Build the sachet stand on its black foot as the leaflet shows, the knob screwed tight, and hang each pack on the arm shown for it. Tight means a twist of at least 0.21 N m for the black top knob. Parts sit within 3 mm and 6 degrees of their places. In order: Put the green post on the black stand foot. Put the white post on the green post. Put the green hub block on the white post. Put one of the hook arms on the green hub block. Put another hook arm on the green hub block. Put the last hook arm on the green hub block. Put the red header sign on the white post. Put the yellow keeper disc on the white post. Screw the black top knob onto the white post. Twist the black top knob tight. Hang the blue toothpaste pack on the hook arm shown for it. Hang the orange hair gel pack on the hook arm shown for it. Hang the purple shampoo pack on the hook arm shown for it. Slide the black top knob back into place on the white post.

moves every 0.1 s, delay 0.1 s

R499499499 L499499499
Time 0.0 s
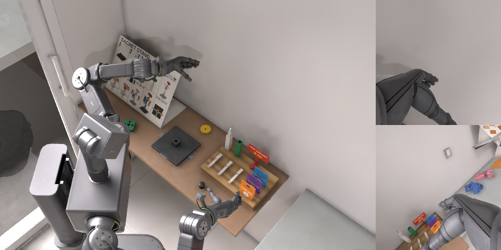C551 R532795413503542591599513491080t513490603i518589604m503590605r489590602l476588586e487815314 L507767531589535471470499405081t513510603i518411604m503411605r489410602l476412586e397789539

B500500503
B502501510
B503502520
B505502530
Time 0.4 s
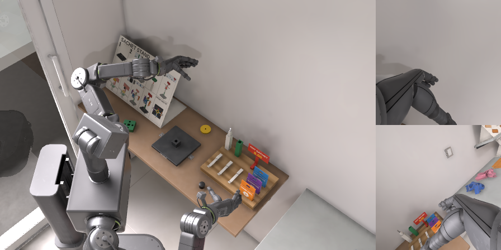C551 R533795416500542591599513494080t513490603i518589604m503590605r489590602l476588586e490815317 L504766533590535474473499404081t513510603i518411604m503411605r489410602l476412586e395789539

R499500501 B506503540
B508504550
B509505558
B510505565
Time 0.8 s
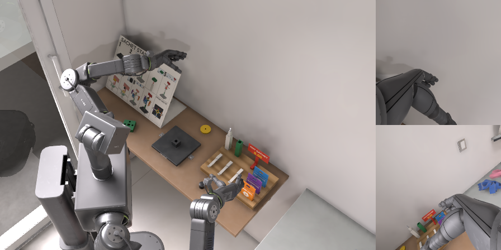C551 R535795434488542590599513507080t513490603i518589604m503590605r489590602l476588586e507815330 L491767546593535487486499401081t513510603i518411604m503411605r489410602l476412586e382789537

B510505571
B511506576
B512507580
B512507583
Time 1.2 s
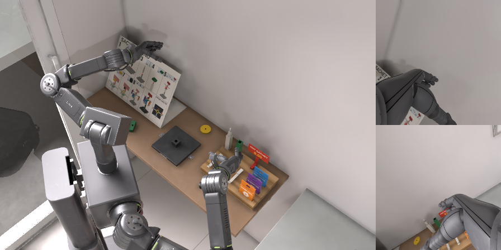C551 R534795462469542585595513529080t513490603i518589604m503590605r489590602l476588586e529815354 L466766562594535507508499400081t513510603i518411604m503411605r489410602l476412586e362789529

L499500500 B512507584
B513507583
B513506582
B512506579
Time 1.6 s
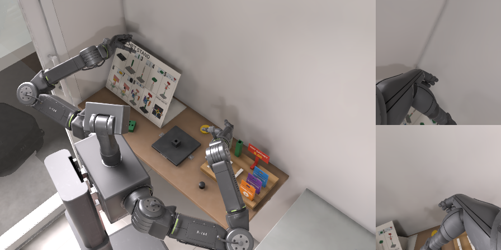C551 R525795492449542575585513551080t513490603i518589604m503590605r489590602l476588586e546815386 L435767573589535529531499405081t513510603i518411604m503411605r489410602l476412586e342789516

B511506575
B510506569
B509505563
B508504556
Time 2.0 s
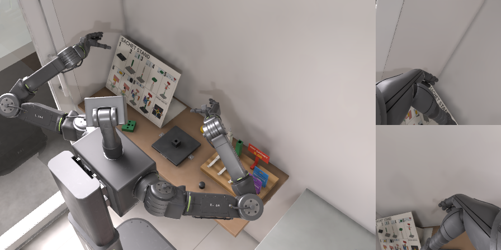C551 R513795516435542563573513567080t513490603i518589604m503590605r489590602l476588586e555815416 L408767576581535547550499413081t513510603i518411604m503411605r489410602l476412586e328789501

B507504547
B506503538
B505502528
B503501518
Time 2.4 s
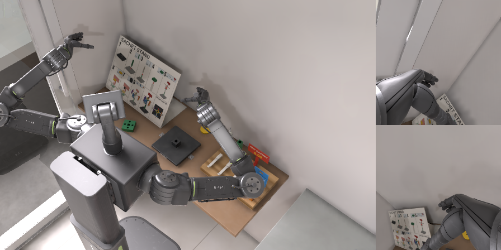C551 R503795528428542555565513575080t513490603i518589604m503590605r489590602l476588586e557815433 L392767576575535556560499420081t513510603i518411604m503411605r489410602l476412586e322789492

hold
hold
hold
hold
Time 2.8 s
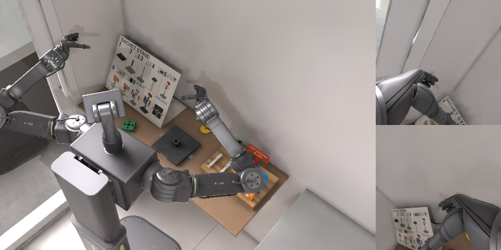C551 R502795529427542554564513576080t513490603i518589604m503590605r489590602l476588586e557815435 L391767575575535557561499421081t513510603i518411604m503411605r489410602l476412586e321789491

hold
hold
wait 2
R500498498 L500497498
R500492499e500493500 L500492498e500493500
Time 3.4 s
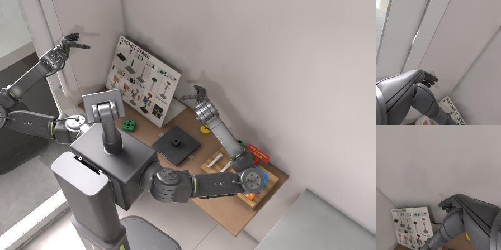C551 R502795529427542554564513576080t513490603i518589604m503590605r489590602l476588586e557815435 L391767575575535557561499421081t513510603i518411604m503411605r489410602l476412586e321789491

R500484499e500484500 L500484499e500484500
R500475499e500476501 L500475499e500476501
R500469498e500472502 L500468498e501473503
R500469498e500473502 L500469498e501474504
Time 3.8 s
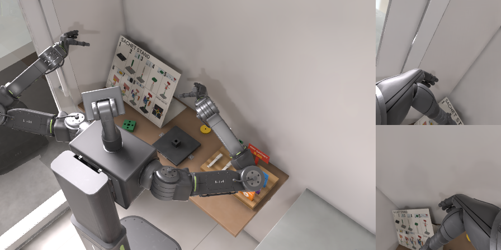C551 R502789529427542554564513576080t513490603i518589604m503590605r489590602l476588586e557808436 L391761576574535557561499421081t513510603i518411604m503411605r489410602l476412586e321782491

R500472498e500474501 L500472498e500474502
R500473499e500474500 L500474499e500474500
R500473499e500473500 L500473499e500473500
R500473499e500474500 L500473498e500473500
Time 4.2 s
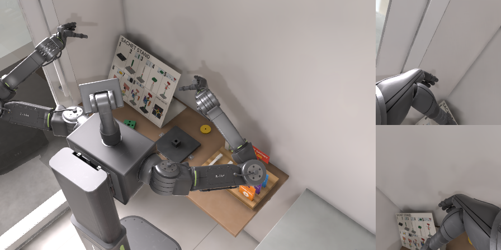C551 R502779529427542554564513576080t513490603i518589604m503590605r489590602l476588586e557799436 L391751576574535557561499421081t513510603i518411604m503411605r489410602l476412586e321773492

R500472498e500473500 L500472498e500473501
R500474498e500474499 L500474498e500473499
R500479498e500476497 L500479499e500474497
R500488499 L500487498e499483496
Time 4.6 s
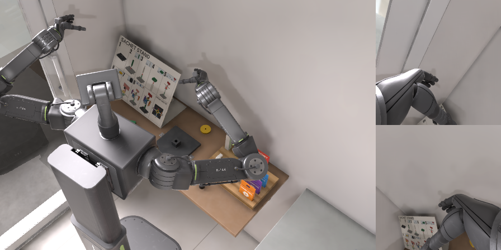C551 R502770529427542554564513576080t513490603i518589604m503590605r489590602l476588586e557789436 L391742575574535557561499421081t513510603i518411604m503411605r489410602l476412586e321764491

hold
L500498498
hold
hold
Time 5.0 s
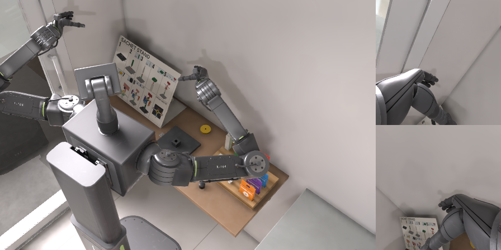C551 R502768529427542554564513576080t513490603i518589604m503590605r489590602l476588586e557788435 L391740575575535557561499421081t513510603i518411604m503411605r489410602l476412586e321762491

hold
hold
R501499498500501501500
R503500498499502505500
R506503499498505512500
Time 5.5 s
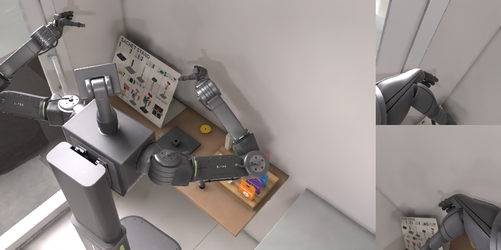C551 R502768529427542555564513576080t513490603i518589604m503590605r489590602l476588586e557788435 L391740575575535557561499421081t513510603i518411604m503411605r489410602l476412586e321762491

R509505500496508520500
R514508501495512529500
R519511501493516537500
R524516500492519544500
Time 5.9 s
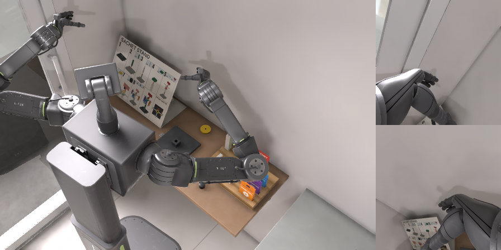C551 R506770530425525561566533568080t513490603i518589604m503590605r489590602l476588586e556793432 L391740576575535557561499421081t513510603i518411604m503411605r489410602l476412586e321762491

R529521499490522550500
R533526497489525556500
R537531495488528560500e491526471
R540537491487530564500e490524468
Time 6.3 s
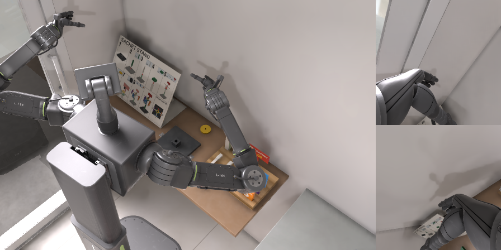C551 R516776530439490579546576545080t513490603i518589604m503590605r489590602l476588586e554802423 L391740575575535557561499421081t513510603i518411604m503411605r489410602l476412586e321762491

R542542487486531566500e489521465
R542548483486532568500e487520463
R540551479486533568500e486517463
R537554475487534567500e485514462
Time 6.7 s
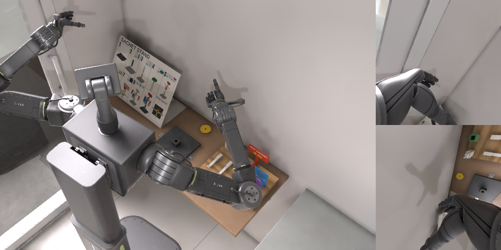C551 R533791526489474596486596524080t513490603i518589604m503590605r489590602l476588586e549809410 L391740575575535557561499421081t513510603i518411604m503411605r489410602l476412586e321762491

R533554471488534565500e485510463
R528553468489534563500e486506464
R522551467490532559500e487502466
R517547468491531555500e488500469
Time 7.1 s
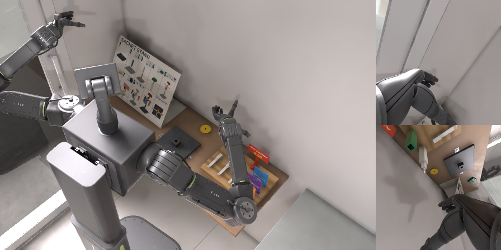C551 R546810516540500592430565530080t513490603i518589604m503590605r489590602l476588586e544812398 L391740575575535557561499421081t513510603i518411604m503411605r489410602l476412586e321762491

R513542469492528549500e489498472
R509536471493526544500e490497476
R506530474495522538500e491496479
R504524479496519531500e493496483
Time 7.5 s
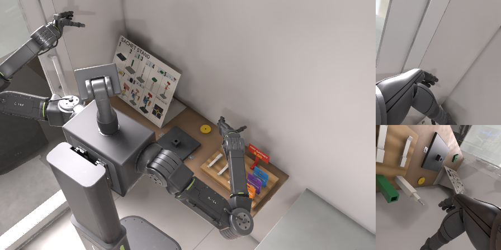C551 R550826505557537573418522552080t513490603i518589604m503590605r489590602l476588586e541811388 L391740575575535557561499421081t513510603i518411604m503411605r489410602l476412586e321762491

R503518483497515524500e495496487
R502512488498511517500e497497491
R500508492498506511500e498498495
R500503496499503505500e499499498
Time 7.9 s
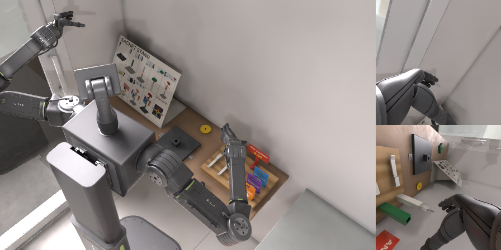C551 R551833500555555562425502566080t513490603i518589604m503590605r489590602l476588586e539810385 L391740575575535557561499421081t513510603i518411604m503411605r489410602l476412586e321762491

hold
hold
hold
hold
hold
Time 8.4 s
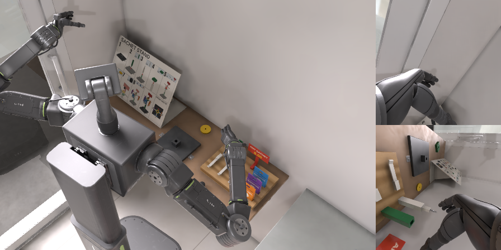C551 R551833499555557561426500567080t513490603i518589604m503590605r489590602l476588586e539809385 L391740575575535557561499421081t513510603i518411604m503411605r489410602l476412586e321762491

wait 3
Rr500498500
Ri501500500m501500500r500479500l501492504
Ri502500500r501454487l503466504
Rm502500500r502450465l506448486
Rr502468455l505457464
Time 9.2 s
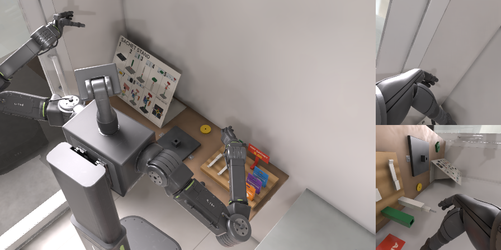C551 R551833499555557561426500567080t513490603i519589604m504590605r490545589l479553589e539809385 L391740575575535557561499421081t513510603i518411604m503411605r489410602l476412586e321762491

Rr501490469l503479463
Rr501499487l501496479
Rr500500496l500500494
R500501499t500503501i500494501m500497500l500501496 L501501499500501501500
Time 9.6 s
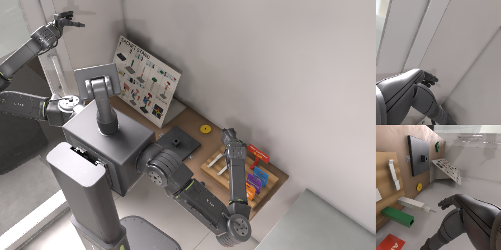C551 R551833499555557561426500567080t513489603i520589604m505590605r492534557l482532553e539809385 L391740575575535557561499421081t513510603i518411604m503411605r489410602l476412586e321762491

R501509500497500503500t500509501i500488501m500491500 L508506497501506503500
R502518502494500506500t500511501i500486501m500488500 L517512494503512507500
R503527503491500509500t500512500i500488500m500488500 L527519491505520511500
R503531504489500510500t500511500i500489500m500488500 L534525489506525515500
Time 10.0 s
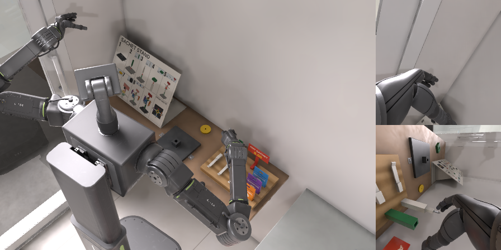C551 R552839500551564557426500567062t513501605i520574606m505578605r492534556l482533550e540811387 L396743574578539549551506414081t513510603i518411604m503410605r489410602l476412586e321763491

R503529503490500509500t500512500i500490500m500488500 L540530488507530517500
R502523503492500507500t500507500i500496500m500490500 L544532487507532518500
R501514501t500505500i500497500m500495500 L546533486507533519500
Rt500504500m500497500 L546533486507533519500
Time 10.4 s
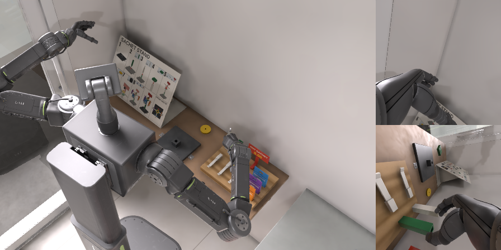C551 R553848501545574550426500567041t513512605i520565606m505565605r492534556l482533550e540814392 L413756568581555520509522403081t513510603i518411604m503410605r489410602l476412586e322764494

Rt500503500i500497500 L546533486507533519500
Rt500511499i500493499m500494499r500500498l500500499 L547533486508534519500
Rt500502500i500499500m500499500r500499500l501500500 L548533485507534519500
Rt500499500i500502500m500501500 L549533485507534519500
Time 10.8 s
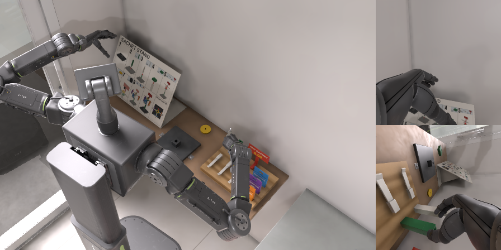C551 R553848500545574550426500567029t513519604i520560605m505561605r492534555l482533549e540814392 L427767563571570498471527408081t513510603i518411604m503410605r489410602l476412586e325764508

Rr500500501l500500501 L549533485507533519500
L548533485508533519500
L545531485507531517500
L540527486506528515500
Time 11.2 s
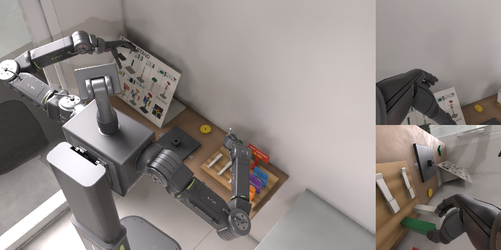C551 R553848501545574550426500567036t513515604i520564605m505564605r492534556l482533550e540814392 L444780557546586479429522433081t513510603i518411604m503410605r489410602l476412586e336768529

L532522488505522512500
L524516491504516509500
L513509494503509506500
hold
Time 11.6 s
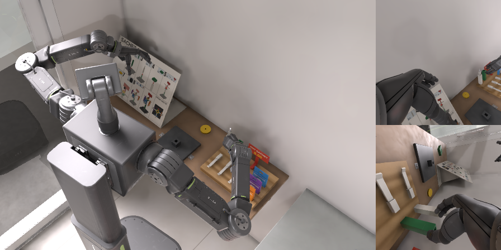C551 R553849501545574550426500567036t513515604i520564605m505564605r492534556l482533550e540814391 L452786555533591475416516448081t513510603i518411604m503410605r489410602l476412586e347772540

hold
hold
hold
hold
hold
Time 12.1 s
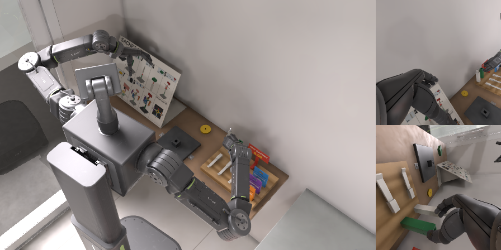C551 R553848500545574550426500567036t513515604i520564605m505564605r492534556l482533550e540814391 L452786555532592476416516449081t513510603i518411604m503410605r489410602l476412586e347772541

hold
hold
L499499498
hold
L499499498
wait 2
R500500500
R504506503
R507512507499500500500
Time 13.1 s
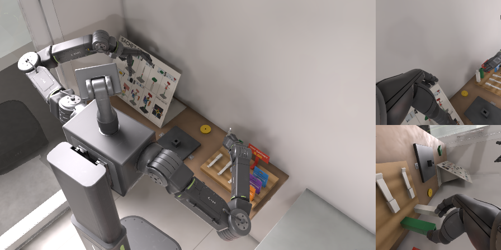C551 R553849501545574550426500567036t513515604i520564605m505564605r492534556l482533550e540814392 L452786554532592476416516449081t513510603i518411604m503410605r489410602l476412586e347772541

R510517510
R511518512499501500500
R511518511
R510515510
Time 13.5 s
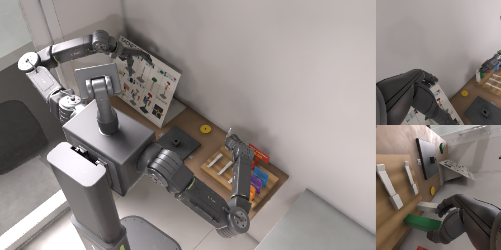C551 R556855504545575549426500567036t513515604i520564605m505564605r492534556l482533550e539819397 L452786554532592476416516449081t513510603i518411604m503410605r489410602l476412586e347772541

R506510506
hold
hold
hold
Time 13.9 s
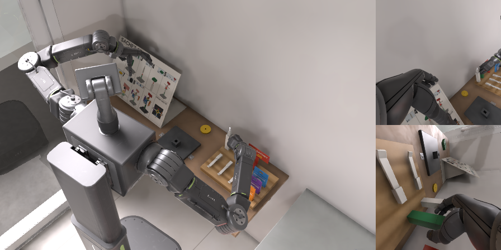C551 R559858507545575549426500568036t513515604i520564605m505564605r492534556l482533550e539820400 L452786554532592476416516449081t513510603i518411604m503410605r489410602l476412586e347772541

Rt500504500i500497500m500497500
Rt500506500i500495500m500495500
Ri500495500m500495500
Rt500505500i500495500m500495500
Rt500504500i500495500m500495500
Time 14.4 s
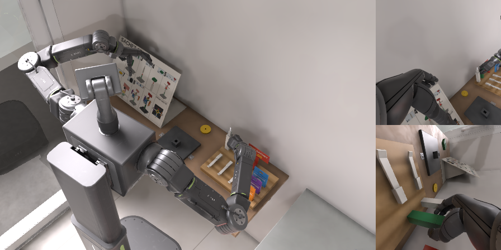C551 R559858507545575549426500568026t513520604i520559605m505559605r492534556l482533550e539820400 L452786554532591476416516449081t513510603i518411604m503410605r489410602l476412586e347772541

Rt500504500i500495500m500495500
Rt500504500i500495500m500495500
Rt500499500m500499500
Rt500506498i500497499m500498499r500500499l500500499
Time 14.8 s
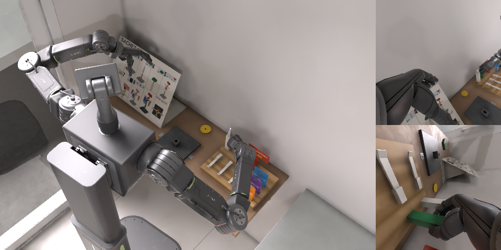C551 R559858507545575549426500568019t513522605i520554606m505554606r492534556l482533550e539820400 L452786554532591476416516449081t513510603i518411604m503410605r489410602l476412586e347772541

Rt501513496i499495498m500495498r500500497l501500498
R500499499t502518494i499493497m500493497
R500495499t501516495l501500498
R500490499i499492498m499492497r500500498l501500498
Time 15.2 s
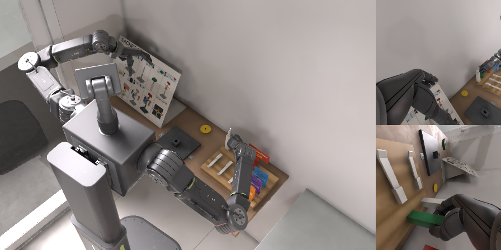C551 R559858507545575549426500568017t513524604i520554605m506554605r492534553l482533549e539820400 L452786554532591476416516449081t513510603i518411604m503410605r489410602l476412586e347772541

R500484499r500500498
R499480499r500500498l500500498
R499477499
R497476500500499500500r500500498l500500498
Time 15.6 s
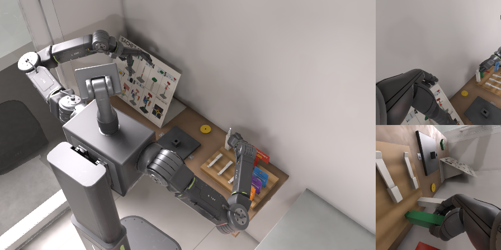C551 R559853507545574549426500568017t513524604i520554605m505554605r492534551l483533546e540818399 L452786554532591476416516449081t513510603i518411604m503410605r489410602l476412586e347772541

R490482502500494500500
R479489504500486500500
R466495507500478500500r500501498l500501498
R457496509500471501500
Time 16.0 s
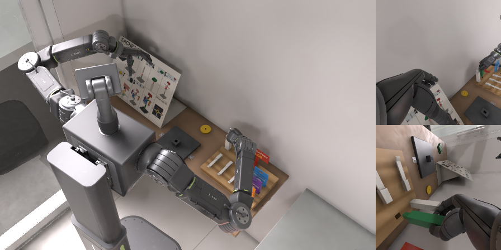C551 R554847508541575553420501560017t513524604i520554605m505554605r492533550l482533545e542817400 L452786554532592476416516449081t513510603i518411604m503410605r489410602l476412586e347772541

R451495511501467501500
R448495512501465501500
R447496512500464501500r500501499l500501500
R446496513500463500500
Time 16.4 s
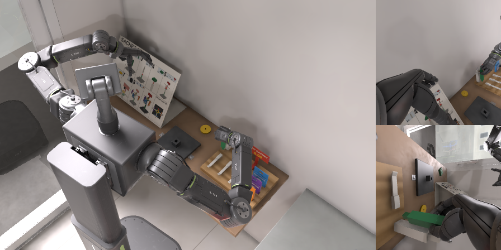C551 R537846512518574564404500526017t513524604i520554605m505554605r492534548l482534543e542819409 L452786554532592476416516449081t513510603i518411604m503410605r489410602l476412586e347772541

R446496513500463500500e503503543
R446495514500463501500e507494546
R446495514500463501500e510486549
R446495514500463501500e509481554
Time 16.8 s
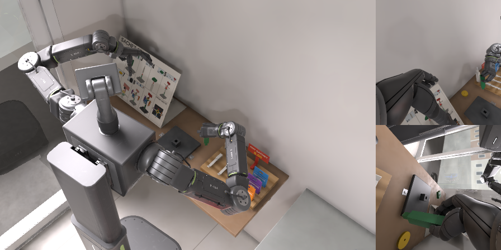C551 R518845517489575566401500483017t513524604i520554605m505554605r492535547l482535543e544818424 L452786554532592476416516449081t513510603i518411604m503410605r489410602l476412586e347772541

R446496514500463500500e506479558
R447496514500464500500e501478561
R451498513500467500500e496478559
R458502511500472500500e491480553
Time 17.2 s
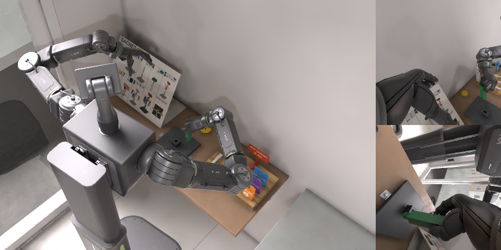C551 R496844523459574553421500439017t513524604i520554605m505554605r492535547l482535543e545811444 L452786555532592476416516449081t513510603i518411604m503410605r489410602l476412586e347772541

R472509506500481500500e492485537
R486515502500490500500e495491521
R496513499e499495509
hold
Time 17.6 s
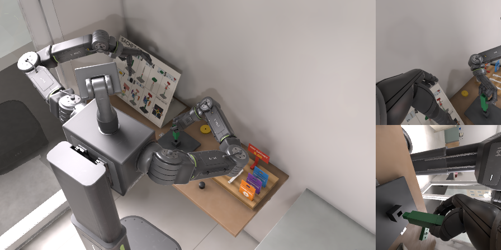C551 R488848525451574545433500426017t513524604i520554605m505554605r492535547l482535543e544807453 L451786555532591476416516449081t513510603i518411604m503410605r489410602l476412586e347772541

hold
hold
hold
hold
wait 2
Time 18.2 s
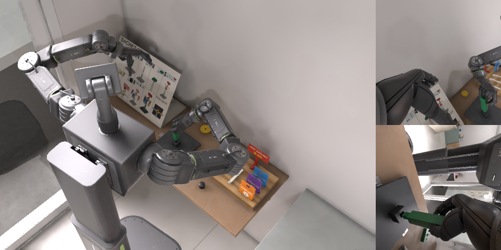C551 R489848525451575545432500426017t513524604i520554605m505554605r492535547l482535543e544807453 L452786555532591476416516449081t513510603i518411604m503410605r489410602l476412586e347772541

hold
hold
R500500498
hold
Ri499491497r499501499
R501499498
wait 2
R500500499499499500500
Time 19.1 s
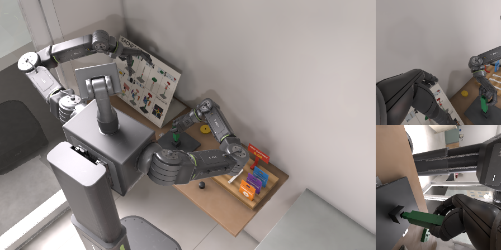C551 R489848524451575545432500426017t513524604i520554605m505554605r491536547l482535543e544807453 L452786555532591476416516449081t513510603i518411604m503410605r489410602l476412586e347772541

R500502500499498499500e499495507
R500503500e500493507
R500503499e501493505
R500503498e502494502
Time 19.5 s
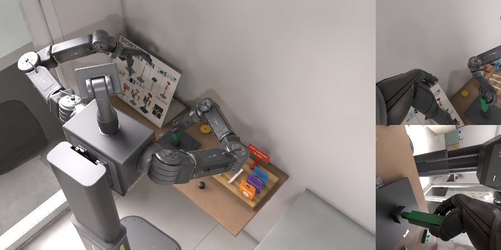C551 R489850525451575543434500425017t513524604i520554605m505554605r491536547l482535543e544805455 L452786555532591476416516449081t513510603i518411604m503410605r489410602l476412586e347772541

R500503499e501495503
R500503499e501495504
R500502499e501495503
Re501496502
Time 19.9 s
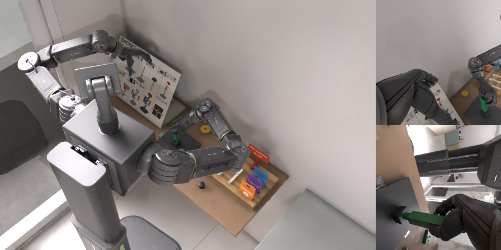C551 R489851525451575543434500425017t513524604i520553605m505554605r491536547l482535543e545803455 L452786555532591476416516449081t513510603i518411604m503410605r489410602l476412586e347772541

hold
R500501498
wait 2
R500499499
R500497499e501494503
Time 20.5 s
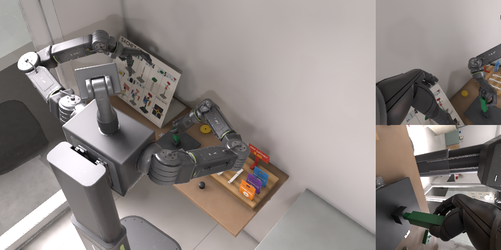C551 R489851525451575543434500425017t513524604i520553605m505553605r491536547l482535543e545802455 L452786555532591476416516449081t513510603i518411604m503410605r489410602l476412586e347772541

R500494499e503490503
R500493499e503489503
R500493498e503491503
Re502492503
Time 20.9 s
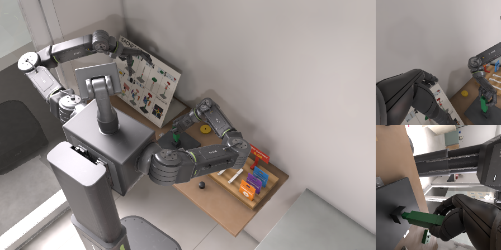C551 R489849525451575543434500425017t513524604i520553605m505554605r491536547l482535543e546799456 L452786555532591476416516449081t513510603i518411604m503410605r489410602l476412586e347772541

R500497498
hold
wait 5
R500499499500500501500
R500500499
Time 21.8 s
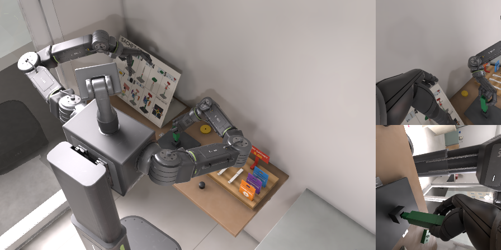C551 R489848525451575543434500425017t513524604i520553605m505554605r491536547l482535543e546798456 L452786555532591476416516449081t513510603i518411604m503410605r489410602l476412586e347772541

R500501499499500501500
R500502499
R500503499
R500503499
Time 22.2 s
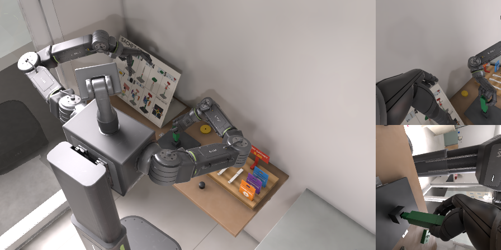C551 R489849525450575543434498425017t513524604i520553605m505554605r491536547l482535543e546798457 L452786555532591476416516449081t513510603i518411604m503410605r489410602l476412586e347772541

R500503498
R500503498
R500503498
R500503498
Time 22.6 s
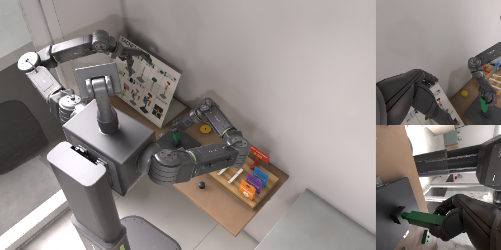C551 R489850525450575543434498425017t513524604i520553605m505553605r491536547l482535543e546799457 L452786555532591476416516449081t513510603i518411604m503410605r489410602l476412586e347772541

hold
hold
hold
R500504499
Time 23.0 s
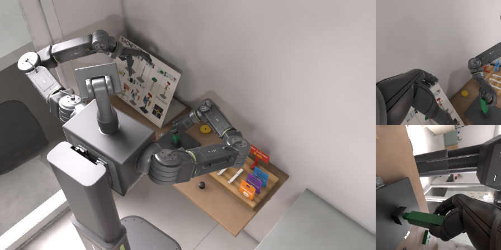C551 R489851525450575543434498425017t513524604i520553605m505554605r491536547l482535543e546799457 L452786555532591476416516449081t513510603i518411604m503410605r489410602l476412586e347772541

R500509499
R500513499
R500513499
R500509499
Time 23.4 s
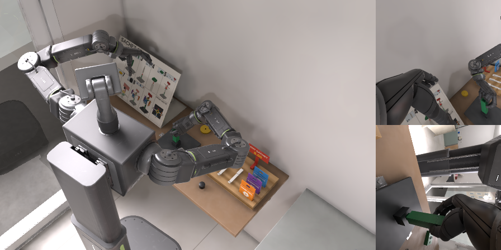C551 R488855525450575542434498425017t513524604i520553605m505554605r491536547l482535543e544801457 L452786555532591476416516449081t513510603i518411604m503410605r489410602l476412586e347772541

hold
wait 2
Rt501508498i499496499m500496498
Rt501500500i500500501m500499500
Rt500499500i500501500m500501500
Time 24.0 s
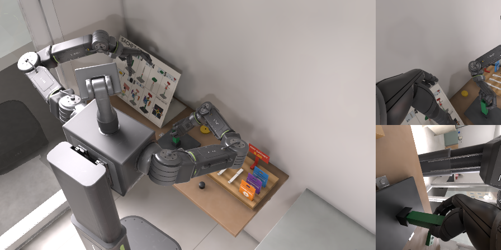C551 R488856525450575543434498425019t513522604i520554606m505554605r491536547l482535543e544802457 L452786555532591476416516449081t513510603i518411604m503410605r489410602l476412586e347772541

Rt500499500i500502500m500502500
Rt500498500i500502499m500502500
Rt500498500i500503500m500503500
Rt500492500i500508500m500508500r500499503l500500501
Rt500494500l501498503
Rr500499506l501498504
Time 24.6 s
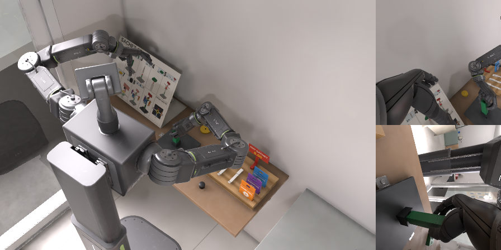C551 R488856525450575543434498425030t512517604i520560605m505561605r491535548l482535544e544802457 L452786555532591476416516449081t513510603i518411604m503410605r489410602l476412586e347772541

Ri500502500m500502500r500499504l500499502
Rr500500503l500500501
Rr500500502l500500501
hold
R501499498r500500502l500500501
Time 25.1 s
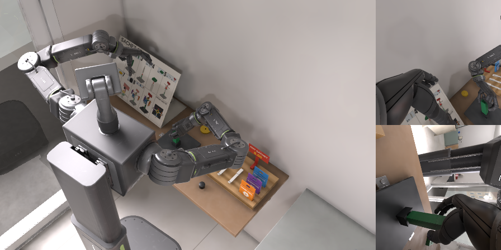C551 R488856525450575543434498425036t512515604i520564605m505564605r491534554l482533548e544802457 L452786555532591476416516449081t513510603i518411604m503410605r489410602l476412586e347772541

R502497497l500500501
R505493495l500500501
R508487491r500499501l500500501
R513481488l501500501e513483490
R517481486502504501500e517481483
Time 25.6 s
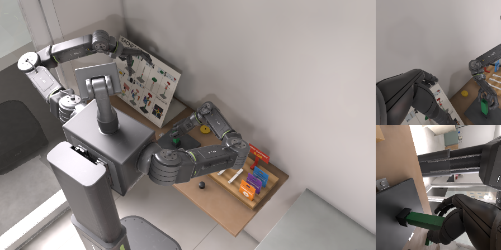C551 R490853523450575543434498425036t512515604i520564605m505564605r491534555l482533549e547799455 L452786555532591476416516449081t513510603i518411604m503410605r489410602l476412586e347772541

R520489488505511501500l501500501
R523497488509519501500
R528503488512526500500
R531504487513530501500
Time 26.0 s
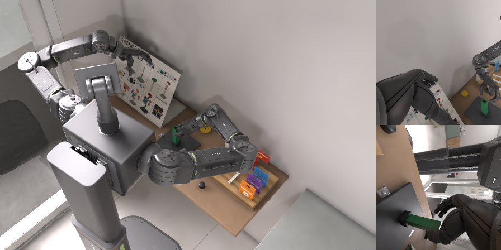C551 R497850520457572555423503436036t512515604i520564605m505564605r491533556l482533550e553796442 L452786555532591476416516449081t513510603i518411604m503410605r489410602l476412586e347772541

R533504487514532501500
R533505487514532501500
R533505488515533500500
R532505489515533500500
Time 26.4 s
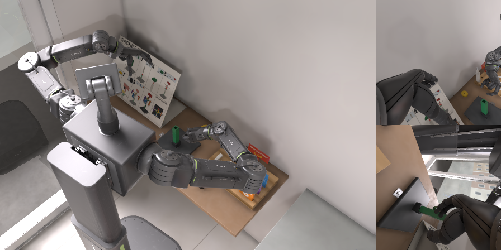C551 R510851517482561577405510470036t512515604i520564605m505564605r491533556l482533550e556796421 L452786554532591476416516449081t513510603i518411604m503410605r489410602l476412586e347772541

R532505489515533500500
R531505489515533501500
R531505490515533501500
R531505491515533501500
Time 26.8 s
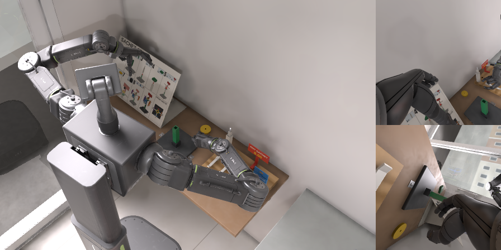C551 R522853514515546588401511511036t512515604i520564605m505564605r491533556l482533550e554798407 L452786554532591476416516449081t513510603i518411604m503410605r489410602l476412586e347772541

R531506491514533500500
R531506491513532500500
R528505492513529499500
R524504493511525499500
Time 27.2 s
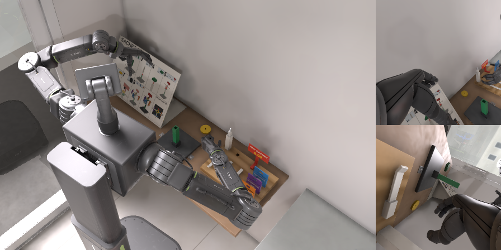C551 R534854511547533582413505549036t512515604i520564605m505564605r491533556l482533550e545809396 L452786554532591476416516449081t513510603i518411604m503410605r489410602l476412586e347772541

R519504494509520500500
R512503496506514500500
R506502498
hold
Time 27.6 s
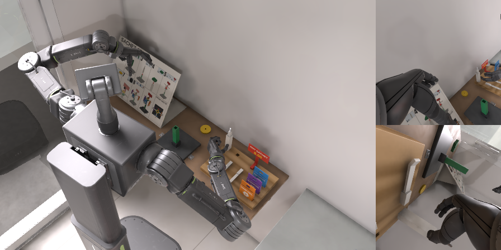C551 R541855509565525572426500567036t512515604i520564605m505564605r491533556l482533550e539816393 L452786554532591476416516449081t513510603i518411604m503410605r489410602l476412586e347772541

R500500499501501500500
hold
hold
hold
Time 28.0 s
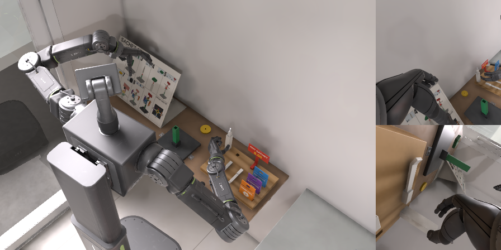C551 R541855508566524571427499568036t512515604i520564605m505564605r491533556l482533550e539817393 L452786554532591476416516449081t513510603i518411604m503410605r489410602l476412586e347772541

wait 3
R499499500
R499499501
hold
hold
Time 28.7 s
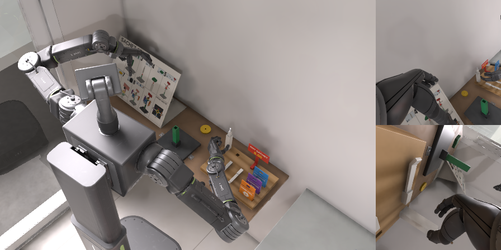C551 R541855509566524571427499568036t512515604i520564605m505564605r491533556l482533550e539817393 L452786554532591476416516449081t513510603i518411604m503410605r489410602l476412586e347772541

R499500499
hold
R500500499
R504501504
R509503509
R512504513500501499500
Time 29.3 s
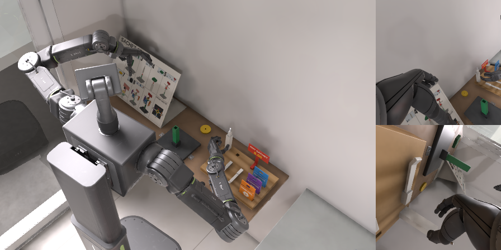C551 R541855510566524571427499568036t512515604i520564605m505564605r491533556l482533550e538818394 L452786554532591476416516449081t513510603i518411604m503410605r489410602l476412586e347772541

R514505514
R512504513
R511504511500501500500
R507502507
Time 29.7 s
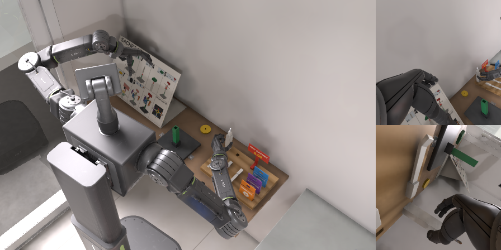C551 R546857515567524571427500569036t512515604i520564605m505564605r491533556l482533550e538820398 L452786555532592476416516449081t513510603i518411604m503410605r489410602l476412586e347772541

hold
hold
hold
Rt500503500i500497500m500497500
Rt500505500i500495500m500495500
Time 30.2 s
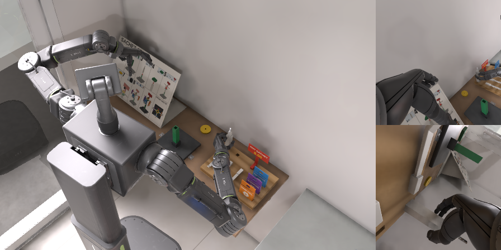C551 R548858516567524570428500569035t512515604i520563605m505563605r491533556l482533550e538821399 L452786554532591476416516449081t513510603i518411604m503410605r489410602l476412586e347772541

Ri500495500m500495500
Rt500504500i500495500m500495500
Rt500503500i500495500m500495500
Rt500503500i500495500m500495500
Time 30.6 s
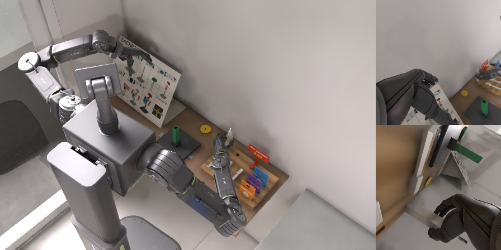C551 R548858516567524570428500569023t513520604i520557605m505557605r491533556l482533550e538821399 L452786554532591476416516449081t513510603i518411604m503410605r489410602l476412586e347772541

Rt500504500i500495500m500495500
Rt500504500i500494500m500495500
Rt500501500i500499500m500499500
Rt501507499i499497499m500498499r500500499
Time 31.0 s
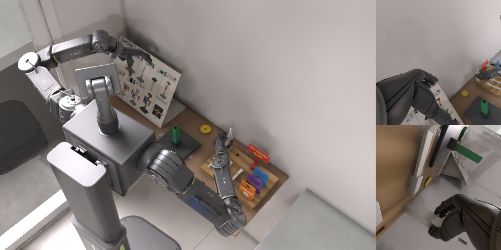C551 R547858516567524570428500569019t513521605i520553606m505553606r491533556l482533550e538821399 L452786554532591476416516449081t513510603i518411604m503410605r489410602l476412586e347772541

Rt501513496i499494497m500495497r500500497l500500498
Rt502517495i499492497m500493497
Rm500493497
R500495499t501517495i499491498m499492497r500500498l501500498
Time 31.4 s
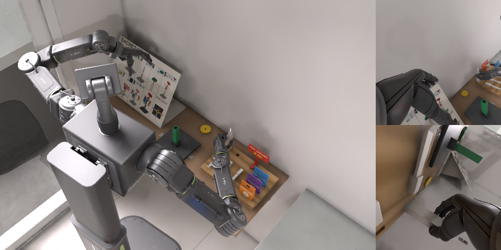C551 R548858516567524570428500569017t513523604i520553605m506553605r492533553l482533548e538821399 L452786554532591476416516449081t513510603i518411604m503410605r489410602l476412586e347772541

R500490499r500500498
R500484499r500500498l501500498
R499481499
R499477499m500492497r500500498l500500498
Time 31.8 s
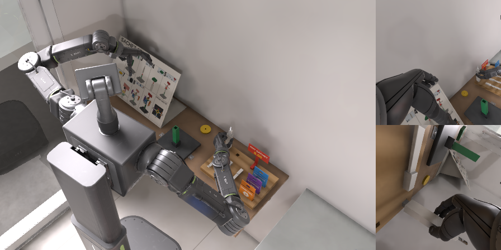C551 R548853516567524570428500569017t513523604i520553606m505553605r492533551l483533546e541817399 L452786554532591476416516449081t513510603i518411604m503410605r489410602l476412586e347772541

R498475499
R489477500
R478480502r500501498l500501499
R464480504
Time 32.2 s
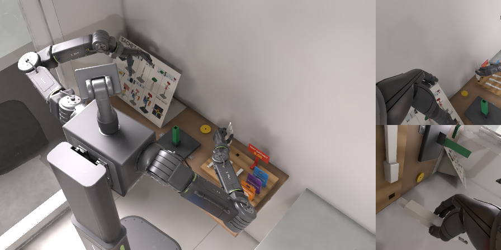C551 R544846517567524570428500569017t513523604i520552606m505552605r492533549l482533544e546811400 L452786554532592476416516449081t513510603i518411604m503410605r489410602l476412586e347772541

R456478505500499500500
R449475505
R445473506e502506524
R444472506
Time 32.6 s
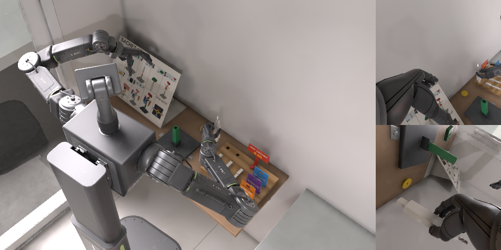C551 R526836519567524570427500569017t512523604i520552606m505552605r492534548l482534544e547812406 L452786554532592476416516449081t513510603i518411604m503410605r489410602l476412586e347772541

R443472506500499500500
R444473506
R444473506
R444472506500499500500
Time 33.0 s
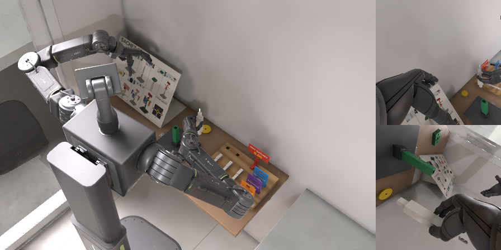C551 R509828521566524571427500568017t512523604i520552606m505553605r492534548l482534544e544818418 L452786555532592476416516449081t513510603i518411604m503410605r489410602l476412586e347772541

R445473506
R448477506e475521548
R456484505
R470498502
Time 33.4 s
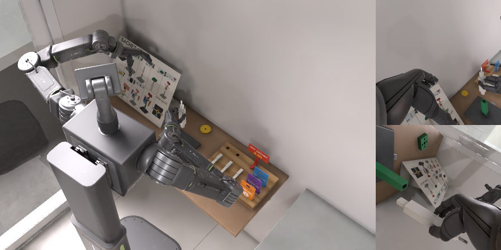C551 R491820524566524571427500568017t512523604i520552606m505553605r492534548l482534544e536826434 L452786555532592476416516449081t513510603i518411604m503410605r489410602l476412586e347772541

R485509500
R496511499
hold
R501502498
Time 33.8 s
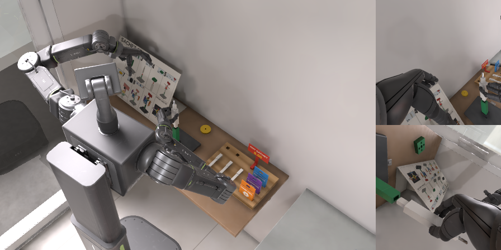C551 R487823524566524571427500568017t512523604i520552606m505553605r492534548l482534544e533829435 L452786554532591476416516449081t513510603i518411604m503410605r489410602l476412586e347772541

hold
hold
hold
hold
hold
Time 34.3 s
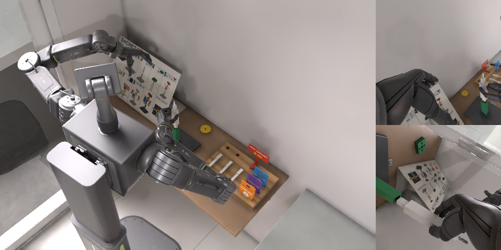C551 R487823524566524571427500568017t512523604i520552606m505553605r492534548l482534544e533829435 L452786555532591476416516449081t513510603i518411604m503410605r489410602l476412586e347772541

hold
hold
R501499498
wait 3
R501499499500498501500t503517495i498491497r500501499l500501499
R501499500500496501500
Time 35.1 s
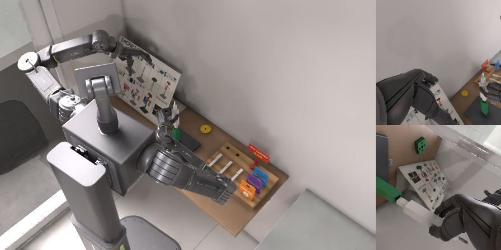C551 R487823524566524571427500568017t512523604i520552606m505553605r492534548l482534544e533828434 L452786555532591476416516449081t513510603i518411604m503410605r489410602l476412586e347772541

R501500500500496501500
R501502499
R500503499
R500503498t501517495r499501499
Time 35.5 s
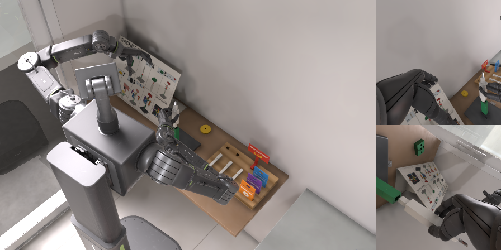C551 R487824525563525574424500565017t514523604i519553606m505552605r492535547l482535543e535827433 L452786555532591476416516449081t513510603i518411604m503410605r489410602l476412586e347772541

R500503498
R500503498
R500503499
R500503499
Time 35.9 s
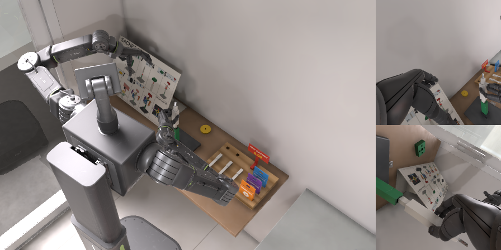C551 R487825524563525574424499565017t513523604i519552606m505552605r491536547l482535543e535828433 L452786555532591476416516449081t513510603i518411604m503410605r489410602l476412586e347772541

hold
hold
R501500499
R501498499
R501496499
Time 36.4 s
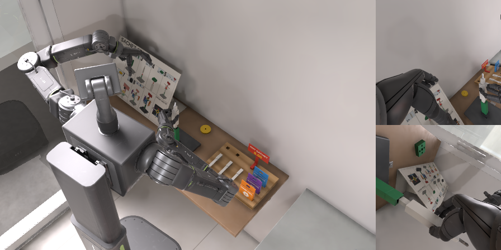C551 R487825525563525574424499565017t512523604i519552606m505552605r491536547l482535543e535828433 L452786555532591476416516449081t513510603i518411604m503410605r489410602l476412586e347772541

R500494498
R500494498
R500495498
hold
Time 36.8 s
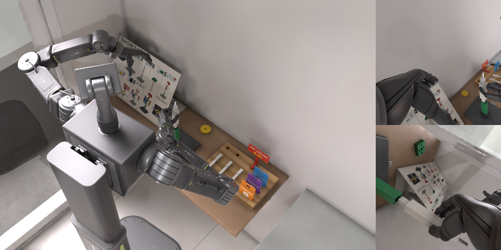C551 R487823525563525574424499565017t513523604i519552606m505552605r491536547l482535543e535827434 L452786555532591476416516449081t513510603i518411604m503410605r489410602l476412586e347772541

R500498499
hold
hold
hold
Rt500517495m500494498r500501500
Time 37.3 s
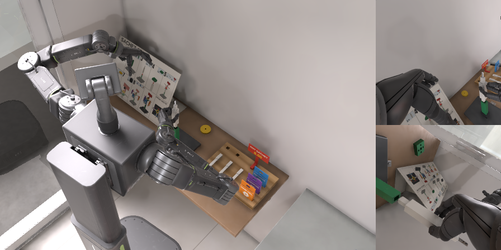C551 R487823525563525574424499565017t513523604i519552606m505552605r491536547l482535543e535827434 L452786555532591476416516449081t513510603i518411604m503410605r489410602l476412586e347772541

hold
hold
R500500498499500499500
R499501498498500498500
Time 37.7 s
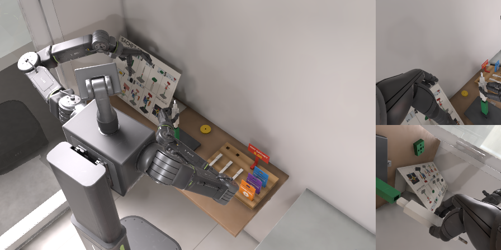C551 R487823525563525574424500565017t512523604i519552606m505553606r491536547l482535543e535827434 L452786555532591476416516449081t513510603i518411604m503410605r489410602l476412586e347772541

R499502499
R499502499
R500503499500500499500
R500503498
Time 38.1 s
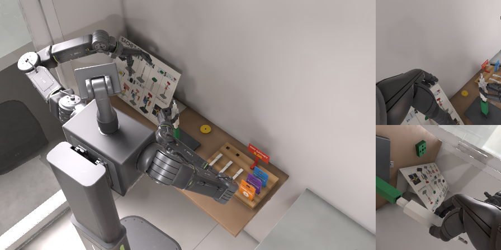C551 R487824525563525573424502565017t512523604i519552606m505553606r491536547l482535543e534827434 L452786555532591476416516449081t513510603i518411604m503410605r489410602l476412586e347772541

R500503498t502517495m500492497
R500503498
R500503499
R501503499
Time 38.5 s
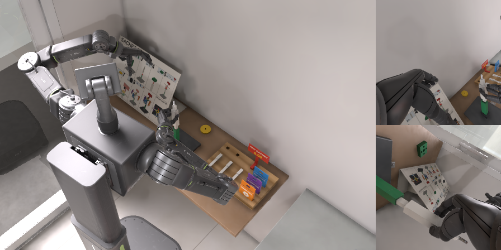C551 R487825525563524573424503565017t511523604i519552606m506553606r491536547l482535543e534828434 L452786555532591476416516449081t513510603i518411604m503410605r489410602l476412586e347772541

hold
R501502498
Rt505517495m499492496
hold
hold
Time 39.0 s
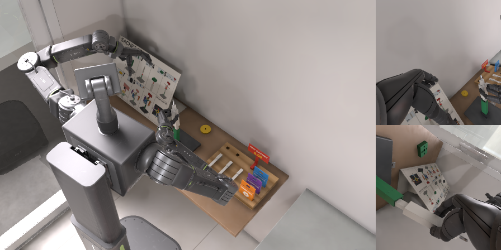C551 R487825525563524573424502565017t510523604i519552606m505553605r491536547l482535543e534828434 L451786555532591476416516449081t513510603i518411604m503410605r489410602l476412586e347772541

R501500499
R500497499
R500495499
R500494499
R500494499
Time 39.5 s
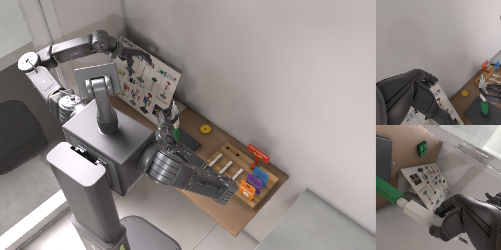C551 R487824525563525573424503565017t513523604i519552606m505552605r491536547l482535543e534827434 L452786555532591476416516449081t513510603i518411604m503410605r489410602l476412586e347772541

R500495498
hold
hold
hold
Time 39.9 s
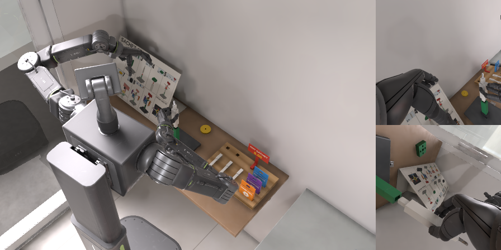C551 R487823525563525573424503565017t513523604i519552606m505552605r491536547l482535543e534827435 L452786555532591476416516449081t513510603i518411604m503410605r489410602l476412586e347772541

R501499499
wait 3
R500501499500500501500
R501502499499500501500
R501503499
R501503498
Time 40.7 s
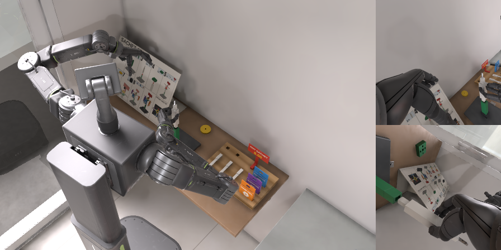C551 R487824525563526573424503565017t513523604i519552606m505552605r491536547l482535543e535827435 L452786555532591476416516449081t513510603i518411604m503410605r489410602l476412586e347772541

R500503498
R500503498
R500503499
R500503499
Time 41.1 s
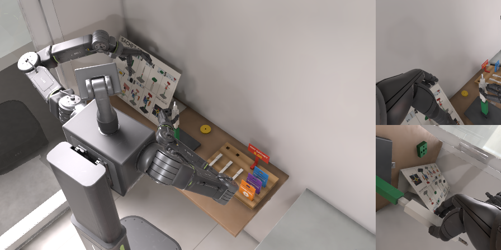C551 R487825525563526573424503565017t513523604i519552606m505552605r491536547l482535543e534827434 L452786555532591476416516449081t513510603i518411604m503410605r489410602l476412586e347772541

hold
hold
hold
R500504498
R500509498
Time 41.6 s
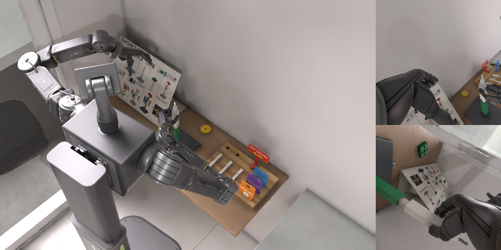C551 R487826525563526573424503565017t513523604i519552606m505552605r491536547l482535543e534828434 L452786555532591476416516449081t513510603i518411604m503410605r489410602l476412586e347772541

R500513498500499500500
R500513498
R501510498
hold
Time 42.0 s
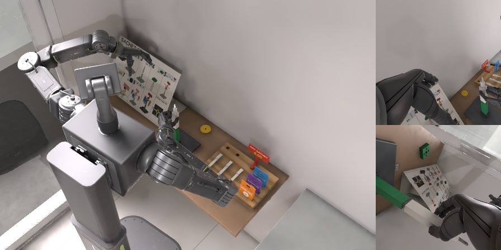C551 R487830525563526573423503564017t513523604i519552606m505552605r491536547l482535543e534829431 L452786555532591476416516449081t513510603i518411604m503410605r489410602l476412586e347772541

hold
R500500499t501517495m500494498
hold
Rt501513497i500493498m500495499
Rt501504499i500498499m500498499
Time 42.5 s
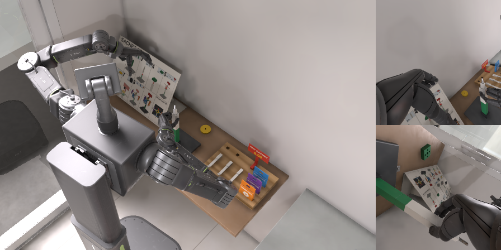C551 R487831525563526574423503564017t512522604i520552606m505552606r491536547l482535543e534829431 L452786555532591476416516449081t513510603i518411604m503410605r489410602l476412586e347772541

Rt500499500i500501500m500500499
Rt500499500i499501500m500501500
Rt500499500i500502500m500502500
Rt500498500i500502500m500503500
Rt501495500i500507500m500507500r500499501l500499501
Rt500490500i500512500m500512500r500500503
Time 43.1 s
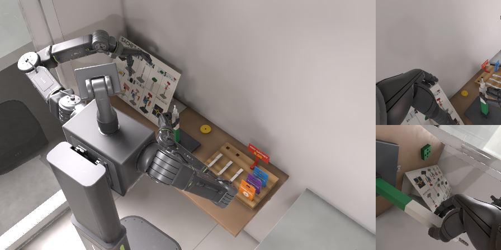C551 R487831525563526574423503564025t512519605i519557606m506557605r491536547l482535543e534829431 L452786555532591476416516449081t513510603i518411604m503410605r489410602l476412586e347772541

Rt500486500i500516500m500515500r500499504l500498504
Rt500483500i500517500m500517500r500497504l500499503
Rt500484500i500516500m500516500r500498504l501498503
Rt500491500l501500504
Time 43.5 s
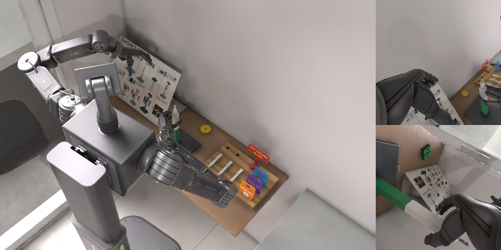C551 R487831525563526574423503564063t512500605i519577606m506576606r491533552l482533547e534829431 L452786555532591476416516449081t513510603i518411604m503410605r489410602l476412586e347772541

Rl501500503
Rr500500502
Rl500500501
hold
R499499498r500500501
R497498494e501499501
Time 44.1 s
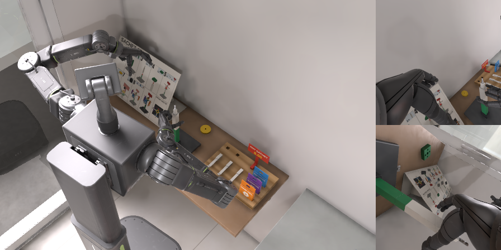C551 R487831525563526574423503564072t512497605i519582606m506582605r491533555l482533550e534829431 L452786555532591476416516449081t513510603i518411604m503410605r489410602l476412586e347772541

R493496489
R488494483
R482494480
R476502488498497502500
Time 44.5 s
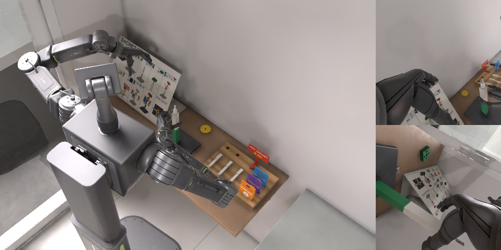C551 R484829521563526574423503564072t512497605i519582606m506582605r491533555l482533550e532830431 L452786555532591476416516449081t513510603i518411604m503410605r489410602l476412586e347772541

R472513500495494503500
R466524512492491504500
R461530518491490505500
R458533520490489506500e482505528
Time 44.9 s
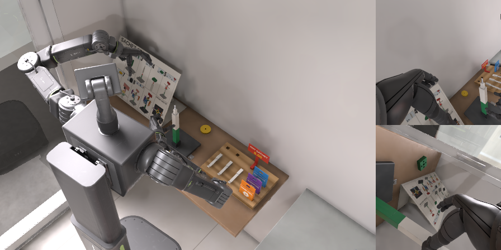C551 R474835522556533576419504559072t512497605i519582606m506582605r491533555l482533550e527833436 L452786555532591476416516449081t513510603i518411604m503410605r489410602l476412586e347772541

R456534520489488506500
R456534520488487506500
R455534520488487506500
R455534521489487507500
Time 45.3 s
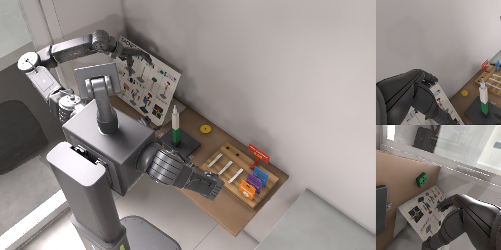C551 R458847529544546578412505547072t512497605i519582606m506582605r491533555l482533550e520835446 L452786555532592476416516449081t513510603i518411604m503410605r489410602l476412586e347772541

R455535521489487507500
R456535521489487507500
R457534520488487506500
R460531519489488506500
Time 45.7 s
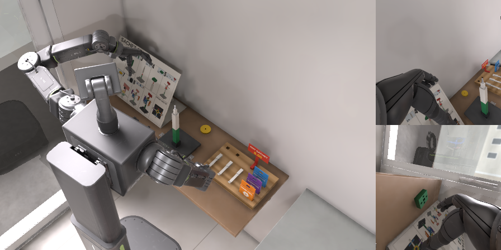C551 R442860537528558576405504532072t512497605i519582606m506582605r491533555l482533550e511834456 L452786555532592476416516449081t513510603i518411604m503410605r489410602l476412586e347772541

R464528517490489506500
R472522513492492505500
R479516510495494504500
R488509505497496502500
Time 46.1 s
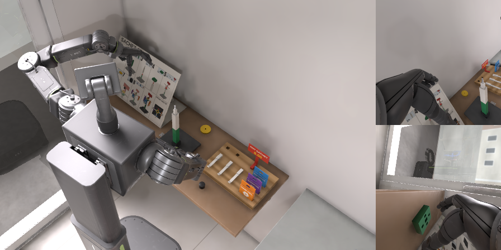C551 R430870543516568572402501521072t512497605i519582606m506582605r491533555l482533550e504832465 L451786555532591476416516449081t513510603i518411604m503410605r489410602l476412586e347772541

hold
hold
hold
hold
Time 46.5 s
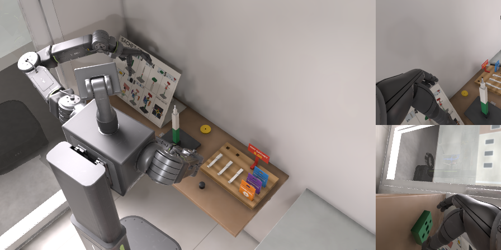C551 R427871544513570571402500518072t512497605i519582606m506582605r491533555l482533550e503831466 L452786555532591476416516449081t513510603i518411604m503410605r489410602l476412586e347772541

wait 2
R501505504
R502511510
R503515515
R503516517
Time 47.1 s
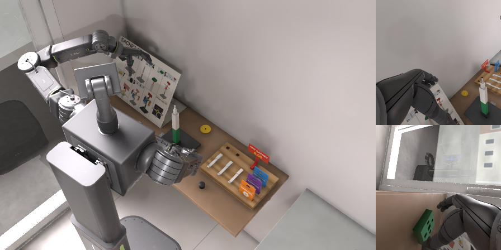C551 R428874547513570571402500518072t512497605i519582606m506582605r491533555l482533550e502830467 L452786555532591476416516449081t513510603i518411604m503410605r489410602l476412586e347772541

R503515516
R502513513
R502508508
hold
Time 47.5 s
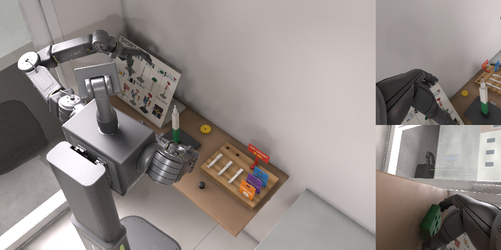C551 R429880553513570571402500518072t512497605i519582606m506582605r491533555l482533550e499829470 L452786555532591476416516449081t513510603i518411604m503410605r489410602l476412586e347772541

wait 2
Rt500501500i500499500m500497500
Rt500504500i500497500m500495500
hold
Rt500503500i501497500m500495500
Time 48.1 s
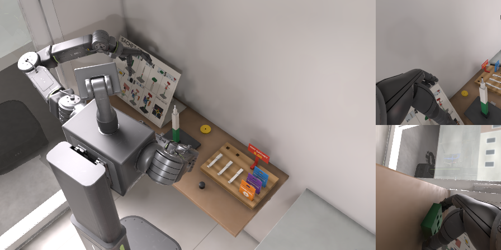C551 R429880553513570571402500518066t512499605i519580606m506578605r491533555l482533550e499829470 L452786555532591476416516449081t513510603i518411604m503410605r489410602l476412586e347772541

Rt500503500m500495500
Rt500503500i500498500m500495500
Ri500498500m500495500
Rt500503500i500498500m500495500
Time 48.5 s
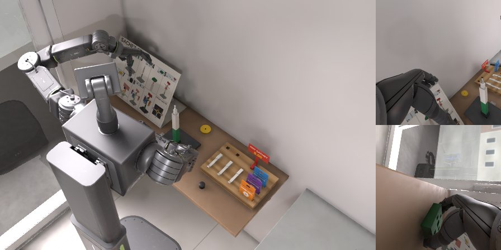C551 R429880553513570571402500518059t513503605i520577606m505573605r491533555l482533550e499829470 L452786555532591476416516449081t513510603i518411604m503410605r489410602l476412586e347772541

Rt500500499i500497500m499500500
Rt500498500m500501500
hold
Ri500497500
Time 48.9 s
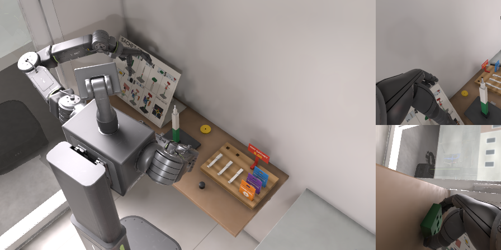C551 R429880553513570571402500518059t512501605i520574606m505572605r491533555l482533550e499829470 L452786555532591476416516449081t513510603i518411604m503410605r489410602l476412586e347772541

hold
Rt500499500
Ri500497500
hold
Rt500499500i500497500
Ri500497500
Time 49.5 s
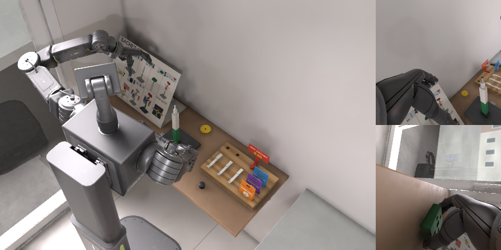C551 R429880553513570571402500518058t512500605i519571606m505572605r491533555l482533550e499829470 L452786555532591476416516449081t513510603i518411604m503410605r489410602l476412586e347772541

Rt500499500i500497500
Rt500499500i500496500
hold
Rt500499500i501495500
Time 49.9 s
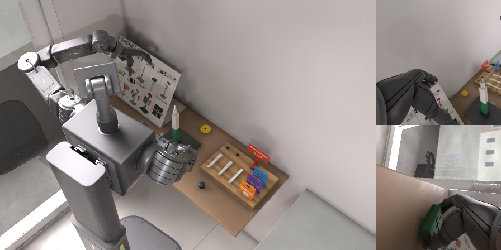C551 R429880553513570571402500518059t512499605i519568606m505572605r491533555l482533550e499829470 L452786555532591476416516449081t513510603i518411604m503410605r489410602l476412586e347772541

Rt500506500i500498499m500497499
Rt501513501i500496499m500494499r500500498l500500498
Rt501519501i499494499m500492499l501500498
R500496499t501516500i499492499r500500497
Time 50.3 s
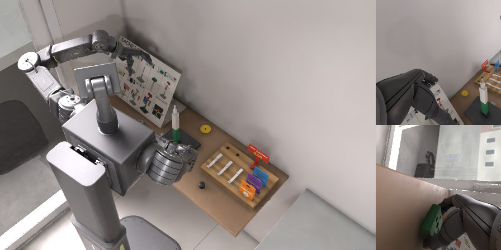C551 R429880553513570571402500518053t512502605i520568605m505569605r491533554l482533549e499829470 L452786555532591476416516449081t513510603i518411604m503410605r489410602l476412586e347772541

R500491499t501516500i499489499m500493499l501501498
R500485499r500500498
R501480498r500500498l500500498
R506476494500497500500r500500498l500500498
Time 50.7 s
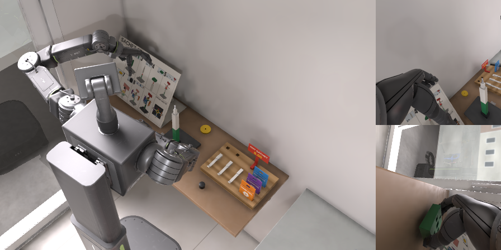C551 R429876553513570571402500518053t513502605i520568605m506568605r492533552l482534547e500828471 L451786555532591476416516449081t513510603i518411604m503410605r489410602l476412586e347772541

R512473490500494500500
R519467484500490500500r500500498l500501498
R524460480500486500500
R528454476500484500500e557449511
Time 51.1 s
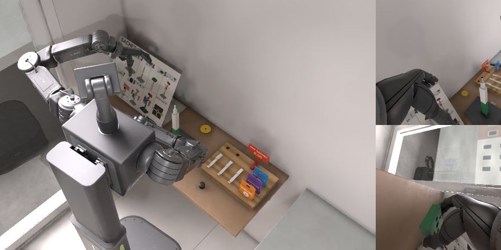C551 R434865549506569572400500508053t513502605i520568605m506568605r492533549l482534544e513821472 L452786555532591476416516449081t513510603i518411604m503410605r489410602l476412586e347772541

R531450475500482500500t500516500r500501499l500501499e557437510
R532449474500482500500e553427509
R532449475499482500500e546416507
R528454477499484500500
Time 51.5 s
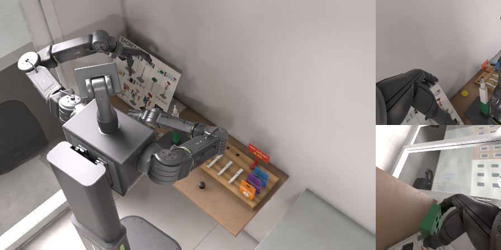C551 R444848540491569572401501487053t512502605i520568605m506568605r492534548l482535543e532799475 L452786555532591476416516449081t513510603i518411604m503410605r489410602l476412586e347772541

R524459479499485501500r500501499l500500499
R519463481499486501500
R520464483500488500500e466360518
R524465486500490499500e455369509
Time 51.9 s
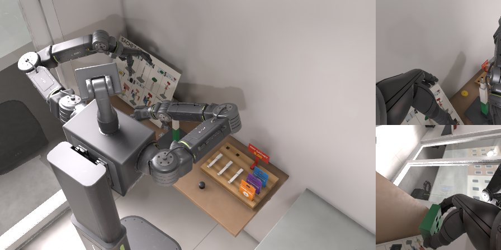C551 R452833533477568569405500469053t512502605i520568605m506568605r492535547l481535543e534763478 L452786555532591476416516449081t513510603i518411604m503410605r489410602l476412586e347772541

R525465484499490499500e460401496
R527461480498487499500e474428482
R532455478499484500500e486443473
R539454480499482500500e496455468
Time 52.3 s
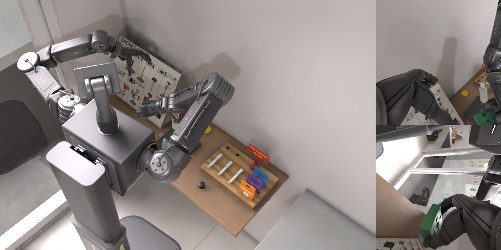C551 R459821528469569566410500457053t512502605i520568605m506568605r492535547l481535543e525733473 L451786555532591476416516449081t513510603i518411604m503410605r489410602l476412586e347772541

R544455484499480499500e505468468
R550460491499480499500e514485472
R554465497499480499500e522499477
R555473501499482499500e525511484
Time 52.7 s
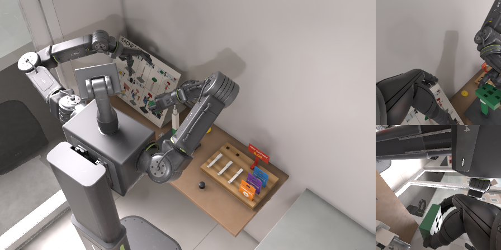C551 R475806524454568557422500437053t512502605i520568605m506568605r492535547l481535543e529726462 L451786554532591476416516449081t513510603i518411604m503410605r489410602l476412586e347772541

R551482503499485499500e524518491
R536497502499490499500e521523497
R520509501e517524501
R507512499e511518503
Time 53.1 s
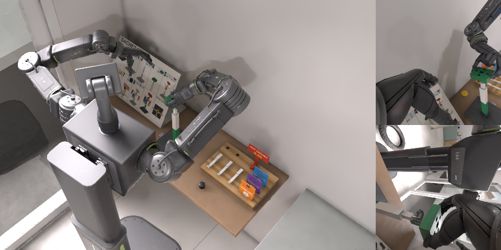C551 R488804524447569549432500427053t512502605i520568605m506568605r492535547l481535543e537732460 L452786555532591476416516449081t513510603i518411604m503410605r489410602l476412586e347772541

Re506510502
hold
hold
hold
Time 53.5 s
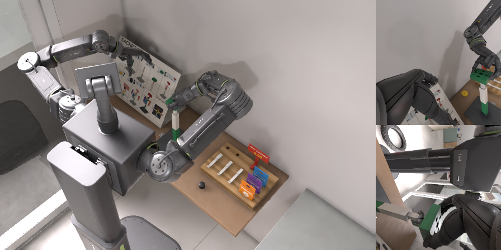C551 R488805524447570549432500427053t512502605i520568605m506568605r492535547l481535543e538734460 L451786555532591476416516449081t513510603i518411604m503410605r489410602l476412586e347772541

R501500499
hold
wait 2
R499500497500498500500
R499502496e503506501
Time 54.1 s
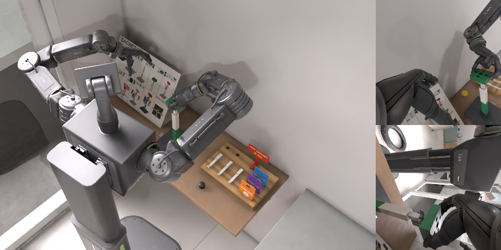C551 R488806525447570549432500427053t512502605i520568605m506568605r492535547l481535543e538735460 L452786555532591476416516449081t513510603i518411604m503410605r489410602l476412586e347772541

R499507496500498500500e505511502
R500512497e507514502
R501514498e507515503
R500515498e507515503
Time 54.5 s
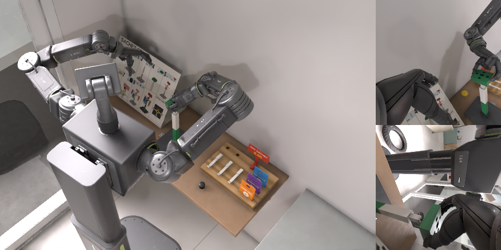C551 R488809524446570548434500425053t512502605i520568605m506568605r492535547l481535543e540739461 L452786555532591476416516449081t513510603i518411604m503410605r489410602l476412586e347772541

R500511498e506514502
R500507498e505511501
R500504498e505510500
R501503498e505510500
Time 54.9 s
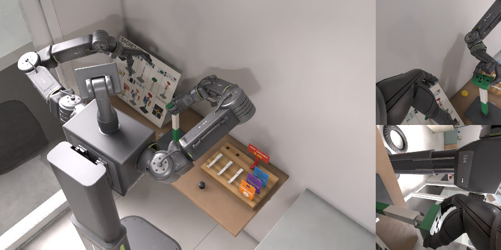C551 R488812524446570547434500425053t512502605i520568605m506568605r492535547l481535543e542742461 L452786555532591476416516449081t513510603i518411604m503410605r489410602l476412586e347772541

R500503498e505509499
R500503498e504509500
Re503506500
hold
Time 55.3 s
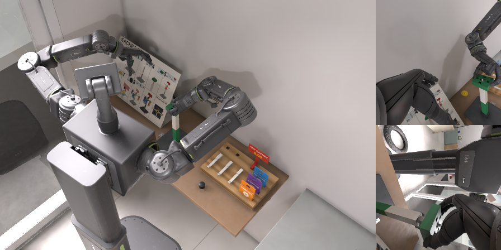C551 R488814524446570548433500425053t512502605i520568605m506568605r492535547l481535543e544745460 L452786555532591476416516449081t513510603i518411604m503410605r489410602l476412586e347772541

hold
hold
R501503499
R501507499t501515500r500501499e503510501
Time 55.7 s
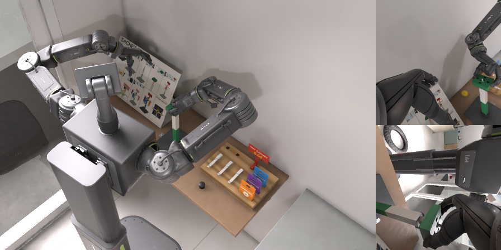C551 R488814524446570548433500425053t512502605i520568605m506568605r492535547l481535543e544745460 L452786555532591476416516449081t513510603i518411604m503410605r489410602l476412586e347772541

R500510498500501500500e504513501
R500511498e505514500
R500511498e505514500
R500510498500501500500e504513501
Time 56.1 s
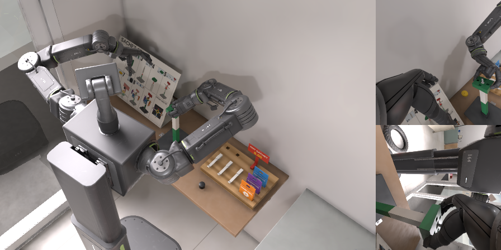C551 R488818524447570548433500426053t513502605i520567605m506568605r492536547l481535542e546750460 L452786555532591476416516449081t513510603i518411604m503410605r489410602l476412586e347772541

R500507498e503509500
hold
hold
hold
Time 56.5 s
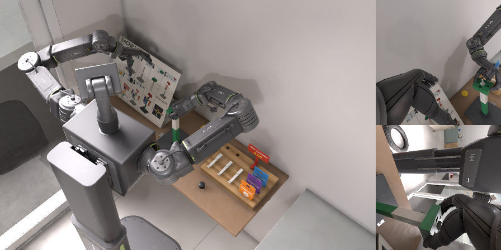C551 R488820524447570548432500426054t512501605i520567605m506568605r492536547l481535542e547752460 L452786555532591476416516449081t513510603i518411604m503410605r489410602l476412586e347772541

Rt501508500i500495499m500497499
Rt500501500i500501500m500500501
Rt500499500m500501500
Rt500499500i500502500m500502500
Rt500498500i500502500m500502499
Rt500498500i500503500m500503500
Rt500494500i500510500m500510500r500499503l500499503
Rt500496500i500510500m500510500
Rt501498500i500508500r500498506l501498505
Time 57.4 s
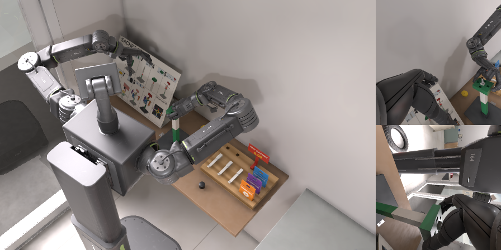C551 R488820524447570548432499426068t512495605i520576606m506576605r492535548l481534544e546752460 L452786555532591476416516449081t513510603i518411604m503410605r489410602l476412586e347772541

Rt501502500r500499503l501499502
Rt501503500
Rr500500502l500500501
R502497497t500501500
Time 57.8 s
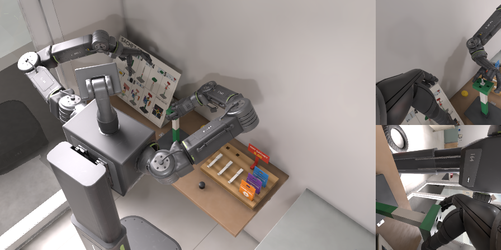C551 R488820524447570548432499426071t513497605i520581605m506581605r492534552l482533547e546752460 L452786555532591476416516449081t513510603i518411604m503410605r489410602l476412586e347772541

R505493495
R509488491r500500502l500500501
R513482486l500500501e510498481
R514482486l500500501e511501480
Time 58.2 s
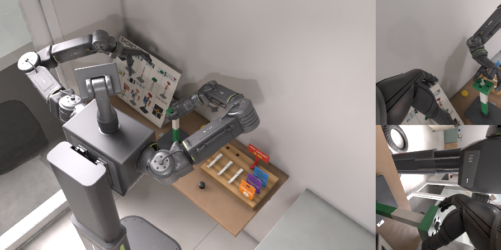C551 R490817522447570548432500426071t513497605i520581605m506581605r492534554l482533548e548750457 L452786555532591476416516449081t513510603i518411604m503410605r489410602l476412586e347772541

Rl500500501e507502487
Rl501500501
hold
hold
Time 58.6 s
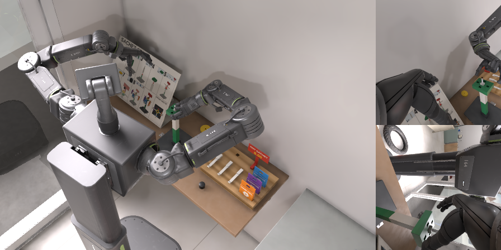C551 R493814519447570548432500426071t513497605i520581605m506581605r492534555l482533549e550751453 L452786554532591476416516449081t513510603i518411604m503410605r489410602l476412586e347772541

hold
R500499498
hold
hold
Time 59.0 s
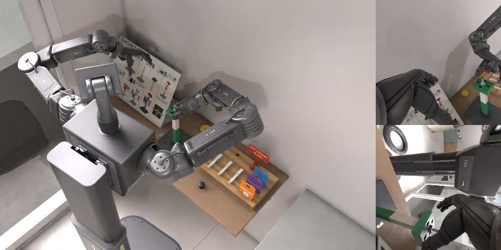C551 R493814520447570548432499426071t513497605i520581605m506581605r492534555l482533550e550750453 L452786555532591476416516449081t513510603i518411604m503410605r489410602l476412586e347772541

R500499498
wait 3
R498498501502502502500
R492494508505506507500
R486488519510512515500
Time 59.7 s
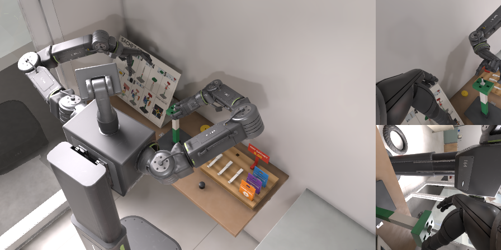C551 R492813520447569549432499427071t513497605i520581605m506581605r492534555l482533550e550751452 L452786555532591476416516449081t513510603i518411604m503410605r489410602l476412586e347772541

R484480531514521522500e510527493
R490473542517530528500e513536487
R506469549516541530500e514541481
R529474550512551529500e515551473
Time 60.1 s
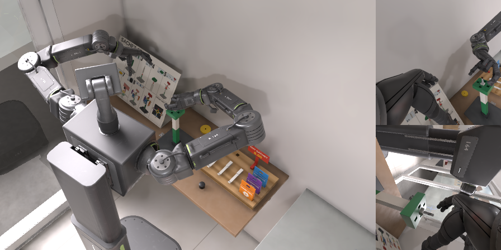C551 R488805532448545572416490446071t513497605i520581605m506581605r492534555l482533550e554762449 L452786555532591476416516449081t513510603i518411604m503410605r489410602l476412586e347772541

R555487544504558526500e514554464
R578508529493561521500e511554458
R590533507480559515500
R588555480468552510500e503548449
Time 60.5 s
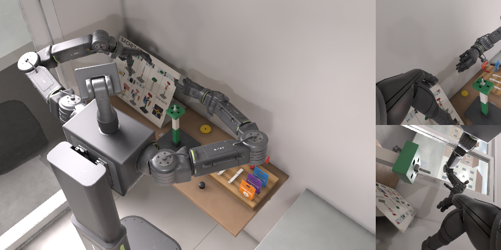C551 R508802548495535594407464508071t513497605i520581605m506581605r492534555l482533550e558778436 L452786555532591476416516449081t513510603i518411604m503410605r489410602l476412586e347772541

R576570454459541507500e500540445
R557574433454528506500e497531447
R536568421454516506500e495522450
R517556418457506507500e494515457
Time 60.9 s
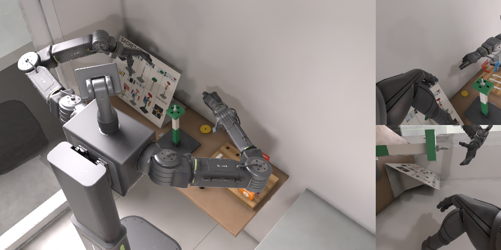C551 R534826532528574561427475564071t513497605i520581605m506581605r492534555l482533550e558790418 L452786554532591476416516449081t513510603i518411604m503410605r489410602l476412586e347772541

R504541423462499507500e494509465
R497527435470495507500e495504473
R495516451478495506500e496502482
R496508470487496504500
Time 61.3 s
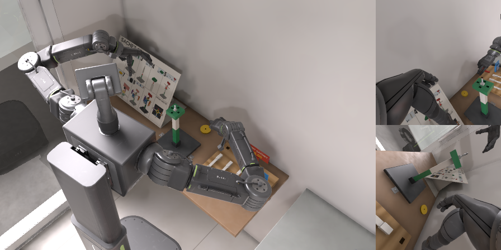C551 R536841506521594526428497569071t513497605i520581605m506581605r492534555l482533550e556792407 L452786554532591476416516449081t513510603i518411604m503410605r489410602l476412586e347772541

hold
hold
hold
hold
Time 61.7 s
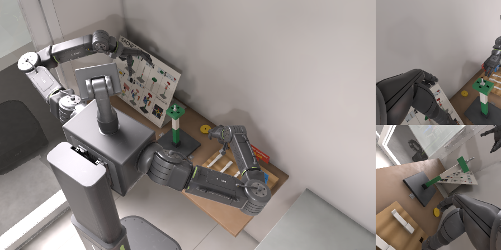C551 R535842501518597519426501568071t513497605i520581605m506581605r492534555l482533550e556792406 L452786554532591476416516449081t513510603i518411604m503410605r489410602l476412586e347772541

hold
hold
R499500499
R499500500
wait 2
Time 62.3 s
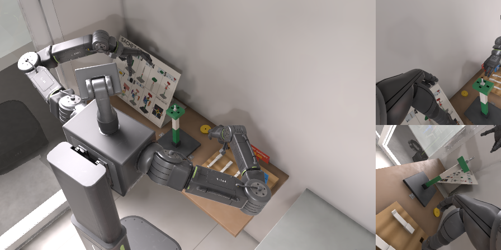C551 R535842501518597518426501568071t513497605i520581605m506581605r492534555l482533550e556792406 L452786554532592476416516449081t513510603i518411604m503410605r489410602l476412586e347772541

hold
R499511499t500503500i500496500m500495501
R499524499t500509500i500491500m500489501
R500538500t500511500i500489500m500488501
R500545500t500510500i500489500m500488500
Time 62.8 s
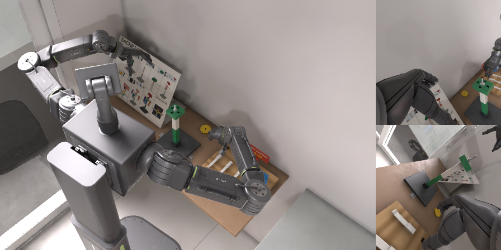C551 R535847501518597518426501568058t513503605i520575606m506574606r492534555l482533550e555795407 L452786554532591476416516449081t513510603i518411604m503410605r489410602l476412586e347772541

R500542500500501500500t500510500i500489500m500488500
R500533499t500510500i500490500m500494500
R500520499t500509500i500495500m500495500
Rt500503500i500496500
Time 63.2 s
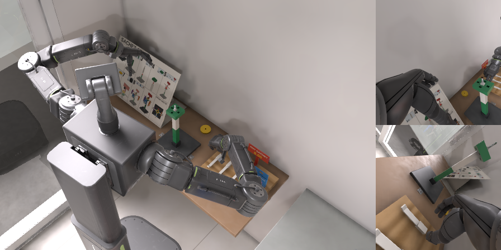C551 R535861501518597518427501568034t513515605i520562606m506562606r492534555l482533550e553800408 L452786555532592476416516449081t513510603i518411604m503410605r489410602l476412586e347772541

Rt500501499m500497499
Rt500501500m500499500
hold
Rm500501500
hold
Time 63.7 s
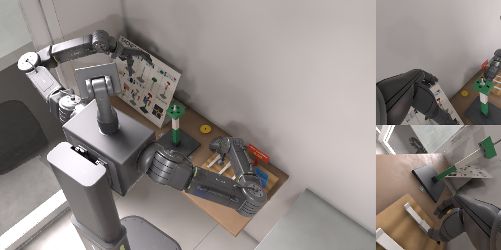C551 R535862501518597518427501568028t513519605i520559606m506560605r492534555l482533550e553800408 L452786554532591476416516449081t513510603i518411604m503410605r489410602l476412586e347772541

hold
R501506500
R502513502
R503519503500499500500
R504520503
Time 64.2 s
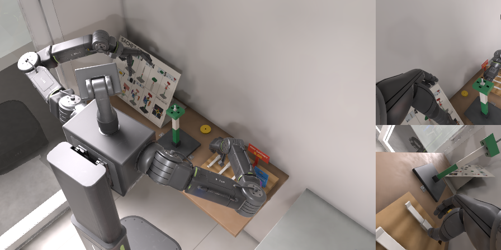C551 R536866502518597518427501568028t513519605i520559606m506560605r492534555l482533550e553802409 L452786554532592476416516449081t513510603i518411604m503410605r489410602l476412586e347772541

R504519503
R503516502
R502510501
hold
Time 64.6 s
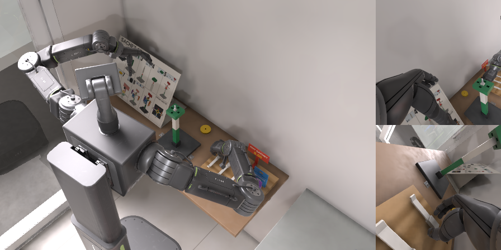C551 R537872503518597518426501568028t513519605i520559606m506560605r492534555l482533550e552805412 L452786554532592476416516449081t513510603i518411604m503410605r489410602l476412586e347772541

R500501499
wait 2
Rt500507500i500494500m500495500
hold
Rt500506500i500494500m500495500
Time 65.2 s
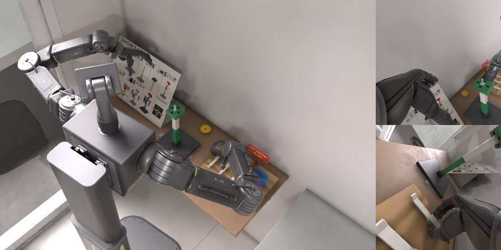C551 R537872503518597518426501568023t513522605i520557606m506558605r492534555l482533550e552805412 L452786554532591476416516449081t513510603i518411604m503410605r489410602l476412586e347772541

Rt500506500i500493500m500495500
Rt499506500i500494500m500495500
Rt499506500i500493500m500495500
Rt500501499i500497499m500494500
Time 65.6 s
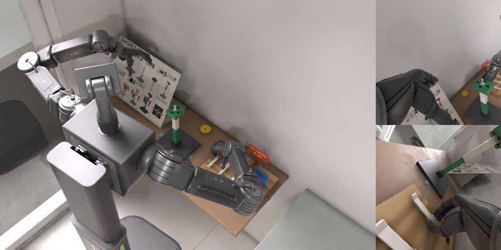C551 R537872503518597518426501568011t513527605i520551606m506552606r492534555l482533550e552805412 L452786554532591476416516449081t513510603i518411604m503410605r489410602l476412586e347772541

Rt501507498i500495498m499498499
Rt501514495i499493497m499496497r500500498l500500499
Rt502520493i499492497m499495496l500500498
R500499499i498491497m500494497r500500497
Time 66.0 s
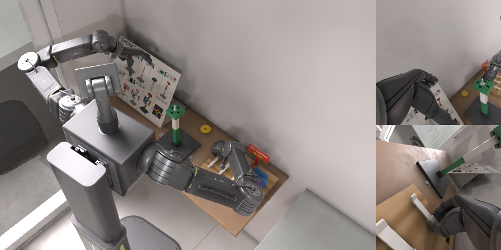C551 R537872503518597518426501568009t512528605i520550606m505551605r492534554l482533549e552805412 L452786555532591476416516449081t513510603i518411604m503410605r489410602l476412586e347772541

R500495499t502517494m500493497l500500498
R500491499r500500498l501500498
R500486499t501512496i499492497m499495498r500500498
R500483500r500500498l500500498
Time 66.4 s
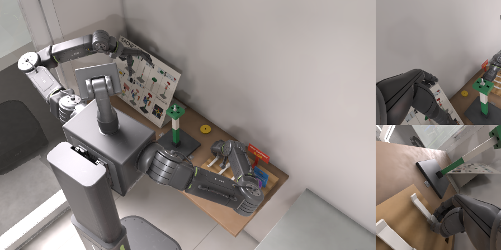C551 R537871503518597518426501568009t513529605i520550606m506551605r492534552l483533547e552804411 L452786554532591476416516449081t513510603i518411604m503410605r489410602l476412586e347772541

R499481500i499493498r500500498l500500498
R497478500500503500500t502513496m500495498r500500498
R492474499500508500500
R486466498500514500500r499501498l500501499
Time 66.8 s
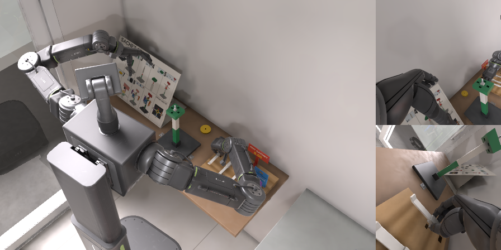C551 R537864503519597518428501569009t512528605i520550606m505551605r492534549l483533545e553801410 L452786554532591476416516449081t513510603i518411604m503410605r489410602l476412586e347772541

R479456498501520500500
R475446498501525500500t502515495i499491497m500494498
R472440498501528500500t502517494r500501499l500501499
R471438498501530500500m500493497
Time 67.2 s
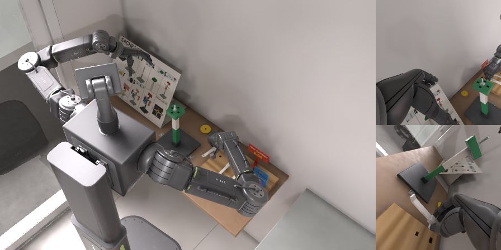C551 R530848503523596513446501584009t512528605i520550606m505551605r491535548l482534544e554797407 L452786554532591476416516449081t513510603i518411604m503410605r489410602l476412586e347772541

R470437499501531500500t503517494i498491497r500501499e505497526
R472442501501529500500r500501499e507494537
R474453503501524501500m499493497e507487544
R476463506500520501500e512465546
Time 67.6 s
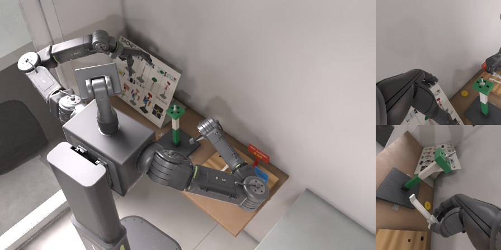C551 R519826503526596506482499598009t513529605i521550606m506551605r492536547l482535543e556795418 L452786554532592476416516449081t513510603i518411604m503410605r489410602l476412586e347772541

R477468507500517501500e512437548
R476470510499518500500e506409555 Le500499501
R474471513499520500500e493395561
R473471517500522500500e476393563 Le500498500
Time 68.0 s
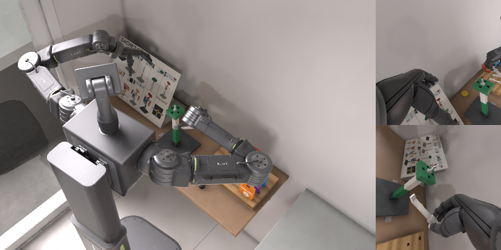C551 R512817506526597501500499600009t513529605i521550606m506551605r492536547l482535543e559770437 L452786554532592476416516449081t513510603i518411604m503410605r489410602l476412586e347772541

R468470524500525499500e457397566
R461469531501528499500e436405568
R455469538501530499500e420418566
R452470541501530500500e412434556
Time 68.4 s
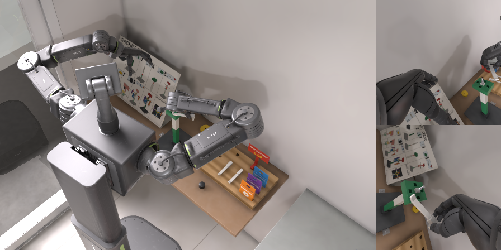C551 R500807515526596493530499595009t513529605i521550606m506551605r492536547l482535543e540736460 L452786554532592476416516449081t513510603i518411604m503410605r489410602l476412586e347772541

R452474540501530500500e411451545
R454479537501528500500e413466536
R467495526502522500500e436486528
R483515513e467504522
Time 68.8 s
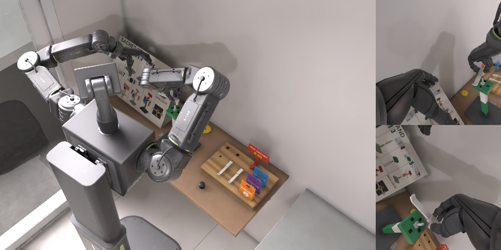C551 R484799529522596484562498579009t513529605i521550606m506551605r492536547l482535543e511722474 L451786555532591476416516449081t513510603i518411604m503410605r489410602l476412586e347772541

R497529502501505501500t503517494i498490496e492516518
R504531496t503516495e503519514
R504522495t503512496i498492497m499495498e504514510
R501512496e502508505
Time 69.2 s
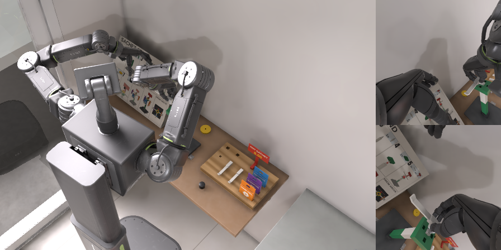C551 R482807531520597484568498574009t513528605i521549606m506551605r492536547l482535543e509728479 L452786555532592476416516449081t513510603i518411604m503410605r489410602l476412586e347772541

Rt503513496e501504503
hold
hold
hold
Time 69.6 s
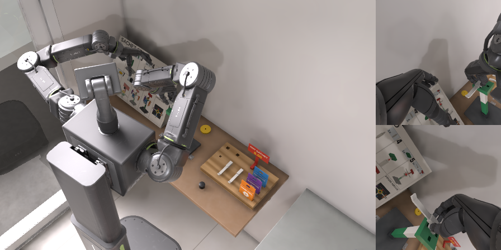C551 R482809530520597484567498574009t513528605i520550606m505551605r492536547l482535543e509728479 L451786555532591476416516449081t513510603i518411604m503410605r489410602l476412586e347771541

hold
hold
hold
R501499499503500499500
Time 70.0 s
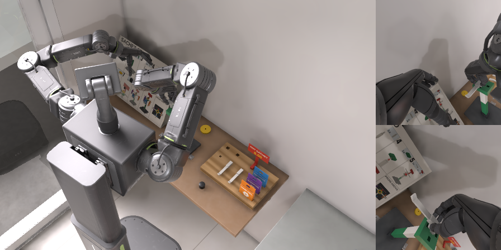C551 R482809530520597484567498574009t513528605i520550606m505551605r492536547l482535543e510728479 L452786555532591476416516449081t513510603i518411604m503410605r489410602l476412586e347771541

R503500500505500498500
R503501499505500498500
R502502499
R500502498
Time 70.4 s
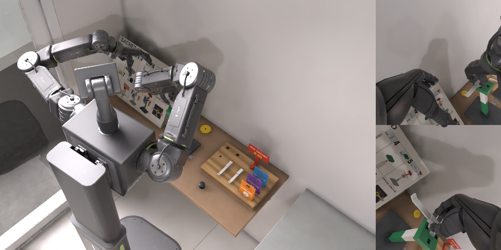C551 R483810531522597488567493574009t513528605i520550606m505550605r492536547l482535543e509728479 L452786555532591476416516449081t513510603i518411604m503410605r489410602l476412586e347771541

R500503498
R500503498
R501503499
R500503499
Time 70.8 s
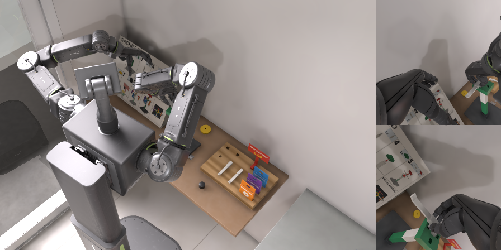C551 R483811531522597489567493574009t513528605i520550606m505550605r492536547l482535543e509729480 L452786555532591476416516449081t513510603i518411604m503410605r489410602l476412586e347771541

R500503498
R500503498t501515495m500495498
Rt501513496m500496498
hold
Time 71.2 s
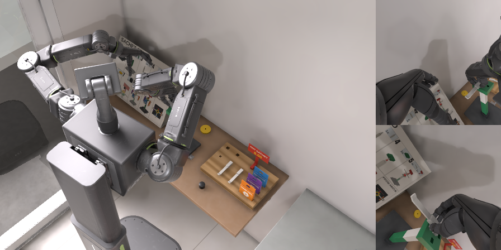C551 R483812531522597489567493574009t513528605i520550606m505551605r492536547l482535543e509729480 L452786555532591476416516449081t513510603i518411604m503410605r489410602l476412586e347772541

hold
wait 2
R501499498
hold
hold
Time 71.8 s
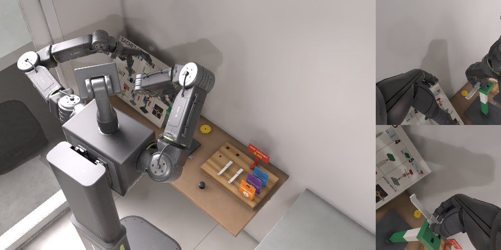C551 R483812531522597489567493574009t513528605i520550606m505551605r492536547l482535543e509729480 L452786555532591476416516449081t513510603i518411604m503410605r489410602l476412586e347771541

hold
R501503498
R501506499
R501509499
R500509499
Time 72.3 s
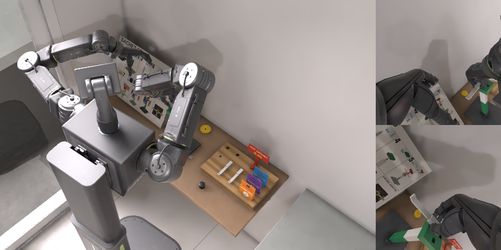C551 R483814531522597489567493574009t513528605i520550606m505551605r492536547l482535543e509730481 L452786555532591476416516449081t513510603i518411604m503410605r489410602l476412586e347771541

R500506498e501507504
Re501505503
hold
hold
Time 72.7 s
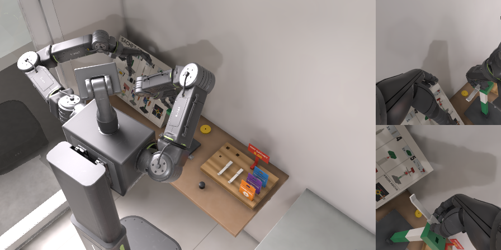C551 R483815531522597489567493574009t513528605i520550606m505551605r492536547l482535543e509731482 L452786555532591476416516449081t513510603i518411604m503410605r489410602l476412586e347771541

hold
Rt501510497i499494498m500497499
Rt500503499i500498499m500499499
Rt500499500i500501500m500501500
Rt500499500i500501500m500501500
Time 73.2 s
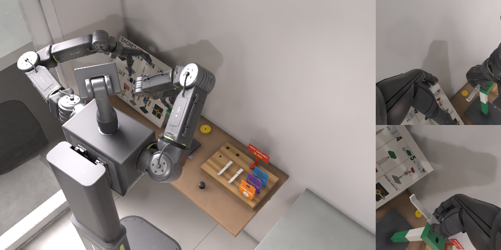C551 R483815531522597488567493574012t512527605i520551606m505552605r492536547l482535543e509731482 L452786555532591476416516449081t513510603i518411604m503410605r489410602l476412586e347771541

Rt500498500i500502500m500502500
Rt500498500i500503500m500503500
Rt500494500i500506500m500506500r500499501l500500501
Rt500491499i500508499m500507500l501498502
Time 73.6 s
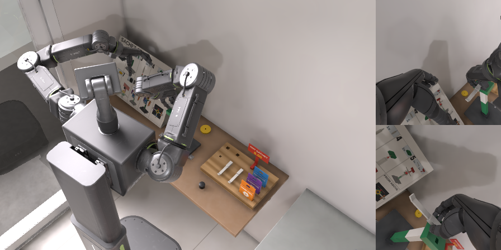C551 R483815531522597489567493574017t512524605i520554606m505555605r492536547l482535543e509732482 L452786555532591476416516449081t513510603i518411604m503410605r489410602l476412586e347771541

Rt501492499m500504500r500498505l500498504
Rt501494499i500503500m500502500r500499504l500499503
Rt500498500
Rt500501500r500500502l500500501
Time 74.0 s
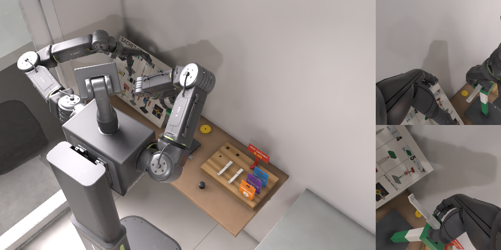C551 R483815531522597489567493574030t513516604i520560605m505559605r492534551l482533547e509732482 L452786555532591476416516449081t513510603i518411604m503410605r489410602l476412586e347771541

R500498499t500503501l500500501
R499494499r500500502l500500501
R497488500r500500502l501500501
R495479501l501500501e493488494
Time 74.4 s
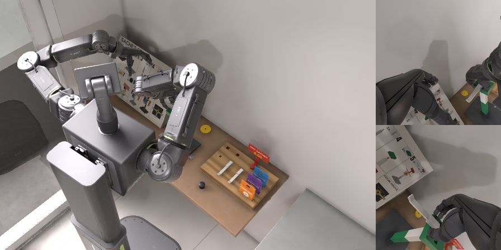C551 R482813531522597489567493574028t513519605i520560606m505560605r492534554l482533548e509731481 L452786555532591476416516449081t513510603i518411604m503410605r489410602l476412586e347771541

R497475500500499500500r500500502l500500501e495484490
R509483494500494501500l500500501e510485484
R525497485499487503500l500500502e525485475
R542509477499480505500e544490465
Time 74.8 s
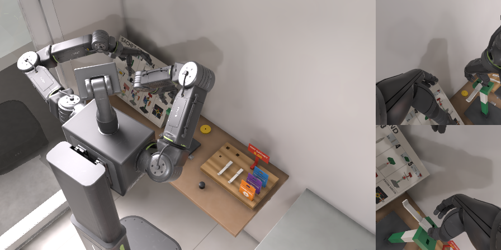C551 R484808530522597490562494578028t513519605i520560606m505560605r492534555l482533549e512726476 L451786555532591476416516449081t513510603i518411604m503410605r489410602l476412586e347772541

R552514471498475507500e558497454 L502499498500500500500
R556516468498473507500e568507446
R556517467498472508500e574521437
R556518467498471508500e577539427
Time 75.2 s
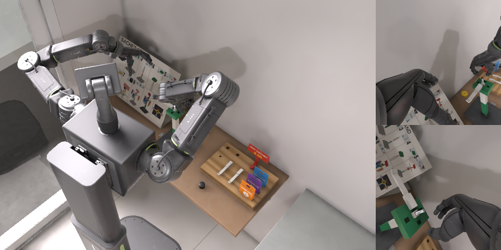C551 R503813520516598494536500593028t513519605i520560606m505560605r492534555l482533550e533726458 L452786555533591475416516449081t513510603i518411604m503410605r489410602l476412586e347772541

R556518467498471508500e572554417
R557520468498471507500e559562413
R556524469498471507500e542562416
R553530471498470507500e526559429
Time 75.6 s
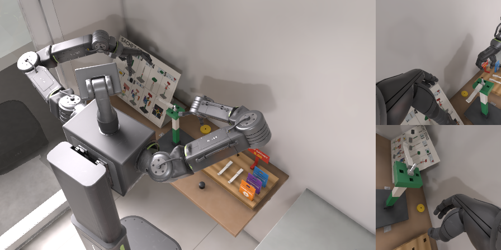C551 R522821509509599495501505600028t513519605i520560606m505560605r492534555l482533550e555746429 L452786554533591475416516449081t513510603i518411604m503410605r489410602l476412586e347772540

R549537473498470507500e515555445
R543544477499470507500e508551465
R538550480499470507500e505544481
R533555483499470507500e503537498
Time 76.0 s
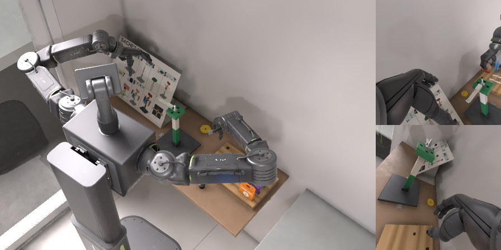C551 R537835501501600495465505594028t513519605i520560606m505560605r492534555l482533550e559764414 L452786554532591476416516449081t513510603i518411604m503410605r489410602l476412586e347772541

R529557485499471507500
R525554487499473507500
R522548488500476506500
R517538490500480505500
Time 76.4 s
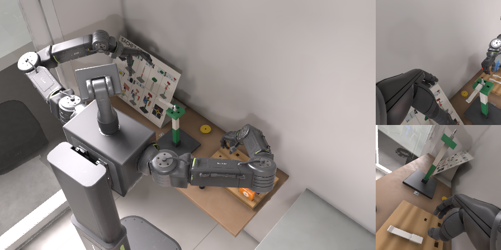C551 R547854496494600492437503577027t513519605i520560606m505560605r492534555l482533550e560776418 L452786555532591476416516449081t513510603i518411604m503410605r489410602l476412586e347772541

R512529492500485503500
R506516496500491502500
R502507497
R500501499
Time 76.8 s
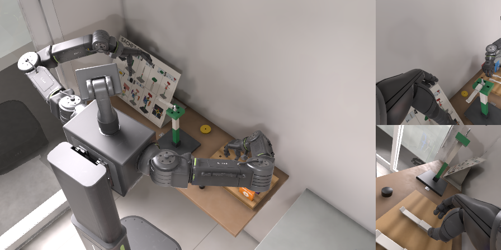C551 R550862494492599491427500568027t513519605i520560606m505560605r492534555l482533550e559782422 L452786554532591476416516449081t513510603i518411604m503410605r489410602l476412586e347772541

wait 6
R499499500
hold
hold
hold
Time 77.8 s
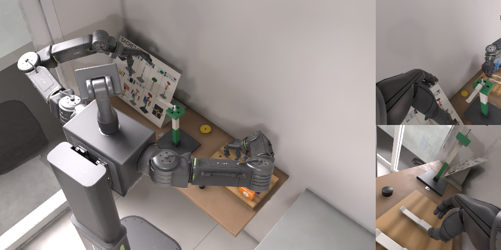C551 R550862495492599491427500568027t513519605i520560606m505560605r492534555l482533550e559782422 L452786554532591475416516449081t513510603i518411604m503410605r489410602l476412586e347772541

R498507498
R497514498
R497520497500500499500e499507508
R497521498
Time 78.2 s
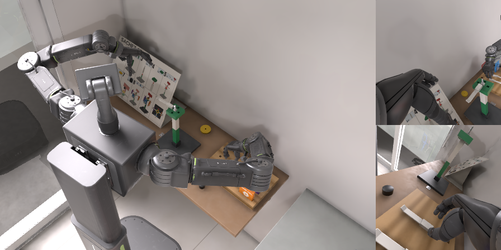C551 R549866494492599491427500568027t513519605i520560606m505560605r492534555l482533550e559783423 L452786554532591476416516449081t513510603i518411604m503410605r489410602l476412586e347772541

R497520497
R497518497
R498511498
hold
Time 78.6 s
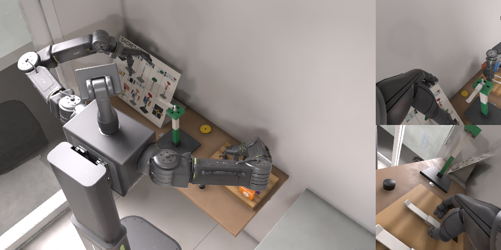C551 R549872493493599491427501568027t513519605i520560606m505560605r492534555l482533550e559786425 L452786554532591475416516449081t513510603i518411604m503410605r489410602l476412586e347772541

hold
hold
Rt500504500i500496500m500498501
Rt500506500i500494500m500496501
R500500499t500506500i500494500m500495500
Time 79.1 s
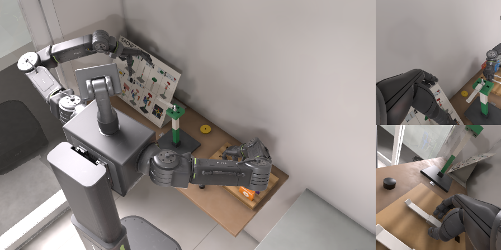C551 R548872494493599491427501568020t513523605i520555606m505557606r492534555l482533550e559786425 L452786554532591475416516449081t513510603i518411604m503410605r489410602l476412586e347772541

Rt499505500i500494500m500494500
Rt499505500i500494500m500494500
Rt500506500i500494500m500495500
Rt500501500m500500499
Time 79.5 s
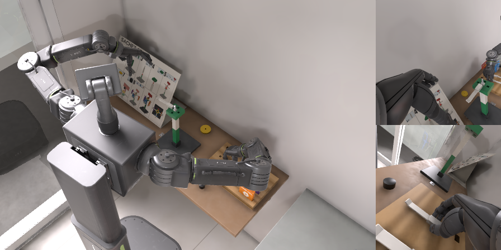C551 R549872494493599491427501568012t512527605i521551606m505553606r492534555l482533550e559786425 L452786554532591475416516449081t513510603i518411604m503410605r489410602l476412586e347772541

Rt501507497i499497498m500497498l500500499
Rt501513495i498495497m500494497r500500498l500500498
Rt502517494i498493497m500493498l501500498
R499499499i498492497r500500497l501500498
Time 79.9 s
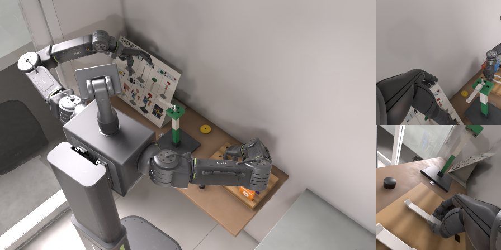C551 R549873493493599491427501568009t512529604i520550605m506551604r492534554l482533549e559786425 L452786554532591475416516449081t513510603i518411604m503410605r489410602l476412586e347772541

R499496499t502514495i499491497m499494498l501500498
R499492499r500500498
R499488500r500500498l500500498
R500484500
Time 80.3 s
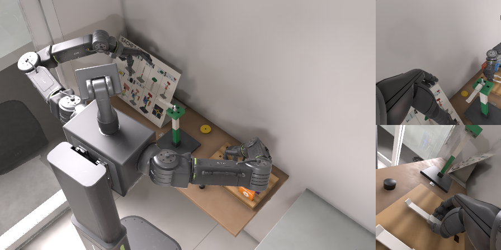C551 R549871494493599491427501568009t512529604i521550605m505551605r492534552l483533546e559785424 L452786554532591475416516449081t513510603i518411604m503410605r489410602l476412586e347772541

R500482499r500500498l500500498
R498480499
R492479502m500494497r500500498l500501498
R483478505
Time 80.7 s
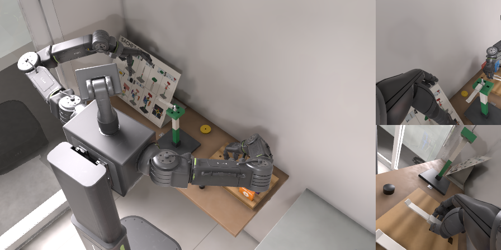C551 R548864494493599491427501568009t512529604i521550605m505551605r492534549l482533544e559782422 L452786554532591475416516449081t513510603i518411604m503410605r489410602l476412586e347772541

R473473510e501484501
R464467513r500501499l500501499e502480506
R458460515500500501500 Le501500501
R454457516
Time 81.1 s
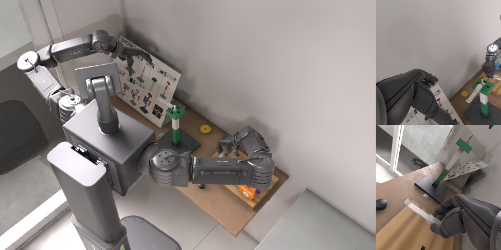C551 R537854498493599491427501568009t512528604i521550605m505551604r492534548l482535543e560776423 L452786554532591475416516449081t513510603i518411604m503410605r489410602l476412586e347772541

R453455517501500501500
R452456517r499501499
R452456517
R452455517
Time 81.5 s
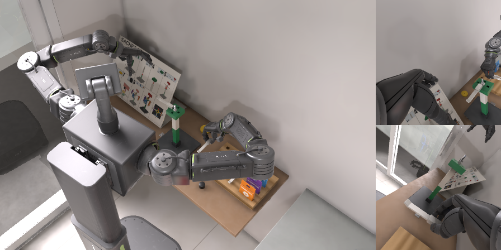C551 R521839505493599492427500568009t512528604i521550605m505551604r491535547l482535543e560767427 L452786554532591475416516449081t513510603i518411604m503410605r489410602l476412586e347772541

R453455517500500502500
R453455517e492473528
R453456516
R452456516
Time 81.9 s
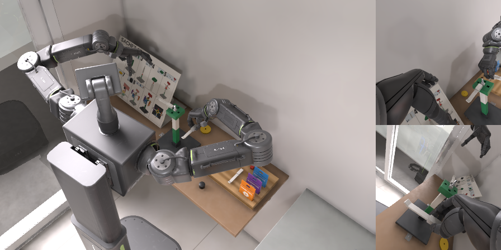C551 R505823511492599492427500568009t512528604i521550605m505551604r491535547l482535543e557758436 L452786555532591475416516449081t513510603i518411604m503410605r489410602l476412586e347772541

R452456516
R453457516501500501500e482470531
R457465515e481473529
R464476514
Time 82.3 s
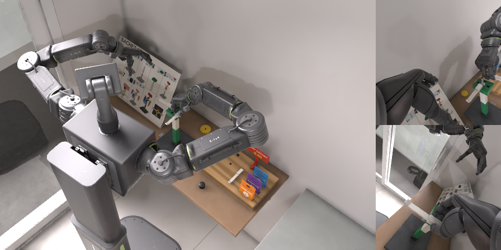C551 R488809517492599492427499568009t512528604i521550605m505551604r491535547l482535543e552747447 L452786555532591475416516449081t513510603i518411604m503410605r489410602l476412586e347771541

R477495510
R490509506
R499513501
hold
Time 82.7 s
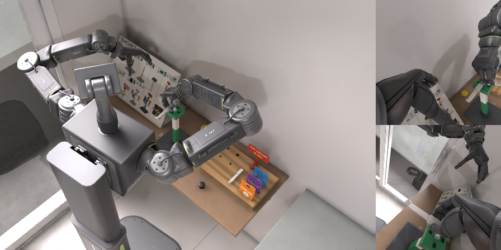C551 R483809520491599492427499568009t512528604i521550605m505551604r491535547l482535543e549746452 L451786555532591475416516449081t513510603i518411604m503410605r489410602l476412586e347772541

hold
hold
hold
hold
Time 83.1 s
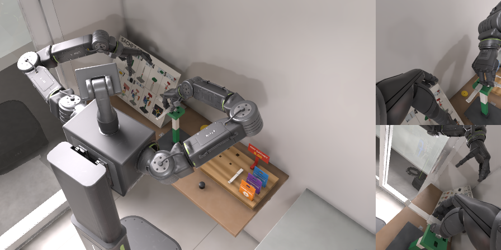C551 R483810520491599493427498568009t512528604i521550605m505551604r491535547l482535543e549747452 L452786555532591475416516449081t513510603i518411604m503410605r489410602l476412586e347772541

hold
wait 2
Rt502514496m499493497r500501500
R500500498
hold
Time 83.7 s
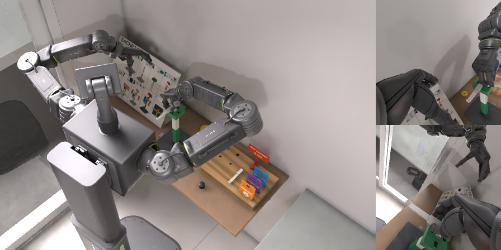C551 R483810520491599493427498568009t512528605i521550605m505550604r491536547l482535543e549747452 L452786555532591475416516449081t513510603i518411604m503410605r489410602l476412586e347772541

hold
hold
R502499497500499502500
R504500497500499504500
R504501498
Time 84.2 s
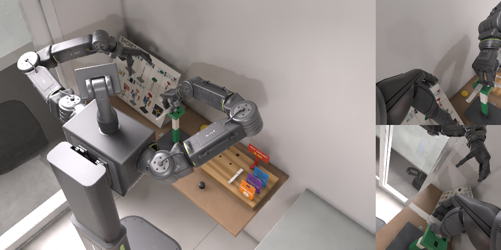C551 R483810520489599492426497568009t512528605i521550605m504550604r491536547l482535543e550748452 L451786555532591475416516449081t513510603i518411604m503410605r489410602l476412586e347772541

R503502498
R501503499500500501500
R500503499
R499503499
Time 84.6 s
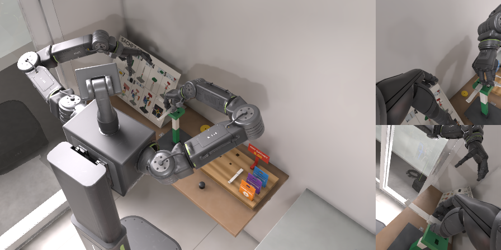C551 R484811520487599492426496567009t512528605i521549605m504550604r491536547l482535543e551750451 L452786555532591475416516449081t513510603i518411604m503410605r489410602l476412586e347772541

R500503498
R500503498
R500503498
hold
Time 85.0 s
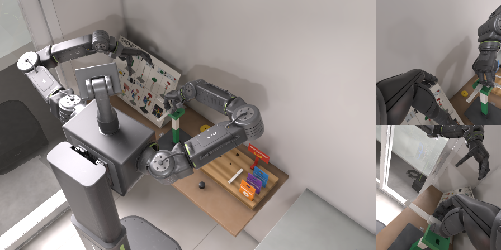C551 R484812520487599492426496568009t512528605i521549605m504550604r491536547l482535543e551751451 L452786555532591475416516449081t513510603i518411604m503410605r489410602l476412586e347772541

hold
hold
R500503499
R500507499
R500509499
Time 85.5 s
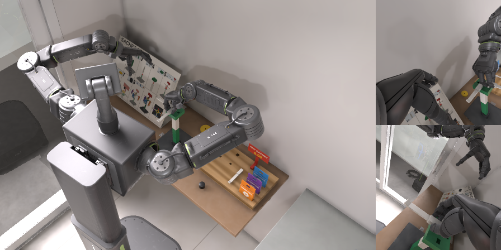C551 R484813520487599492426496568009t512528605i521549605m504550604r491536547l482535543e551751452 L452786555532591475416516449081t513510603i518411604m503410605r489410602l476412586e347772541

R500509498
R500506498
hold
hold
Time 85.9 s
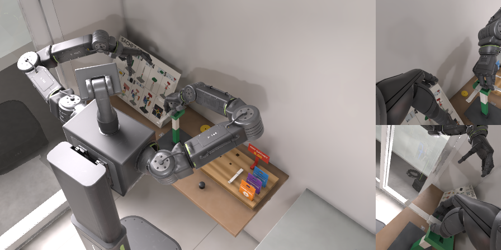C551 R484816520487599492426496567009t512528605i521550605m504550604r491536547l482535543e551752452 L452786555532591475416516449081t513510603i518411604m503410605r489410602l476412586e347772541

Rt501511496i498494498m500495497
Rt500504499i499498499m500498499
Rt500499500i500501500m500501500
Rt500499500i501501500m500501500
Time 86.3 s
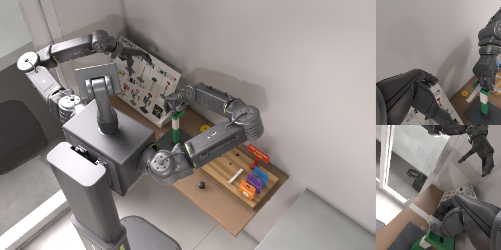C551 R484816520487599492426496567010t512527605i520550605m505550604r491536547l482535543e551752452 L452786555532591475416516449081t513510603i518411604m503410605r489410602l476412586e347772541

Rt500498500i501502500m500502500
Rt500497500i500502500m500502500
Rt500493500i500506500m500506501r500499501l500500501
Rt500490500i499507500m500507501r500500503l501498502
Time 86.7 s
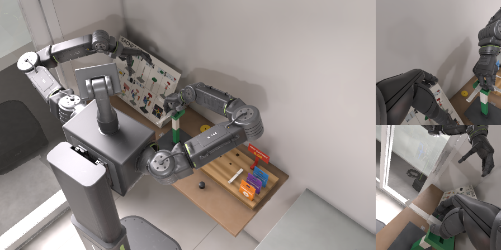C551 R484816520487599492426496567014t513526604i521553605m505553604r491536547l482535543e551752452 L452786555532591475416516449081t513510603i518411604m503410605r489410602l476412586e347772541

Rt500490500r500500504l500498504
Rt500492500m501505501r500499503l500499503
Rr500498504l500500502
Rm501503501l500500501
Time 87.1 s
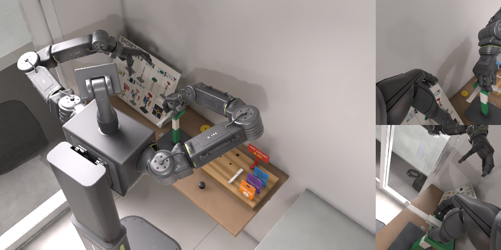C551 R484816520487599492426496567029t513517604i520559605m505559605r492535551l482533546e551752452 L452786555532591475416516449081t513510603i518411604m503410605r489410602l476412586e347772541

Rt499498500r500499503l500500501
Rt499500500i500499500m500501500r500500502l501500503
R501499499t500506499i500497499m500497499r500500501l501500502
R501494499t501511499i499495499m499495499r500501498l501500500e499496500
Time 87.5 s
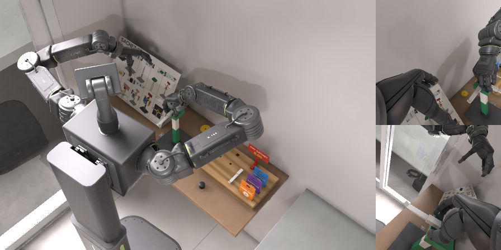C551 R484816520487599492426496568031t513516604i520559605m506560605r492534555l482533549e551752452 L452786555532591475416516449081t513510603i518411604m503410605r489410602l476412586e347772541

R502488500t501512498m499495499r500500497l500500498e499494498
R503479500t500498501i500503501m500502501r500500501l500500501e499491496
R505475499r500500502
R515483493501500499500r500500502
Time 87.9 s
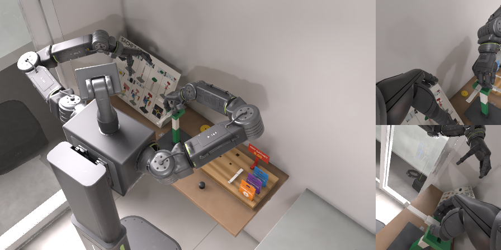C551 R484811520487599492426496568021t513523604i519557605m505557605r492534554l482533549e551749451 L452786555532591475416516449081t513510603i518411604m503410605r489410602l476412586e347772541

R527499485502500497500r500500501
R540512477504500496500
R548519472505500495500e517515455
R552522469505500494500e515516451
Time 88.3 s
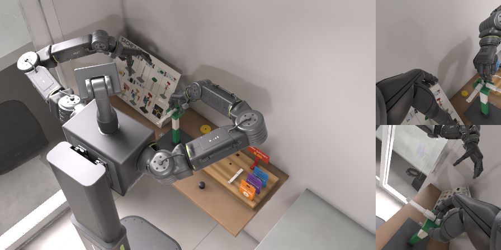C551 R494811516490599496426496567028t513519605i520559606m505559605r492534555l482533550e556753439 L451786555533591475416516449081t513510603i518411604m503410605r489410602l476412586e347772541

R553523468505500494500e512517449
R552525469504500494500
R552528470504500494500
R550531471505501494500
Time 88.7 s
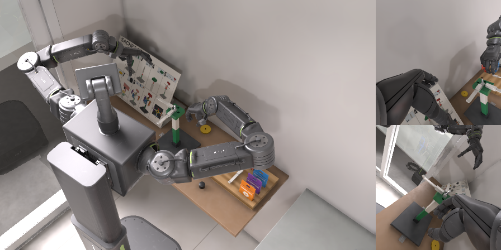C551 R513819505497600502426496567028t513519605i520559606m505559605r492534556l482533550e559760421 L452786554533591475416516449081t513510603i518411604m503410605r489410602l476412586e347772541

R548535472505501493500
R545539473505500493500
R544542474505500493500e497518470
R542544475505500494500e496517474
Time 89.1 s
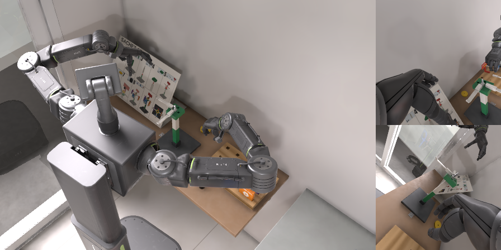C551 R529832496504600508426497568028t513519605i520559606m505559605r492534556l482533550e559768408 L452786554532591475416516449081t513510603i518411604m503410605r489410602l476412586e347771541

R542545476505501494500e497515479
R541546476504500493500e496514483
R540545476505500493500
R537542477504500494500
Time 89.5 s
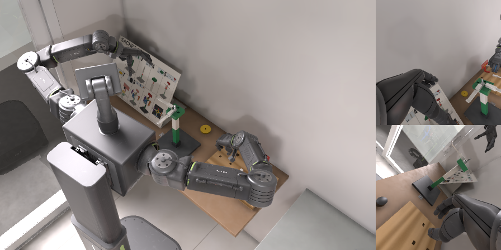C551 R544847488511598514426499568028t513519605i520559606m505559605r492534556l482533550e557773401 L452786554532591475416516449081t513510603i518411604m503410605r489410602l476412586e347772541

R534538479504501495500
R527530484503501495500
R520522488503500496500
R512512493
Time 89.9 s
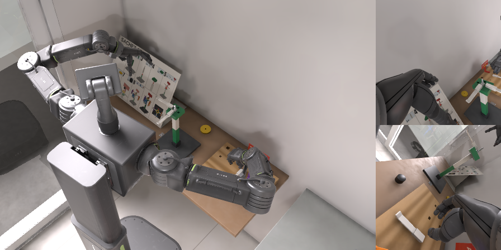C551 R556860482516597518427500568028t513519605i520559606m505559605r492534556l482533550e556777399 L452786554532591476416516449081t513510603i518411604m503410605r489410602l476412586e347772541

hold
hold
hold
hold
hold
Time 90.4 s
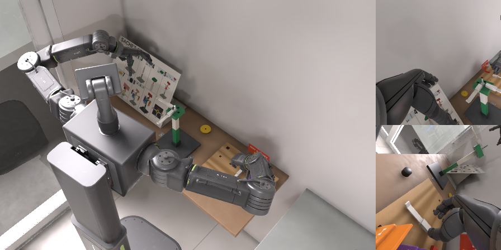C551 R558862481518596520426500568028t513519605i520559606m505559605r492534556l482533550e556778399 L452786554532591475416516449081t513510603i518411604m503410605r489410602l476412586e347772541

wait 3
R498499500
hold
hold
R499500500
hold
hold
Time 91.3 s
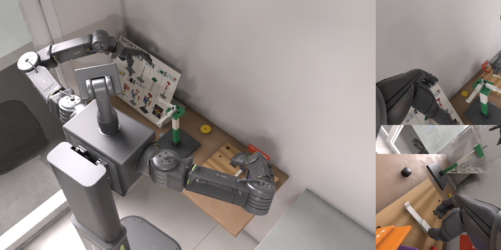C551 R558862481518596520426500568028t513519605i520559606m505559605r492534556l482533550e556778399 L452786554532591475416516449081t513510603i518411604m503410605r489410602l476412586e347772541

R501506501
R502513502
R502519503500501500500
R502520504
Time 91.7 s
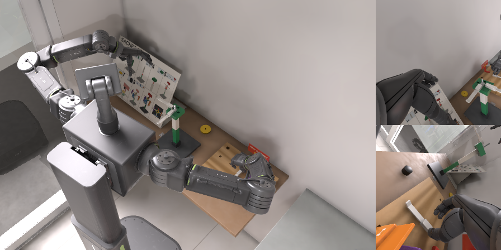C551 R558866482518596519427500568028t513519605i520559606m505559605r492534556l482533550e557779401 L452786554532591476416516449081t513510603i518411604m503410605r489410602l476412586e347772541

R502520503
R502517503
R501511502
hold
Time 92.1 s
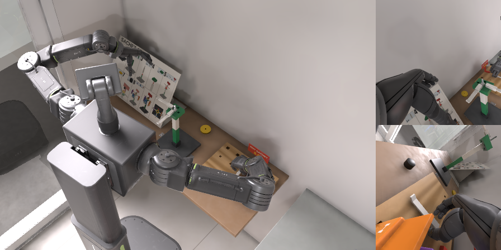C551 R559872483518597519427500568027t513519605i520559605m505559605r492534556l482533550e557783405 L452786554532591476416516449081t513510603i518411604m503410605r489410602l476412586e347772541

R500501499
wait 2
Rt500506500i500495500m500495500
hold
Ri500494500m500495500
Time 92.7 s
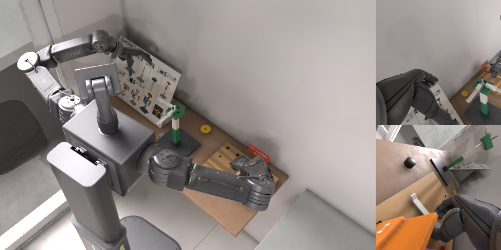C551 R559872483518596520427499568021t513523605i520558606m505556605r492534556l482533550e557783405 L452786554532591475416516449081t513510603i518411604m503410605r489410602l476412586e347772541

Rt500505500i500493500m500494500
Rt500504500i500493500m500495500
Rt500505500i500492499m500494500
Rt500499500i500491499m500494500
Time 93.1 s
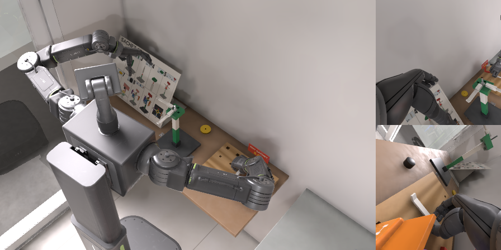C551 R559872483518596520427499568014t513526605i520554606m505551606r492534556l482533550e557783405 L452786554532591475416516449081t513510603i518411604m503410605r489410602l476412586e347772541

Ri500492499m500499499
Rt500505499i500498499m500498499
Rt500513496i499497498m500497498r500500499l500500499
Rt501519494i499495497m499494497r500500497l500500498
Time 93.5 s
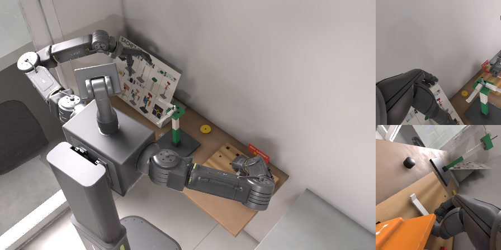C551 R559872483518596520427500568011t513525605i520549606m506549606r492534556l482533550e557783405 L452786555532591475416516449081t513510603i518411604m503410605r489410602l476412586e347772541

Rt502518494i499493498m499492497l501500498
R501499499i499492497m499491496l501500498
R500496499r500500498l501501498
R500492499t501516495r500500498e501492500
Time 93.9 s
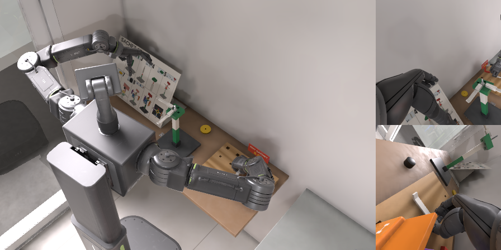C551 R559872483518596519427500568009t513528604i520549605m505549606r492534553l482533547e557783405 L452786554532591475416516449081t513510603i518411604m503410605r489410602l476412586e347772541

R500486499t501512496i499494498m500494497r500500498l500500498e501489498
R499483498r500500498l500500498e500490495
R499481499r500500498
R495480501499497500500r500500498l500500498
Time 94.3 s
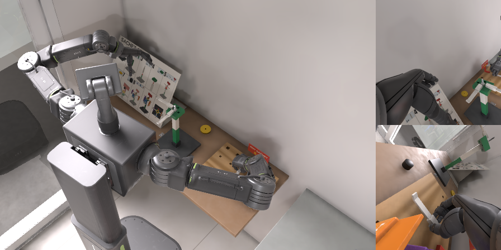C551 R559868483518596519427500568009t513527605i520549605m505549605r492534550l482534545e557779403 L452786554532591475416516449081t513510603i518411604m503410605r489410602l476412586e347772541

R489479506499492500500
R479475511500485500500
R469469517500478500500r500501499l500501499
R461463520500473500500
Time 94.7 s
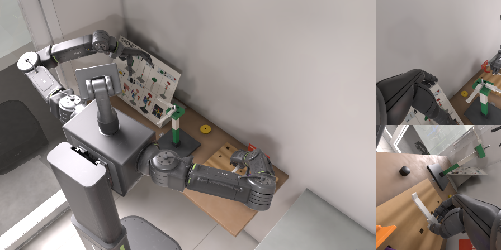C551 R555860486516596521420500560009t513527605i520549605m505549605r492534549l482534544e558777404 L452786554532591476416516449081t513510603i518411604m503410605r489410602l476412586e347772541

R457458523500470500500t501515495m499493497e506486526
R455456524500469501500t501516495i498493498m499492497r500501499
R454455525500468501500t502517495
R454455526499468501500i498492497
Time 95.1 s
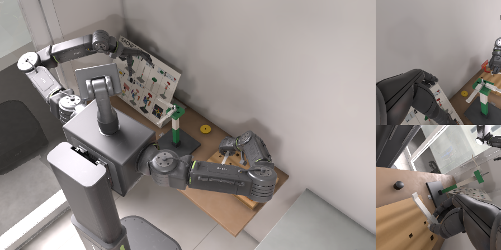C551 R540846494508596525404500529009t513527605i520550605m505549606r492535547l482535543e560772413 L452786554532591476416516449081t513510603i518411604m503410605r489410602l476412586e347772541

R453455525499467501500m500492496r499501499
R454455525500467501500t501516494e498483552
R454455525500468501500
R454455525500468501500
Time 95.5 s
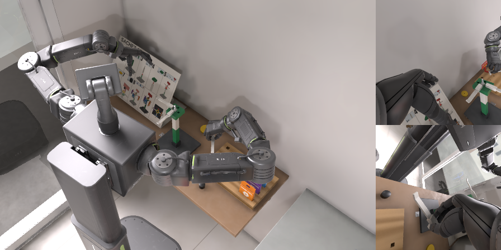C551 R524831503497597526401500490009t513528605i519549605m505549605r491536547l482535543e559767429 L452786555532591476416516449081t513510603i518411604m503410605r489410602l476412586e347772541

R453456525500468501500
R454456525500468501500e481482560
R454456526500468501500e475479561
R456460525500470501500e468468559
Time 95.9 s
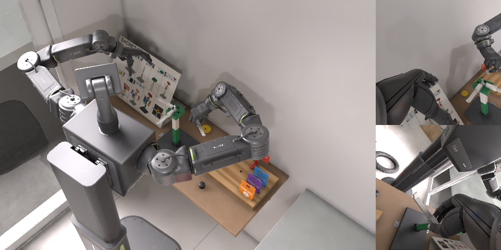C551 R508815512487597522412499453009t513527605i519549605m505549605r491536547l482535543e554760449 L452786555532591476416516449081t513510603i518411604m503410605r489410602l476412586e347772541

R458469522500472501500e459455555
R467485517500479501500e460456543
R480503510500488500500e472475528
R492512504t500512496i500494498m500494497e487495515
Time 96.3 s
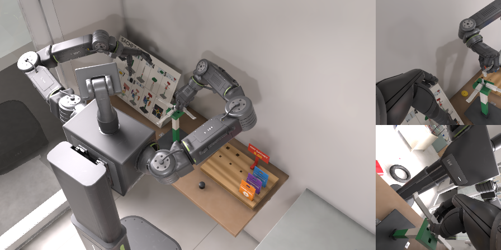C551 R494806520480597516431498428009t513527605i519549605m505549605r491536547l482535543e541747465 L451786555532591475416516449081t513510603i518411604m503410605r489410602l476412586e347772541

R500511500
R502505499501500500500
Rm499494498
hold
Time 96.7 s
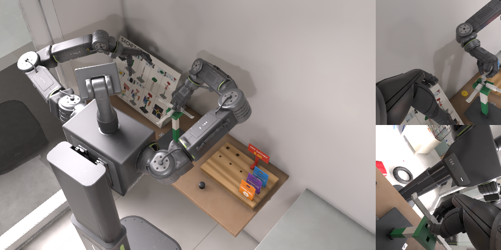C551 R493809521480597516432498426009t513527605i520549605m506549605r491536547l482535543e541747466 L452786555532591475416516449081t513510603i518411604m503410605r489410602l476412586e347772541

hold
hold
hold
R501500498
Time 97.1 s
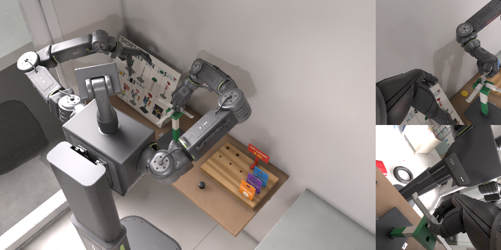C551 R493809521480597516432499426009t513527605i520549605m505549606r491536547l482535543e541747466 L451786555532591475416516449081t513510603i518411604m503410605r489410602l476412586e347772541

hold
hold
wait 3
R501500497
hold
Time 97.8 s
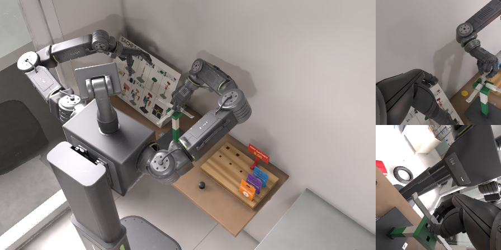C551 R493810521480597516432499426009t513527605i520549605m505549606r491536547l482535543e541748466 L452786555532591475416516449081t513510603i518411604m503410605r489410602l476412586e347772541

hold
hold
hold
R502499497499497502500e496495502
R503498496499494504500e492491505
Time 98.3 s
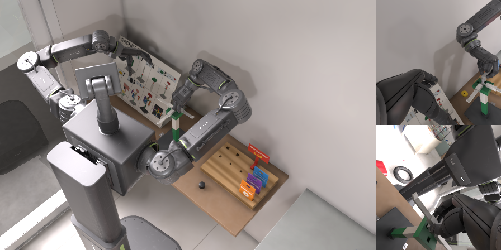C551 R493810520480597516433498426009t513527605i520549605m505549606r491536547l482535543e541747466 L452786555532591475416516449081t513510603i518411604m503410605r489410602l476412586e347772541

R503499497499495504500e493493505
R502500498
R501502498
R501503498
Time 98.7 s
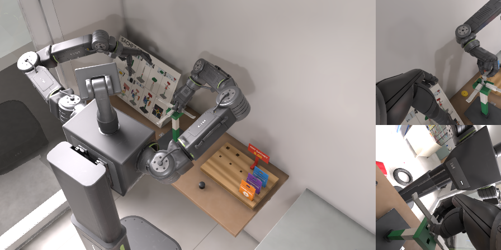C551 R494810520475596514436495423009t513527605i520549605m505549606r491536547l482535543e539745467 L452786555532591475416516449081t513510603i518411604m503410605r489410602l476412586e347772541

R500504498t502512496
R500503498
R500503498
R500503499
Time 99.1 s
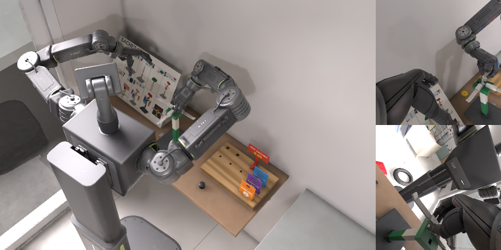C551 R494811520476596514436495423009t513527604i520549605m505549606r491536547l482535543e539746467 L452786555532591475416516449081t513510603i518411604m503410605r489410602l476412586e347772541

R500503499t501513496m500493496
Rt502515496i498493498m500492496
Rt502516495
Rt502517495
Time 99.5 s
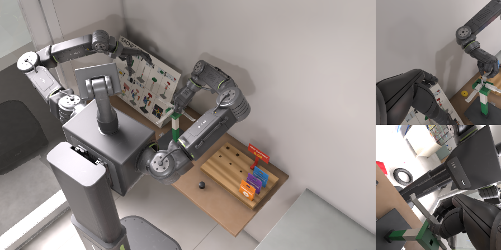C551 R494811520476596514436495423009t513527605i520549606m506549605r491536547l482535543e539746467 L452786555532591475416516449081t513510603i518411604m503410605r489410602l476412586e347772541

Ri499492497
hold
R500499499
R500497499
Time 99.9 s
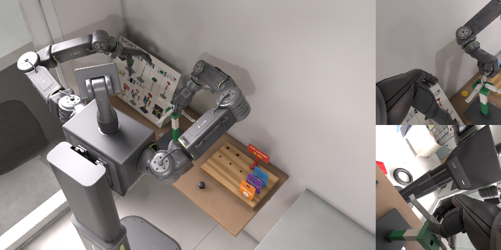C551 R494811520476596514436495423009t513527605i520549605m506549605r491536547l482535543e539746467 L452786555532591475416516449081t513510603i518411604m503410605r489410602l476412586e347772541

R500495499
R500494498
R500494498t501512496i499495498m499494497e498496500
R500495498e497496501
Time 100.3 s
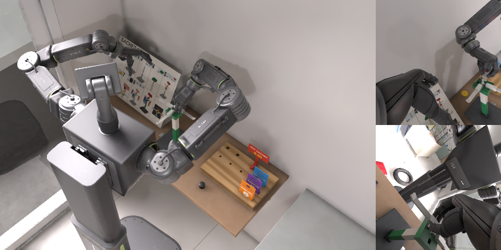C551 R494810520476596514436495423009t514527605i520549605m506549605r491536547l482535543e539745467 L452786555532591475416516449081t513510603i518411604m503410605r489410602l476412586e347772541

hold
hold
hold
hold
hold
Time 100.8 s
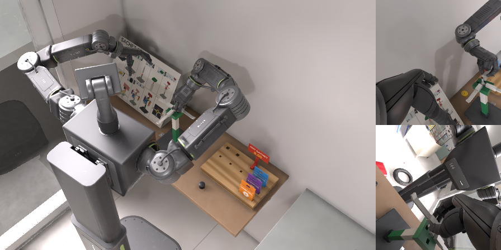C551 R494809520476596514436495423009t514527605i520549605m506549605r491536547l482535543e539745467 L452786555532591475416516449081t513510603i518411604m503410605r489410602l476412586e347772541

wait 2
R499500499499500499500e493495506
R498500501497500498500e488491509
R498501501
R499502500
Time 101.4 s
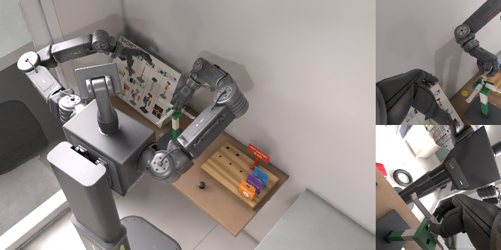C551 R494809520477597512436494423009t514527605i520549605m506549605r491536547l482535543e536742469 L452786555532591475416516449081t513510603i518411604m503410605r489410602l476412586e347771540

R500503498500500499500
R501503498
R500503498
R500503498e502507502
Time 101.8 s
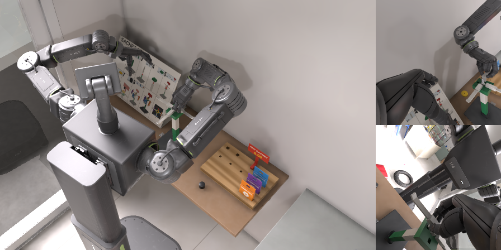C551 R494810520478597511436494423009t514527605i520549605m506549605r491536547l482535543e536743469 L452786555532591475416516449081t513510603i518411604m503410605r489410602l476412586e347771541

R499503498e503509502
R500503498e504510501
hold
hold
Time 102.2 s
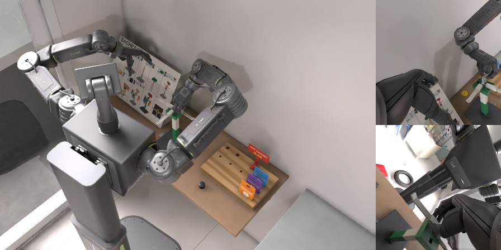C551 R493812520478597511436494423009t514527605i520549605m506549605r491536547l482535543e537745469 L452786555532591475416516449081t513510603i518411604m503410605r489410602l476412586e347772541

hold
hold
R500503499
R500507499e503510502
R500510498e504512502
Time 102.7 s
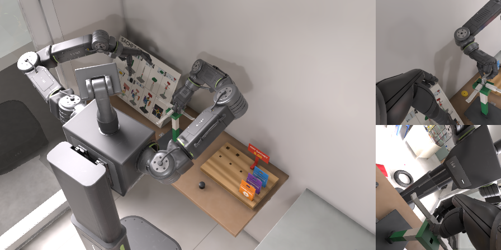C551 R493813520478597511436494423009t514527605i520549605m506549605r491536547l482535543e537746470 L451786555532591475416516449081t513510603i518411604m503410605r489410602l476412586e347772541

R501509498e505513501
R501506498
hold
hold
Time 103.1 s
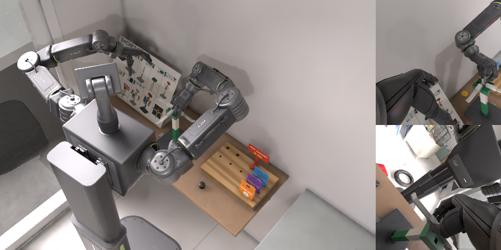C551 R494815520478597511436494423009t514527605i520549605m506549605r491536547l482535543e539749470 L452786555532591475416516449081t513510603i518411604m503410605r489410602l476412586e347772541

hold
Rt500507498i499497499m499497499
Rt499500500i500499500m500499500
Rt500499500i500501500m500501500
Rt500499500i500502500m500502500
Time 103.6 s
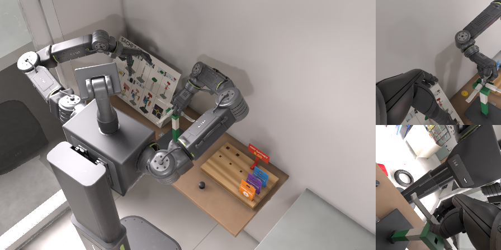C551 R494815520478597511436494423011t513525605i520550606m506550606r491536547l482535543e539749470 L452786555532591475416516449081t513510603i518411604m503410605r489410602l476412586e347772541

Rt500498500i500503500m500502500
Rt500497500i500503500m500503500
Rt500493500i500507500m500508500r500499503l500500502
Rt500495500l500499503
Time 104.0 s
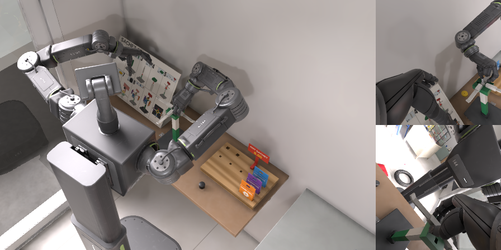C551 R494815520478597511436494423019t513522605i520554605m506554606r491536547l482535543e539749470 L452786555532591475416516449081t513510603i518411604m503410605r489410602l476412586e347772541

Rr500499506l500498505
Rr500500504
Rr500500502l500500503
Rr500500502l501500501
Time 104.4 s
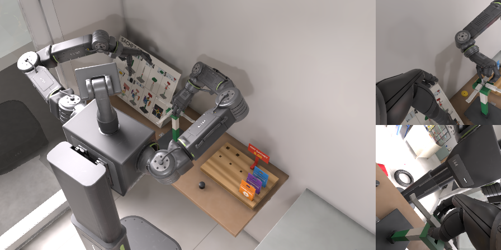C551 R494815520478597511436495423027t513519605i520559605m506559606r491535553l482533549e539749470 L452786555532591475416516449081t513510603i518411604m503410605r489410602l476412586e347772541

Rl501500501
Rl501500501
R501496498r500500501l500500501
R502491497l500500501
R503483496501501499500e498486495
R505476495502501498500t500501500r500499501e495475492
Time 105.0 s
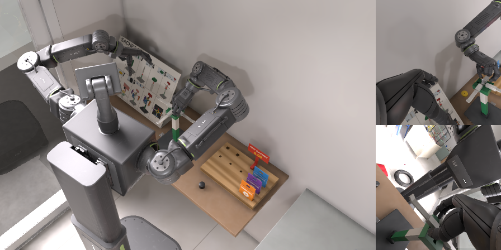C551 R494812520479597512436495424027t513519605i520559605m506559606r491534555l482533550e539748469 L452786555532591475416516449081t513510603i518411604m503410605r489410602l476412586e347772541

R510475493501506498500e499476487
R515482491499513499500e512492480
R522491488496523501500e524508472
R528496486494530502500e531516464
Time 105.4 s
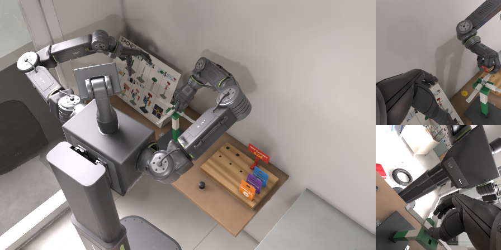C551 R498806518482597514426496433026t513520605i520559605m506559606r491534555l482533550e542743462 L451786555533591475416516449081t513510603i518411604m503410605r489410602l476412586e347772541

R532497484493535502500e531517458
R533497483493536501500e529517454
R533496482493537501500e524514453
R532496482493537501500e521514452
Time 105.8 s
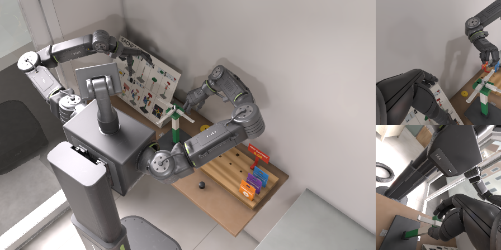C551 R510805513486598513405490470026t513520605i520559605m506559606r491534555l482533550e552748446 L452786555532591475416516449081t513510603i518411604m503410605r489410602l476412586e347772540

R532497483492537502500e518517452
R533498484492537502500e514516454
R534500485493537502500e511517454
R534502485493537502500e508516455
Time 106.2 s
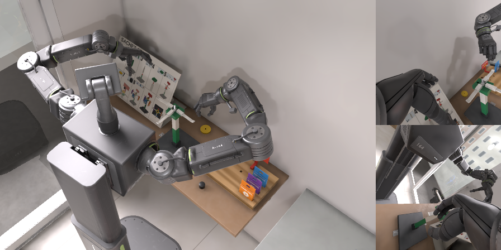C551 R521805507489599510402487515026t513520605i520559605m506559606r491534555l482533550e557754429 L452786555532591475416516449081t513510603i518411604m503410605r489410602l476412586e347772541

R534505485493537503500e505514458
R535507486493537504500e501508461
R535511487494537505500
R536514488495537505500
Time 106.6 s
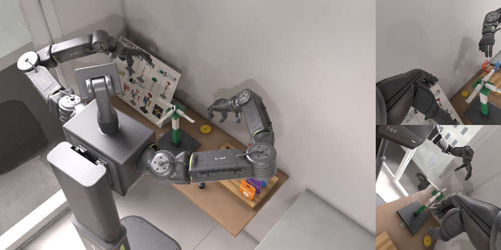C551 R534807502488599507419486557026t513520605i520559605m506559606r491534555l482533550e558757415 L452786554532591475416516449081t513510603i518411604m503410605r489410602l476412586e347772541

R536518489495537506500
R537522490495537507500
R537525491496537507500
R537527491496537507500
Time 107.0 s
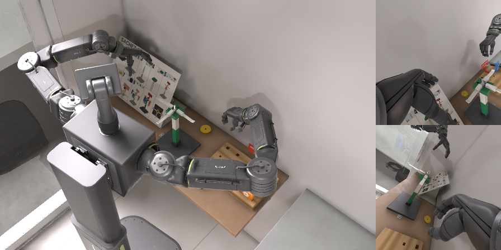C551 R546814499483598507454485587026t513520605i520559605m506559606r491534555l482533550e557762404 L452786554532591475416516449081t513510603i518411604m503410605r489410602l476412586e347772541

R537528491496537507500e497517480
R537528491497537508500
R538528491497537508500
R538528491497537508500
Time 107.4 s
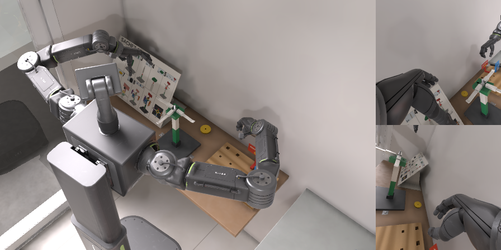C551 R559824496477597512498487599026t513520605i520559605m506559606r491534555l482533550e556767398 L452786554532591475416516449081t513510603i518411604m503410605r489410602l476412586e347771541

R537528491496537507500e499509493
R537528492496537507500e500509497
R535528492496536507500
R533525492497533506500
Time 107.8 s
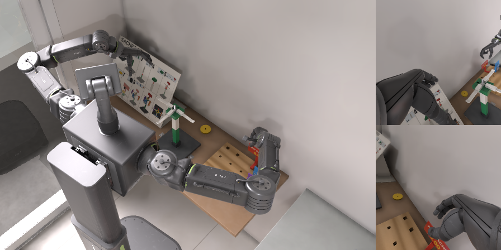C551 R572834494474595518541494591026t513520605i520559605m506559606r491534555l482533550e556770396 L452786554532591476416516449081t513510603i518411604m503410605r489410602l476412586e347772541

R528522493498528505500
R522517495498522504500
R515511497498515503500
R508505498499508501500
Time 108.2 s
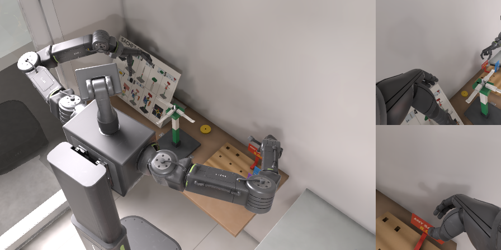C551 R581841492474594523566499575026t513520605i520559605m506559606r491534555l482533550e556771398 L452786554532591476416516449081t513510603i518411604m503410605r489410602l476412586e347772541

hold
hold
hold
hold
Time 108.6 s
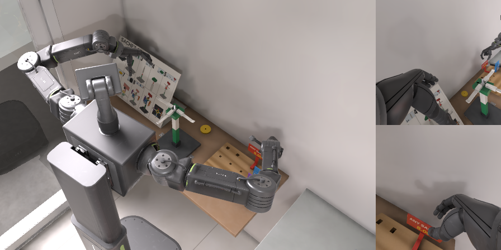C551 R582841492475594524568499573026t513520605i520559605m506559606r491534555l482533550e556771398 L452786554532591476416516449081t513510603i518411604m503410605r489410602l476412586e347772541

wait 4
R498499500
hold
hold
hold
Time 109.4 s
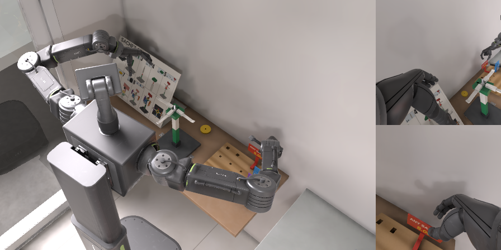C551 R582841492475594524568499573026t513520605i520559605m506559606r491534555l482533550e556771398 L452786554532591475416516449081t513510603i518411604m503410605r489410602l476412586e347772541

R496509502
R493518504
R491524506499501500500
R492522506
R494515504
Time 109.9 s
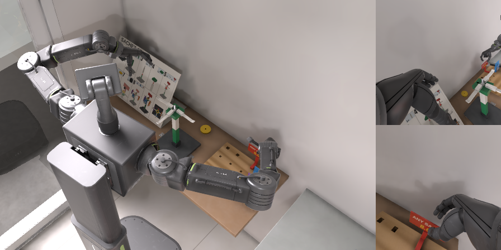C551 R580847494475594523568500573026t513520605i520559605m506559606r491534555l482533550e558773402 L452786554532591476416516449081t513510603i518411604m503410605r489410602l476412586e347772541

hold
hold
hold
R499499499
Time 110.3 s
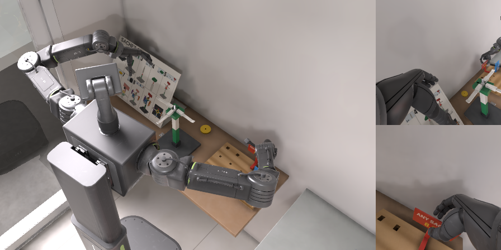C551 R579850494475594523568500573026t513520605i520559605m506559606r491534555l482533550e558773403 L452786554532591476416516449081t513510603i518411604m503410605r489410602l476412586e347772541

Rt500504500i500497500m500496500
Rt500506500i500494500m500494500
Rt500506500m500494500
Rt499506500i500494500m499494500
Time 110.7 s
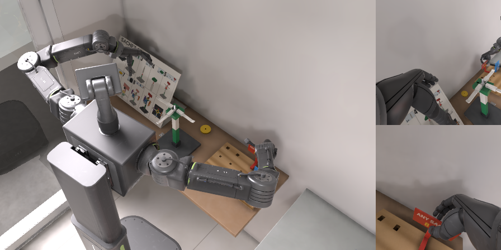C551 R579850494475594523568500573016t513525605i520554606m506554606r491534555l482533550e558773403 L452786554532591475416516449081t513510603i518411604m503410605r489410602l476412586e347772541

Rt499506500i500494500m500494500
Rt500506500i500494500m500494500
Rt500506500i500494500m500494500
Rt500506500i500494500m500494500
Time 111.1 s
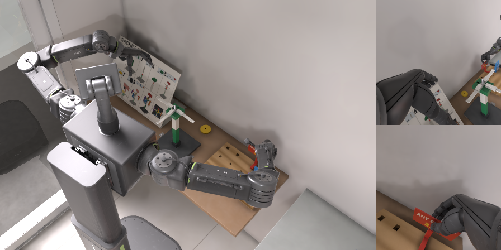C551 R579850494475594523568500573002t513532605i520547606m506547606r491534555l482533550e558773403 L452786554532591475416516449081t513510603i518411604m503410605r489410602l476412586e347772541

Rt500504499i499497499m500497499
R499496499t501509496i498496498m499496497r500500499l500500499
R499493499t502515494i498494497m499494496r500500497l501500498
R499487499t502516493i498493497m499493496
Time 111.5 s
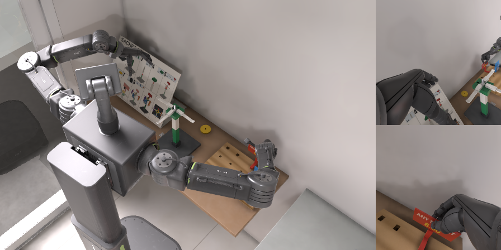C551 R579849494475594523568500573000t513534604i520545605m505545605r491534554l482533549e558773402 L452786554532591475416516449081t513510603i518411604m503410605r489410602l476412586e347772541

R499484499l501500498
R499482500r500500498l501500498
R498481500r500500498
R491480504r500500498l500500498
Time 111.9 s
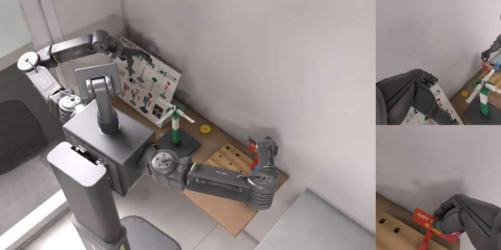C551 R579844494475594523569500573000t512534604i519545605m505545605r492533552l483533547e557772400 L452786554532591475416516449081t513510603i518411604m503410605r489410602l476412586e347772541

R482478508
R469474514t501514495i499492497r500500498l500500498
R460469518
R453464522
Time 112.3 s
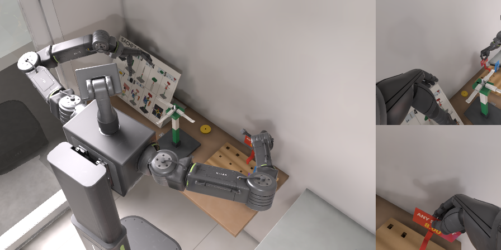C551 R570835499475594523569500573000t512534604i520545605m505545605r492533549l482533545e557770400 L452786554532591475416516449081t513510603i518411604m503410605r489410602l476412586e347772541

R450461523i498493497r500501498l500501499
R448460524
R448459524
R448460524e504480531
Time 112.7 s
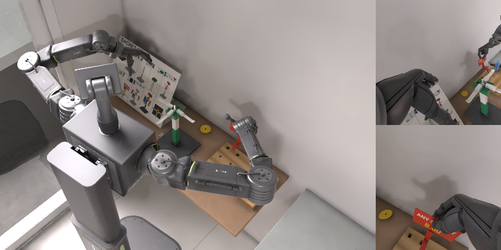C551 R553822507475594523569500573000t512534604i519545605m505545605r492534548l482534544e558767406 L452786554532591475416516449081t513510603i518411604m503410605r489410602l476412586e347772541

R448460523
R448460523
R448459523500499500500
R448459524
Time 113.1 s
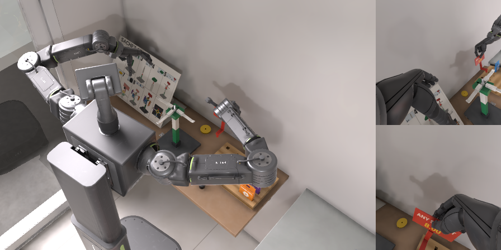C551 R535808516476594523569500573000t512534604i519545605m505545605r492534548l482534544e559759418 L452786554532591476416516449081t513510603i518411604m503410605r489410602l476412586e347772541

R448460523e492470546
R448460524
R449460523
R449459523
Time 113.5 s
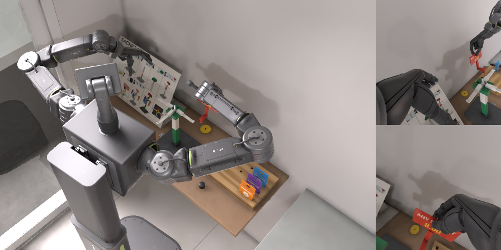C551 R517794525476594523568500573000t512534604i519545605m505545605r492534548l482534544e555749434 L452786555532591476416516449081t513510603i518411604m503410605r489410602l476412586e347771541

R449460523e473462543
R451463522e468458538
R456469519e467459530
R470487512e474471520
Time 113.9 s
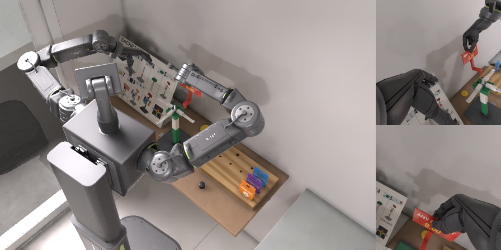C551 R500781533476594523568500573000t512534604i519545605m505545605r492534548l482534544e545735448 L452786555532591475416516449081t513510603i518411604m503410605r489410602l476412586e347772541

R484504506e486486512
R495511501
hold
hold
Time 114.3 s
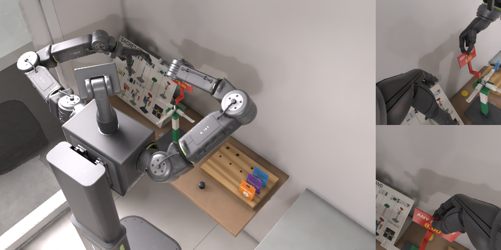C551 R496783535475594523568500573000t512534604i519545605m505545605r492534548l482534544e542732451 L452786555532591475416516449081t513510603i518411604m503410605r489410602l476412586e347771541

hold
hold
hold
hold
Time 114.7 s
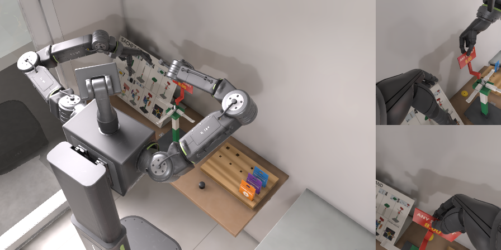C551 R496783535475594523568500573000t512534604i519545605m505545605r492534548l482534544e542732451 L452786555532591475416516449081t513510603i518411604m503410605r489410602l476412586e347771540

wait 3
R501500497
R502500497
hold
R501499498
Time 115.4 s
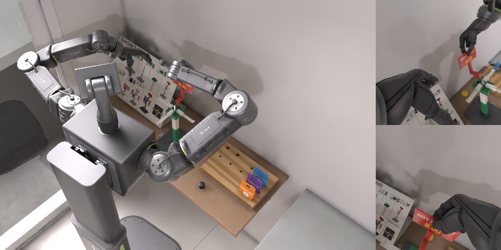C551 R496783534475594523568500573000t512534604i519545605m505545605r492534548l482534544e542732451 L452786555532591475416516449081t513510603i518411604m503410605r489410602l476412586e347771541

hold
hold
R500502498
R500504498501500499500
R500507498502500499500
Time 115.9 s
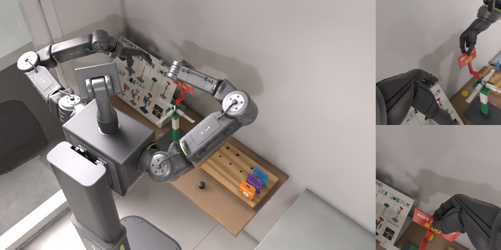C551 R496784534475594523568500573000t512534604i519545605m505545605r492534548l482534544e542732451 L452786555532591475416516449081t513510603i518411604m503410605r489410602l476412586e347771541

R499507499503500498500
R499507499
R499507498502500498500
R500506498
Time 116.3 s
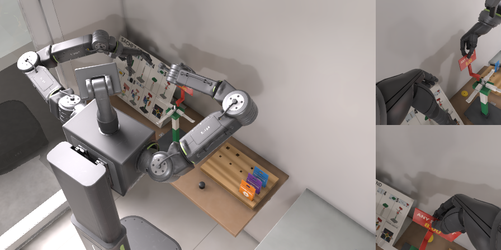C551 R496786535477594526568496573000t512534604i519545605m505545605r492534548l482534544e542733452 L452786555532591475416516449081t513510603i518411604m503410605r489410602l476412586e347771541

R500505498
R500503498
R500503498
R500503498
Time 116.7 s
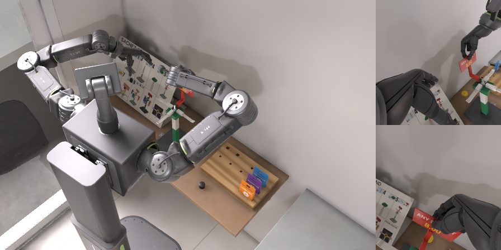C551 R496788535478594526568495573000t512534604i519545605m505545605r492534548l482534544e542734452 L452786555532591475416516449081t513510603i518411604m503410605r489410602l476412586e347771541

R501503498t500514494i499493497r500501499l500501499
R501503498
R501503498
hold
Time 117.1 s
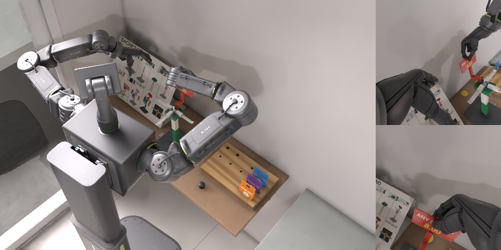C551 R496789535478594526568495573000t512534604i520545605m505545605r492535547l482535543e543734453 L452786555532591475416516449081t513510603i518411604m503410605r489410602l476412586e347771541

R500501499
hold
hold
hold
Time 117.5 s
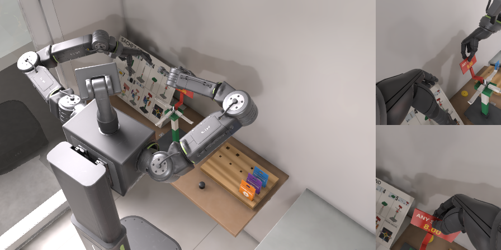C551 R496790535478594526568495573000t512535604i520545605m505545605r492535547l482535543e543734453 L452786555532591475416516449081t513510603i518411604m503410605r489410602l476412586e347771541

R500497498
R500495498
R500493498
R500493498
R500494498
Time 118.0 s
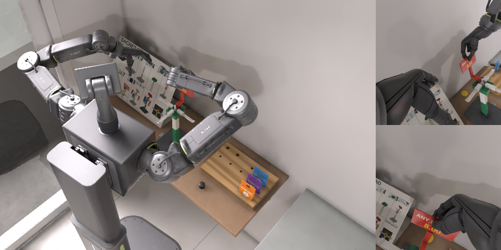C551 R496788535478594526568495573000t511534604i520545605m505545605r492535547l482535543e543734452 L452786555532591475416516449081t513510603i518411604m503410605r489410602l476412586e347771541

R500495498
hold
R501498499
hold
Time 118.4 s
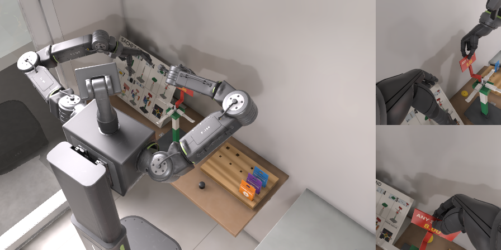C551 R496787535478594526568495573000t511534604i520545605m505545605r492535547l482535543e543733452 L452786555532591475416516449081t513510603i518411604m503410605r489410602l476412586e347771541

hold
hold
hold
Rt502513495m500492496r499501500
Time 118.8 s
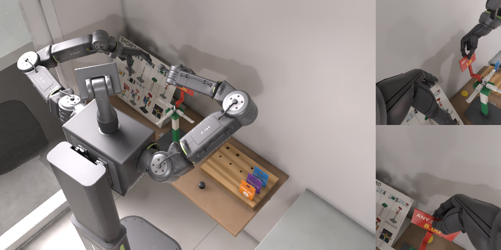C551 R496787535478594526568495573000t511534604i520545605m505545605r492535547l482535543e543733452 L452786555532591475416516449081t513510603i518411604m503410605r489410602l476412586e347771541

hold
hold
R499500497502502499500
R498500497503504497500e494494504
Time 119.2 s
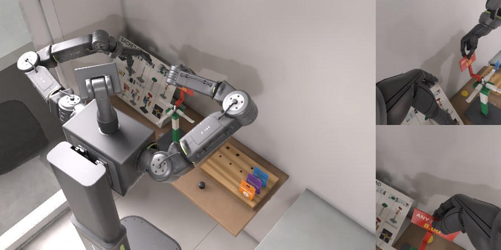C551 R496787535478594527568495573000t512534604i520545605m506545605r491536547l482535543e542733452 L452786555532591475416516449081t513510603i518411604m503410605r489410602l476412586e347771541

R497501496504506496500e490489505
R498501497504506495500e487487506
R498501497e489488503
R499502498e492491502
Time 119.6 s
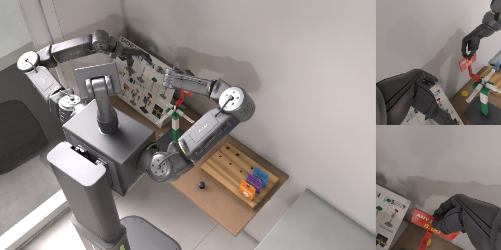C551 R496787534485593532572488568000t512534604i520545605m506545605r491536547l482535543e539730454 L451786555532591475416516449081t513510603i518411604m503410605r489410602l476412586e347772541

R500502498e495495501
R501503498
R501503498
R500503498
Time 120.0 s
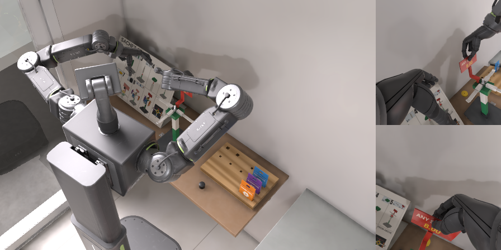C551 R496788534485593532573488568000t512534604i520545605m506545605r491536547l482535543e538728454 L452786555532591475416516449081t513510603i518411604m503410605r489410602l476412586e347772541

R500503498
R500502499
hold
hold
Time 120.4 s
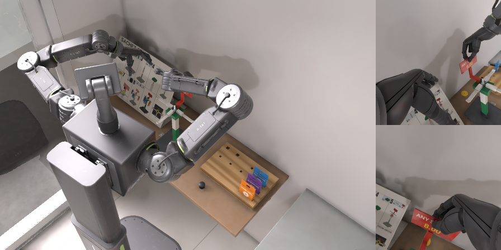C551 R495789534485593532573488568000t512534604i520545605m506545605r491536547l482535543e538729454 L452786555532591475416516449081t513510603i518411604m503410605r489410602l476412586e347772541

R501500498
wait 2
R500503498
R500506498
R500509498
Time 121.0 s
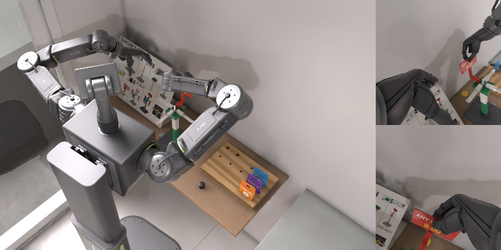C551 R495791534485593532573488568000t512534604i520545605m506545605r491536547l482535543e538729455 L452786555532591475416516449081t513510603i518411604m503410605r489410602l476412586e347772541

R500508499
R500506498
hold
R500500498
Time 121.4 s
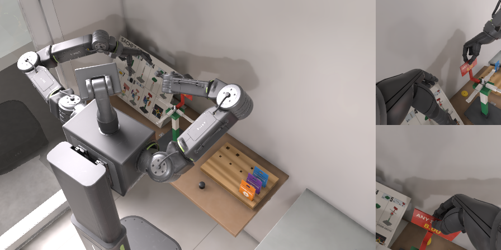C551 R495793534485593532573488568000t512534604i520545605m506545605r491536547l482535543e538731456 L452786555532591475416516449081t513510603i518411604m503410605r489410602l476412586e347772541

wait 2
Rt501507498i499497499m499496498
Rt500501500i500499500m500499500
Rt500499500i500501500m500501500
Rt500499500i500502500m500502500
Rt500498499m500502499
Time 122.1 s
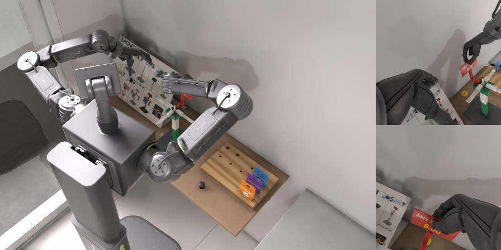C551 R495793534485593532573488568001t512532605i520547605m506547606r491536547l482535543e538731456 L452786555532591475416516449081t513510603i518411604m503410605r489410602l476412586e347772541

Rt500497500i500503500m500503500
Rt500492500i500508500m500508500r500500502l500499503
Rt500487500i500513500m500513500r500499503
Rt500483500i500517500m500516500r500498506l501499505
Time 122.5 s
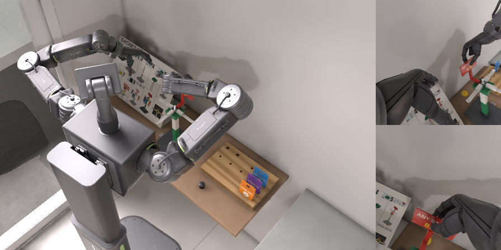C551 R495793534485593532573488568016t512525604i520554605m506555605r491535549l481534545e538731456 L452786555532591475416516449081t513510603i518411604m503410605r489410602l476412586e347772541

Rt500481500i500518500m500517500
Rt501481500i500518500m500518500r500500503l500500502
Rt501486500i500513500r500500502l500500501
Rl500500501
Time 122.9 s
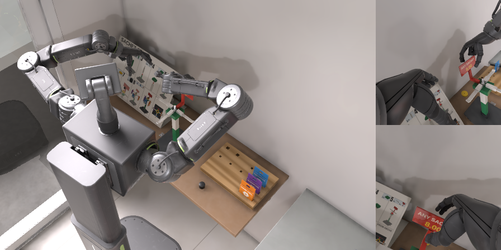C551 R495793534485593532573488568062t513502605i520577606m506577605r491534554l482534548e538731456 L452786555532591475416516449081t513510603i518411604m503410605r489410602l476412586e347772541

Rr500500502
Rt500499500
Rl500500501
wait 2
R501496497l501499500
R502491495
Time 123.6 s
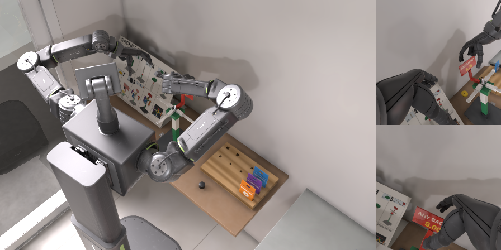C551 R495793534485593532573488568065t513500605i520579606m506578605r491534555l482533550e538730456 L452786555532591475416516449081t513510603i518411604m503410605r489410602l476412586e347772541

R503484493
R504476490e501489484
R511477485500497499500e507491475
R523484480500492497500e517499463
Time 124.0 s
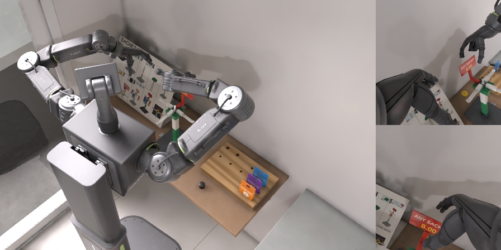C551 R497786532485593532572488568065t513500605i520579606m506578605r491534555l482533550e539727450 L452786555532591475416516449081t513510603i518411604m503410605r489410602l476412586e347771541

R538493479499485494500
R551498484498479491500
R556500501497475490500
R551502524497474489500e514519486
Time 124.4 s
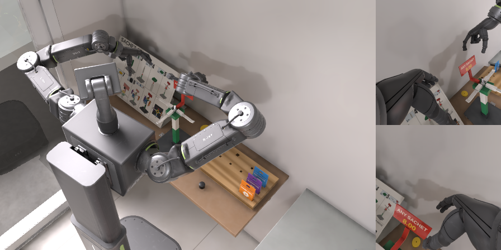C551 R512785527487595527554484582065t513500605i520579606m506578605r491534555l482533550e549733434 L452786554532591475416516449081t513510603i518411604m503410605r489410602l476412586e347771541

R541512539497473489500e506516511
R529528543498472488500e503518525
R517546535498472488500e504523529
R507558522499473488500e505528527
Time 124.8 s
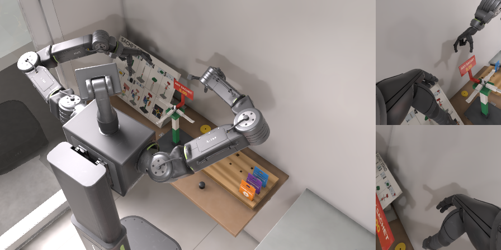C551 R525795541493598519518483597065t513500605i520579606m506578605r491534555l482533550e551739439 L452786555532591475416516449081t513510603i518411604m503410605r489410602l476412586e347772541

R500565511499475489500e504528525
R496568505499476490500e502528525
R495570504498477491500e501530525
R494570505498477491500e501537525
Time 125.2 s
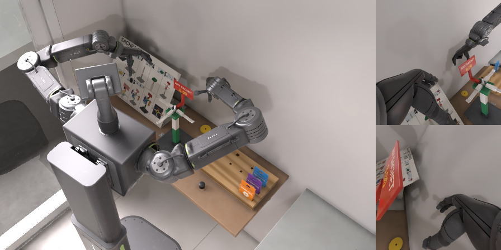C551 R524819544500599516487484598065t513500605i520579606m506578605r491534555l482533550e552749448 L452786554532591476416516449081t513510603i518411604m503410605r489410602l476412586e347772540

R495570506498477490500e500543525
R495569506498477490500e497545526
R495569505498477490500e495548524
R494569505498477491500e491549526
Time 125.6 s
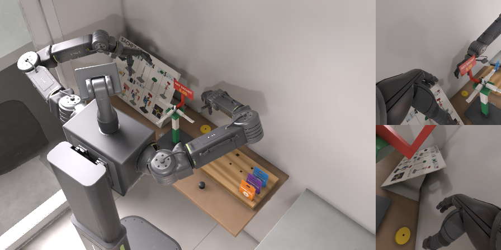C551 R524840546507599514462490592065t513500605i520579606m506578605r491534555l482533550e551764456 L452786555532591476416516449081t513510603i518411604m503410605r489410602l476412586e347772541

R494567505498477491500
R495563505499479491500
R495554503499482492500
R496542502499486494500
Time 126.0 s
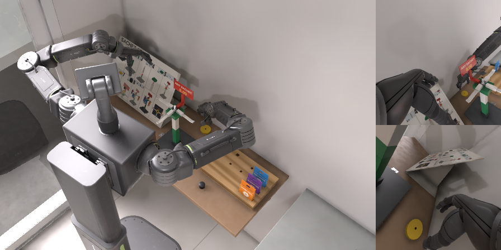C551 R522862548513598514440497580065t513500605i520579606m506578605r491534555l482533550e548781462 L452786555532591476416516449081t513510603i518411604m503410605r489410602l476412586e347772540

R496528501499490496500
hold
hold
hold
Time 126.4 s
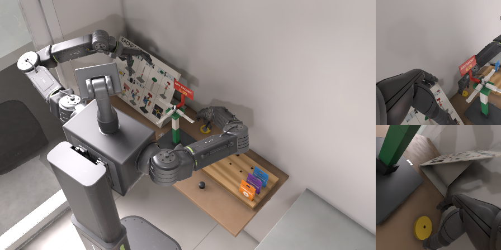C551 R522869548516598514433500574065t513500605i520579606m506578605r491534555l482533550e545788464 L452786555532591475416516449081t513510603i518411604m503410605r489410602l476412586e347772540

hold
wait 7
R501506500
R502514501
R503521501
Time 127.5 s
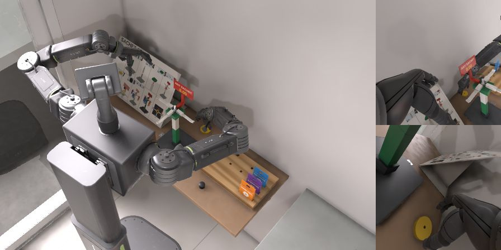C551 R522870549516598514433500574065t513500605i520579606m506578605r491534555l482533550e544790464 L452786555532591475416516449081t513510603i518411604m503410605r489410602l476412586e347772540

R503523501
R503521501
R503518501
R502512500
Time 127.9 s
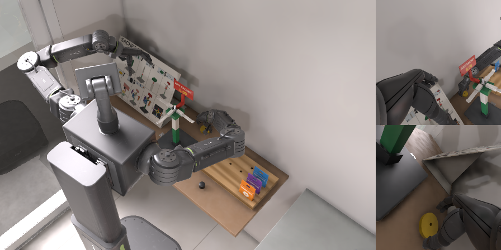C551 R523878550515598514433500574065t513500605i520579606m506578605r491534555l482533550e541798465 L452786555532591475416516449081t513510603i518411604m503410605r489410602l476412586e347772541

hold
hold
hold
Rt500505500i500496500m499495500
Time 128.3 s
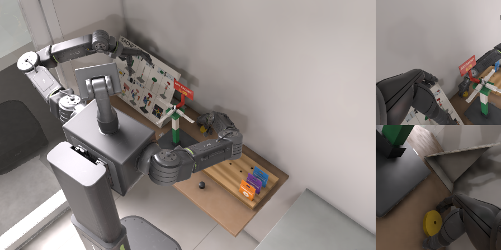C551 R523880550516598514433500574065t513500605i520579606m506578605r491534555l482533550e541799465 L452786555532591475416516449081t513510603i518411604m503410605r489410602l476412586e347772540

hold
Rt500505500m500495500
Rt500505500i500496500m500495500
Rt500505500i500495500m500495500
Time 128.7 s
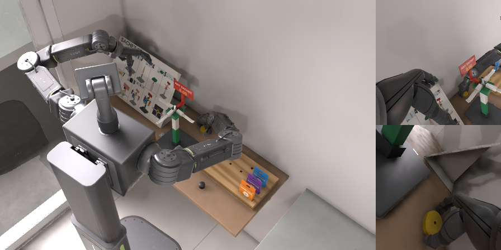C551 R523880550516598514433500574055t513506605i520576605m505572605r491534555l482533550e541799465 L451786555532591475416516449081t513510603i518411604m503410605r489410602l476412586e347772541

Rm500495500
Rt500504500i500495500m500495500
Rt500499500i500495500m500499500
Ri500495500
Ri500495500m500501500
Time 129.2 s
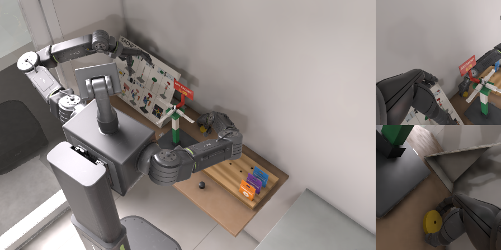C551 R523880550516598514433500574050t513507605i519571605m505569606r491534555l482533550e541799465 L451786555532591475416516449081t513510603i518411604m503410605r489410602l476412586e347772541

Ri500495500
Ri500495500
Ri501495500
hold
Ri500495500
Rt500505500i500499500m500497499
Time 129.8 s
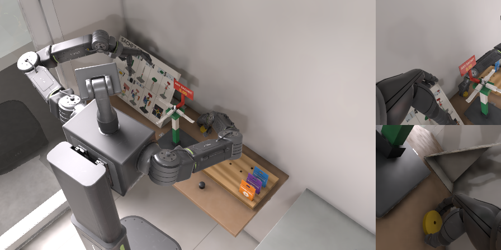C551 R523880550515598514433500574049t513507605i520568605m505569606r491534555l482533550e541799465 L452786555532591475416516449081t513510603i518411604m503410605r489410602l476412586e347772541

Rt500510500i499497500m500495499r500500498l500501499
Rt500512499i500495500m500494499l501500498
R500498498r500500497l501500498e500497502
R500494499i500493499m500494499l501500498e501494502
R500488499t501510499r500500498l500500498e504490500
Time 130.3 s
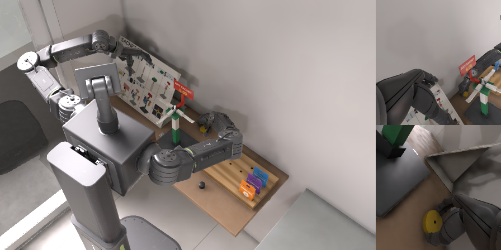C551 R523880550516598514433500574045t513509604i520568606m505567605r491534553l483533547e541798465 L452786555532591475416516449081t513510603i518411604m503410605r489410602l476412586e347772541

R500482499i499493499m500495499r500500498l500500498e505487501
R501477494500499500500e510482496
R502474486500498500500m500498500r500500498l500500498e515479489
R503469476500496500500e520475482
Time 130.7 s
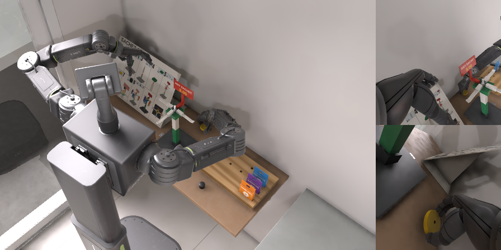C551 R523873549516598515432500574044t513510604i520568605m505565605r492534551l482533545e544792463 L451786555532591475416516449081t513510603i518411604m503410605r489410602l476412586e347772540

R505462467500495500500r500501498l500501498e525470471
R506455461500494501500e526467465
R507451456499493501500
R507448454499492501500t502510499i499492499r500501498l500501499
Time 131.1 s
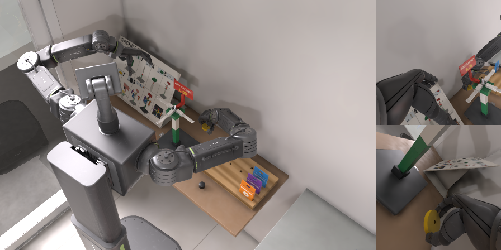C551 R526857535515598516427500568044t513510604i520568605m505565605r492535549l482534543e553780452 L452786555532591475416516449081t513510603i518411604m503410605r489410602l476412586e347772540

R507448454499492500500
R507448454500493500500
R507448454499493500500e510477449
R507448454499492501500e507479450
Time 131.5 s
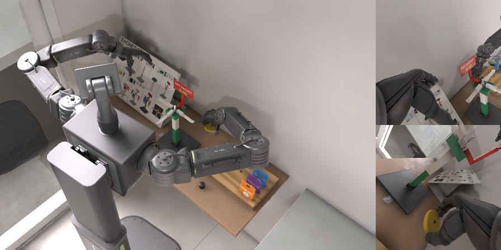C551 R528839519514598517421500562044t514510604i520568605m505565605r492535547l482535543e559771434 L452786554532591475416516449081t513510603i518411604m503410605r489410602l476412586e347772540

R507447454499492501500
R506447455499492501500
R505447455499492500500
R497447462499491500500
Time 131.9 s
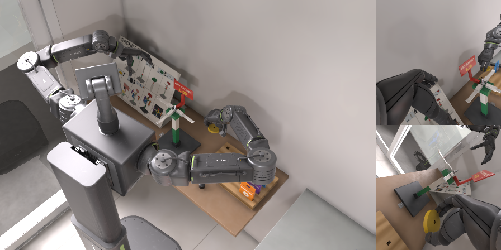C551 R530823506512598518417500555044t514510604i520568605m505565605r492535547l482535543e560766416 L452786554532591475416516449081t513510603i518411604m503410605r489410602l476412586e347772541

R485447473499490500500
R469454491499490501500e498483505
R456467512499490501500e500479530
R448479527499491500500
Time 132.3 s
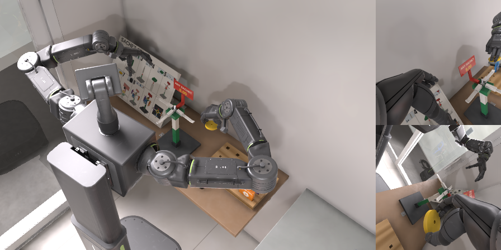C551 R522807501510598519411500546044t514510604i520568605m505565605r492535547l482535543e559761413 L452786554532591476416516449081t513510603i518411604m503410605r489410602l476412586e347772541

R445486536500492500500
R444489538500492500500
R444490538500492501500e487483565
R446491536501493501500
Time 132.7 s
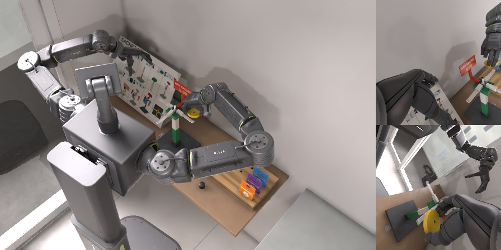C551 R503803514508598519407501537044t514510604i520568605m505565605r492535547l482535543e557755435 L452786555532591475416516449081t513510603i518411604m503410605r489410602l476412586e347772541

R450493534501494501500
R460501527501495501500t500510499i498492499r500501500
R476511516
R490515506
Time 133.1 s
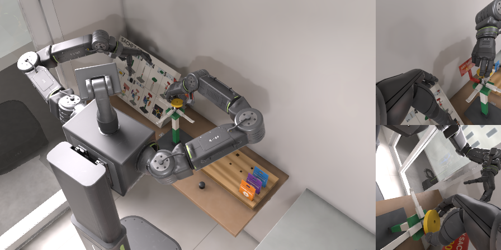C551 R488803524507598519405501531044t513510604i520568605m505565605r492536547l482535543e551752451 L451786555532591475416516449081t513510603i518411604m503410605r489410602l476412586e347772541

R498511500
hold
R500500498501500500500
hold
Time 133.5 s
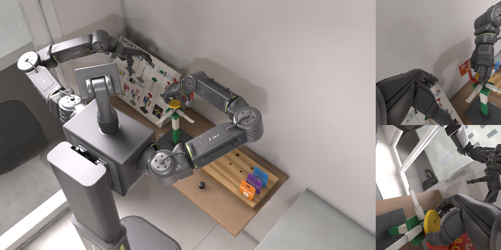C551 R488806525506598520405500530044t513510604i519568605m505565605r492536547l482535543e551754452 L452786554532591476416516449081t513510603i518411604m503410605r489410602l476412586e347772541

hold
hold
hold
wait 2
R500500499503500500500e500497498
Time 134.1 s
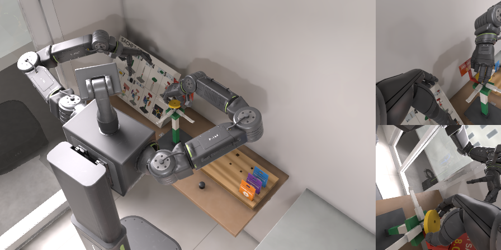C551 R488806525506598520405500530044t513510604i519568605m505565605r492536547l482535543e551754452 L452786555532591475416516449081t513510603i518411604m503410605r489410602l476412586e347772541

R500500498507499499500
R500500498509499499500
R500500497510499499500
R500500497510499499500
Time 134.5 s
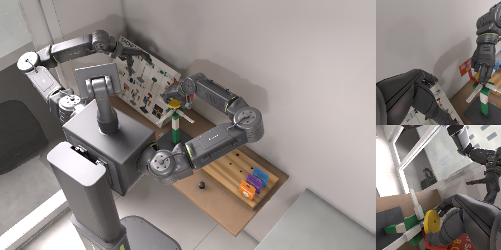C551 R488806525507596527404498530044t513510604i519568605m505565605r492536547l482535543e552753450 L452786555532591475416516449081t513510603i518411604m503410605r489410602l476412586e347772541

R500500497510498499500
R501500497510498499500
R500500497509498499500
R500501498
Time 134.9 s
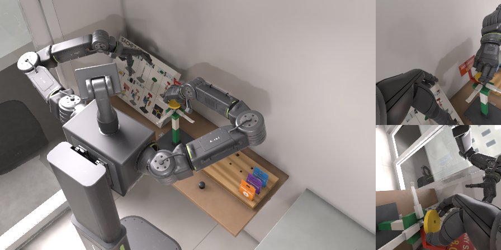C551 R488806525507592539404496527044t513510604i519568605m505565605r492536547l482535543e554753446 L452786555532591475416516449081t513510603i518411604m503410605r489410602l476412586e347772541

R500502498503500500500
R500503499
R500503499
R499503499
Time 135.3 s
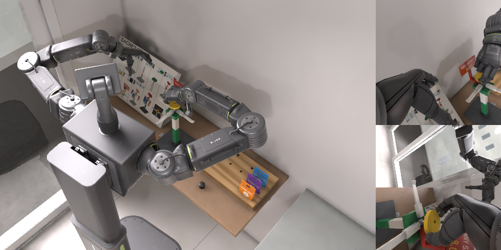C551 R488807525508590542404495527044t513510604i519568605m505565605r492536547l482535543e554754446 L452786555532591475416516449081t513510603i518411604m503410605r489410602l476412586e347772541

R499503498
R500503498
R500503498
hold
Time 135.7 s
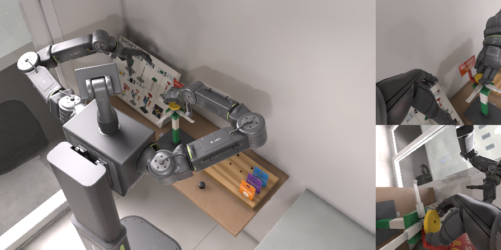C551 R488808525507590542404495527044t513510604i519568605m505565605r492536547l482535543e554755446 L452786555532591475416516449081t513510603i518411604m503410605r489410602l476412586e347772541

hold
hold
R500504498
R500508498
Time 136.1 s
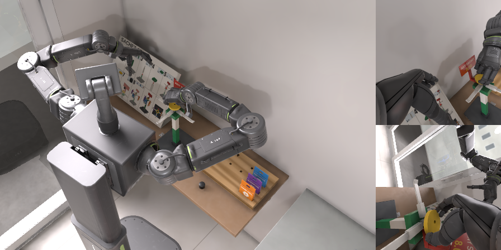C551 R488809525508590542404495527044t513510604i519568605m505565605r492536547l482535543e554755446 L452786555532591475416516449081t513510603i518411604m503410605r489410602l476412586e347772541

R500511498
R500510499
R500507499t499510499m501498499
hold
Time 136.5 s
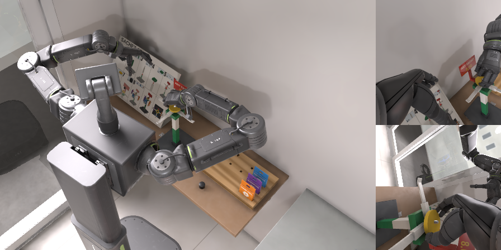C551 R488812525508590542404495527044t513510604i519568605m505565605r492536547l482535543e554756447 L452786555532591475416516449081t513510603i518411604m503410605r489410602l476412586e347772541

hold
hold
Rt502510499m501498500
Rt502507500i499494500
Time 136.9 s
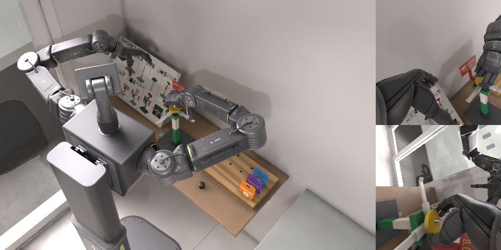C551 R488812525507590542404495527044t511510604i519568605m505565605r492536547l482535543e554757447 L452786555532591475416516449081t513510603i518411604m503410605r489410602l476412586e347772541

Rt501503500i500498500m500499500
Rt500499500i500501500m500501500
Ri500501500m500502500
Rt500498500i500502500m500503500
Rt500497500i500502500m500503500
Rt500495500i500505500m500508500r500499501l500500501
Rt500493500i500508500m500511501r500499504l501498502
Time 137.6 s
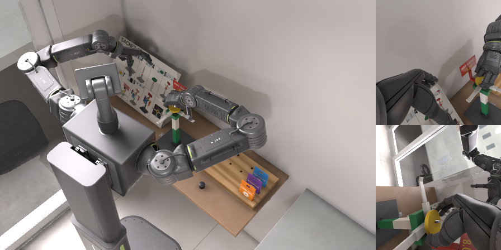C551 R488812525507590542404495527050t512507604i520571605m505569604r492536547l482535543e554757447 L452786555532591475416516449081t513510603i518411604m503410605r489410602l476412586e347772541

Rt501495500m500508501r500499503l500499503
Rt501497500r500498503l501498504
Rr500499504l500499505
R500499498
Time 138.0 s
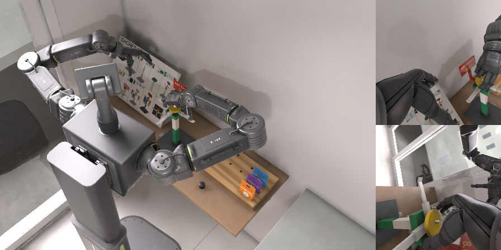C551 R488812525508590542404495527064t512501604i520578605m505578605r492534551l482533547e554757447 L452786555532591475416516449081t513510603i518411604m503410605r489410602l476412586e347772541

R500498498r500501503
R500494496r500500502e500493497
R499489493e500492495
R498481489e501489491
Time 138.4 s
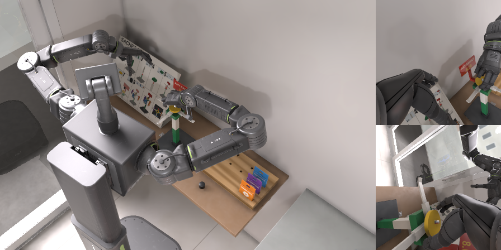C551 R488811525507590542404495527064t512500604i520578605m505578605r492534555l482532550e554755446 L452786555532591475416516449081t513510603i518411604m503410605r489410602l476412586e347772541

R498476487
R498480489
hold
hold
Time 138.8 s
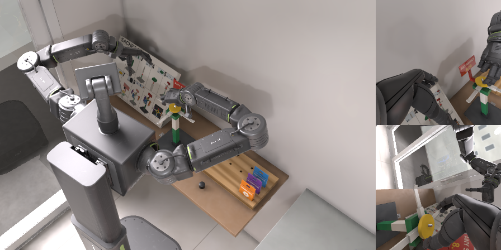C551 R487805521508590542404495527064t512500604i520578605m505578605r492534555l482532550e554752443 L452786554532591475416516449081t513510603i518411604m503410605r489410602l476412586e347771541

hold
hold
hold
R502506489500498500500t500506500i500495500m500495500
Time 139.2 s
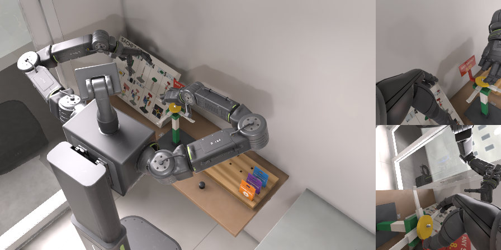C551 R487804521508590542404495527064t512500604i520578605m505578605r492534555l482532550e554752443 L452786555532591475416516449081t513510603i518411604m503410605r489410602l476412586e347771541

R504513479498495499500t500512500i500489500m500489500
R507523465497493499500t500504500i500499500m500499500
R510530456496491499500t500508500i500497500m500497499r500500498l501501499
R511535448495489499500t500503500i500497500m500496500r499500500l500500501
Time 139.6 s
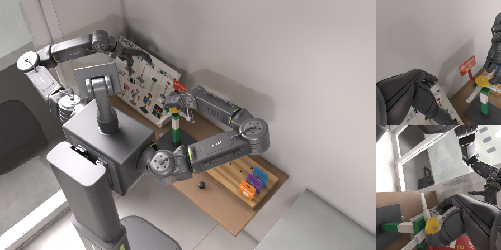C551 R489811512506591540402497520051t512508604i520573606m505572605r492534555l482533549e557757436 L452786555533591475416516449081t513510603i518411604m503410605r489410602l476412586e347771540

R512538445494488499500t500504500i500496500m500495500r500500501l500500501e509524461
R514541445493487499500i500496500m500496500r500500501l500500501e506524461
R516543448493487499500t500504500i500498500e504525461
R520547453493487499500t500501500e502526464
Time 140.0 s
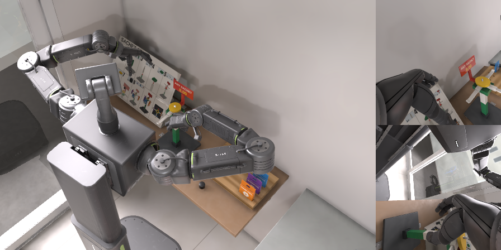C551 R493823495502593535400499508042t512512604i520568605m505567605r492534556l482533550e560766422 L452786554532591475416516449081t513510603i518411604m503410605r489410602l476412586e347772541

R524550458493487498500t500503500i500498500m500498500e500523470
R528553464493487498500t500499500i500499500m500499500e499520478
R531554469493487498500e499517486
R533555473494487498500t500498500m500501500
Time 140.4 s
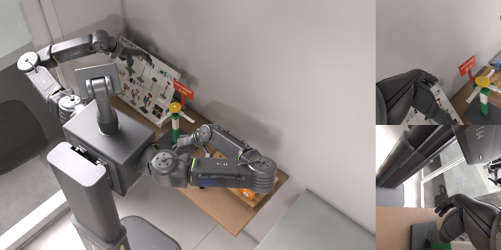C551 R501841481498596528400500492039t512514604i520566606m505565605r492534556l482533550e560773413 L452786554532591475416516449081t513510603i518411604m503410605r489410602l476412586e347772541

R533555475494487498500
R532552476494488498500
R529547479494489498500
R523538483496492498500
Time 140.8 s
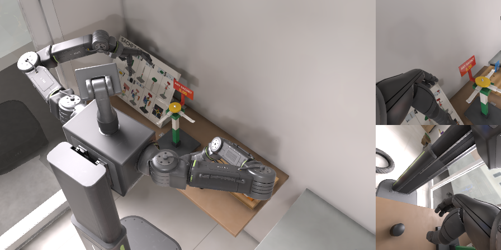C551 R512859472495598521403500477041t512513604i520566606m505566605r492534556l482533550e559779412 L452786554532591475416516449081t513510603i518411604m503410605r489410602l476412586e347772541

R517529487497494499500
R510517492
R504507496499498499500
hold
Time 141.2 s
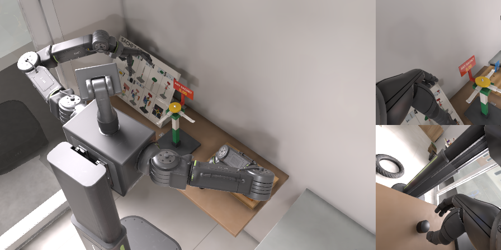C551 R518869468494598517404500471041t512513604i520566606m505566605r492534556l482533550e559782414 L452786554532591476416516449081t513510603i518411604m503410605r489410602l476412586e347772541

hold
hold
hold
R500500499
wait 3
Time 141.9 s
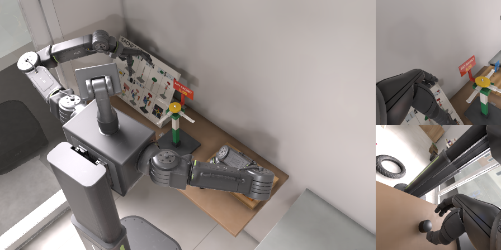C551 R518869468495598517405501470041t512513604i520566606m505566605r492534556l482533550e559782414 L452786554532591475416516449081t513510603i518411604m503410605r489410602l476412586e347772541

R499506500e501499508
R499513501e500505510
R499519503e500507513
R498521503
R498520502
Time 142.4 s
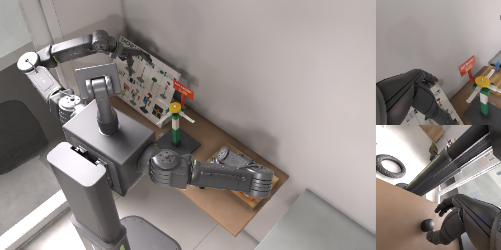C551 R518874469495598517405500470041t512513604i520566606m505566605r492534556l482533550e559784418 L452786554532591476416516449081t513510603i518411604m503410605r489410602l476412586e347772541

R498517501
R499511500500501500500
R499505500
hold
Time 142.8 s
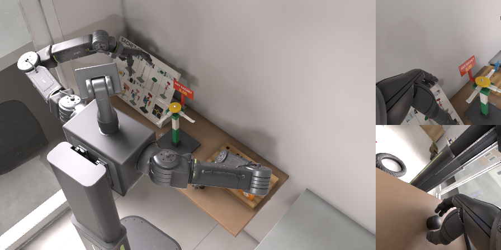C551 R517880470495598517404500470041t512513604i520566606m505566605r492534556l482533550e558787420 L452786554532591475416516449081t513510603i518411604m503410605r489410602l476412586e347772541

hold
hold
Rt500505500i500495500m500495500
hold
Rt500505500i500495500m500495500
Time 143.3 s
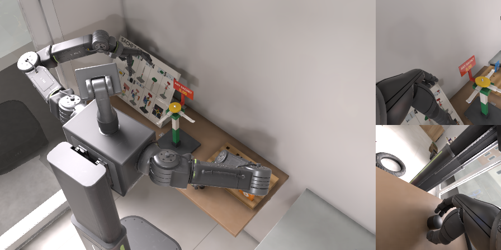C551 R517880470495598517404500471034t512516605i520563606m505563605r492534556l482533550e558787420 L452786554532591475416516449081t513510603i518411604m503410605r489410602l476412586e347772541

Rt500504500i500494500m500495500
Rt500504500i500494500m500495500
Rt500504500i500494500m500495500
Rt500504500i500494500m500495500
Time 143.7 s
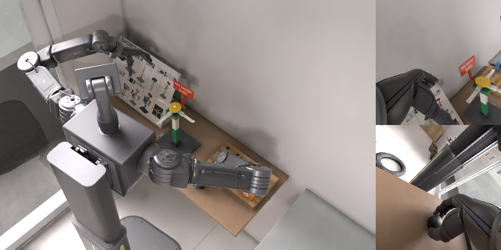C551 R517880470495598517404500471024t512520605i520557606m505557605r492534556l482533550e558787420 L452786554532591475416516449081t513510603i518411604m503410605r489410602l476412586e347772541

Rt500500499i500499500m500495500
Rt500504499i500497499m500499499
Rt501510498i499496499m500498499r500500498l500500499
Rt502516497i499493498m500496498l501500498
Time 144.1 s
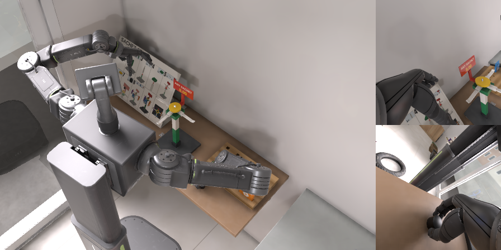C551 R517880470495598517404500471023t512520604i520555606m505556605r492534555l482533550e558787420 L452786554532591475416516449081t513510603i518411604m503410605r489410602l476412586e347772541

Rm500495498r500500497
R500497499t501515496i499492497m500493497l501500498
R500493499r500500498l501500498
R500488499i499492498r500500498l500500498
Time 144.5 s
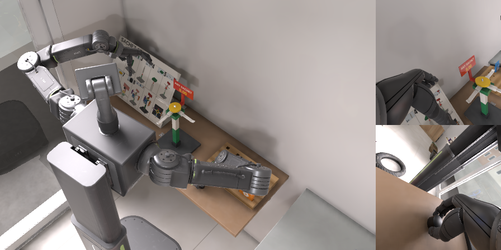C551 R518879470495598517404500471021t512521604i520555605m505555605r492534552l483533547e559787420 L452786554532591475416516449081t513510603i518411604m503410605r489410602l476412586e347772541

R499483499r500500498l500500498
R496478502
R492474506r500500498l500500498
R485467511e502486506
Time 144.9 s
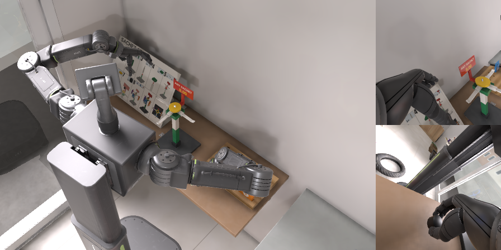C551 R517872470495598517404500471021t512521604i520555606m505555605r492534550l482533545e559784417 L452786554532591475416516449081t513510603i518411604m503410605r489410602l476412586e347772541

R478458516
R474450519t502514496r500501498l500501499
R471446521
R470444522e501479520
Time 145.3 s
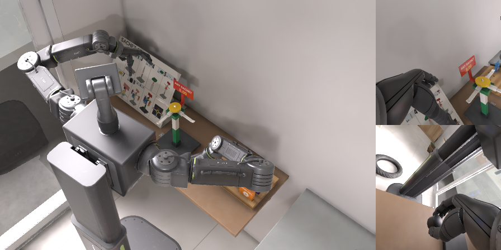C551 R509856477496598517404501471021t513521604i520555606m505555605r492534548l482534544e560777421 L452786555532591475416516449081t513510603i518411604m503410605r489410602l476412586e347772541

R469443523e501476524
R471443525e499474527
R473443529r499501499l500501499
R476445534
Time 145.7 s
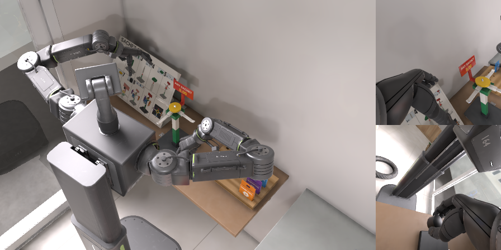C551 R499836486496599517404501471021t513521604i520555606m505555605r492535548l482534543e560769429 L452786555532591475416516449081t513510603i518411604m503410605r489410602l476412586e347771541

R479448539
R482451544e488478542
R486453548e485478543
R488455551e483479542
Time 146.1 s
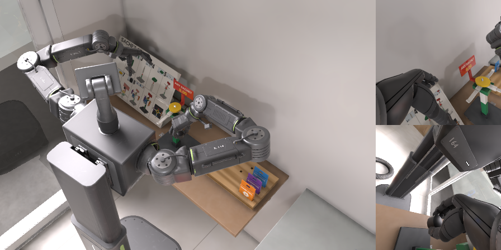C551 R493819501496599516404501471021t513521604i520555606m505555605r491535547l482535543e556761443 L452786555532591476416516449081t513510603i518411604m503410605r489410602l476412586e347772541

R489455552e480483543
R490458550e479484540
R491461547e478486537
R493475537e481492530
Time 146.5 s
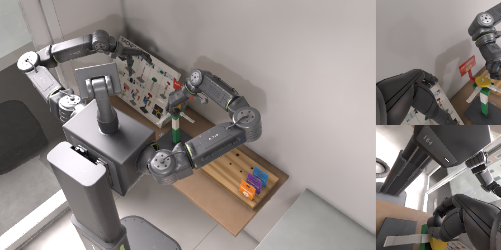C551 R489804519495599516404500471021t513521604i520555606m505555605r491535547l482535543e549755457 L452786555532591475416516449081t513510603i518411604m503410605r489410602l476412586e347771541

R496496523e488501520
R498509510e495506510
R500510502501500500500e499506504
R501505499e500503501
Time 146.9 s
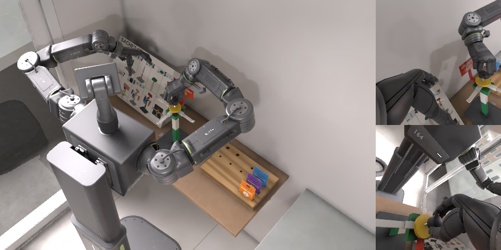C551 R488805525495599516404500471021t513521604i520555606m505555605r491535547l482535543e546755462 L452786555532591475416516449081t513510603i518411604m503410605r489410602l476412586e347772541

hold
hold
hold
hold
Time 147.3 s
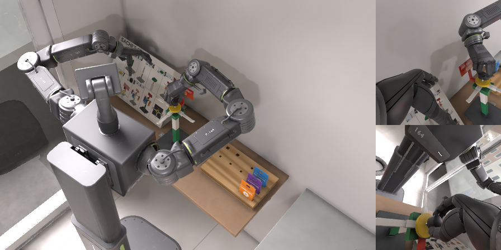C551 R488805525495598517404500471021t513521604i520555606m505555605r491535547l482535543e546755462 L451786555532591475416516449081t513510603i518411604m503410605r489410602l476412586e347772541

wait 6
R500501498499500500500
R500502498498500500500
R500503498497500501500
R500503498497500501500
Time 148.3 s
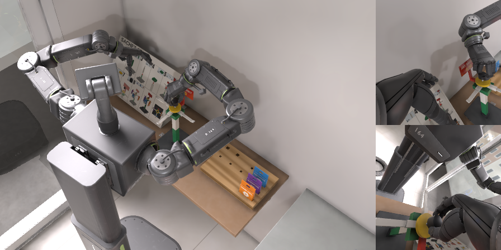C551 R488805525495599515404500470021t513521604i520555606m505555605r491535547l482535543e546756463 L452786555532591475416516449081t513510603i518411604m503410605r489410602l476412586e347772541

R500503498
R500503498
R500503498
R500503498
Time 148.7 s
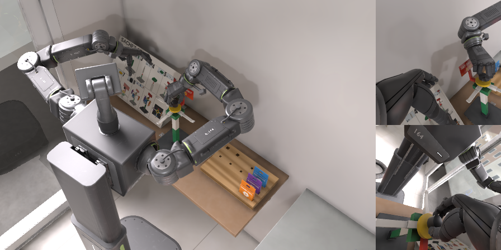C551 R488807525494599513404498471021t513521604i520555606m505555605r491535547l482535543e546757464 L452786555532591475416516449081t513510603i518411604m503410605r489410602l476412586e347772541

R500503499
R500503499
hold
hold
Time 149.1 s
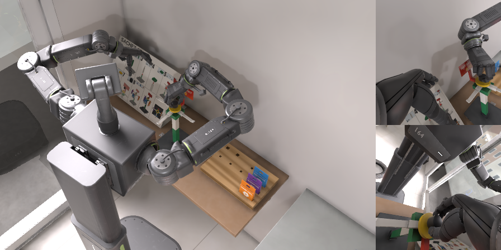C551 R488808525494599513404498471021t513521604i520555606m505555605r491535547l482535543e546758464 L452786555532591475416516449081t513510603i518411604m503410605r489410602l476412586e347772541

hold
hold
Re501510502
Re503520501
Re504530501
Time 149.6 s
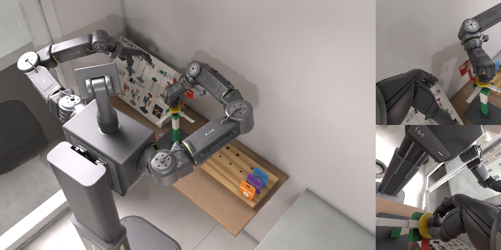C551 R488808525494599513405498470021t513521604i520555606m505555605r491535547l482535543e546760464 L451786555532591475416516449081t513510603i518411604m503410605r489410602l476412586e347772541

R501500498e503530501
R501502498e501523502
R501503498500501500500e501516500
R500502498500504500500
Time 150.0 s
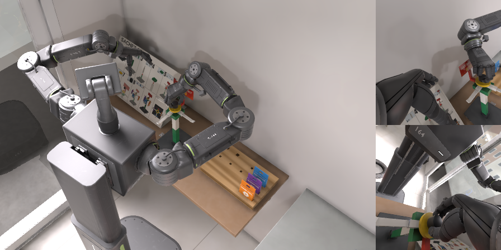C551 R488809525494599513404498471021t513521604i520555606m505555605r491535547l482535543e547768464 L452786555532591475416516449081t513510603i518411604m503410605r489410602l476412586e347772541

R500501498500511500500
R500501498500523500500
R500501498500537500500
R500501499501552500500e515481470
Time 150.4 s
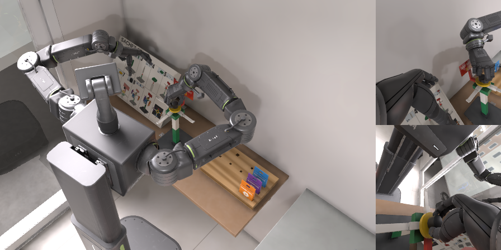C551 R488809525498599514400499494021t512521604i520554606m505555605r491535547l482535543e550768460 L451786555532591475416516449081t513510603i518411604m503410605r489410602l476412586e347772541

R499501499501561500500
R499500499501564501500m499494499r500501500
R498501498501563501500
R498501498501563501500
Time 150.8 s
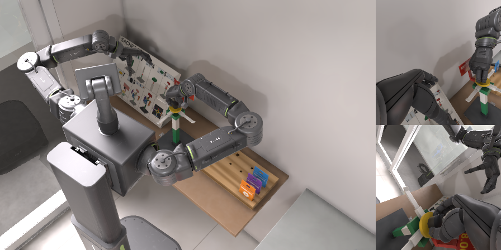C551 R488809525509599511422500562021t511521604i520554605m505555605r491536547l482535543e552757452 L452786554532591475416516449081t513510603i518411604m503410605r489410602l476412586e347772541

R498501499501564501500
R499500501502566501500e480480527
R499500501502568500500t505514497i499492498e468470538
R499500501501569500500e450451543
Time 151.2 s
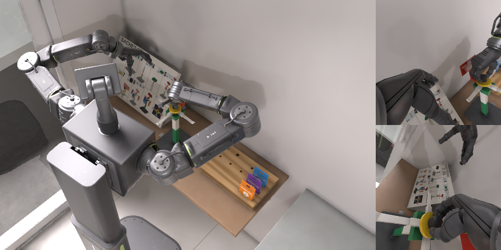C551 R488809525513599502488499599020t511521604i520554605m504555605r491536547l482535543e546749459 L452786555532591475416516449081t513510603i518411604m503410605r489410602l476412586e347772541

R499501500501569499500e432437542
R501501500501569498500e417434537
R502500500500568498500e412443530
R503500500500561498500e429467525
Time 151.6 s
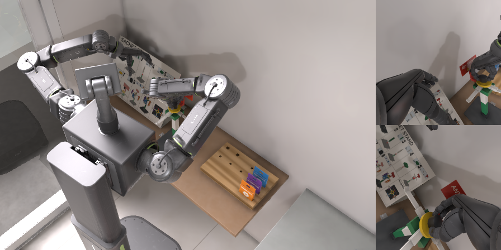C551 R487809525511599492563499577020t512521604i521554606m504555605r491536547l482535543e522728471 L451786555532591475416516449081t513510603i518411604m503410605r489410602l476412586e347772541

R503500499501551499500e450487520
R502500499501533499500
R502500498500517499500
hold
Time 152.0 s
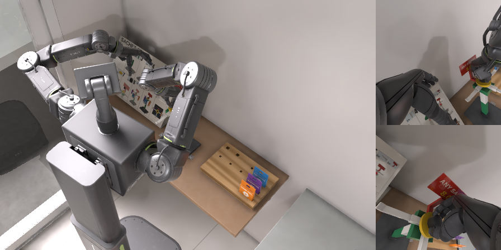C551 R488809525507599489591498541020t512521604i521554606m504555605r491536547l482535543e509724476 L452786555532591475416516449081t513510603i518411604m503410605r489410602l476412586e347772541

hold
hold
hold
hold
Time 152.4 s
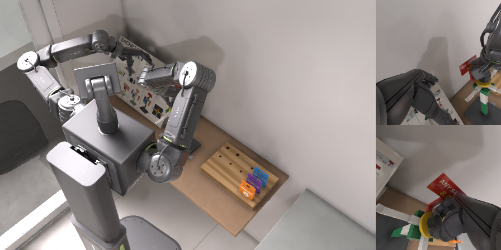C551 R488809525507599488592498539020t512521604i521554606m504555606r491536547l482535543e509724477 L451786555532591475416516449081t513510603i518411604m503410605r489410602l476412586e347771541

Rt503512498
R501501498500499500500t501505499i499497499m500498499
Rt500499500i500501500m500501500
R500501498500497500500
R500500498500487500500t500499500i500502500m500502500
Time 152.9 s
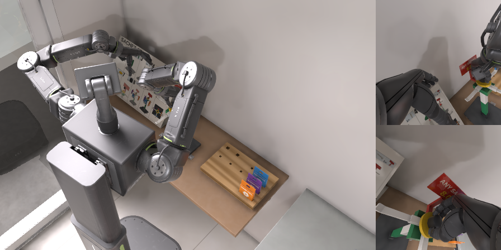C551 R488809525507599488591498541023t512520605i521556606m504556606r491536547l482535543e509724476 L452786555532591475416516449081t513510603i518411604m503410605r489410602l476412586e347771541

R500500499500473500500t500498500i500502500m500502500e505490488
R500499498499458500500t500496500i500505500m500505500
R500499497499447500500t500495500i500507500m500506500r500500501l500499501
R500498496499440500500t500497500i499505500m501504500r500498505l500498505e551510473
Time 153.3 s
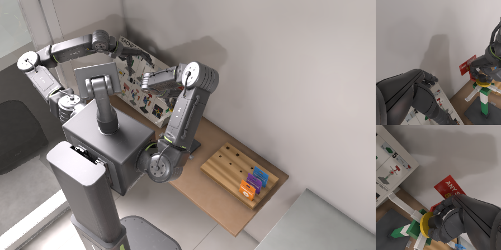C551 R488809525512599491566499575032t512516605i521561606m504561606r491536547l482535543e514721471 L451786555533591475416516449081t513510603i518411604m503410605r489410602l476412586e347772541

R500498497499438499500t500499500r500499504l500499504e558518470
R501499497500438499500r500498504
R501499497500438499500r500498503l501500501e544515466
R500499497500438500500r500499503l501500501
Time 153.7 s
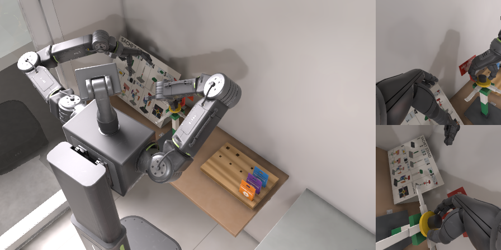C551 R488809525517599501498500600035t512515605i520563606m505563606r491533552l481533547e532727460 L452786555532591475416516449081t513510603i518411604m503410605r489410602l476412586e347772541

R500499496499438500500
R501498497500444500500l500500501
R501497500502451501500r500500501l500500501e525525488
R501497501502454501500l500500501e538555494
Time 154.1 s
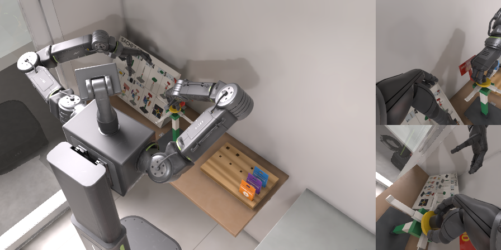C551 R488808524514598511435501576035t512515605i520563606m505563606r491533554l482533548e539729452 L451786554533591475416516449081t513510603i518411604m503410605r489410602l476412586e347772541

R502499500501450501500l500500501
R504500498500444501500
R503500497499439501500r500501501l501500501
R501500497499439501500e498547528
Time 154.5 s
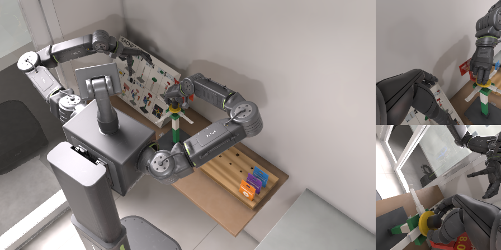C551 R489808525506598517403502523035t512515605i520563606m505563606r491533555l482533549e550753454 L452786555532591476416516449081t513510603i518411604m503410605r489410602l476412586e347772541

R499499498499445502500e489527531
R499499499499455502500
R499499499499472501500
R500500498500486500500
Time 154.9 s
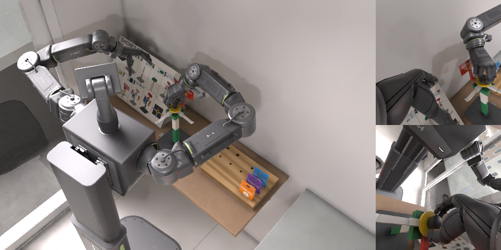C551 R488808525494598517406500467035t512515605i520563606m505563606r492534556l482533550e547760463 L451786555532591475416516449081t513510603i518411604m503410605r489410602l476412586e347771540

R500499497500496500500
R501499497
hold
Rt500504500i500495500m500496500
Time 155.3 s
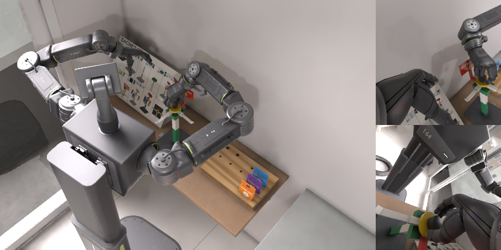C551 R488808525494598517407500463035t512515605i520563606m505563606r492534556l482533550e546761464 L452786554532591475416516449081t513510603i518411604m503410605r489410602l476412586e347771540

R500500499t500505500i500493500m500494500
Rt500505500i500493500m500494500
R500500498500501500500t500505500i500495500m500495500
Rt500504500
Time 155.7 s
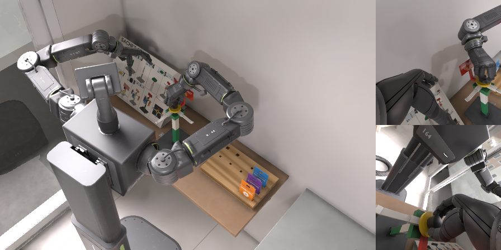C551 R488808525494598516407500464023t512520605i520556606m505556606r492534556l482533550e546761464 L452786555532591475416516449081t513510603i518411604m503410605r489410602l476412586e347771540

R500499498500501500500t501504499i500496499m500498499r500500499
R500499499500504500500t501509498i499494498m500496498r500500497l500500499
R500500499500514500500t501514496i499493497m500494497l500500498e504494492
R500500499500528500500
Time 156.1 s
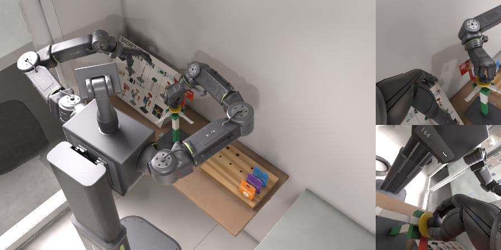C551 R488809525496598517404500473021t512521604i520554605m505555605r492534553l482533548e547760463 L452786555532591475416516449081t513510603i518411604m503410605r489410602l476412586e347771540

R500499498500543500500t502514496i499492498m500493497r500500498l501500498e511479474
R499499498501554500500m499493498r500500498l501500498
R499499498501559500500r500500498e499453474
R498499498501559501500
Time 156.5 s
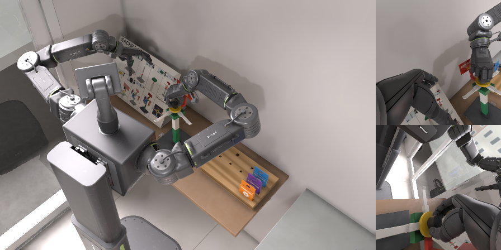C551 R488809525507598516406501535020t511521604i520554605m505555605r492534551l483533546e549750454 L452786554532591475416516449081t513510603i518411604m503410605r489410602l476412586e347771540

R498499499501552501500t503514497m500493498r500500498l500500498e465422493
R498499499501545501500
R500499498500540500500e451437505
R500500497499544500500m500494498r500501498l500501498e473474507
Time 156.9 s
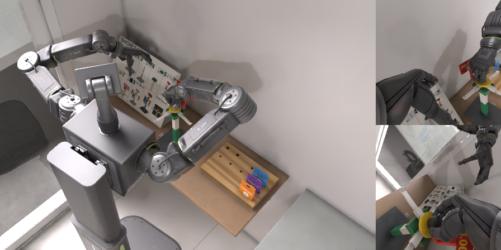C551 R488809525513598511434501575020t511521604i520554605m505555605r492534550l482533545e535725453 L451786555532591475416516449081t513510603i518411604m503410605r489410602l476412586e347771541

R501500499500552500500
R502499501502559500500t504513497i498493498
R502499502503562499500r500501499l500501499e474498531
R500499502502562499500t503512497i499494498m500495498e471502537
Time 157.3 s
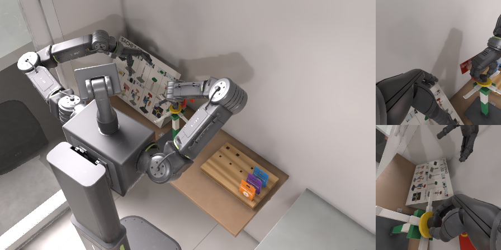C551 R488809525516599501493501600020t512521604i520554605m505555605r492535548l482535543e530724459 L452786554532591475416516449081t513510603i518411604m503410605r489410602l476412586e347772541

R499499501501562499500
R499499500500562499500t502513497i499493498r499501499e457498535
R501500499500562499500e445490530
R501499498500556499500t503514496m500494498e457498527
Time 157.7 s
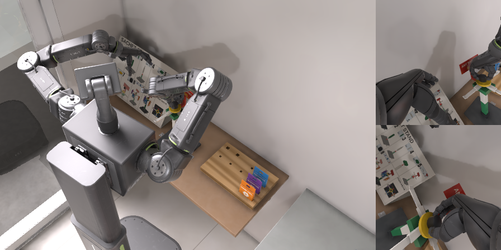C551 R488809526513599490562500579021t512521604i520554605m505555605r491536547l482535542e517723470 L452786555532591475416516449081t513510603i518411604m503410605r489410602l476412586e347772541

R500499498500548499500
R500499498500533499500
Ri498492498
hold
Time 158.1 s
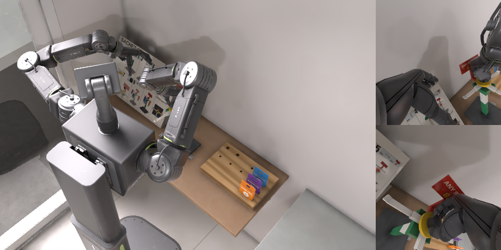C551 R488809525508599485590500543020t513521604i520555605m505555605r491536547l482535542e509724476 L452786555532591475416516449081t513510603i518411604m503410605r489410602l476412586e347771541

hold
hold
hold
Rt501508499i499495499m500496499
Rt500501500i500499500m500499500
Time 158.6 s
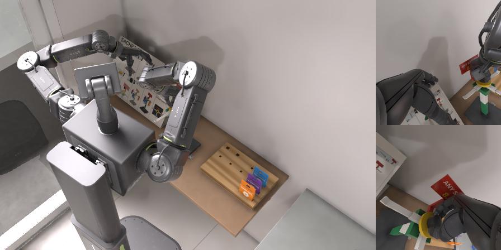C551 R488808525508599485590499543021t513521605i520555606m505555606r491536547l482535542e509724477 L452786555532591475416516449081t513510603i518411604m503410605r489410602l476412586e347771541

R500499498500499500500t500499500i500501500m500501500
R500500498500497500500t500499500i500502500m500502500
R500500498500487500500t500499500i500502500m500502500
R500500498500474500500t500498500i500503500m500503500e506490487
R500499497500458500500t500495500i500507500m500506500r500499502l500499502e514487479
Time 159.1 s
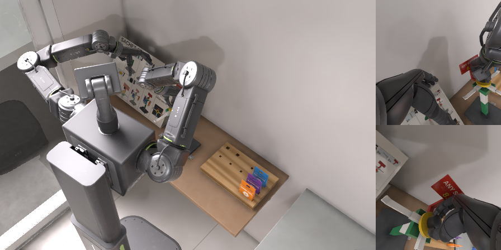C551 R488809525509598485586499550025t513519605i520557606m505557606r491536547l482535542e510723475 L451786555532591475416516449081t513510603i518411604m503410605r489410602l476412586e347771541

R500499497500447500500t500496500i500506500r500499503
R499499496499441500500t500498500r501497504l501498505e552511474
R500500497500439500500i500500499r500499505l500499503
R501500497500439501500
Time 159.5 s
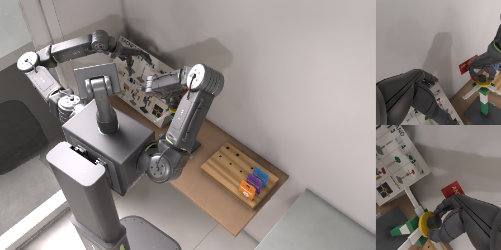C551 R488808525517598493541500591035t513515605i520563606m505563606r492534551l482533546e524724466 L451786554533591475416516449081t513510603i518411604m503410605r489410602l476412586e347772541

R501500497500438501500r500501503l500500501e547517466
R500500496500438501500m500500499r500500502l501500501
R500500496500439501500r500500502l501500501e522504473
R500499497501444501500l500500501e517506481
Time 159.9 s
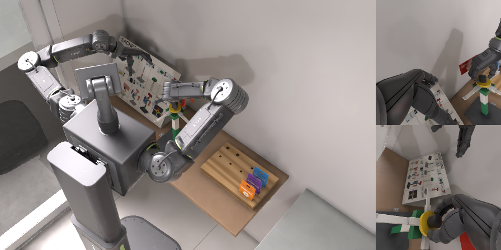C551 R488809524517598505460502592034t513515605i520562605m505563605r492534555l482533548e537728455 L452786555532591475416516449081t513510603i518411604m503410605r489410602l476412586e347772541

R501497500502450501500l500500501e528530488
R501498501502453501500l500500501e540560494
R503500499500449501500l500500501
R504501498499444501500
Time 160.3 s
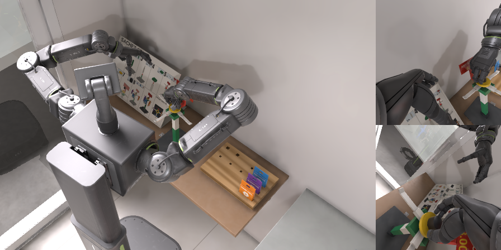C551 R487808525512598515419501559034t513515605i520562605m505563605r491534555l482533549e548743452 L451786555533591475416516449081t513510603i518411604m503410605r489410602l476412586e347771541

R503500497499440502500
R500499497499440502500l501500501e496543528
R499499498499446502500e488524530
R499499498499457501500
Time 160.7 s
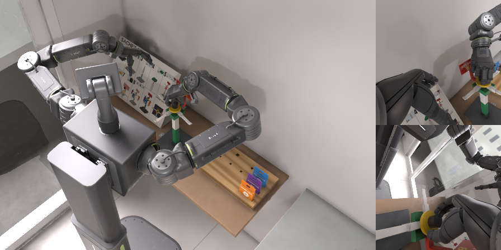C551 R488809525500598518400501494034t513515605i520562605m505563605r491534555l482533550e549759459 L452786555532591476416516449081t513510603i518411604m503410605r489410602l476412586e347772540

R499499498499474501500
hold
R501500498500496500500
R501500498
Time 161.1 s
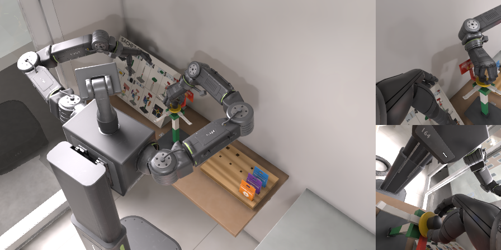C551 R488808525493598516407500464034t513515605i520562605m505563605r491534555l482533550e546761464 L451786555532591475416516449081t513510603i518411604m503410605r489410602l476412586e347772541

hold
hold
R500499499500501500500t500504500i500497500m500497500
Rt500505500i500496500m500496500
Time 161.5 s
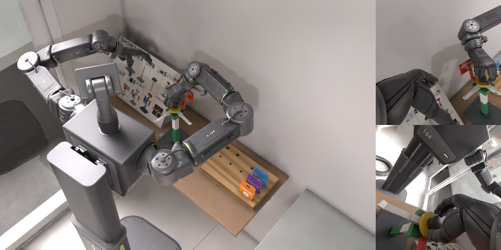C551 R488809525494598516407500463033t513516605i520562605m505563605r491534555l482533550e546761464 L452786555532591475416516449081t513510603i518411604m503410605r489410602l476412586e347772541

R500499498500501500500t500505500i500496500m500496500
R500500498500501500500t500505500i500496500m500496500
Rt500505500i500496500m500496500
R500500498500503500500i500496500m500496500
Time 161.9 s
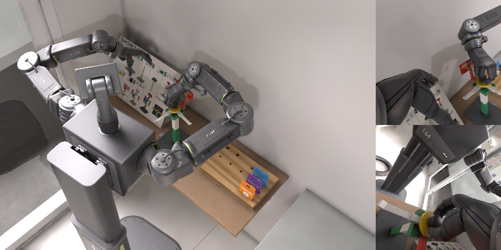C551 R488809525494598516407500464024t513521605i520558605m505558605r491534555l482533550e546761464 L452786555532591475416516449081t513510603i518411604m503410605r489410602l476412586e347772541

R500500498500513500500t500504499i500499500m500499500e504493492
R500500498500526500500t501510497i499498499m500498499r500500498l500500498
R500500498500542500500t502515496i499496499m500496498
R500499498500553500500t503513497m500495498r500500497e509472472
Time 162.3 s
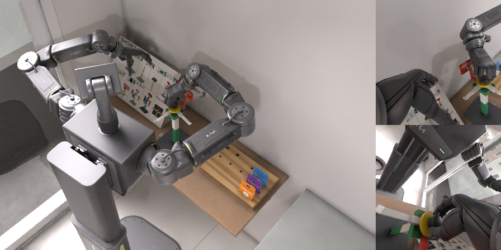C551 R488809525497599517402500483022t512523604i520557605m505558605r491534555l482533549e549758459 L452786555532591475416516449081t513510603i518411604m503410605r489410602l476412586e347772541

R499499499501559500500t503513497i499493499m499493498l501500498
R498499499501560501500i499493498r500500498e486438482
R498499499501555501500r500500498l501500498
R498499498501549501500e469441498
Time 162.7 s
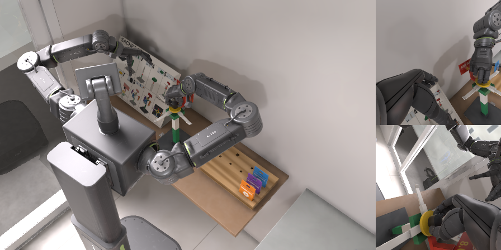C551 R488809525511598514417501556020t513523604i520556605m505557605r492534552l483533547e546739452 L452786554532591475416516449081t513510603i518411604m503410605r489410602l476412586e347772541

R499500498500547500500t502513496r500500498l500500498e479469504
R499500499500552500500
R501499501501557500500r500500498l500500498
R501499502502561500500
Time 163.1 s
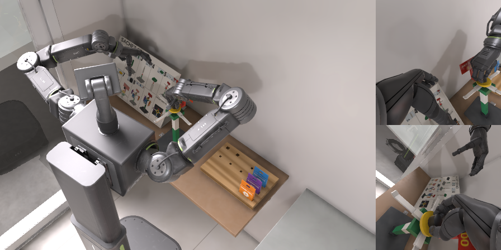C551 R488809524516599506456502590020t512523604i520556605m504557605r492534550l482533545e539731455 L451786555532591475416516449081t513510603i518411604m503410605r489410602l476412586e347772541

R500499502502562499500e467491536
R499499502502562499500r500501499l500501499e457487538
R500499501501562498500e448483537
R501499500500562498500e437477531
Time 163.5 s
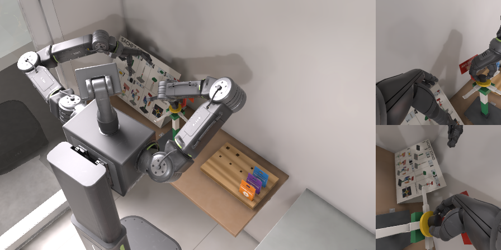C551 R488809525515599495527501596020t512523604i520556605m505557605r492534548l482534543e526727467 L452786555532591475416516449081t513510603i518411604m503410605r489410602l476412586e347772541

R501499499500560498500e438481527
R501499499501554499500r500501499l500501499e457497524
R501499499501543499500
R501499499500527499500
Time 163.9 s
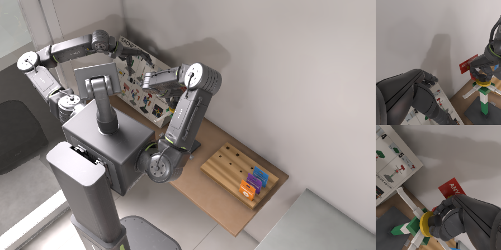C551 R488809525509599486582500557020t512523604i520556605m505557605r492535548l482535543e511724475 L451786555532591475416516449081t513510603i518411604m503410605r489410602l476412586e347772541

hold
hold
hold
R500499498
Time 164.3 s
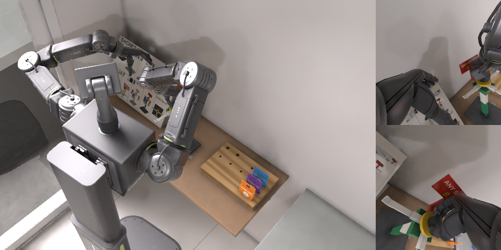C551 R488809525507599485591500543020t512523604i520556605m505557605r492535547l482535542e509725477 L452786555532591475416516449081t513510603i518411604m503410605r489410602l476412586e347772541

Rt501511497i499494499m501495498r499501500
Rt501504499i500498499m500498499r500501500
Rt500499500i500501500m499500500r500499500
R500499498500499500500t500499500m499501500r500499500
R500499498500498500500t500499500i500502500m500502500
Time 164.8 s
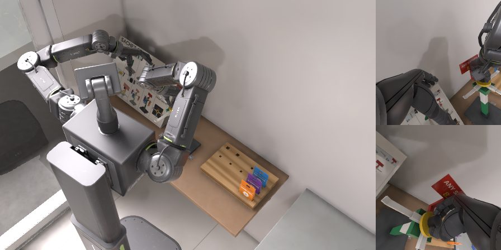C551 R488809525508598484590500543024t512521604i520558605m504558605r492535547l482535542e509725477 L452786555532591475416516449081t513510603i518411604m503410605r489410602l476412586e347772541

R500499498500489500500t500498500i500502500m500503500
R500500498500476500500t500495500i500505500m500505500e504490489
R500500498500461500500m500503500r500498502l500500502e510486482
R500500497500449500500i500502500m501502500r500499505l500499503
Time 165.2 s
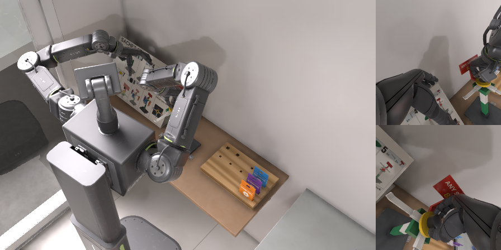C551 R488809525511598487578500563032t512517604i520562605m504562605r492534548l482535543e511722473 L452786555532591475416516449081t513510603i518411604m503410605r489410602l476412586e347772541

R499499496500442501500l501498505e548507474
R499499496500439501500r500500503l500499503e560519472
R500500497500439501500r500500502l501498503e558522469
R501500497501439500500r500500502l500499502
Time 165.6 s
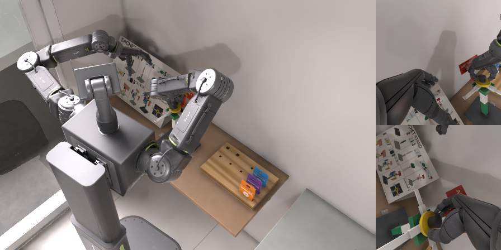C551 R488809525517598496518501598033t512516604i520562605m505563605r492533552l482533547e528725464 L452786555533591475416516449081t513510603i518411604m503410605r489410602l476412586e347772541

R500500497501438500500l501499502e537513467
R500500496500438500500r500500502
R500499497500443501500l500500501
R501498499501449502500e525524486
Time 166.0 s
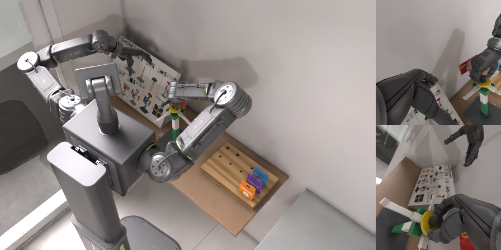C551 R488809524516598508447502585033t512516604i520562605m505563605r492533555l482532549e537728454 L452786554533591475416516449081t513510603i518411604m503410605r489410602l476412586e347772541

R501498501501453502500e539555492
R502499500501450502500
R504500498500445501500
R503500497500440501500
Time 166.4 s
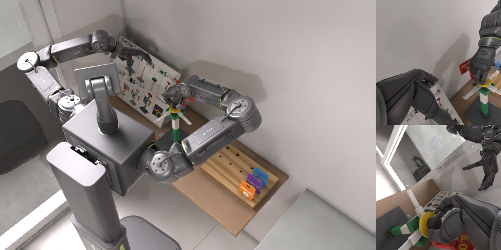C551 R488809525509598516409501541033t512516604i520562605m505563605r492533555l482532550e549748453 L452786555532591475416516449081t513510603i518411604m503410605r489410602l476412586e347772541

R501499497499439501500e499548527
R499499497499444502500e490528530
R499499498499454502500
R499500498499470501500
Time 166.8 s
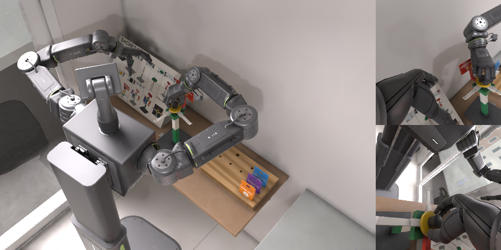C551 R488809525496598518403501476033t512516604i520562605m505563605r492533555l482532550e548760461 L452786555532591475416516449081t513510603i518411604m503410605r489410602l476412586e347771540

hold
R500500498
hold
hold
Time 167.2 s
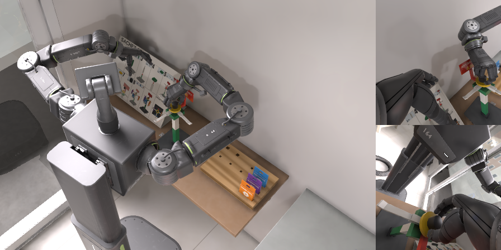C551 R488809525494598516407500463033t512516604i520562605m505563605r492533555l482532550e546761464 L452786555532591475416516449081t513510603i518411604m503410605r489410602l476412586e347771540

Rt500503500i500498500m500497500
R500499499500501500500t500505500i500496500m500495500
Rm500495500
Rt500504500i500496500m500495500
R500499498500501500500t500504500i500496500m500496500
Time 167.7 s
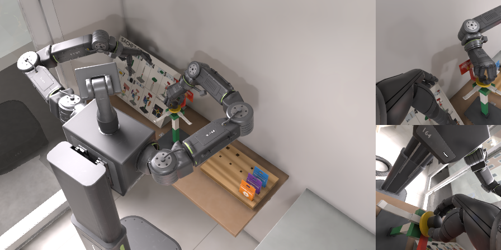C551 R488809525494598516407500464025t512520604i520559605m505558605r492533555l482532550e546761464 L452786555532591475416516449081t513510603i518411604m503410605r489410602l476412586e347771540

R500499498500503500500t500499500i500496500m500499500
R500500498500513500500t501503499i499500500m500499499e505493490
R500500498500526500500t501509498i499499500m500496499r500501499l500501499
R500500498501542500500t502514497i499498499m500495498r500500497l501500498
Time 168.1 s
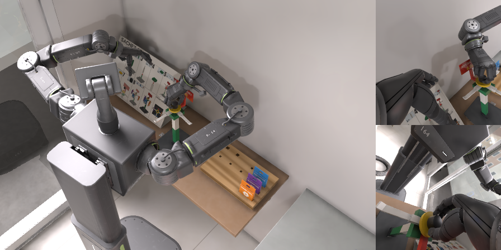C551 R488809525496599517404500472024t512520604i520557605m505556605r492533555l482532550e548759462 L452786555532591475416516449081t513510603i518411604m503410605r489410602l476412586e347772541

R499499498501553500500i499496499m500494498l501500498e509471471
R499499498501559500500t502512497i499494499r500500498l501500498
R498499499501560501500m500493498r500500498l501500498e486437482
R498499499501555501500r500500498l500500498
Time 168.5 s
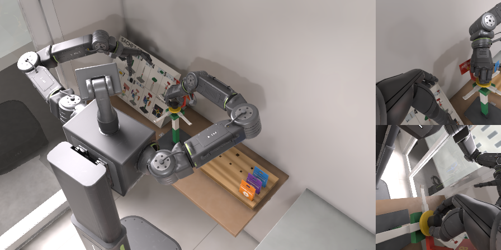C551 R488809525507598516406502533021t512522604i520557605m505556605r492534552l483533547e548746453 L452786554532591475416516449081t513510603i518411604m503410605r489410602l476412586e347772541

R498499498501549501500i500495498r500500498l500500498e468440499
R499500498500547501500e478468504
R499500499500551501500m499494498r500500498l500501498
R501499501501557500500
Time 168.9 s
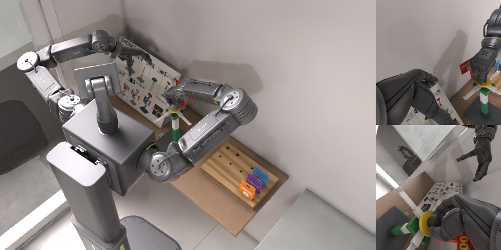C551 R488809525514599509441501581021t512522604i520557605m506556605r492534550l482533545e540731453 L451786555533591475416516449081t513510603i518411604m503410605r489410602l476412586e347772541

R501499501502561500500
R500499502502563499500r500501499l500501499e467492536
R499499501502563499500e458488538
R500499501501562498500e449484537
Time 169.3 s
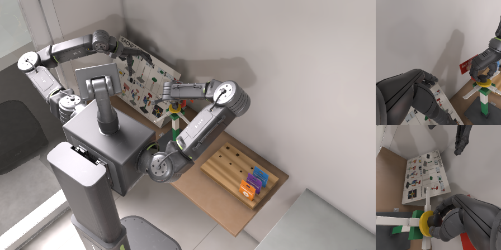C551 R488809525516599498509501600021t512522604i520557605m505556605r492534548l482534543e531728464 L452786555532591475416516449081t513510603i518411604m503410605r489410602l476412586e347772541

R500499500500562498500e439479532
R501499499500560499500r499501499l500501500e440483527
R501499499501554499500e457496524
R501499499501543499500
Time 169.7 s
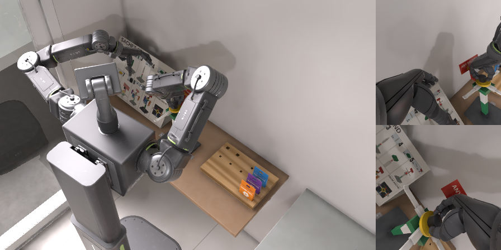C551 R488809525511599487573501568021t512522604i520557605m505556605r492535548l482535543e512723474 L451786555532591475416516449081t513510603i518411604m503410605r489410602l476412586e347772541

R501499499500526499500
hold
hold
hold
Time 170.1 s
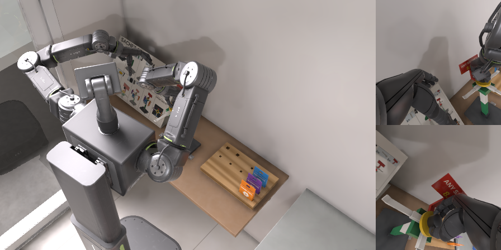C551 R488809525507599485590500543021t512522604i520557605m505556605r491535547l482535543e510725477 L452786555532591475416516449081t513510603i518411604m503410605r489410602l476412586e347771541

Rt501511497r500501499
Rt501505499i500498500m500497499
Rt500499500i500501500m500501500r500499500
R500499498500497500500t500499500i500501500r500499500
R500499498500487500500t500499500i500502500m500502500
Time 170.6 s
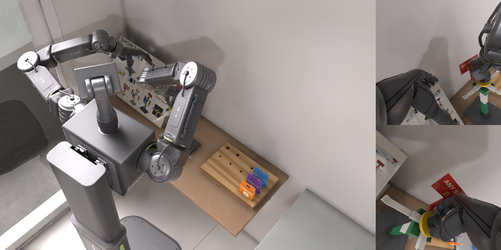C551 R488809525508599485590500543024t512521604i521558605m505557605r491535547l482535543e510725477 L452786555532591475416516449081t513510603i518411604m503410605r489410602l476412586e347771541

R500499498500473500500t500498500i500502500m500502500e504489487
R500499498500458500500t500496500i500504500m500504500
R500500497500447500500i500502500
R499500496500441500500m500503500r500500501l500499502e551510474
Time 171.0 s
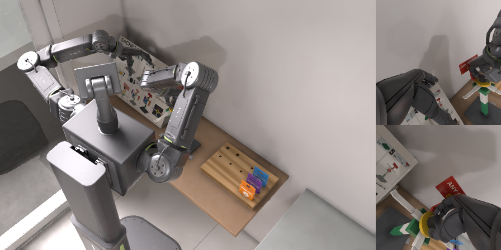C551 R488809525513598488570500571029t512518604i520561605m505560605r491535547l482535543e514722471 L451786555533591475416516449081t513510603i518411604m503410605r489410602l476412586e347772541

R500500496500439500500i500501500m500502500r500499505e558518471
R500500497500439501500r500499504l501498504e556520468
R501500497500439501500t501499500l500499503
R500500496500438501500r500500502l500500503e535511467
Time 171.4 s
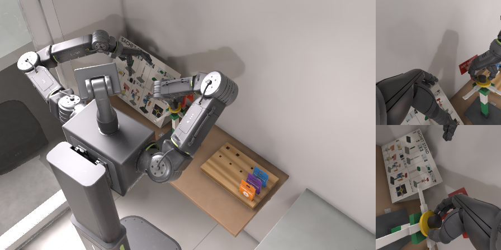C551 R488809525518598498505501600033t512517604i520562605m505563605r491534551l482534546e532727460 L452786555532591475416516449081t513510603i518411604m503410605r489410602l476412586e347772541

R500500496500439501500l500500502e522503473
R501499497501444501500r500500502e515504481
R501498500502450501500r500500502e528529488
R501498501502453502500l500500501e540560493
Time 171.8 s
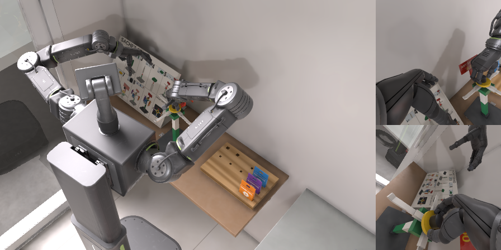C551 R488809524515598509439502579034t513516604i520562605m505563605r492534553l482533549e540730453 L451786554533591475416516449081t513510603i518411604m503410605r489410602l476412586e347772541

R502499499500449501500r500500502
R504500497499444501500
R503500497499439501500
R500499497499440502500e498546527
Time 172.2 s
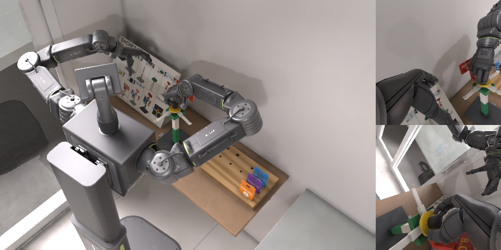C551 R488809525507598517404502529034t513516604i520562605m505563605r492534555l482533549e550754455 L452786555532591475416516449081t513510603i518411604m503410605r489410602l476412586e347772541

R499499498499446502500e489527530
R499499498499457502500e486512527
R499500498500474501500
R500499498500488501500
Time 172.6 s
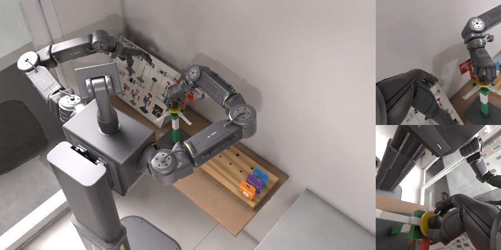C551 R488809525495598517405500469034t513516604i520562605m505563605r492534555l482534549e547760463 L451786555532591475416516449081t513510603i518411604m503410605r489410602l476412586e347772540

hold
hold
hold
R500500499t500504500i499497500m500496500l501499501
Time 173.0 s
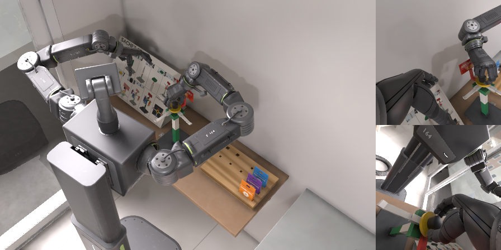C551 R488809525493598517407500464034t513516604i520562605m505563605r492534555l482534549e546761464 L452786554532591476416516449081t513510603i518411604m503410605r489410602l476412586e347772541

Rt500505500i499496500m500495500
R500500498500501499500i500496500m500495500
Rt500504500i500496500m500495500
Rt500504500i500496500m500496500
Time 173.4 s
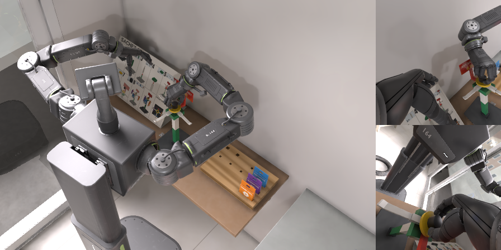C551 R488809525494598517407500464025t513520604i520558605m505558606r492534556l482533550e546760464 L452786555532591475416516449081t513510603i518411604m503410605r489410602l476412586e347772541

R500499499500503500500t500499500i500496500m500499499
R500500499500513500500t500504499i499500500m500498499l500500499
R500500499500526500500t501510497i499499499m500495498r500500498l500500498e509491483
R500500498500542500500t501513497i499498499
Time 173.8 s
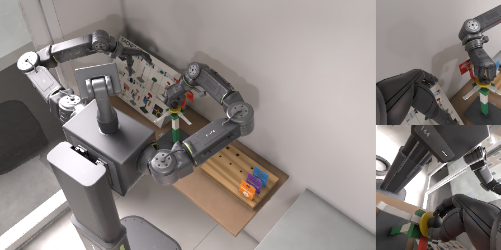C551 R488809525496598517404501472023t512520604i520556605m505557605r492534556l482533550e548759461 L451786555532591475416516449081t513510603i518411604m503410605r489410602l476412586e347772541

R500499498500553500500i500496499m500495498r500500497l501500498e509470471
R499499498501559501500i500495499m500494498l501500498
R498499499501560501500r500500498e486437482
R498499499501555501500t502511497r500500498l500500498
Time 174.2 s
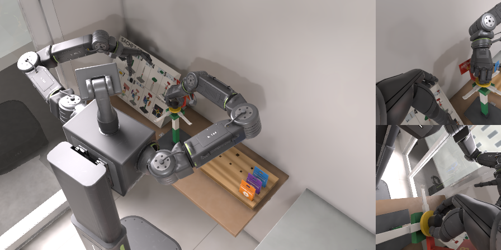C551 R488809525507598516406501534021t512522604i520556605m505556605r492534553l483533547e548746453 L452786554532591475416516449081t513510603i518411604m503410605r489410602l476412586e347772541

R498499498501548501500r500500498l500500498e466437499
R499499498500545501500e477466504
R499499498500550500500r500500498l500501498
R500499500501556500500
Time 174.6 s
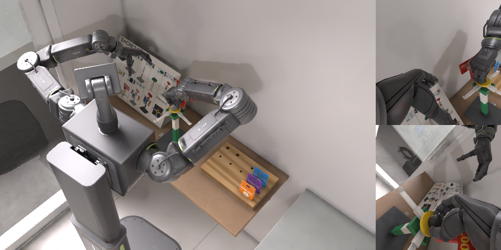C551 R488809525514599509441501580021t512523604i520556605m505556605r492533550l482533545e540730453 L451786555533591475416516449081t513510603i518411604m503410605r489410602l476412586e347771541

R501499502502561499500
R500499502502562499500t503511498r500501498l500501499e468494535
R500499501502562499500
R500499500501562499500e450486535
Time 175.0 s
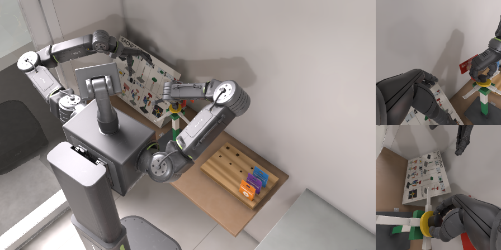C551 R488809525516599498508501600021t513522604i520556605m505556605r492534548l482534544e531728464 L452786555532591475416516449081t513510603i518411604m503410605r489410602l476412586e347772541

R500499500500562499500e439479532
R501499499500561499500e437480528
R501499499500554498500t502511497r500501499l500501499e455495525
R501499499500545498500
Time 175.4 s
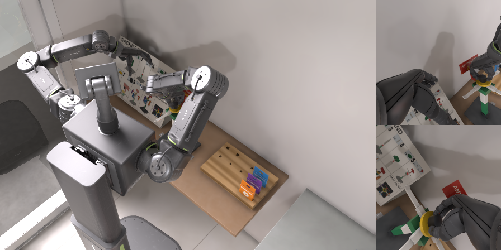C551 R488809525510599487577500564021t513522604i520556605m505556605r492534547l482535543e512723473 L451786555532591475416516449081t513510603i518411604m503410605r489410602l476412586e347771541

R501499499500528499500
hold
hold
hold
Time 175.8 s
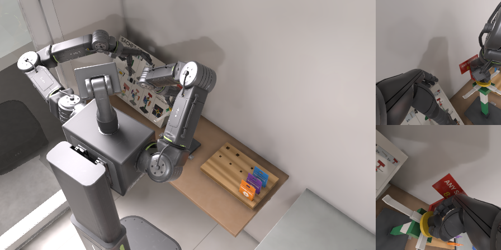C551 R488809525507599485590500543021t513523604i520556605m505556605r492535547l482536542e509725477 L452786555532591475416516449081t513510603i518411604m503410605r489410602l476412586e347772541

hold
hold
Rt501510497r499501500
Rt501504499i499498499m500497499r500501500
Rt500499500i500501500m500501500r500499500
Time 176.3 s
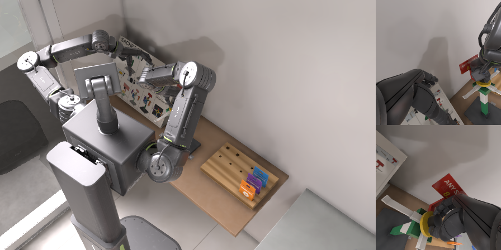C551 R488809525507599485590500543022t513522604i520557605m505557605r492536547l482536542e509725477 L452786555532591475416516449081t513510603i518411604m503410605r489410602l476412586e347772541

R500499498500497500500r500499500
R500499498500486500500t500499500i500502500m500502500
R500500498500473500500t500498500i500502500m500502500e505490488
R500500497500458500500t500496500i500504500m500504500
R499500497500448500500t500495500m500504500r500500502l500499503
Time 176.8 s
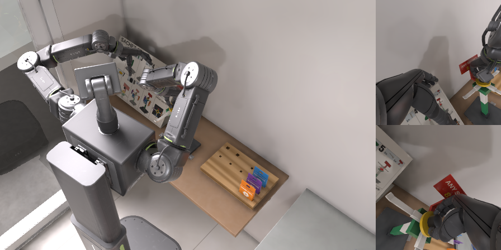C551 R488809525511598486580500560026t513520604i520559605m505559605r492535547l482536542e511722473 L452786555532591475416516449081t513510603i518411604m503410605r489410602l476412586e347772541

R499499496500441500500t500497500r500499505e551510474
R500499496500439500500i500501500r500499504l501498505e558518471
R501500497500439501500l500499502e556520468
R501500497500439501500r500500504l501498503
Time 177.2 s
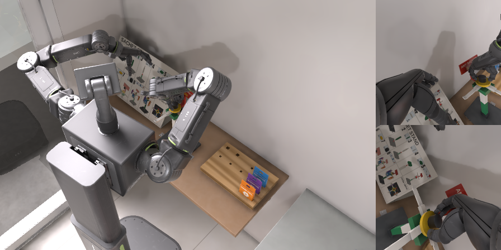C551 R488809525518598497514501599033t513516604i520562605m505563605r492534551l482533547e528726463 L452786555532591475416516449081t513510603i518411604m503410605r489410602l476412586e347772541

R500500496500438501500i500501500e535511467
R500500496500439501500l501499502e521503473
R500499497501444501500r500500502l500500501e514502481
R501498500502451501500r500500501e526526488
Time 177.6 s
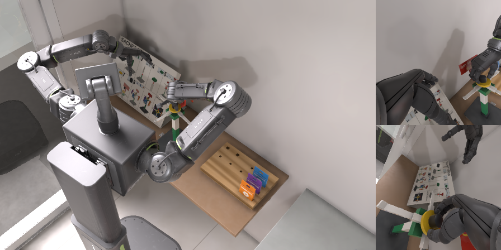C551 R488810524517598507452502588034t513516604i520563605m505563605r492534555l482532549e537728454 L452786555532591475416516449081t513510603i518411604m503410605r489410602l476412586e347772541

R501498501502455502500l500501501e539556493
R502500499500451501500
R504500497499445501500
R503500497499439501500
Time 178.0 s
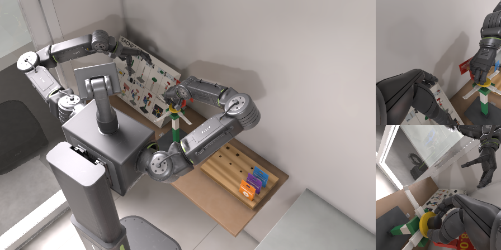C551 R488809525510598515412502547034t513516604i520563605m505563605r492534555l482533550e549748453 L452786555532591475416516449081t513510603i518411604m503410605r489410602l476412586e347771541

R501499497499439502500e499548526
R499499498499445502500e490529529
R499499498500455502500e486514528
R499499499500472501500
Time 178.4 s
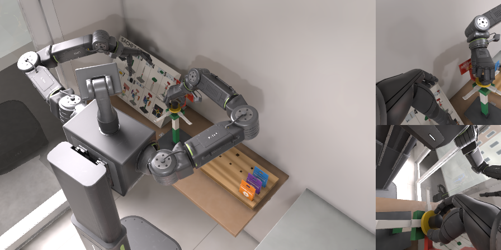C551 R488809525498598518402501481034t513516604i520563605m505563605r492534555l482533550e548760461 L452786555532591476416516449081t513510603i518411604m503410605r489410602l476412586e347772540

hold
R500500498
hold
hold
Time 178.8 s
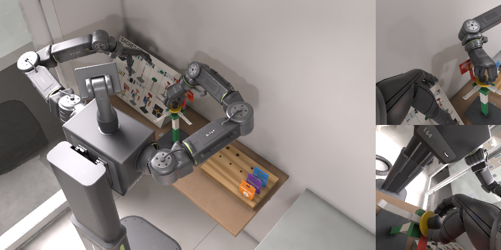C551 R488809525494598517407500464034t513516604i520563605m505563605r492534555l482533550e546760464 L452786555532591475416516449081t513510603i518411604m503410605r489410602l476412586e347771540

Rt500503500i500497500m500496500
Rt500505500i500496500m500495500
R500499498500501500500i500496500m500495500
Rt500504500i500496500m500495500
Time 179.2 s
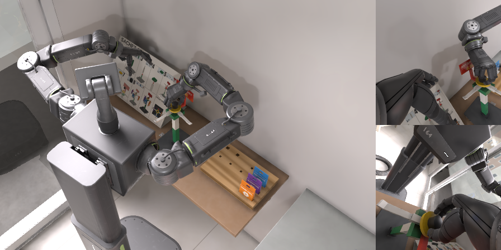C551 R488809525494598517407500464027t513519604i520560605m505559605r492534555l482533550e546760464 L452786555532591475416516449081t513510603i518411604m503410605r489410602l476412586e347771540

R500499498500501500500t500504500i500496500m500496500
R500500498500503500500t500499500i500496500m500499500
R500500499500513500500t500502499i499500500m500498499
R500500499500526500500t500508498i499499499m500496498r500500499l500500499e508491484
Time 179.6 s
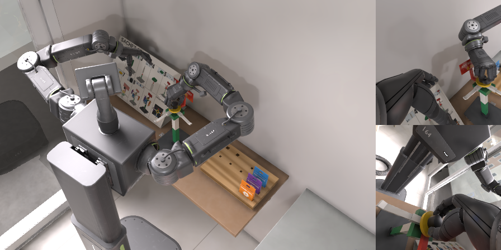C551 R488809525494598517406500466024t513520605i520556605m505556606r492534555l482533550e547760463 L452786555532591475416516449081t513510603i518411604m503410605r489410602l476412586e347771540

R500499498500541500500t501511497i499499499m500495498r500500497l500500498
R500499498500553500500t501508499m500496499e508470472
R499499498501559501500t502508499i500497500l501500498
R498499498501560501500t502509498i500496499m500495498r500500498l501500498e485437483
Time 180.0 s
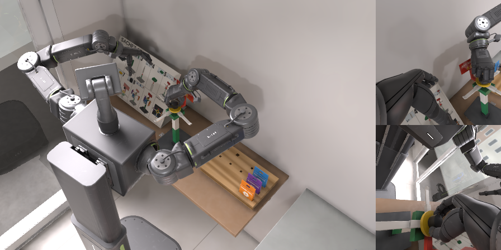C551 R488810525504598517401502516022t512522604i519557605m505556605r492534553l482533548e549751454 L452786555532591475416516449081t513510603i518411604m503410605r489410602l476412586e347772541

R497499499501553501500t502511497i500495499m500494498r500500498e466422493
R498499499501545501500t502512497i499495499m500493498r500500498l500500498
R499499498500539501500r500500498l500500498e457443504
R500499497500541500500r500500498e478476506
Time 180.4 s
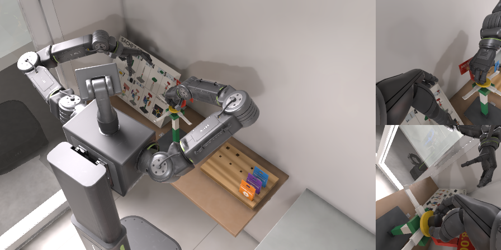C551 R488810525513598512429500570021t512522604i520557605m506556605r492533551l482533546e536726453 L452786555532591475416516449081t513510603i518411604m503410605r489410602l476412586e347772541

R500499498500549500500r500500498l500500498
R502499501502557500500e488503522
R501499502502561500500
R500499502502562499500e472503536
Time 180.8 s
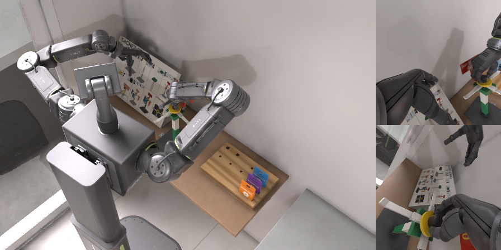C551 R488809525516599503480501598021t512522604i519557605m506556605r492533549l482533544e532725459 L452786554532591475416516449081t513510603i518411604m503410605r489410602l476412586e347771541

R499499501501562499500t502512497r500501499l500501499
R500499500500562499500e456497536
R501499499500562499500e442486531
R501499498500558499500
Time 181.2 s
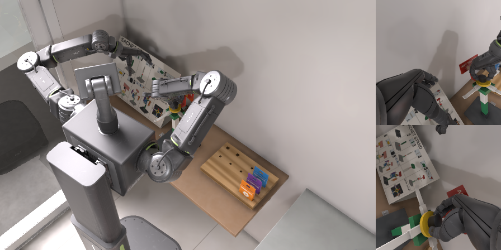C551 R488809525514599491551500586021t513522604i520557605m506556605r492534548l482534543e519724470 L451786555532591475416516449081t513510603i518411604m503410605r489410602l476412586e347771541

R500499498500551499500r499501500l500501500e466504523
R500499498500536499500
R501499498499520499500
R501499498
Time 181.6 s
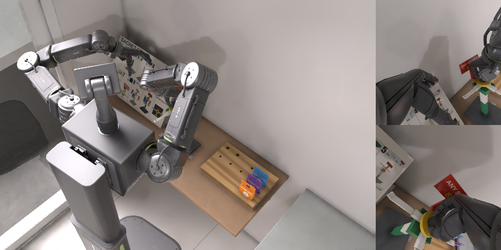C551 R488809525508599485589500546021t513522604i520557605m506556606r491535548l482535543e510725476 L451786555532591475416516449081t513510603i518411604m503410605r489410602l476412586e347772541

Rm499493497r500501499
hold
hold
hold
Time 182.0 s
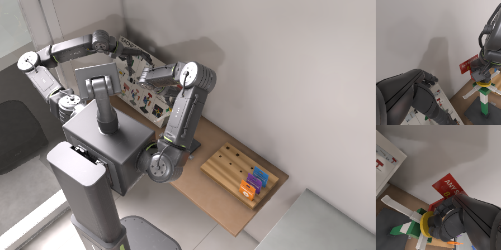C551 R488809525508599485590500543021t513522604i520557605m505556605r491536547l482535543e509725477 L452786555532591475416516449081t513510603i518411604m503410605r489410602l476412586e347772541

Rt501507499i500497500m500496499
Rt500502500i500499500m500499500
R500499498500499500500t500499500i500501500m500501500
R500499498500497500500t500499500i500502500m500501500
R500500498500487500500t500498500i500502500m500502500
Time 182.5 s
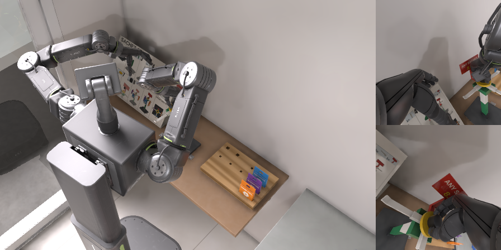C551 R488809525508598484590500544024t513520604i520558605m505557606r491536547l482535543e510725477 L452786555532591475416516449081t513510603i518411604m503410605r489410602l476412586e347772541

R500500498500474500500t500498500i500503500m500502500e505489488
R500500498500458500500t500496500i500503500m500505500r500500501e512485480
R500499497500447500500l500500502e528492476
R499499496500441500500i500502500r500498505l500498504e552510474
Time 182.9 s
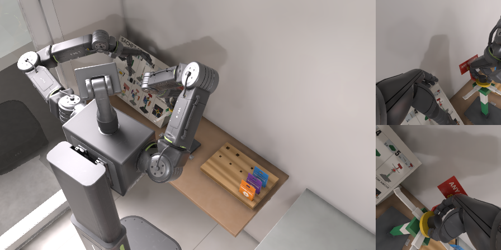C551 R488809525514598489564500577031t513517604i520561605m505561606r491536548l482535543e514721471 L451786555533591475416516449081t513510603i518411604m503410605r489410602l476412586e347772541

R499499496500439501500r500499503l500499503e560519471
R501500497500439501500l501499504e556520468
R501500497501438501500r500499503l501499503
R500500496501438500500e535510467
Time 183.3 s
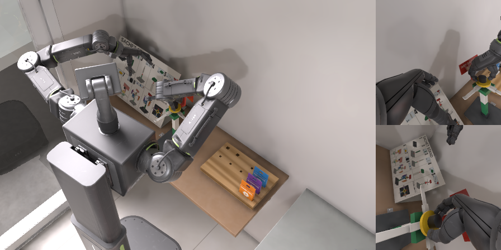C551 R488810525518598500496501600033t513516604i520563605m505562606r492534551l482533548e532727461 L452786555532591475416516449081t513510603i518411604m503410605r489410602l476412586e347771541

R500500496500439500500r500499503e520502473
R501499497500445501500l500500501e511500481
R501498500501452502500e523523488
R501498501502456502500r500501501e538553492
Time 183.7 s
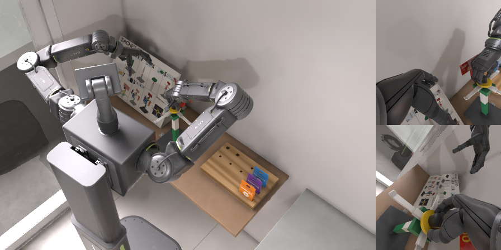C551 R488810524514598511434501575034t513516604i520563605m505562606r492533554l482533550e539729453 L451786554533591475416516449081t513510603i518411604m503410605r489410602l476412586e347772541

R502499500501452501500
R504500497500446501500
R503500497499440501500
R501500497499439501500e500549526
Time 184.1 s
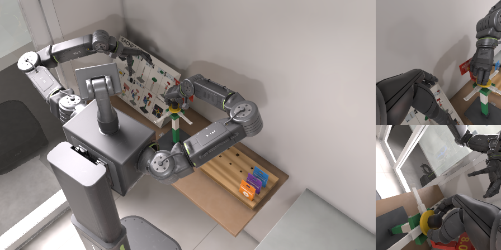C551 R489809525506598517403502524034t513516604i520563605m505562606r492534555l482533550e550753454 L452786555532591476416516449081t513510603i518411604m503410605r489410602l476412586e347772541

R499500498499445502500
R499499498499454502500e486516529
R499499498499471501500
R500499498500485500500
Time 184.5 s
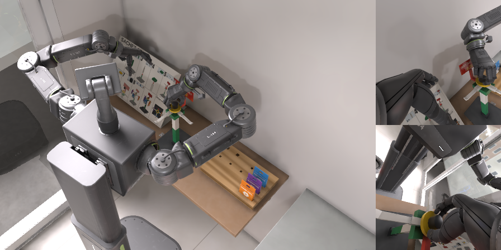C551 R488809525494598517405500467034t513516604i520563605m505562606r492534555l482533550e547761463 L451786555532591475416516449081t513510603i518411604m503410605r489410602l476412586e347772540

hold
hold
hold
R500500499500501500500t500503500i500497500m500496499
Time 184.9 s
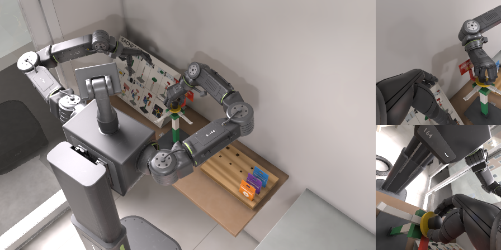C551 R488809525494598517407500463034t513516604i520563605m505562606r492534555l482533550e546761464 L452786554532591475416516449081t513510603i518411604m503410605r489410602l476412586e347772540

Rt500505500i500495500m500494499
R500500498500501500500t500505500i500495500
R500499498500501500500t500504500i500495500m500495500
Rt500499500i500498500m500499500
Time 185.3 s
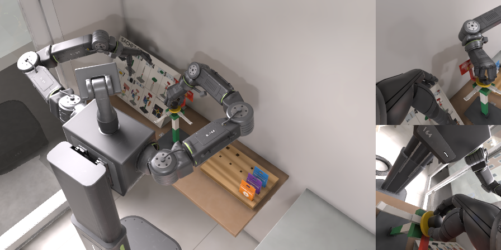C551 R488809525494598517407500465024t513520605i520557605m505557605r492534555l482533550e546761464 L452786555532591475416516449081t513510603i518411604m503410605r489410602l476412586e347772541

R500499499500503500500t500505499i500498499m500498499
R500500499500513500500t501511498i500497499m500497499r500500498l500500498
R500500498500526500500t501514496i499495498m500495498l501500498e508490484
R500499498500542500500i499495499r500500498
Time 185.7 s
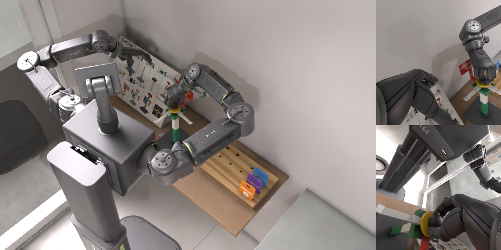C551 R488810525496598517403500477021t512522604i520556605m505557605r492534554l482533548e548760461 L452786555532591475416516449081t513510603i518411604m503410605r489410602l476412586e347772541

R500499498500553500500t502513497i499494499m500493498r500500498l501501498e508469472
R499499498501559500500t502512497r500500498
R498499499501559501500r500500498l500500498e485436482
R497499499501552501500r500500498l500500498e466422493
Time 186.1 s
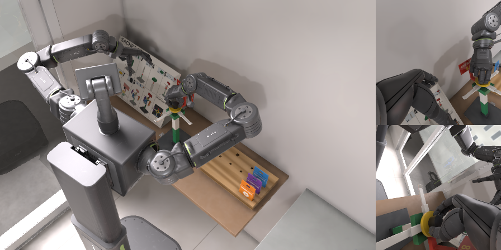C551 R488810525509598516409501542021t512522604i520555605m505556605r492534551l482534546e548745453 L452786554532591475416516449081t513510603i518411604m503410605r489410602l476412586e347772541

R498499499501544501500
R500499498500538500500r500500498l500500498e454440505
R500500497500540500500e476475506
R500500498500549500500
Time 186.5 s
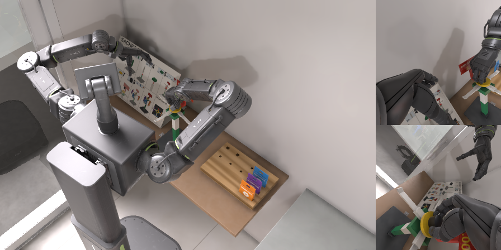C551 R488810524515599508446502584021t512522604i520555605m505556605r492534549l482533544e534724454 L451786555533591475416516449081t513510603i518411604m503410605r489410602l476412586e347772541

R501499501502557500500r500501498l500501499
R501499502502561500500e478500529
R500499502502562500500e473502535
R499499501501562499500
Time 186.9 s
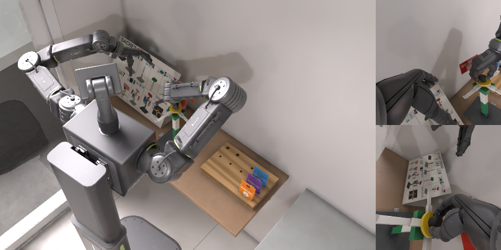C551 R488810525516599498515500599021t512522604i520555605m505556605r492535547l482534543e529725462 L452786555532591475416516449081t513510603i518411604m503410605r489410602l476412586e347772541

R500500499500563499500e459499536
R501500499500562499500r499501499l500501500e446490531
R501499498500558499500
R501499498500552499500
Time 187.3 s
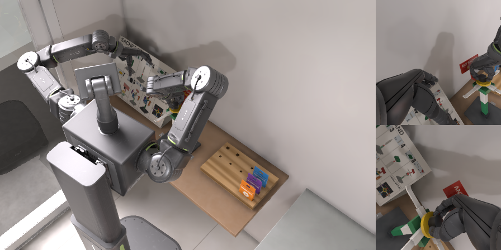C551 R488810525512599489571500571021t512522604i520555605m505556605r491535547l482535543e514723472 L451786555532591475416516449081t513510603i518411604m503410605r489410602l476412586e347772541

R500499498499538500500
R500500498499522500500
hold
R500499497t502508498i500496499m500494498r500501500
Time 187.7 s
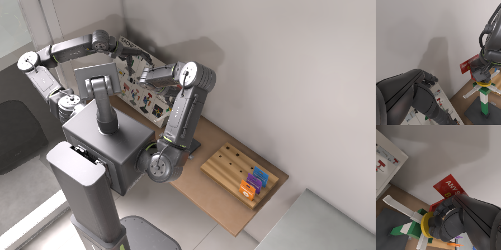C551 R488810525507599485590500543021t512522604i520556605m505556605r491536547l481535543e509725477 L452786555532591475416516449081t513510603i518411604m503410605r489410602l476412586e347772541

hold
hold
Rt502509498m499495498
Rt501507499i499497500m499496499
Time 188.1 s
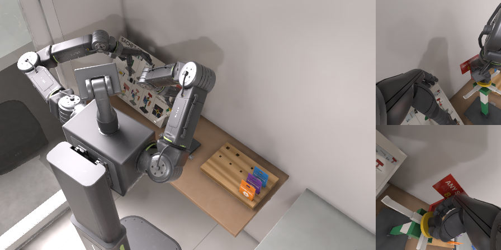C551 R488810525508598484590500543021t513521604i520555605m505556605r491536547l482535543e509725477 L451786555532591475416516449081t513510603i518411604m503410605r489410602l476412586e347772541

Rt500502500i500499500m500499500
Rt500499500i500501500m501501500
R500500498500499500500t500499500m501501500
R500500498500497500500t500498500i500502500m500502500
R500500498500486500500t500498500i500503500m500503500
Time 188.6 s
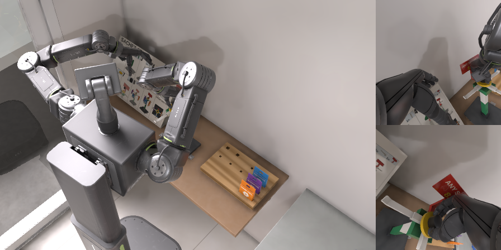C551 R488810525508598484590500544025t513519605i520557605m506558605r491536547l482535543e509725477 L452786555532591475416516449081t513510603i518411604m503410605r489410602l476412586e347772541

R500499498501474500500t500496500i500505500m500505500r500499501l500499501e507490488
R500499498500458500500t500497500i500505500m500504500r500500503e514486481
R500499497500447500500r500499504l500499503e529493476
R499499496500441500500r500497504l501499505e551510474
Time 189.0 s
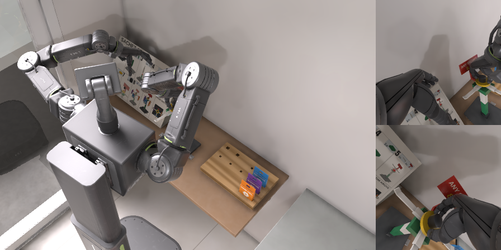C551 R488810525514598489564500577033t513516605i520562605m506562605r491536550l481534544e514721471 L451786555533591475416516449081t513510603i518411604m503410605r489410602l476412586e347772541

R500500496500439501500r500498504l501499504e560519471
R501500497500439501500r500499504l500500502e556520468
R501500497500439501500l500500501
R500500496500438500500l500500501e534511467
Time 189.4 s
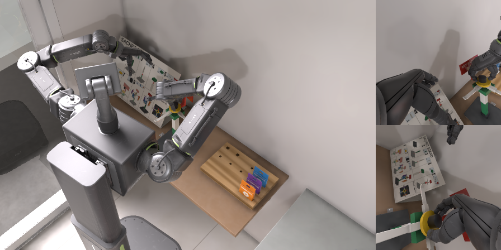C551 R488810525518598500496501600034t513516605i520563605m506563605r491534554l482534548e532727461 L452786555532591475416516449081t513510603i518411604m503410605r489410602l476412586e347771541

R500500496500439500500i499500500r500500501e520502473
R500499497501445501500e511499481
R501498500502452502500e523522488
R501498501502456502500e538553493
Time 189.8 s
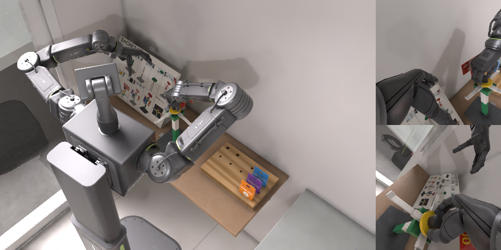C551 R488810524515598511434501575034t513516605i520563605m506563605r491533555l482534549e539729453 L451786554533591475416516449081t513510603i518411604m503410605r489410602l476412586e347772541

R502499500500452501500
R504500498499446501500
R503500497499440501500
R501499497500439502500e501549524
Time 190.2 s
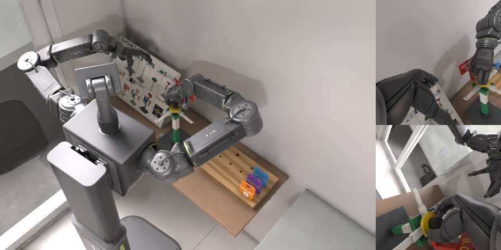C551 R489810525506598517403502524034t513516605i519563605m506563605r491533555l482534549e550753454 L452786555532591476416516449081t513510603i518411604m503410605r489410602l476412586e347772541

R499499497500445502500
R499499498499454501500e486515528
R499499499499471501500
R500499499499485500500
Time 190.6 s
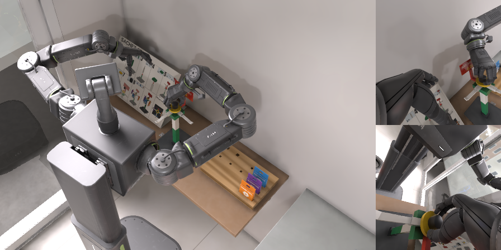C551 R488809525494598517405500467034t513516605i519563605m506563605r491533555l482534549e547760463 L451786555532591475416516449081t513510603i518411604m503410605r489410602l476412586e347772541

hold
hold
hold
R500500498500501500500t500503500i500497500m500497500l501499501
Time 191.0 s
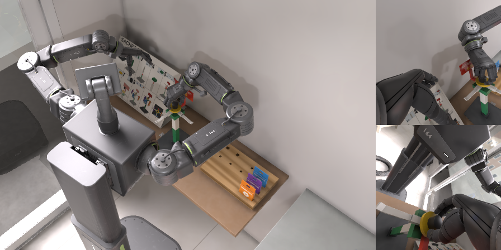C551 R488809525494598516407500463034t513516605i519563605m506563605r491533555l482533549e546761464 L452786555532591475416516449081t513510603i518411604m503410605r489410602l476412586e347772541

Rt500505500i500495500m500495500
Rt500505500i500495500m500495500
R500499498500501500500t500505500i500495500m500495500
Rt500504500i500495500m500496500
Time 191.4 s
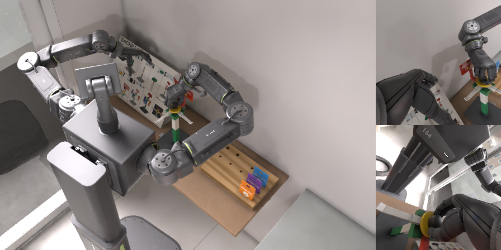C551 R488810525494598516407500464024t513520605i519557605m506558606r491533556l482533550e546761464 L452786555532591475416516449081t513510603i518411604m503410605r489410602l476412586e347772541

R500499499501503500500t500502499i500499499m500498499
R500500499501513500500t500508498i500498499m499497498r500501499l500500499
R500500499500527500500t501513496i500496498m499495497r500500497l500500498e509490483
R500499498500542500500t501513497m499494498l501500498
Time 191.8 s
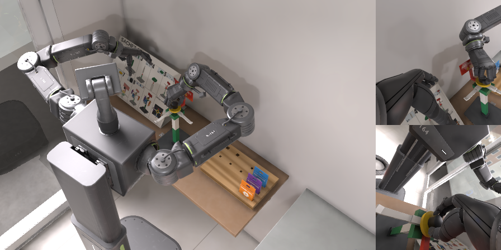C551 R488810525496598517403500477022t512522604i520556605m505557605r491534554l482533549e548760461 L452786555532591475416516449081t513510603i518411604m503410605r489410602l476412586e347772541

R499499498500553500500i499494499m500493498l501500498e508468472
R499499498501560500500t502512497r500500498l501500498
R498499499501561501500r500500498l500500498e483433483
R498499499501554501500r500500498l500500498
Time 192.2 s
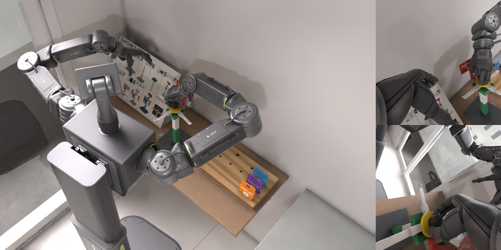C551 R488810525510598515414501551021t512522604i520555605m505556605r492533551l482533546e548745453 L452786554532591475416516449081t513510603i518411604m503410605r489410602l476412586e347772540

R499499498501546501500e454426501
R499500497500541501500r500500498l500501498e467455504
R500500498500546500500e486488508
R500499500501553500500
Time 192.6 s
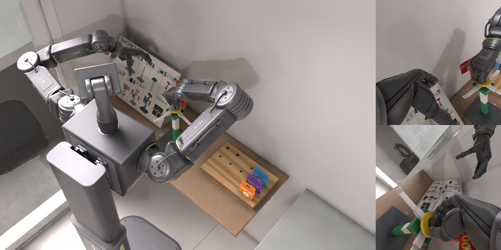C551 R488810524515599508445501583021t512522604i520555605m505556605r492533550l482533544e537727454 L451786555533591475416516449081t513510603i518411604m503410605r489410602l476412586e347772541

R501499501502560500500r500501498l500501499
R501499502502562500500e472496533
R500499501501563500500
R499499500500563499500e452488537
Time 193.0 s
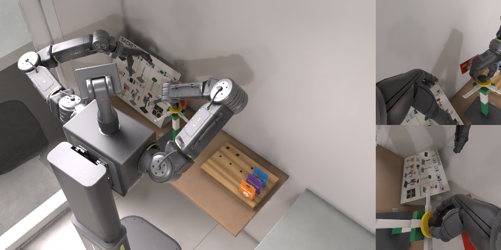C551 R488810525516599498513500599021t512522604i520555605m505556605r492534548l482534544e530727463 L452786555532591475416516449081t513510603i518411604m503410605r489410602l476412586e347772541

R500499499500563499500e445486534
R501499499500563499500t503512497r500501499l500501499e441486530
R501499499500557499500e459500527
R501499498500549499500e469506522
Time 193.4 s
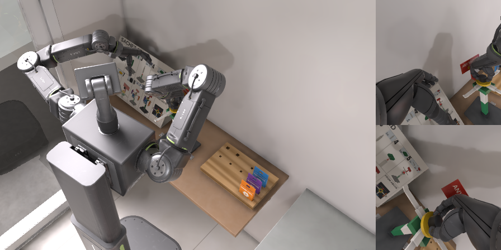C551 R488810525510599488576500564021t513522604i520556605m505556605r492535547l482535543e513723473 L451786555532591475416516449081t513510603i518411604m503410605r489410602l476412586e347772541

R501499498499533499500
hold
R500499498500506500500
hold
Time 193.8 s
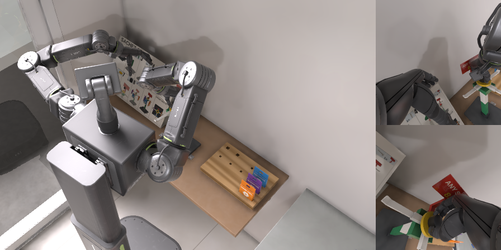C551 R488810525507599484592500540021t513522604i520556605m505556605r492535547l482535543e509725477 L452786555532591475416516449081t513510603i518411604m503410605r489410602l476412586e347772541

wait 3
Rt500506499i499497499m500497499r500501500
Rt499500500i500499500m500499500r500500499
R500499498500499500500t500499500i500501500m500501500r500499500
R500500498500497500500t500499500i500502500m500502500r500499500
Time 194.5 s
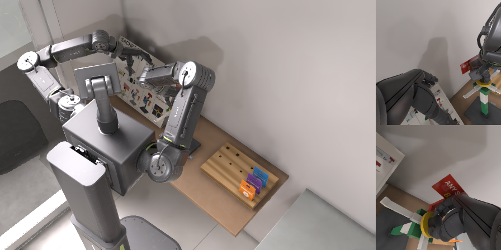C551 R488810525507599485592500540023t513520604i520556605m505557605r492535547l482535543e509725477 L452786555532591475416516449081t513510603i518411604m503410605r489410602l476412586e347772541

R500500498500486500500t501498500i500503500m500503500
R500500498500473500500t500498500i500503500m500503500e508492489
R500499498500458500500t500496500i500505500m500504500r500500503l500499503
R499499497500447500500r500499503l500499502
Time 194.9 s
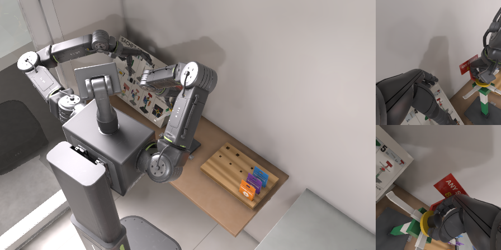C551 R488810525511599487578500563029t513518604i520560605m505560605r492534547l481535543e511723474 L451786555532591475416516449081t513510603i518411604m503410605r489410602l476412586e347772541

R499499496500441500500r500499506l501498505e549508474
R499499496500438500500m500501500l500499502e562522471
R500499497500438500500l501498503
R501500497501438500500r500500502l501499502
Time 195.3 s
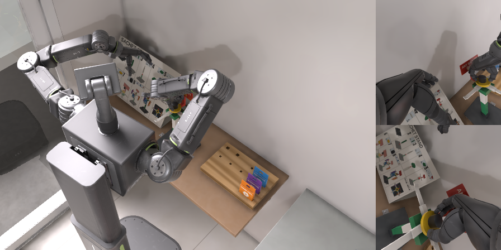C551 R488810525517598496517501599034t513516604i520563605m505563605r492533553l482533547e529727464 L452786555533591475416516449081t513510603i518411604m503410605r489410602l476412586e347772541

R501500497501438500500l500500503e538514466
R501500496500438501500l500500501
R501499497500443501500r500500501l500500501
R501499499501449501500e520518486
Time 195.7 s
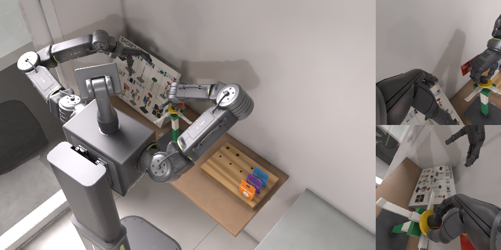C551 R488810524516598508446502584034t513516604i520563605m505563605r492533555l482532549e539730454 L451786554533591475416516449081t513510603i518411604m503410605r489410602l476412586e347772541

R502499500501453501500
R502499500500450501500
R503499498500445502500
R502500497499440502500e513562518
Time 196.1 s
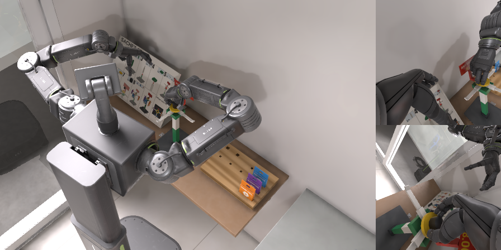C551 R488810525509598516408502540034t513516604i520563605m505563605r492533555l482532550e549747453 L452786555532591475416516449081t513510603i518411604m503410605r489410602l476412586e347772541

R501500497499440502500
R499499498499445502500
R499499499500455502500e487521529
R499499499500471501500
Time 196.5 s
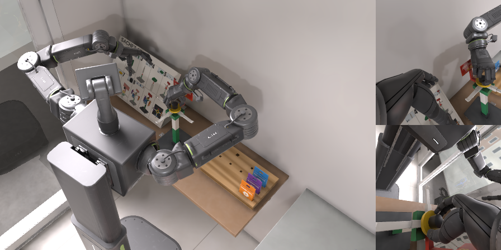C551 R488810525496598518403501475034t513516604i520563605m505563605r492533555l482532550e548761461 L452786555532591476416516449081t513510603i518411604m503410605r489410602l476412586e347772541

hold
hold
hold
hold
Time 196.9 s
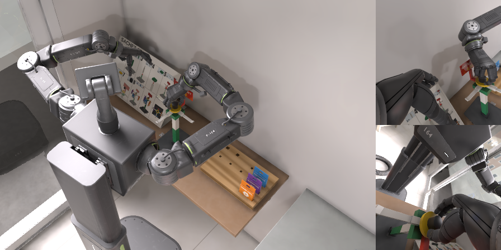C551 R488810525494598517407500464034t513516604i520563605m505563605r492533555l482532550e546761464 L452786555532591475416516449081t513510603i518411604m503410605r489410602l476412586e347772540

Rt500501500i500499500m500499500
R500500498500501500500t500505500i500495500m500495500
hold
R501499498500501500500t499505500i500495500m500495500
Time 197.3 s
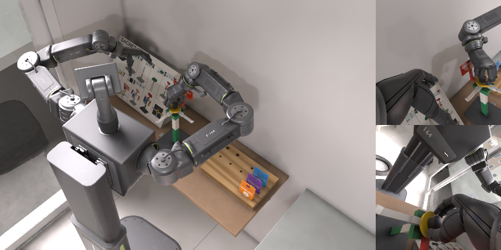C551 R488810525494598517407500464027t513519604i520559605m505559605r492533555l482532550e547761464 L452786555532591475416516449081t513510603i518411604m503410605r489410602l476412586e347772541

R501499498500501500500t499504500i500495500m500495500
R500499499500502500500t499500500i500498500m500498500
R500500499500509500500t501505499m500498499
R500500498500518500500t501511497i499497499m500496498r500501498l500501498
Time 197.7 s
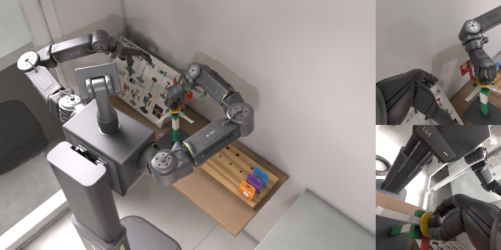C551 R488810525495598517405500470023t512520605i520557605m505557605r492533555l482532550e547761463 L452786555532591475416516449081t513510603i518411604m503410605r489410602l476412586e347772541

R500499498500529500500t502515496i499495498m500495497r500500497l501500498e509489482
R499499498500536500500t502513497l501500498
R499499498500536501500t502513497i499493499m500493498r500500498l501500498
R499498498501531501500r500500498l500500498
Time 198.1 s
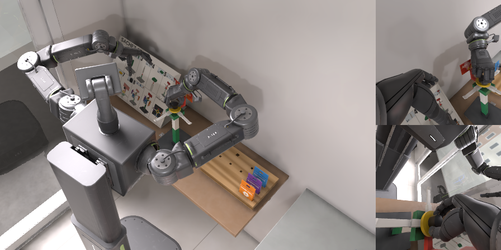C551 R488810525502599517400500510021t513522604i520556605m505557605r492533552l483533547e550757457 L452786555532591475416516449081t513510603i518411604m503410605r489410602l476412586e347772541

R499498498501520501500r500500498l500500498e502485489
Rr500500498l500500498
R500499499500503500500
Rr499501498l500501498
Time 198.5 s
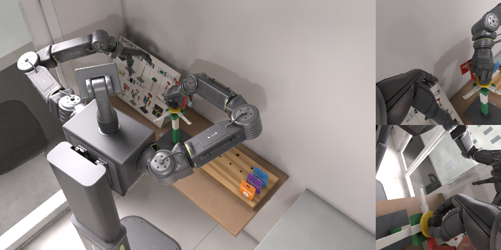C551 R488810525504598517403500523021t512522604i520556606m505556605r492533550l483533545e550753454 L452786555532591475416516449081t513510603i518411604m503410605r489410602l476412586e347772541

hold
hold
R500499498500513500500t503518495i499492497m499491497r500501499l500501499
R500500498500526500500t503519494i499491497
R499499498500537500500r500501499e486454492
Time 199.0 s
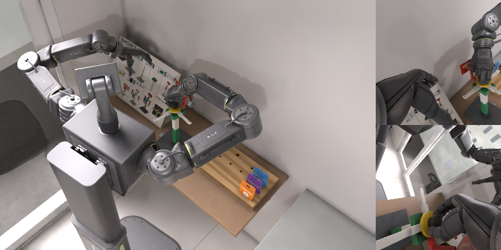C551 R488810525505598516405500530021t513522604i520556605m505556605r492535548l482534543e550749453 L452786555532591475416516449081t513510603i518411604m503410605r489410602l476412586e347772541

R499499498501541500500r500501499
R499499498500542500500e464438502
R499500498500542500500e475463505
R499500499500541500500e491493508
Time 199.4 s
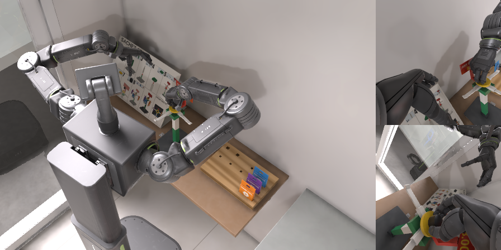C551 R488810525513598512429501571020t513523604i520556605m504556605r492535547l482535543e540731453 L451786554532591475416516449081t513510603i518411604m503410605r489410602l476412586e347772541

R500499500501542500500
R501499501501541500500
R500499500501536500500
R499499500501523500500
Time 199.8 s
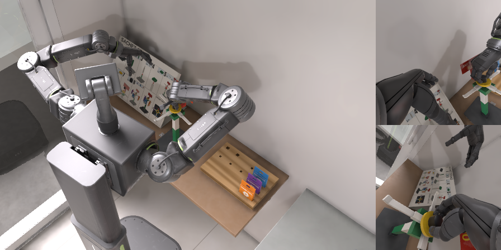C551 R488810525517599504475500597020t512523604i520556605m505556605r492536547l482535543e538732457 L452786555532591475416516449081t513510603i518411604m503410605r489410602l476412586e347772541

Rt503517495i499492498r500501500
Rt503514496i499494498m500492497
Rt504516495i499493498m500491496
Rt504518495i498492498m500490496
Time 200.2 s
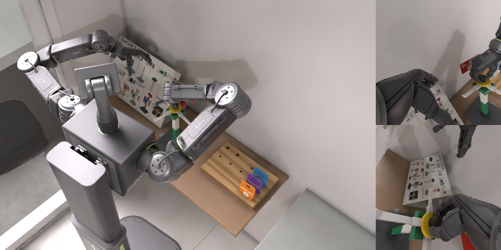C551 R488810525517598503484500599020t512522604i520555605m505557605r492536547l482535543e538732459 L452786555532591475416516449081t513510603i518411604m503410605r489410602l476412586e347772541

Rt504519494
Rt503514496i499494498m500492497
Rt501505499i500498499m500497499
Rt500499500i501500500m500501500
Rt500499500i500501500m500501500
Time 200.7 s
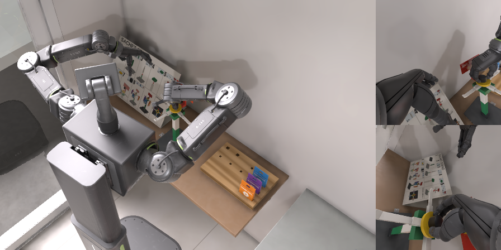C551 R488810525517598503484500599022t512521604i520556605m505557605r492536547l482535543e537732459 L451786555532591475416516449081t513510603i518411604m503410605r489410602l476412586e347772541

R501499498500497500500t500499500i500502500m500502500
R500500498500488500500t500498500i500503500m500502500
R500500498500477500500t501495500i500506500m500505500r500499501l500500501
R501500497500464500500r500500503l500498502e511501484
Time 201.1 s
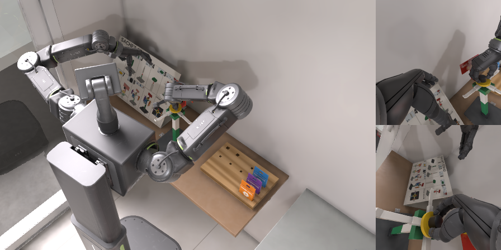C551 R488810525517598505473500596028t512519604i521559605m505560606r492536547l482535543e539733457 L451786555532591475416516449081t513510603i518411604m503410605r489410602l476412586e347772541

R501500496500454500500t501497500r500498505l500499504
R501499498501451500500r500499503l500499503e516514487
R501498499501452501500r500498503
R501499500501451501500r500499503l500500501
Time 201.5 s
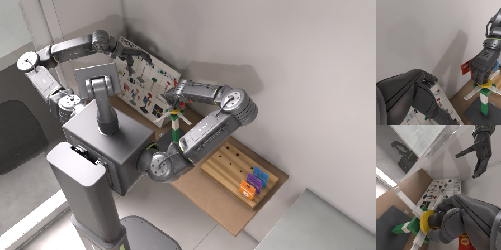C551 R488810525513598513427501568034t512516604i520563605m505563606r492534552l482533547e544737452 L451786554533591475416516449081t513510603i518411604m503410605r489410602l476412586e347772541

R502499498500449501500l500500501
R501500498500451502500l500500501
R500499497500457502500r500500502l500500501
R499499497500470501500l501500503
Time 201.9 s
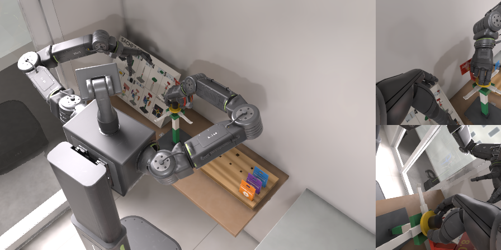C551 R488810525503598518402500517035t512516604i520563605m505563606r492534555l482533548e551755455 L452786555532591475416516449081t513510603i518411604m503410605r489410602l476412586e347772541

R499499498500484501500
hold
hold
hold
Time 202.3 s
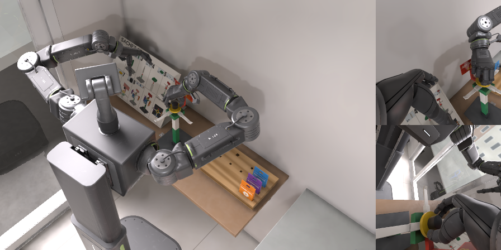C551 R488810525500598518400499503035t512516604i520563605m505563606r492533556l482533550e550759457 L452786555532591475416516449081t513510603i518411604m503410605r489410602l476412586e347772541

R500498499500499499500t500501500m500498500
R500497501499499499500t500507500i499494500m500494499
Rt500510500i499490500m500494500e497494504
R500498500t500505500i500495500m500495500
Rt500504500i500498500m500495500
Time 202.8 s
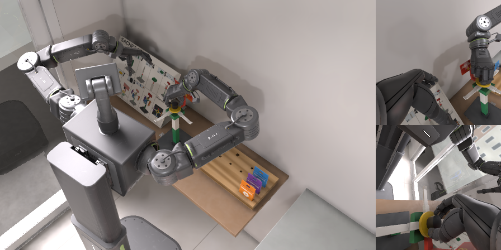C551 R488809525501599517400500502023t512521605i520557605m505558605r492533556l482533550e550757458 L452786555532591475416516449081t513510603i518411604m503410605r489410602l476412586e347771540

R500499498500503500500t500503499i500498499m500499499
R500499498500516499500t501511497i499494499m500496498r500500498l500500498
R500499498501531499500t501515495i499493498m500495497
R500499498501538500500t502514496m500494498r500500497
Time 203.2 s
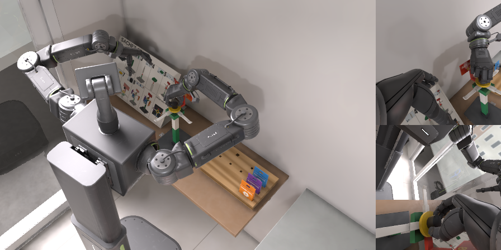C551 R488809526503599516401501512021t512522604i520556605m505557605r492534555l482533549e550754456 L452786555532591475416516449081t513510603i518411604m503410605r489410602l476412586e347771540

R499498498501535501500i499493498l500500498e495467488
R499498498501523501500t505515496i499492498m500492498r500500498
Rt506513497i499493499m500493498r500500498l501500498
Rt506515496r500500498l501500498
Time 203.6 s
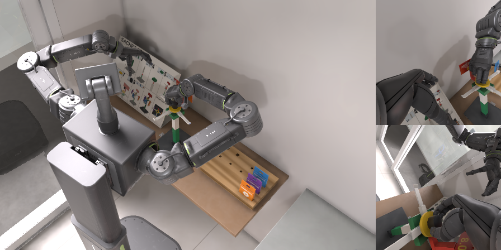C551 R488809525509598515412500548020t510523604i521555605m506557605r492533552l482533547e548745452 L451786554532591475416516449081t513510603i518411604m503410605r489410602l476412586e347772541

Rt507517495i498493498m499492497r500500498
Rt507519494i498492497m499491497r500500498l500500498
R500499498500502500500t508524492i497489497m499489496r500500498
R500499498500510500500t509533485i497484494m499484493
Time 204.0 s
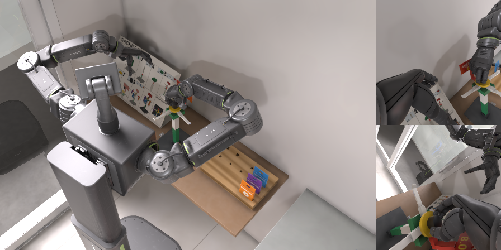C551 R488809525509598515413500549020t510523604i520555605m505556605r492533550l482533545e548745452 L452786555532591475416516449081t513510603i518411604m503410605r489410602l476412586e347772541

R500499499500520499500t509534484r499501499l500501499
R500499499500531499500i497482493m499483492
R500499499500538499500t510534484r500501499l500501499
R500499498500542500500
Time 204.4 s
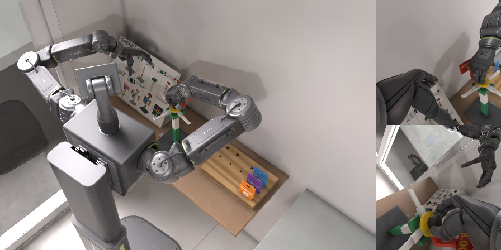C551 R488809525514598511431501573019t510524604i520555605m504556605r492534548l482534544e542733453 L452786554532591475416516449081t513510603i518411604m503410605r489410602l476412586e347772541

R500499499501543500500e480481511
R501498500501539500500t511534483r500501499l500501499
R501498500502533500500
R500498499501522500500
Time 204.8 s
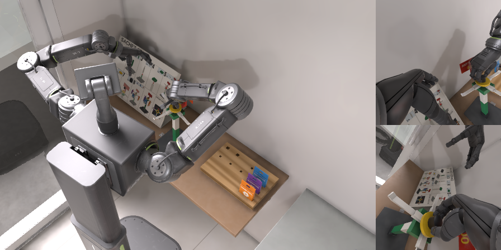C551 R488809525517598505466501594019t508524604i520554605m504556605r492535547l482535543e536729456 L451786555532591475416516449081t513510603i518411604m503410605r489410602l476412586e347772541

R500498499t514535483r499501499
hold
hold
hold
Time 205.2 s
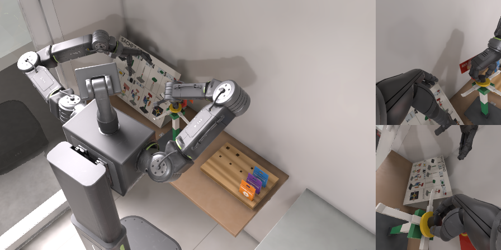C551 R488809525518598503480500598019t511524604i520555605m504556605r491536547l482536543e535728458 L452786555532591475416516449081t513510603i518411604m503410605r489410602l476412586e347772541

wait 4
R500498498
hold
hold
Rt506519494i498490497m501491497
Rt499500500i500499500m500499500
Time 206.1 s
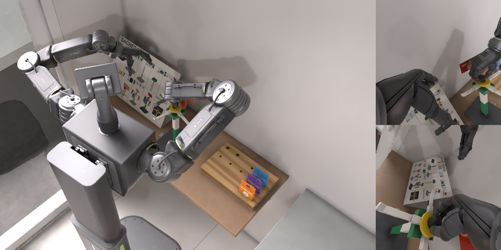C551 R488809525518598503480500598019t511523604i520555605m504556605r491536547l482536543e535728458 L452786555532591475416516449081t513510603i518411604m503410605r489410602l476412586e347772541

R500498499500500500500t500499500i500501500m500501500
R500498499500499500500t501499500i500502500m499501500
R500499499500497500500t502499500i500502500m499502500
R501499498499496500500t501499500i500502500m500503500
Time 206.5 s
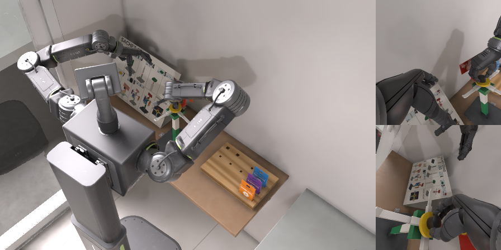C551 R488809526518598503478501598024t511520605i520558605m504558605r491536547l482536543e535728458 L452786555532591475416516449081t513510603i518411604m503410605r489410602l476412586e347772541

Rt501492500i500508500m500507500r500500501l500499503
R500499498500498500500t501494500i500507500m501505500r500499505
Ri500504500r500499504l501498505
Rt501500500m501500500r500499506l500499502
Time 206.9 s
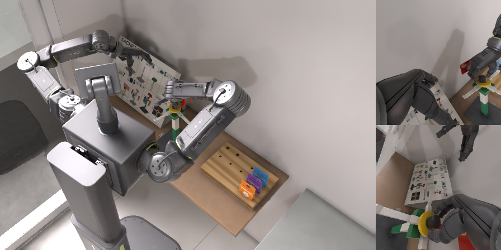C551 R488808525518598503476501597037t512514605i520564605m504564606r491535550l482534546e536728457 L452786555532591475416516449081t513510603i518411604m503410605r489410602l476412586e347772541

Rl501498503
Rm501500500r500499504
Rr500500502l501499502
R501500498l500500501
R501501498
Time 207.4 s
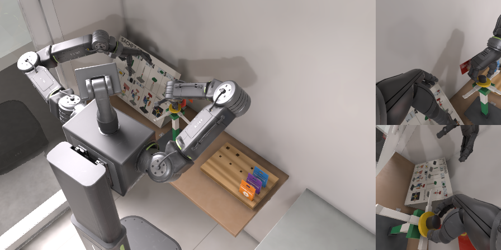C551 R488808525518598504475501597036t512515605i520564605m505564605r491534555l482532549e536728457 L452786555532591475416516449081t513510603i518411604m503410605r489410602l476412586e347772541

Rl500501501
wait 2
Ri500499500m500499500
hold
R500499499500499500500
R500499499500497500500
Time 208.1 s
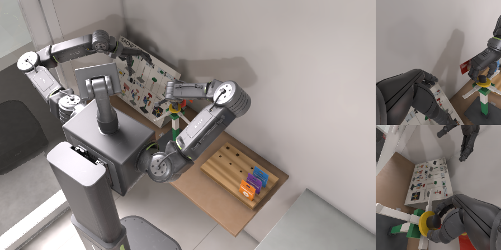C551 R488809525518598503475501597035t512515605i520563605m505563605r491534555l482533550e536729457 L452786555532591475416516449081t513510603i518411604m503410605r489410602l476412586e347772541

R500499498500486500500e503499494
R500500497500473500500
R500500497500461500500
R500500498500456501500e519517490
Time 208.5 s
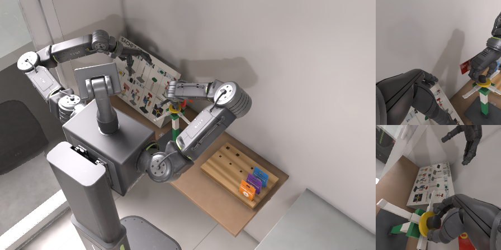C551 R488809525517598506457502590035t512515605i520563605m505563605r491534555l482533550e538728454 L451786555532591475416516449081t513510603i518411604m503410605r489410602l476412586e347772541

R500499499501453501500e535550493
R500499499500448502500e543579498
R502500497500443501500
R503500496499445502500
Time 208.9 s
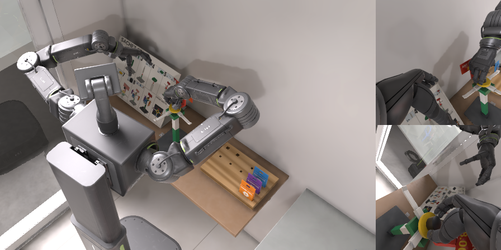C551 R487809526511598514415502552035t512515605i520563605m505563605r491534555l482533550e549748453 L451786555533591476416516449081t513510603i518411604m503410605r489410602l476412586e347772541

R501500497500453502500
R499499497500470502500
hold
hold
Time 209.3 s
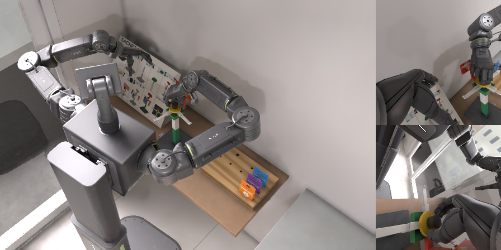C551 R488809525501598518400501504035t512515605i520563605m505563605r491534555l482533550e550760457 L452786555532591475416516449081t513510603i518411604m503410605r489410602l476412586e347772540

hold
hold
R501500499t500504500i500496500m500496500
R501499500t500510500i500491500m500495500
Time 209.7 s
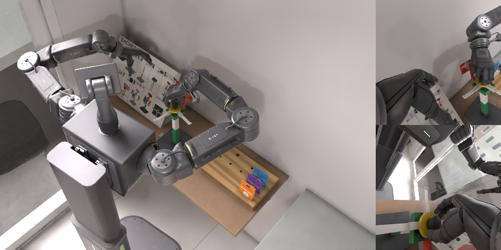C551 R488809525501598517400500503035t512515605i520563605m505563605r491534555l482533550e550760457 L452786555532591475416516449081t513510603i518411604m503410605r489410602l476412586e347772541

Rt500506500i500495500m500494500
Rt500505500i500494500m500494500
Rt500501500i499498500m500499500
R500500498500502500500t501509498i499495499m500497499r500500499l500500499
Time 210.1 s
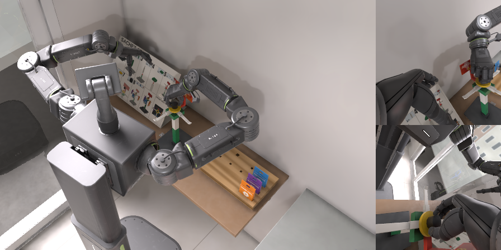C551 R488809525501598517400500503023t512520605i520556606m505557606r491534555l482533550e550760457 L452786555532591475416516449081t513510603i518411604m503410605r489410602l476412586e347772541

R500500499500510500500t502517495i499493498m500494497r500500497l500500498
R500499499500518500500t502522493i499490497m499492496l501500498
R500499499500522500500t502520493l501500498e502485490
R500499498500520500500t503520494i498489497m500490497r500500498l501501498
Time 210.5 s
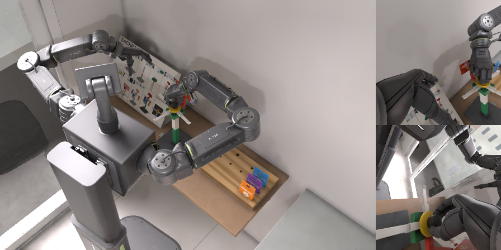C551 R488809526504599517402501519020t510523604i521555605m505557605r492534553l482533548e551757455 L452786555532591475416516449081t513510603i518411604m503410605r489410602l476412586e347772541

R499498498500513500500t505520494m500490497r500500498
Rt507520494r500500498l500500498
R500499499501502500500
Rr500500498l500500498
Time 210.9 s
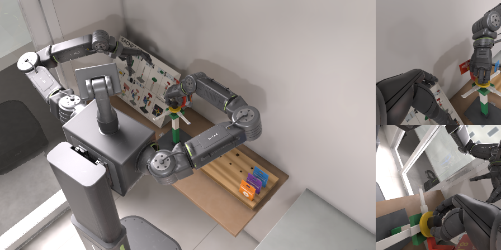C551 R488809525506599516405500530020t509523604i521555605m505556605r492534551l482534546e551755454 L452786555532591475416516449081t513510603i518411604m503410605r489410602l476412586e347772541

hold
R500499498500502500500t508523492i498489497m499489496r500501498l500501498
R500499498500508500500t510533485i497484494m499484493
R500499499500516500500t510535483i497483493m499483492
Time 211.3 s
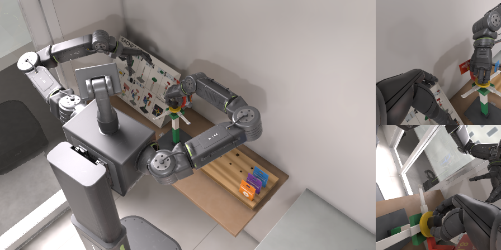C551 R488809525506599516405500533019t509523604i521554605m505556605r492535548l482534544e551754453 L452786555532591475416516449081t513510603i518411604m503410605r489410602l476412586e347772541

R500499499500524499500t511536483i496482493m500482492r500501499l500501499e494474496
R500498499500530499500
R500498498500529500500
R500498498501526500500t515536482r500501499e487469499
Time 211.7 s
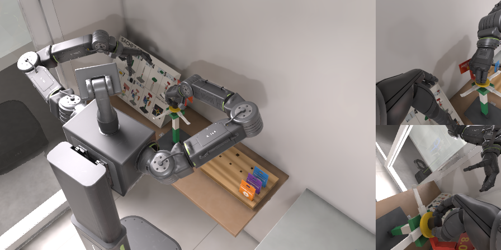C551 R488809525511599513422500563018t505523604i520553605m508556605r492536547l482535543e548745452 L451786555532591475416516449081t513510603i518411604m503410605r489410602l476412586e347772541

R500498498501517500500
Rt519537482m496481492
hold
Rt521537481m497481491
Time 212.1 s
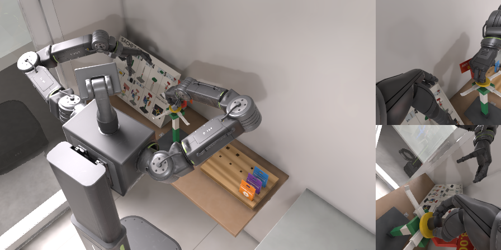C551 R488809525512599512429500570017t505523604i520553605m504553605r492536547l482535543e546740452 L452786555532591475416516449081t513510603i518411604m503410605r489410602l476412586e347772541

Ri497482493m500485493
hold
hold
Rt518536481i494480492m500486493
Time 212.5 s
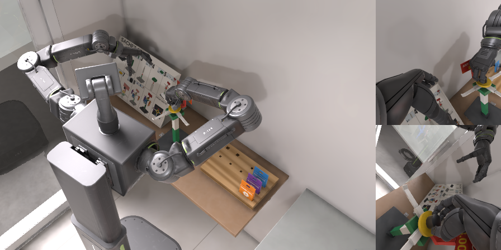C551 R488809525512598512429500570015t509525604i524555606m504552604r492536547l482535543e546740452 L452786555532591475416516449081t513510603i518411604m503410605r489410602l476412586e347772541

R501498499i493477490m500488494
hold
R500498498t509529485i500474490m500496499
Rt506528485i503480492
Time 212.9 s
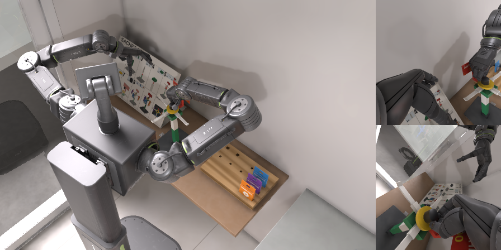C551 R489809526514598513429501570001t517531603i513553604m504539598r492536547l482535543e546739452 L452786555532591475416516449081t513510603i518411604m503410605r489410602l476412586e347772540

R497498497499501501500i504480493
Rt505527486
Rt503514494i502488496
Rt499500500i496498499
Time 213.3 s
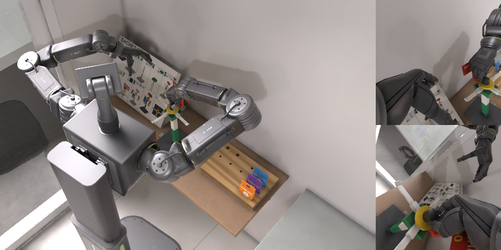C551 R489809526515598513429501571001t517531603i517554606m504538599r492536547l482536542e546739452 L452786555532591475416516449081t513510603i518411604m503410605r489410602l476412586e347771540

Rt500499500i496500499m500501500
Rt501499499i498501499m500503500
R499499498499498502500t502500499i499501499
R500499498499496501500t502499499i499502499m500505501
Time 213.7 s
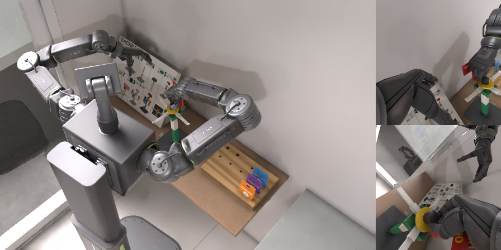C551 R488809525513598512428501570008t514527603i513556605m504540598r492536547l482535543e546739452 L451786555532591475416516449081t513510603i518411604m503410605r489410602l476412586e347772540

R500499498499495501500t501491500i501510500m500515504r500499501l500499502
Rt499486501i503515501m500518506r500498505l501498505
Rt498487501i505510501m500517505r500499504l501497506
R500500498500500500500t498495501i503502500m501511503r500499503l500499504
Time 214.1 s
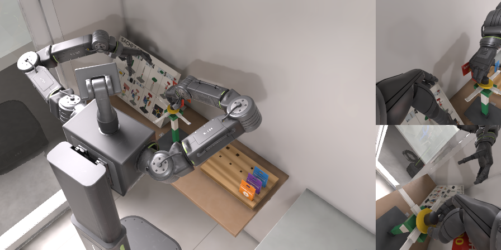C551 R488808525512599512426501567035t514515604i516569606m504557604r492535551l482533547e547741452 L452786555532591475416516449081t513510603i518411604m503410605r489410602l476412586e347772541

Ri503496500m501506501r500499504l500500503
Rt499502500i502495500r500499504
R500499499i502496500
hold
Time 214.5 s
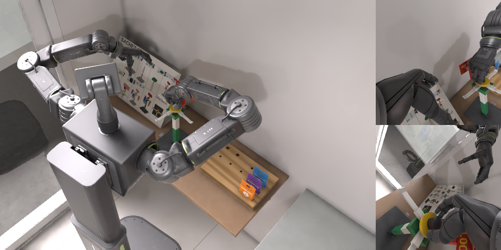C551 R488809525513598512426501567036t513515604i519564605m505563605r492534555l482533550e546740452 L452786555532591475416516449081t513510603i518411604m503410605r489410602l476412586e347772541

hold
hold
hold
Rt500501500
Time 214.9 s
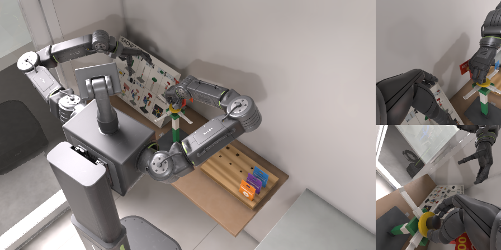C551 R488808525513598512426501567035t513515604i520563605m505563605r492534555l482533550e546740452 L452786555532591475416516449081t513510603i518411604m503410605r489410602l476412586e347772541

R500500498500499500500
hold
R500500498500497500500
R500499498500489500500
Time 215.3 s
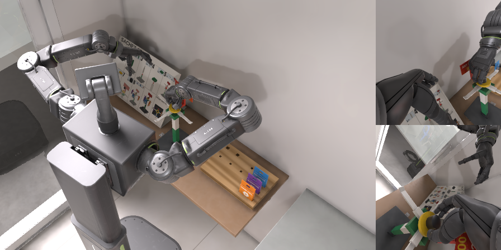C551 R488809525512599512425501566035t513516604i520563605m505563605r492534555l482533550e547741452 L452786555532591475416516449081t513510603i518411604m503410605r489410602l476412586e347772541

R501499498500478500500
R501500498500466501500
R501501497501458501500e510541508
R501500497501457502500
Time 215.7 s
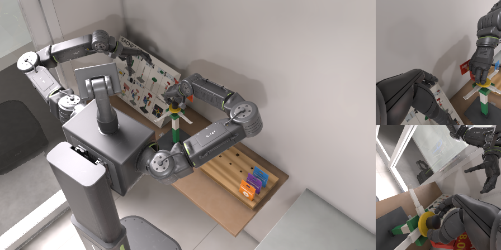C551 R488809525508599515407501537034t513516604i520563605m505563605r492534555l482533550e550751453 L452786555532591475416516449081t513510603i518411604m503410605r489410602l476412586e347772541

R501499498501462501500
R500499498500475501500
hold
hold
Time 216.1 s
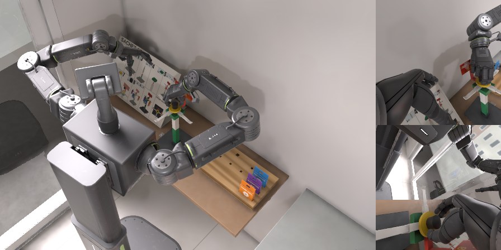C551 R488809525501599517400500503034t513516604i520563605m505563605r492534555l482533550e550759457 L452786555532591475416516449081t513510603i518411604m503410605r489410602l476412586e347772540

hold
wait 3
R500500499
R500501499
hold
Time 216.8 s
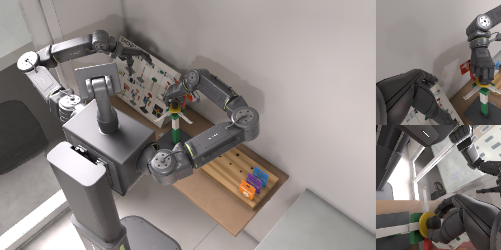C551 R488809525501599517400500503034t513516604i520563605m505563605r492534555l482533550e550759457 L452786555532591475416516449081t513510603i518411604m503410605r489410602l476412586e347772541

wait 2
R500499499t500502500i500497500m500498500
R501499500501499499500t500508500i500492500m500492500
Rt500501500i500498500m500499500
Rt500508498i500497499m500497499r500500499l500500499
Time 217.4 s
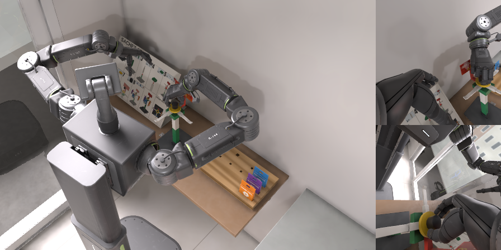C551 R488809525501598517400501503026t513520604i520559605m505559605r492534555l482533550e550759457 L452786555532591475416516449081t513510603i518411604m503410605r489410602l476412586e347772541

Rt500503500i500496500m500497500r500500501l500499500
R500500498500502500500
R500499498500510501500t500497501i500501500l500500501
R500500499500518501500t500501499i500498499m501500500e502487491
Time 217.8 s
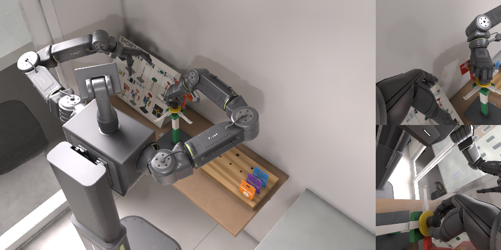C551 R488809526502598517400501504023t513520605i520557606m505556605r492533556l482532550e550759457 L452786555532591475416516449081t513510603i518411604m503410605r489410602l476412586e347772540

R500500499501522500500t501510498i499495499m500498499r500500499l500501499
R500499498501520500500t501517496i499491498m500494498r500500497l501500498
R499499498501513500500t502520494i499489497m500492497l501500498
R500499498t502516495i499490497r500500497l501500498
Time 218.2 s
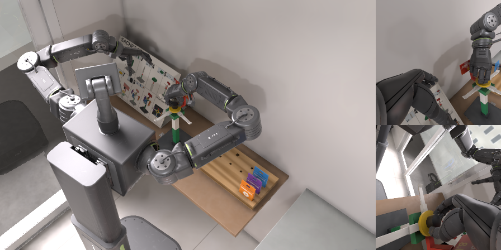C551 R488809526505598517404500527021t512523604i520557605m505556605r492534554l482533549e550753454 L452786555532591475416516449081t513510603i518411604m503410605r489410602l476412586e347772541

Rt502512497i499492498m500495498l500500498
Rr500500498l500500498
R500499498500500500500t503512497r500500498l500500498
R500499498500502500500t503515496i498491498m499494498r500500498
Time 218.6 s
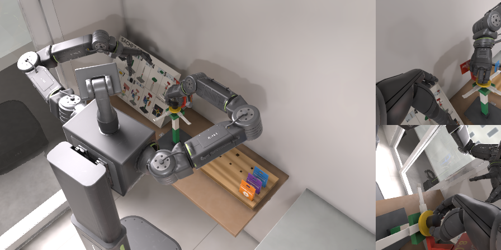C551 R488809526506598517405500530020t512523604i520556605m506555605r492533551l482533546e551753454 L452786555532591475416516449081t513510603i518411604m503410605r489410602l476412586e347772541

R500499499500512500500t504522492i498487496m499490496r500500498l500500498
R500499499500524500500t504523492r500500498
R500499499500532500500t505524491i498486496m500489496l500501498
R499498498500533500500i497486496r499501499
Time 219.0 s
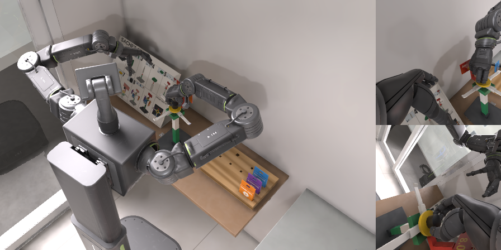C551 R488809526509598515414500550019t509523604i521555605m505554604r492533549l482533544e549747452 L452786555532591475416516449081t513510603i518411604m503410605r489410602l476412586e347772541

R499498498501524500500e486468499
Rt511528489i497485495m499488495r500501499l500501499
R500498498500505500500t513531487i497484495m499486494r500501499
R501498498t514534484i497483493m499485493
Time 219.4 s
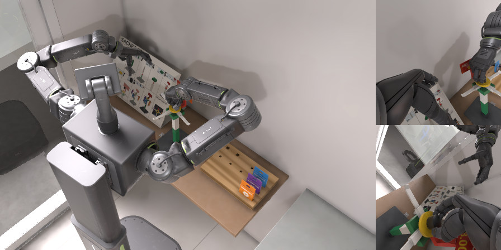C551 R488809526512598514426500567018t506524604i521554605m505554605r492534548l482535543e546739452 L451786555532591475416516449081t513510603i518411604m503410605r489410602l476412586e347772541

Rt515534484r500501499
Ri496482493
Rr500501499
hold
R500498498t515534483
hold
R500497498t516534483i495481492
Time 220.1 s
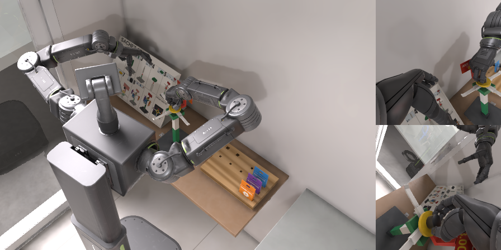C551 R488809526512598513426500567017t508524604i522555605m505554604r492536547l482535542e546739452 L452786555532591475416516449081t513510603i518411604m503410605r489410602l476412586e347772541

hold
hold
Rt513526490i497485495m500489495
Rt505510498i499495499m500496499
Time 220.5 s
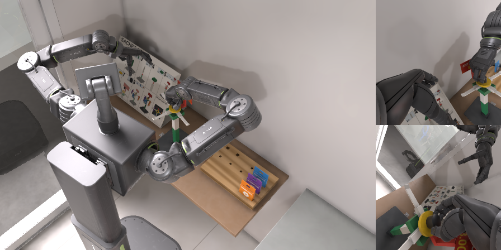C551 R488809525512598513426500567017t508524604i521555605m505554604r492536547l482535542e546739452 L452786555532591475416516449081t513510603i518411604m503410605r489410602l476412586e347772541

R500498498t500499500i500501500m500501500
R500498498500499499500
R500499498500497499500t501499500i500502500m500502500
R500499498500495499500t500498500i500502500m500503500
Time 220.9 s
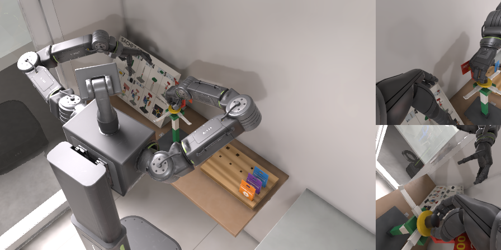C551 R488808525512598513425501566021t508522604i522557606m505555605r492536547l482535542e546739452 L452786555532591475416516449081t513510603i518411604m503410605r489410602l476412586e347772541

Rt501494499i500505499m500506500r500499501l500500501
Rt503492500i499507500m500508500r500498503l500499503
Rt503494500i499505500m500506500r500499505l500498505
Rt503498500i499502500l500499503
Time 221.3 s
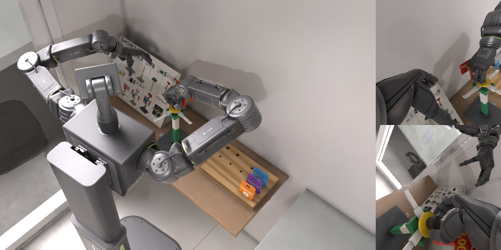C551 R488808525512598513423501564034t510516604i521563605m505562605r492534549l482534544e546740452 L452786555532591475416516449081t513510603i518411604m503410605r489410602l476412586e347772541

Rt502500500r500500502
Rr500500503l500500501
hold
R500500499l500500501
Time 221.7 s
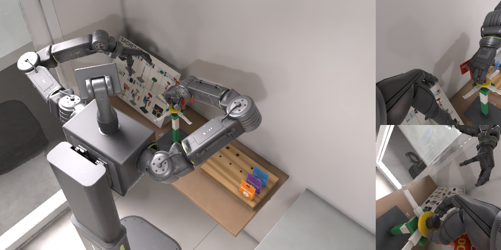C551 R488808525512598513423501564036t512515604i520564605m505563605r492534553l482533547e546740452 L452786555532591475416516449081t513510603i518411604m503410605r489410602l476412586e347772541

R500501499r500500502l501499503
hold
Rl500500501
Rl500500501
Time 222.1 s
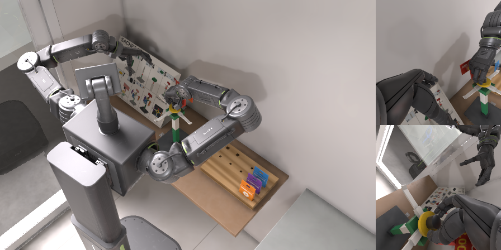C551 R488809526512598513423501564036t512515604i520564605m505563605r492534555l482532550e546740452 L452786555532591475416516449081t513510603i518411604m503410605r489410602l476412586e347772541

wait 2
Rt500505500i500495500m500495500
Rt500510500i500490500m500490500
R501499498500499500500t501504500i499498500m500499500l500500499
Rt501500500i499500500m500500501
Rt500498500i499500500m500497500
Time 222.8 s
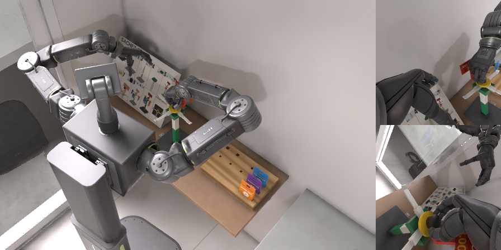C551 R488809525512598513422501563026t513520604i520559605m505559605r492534555l482532550e546740452 L452786555532591475416516449081t513510603i518411604m503410605r489410602l476412586e347772541

R500500499500499500500t500505499i500496499m500496499
Rt501511498i500493499m500494498r500500498l500501498
R500500498500499500500t500499500i500497500m500498500r499500500l500500501
R500499498500496500500t500503500i500499500m500498500l500500501
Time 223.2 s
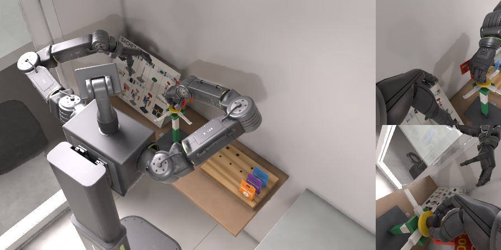C551 R488809526512598513422501562022t513521604i520557605m505555604r492534554l482533549e547741452 L452786555532591475416516449081t513510603i518411604m503410605r489410602l476412586e347772541

R500499498500494500500t500509498i499496499m500496499r500500499l500500499
R500499498500491501500t501516496i499495498m500495498r500500497l501500498
R500500498500491501500
R500499498500493500500i499492498m499493497r500500498l501501498
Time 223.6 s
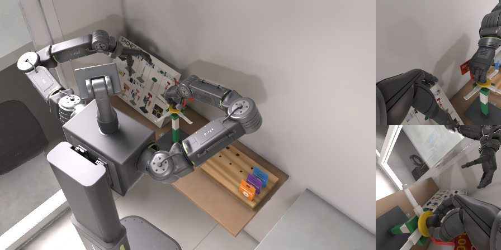C551 R488809525511598514417501556021t513522604i520557605m505555605r492534553l482533548e548744452 L452786555532591475416516449081t513510603i518411604m503410605r489410602l476412586e347772541

Rr500500498
Rr500500498l500500498
Rm500493498r500500498l500500498
hold
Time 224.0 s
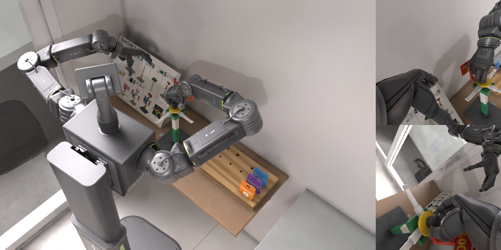C551 R488809525511598514415501553020t513522604i519557605m505554605r492534550l482533545e548745452 L452786555532591475416516449081t513510603i518411604m503410605r489410602l476412586e347772541

Rt500510498i500494499m500495499r500500499
Rt500504499i500498499m500498499
Rt500499500i500501500m500501500r500500501l500500501
Rt500499500i500502500m500502500
Rt500499500i500502500m500502500
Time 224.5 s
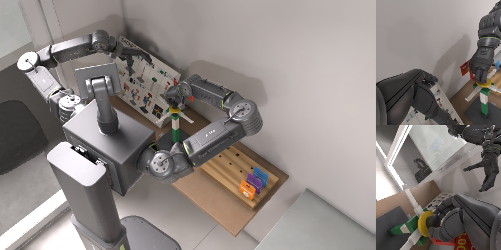C551 R488809525511598514415501553025t513520604i520559605m505556605r492534551l482533546e548745452 L452786555532591475416516449081t513510603i518411604m503410605r489410602l476412586e347772541

Rt500498500i500503500m500502500
Rt500495500i500505500m500507500r500500501l500500501
Rt500495500m500507500r500500502
Rt500496500i500503500r500500503l500500501
Rl500500501
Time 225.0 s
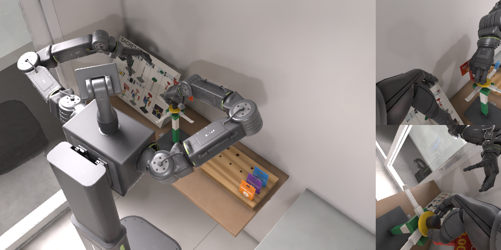C551 R488809525511598514415501553035t513515604i520564605m505563605r492534553l482533547e548745452 L452786555532591475416516449081t513510603i518411604m503410605r489410602l476412586e347772541

Rm500501500r500500502l500500501
Rr500500502l500500501
R500499499l500500501
R500495499l501499502
R500490499e499495498
R500482498l501500501e499492496
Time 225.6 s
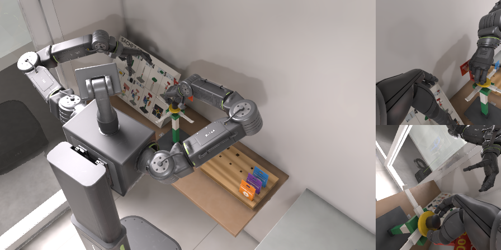C551 R488808526511598514415501553037t513514604i520564605m505564605r492534555l482533549e548745452 L452786555532591475416516449081t513510603i518411604m503410605r489410602l476412586e347772541

R500477498l500500501e499491495
R500481498
hold
hold
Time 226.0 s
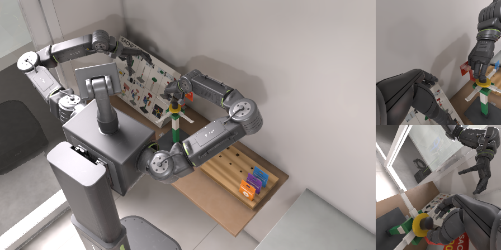C551 R488802525511598515415501553037t513514604i520564605m505564605r492534555l482533550e548742451 L452786555532591475416516449081t513510603i518411604m503410605r489410602l476412586e347772541

hold
hold
hold
R500496498e500497500 L500495498e501496501
R500489498e500491500 L500489498e501490501
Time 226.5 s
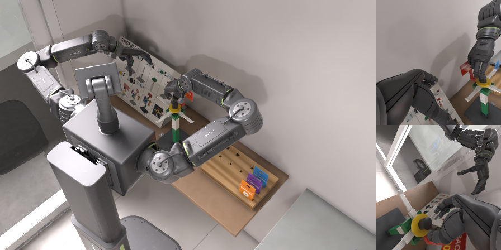C551 R488801525511598514415501553037t513514604i520564605m505564605r492534555l482533550e548742451 L452786555532591475416516449081t513510603i518411604m503410605r489410602l476412586e347771541

R500481498e500483500 L500481498e501483501
R500473498e500478500 L500473498e502478502
R500470498e500475499 L500470498e502475502
R501472499e500476500 L500472498e502476502
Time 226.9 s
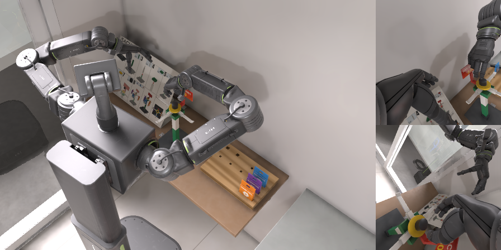C551 R488794525511598514415502553037t513514604i520564605m505564605r492534555l482533550e548735450 L452779555533591476416516449081t513510603i518411604m503410605r489410602l476412586e347764541

R501475499e500477500 L500475498e501476501
R500477499e501479501 L501477498e501478501
R500477498e501478501 L501476499e501477501
R500474498e501476501 L500474498e501475501
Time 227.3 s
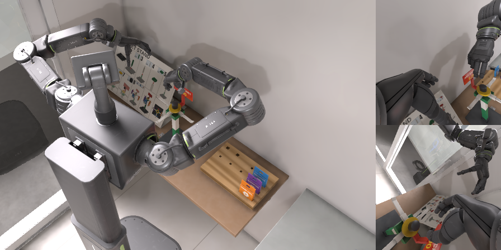C551 R488786525511598514415501553037t513514604i520564605m505564605r492534555l482533550e548727450 L452770555532591475416516449081t513510603i518411604m503410605r489410602l476412586e347756541

R500472498e500473500 L500472498e501473501
R500472498e500474500 L500472498e501474501
R500474498e500475501 L500474498e501475501
R500476499e500475501 L500476498e501475500
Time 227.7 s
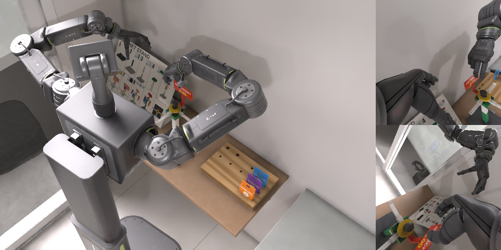C551 R488776525511598514415501553037t513514604i520564605m505564605r492534555l482533550e548717450 L452761555532591476416516449081t513510603i518411604m503410605r489410602l476412586e347747541

R500480499e500477502 L500480499e500475500
R500486499e500483502 L500485499e500481500
Re501491501
hold
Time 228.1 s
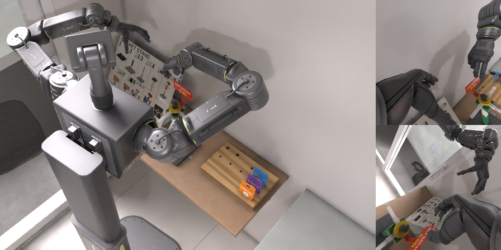C551 R488770526511598515415501553037t513514604i520564605m505564605r492534555l482533550e548711451 L451754555532591475416516449081t513510603i518411604m503410605r489410602l476412586e347740540

hold
hold
R508505493500504500500t500503500i500498500m500497500
R517512488500509500500t500505500i500496500m500495500
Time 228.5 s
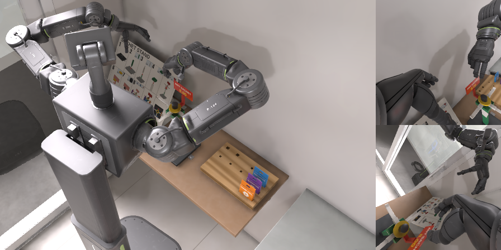C551 R489771525511598514416502555034t513516604i520563605m505563605r492534555l482533550e548711450 L451754555532591475416516449081t513510603i518411604m503410605r489410602l476412586e347740540

R528521481500515500500i500496500
R536528476500519500500t500504500i500496500m500495500e511501470 L501499497
R542533473500522501500t500504500i500496500m500496500
R545535471501524500500i500496500e517519461
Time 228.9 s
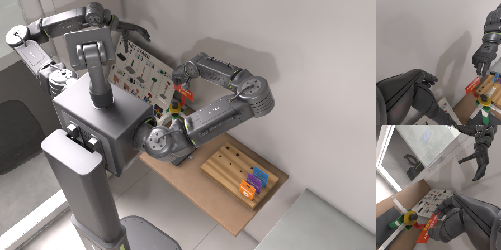C551 R500779518513598512428501570025t513520604i520559605m505557605r492534555l482533550e552711440 L452754555533591475416516449081t513510603i518411604m503410605r489410602l476412586e347740540

R546536470500525500500t500501500i500499500e519531459
R546537470500525500500t500506499i500497500m500496499r500500499l500500499e519541455
R547538470500525500500t500501500i500500501m500499500r499500500l501500500e514542456
R547538470500525500500t500506499i500497500m500497499r500500499l500500499
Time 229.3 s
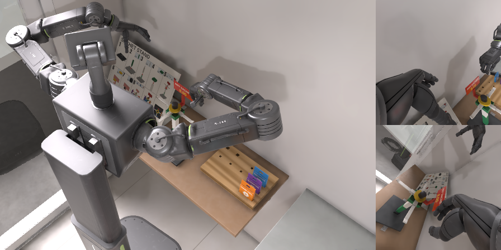C551 R518794507515599508455500589018t513524604i520556606m505554605r491534555l482533550e558724425 L452754555532591475416516449081t513510603i518411604m503410605r489410602l476412586e347740540

R547538470500526499500t500499501i500499500m500501501r500500501l500500501
R547537471500526499500i500500499e501537459
R547537471500526499500i500501500e498532463
R548537471499525499500
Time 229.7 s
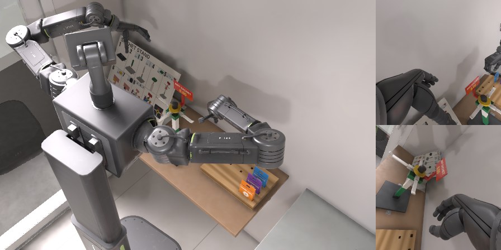C551 R533806498517599503481500598019t513524605i520555605m505555606r492534556l482533550e559736410 L452754554532591475416516449081t513510603i518411604m503410605r489410602l476412586e347740540

R547537471499525500500
R547538470500525500500
R547538471500526500500
R547537471500526499500
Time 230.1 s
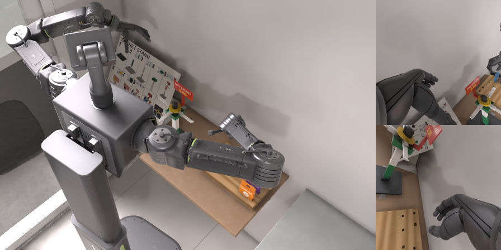C551 R549819488516599498511500599019t513523605i520556605m505555606r492534556l482533551e557743400 L452754554532591475416516449081t513510603i518411604m503410605r489410602l476412586e347740540

R547537471500525499500
R547537471500525499500
R548537471500525500500
R547537472500525500500e501508505
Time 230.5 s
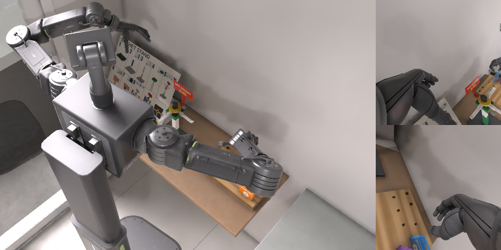C551 R566832478515599493541501591019t513523605i520556605m505555606r492534556l482533551e556747397 L452754554532591475416516449081t513510603i518411604m503410605r489410602l476412586e347740541

R544535473500524500500
R539531476500521499500
R532524480500517499500
R523518486500513499500
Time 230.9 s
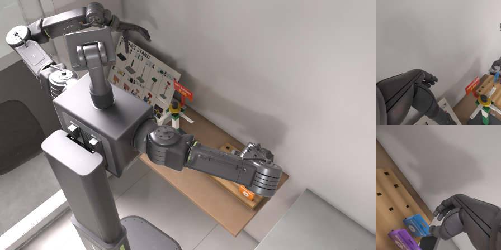C551 R580844469512599489563501578019t513523605i520556605m505555606r492534556l482533551e556750399 L452754554532591476416516449081t513510603i518411604m503410605r489410602l476412586e347740541

R513510492
R506504497500504499500
hold
hold
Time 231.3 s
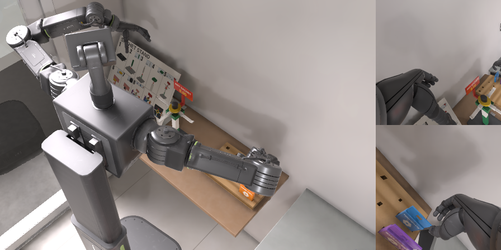C551 R583846467512599489568500573019t513523605i520556605m505555606r492534556l482533551e556751400 L452754554532591476416516449081t513510603i518411604m503410605r489410602l476412586e347740541

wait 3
R499499499
hold
R498499500
R498499500
hold
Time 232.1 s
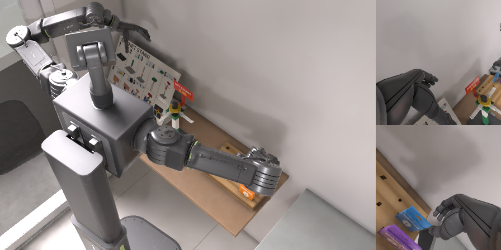C551 R583846467512599488568500573019t513523605i520556605m505555606r492534556l482533551e556751401 L452754554532591475416516449081t513510603i518411604m503410605r489410602l476412586e347740541

hold
hold
R499508499
R499517500
R500523500
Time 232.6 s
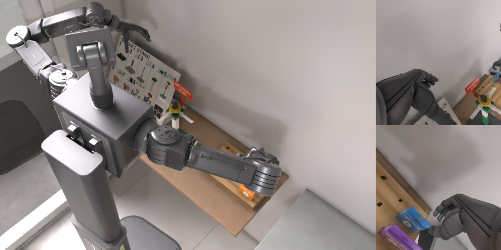C551 R583848468512599489568500573019t513523605i520556605m505555606r492534556l482533551e557752402 L452754554532591476416516449081t513510603i518411604m503410605r489410602l476412586e347740541

R500522500500499500500
R500515500
R499507500
R499501500500500500500
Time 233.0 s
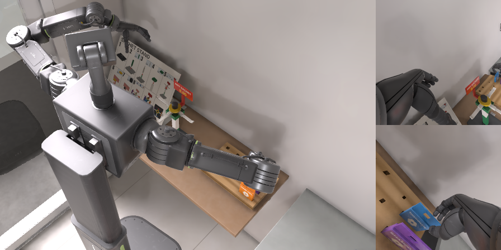C551 R583855468512599488567500574019t513523605i520556605m505555606r492534556l482533551e557755405 L452754555532591475416516449081t513510603i518411604m503410605r489410602l476412586e347740541

hold
hold
Rt500504500i500497500m500496500
Rt500507500i500495500m500494500
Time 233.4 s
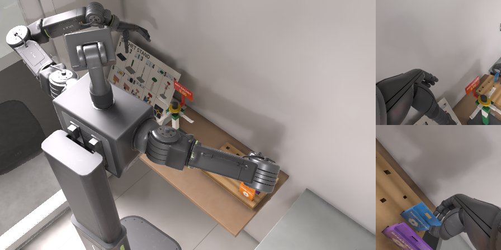C551 R583855468512599488567501574016t513525605i520554605m505553606r492534556l482533551e557756405 L452754554532591476416516449081t513510603i518411604m503410605r489410602l476412586e347740541

Ri500495500m500494500
Rt500506500i500495500m500494500
Rt500506500i500495500m500494500
Rt500506500i500494500m500494500
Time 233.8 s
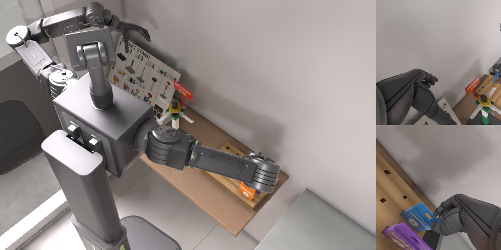C551 R583855468512599488567501574002t513532605i520548606m505546606r492534556l482533551e557755405 L452754554532591475416516449081t513510603i518411604m503410605r489410602l476412586e347740541

Rt500505499i500494499m500495499
R500495499i500496500m500497499
R500490499t501509497i499498499m500496497r500500499l500500499
R500483499t501514495i498496498m500494496r500500497l501500498
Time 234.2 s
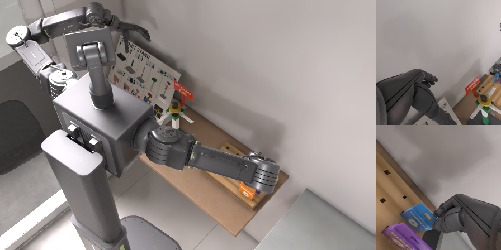C551 R583854468512599488568501574000t513533605i520545606m505545606r492534556l482533550e557755404 L452754554532591475416516449081t513510603i518411604m503410605r489410602l476412586e347740541

R499478499t501517494i498494497m500492496
R499474499m499492496l501500498
R497473500t501515494r500500498l501500498e500486492
R491474505500501501500r500500498e500489495
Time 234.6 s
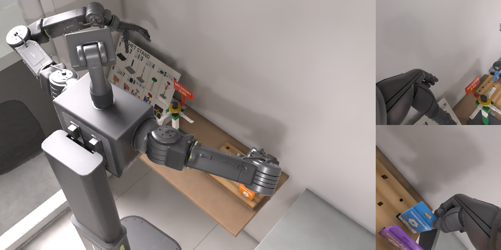C551 R583846468512599488568500574000t513534605i520546606m505545606r492534553l483533548e556751400 L452754554532591475416516449081t513510603i518411604m503410605r489410602l476412586e347740541

R481475512501503501500i499493497r500500498l500500498e501491499
R471472519501504502500
R463468524501505502500r500500498l500500498
R457465526501505503500
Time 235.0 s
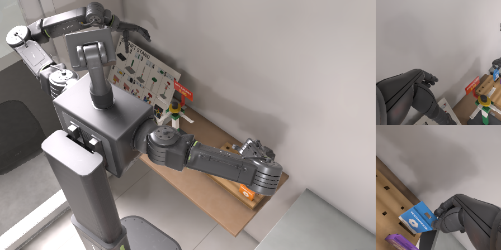C551 R575836474510599489571501571000t513534605i520546605m505545606r492533551l482533546e557748400 L452754554532591475416516449081t513510603i518411604m503410605r489410602l476412586e347740541

R453465525501504503500
R449468522501503502500r500501498l500501498
R444473519500502501500
R441478514e505500530
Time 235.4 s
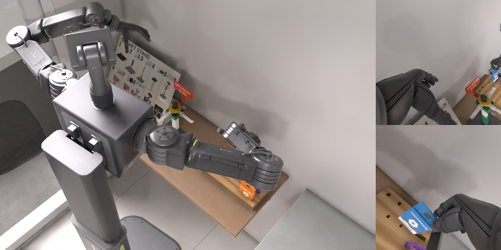C551 R558825482507599490574501568000t513534605i520546605m505545606r492534549l482533544e558747405 L452754554532591475416516449081t513510603i518411604m503410605r489410602l476412586e347740541

R438483510498500500500e505502536
R439488506498499500500r500501499l500501500e505498541
R439492505498497500500e503479563
R440494504498497500500e495451589
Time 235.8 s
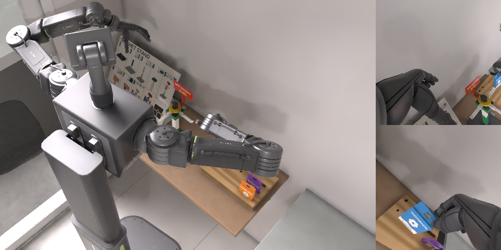C551 R537820485507599488573502568000t513534605i520546605m505545606r492535548l482534543e560746419 L452754554532591476416516449081t513510603i518411604m503410605r489410602l476412586e347740541

R440493503498497499500e479435611
R440492503497498498500e458434619
R439491504497499497500r499501499l500501499e441445613
R437491505498499498500e428459599
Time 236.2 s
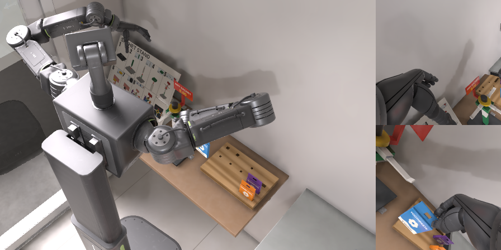C551 R516818487510599487571502571000t513534605i520546605m505545606r492535547l482535543e549725458 L452754555532591475416516449081t513510603i518411604m503410605r489410602l476412586e347740541

R436492507e423471582
R436492508500499499500e424480565
R436492510e425485551
R436492511e428489539
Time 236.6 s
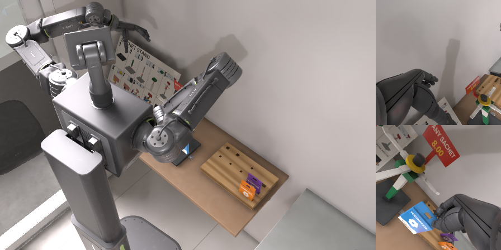C551 R494815490512598487570501571000t513534605i520546605m505545606r491536547l481536542e523717483 L451754555532591475416516449081t513510603i518411604m503410605r489410602l476412586e347740541

R436492512501499500500e431490530
R440493512e440494521
R448494513e451496514
R467497514
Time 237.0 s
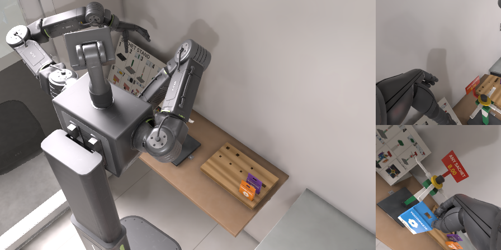C551 R473812496513598488570500572000t513534605i520546605m505545606r491536547l481536542e501715492 L451754555532591475416516449081t513510603i518411604m503410605r489410602l476412586e347740541

R489501515e495503503
R504503512e508505500
Re509504499
hold
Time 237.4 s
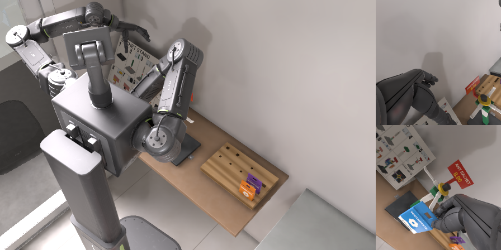C551 R471813500512598487570501572000t513534605i520546605m505545606r491536547l481536542e500716492 L452754555532591475416516449081t513510603i518411604m503410605r489410602l476412586e347740541

hold
hold
hold
hold
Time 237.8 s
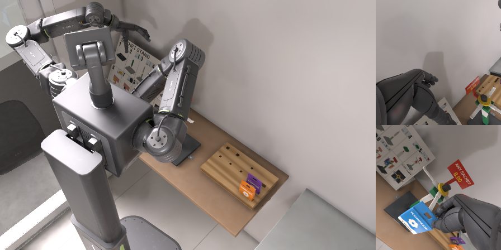C551 R470813500512598487569500572000t513534605i520546605m505545606r491536547l481536542e501716492 L451754555533591475416516449081t513510603i518411604m503410605r489410602l476412586e347740541

hold
hold
hold
R501500498
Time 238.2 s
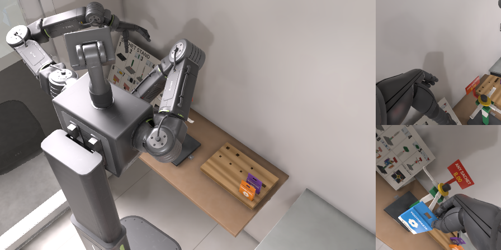C551 R471813500512598487569501572000t513534605i520546605m505545606r491536547l481536542e501716492 L452754555532591475416516449081t513510603i518411604m503410605r489410602l476412586e347740541

hold
hold
hold
R501500499502498500500
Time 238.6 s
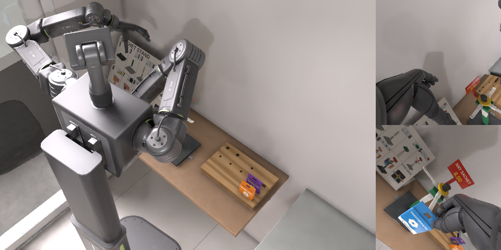C551 R471813500512598488569501572000t513534605i520546605m505545606r491536547l481536542e501716492 L451754555532591475416516449081t513510603i518411604m503410605r489410602l476412586e347740541

R501500499503497500500
R501500498504496500500
R500500498504496500500
R502500500503497500500
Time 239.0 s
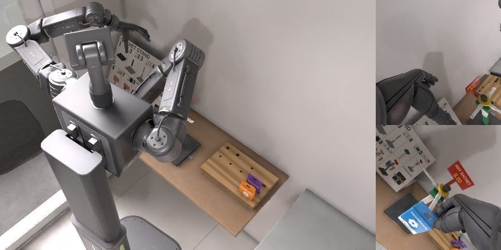C551 R471813500513599492566498575000t513534605i520546605m505545606r491536547l481536542e500716492 L452754555532591475416516449081t513510603i518411604m503410605r489410602l476412586e347740541

R503500502502498500500
R505500503
R506500504e508502498
R506501504e510504499
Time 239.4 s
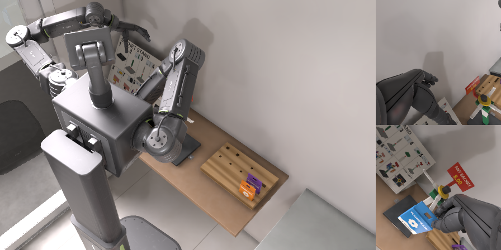C551 R472814502513599494565497576000t513534605i520546605m505545606r491536547l481536542e501716492 L451754555532591475416516449081t513510603i518411604m503410605r489410602l476412586e347740541

R506502505e510506499
R507503505e510506499
R508504507e511506499
R510503508e514506498
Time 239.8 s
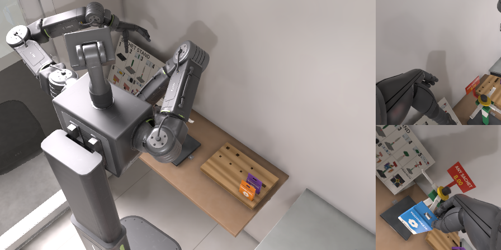C551 R475815504513599493565497576000t513534605i520546605m505545606r491536547l481536542e505718492 L452754555532591475416516449081t513510603i518411604m503410605r489410602l476412586e347740541

R511501510e517506496
R511502509e515506496
R509502507e512506497
R506502504
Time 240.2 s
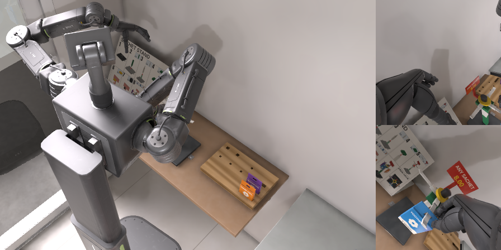C551 R478816508513599493565497576000t513534605i520546605m505545606r491536547l481536542e510720491 L452754555532591475416516449081t513510603i518411604m503410605r489410602l476412586e347740541

hold
hold
hold
hold
hold
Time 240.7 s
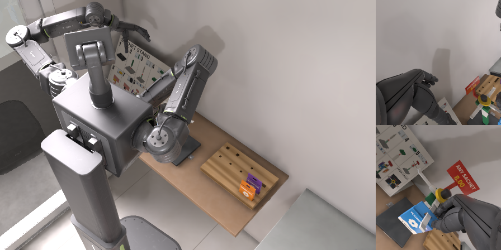C551 R479816509513599494565497576000t513534605i520546605m505545606r491536547l481536542e511720490 L451754555532591475416516449081t513510603i518411604m503410605r489410602l476412586e347740541

hold
hold
hold
hold
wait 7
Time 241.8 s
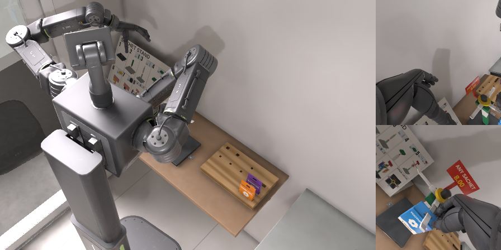C551 R479816509513599494565496576000t513534605i520546605m505545606r491536547l481536542e511720490 L452754555532591475416516449081t513510603i518411604m503410605r489410602l476412586e347740541

hold
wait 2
Rt500510497i499495498m500495498
Rt500502499i500499499m500499499
Rt500499500i500501500m500501500
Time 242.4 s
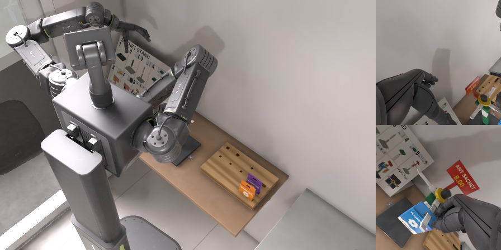C551 R479816509513599494565496576000t513534605i520546605m505545606r491536547l481536542e511720490 L452754555532591475416516449081t513510603i518411604m503410605r489410602l476412586e347740541

Rt500499500i500502500m500501500
Rt500499500i500502500m500502500
Rt500498500i500503500m500503500
Rt500493499i500507500m500506499r500500501l500500501
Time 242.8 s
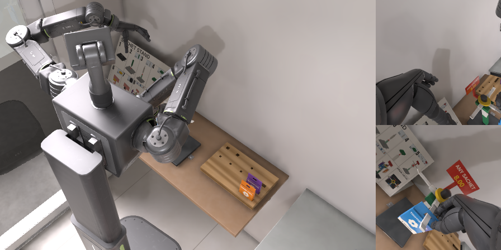C551 R479816509513599494565496576003t513532605i520548605m505548606r491536547l481536542e511720490 L451754555532591475416516449081t513510603i518411604m503410605r489410602l476412586e347740541

Rt500491499i500509500m500508499r501497503l501497503
Rr500498505l500499503
Rt500496500r500499503l500499504
Rr500500502l500500502
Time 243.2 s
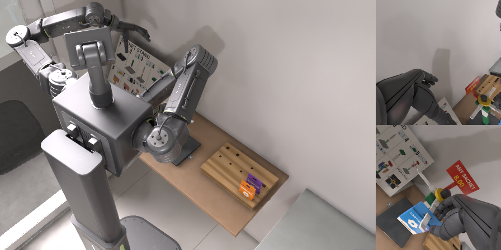C551 R479816509513599494565496576019t513523604i520556605m505555605r491534551l481534546e511720490 L452754555532591475416516449081t513510603i518411604m503410605r489410602l476412586e347740541

Rr500501503
Ri499500500l500500501
Rr500501503
R500498498r500500502l500500501
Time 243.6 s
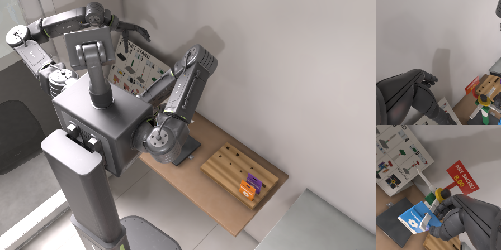C551 R479816509513599494565496576020t513523604i520557605m505556605r492535554l481534547e511720490 L451754555532591475416516449081t513510603i518411604m503410605r489410602l476412586e347740541

R500493498l501500501
R500486498r500499501l501500501
R500477498i501499500
R505473497499500500500l500500501
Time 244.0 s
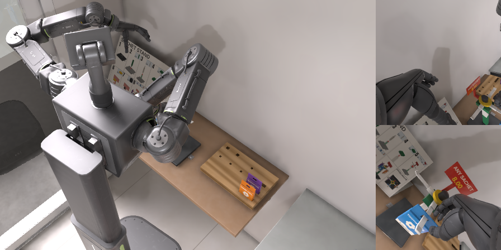C551 R479812509513599494565496576020t513523604i520556605m505556605r492534555l482534549e512717489 L452754555532591475416516449081t513510603i518411604m503410605r489410602l476412586e347740541

R519480493497499501500i500499500
R535490488494497501500e529479476
R551497483491496502500e538479467
R560499480489495502500e546482459
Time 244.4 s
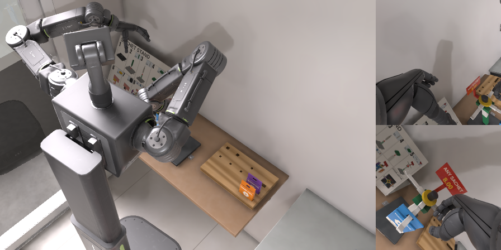C551 R489807505512599488563502578020t513523604i520555605m505556605r492534556l482534549e521710481 L451754555533591475416516449081t513510603i518411604m503410605r489410602l476412586e347740541

R564499479488495502500l500499501e554491450
R564500477488495501500e553498446
R563504474489496500500e552508443
R560509471492497499500e552521440
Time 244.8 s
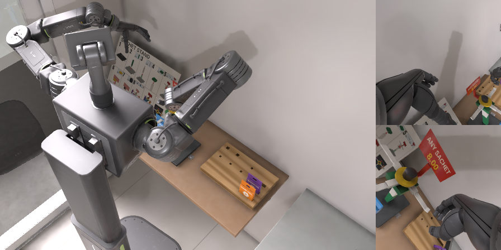C551 R511807498511596475558514580020t513523604i520555605m505556605r492534556l482533550e539708463 L452754555533591475416516449081t513510603i518411604m503410605r489410602l476412586e347740540

R556516466495500497500e545527444
R552522461498502495500e537532447
R546529457501504492500e533543446
R540533455503504491500e530555439
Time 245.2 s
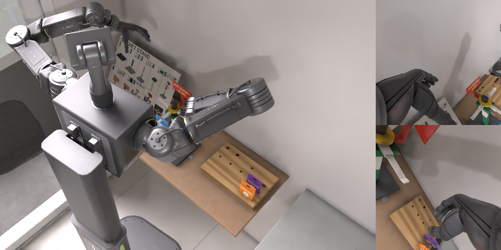C551 R530814485515595471559515579020t513523604i520555605m505556605r492534556l482533550e554719443 L452754555533591475416516449081t513510603i518411604m503410605r489410602l476412586e347740540

R537536454505505491500e523559434
R537537454505506491500e514556432
R539537456504505491500e505547434 Le501500501
R541537458503504492500e497540436
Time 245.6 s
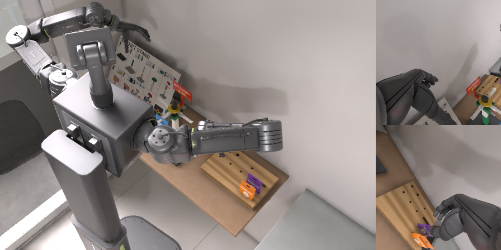C551 R543827470522594474565505576020t513523604i520555605m505556605r492534556l482533550e560738420 L452754554532591475416516449081t513510603i518411604m503410605r489410602l476412586e347740540

R543537461501503493500e493531443
R544535464499502494500e490526450
R544533468498501495500e489521461
R540529473498501496500e491516472
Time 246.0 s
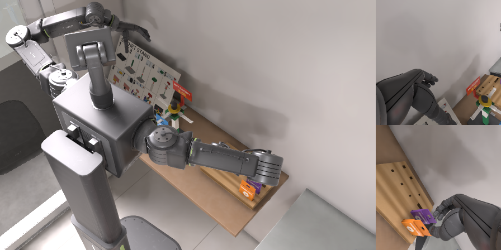C551 R558839457528592473567501574020t513523604i520555605m505556605r492534556l482533550e557748401 L452754554532591475416516449081t513510603i518411604m503410605r489410602l476412586e347740541

R533522479e493510482
R523516486499500498500e495509489
R512508492500500499500
hold
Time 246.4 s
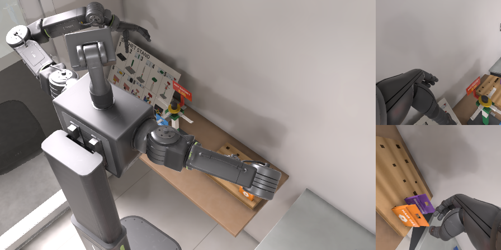C551 R568846451530591471568501574020t513523604i520555605m505556605r492534556l482533550e555751396 L452754554532591475416516449081t513510603i518411604m503410605r489410602l476412586e347740541

R501500499
hold
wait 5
R498499500
hold
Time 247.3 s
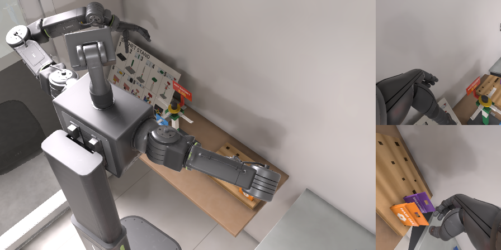C551 R568846451530591472568501574020t513523604i520555605m505556605r492534556l482533550e555751396 L452754554532591475416516449081t513510603i518411604m503410605r489410602l476412586e347740540

hold
R499500500
hold
hold
R499509499
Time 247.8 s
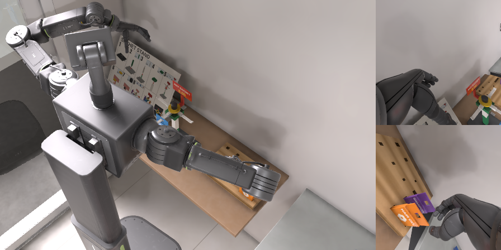C551 R568846452530591472568501574020t513523604i520555605m505556605r492534556l482533550e555751396 L452754554532591475416516449081t513510603i518411604m503410605r489410602l476412586e347740540

R499518500e501512510
R500524500500500499500e501516512
R500523500e499519510
R500515500
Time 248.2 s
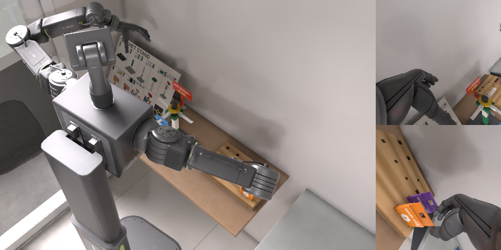C551 R568852452531591471568500574020t513523604i520555605m505556605r492534556l482533550e555756400 L452754554532591476416516449081t513510603i518411604m503410605r489410602l476412586e347740541

R499507499
hold
hold
hold
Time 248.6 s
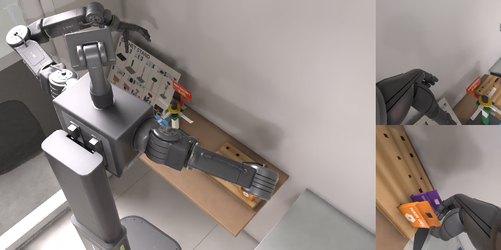C551 R568855452531591471568500574020t513523604i520555605m505556605r492534556l482533550e555758400 L452754554532591476416516449081t513510603i518411604m503410605r489410602l476412586e347740541

Rt500503500i500498500m500498500
Rt500505500i500496500m500496500
Rm500496500
Rt500505500i500496500m500495500
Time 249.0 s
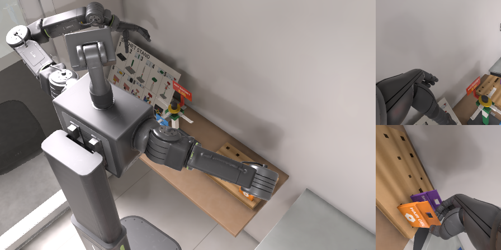C551 R568855452531591471568500574012t513527604i520552605m505552605r492534556l482533550e555758400 L452754554532591475416516449081t513510603i518411604m503410605r489410602l476412586e347740541

Rt500504500i500496500m500495500
Rt500504500i500496500m500495500
Rt500504500i500496500m500495500
Rt500504500i500496500m500495500
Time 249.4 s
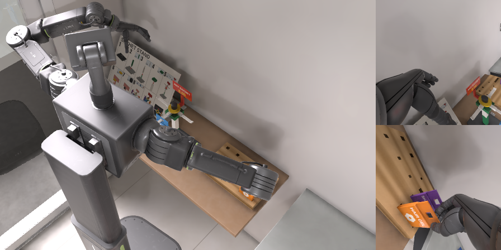C551 R568855452531591471568500574003t513531605i520548605m505547605r492534556l482533550e555758400 L452754554532591475416516449081t513510603i518411604m503410605r489410602l476412586e347740541

Rt500505500i500496500m500495500
Rt500500499i500495500m501500500
Rt500505498i500499499m500498498
Rt501510496i499498498m500496497r500500498l501500498
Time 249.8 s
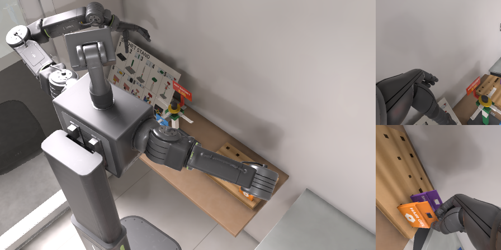C551 R568855452531591471568500574001t513531605i520544606m505545605r492534556l482533550e555757400 L452754554532591475416516449081t513510603i518411604m503410605r489410602l476412586e347740541

Rt502516494i498496497m499494496
Rm499494497r500500497
R499498500t501513495i499494498l501500498
R499494500m500493497r500500498
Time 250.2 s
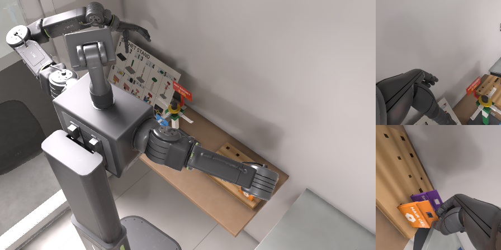C551 R568855452531591471568500574000t513534604i519545605m505545605r492534553l482533548e555758400 L452754554532591475416516449081t513510603i518411604m503410605r489410602l476412586e347740541

R500489499r500500498l501500498
R500484499
R500479499r500500498l500500498
R499475500
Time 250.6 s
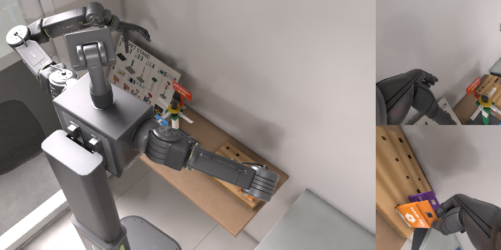C551 R568850452531591472568500574000t513534604i520545605m506545605r492533551l483533546e555755397 L452754554532591475416516449081t513510603i518411604m503410605r489410602l476412586e347740541

R498473500500499500500r500500498l500500498
R491476508500493500500
R482479516500485500500
R472480526500476500500r500501499l500501499
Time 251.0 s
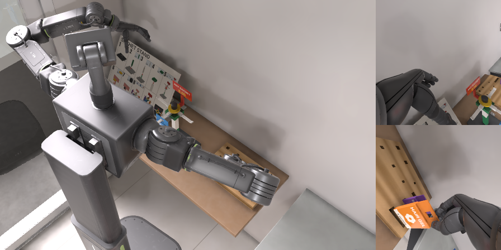C551 R565842454533591474562500578000t513534604i520545605m506544605r492533549l482533544e554752393 L452754554532591475416516449081t513510603i518411604m503410605r489410602l476412586e347740541

R465478533500469500500
R460475537500465500500
R458474538500463500500
R458473539500463500500r500501499l500501500e504494508
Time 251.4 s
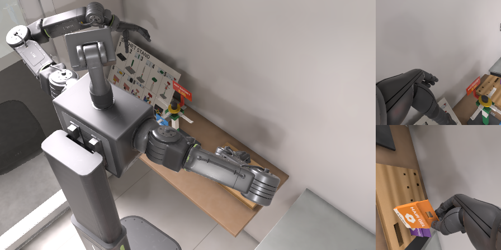C551 R553834467541590488528501596000t513534604i520545605m506544605r492534548l482534543e554751393 L452754554532591475416516449081t513510603i518411604m503410605r489410602l476412586e347740541

R458474539500462500500e505495511
R458473540501462501500e507492515
R458473540501462501500
R459473540501462501500r499501499
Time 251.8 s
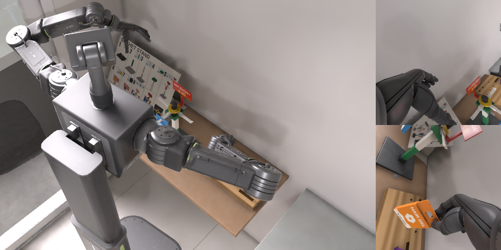C551 R539825482542590506483501599000t513534604i520545605m506544605r492535548l482535543e556748398 L452754554532591475416516449081t513510603i518411604m503410605r489410602l476412586e347740541

R459473540500462500500
R459473540500463500500
R460474539500464501500
R462481537501471501500e507479551
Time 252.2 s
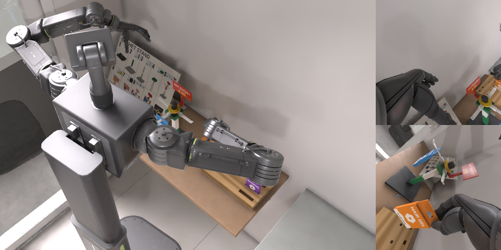C551 R525816496536590523443501582000t513534604i520545605m506544605r491536547l482535543e559744410 L452754554532591476416516449081t513510603i518411604m503410605r489410602l476412586e347740541

R465488534501480501500e504485553
R470496528501489501500e501494547
R476500521e499503535 Le501500501
R485501512e499505520
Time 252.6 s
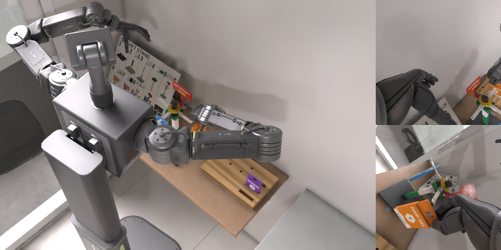C551 R514814507530591530429501570000t513534604i520545605m506544605r491536547l482535543e560741426 L452754555532591475416516449081t513510603i518411604m503410605r489410602l476412586e347740540

Re499503510
R498500500500500500500
hold
hold
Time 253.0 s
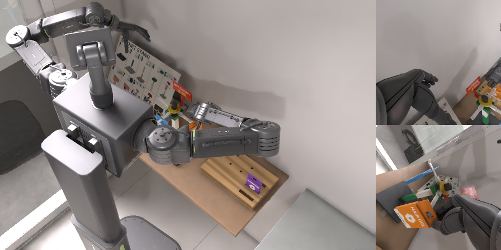C551 R512814509530591530428500570000t513534604i520545605m506544605r491536547l482535543e560741429 L452754554532591476416516449081t513510603i518411604m503410605r489410602l476412586e347740540

hold
hold
Rt502512496
R500499498
R501499497
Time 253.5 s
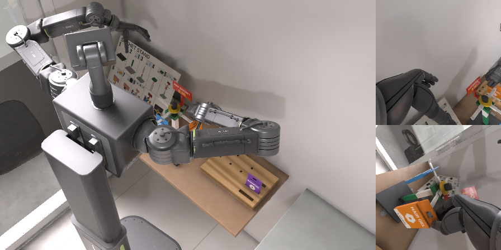C551 R512814509530591530428500570000t513534604i520545605m506544605r491536547l482535543e560741429 L452754555532591475416516449081t513510603i518411604m503410605r489410602l476412586e347740540

hold
hold
R500500499
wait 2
R499499498500498501500
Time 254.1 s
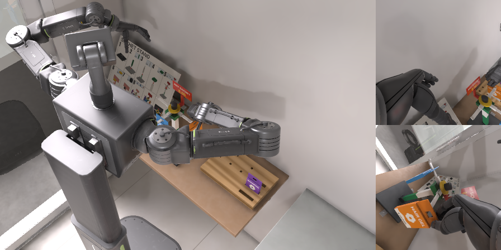C551 R513814509530591530428500570000t514534604i520545605m506544605r491536547l482535543e560741428 L452754555532591475416516449081t513510603i518411604m503410605r489410602l476412586e347740540

R499499497499495502500
R499499496499494503500
R498498497499494503500
R497499499500496503500
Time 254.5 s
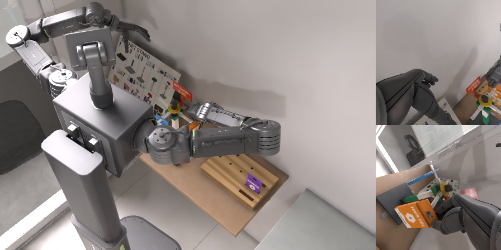C551 R512814508525592531424499565000t514534604i520545605m506544605r491536547l482535543e560739428 L452754554532591475416516449081t513510603i518411604m503410605r489410602l476412586e347740540

R496499501
R495500503500499501500
R494500504
R494501504
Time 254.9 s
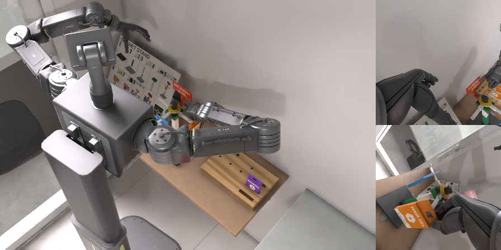C551 R511814509523592531423498564000t514534604i520545605m506544605r491536547l482535543e560738430 L452754554532591475416516449081t513510603i518411604m503410605r489410602l476412586e347740540

R493503505
R492503506
R491503507
R490502508
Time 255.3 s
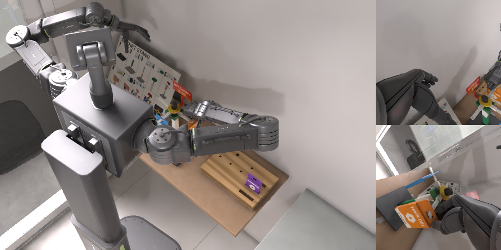C551 R508815511523592531423498564000t514534604i520545605m506544605r491536547l482535543e559740433 L452754555532591475416516449081t513510603i518411604m503410605r489410602l476412586e347740540

R489502509
R489502509
R491503507
R494502504
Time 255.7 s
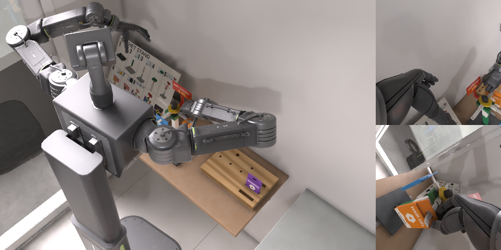C551 R505816515523592531423498564000t514534604i520545605m506544605r491536547l482535543e558742438 L452754555532591475416516449081t513510603i518411604m503410605r489410602l476412586e347740540

hold
hold
hold
hold
R499499498
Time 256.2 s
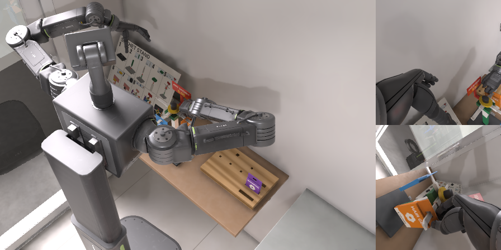C551 R504816515523592531423498564000t514534604i520545605m506544605r491536547l482535543e558743439 L452754554532591475416516449081t513510603i518411604m503410605r489410602l476412586e347740540

R498499497
hold
hold
R499500498
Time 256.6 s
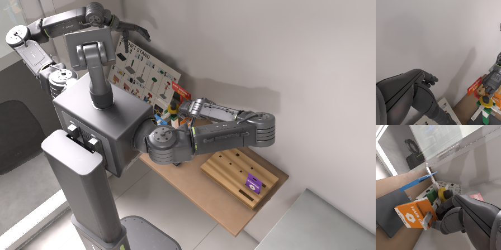C551 R504816515523592531423498564000t514534604i520545605m506544605r491536547l482535543e558743439 L452754555532591475416516449081t513510603i518411604m503410605r489410602l476412586e347740540

hold
hold
hold
R500498499
R500497498
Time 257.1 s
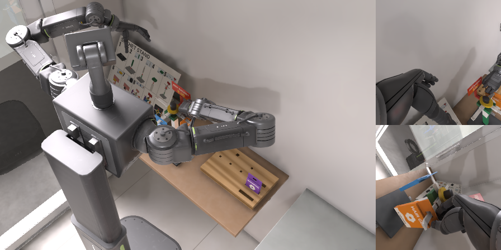C551 R503816515523592531423498564000t514534604i520545605m506544605r491536547l482535543e558743439 L452754555532591475416516449081t513510603i518411604m503410605r489410602l476412586e347740540

R499497497
R498498496
hold
R498499498
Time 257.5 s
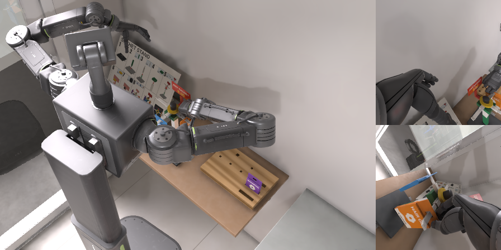C551 R503816514523592531423498564000t514534604i520545605m506544605r491536547l482535543e558743438 L452754555532591475416516449081t513510603i518411604m503410605r489410602l476412586e347740540

Rt500513495i499495498m499494497
hold
hold
hold
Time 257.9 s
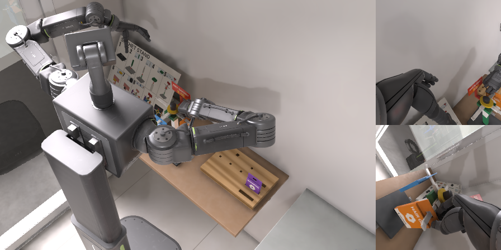C551 R503816514523592531423498564000t513534604i520545605m506544605r491536547l482535543e558743438 L452754555532591475416516449081t513510603i518411604m503410605r489410602l476412586e347740540

R499500498
R499500497
hold
R500501498
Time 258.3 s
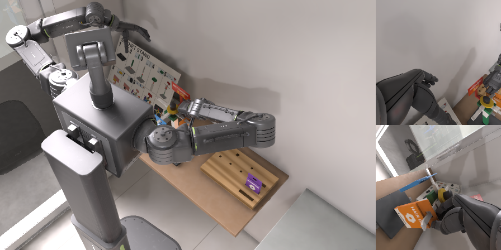C551 R503816514523592531423498564000t513534604i520545605m506544605r491536547l482535543e558744438 L452754555532591475416516449081t513510603i518411604m503410605r489410602l476412586e347740540

hold
R500501499
hold
hold
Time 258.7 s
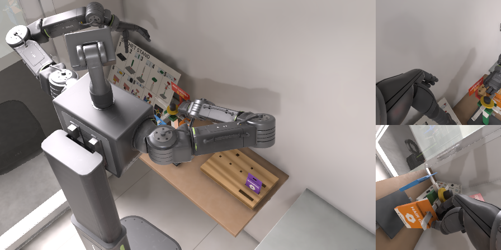C551 R503816514523592531423498564000t513534604i520545605m506544605r491536547l482535543e558744438 L452754555532591475416516449081t513510603i518411604m503410605r489410602l476412586e347740540

R500499499
R500497499
R501497500
R501498501
R502499501
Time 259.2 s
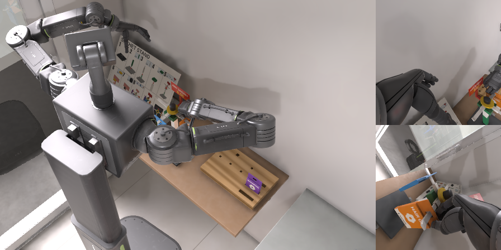C551 R503816515523592531423498564000t513534604i520545605m506544605r491536547l482535543e558743438 L452754555532591475416516449081t513510603i518411604m503410605r489410602l476412586e347740540

R502499502
R503499501
R502499501
R502499500
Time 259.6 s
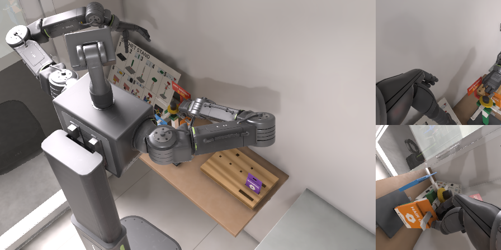C551 R504816515523592531423498564000t513534604i520545605m506544605r491536547l482535543e558743439 L452754555532591475416516449081t513510603i518411604m503410605r489410602l476412586e347740540

hold
hold
hold
R501500500
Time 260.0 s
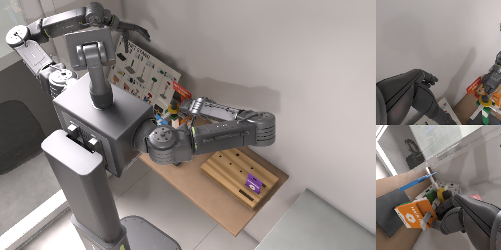C551 R504816516523592531423498564000t513534604i520545605m506544605r491536547l482535543e558743439 L452754555532591475416516449081t513510603i518411604m503410605r489410602l476412586e347740540

R501500501
R502500501
R502499501
hold
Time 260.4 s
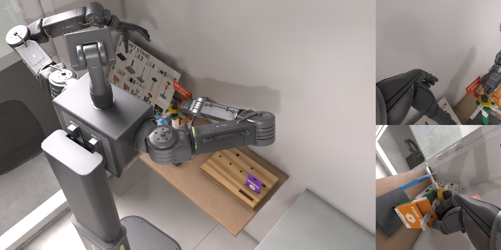C551 R505816516523592531423498564000t513534604i520545605m506544605r491536547l482535543e558742439 L452754555532591475416516449081t513510603i518411604m503410605r489410602l476412586e347740540

hold
hold
hold
R499500498
R498500497
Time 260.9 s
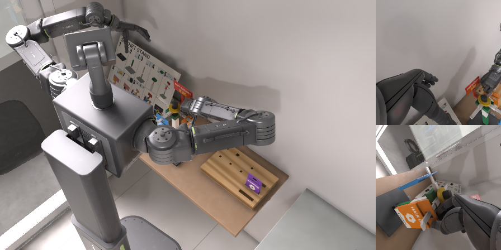C551 R505816517523592531423498564000t513534604i520545605m506544605r491536547l482535543e558742439 L452754555532591475416516449081t513510603i518411604m503410605r489410602l476412586e347740540

hold
R498499497
hold
hold
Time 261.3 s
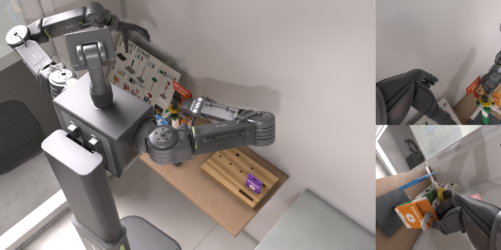C551 R504816516523592531423498564000t513534604i520545605m506544605r491536547l482535543e558743439 L452754555532591475416516449081t513510603i518411604m503410605r489410602l476412586e347740540

hold
hold
hold
hold
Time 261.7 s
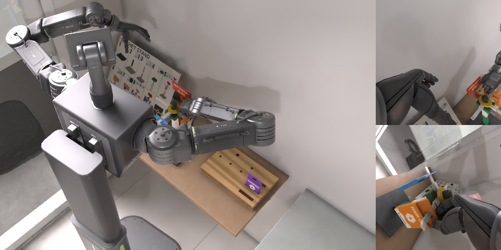C551 R504816516523592531423498564000t513534604i520545605m506544605r491536547l482535543e558743439 L452754555532591475416516449081t513510603i518411604m503410605r489410602l476412586e347740540

hold
hold
Rt502512495
R499499498
R499499497
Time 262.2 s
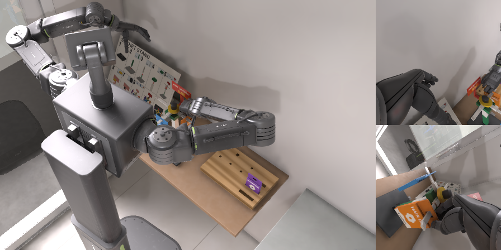C551 R504816516523592531423498564000t514534604i520546605m506544605r491536547l482535543e558743439 L452754555532591475416516449081t513510603i518411604m503410605r489410602l476412586e347740540

R498500496
R498500496
hold
R499499498
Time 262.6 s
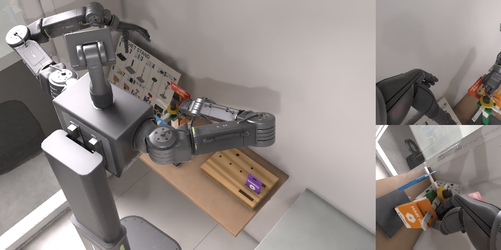C551 R504816515523592531423498564000t514534604i520546605m506544605r491536547l482535543e558743439 L452754555532591475416516449081t513510603i518411604m503410605r489410602l476412586e347740540

hold
hold
R499499498500499500500
R499499497500498500500
R498499496500497500500
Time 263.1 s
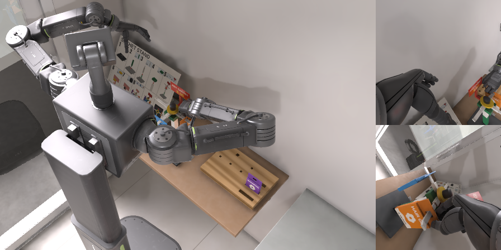C551 R503816515523592531422498563000t514534604i520546605m506544605r491536547l482535543e558743439 L452754555532591475416516449081t513510603i518411604m503410605r489410602l476412586e347740540

R498499496500497500500
hold
hold
hold
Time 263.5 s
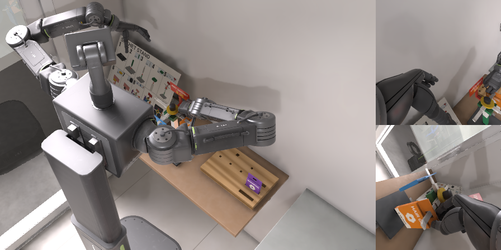C551 R503815514522592532421498561000t514534604i520546605m506544605r491536547l482535543e558742439 L452754555532591475416516449081t513510603i518411604m503410605r489410602l476412586e347740540

hold
R499499497502500498500
R498499496504500496500
R498498496505500495500t500512496i498494498m499495498
R498498496505500496500
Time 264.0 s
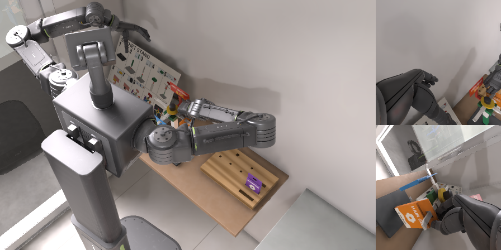C551 R502815514525590535421499561000t514534604i520546605m505544605r491536547l482535543e558744437 L452754555532591475416516449081t513510603i518411604m503410605r489410602l476412586e347740540

hold
R499499498502500499500
hold
hold
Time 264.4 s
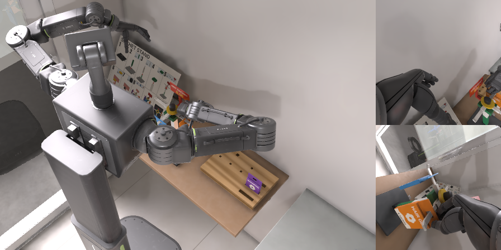C551 R502815514527589538421499561000t513534604i519546605m505545605r491536547l482535543e558746436 L452754555532591475416516449081t513510603i518411604m503410605r489410602l476412586e347740540

hold
R500500498t501509497m500496498
Rt500504499i500498499m500498499
Rt500499500i500501500m500501500
R500499499t500499500i500502500
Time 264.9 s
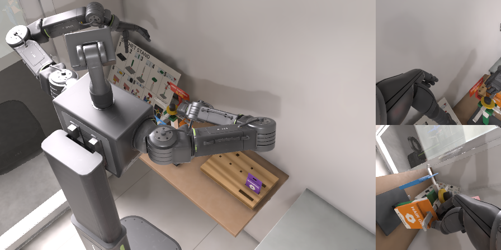C551 R502815513527589538421499561000t513533605i519546605m505545606r491536547l482535543e558746436 L452754555532591475416516449081t513510603i518411604m503410605r489410602l476412586e347740540

Rt500499500i500502500m500502500
Rt500498500i500503500m500503500
Rt500495500i500505500m500506500r500500501l500500501
Rt500492500i500507500m500509500r500500503
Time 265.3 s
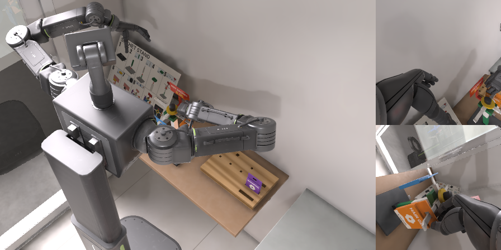C551 R502815514527589538421499561004t513531605i519549605m505548606r491536547l482535543e558746436 L452754555532591475416516449081t513510603i518411604m503410605r489410602l476412586e347740540

Rm500507500r500499503l500499504
Rr500498505l500499503
Rt500498500r500499503
Rr500501503l501499503
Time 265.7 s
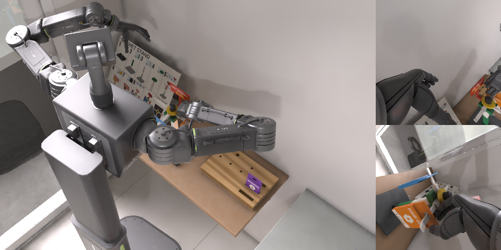C551 R502815514527589538421499561018t513524605i519555605m505556606r491534552l481534547e558746436 L452754555532591475416516449081t513510603i518411604m503410605r489410602l476412586e347740540

Rr500500502
hold
R500499498r500500501l500500501
R500494498r500500501l500500501
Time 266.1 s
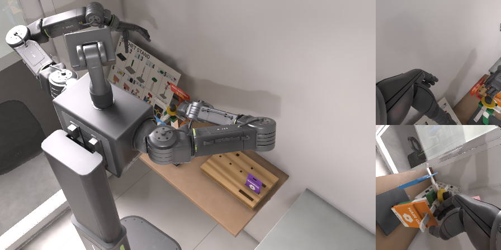C551 R502815514527589538421499561019t513523605i519555605m505556606r491534554l482533549e558746436 L452754555532591475416516449081t513510603i518411604m503410605r489410602l476412586e347740540

R500488498
R499479499
R501474498500499499500
R510484492498494499500
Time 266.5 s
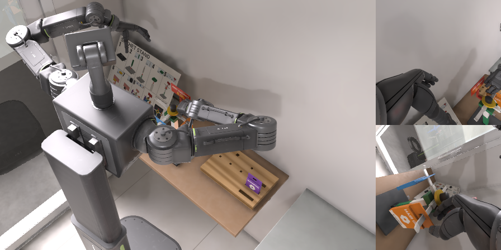C551 R502810513527589538421499561019t513523605i519555605m505556606r491534555l482533550e559742435 L452754555532591475416516449081t513510603i518411604m503410605r489410602l476412586e347740540

R520499484495488499500
R526509480494486500500e500469487
R525511481495486500500e498469493
R522511483496488500500e495468502
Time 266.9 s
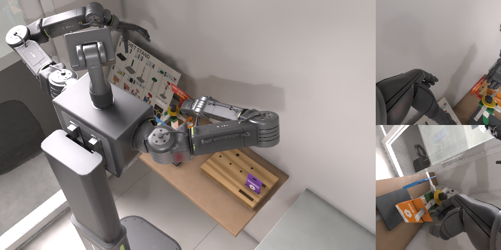C551 R508809509523590537413502550019t513523605i519555605m505556606r491534555l482533550e559731431 L452754555532591475416516449081t513510603i518411604m503410605r489410602l476412586e347740540

R522511485496489499500e494468507
R525511485495489498500e499489494
R531514481494485498500e506523472
R536518474492480499500e509548456
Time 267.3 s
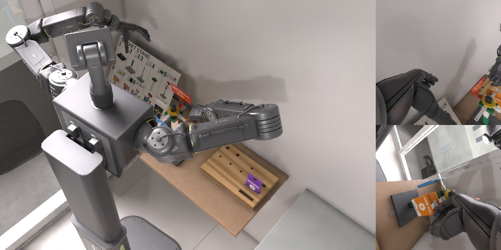C551 R517814504520592535407506537019t513523605i519555605m505556606r491534555l482533550e559727428 L452754555532591475416516449081t513510603i518411604m503410605r489410602l476412586e347740540

R542522466491475500500e506548460 Le500501501
R547524463491473500500
R548525464491472500500
R548524466490473500500
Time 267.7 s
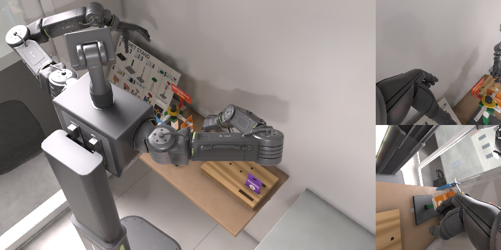C551 R531821492511595530401508509019t513523605i519555605m505556606r491534555l482533550e560741417 L452754554532591476416516449081t513510603i518411604m503410605r489410602l476412586e347740540

R548525466490473499500e500510509
R548525466489473498500e500508515
R549525465490472497500e500507520
R549526465489472497500e499509523
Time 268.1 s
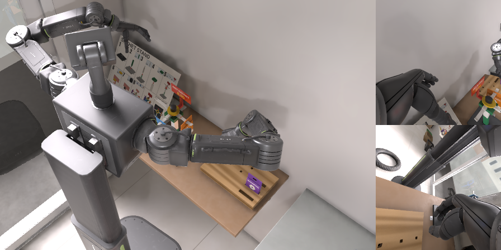C551 R547830480502598521403507476019t513523605i519555605m505556606r491534555l482533550e560745420 L452754555532591475416516449081t513510603i518411604m503410605r489410602l476412586e347740540

R549526465489472497500e498511525
R548526466489473497500e497514527
R545524468490474497500e496514527
R540522472491476497500e495511529
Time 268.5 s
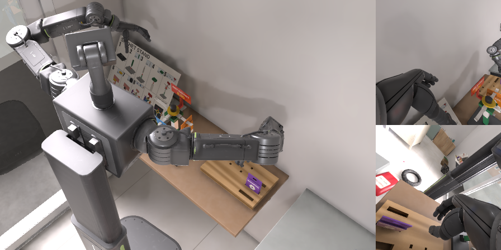C551 R564839468498600510416504445019t513523605i519555605m505556606r491534555l482533550e559749428 L452754554532591476416516449081t513510603i518411604m503410605r489410602l476412586e347740540

R533517477493480497500e495506527
R525512483494485497500e496506525
R516506489496491497500e497502517
R508503495498495498500
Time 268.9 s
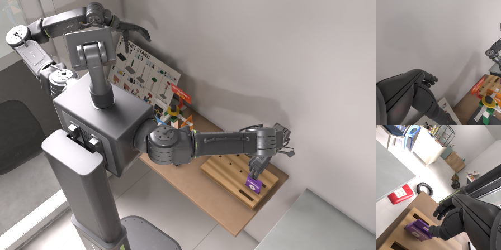C551 R575845460498600501430500428019t513523605i519555605m505556606r491534555l482533550e558752435 L452754554532591476416516449081t513510603i518411604m503410605r489410602l476412586e347740540

hold
hold
hold
hold
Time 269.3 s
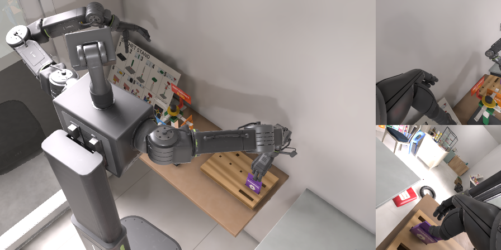C551 R576846460500600500432500426019t513523605i519555605m505556606r491534555l482533550e558752436 L452754554532591476416516449081t513510603i518411604m503410605r489410602l476412586e347740540

hold
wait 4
R498509499
R498518499
R497525498e494526505
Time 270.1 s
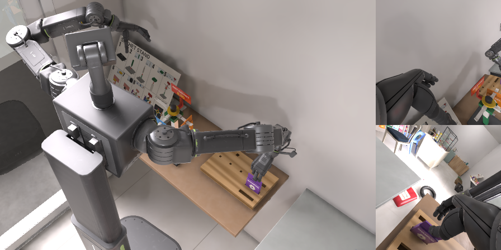C551 R576848460500600500432500426019t513523605i519555605m505556606r491534555l482533550e557754437 L452754554532591476416516449081t513510603i518411604m503410605r489410602l476412586e347740540

R498523498500501499500e494526502
R498516498e496520500
hold
hold
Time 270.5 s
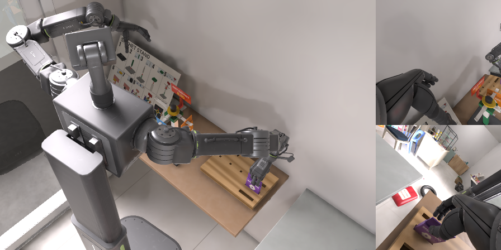C551 R576855459500600500432500427019t513523605i519555605m505556606r491534555l482533550e556760437 L452754554532591475416516449081t513510603i518411604m503410605r489410602l476412586e347740540

hold
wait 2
Rt500506500i500495500m500494500
hold
Rt500506500i500495500m500494500
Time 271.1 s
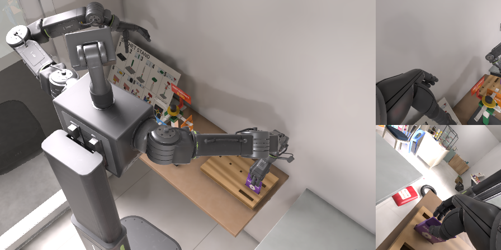C551 R576855459500600500432500427014t513526605i519553605m505553606r491534555l482533550e556760437 L452754554532591475416516449081t513510603i518411604m503410605r489410602l476412586e347740540

Rt500506500i500495500m500494500
Rt500505500i500495500m500494500
Rt500506500i500494500m500494500
Rt500505500i500494500m500495500
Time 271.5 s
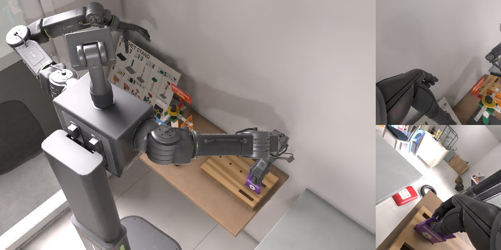C551 R576855459500600500432500427001t513532605i520547606m505546606r491534555l482533550e556760437 L452754554532591475416516449081t513510603i518411604m503410605r489410602l476412586e347740540

Rt500506498i500498499m500497498
Rt501511495i499497497m500496496r500500498l500500498
Rt501516493i498495496m499494495l501500498
R499497499t501515494r500500498
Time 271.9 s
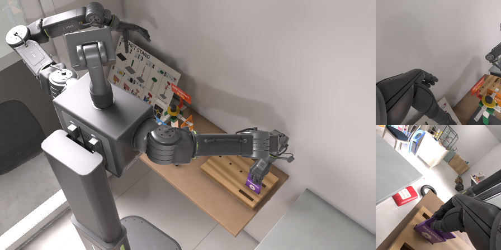C551 R576855459500600500432500427000t513534604i520545605m505545605r491534554l482533549e556760437 L452754554532591475416516449081t513510603i518411604m503410605r489410602l476412586e347740540

R500492499i499493497m499492497r500500498l501501498
R500486499r500500498e504489501
R500481499500500501500r500500498l500500498e504483501
R499477498e505479500
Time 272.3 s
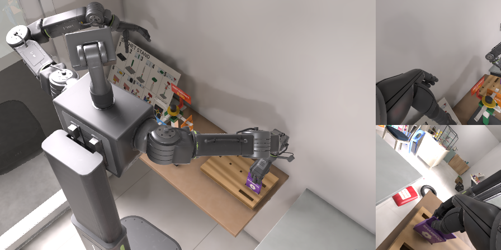C551 R576852459500600500432500427000t512534604i520545605m505545606r492534552l483534547e557757437 L452754554532591475416516449081t513510603i518411604m503410605r489410602l476412586e347740540

R499474499t502514495r500500498l500500498e505478499
R493474501499502499500e504475496
R480478504498505496500
R464481506497510494500r500501498l500501498
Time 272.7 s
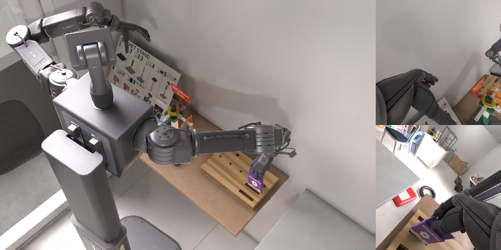C551 R575844460501600500431500427000t513534605i520545605m505545606r492534550l482533545e558748435 L452754554532591475416516449081t513510603i518411604m503410605r489410602l476412586e347740540

R451481510496514492500e504484486
R442479512496516490500e503485489
R438477514495518489500e502484494
R437474515496518490500m500492496r500501499l500501500e500481501 Le501498501
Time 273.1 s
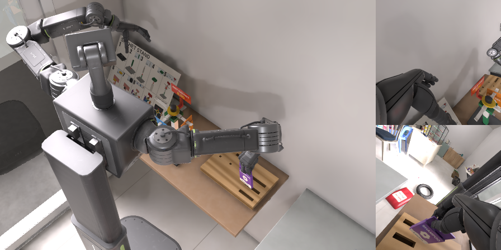C551 R559837463511599494421506439000t513534605i520545605m505545606r492535548l482534543e560741430 L452754554532591475416516449081t513510603i518411604m503410605r489410602l476412586e347740541

R438470515497518493500e500485500
R442464515498517495500e500489497
R448458514500517498500e500487493
R454453514502516501500e500484490
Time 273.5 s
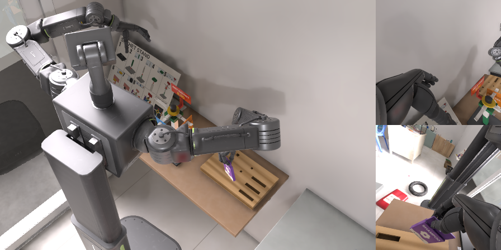C551 R538826469519597488411512456000t513534605i520545605m506545606r492536547l482535543e560736429 L452754555532591475416516449081t513510603i518411604m503410605r489410602l476412586e347740540

R460447513504514504500e499481489
R464444513505513505500e499481486
R467442513506512506500e498482486
R467442513506512507500e498482485
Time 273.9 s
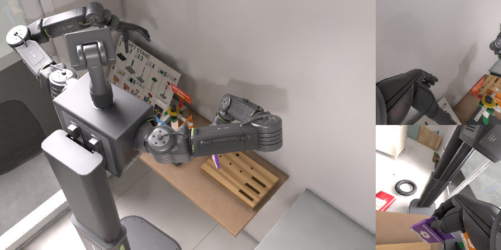C551 R524808473514598489405511472000t513534605i520545605m506545606r492536547l482535543e559729424 L452754554532591475416516449081t513510603i518411604m503410605r489410602l476412586e347740540

R467442513506512507500e497483488
R466443514506512507500e496482493
R464446517505512506500
R459452522504511506500
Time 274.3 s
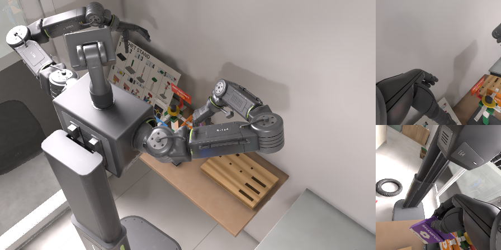C551 R513789479506600495401506487000t513534605i520545605m506545606r492536547l482535543e558722421 L452754554532591475416516449081t513510603i518411604m503410605r489410602l476412586e347740541

R454461527503510505500
R450472533503509504500e490479540
R448484538501508503500e486478551
R446492541501507502500e481480559
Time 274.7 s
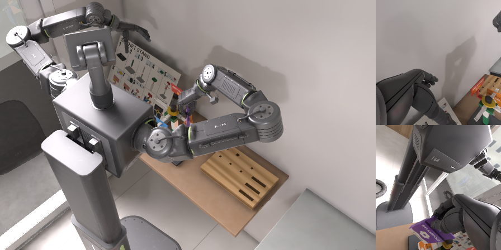C551 R497776488502600498400502499000t513534605i520545605m506545606r492536547l482535543e555715433 L452754554532591476416516449081t513510603i518411604m503410605r489410602l476412586e347740541

R445497542500506501500e476484563
R445499542500505501500e471488563
R445500542500505501500e467490560
R446500542500505501500e463493557
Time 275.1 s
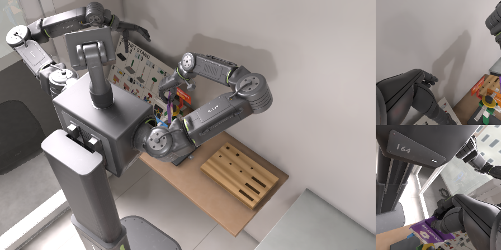C551 R479775503501600497400501505000t513534605i520545605m506545606r492536547l482535543e545709454 L452754555532591475416516449081t513510603i518411604m503410605r489410602l476412586e347740541

R446502542500506501500e463501554
R448508540501509501500e464509550
R451520538502514501500e467514544
R460535531502521500500e468510536
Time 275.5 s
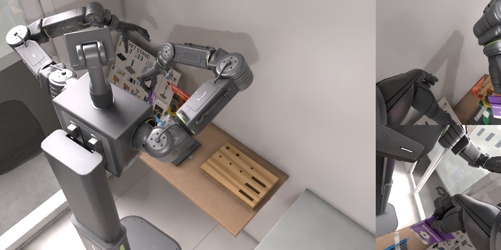C551 R460777518501600495401502513000t513534605i520545605m506545606r492536547l482535543e533710472 L451754555532591475416516449081t513510603i518411604m503410605r489410602l476412586e347740541

R471549522503527500500e463498529
R481559512503530500500e451482525
R490564505504531500500t502515495e428469525
R499561505504530500500e419474524
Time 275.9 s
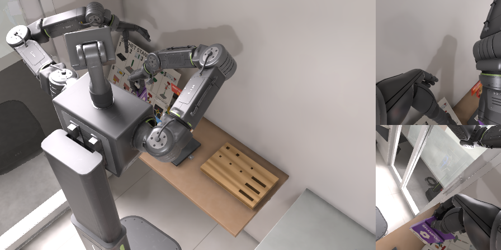C551 R450797526501600496412502547000t513534605i520545605m506545606r492536547l482535543e517706482 L452754555532591475416516449081t513510603i518411604m503410605r489410602l476412586e347740541

R509553510504526500500
R518538519504520499500
R524522524e501519510
R525510525
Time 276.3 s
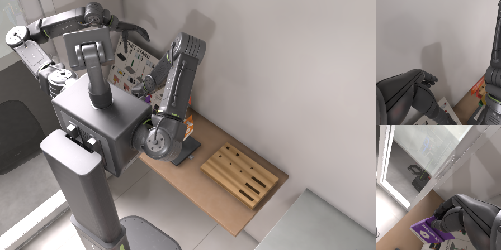C551 R453811530500600499426501567000t513534605i520545605m506545606r492536547l482535543e502706488 L451754555533591475416516449081t513510603i518411604m503410605r489410602l476412586e347740541

R524504522
R517501516
R508500508
R502499502
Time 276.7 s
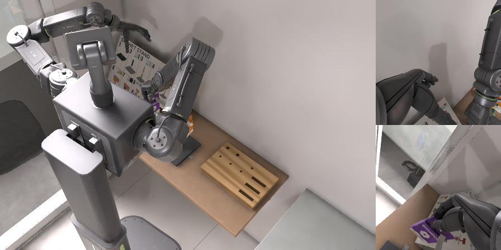C551 R461813538500600500427500568000t513534605i520545605m506545606r492536547l482535543e509712488 L452754555532591475416516449081t513510603i518411604m503410605r489410602l476412586e347740540

hold
hold
hold
hold
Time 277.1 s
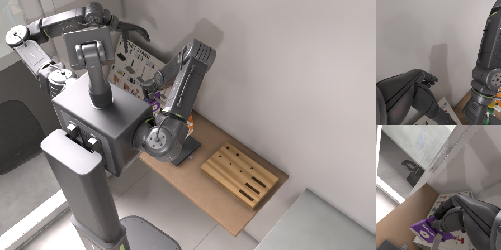C551 R461813538501600500427501568000t513534605i520545605m506545606r492536547l482535543e510712488 L451754555533591475416516449081t513510603i518411604m503410605r489410602l476412586e347740541

hold
hold
hold
hold
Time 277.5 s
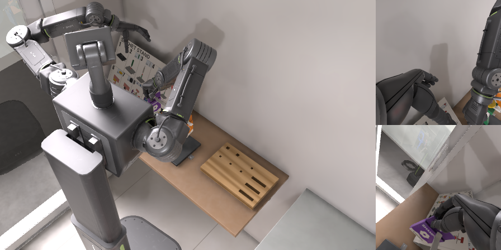C551 R461813538501600500427500568000t513534605i520545605m506545606r492536547l482535543e510712488 L452754555532591475416516449081t513510603i518411604m503410605r489410602l476412586e347740540

hold
R501499498
hold
hold
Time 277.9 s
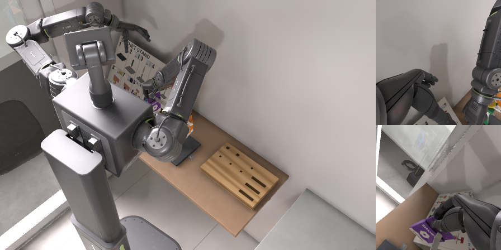C551 R461813538500600500427500568000t513534605i520545605m506545606r492536547l482535543e510712488 L452754555532591475416516449081t513510603i518411604m503410605r489410602l476412586e347740541

hold
R500499497502500499500
R501499497505499498500
R502498497506498496500
R502498497506497496500
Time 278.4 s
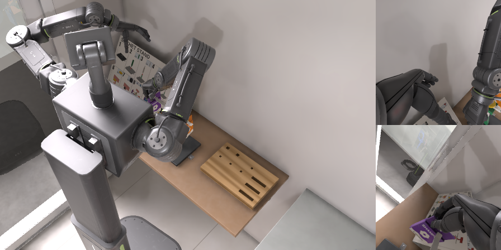C551 R461813538502600503427499568000t513534605i520545605m506545606r492536547l482535543e507709488 L452754555532591475416516449081t513510603i518411604m503410605r489410602l476412586e347740541

R503499496504498497500
R504500495e502500499
R506500494e507502498
R506500494t502515494i498494498m499491495e509503498
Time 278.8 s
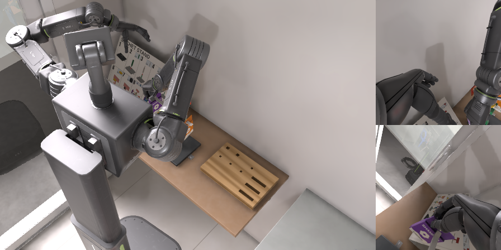C551 R462813537505600508425499566000t513534605i520545605m506545606r492536547l482535543e506708488 L451754555532591475416516449081t513510603i518411604m503410605r489410602l476412586e347740541

R506501493e508502498
R506502492
R507503491
R508503491
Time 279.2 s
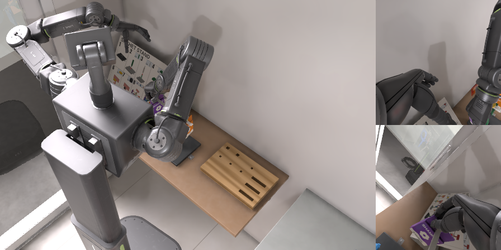C551 R465814535505600508425499566000t514535605i520546606m507544606r492536547l482535543e508708487 L452754555532591475416516449081t513510603i518411604m503410605r489410602l476412586e347740541

R510502489e513503496
R511501488
R511502489
R509503491
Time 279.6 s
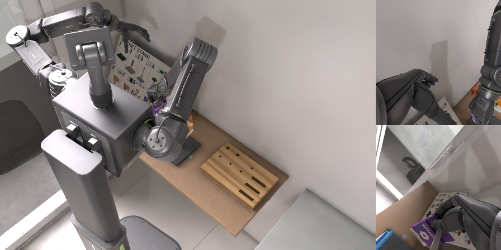C551 R469815532505600508425499566000t514535605i520546606m507544606r492536547l482535543e512709485 L452754555532591475416516449081t513510603i518411604m503410605r489410602l476412586e347740541

R505502493
hold
hold
hold
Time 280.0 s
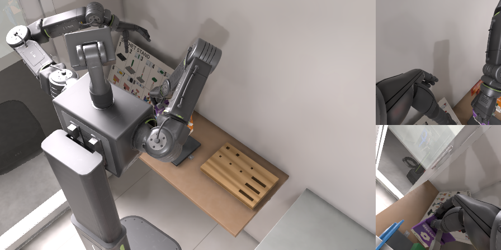C551 R470816530505600508425499566000t514535605i520546606m507544606r492536547l482535543e513709485 L451754555532591475416516449081t513510603i518411604m503410605r489410602l476412586e347740541

hold
hold
R501500498501496500500
R501500498501492500500
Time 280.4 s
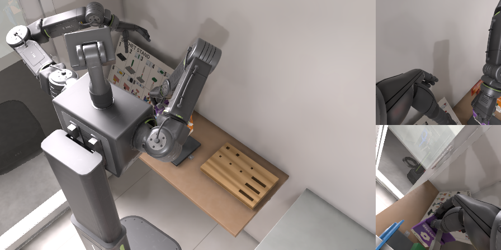C551 R470816530505600508424499565000t514535605i520546606m507544606r492536547l482535543e514709485 L452754555532591475416516449081t513510603i518411604m503410605r489410602l476412586e347740541

R500500498500491500500
R501500499500493500500
R500500498500496500500
hold
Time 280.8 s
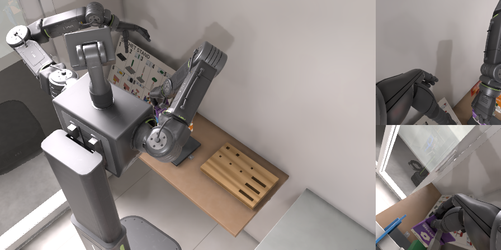C551 R470816530504600508419499558000t514535605i520546606m507544605r492536547l482535543e518712484 L452754555532591475416516449081t513510603i518411604m503410605r489410602l476412586e347740541

hold
hold
hold
hold
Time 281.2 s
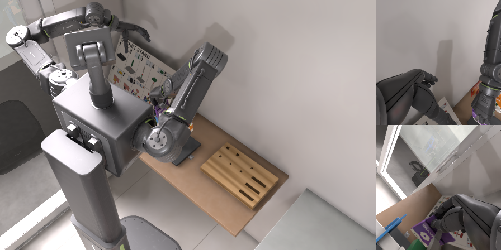C551 R470816530504600508419499558000t514535605i520546606m507544605r492536547l482535543e518712484 L451754555532591475416516449081t513510603i518411604m503410605r489410602l476412586e347740541

R500498499
hold
R499498499
hold
hold
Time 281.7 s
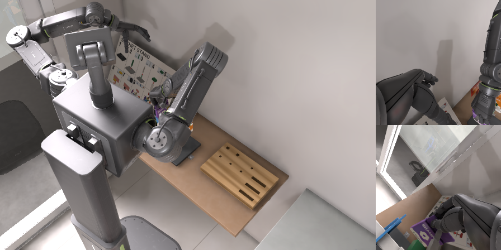C551 R470816530504600508419499558000t514535605i520546606m507544605r492536547l482535543e518712484 L452754555532591475416516449081t513510603i518411604m503410605r489410602l476412586e347740541

R500499498
hold
Rt500514494m498492496
Rt500511496i499494498m498494497
Rt500504499i500498499m499498499
Rt501500500i500501500m501500500
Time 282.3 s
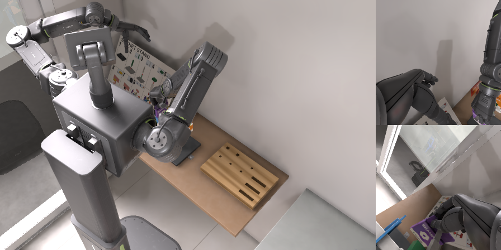C551 R469815530504600508419499558000t514534605i520546606m506545606r492536547l482535543e518712484 L452754555532591475416516449081t513510603i518411604m503410605r489410602l476412586e347740541

Rt500499500i500502500m501501500
Rt500499500i500502500m501502500
Rt500498500i500503500m500502500
Rt500494499i500505500m500506499r500499501l500499501
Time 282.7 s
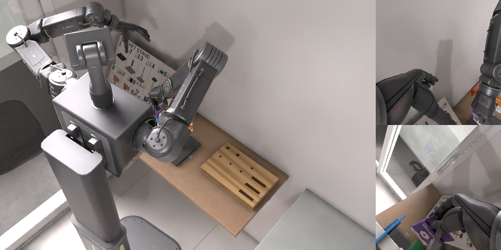C551 R469815530504600508419499558002t514532605i520549606m507547606r492536547l482535543e518712484 L451754555532591475416516449081t513510603i518411604m503410605r489410602l476412586e347740541

Rt499490499i500510499m500510499r500499504l500500502
Rt499486500i500513500m499514500r500499503l500499503
Rt499486500i500512500m499513500r500499505l501498503
Ri500507500r500499504l501498504
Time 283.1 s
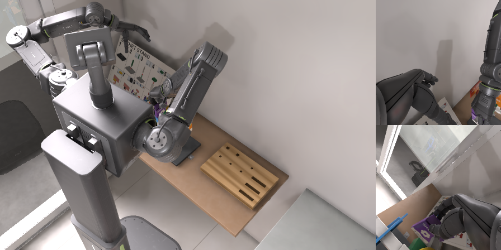C551 R469815530504600508419499558025t513521605i520560605m506559605r492535550l481534545e518712484 L452754555532591475416516449081t513510603i518411604m503410605r489410602l476412586e347740541

Rr500499504
Rr500500502l500500503
hold
Rr500500501
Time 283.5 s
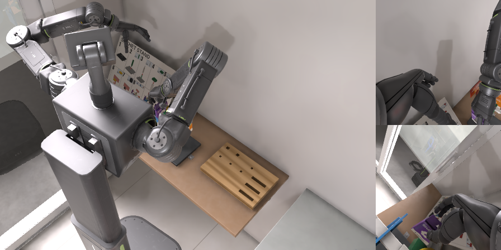C551 R469815530504600508419499558038t513514605i520565605m506565605r492534555l482533550e518712484 L452754555532591475416516449081t513510603i518411604m503410605r489410602l476412586e347740541

hold
R500498498
R500493498
R500487498
R500478498
R502473497500498500500
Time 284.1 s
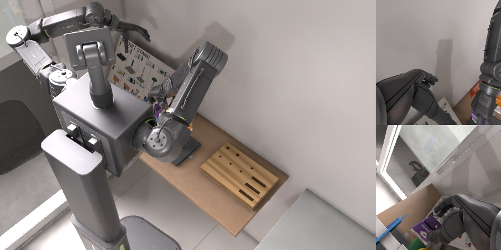C551 R469812530504600508419499558038t513514605i520565605m506565605r492534556l482533550e518709482 L452754555532591475416516449081t513510603i518411604m503410605r489410602l476412586e347740541

R512475492502491499500
R523482486503483498500
R533487481504477498500
R538490480504475497500
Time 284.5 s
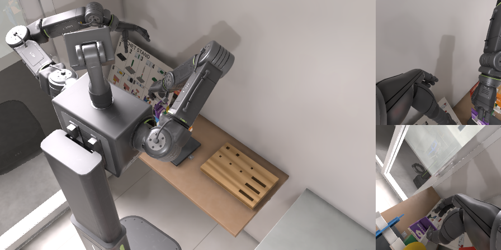C551 R474805528505599511412499548038t513514605i520565605m506565605r492534556l482533550e531709473 L451754555533591475416516449081t513510603i518411604m503410605r489410602l476412586e347740541

R535492481504477497500
R526494485503482498500
R514496490502489499500
hold
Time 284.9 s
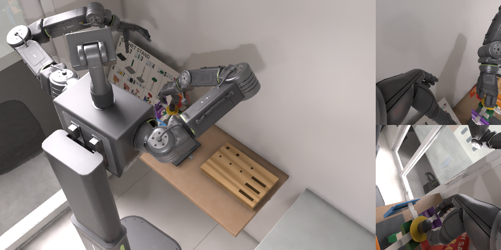C551 R485802522504598517403500524038t513514605i520565605m506565605r492534556l482533550e545719462 L452754554532591475416516449081t513510603i518411604m503410605r489410602l476412586e347740540

hold
hold
hold
hold
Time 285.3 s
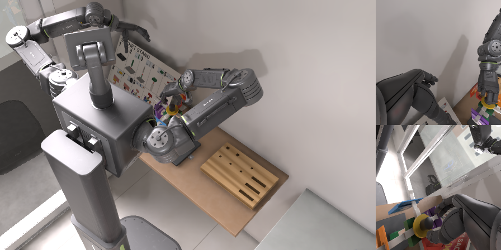C551 R485802522504598517402500521038t513514605i520565605m506565605r492534556l482533550e545720461 L451754555533591475416516449081t513510603i518411604m503410605r489410602l476412586e347740540

hold
R500504498
R500509499
R500512499
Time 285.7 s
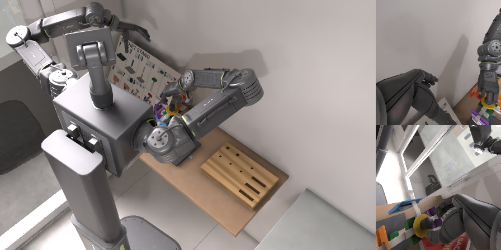C551 R485803522504598517402500522038t513514605i520565605m506565605r492534556l482533550e545720462 L452754555532591475416516449081t513510603i518411604m503410605r489410602l476412586e347740540

R500513500
R500513499
R499512498
R500508498
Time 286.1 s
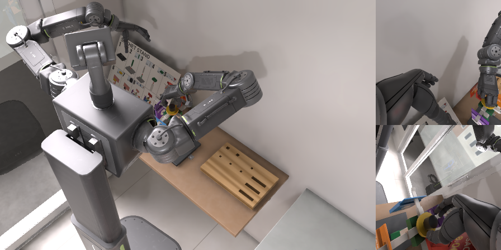C551 R485807522504598517402500522038t513514605i520565605m506565605r492534556l482533550e545723463 L452754555532591475416516449081t513510603i518411604m503410605r489410602l476412586e347740540

hold
hold
hold
Rt500503500i500497500m500497500
Rt500509500i500492500m500492500
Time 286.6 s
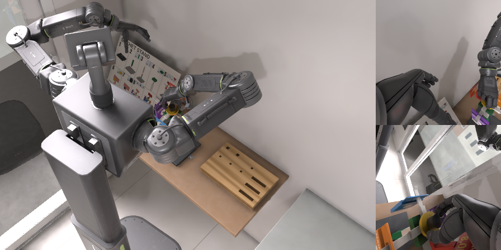C551 R485809522504598517402500522037t513514605i520564605m506564605r492534556l482533550e545724464 L452754555532591475416516449081t513510603i518411604m503410605r489410602l476412586e347740540

Rt500502500i500498500m500499500
Rt500507499i499497500m499497500r500500499l500500499
Rt500503500i500496500m500496500r499500500l501500500
Rt500504500i500495500m500495500
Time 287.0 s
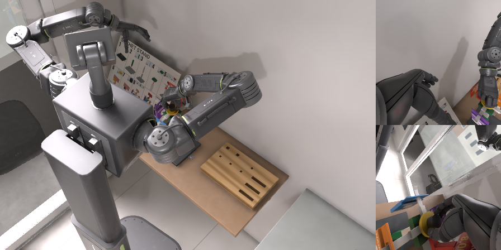C551 R485809522504598517402500522025t513521604i520559605m505559605r492534555l482533550e545724464 L452754555532591475416516449081t513510603i518411604m503410605r489410602l476412586e347740540

Rt500501500i500495500m500495500
Rt500504499i500499499m500499499
Rt501510498i499497499m500497499r501500498l500500498
Rt501516495i499495498m500495497
Rt501515496i499494499r500500497
Ri499492498m499493497l501500498
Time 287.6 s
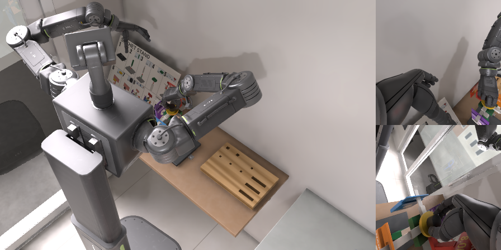C551 R485809522504598517402500522021t513523604i520558605m506557605r492534553l482533548e545724464 L452754555532591475416516449081t513510603i518411604m503410605r489410602l476412586e347740540

R500499499t501509498i499494499m499495499r500500498
Rr500500498l501500498
Rm500495499r500500498l500500498
Rr500500498
hold
Rr500500498l500501498
R501499499
R501499500
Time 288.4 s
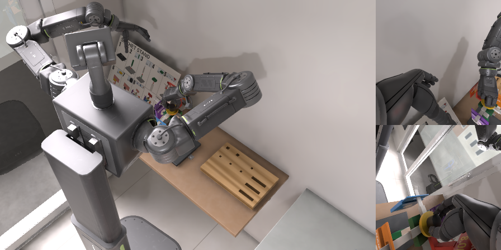C551 R485809522504598517402500521021t512522604i520557605m505556605r492533549l482534544e545724464 L452754555532591475416516449081t513510603i518411604m503410605r489410602l476412586e347740540

R502499500
R502499501t502510498r500501499l500501499
R503499501
R503499502
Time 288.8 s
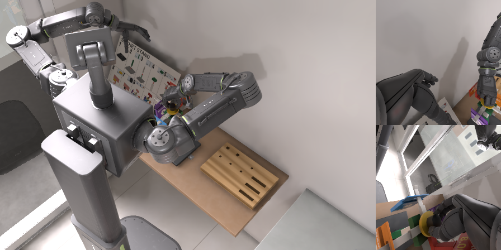C551 R486809523504598517402500521021t513522604i520557605m505556605r492534548l482535543e546725464 L452754555532591475416516449081t513510603i518411604m503410605r489410602l476412586e347740540

R503499502
R503499502r499501500
R503500502
R503500502
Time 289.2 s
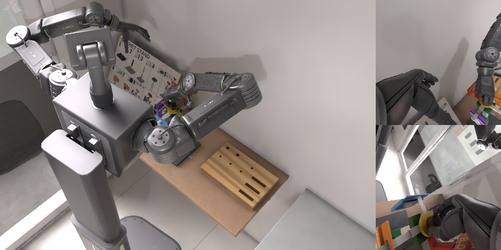C551 R487809524504598517402500522021t513522604i520557605m505556605r491535548l482535543e546726464 L452754555532591475416516449081t513510603i518411604m503410605r489410602l476412586e347740540

R503499501
R502499500t501510497r500501499
hold
hold
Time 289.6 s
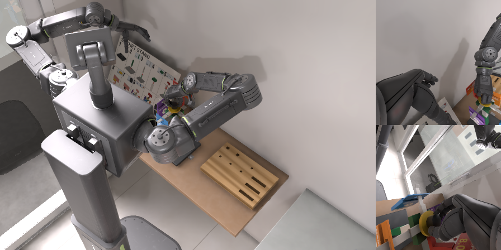C551 R488809525504598517402500521021t513522604i520557605m505556605r491536547l482535543e546727463 L452754555532591475416516449081t513510603i518411604m503410605r489410602l476412586e347740540

hold
R501499499
R502499500500499500500
hold
R502499500500498500500
hold
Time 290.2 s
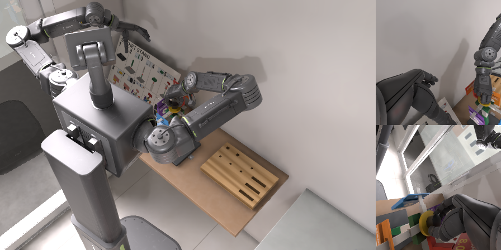C551 R488809526503598517402500521021t513522604i520557605m505556605r491536547l482535543e546728463 L452754555532591475416516449081t513510603i518411604m503410605r489410602l476412586e347740540

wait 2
Rt499508498i500496499m500497499
Rt500503500i500499500m500499500
Rt500499500i500501500m500501500
Rt500499500i500501500m500501500
Rt500498500i500502500m500502500
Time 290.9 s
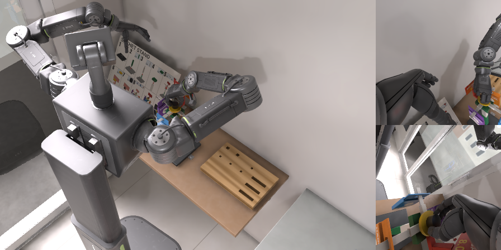C551 R488809526503598517402500520024t513520605i520558606m505557605r491536547l482535543e547728463 L452754555532591475416516449081t513510603i518411604m503410605r489410602l476412586e347740540

Rt500498500i500503500m500503500
Rt500495500i500505500m500506500r500499501l500500501
Rt500494500i500506500m500507500r500498503
Rr500499505l500499503
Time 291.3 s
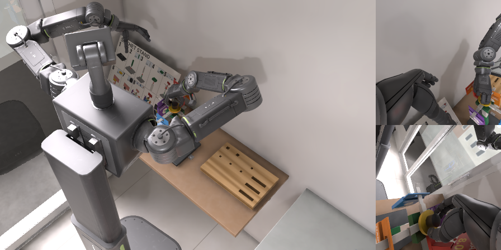C551 R488809526503598517402500520034t513516605i520563606m505563606r491535548l482535543e547728463 L452754555532591475416516449081t513510603i518411604m503410605r489410602l476412586e347740540

Rt499497500l501497504
Rr500500502l501498505
Rr500500502
hold
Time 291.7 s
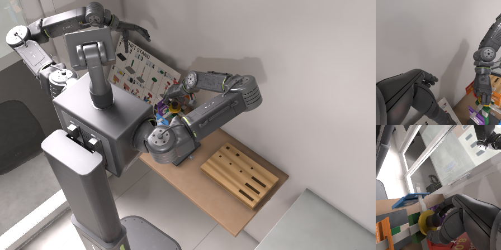C551 R488809526503598517402500520039t513513605i520566606m505566606r491534553l482532549e547728463 L452754555532591475416516449081t513510603i518411604m503410605r489410602l476412586e347740540

Rr500500502l500500501
R500498499r500500502l500500501
R500495499
R500489498
R500482498r500500501
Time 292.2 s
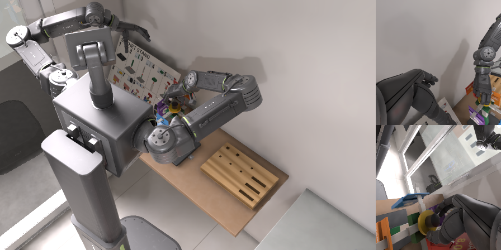C551 R488807526503598517402500520039t513513605i520566606m505566606r491534555l482532550e547727463 L452754555532591475416516449081t513510603i518411604m503410605r489410602l476412586e347740540

R500476497e500485495
R495472493
R490470487
R483465480
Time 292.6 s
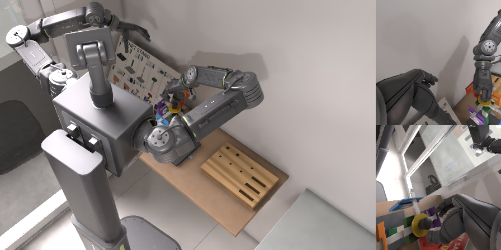C551 R487799524503598517402500520039t512513605i520566606m505566606r491534555l482532550e546721461 L452754555532591475416516449081t513510603i518411604m503410605r489410602l476412586e347740540

R480460475
R478459474e493464486
R480462476
R484469480
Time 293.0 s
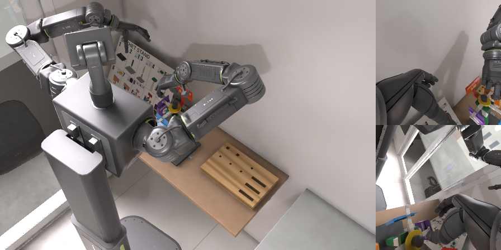C551 R480785516504598518402500520039t512513605i520566606m505566606r491534555l482532550e544708456 L451754555532591475416516449081t513510603i518411604m503410605r489410602l476412586e347740540

R488476485
R493486491
hold
hold
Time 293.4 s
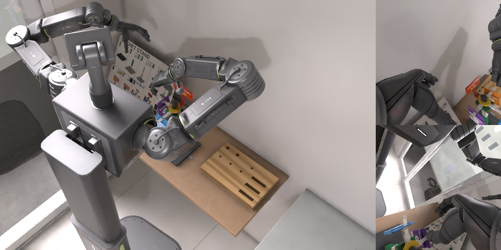C551 R477779513503598517402500520039t512513605i520566606m505566606r491534555l482532550e543704453 L452754555532591475416516449081t513510603i518411604m503410605r489410602l476412586e347740541

R500499498500500500500
hold
hold
hold
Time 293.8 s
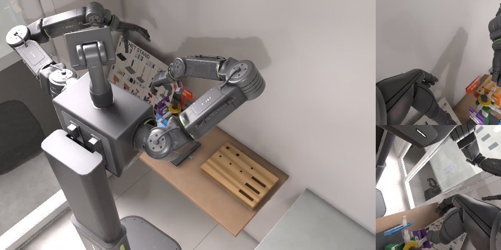C551 R476779513503598517402500520039t512513605i520566606m505566606r491534555l482532550e543704453 L452754555532591475416516449081t513510603i518411604m503410605r489410602l476412586e347740540

hold
hold
hold
hold
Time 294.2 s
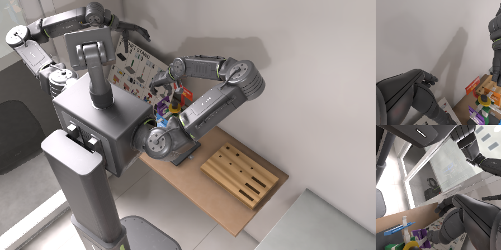C551 R476779513503598517402500520039t512513605i520566606m505566606r491534555l482532550e543704453 L452754555532591475416516449081t513510603i518411604m503410605r489410602l476412586e347740540

hold
hold
hold
hold
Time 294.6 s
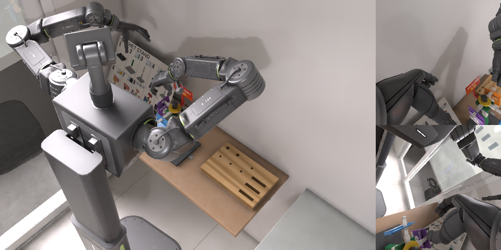C551 R476779513503598517402500520039t512513605i520566606m505566606r491534555l482532550e543704453 L452754555532591475416516449081t513510603i518411604m503410605r489410602l476412586e347740540

done
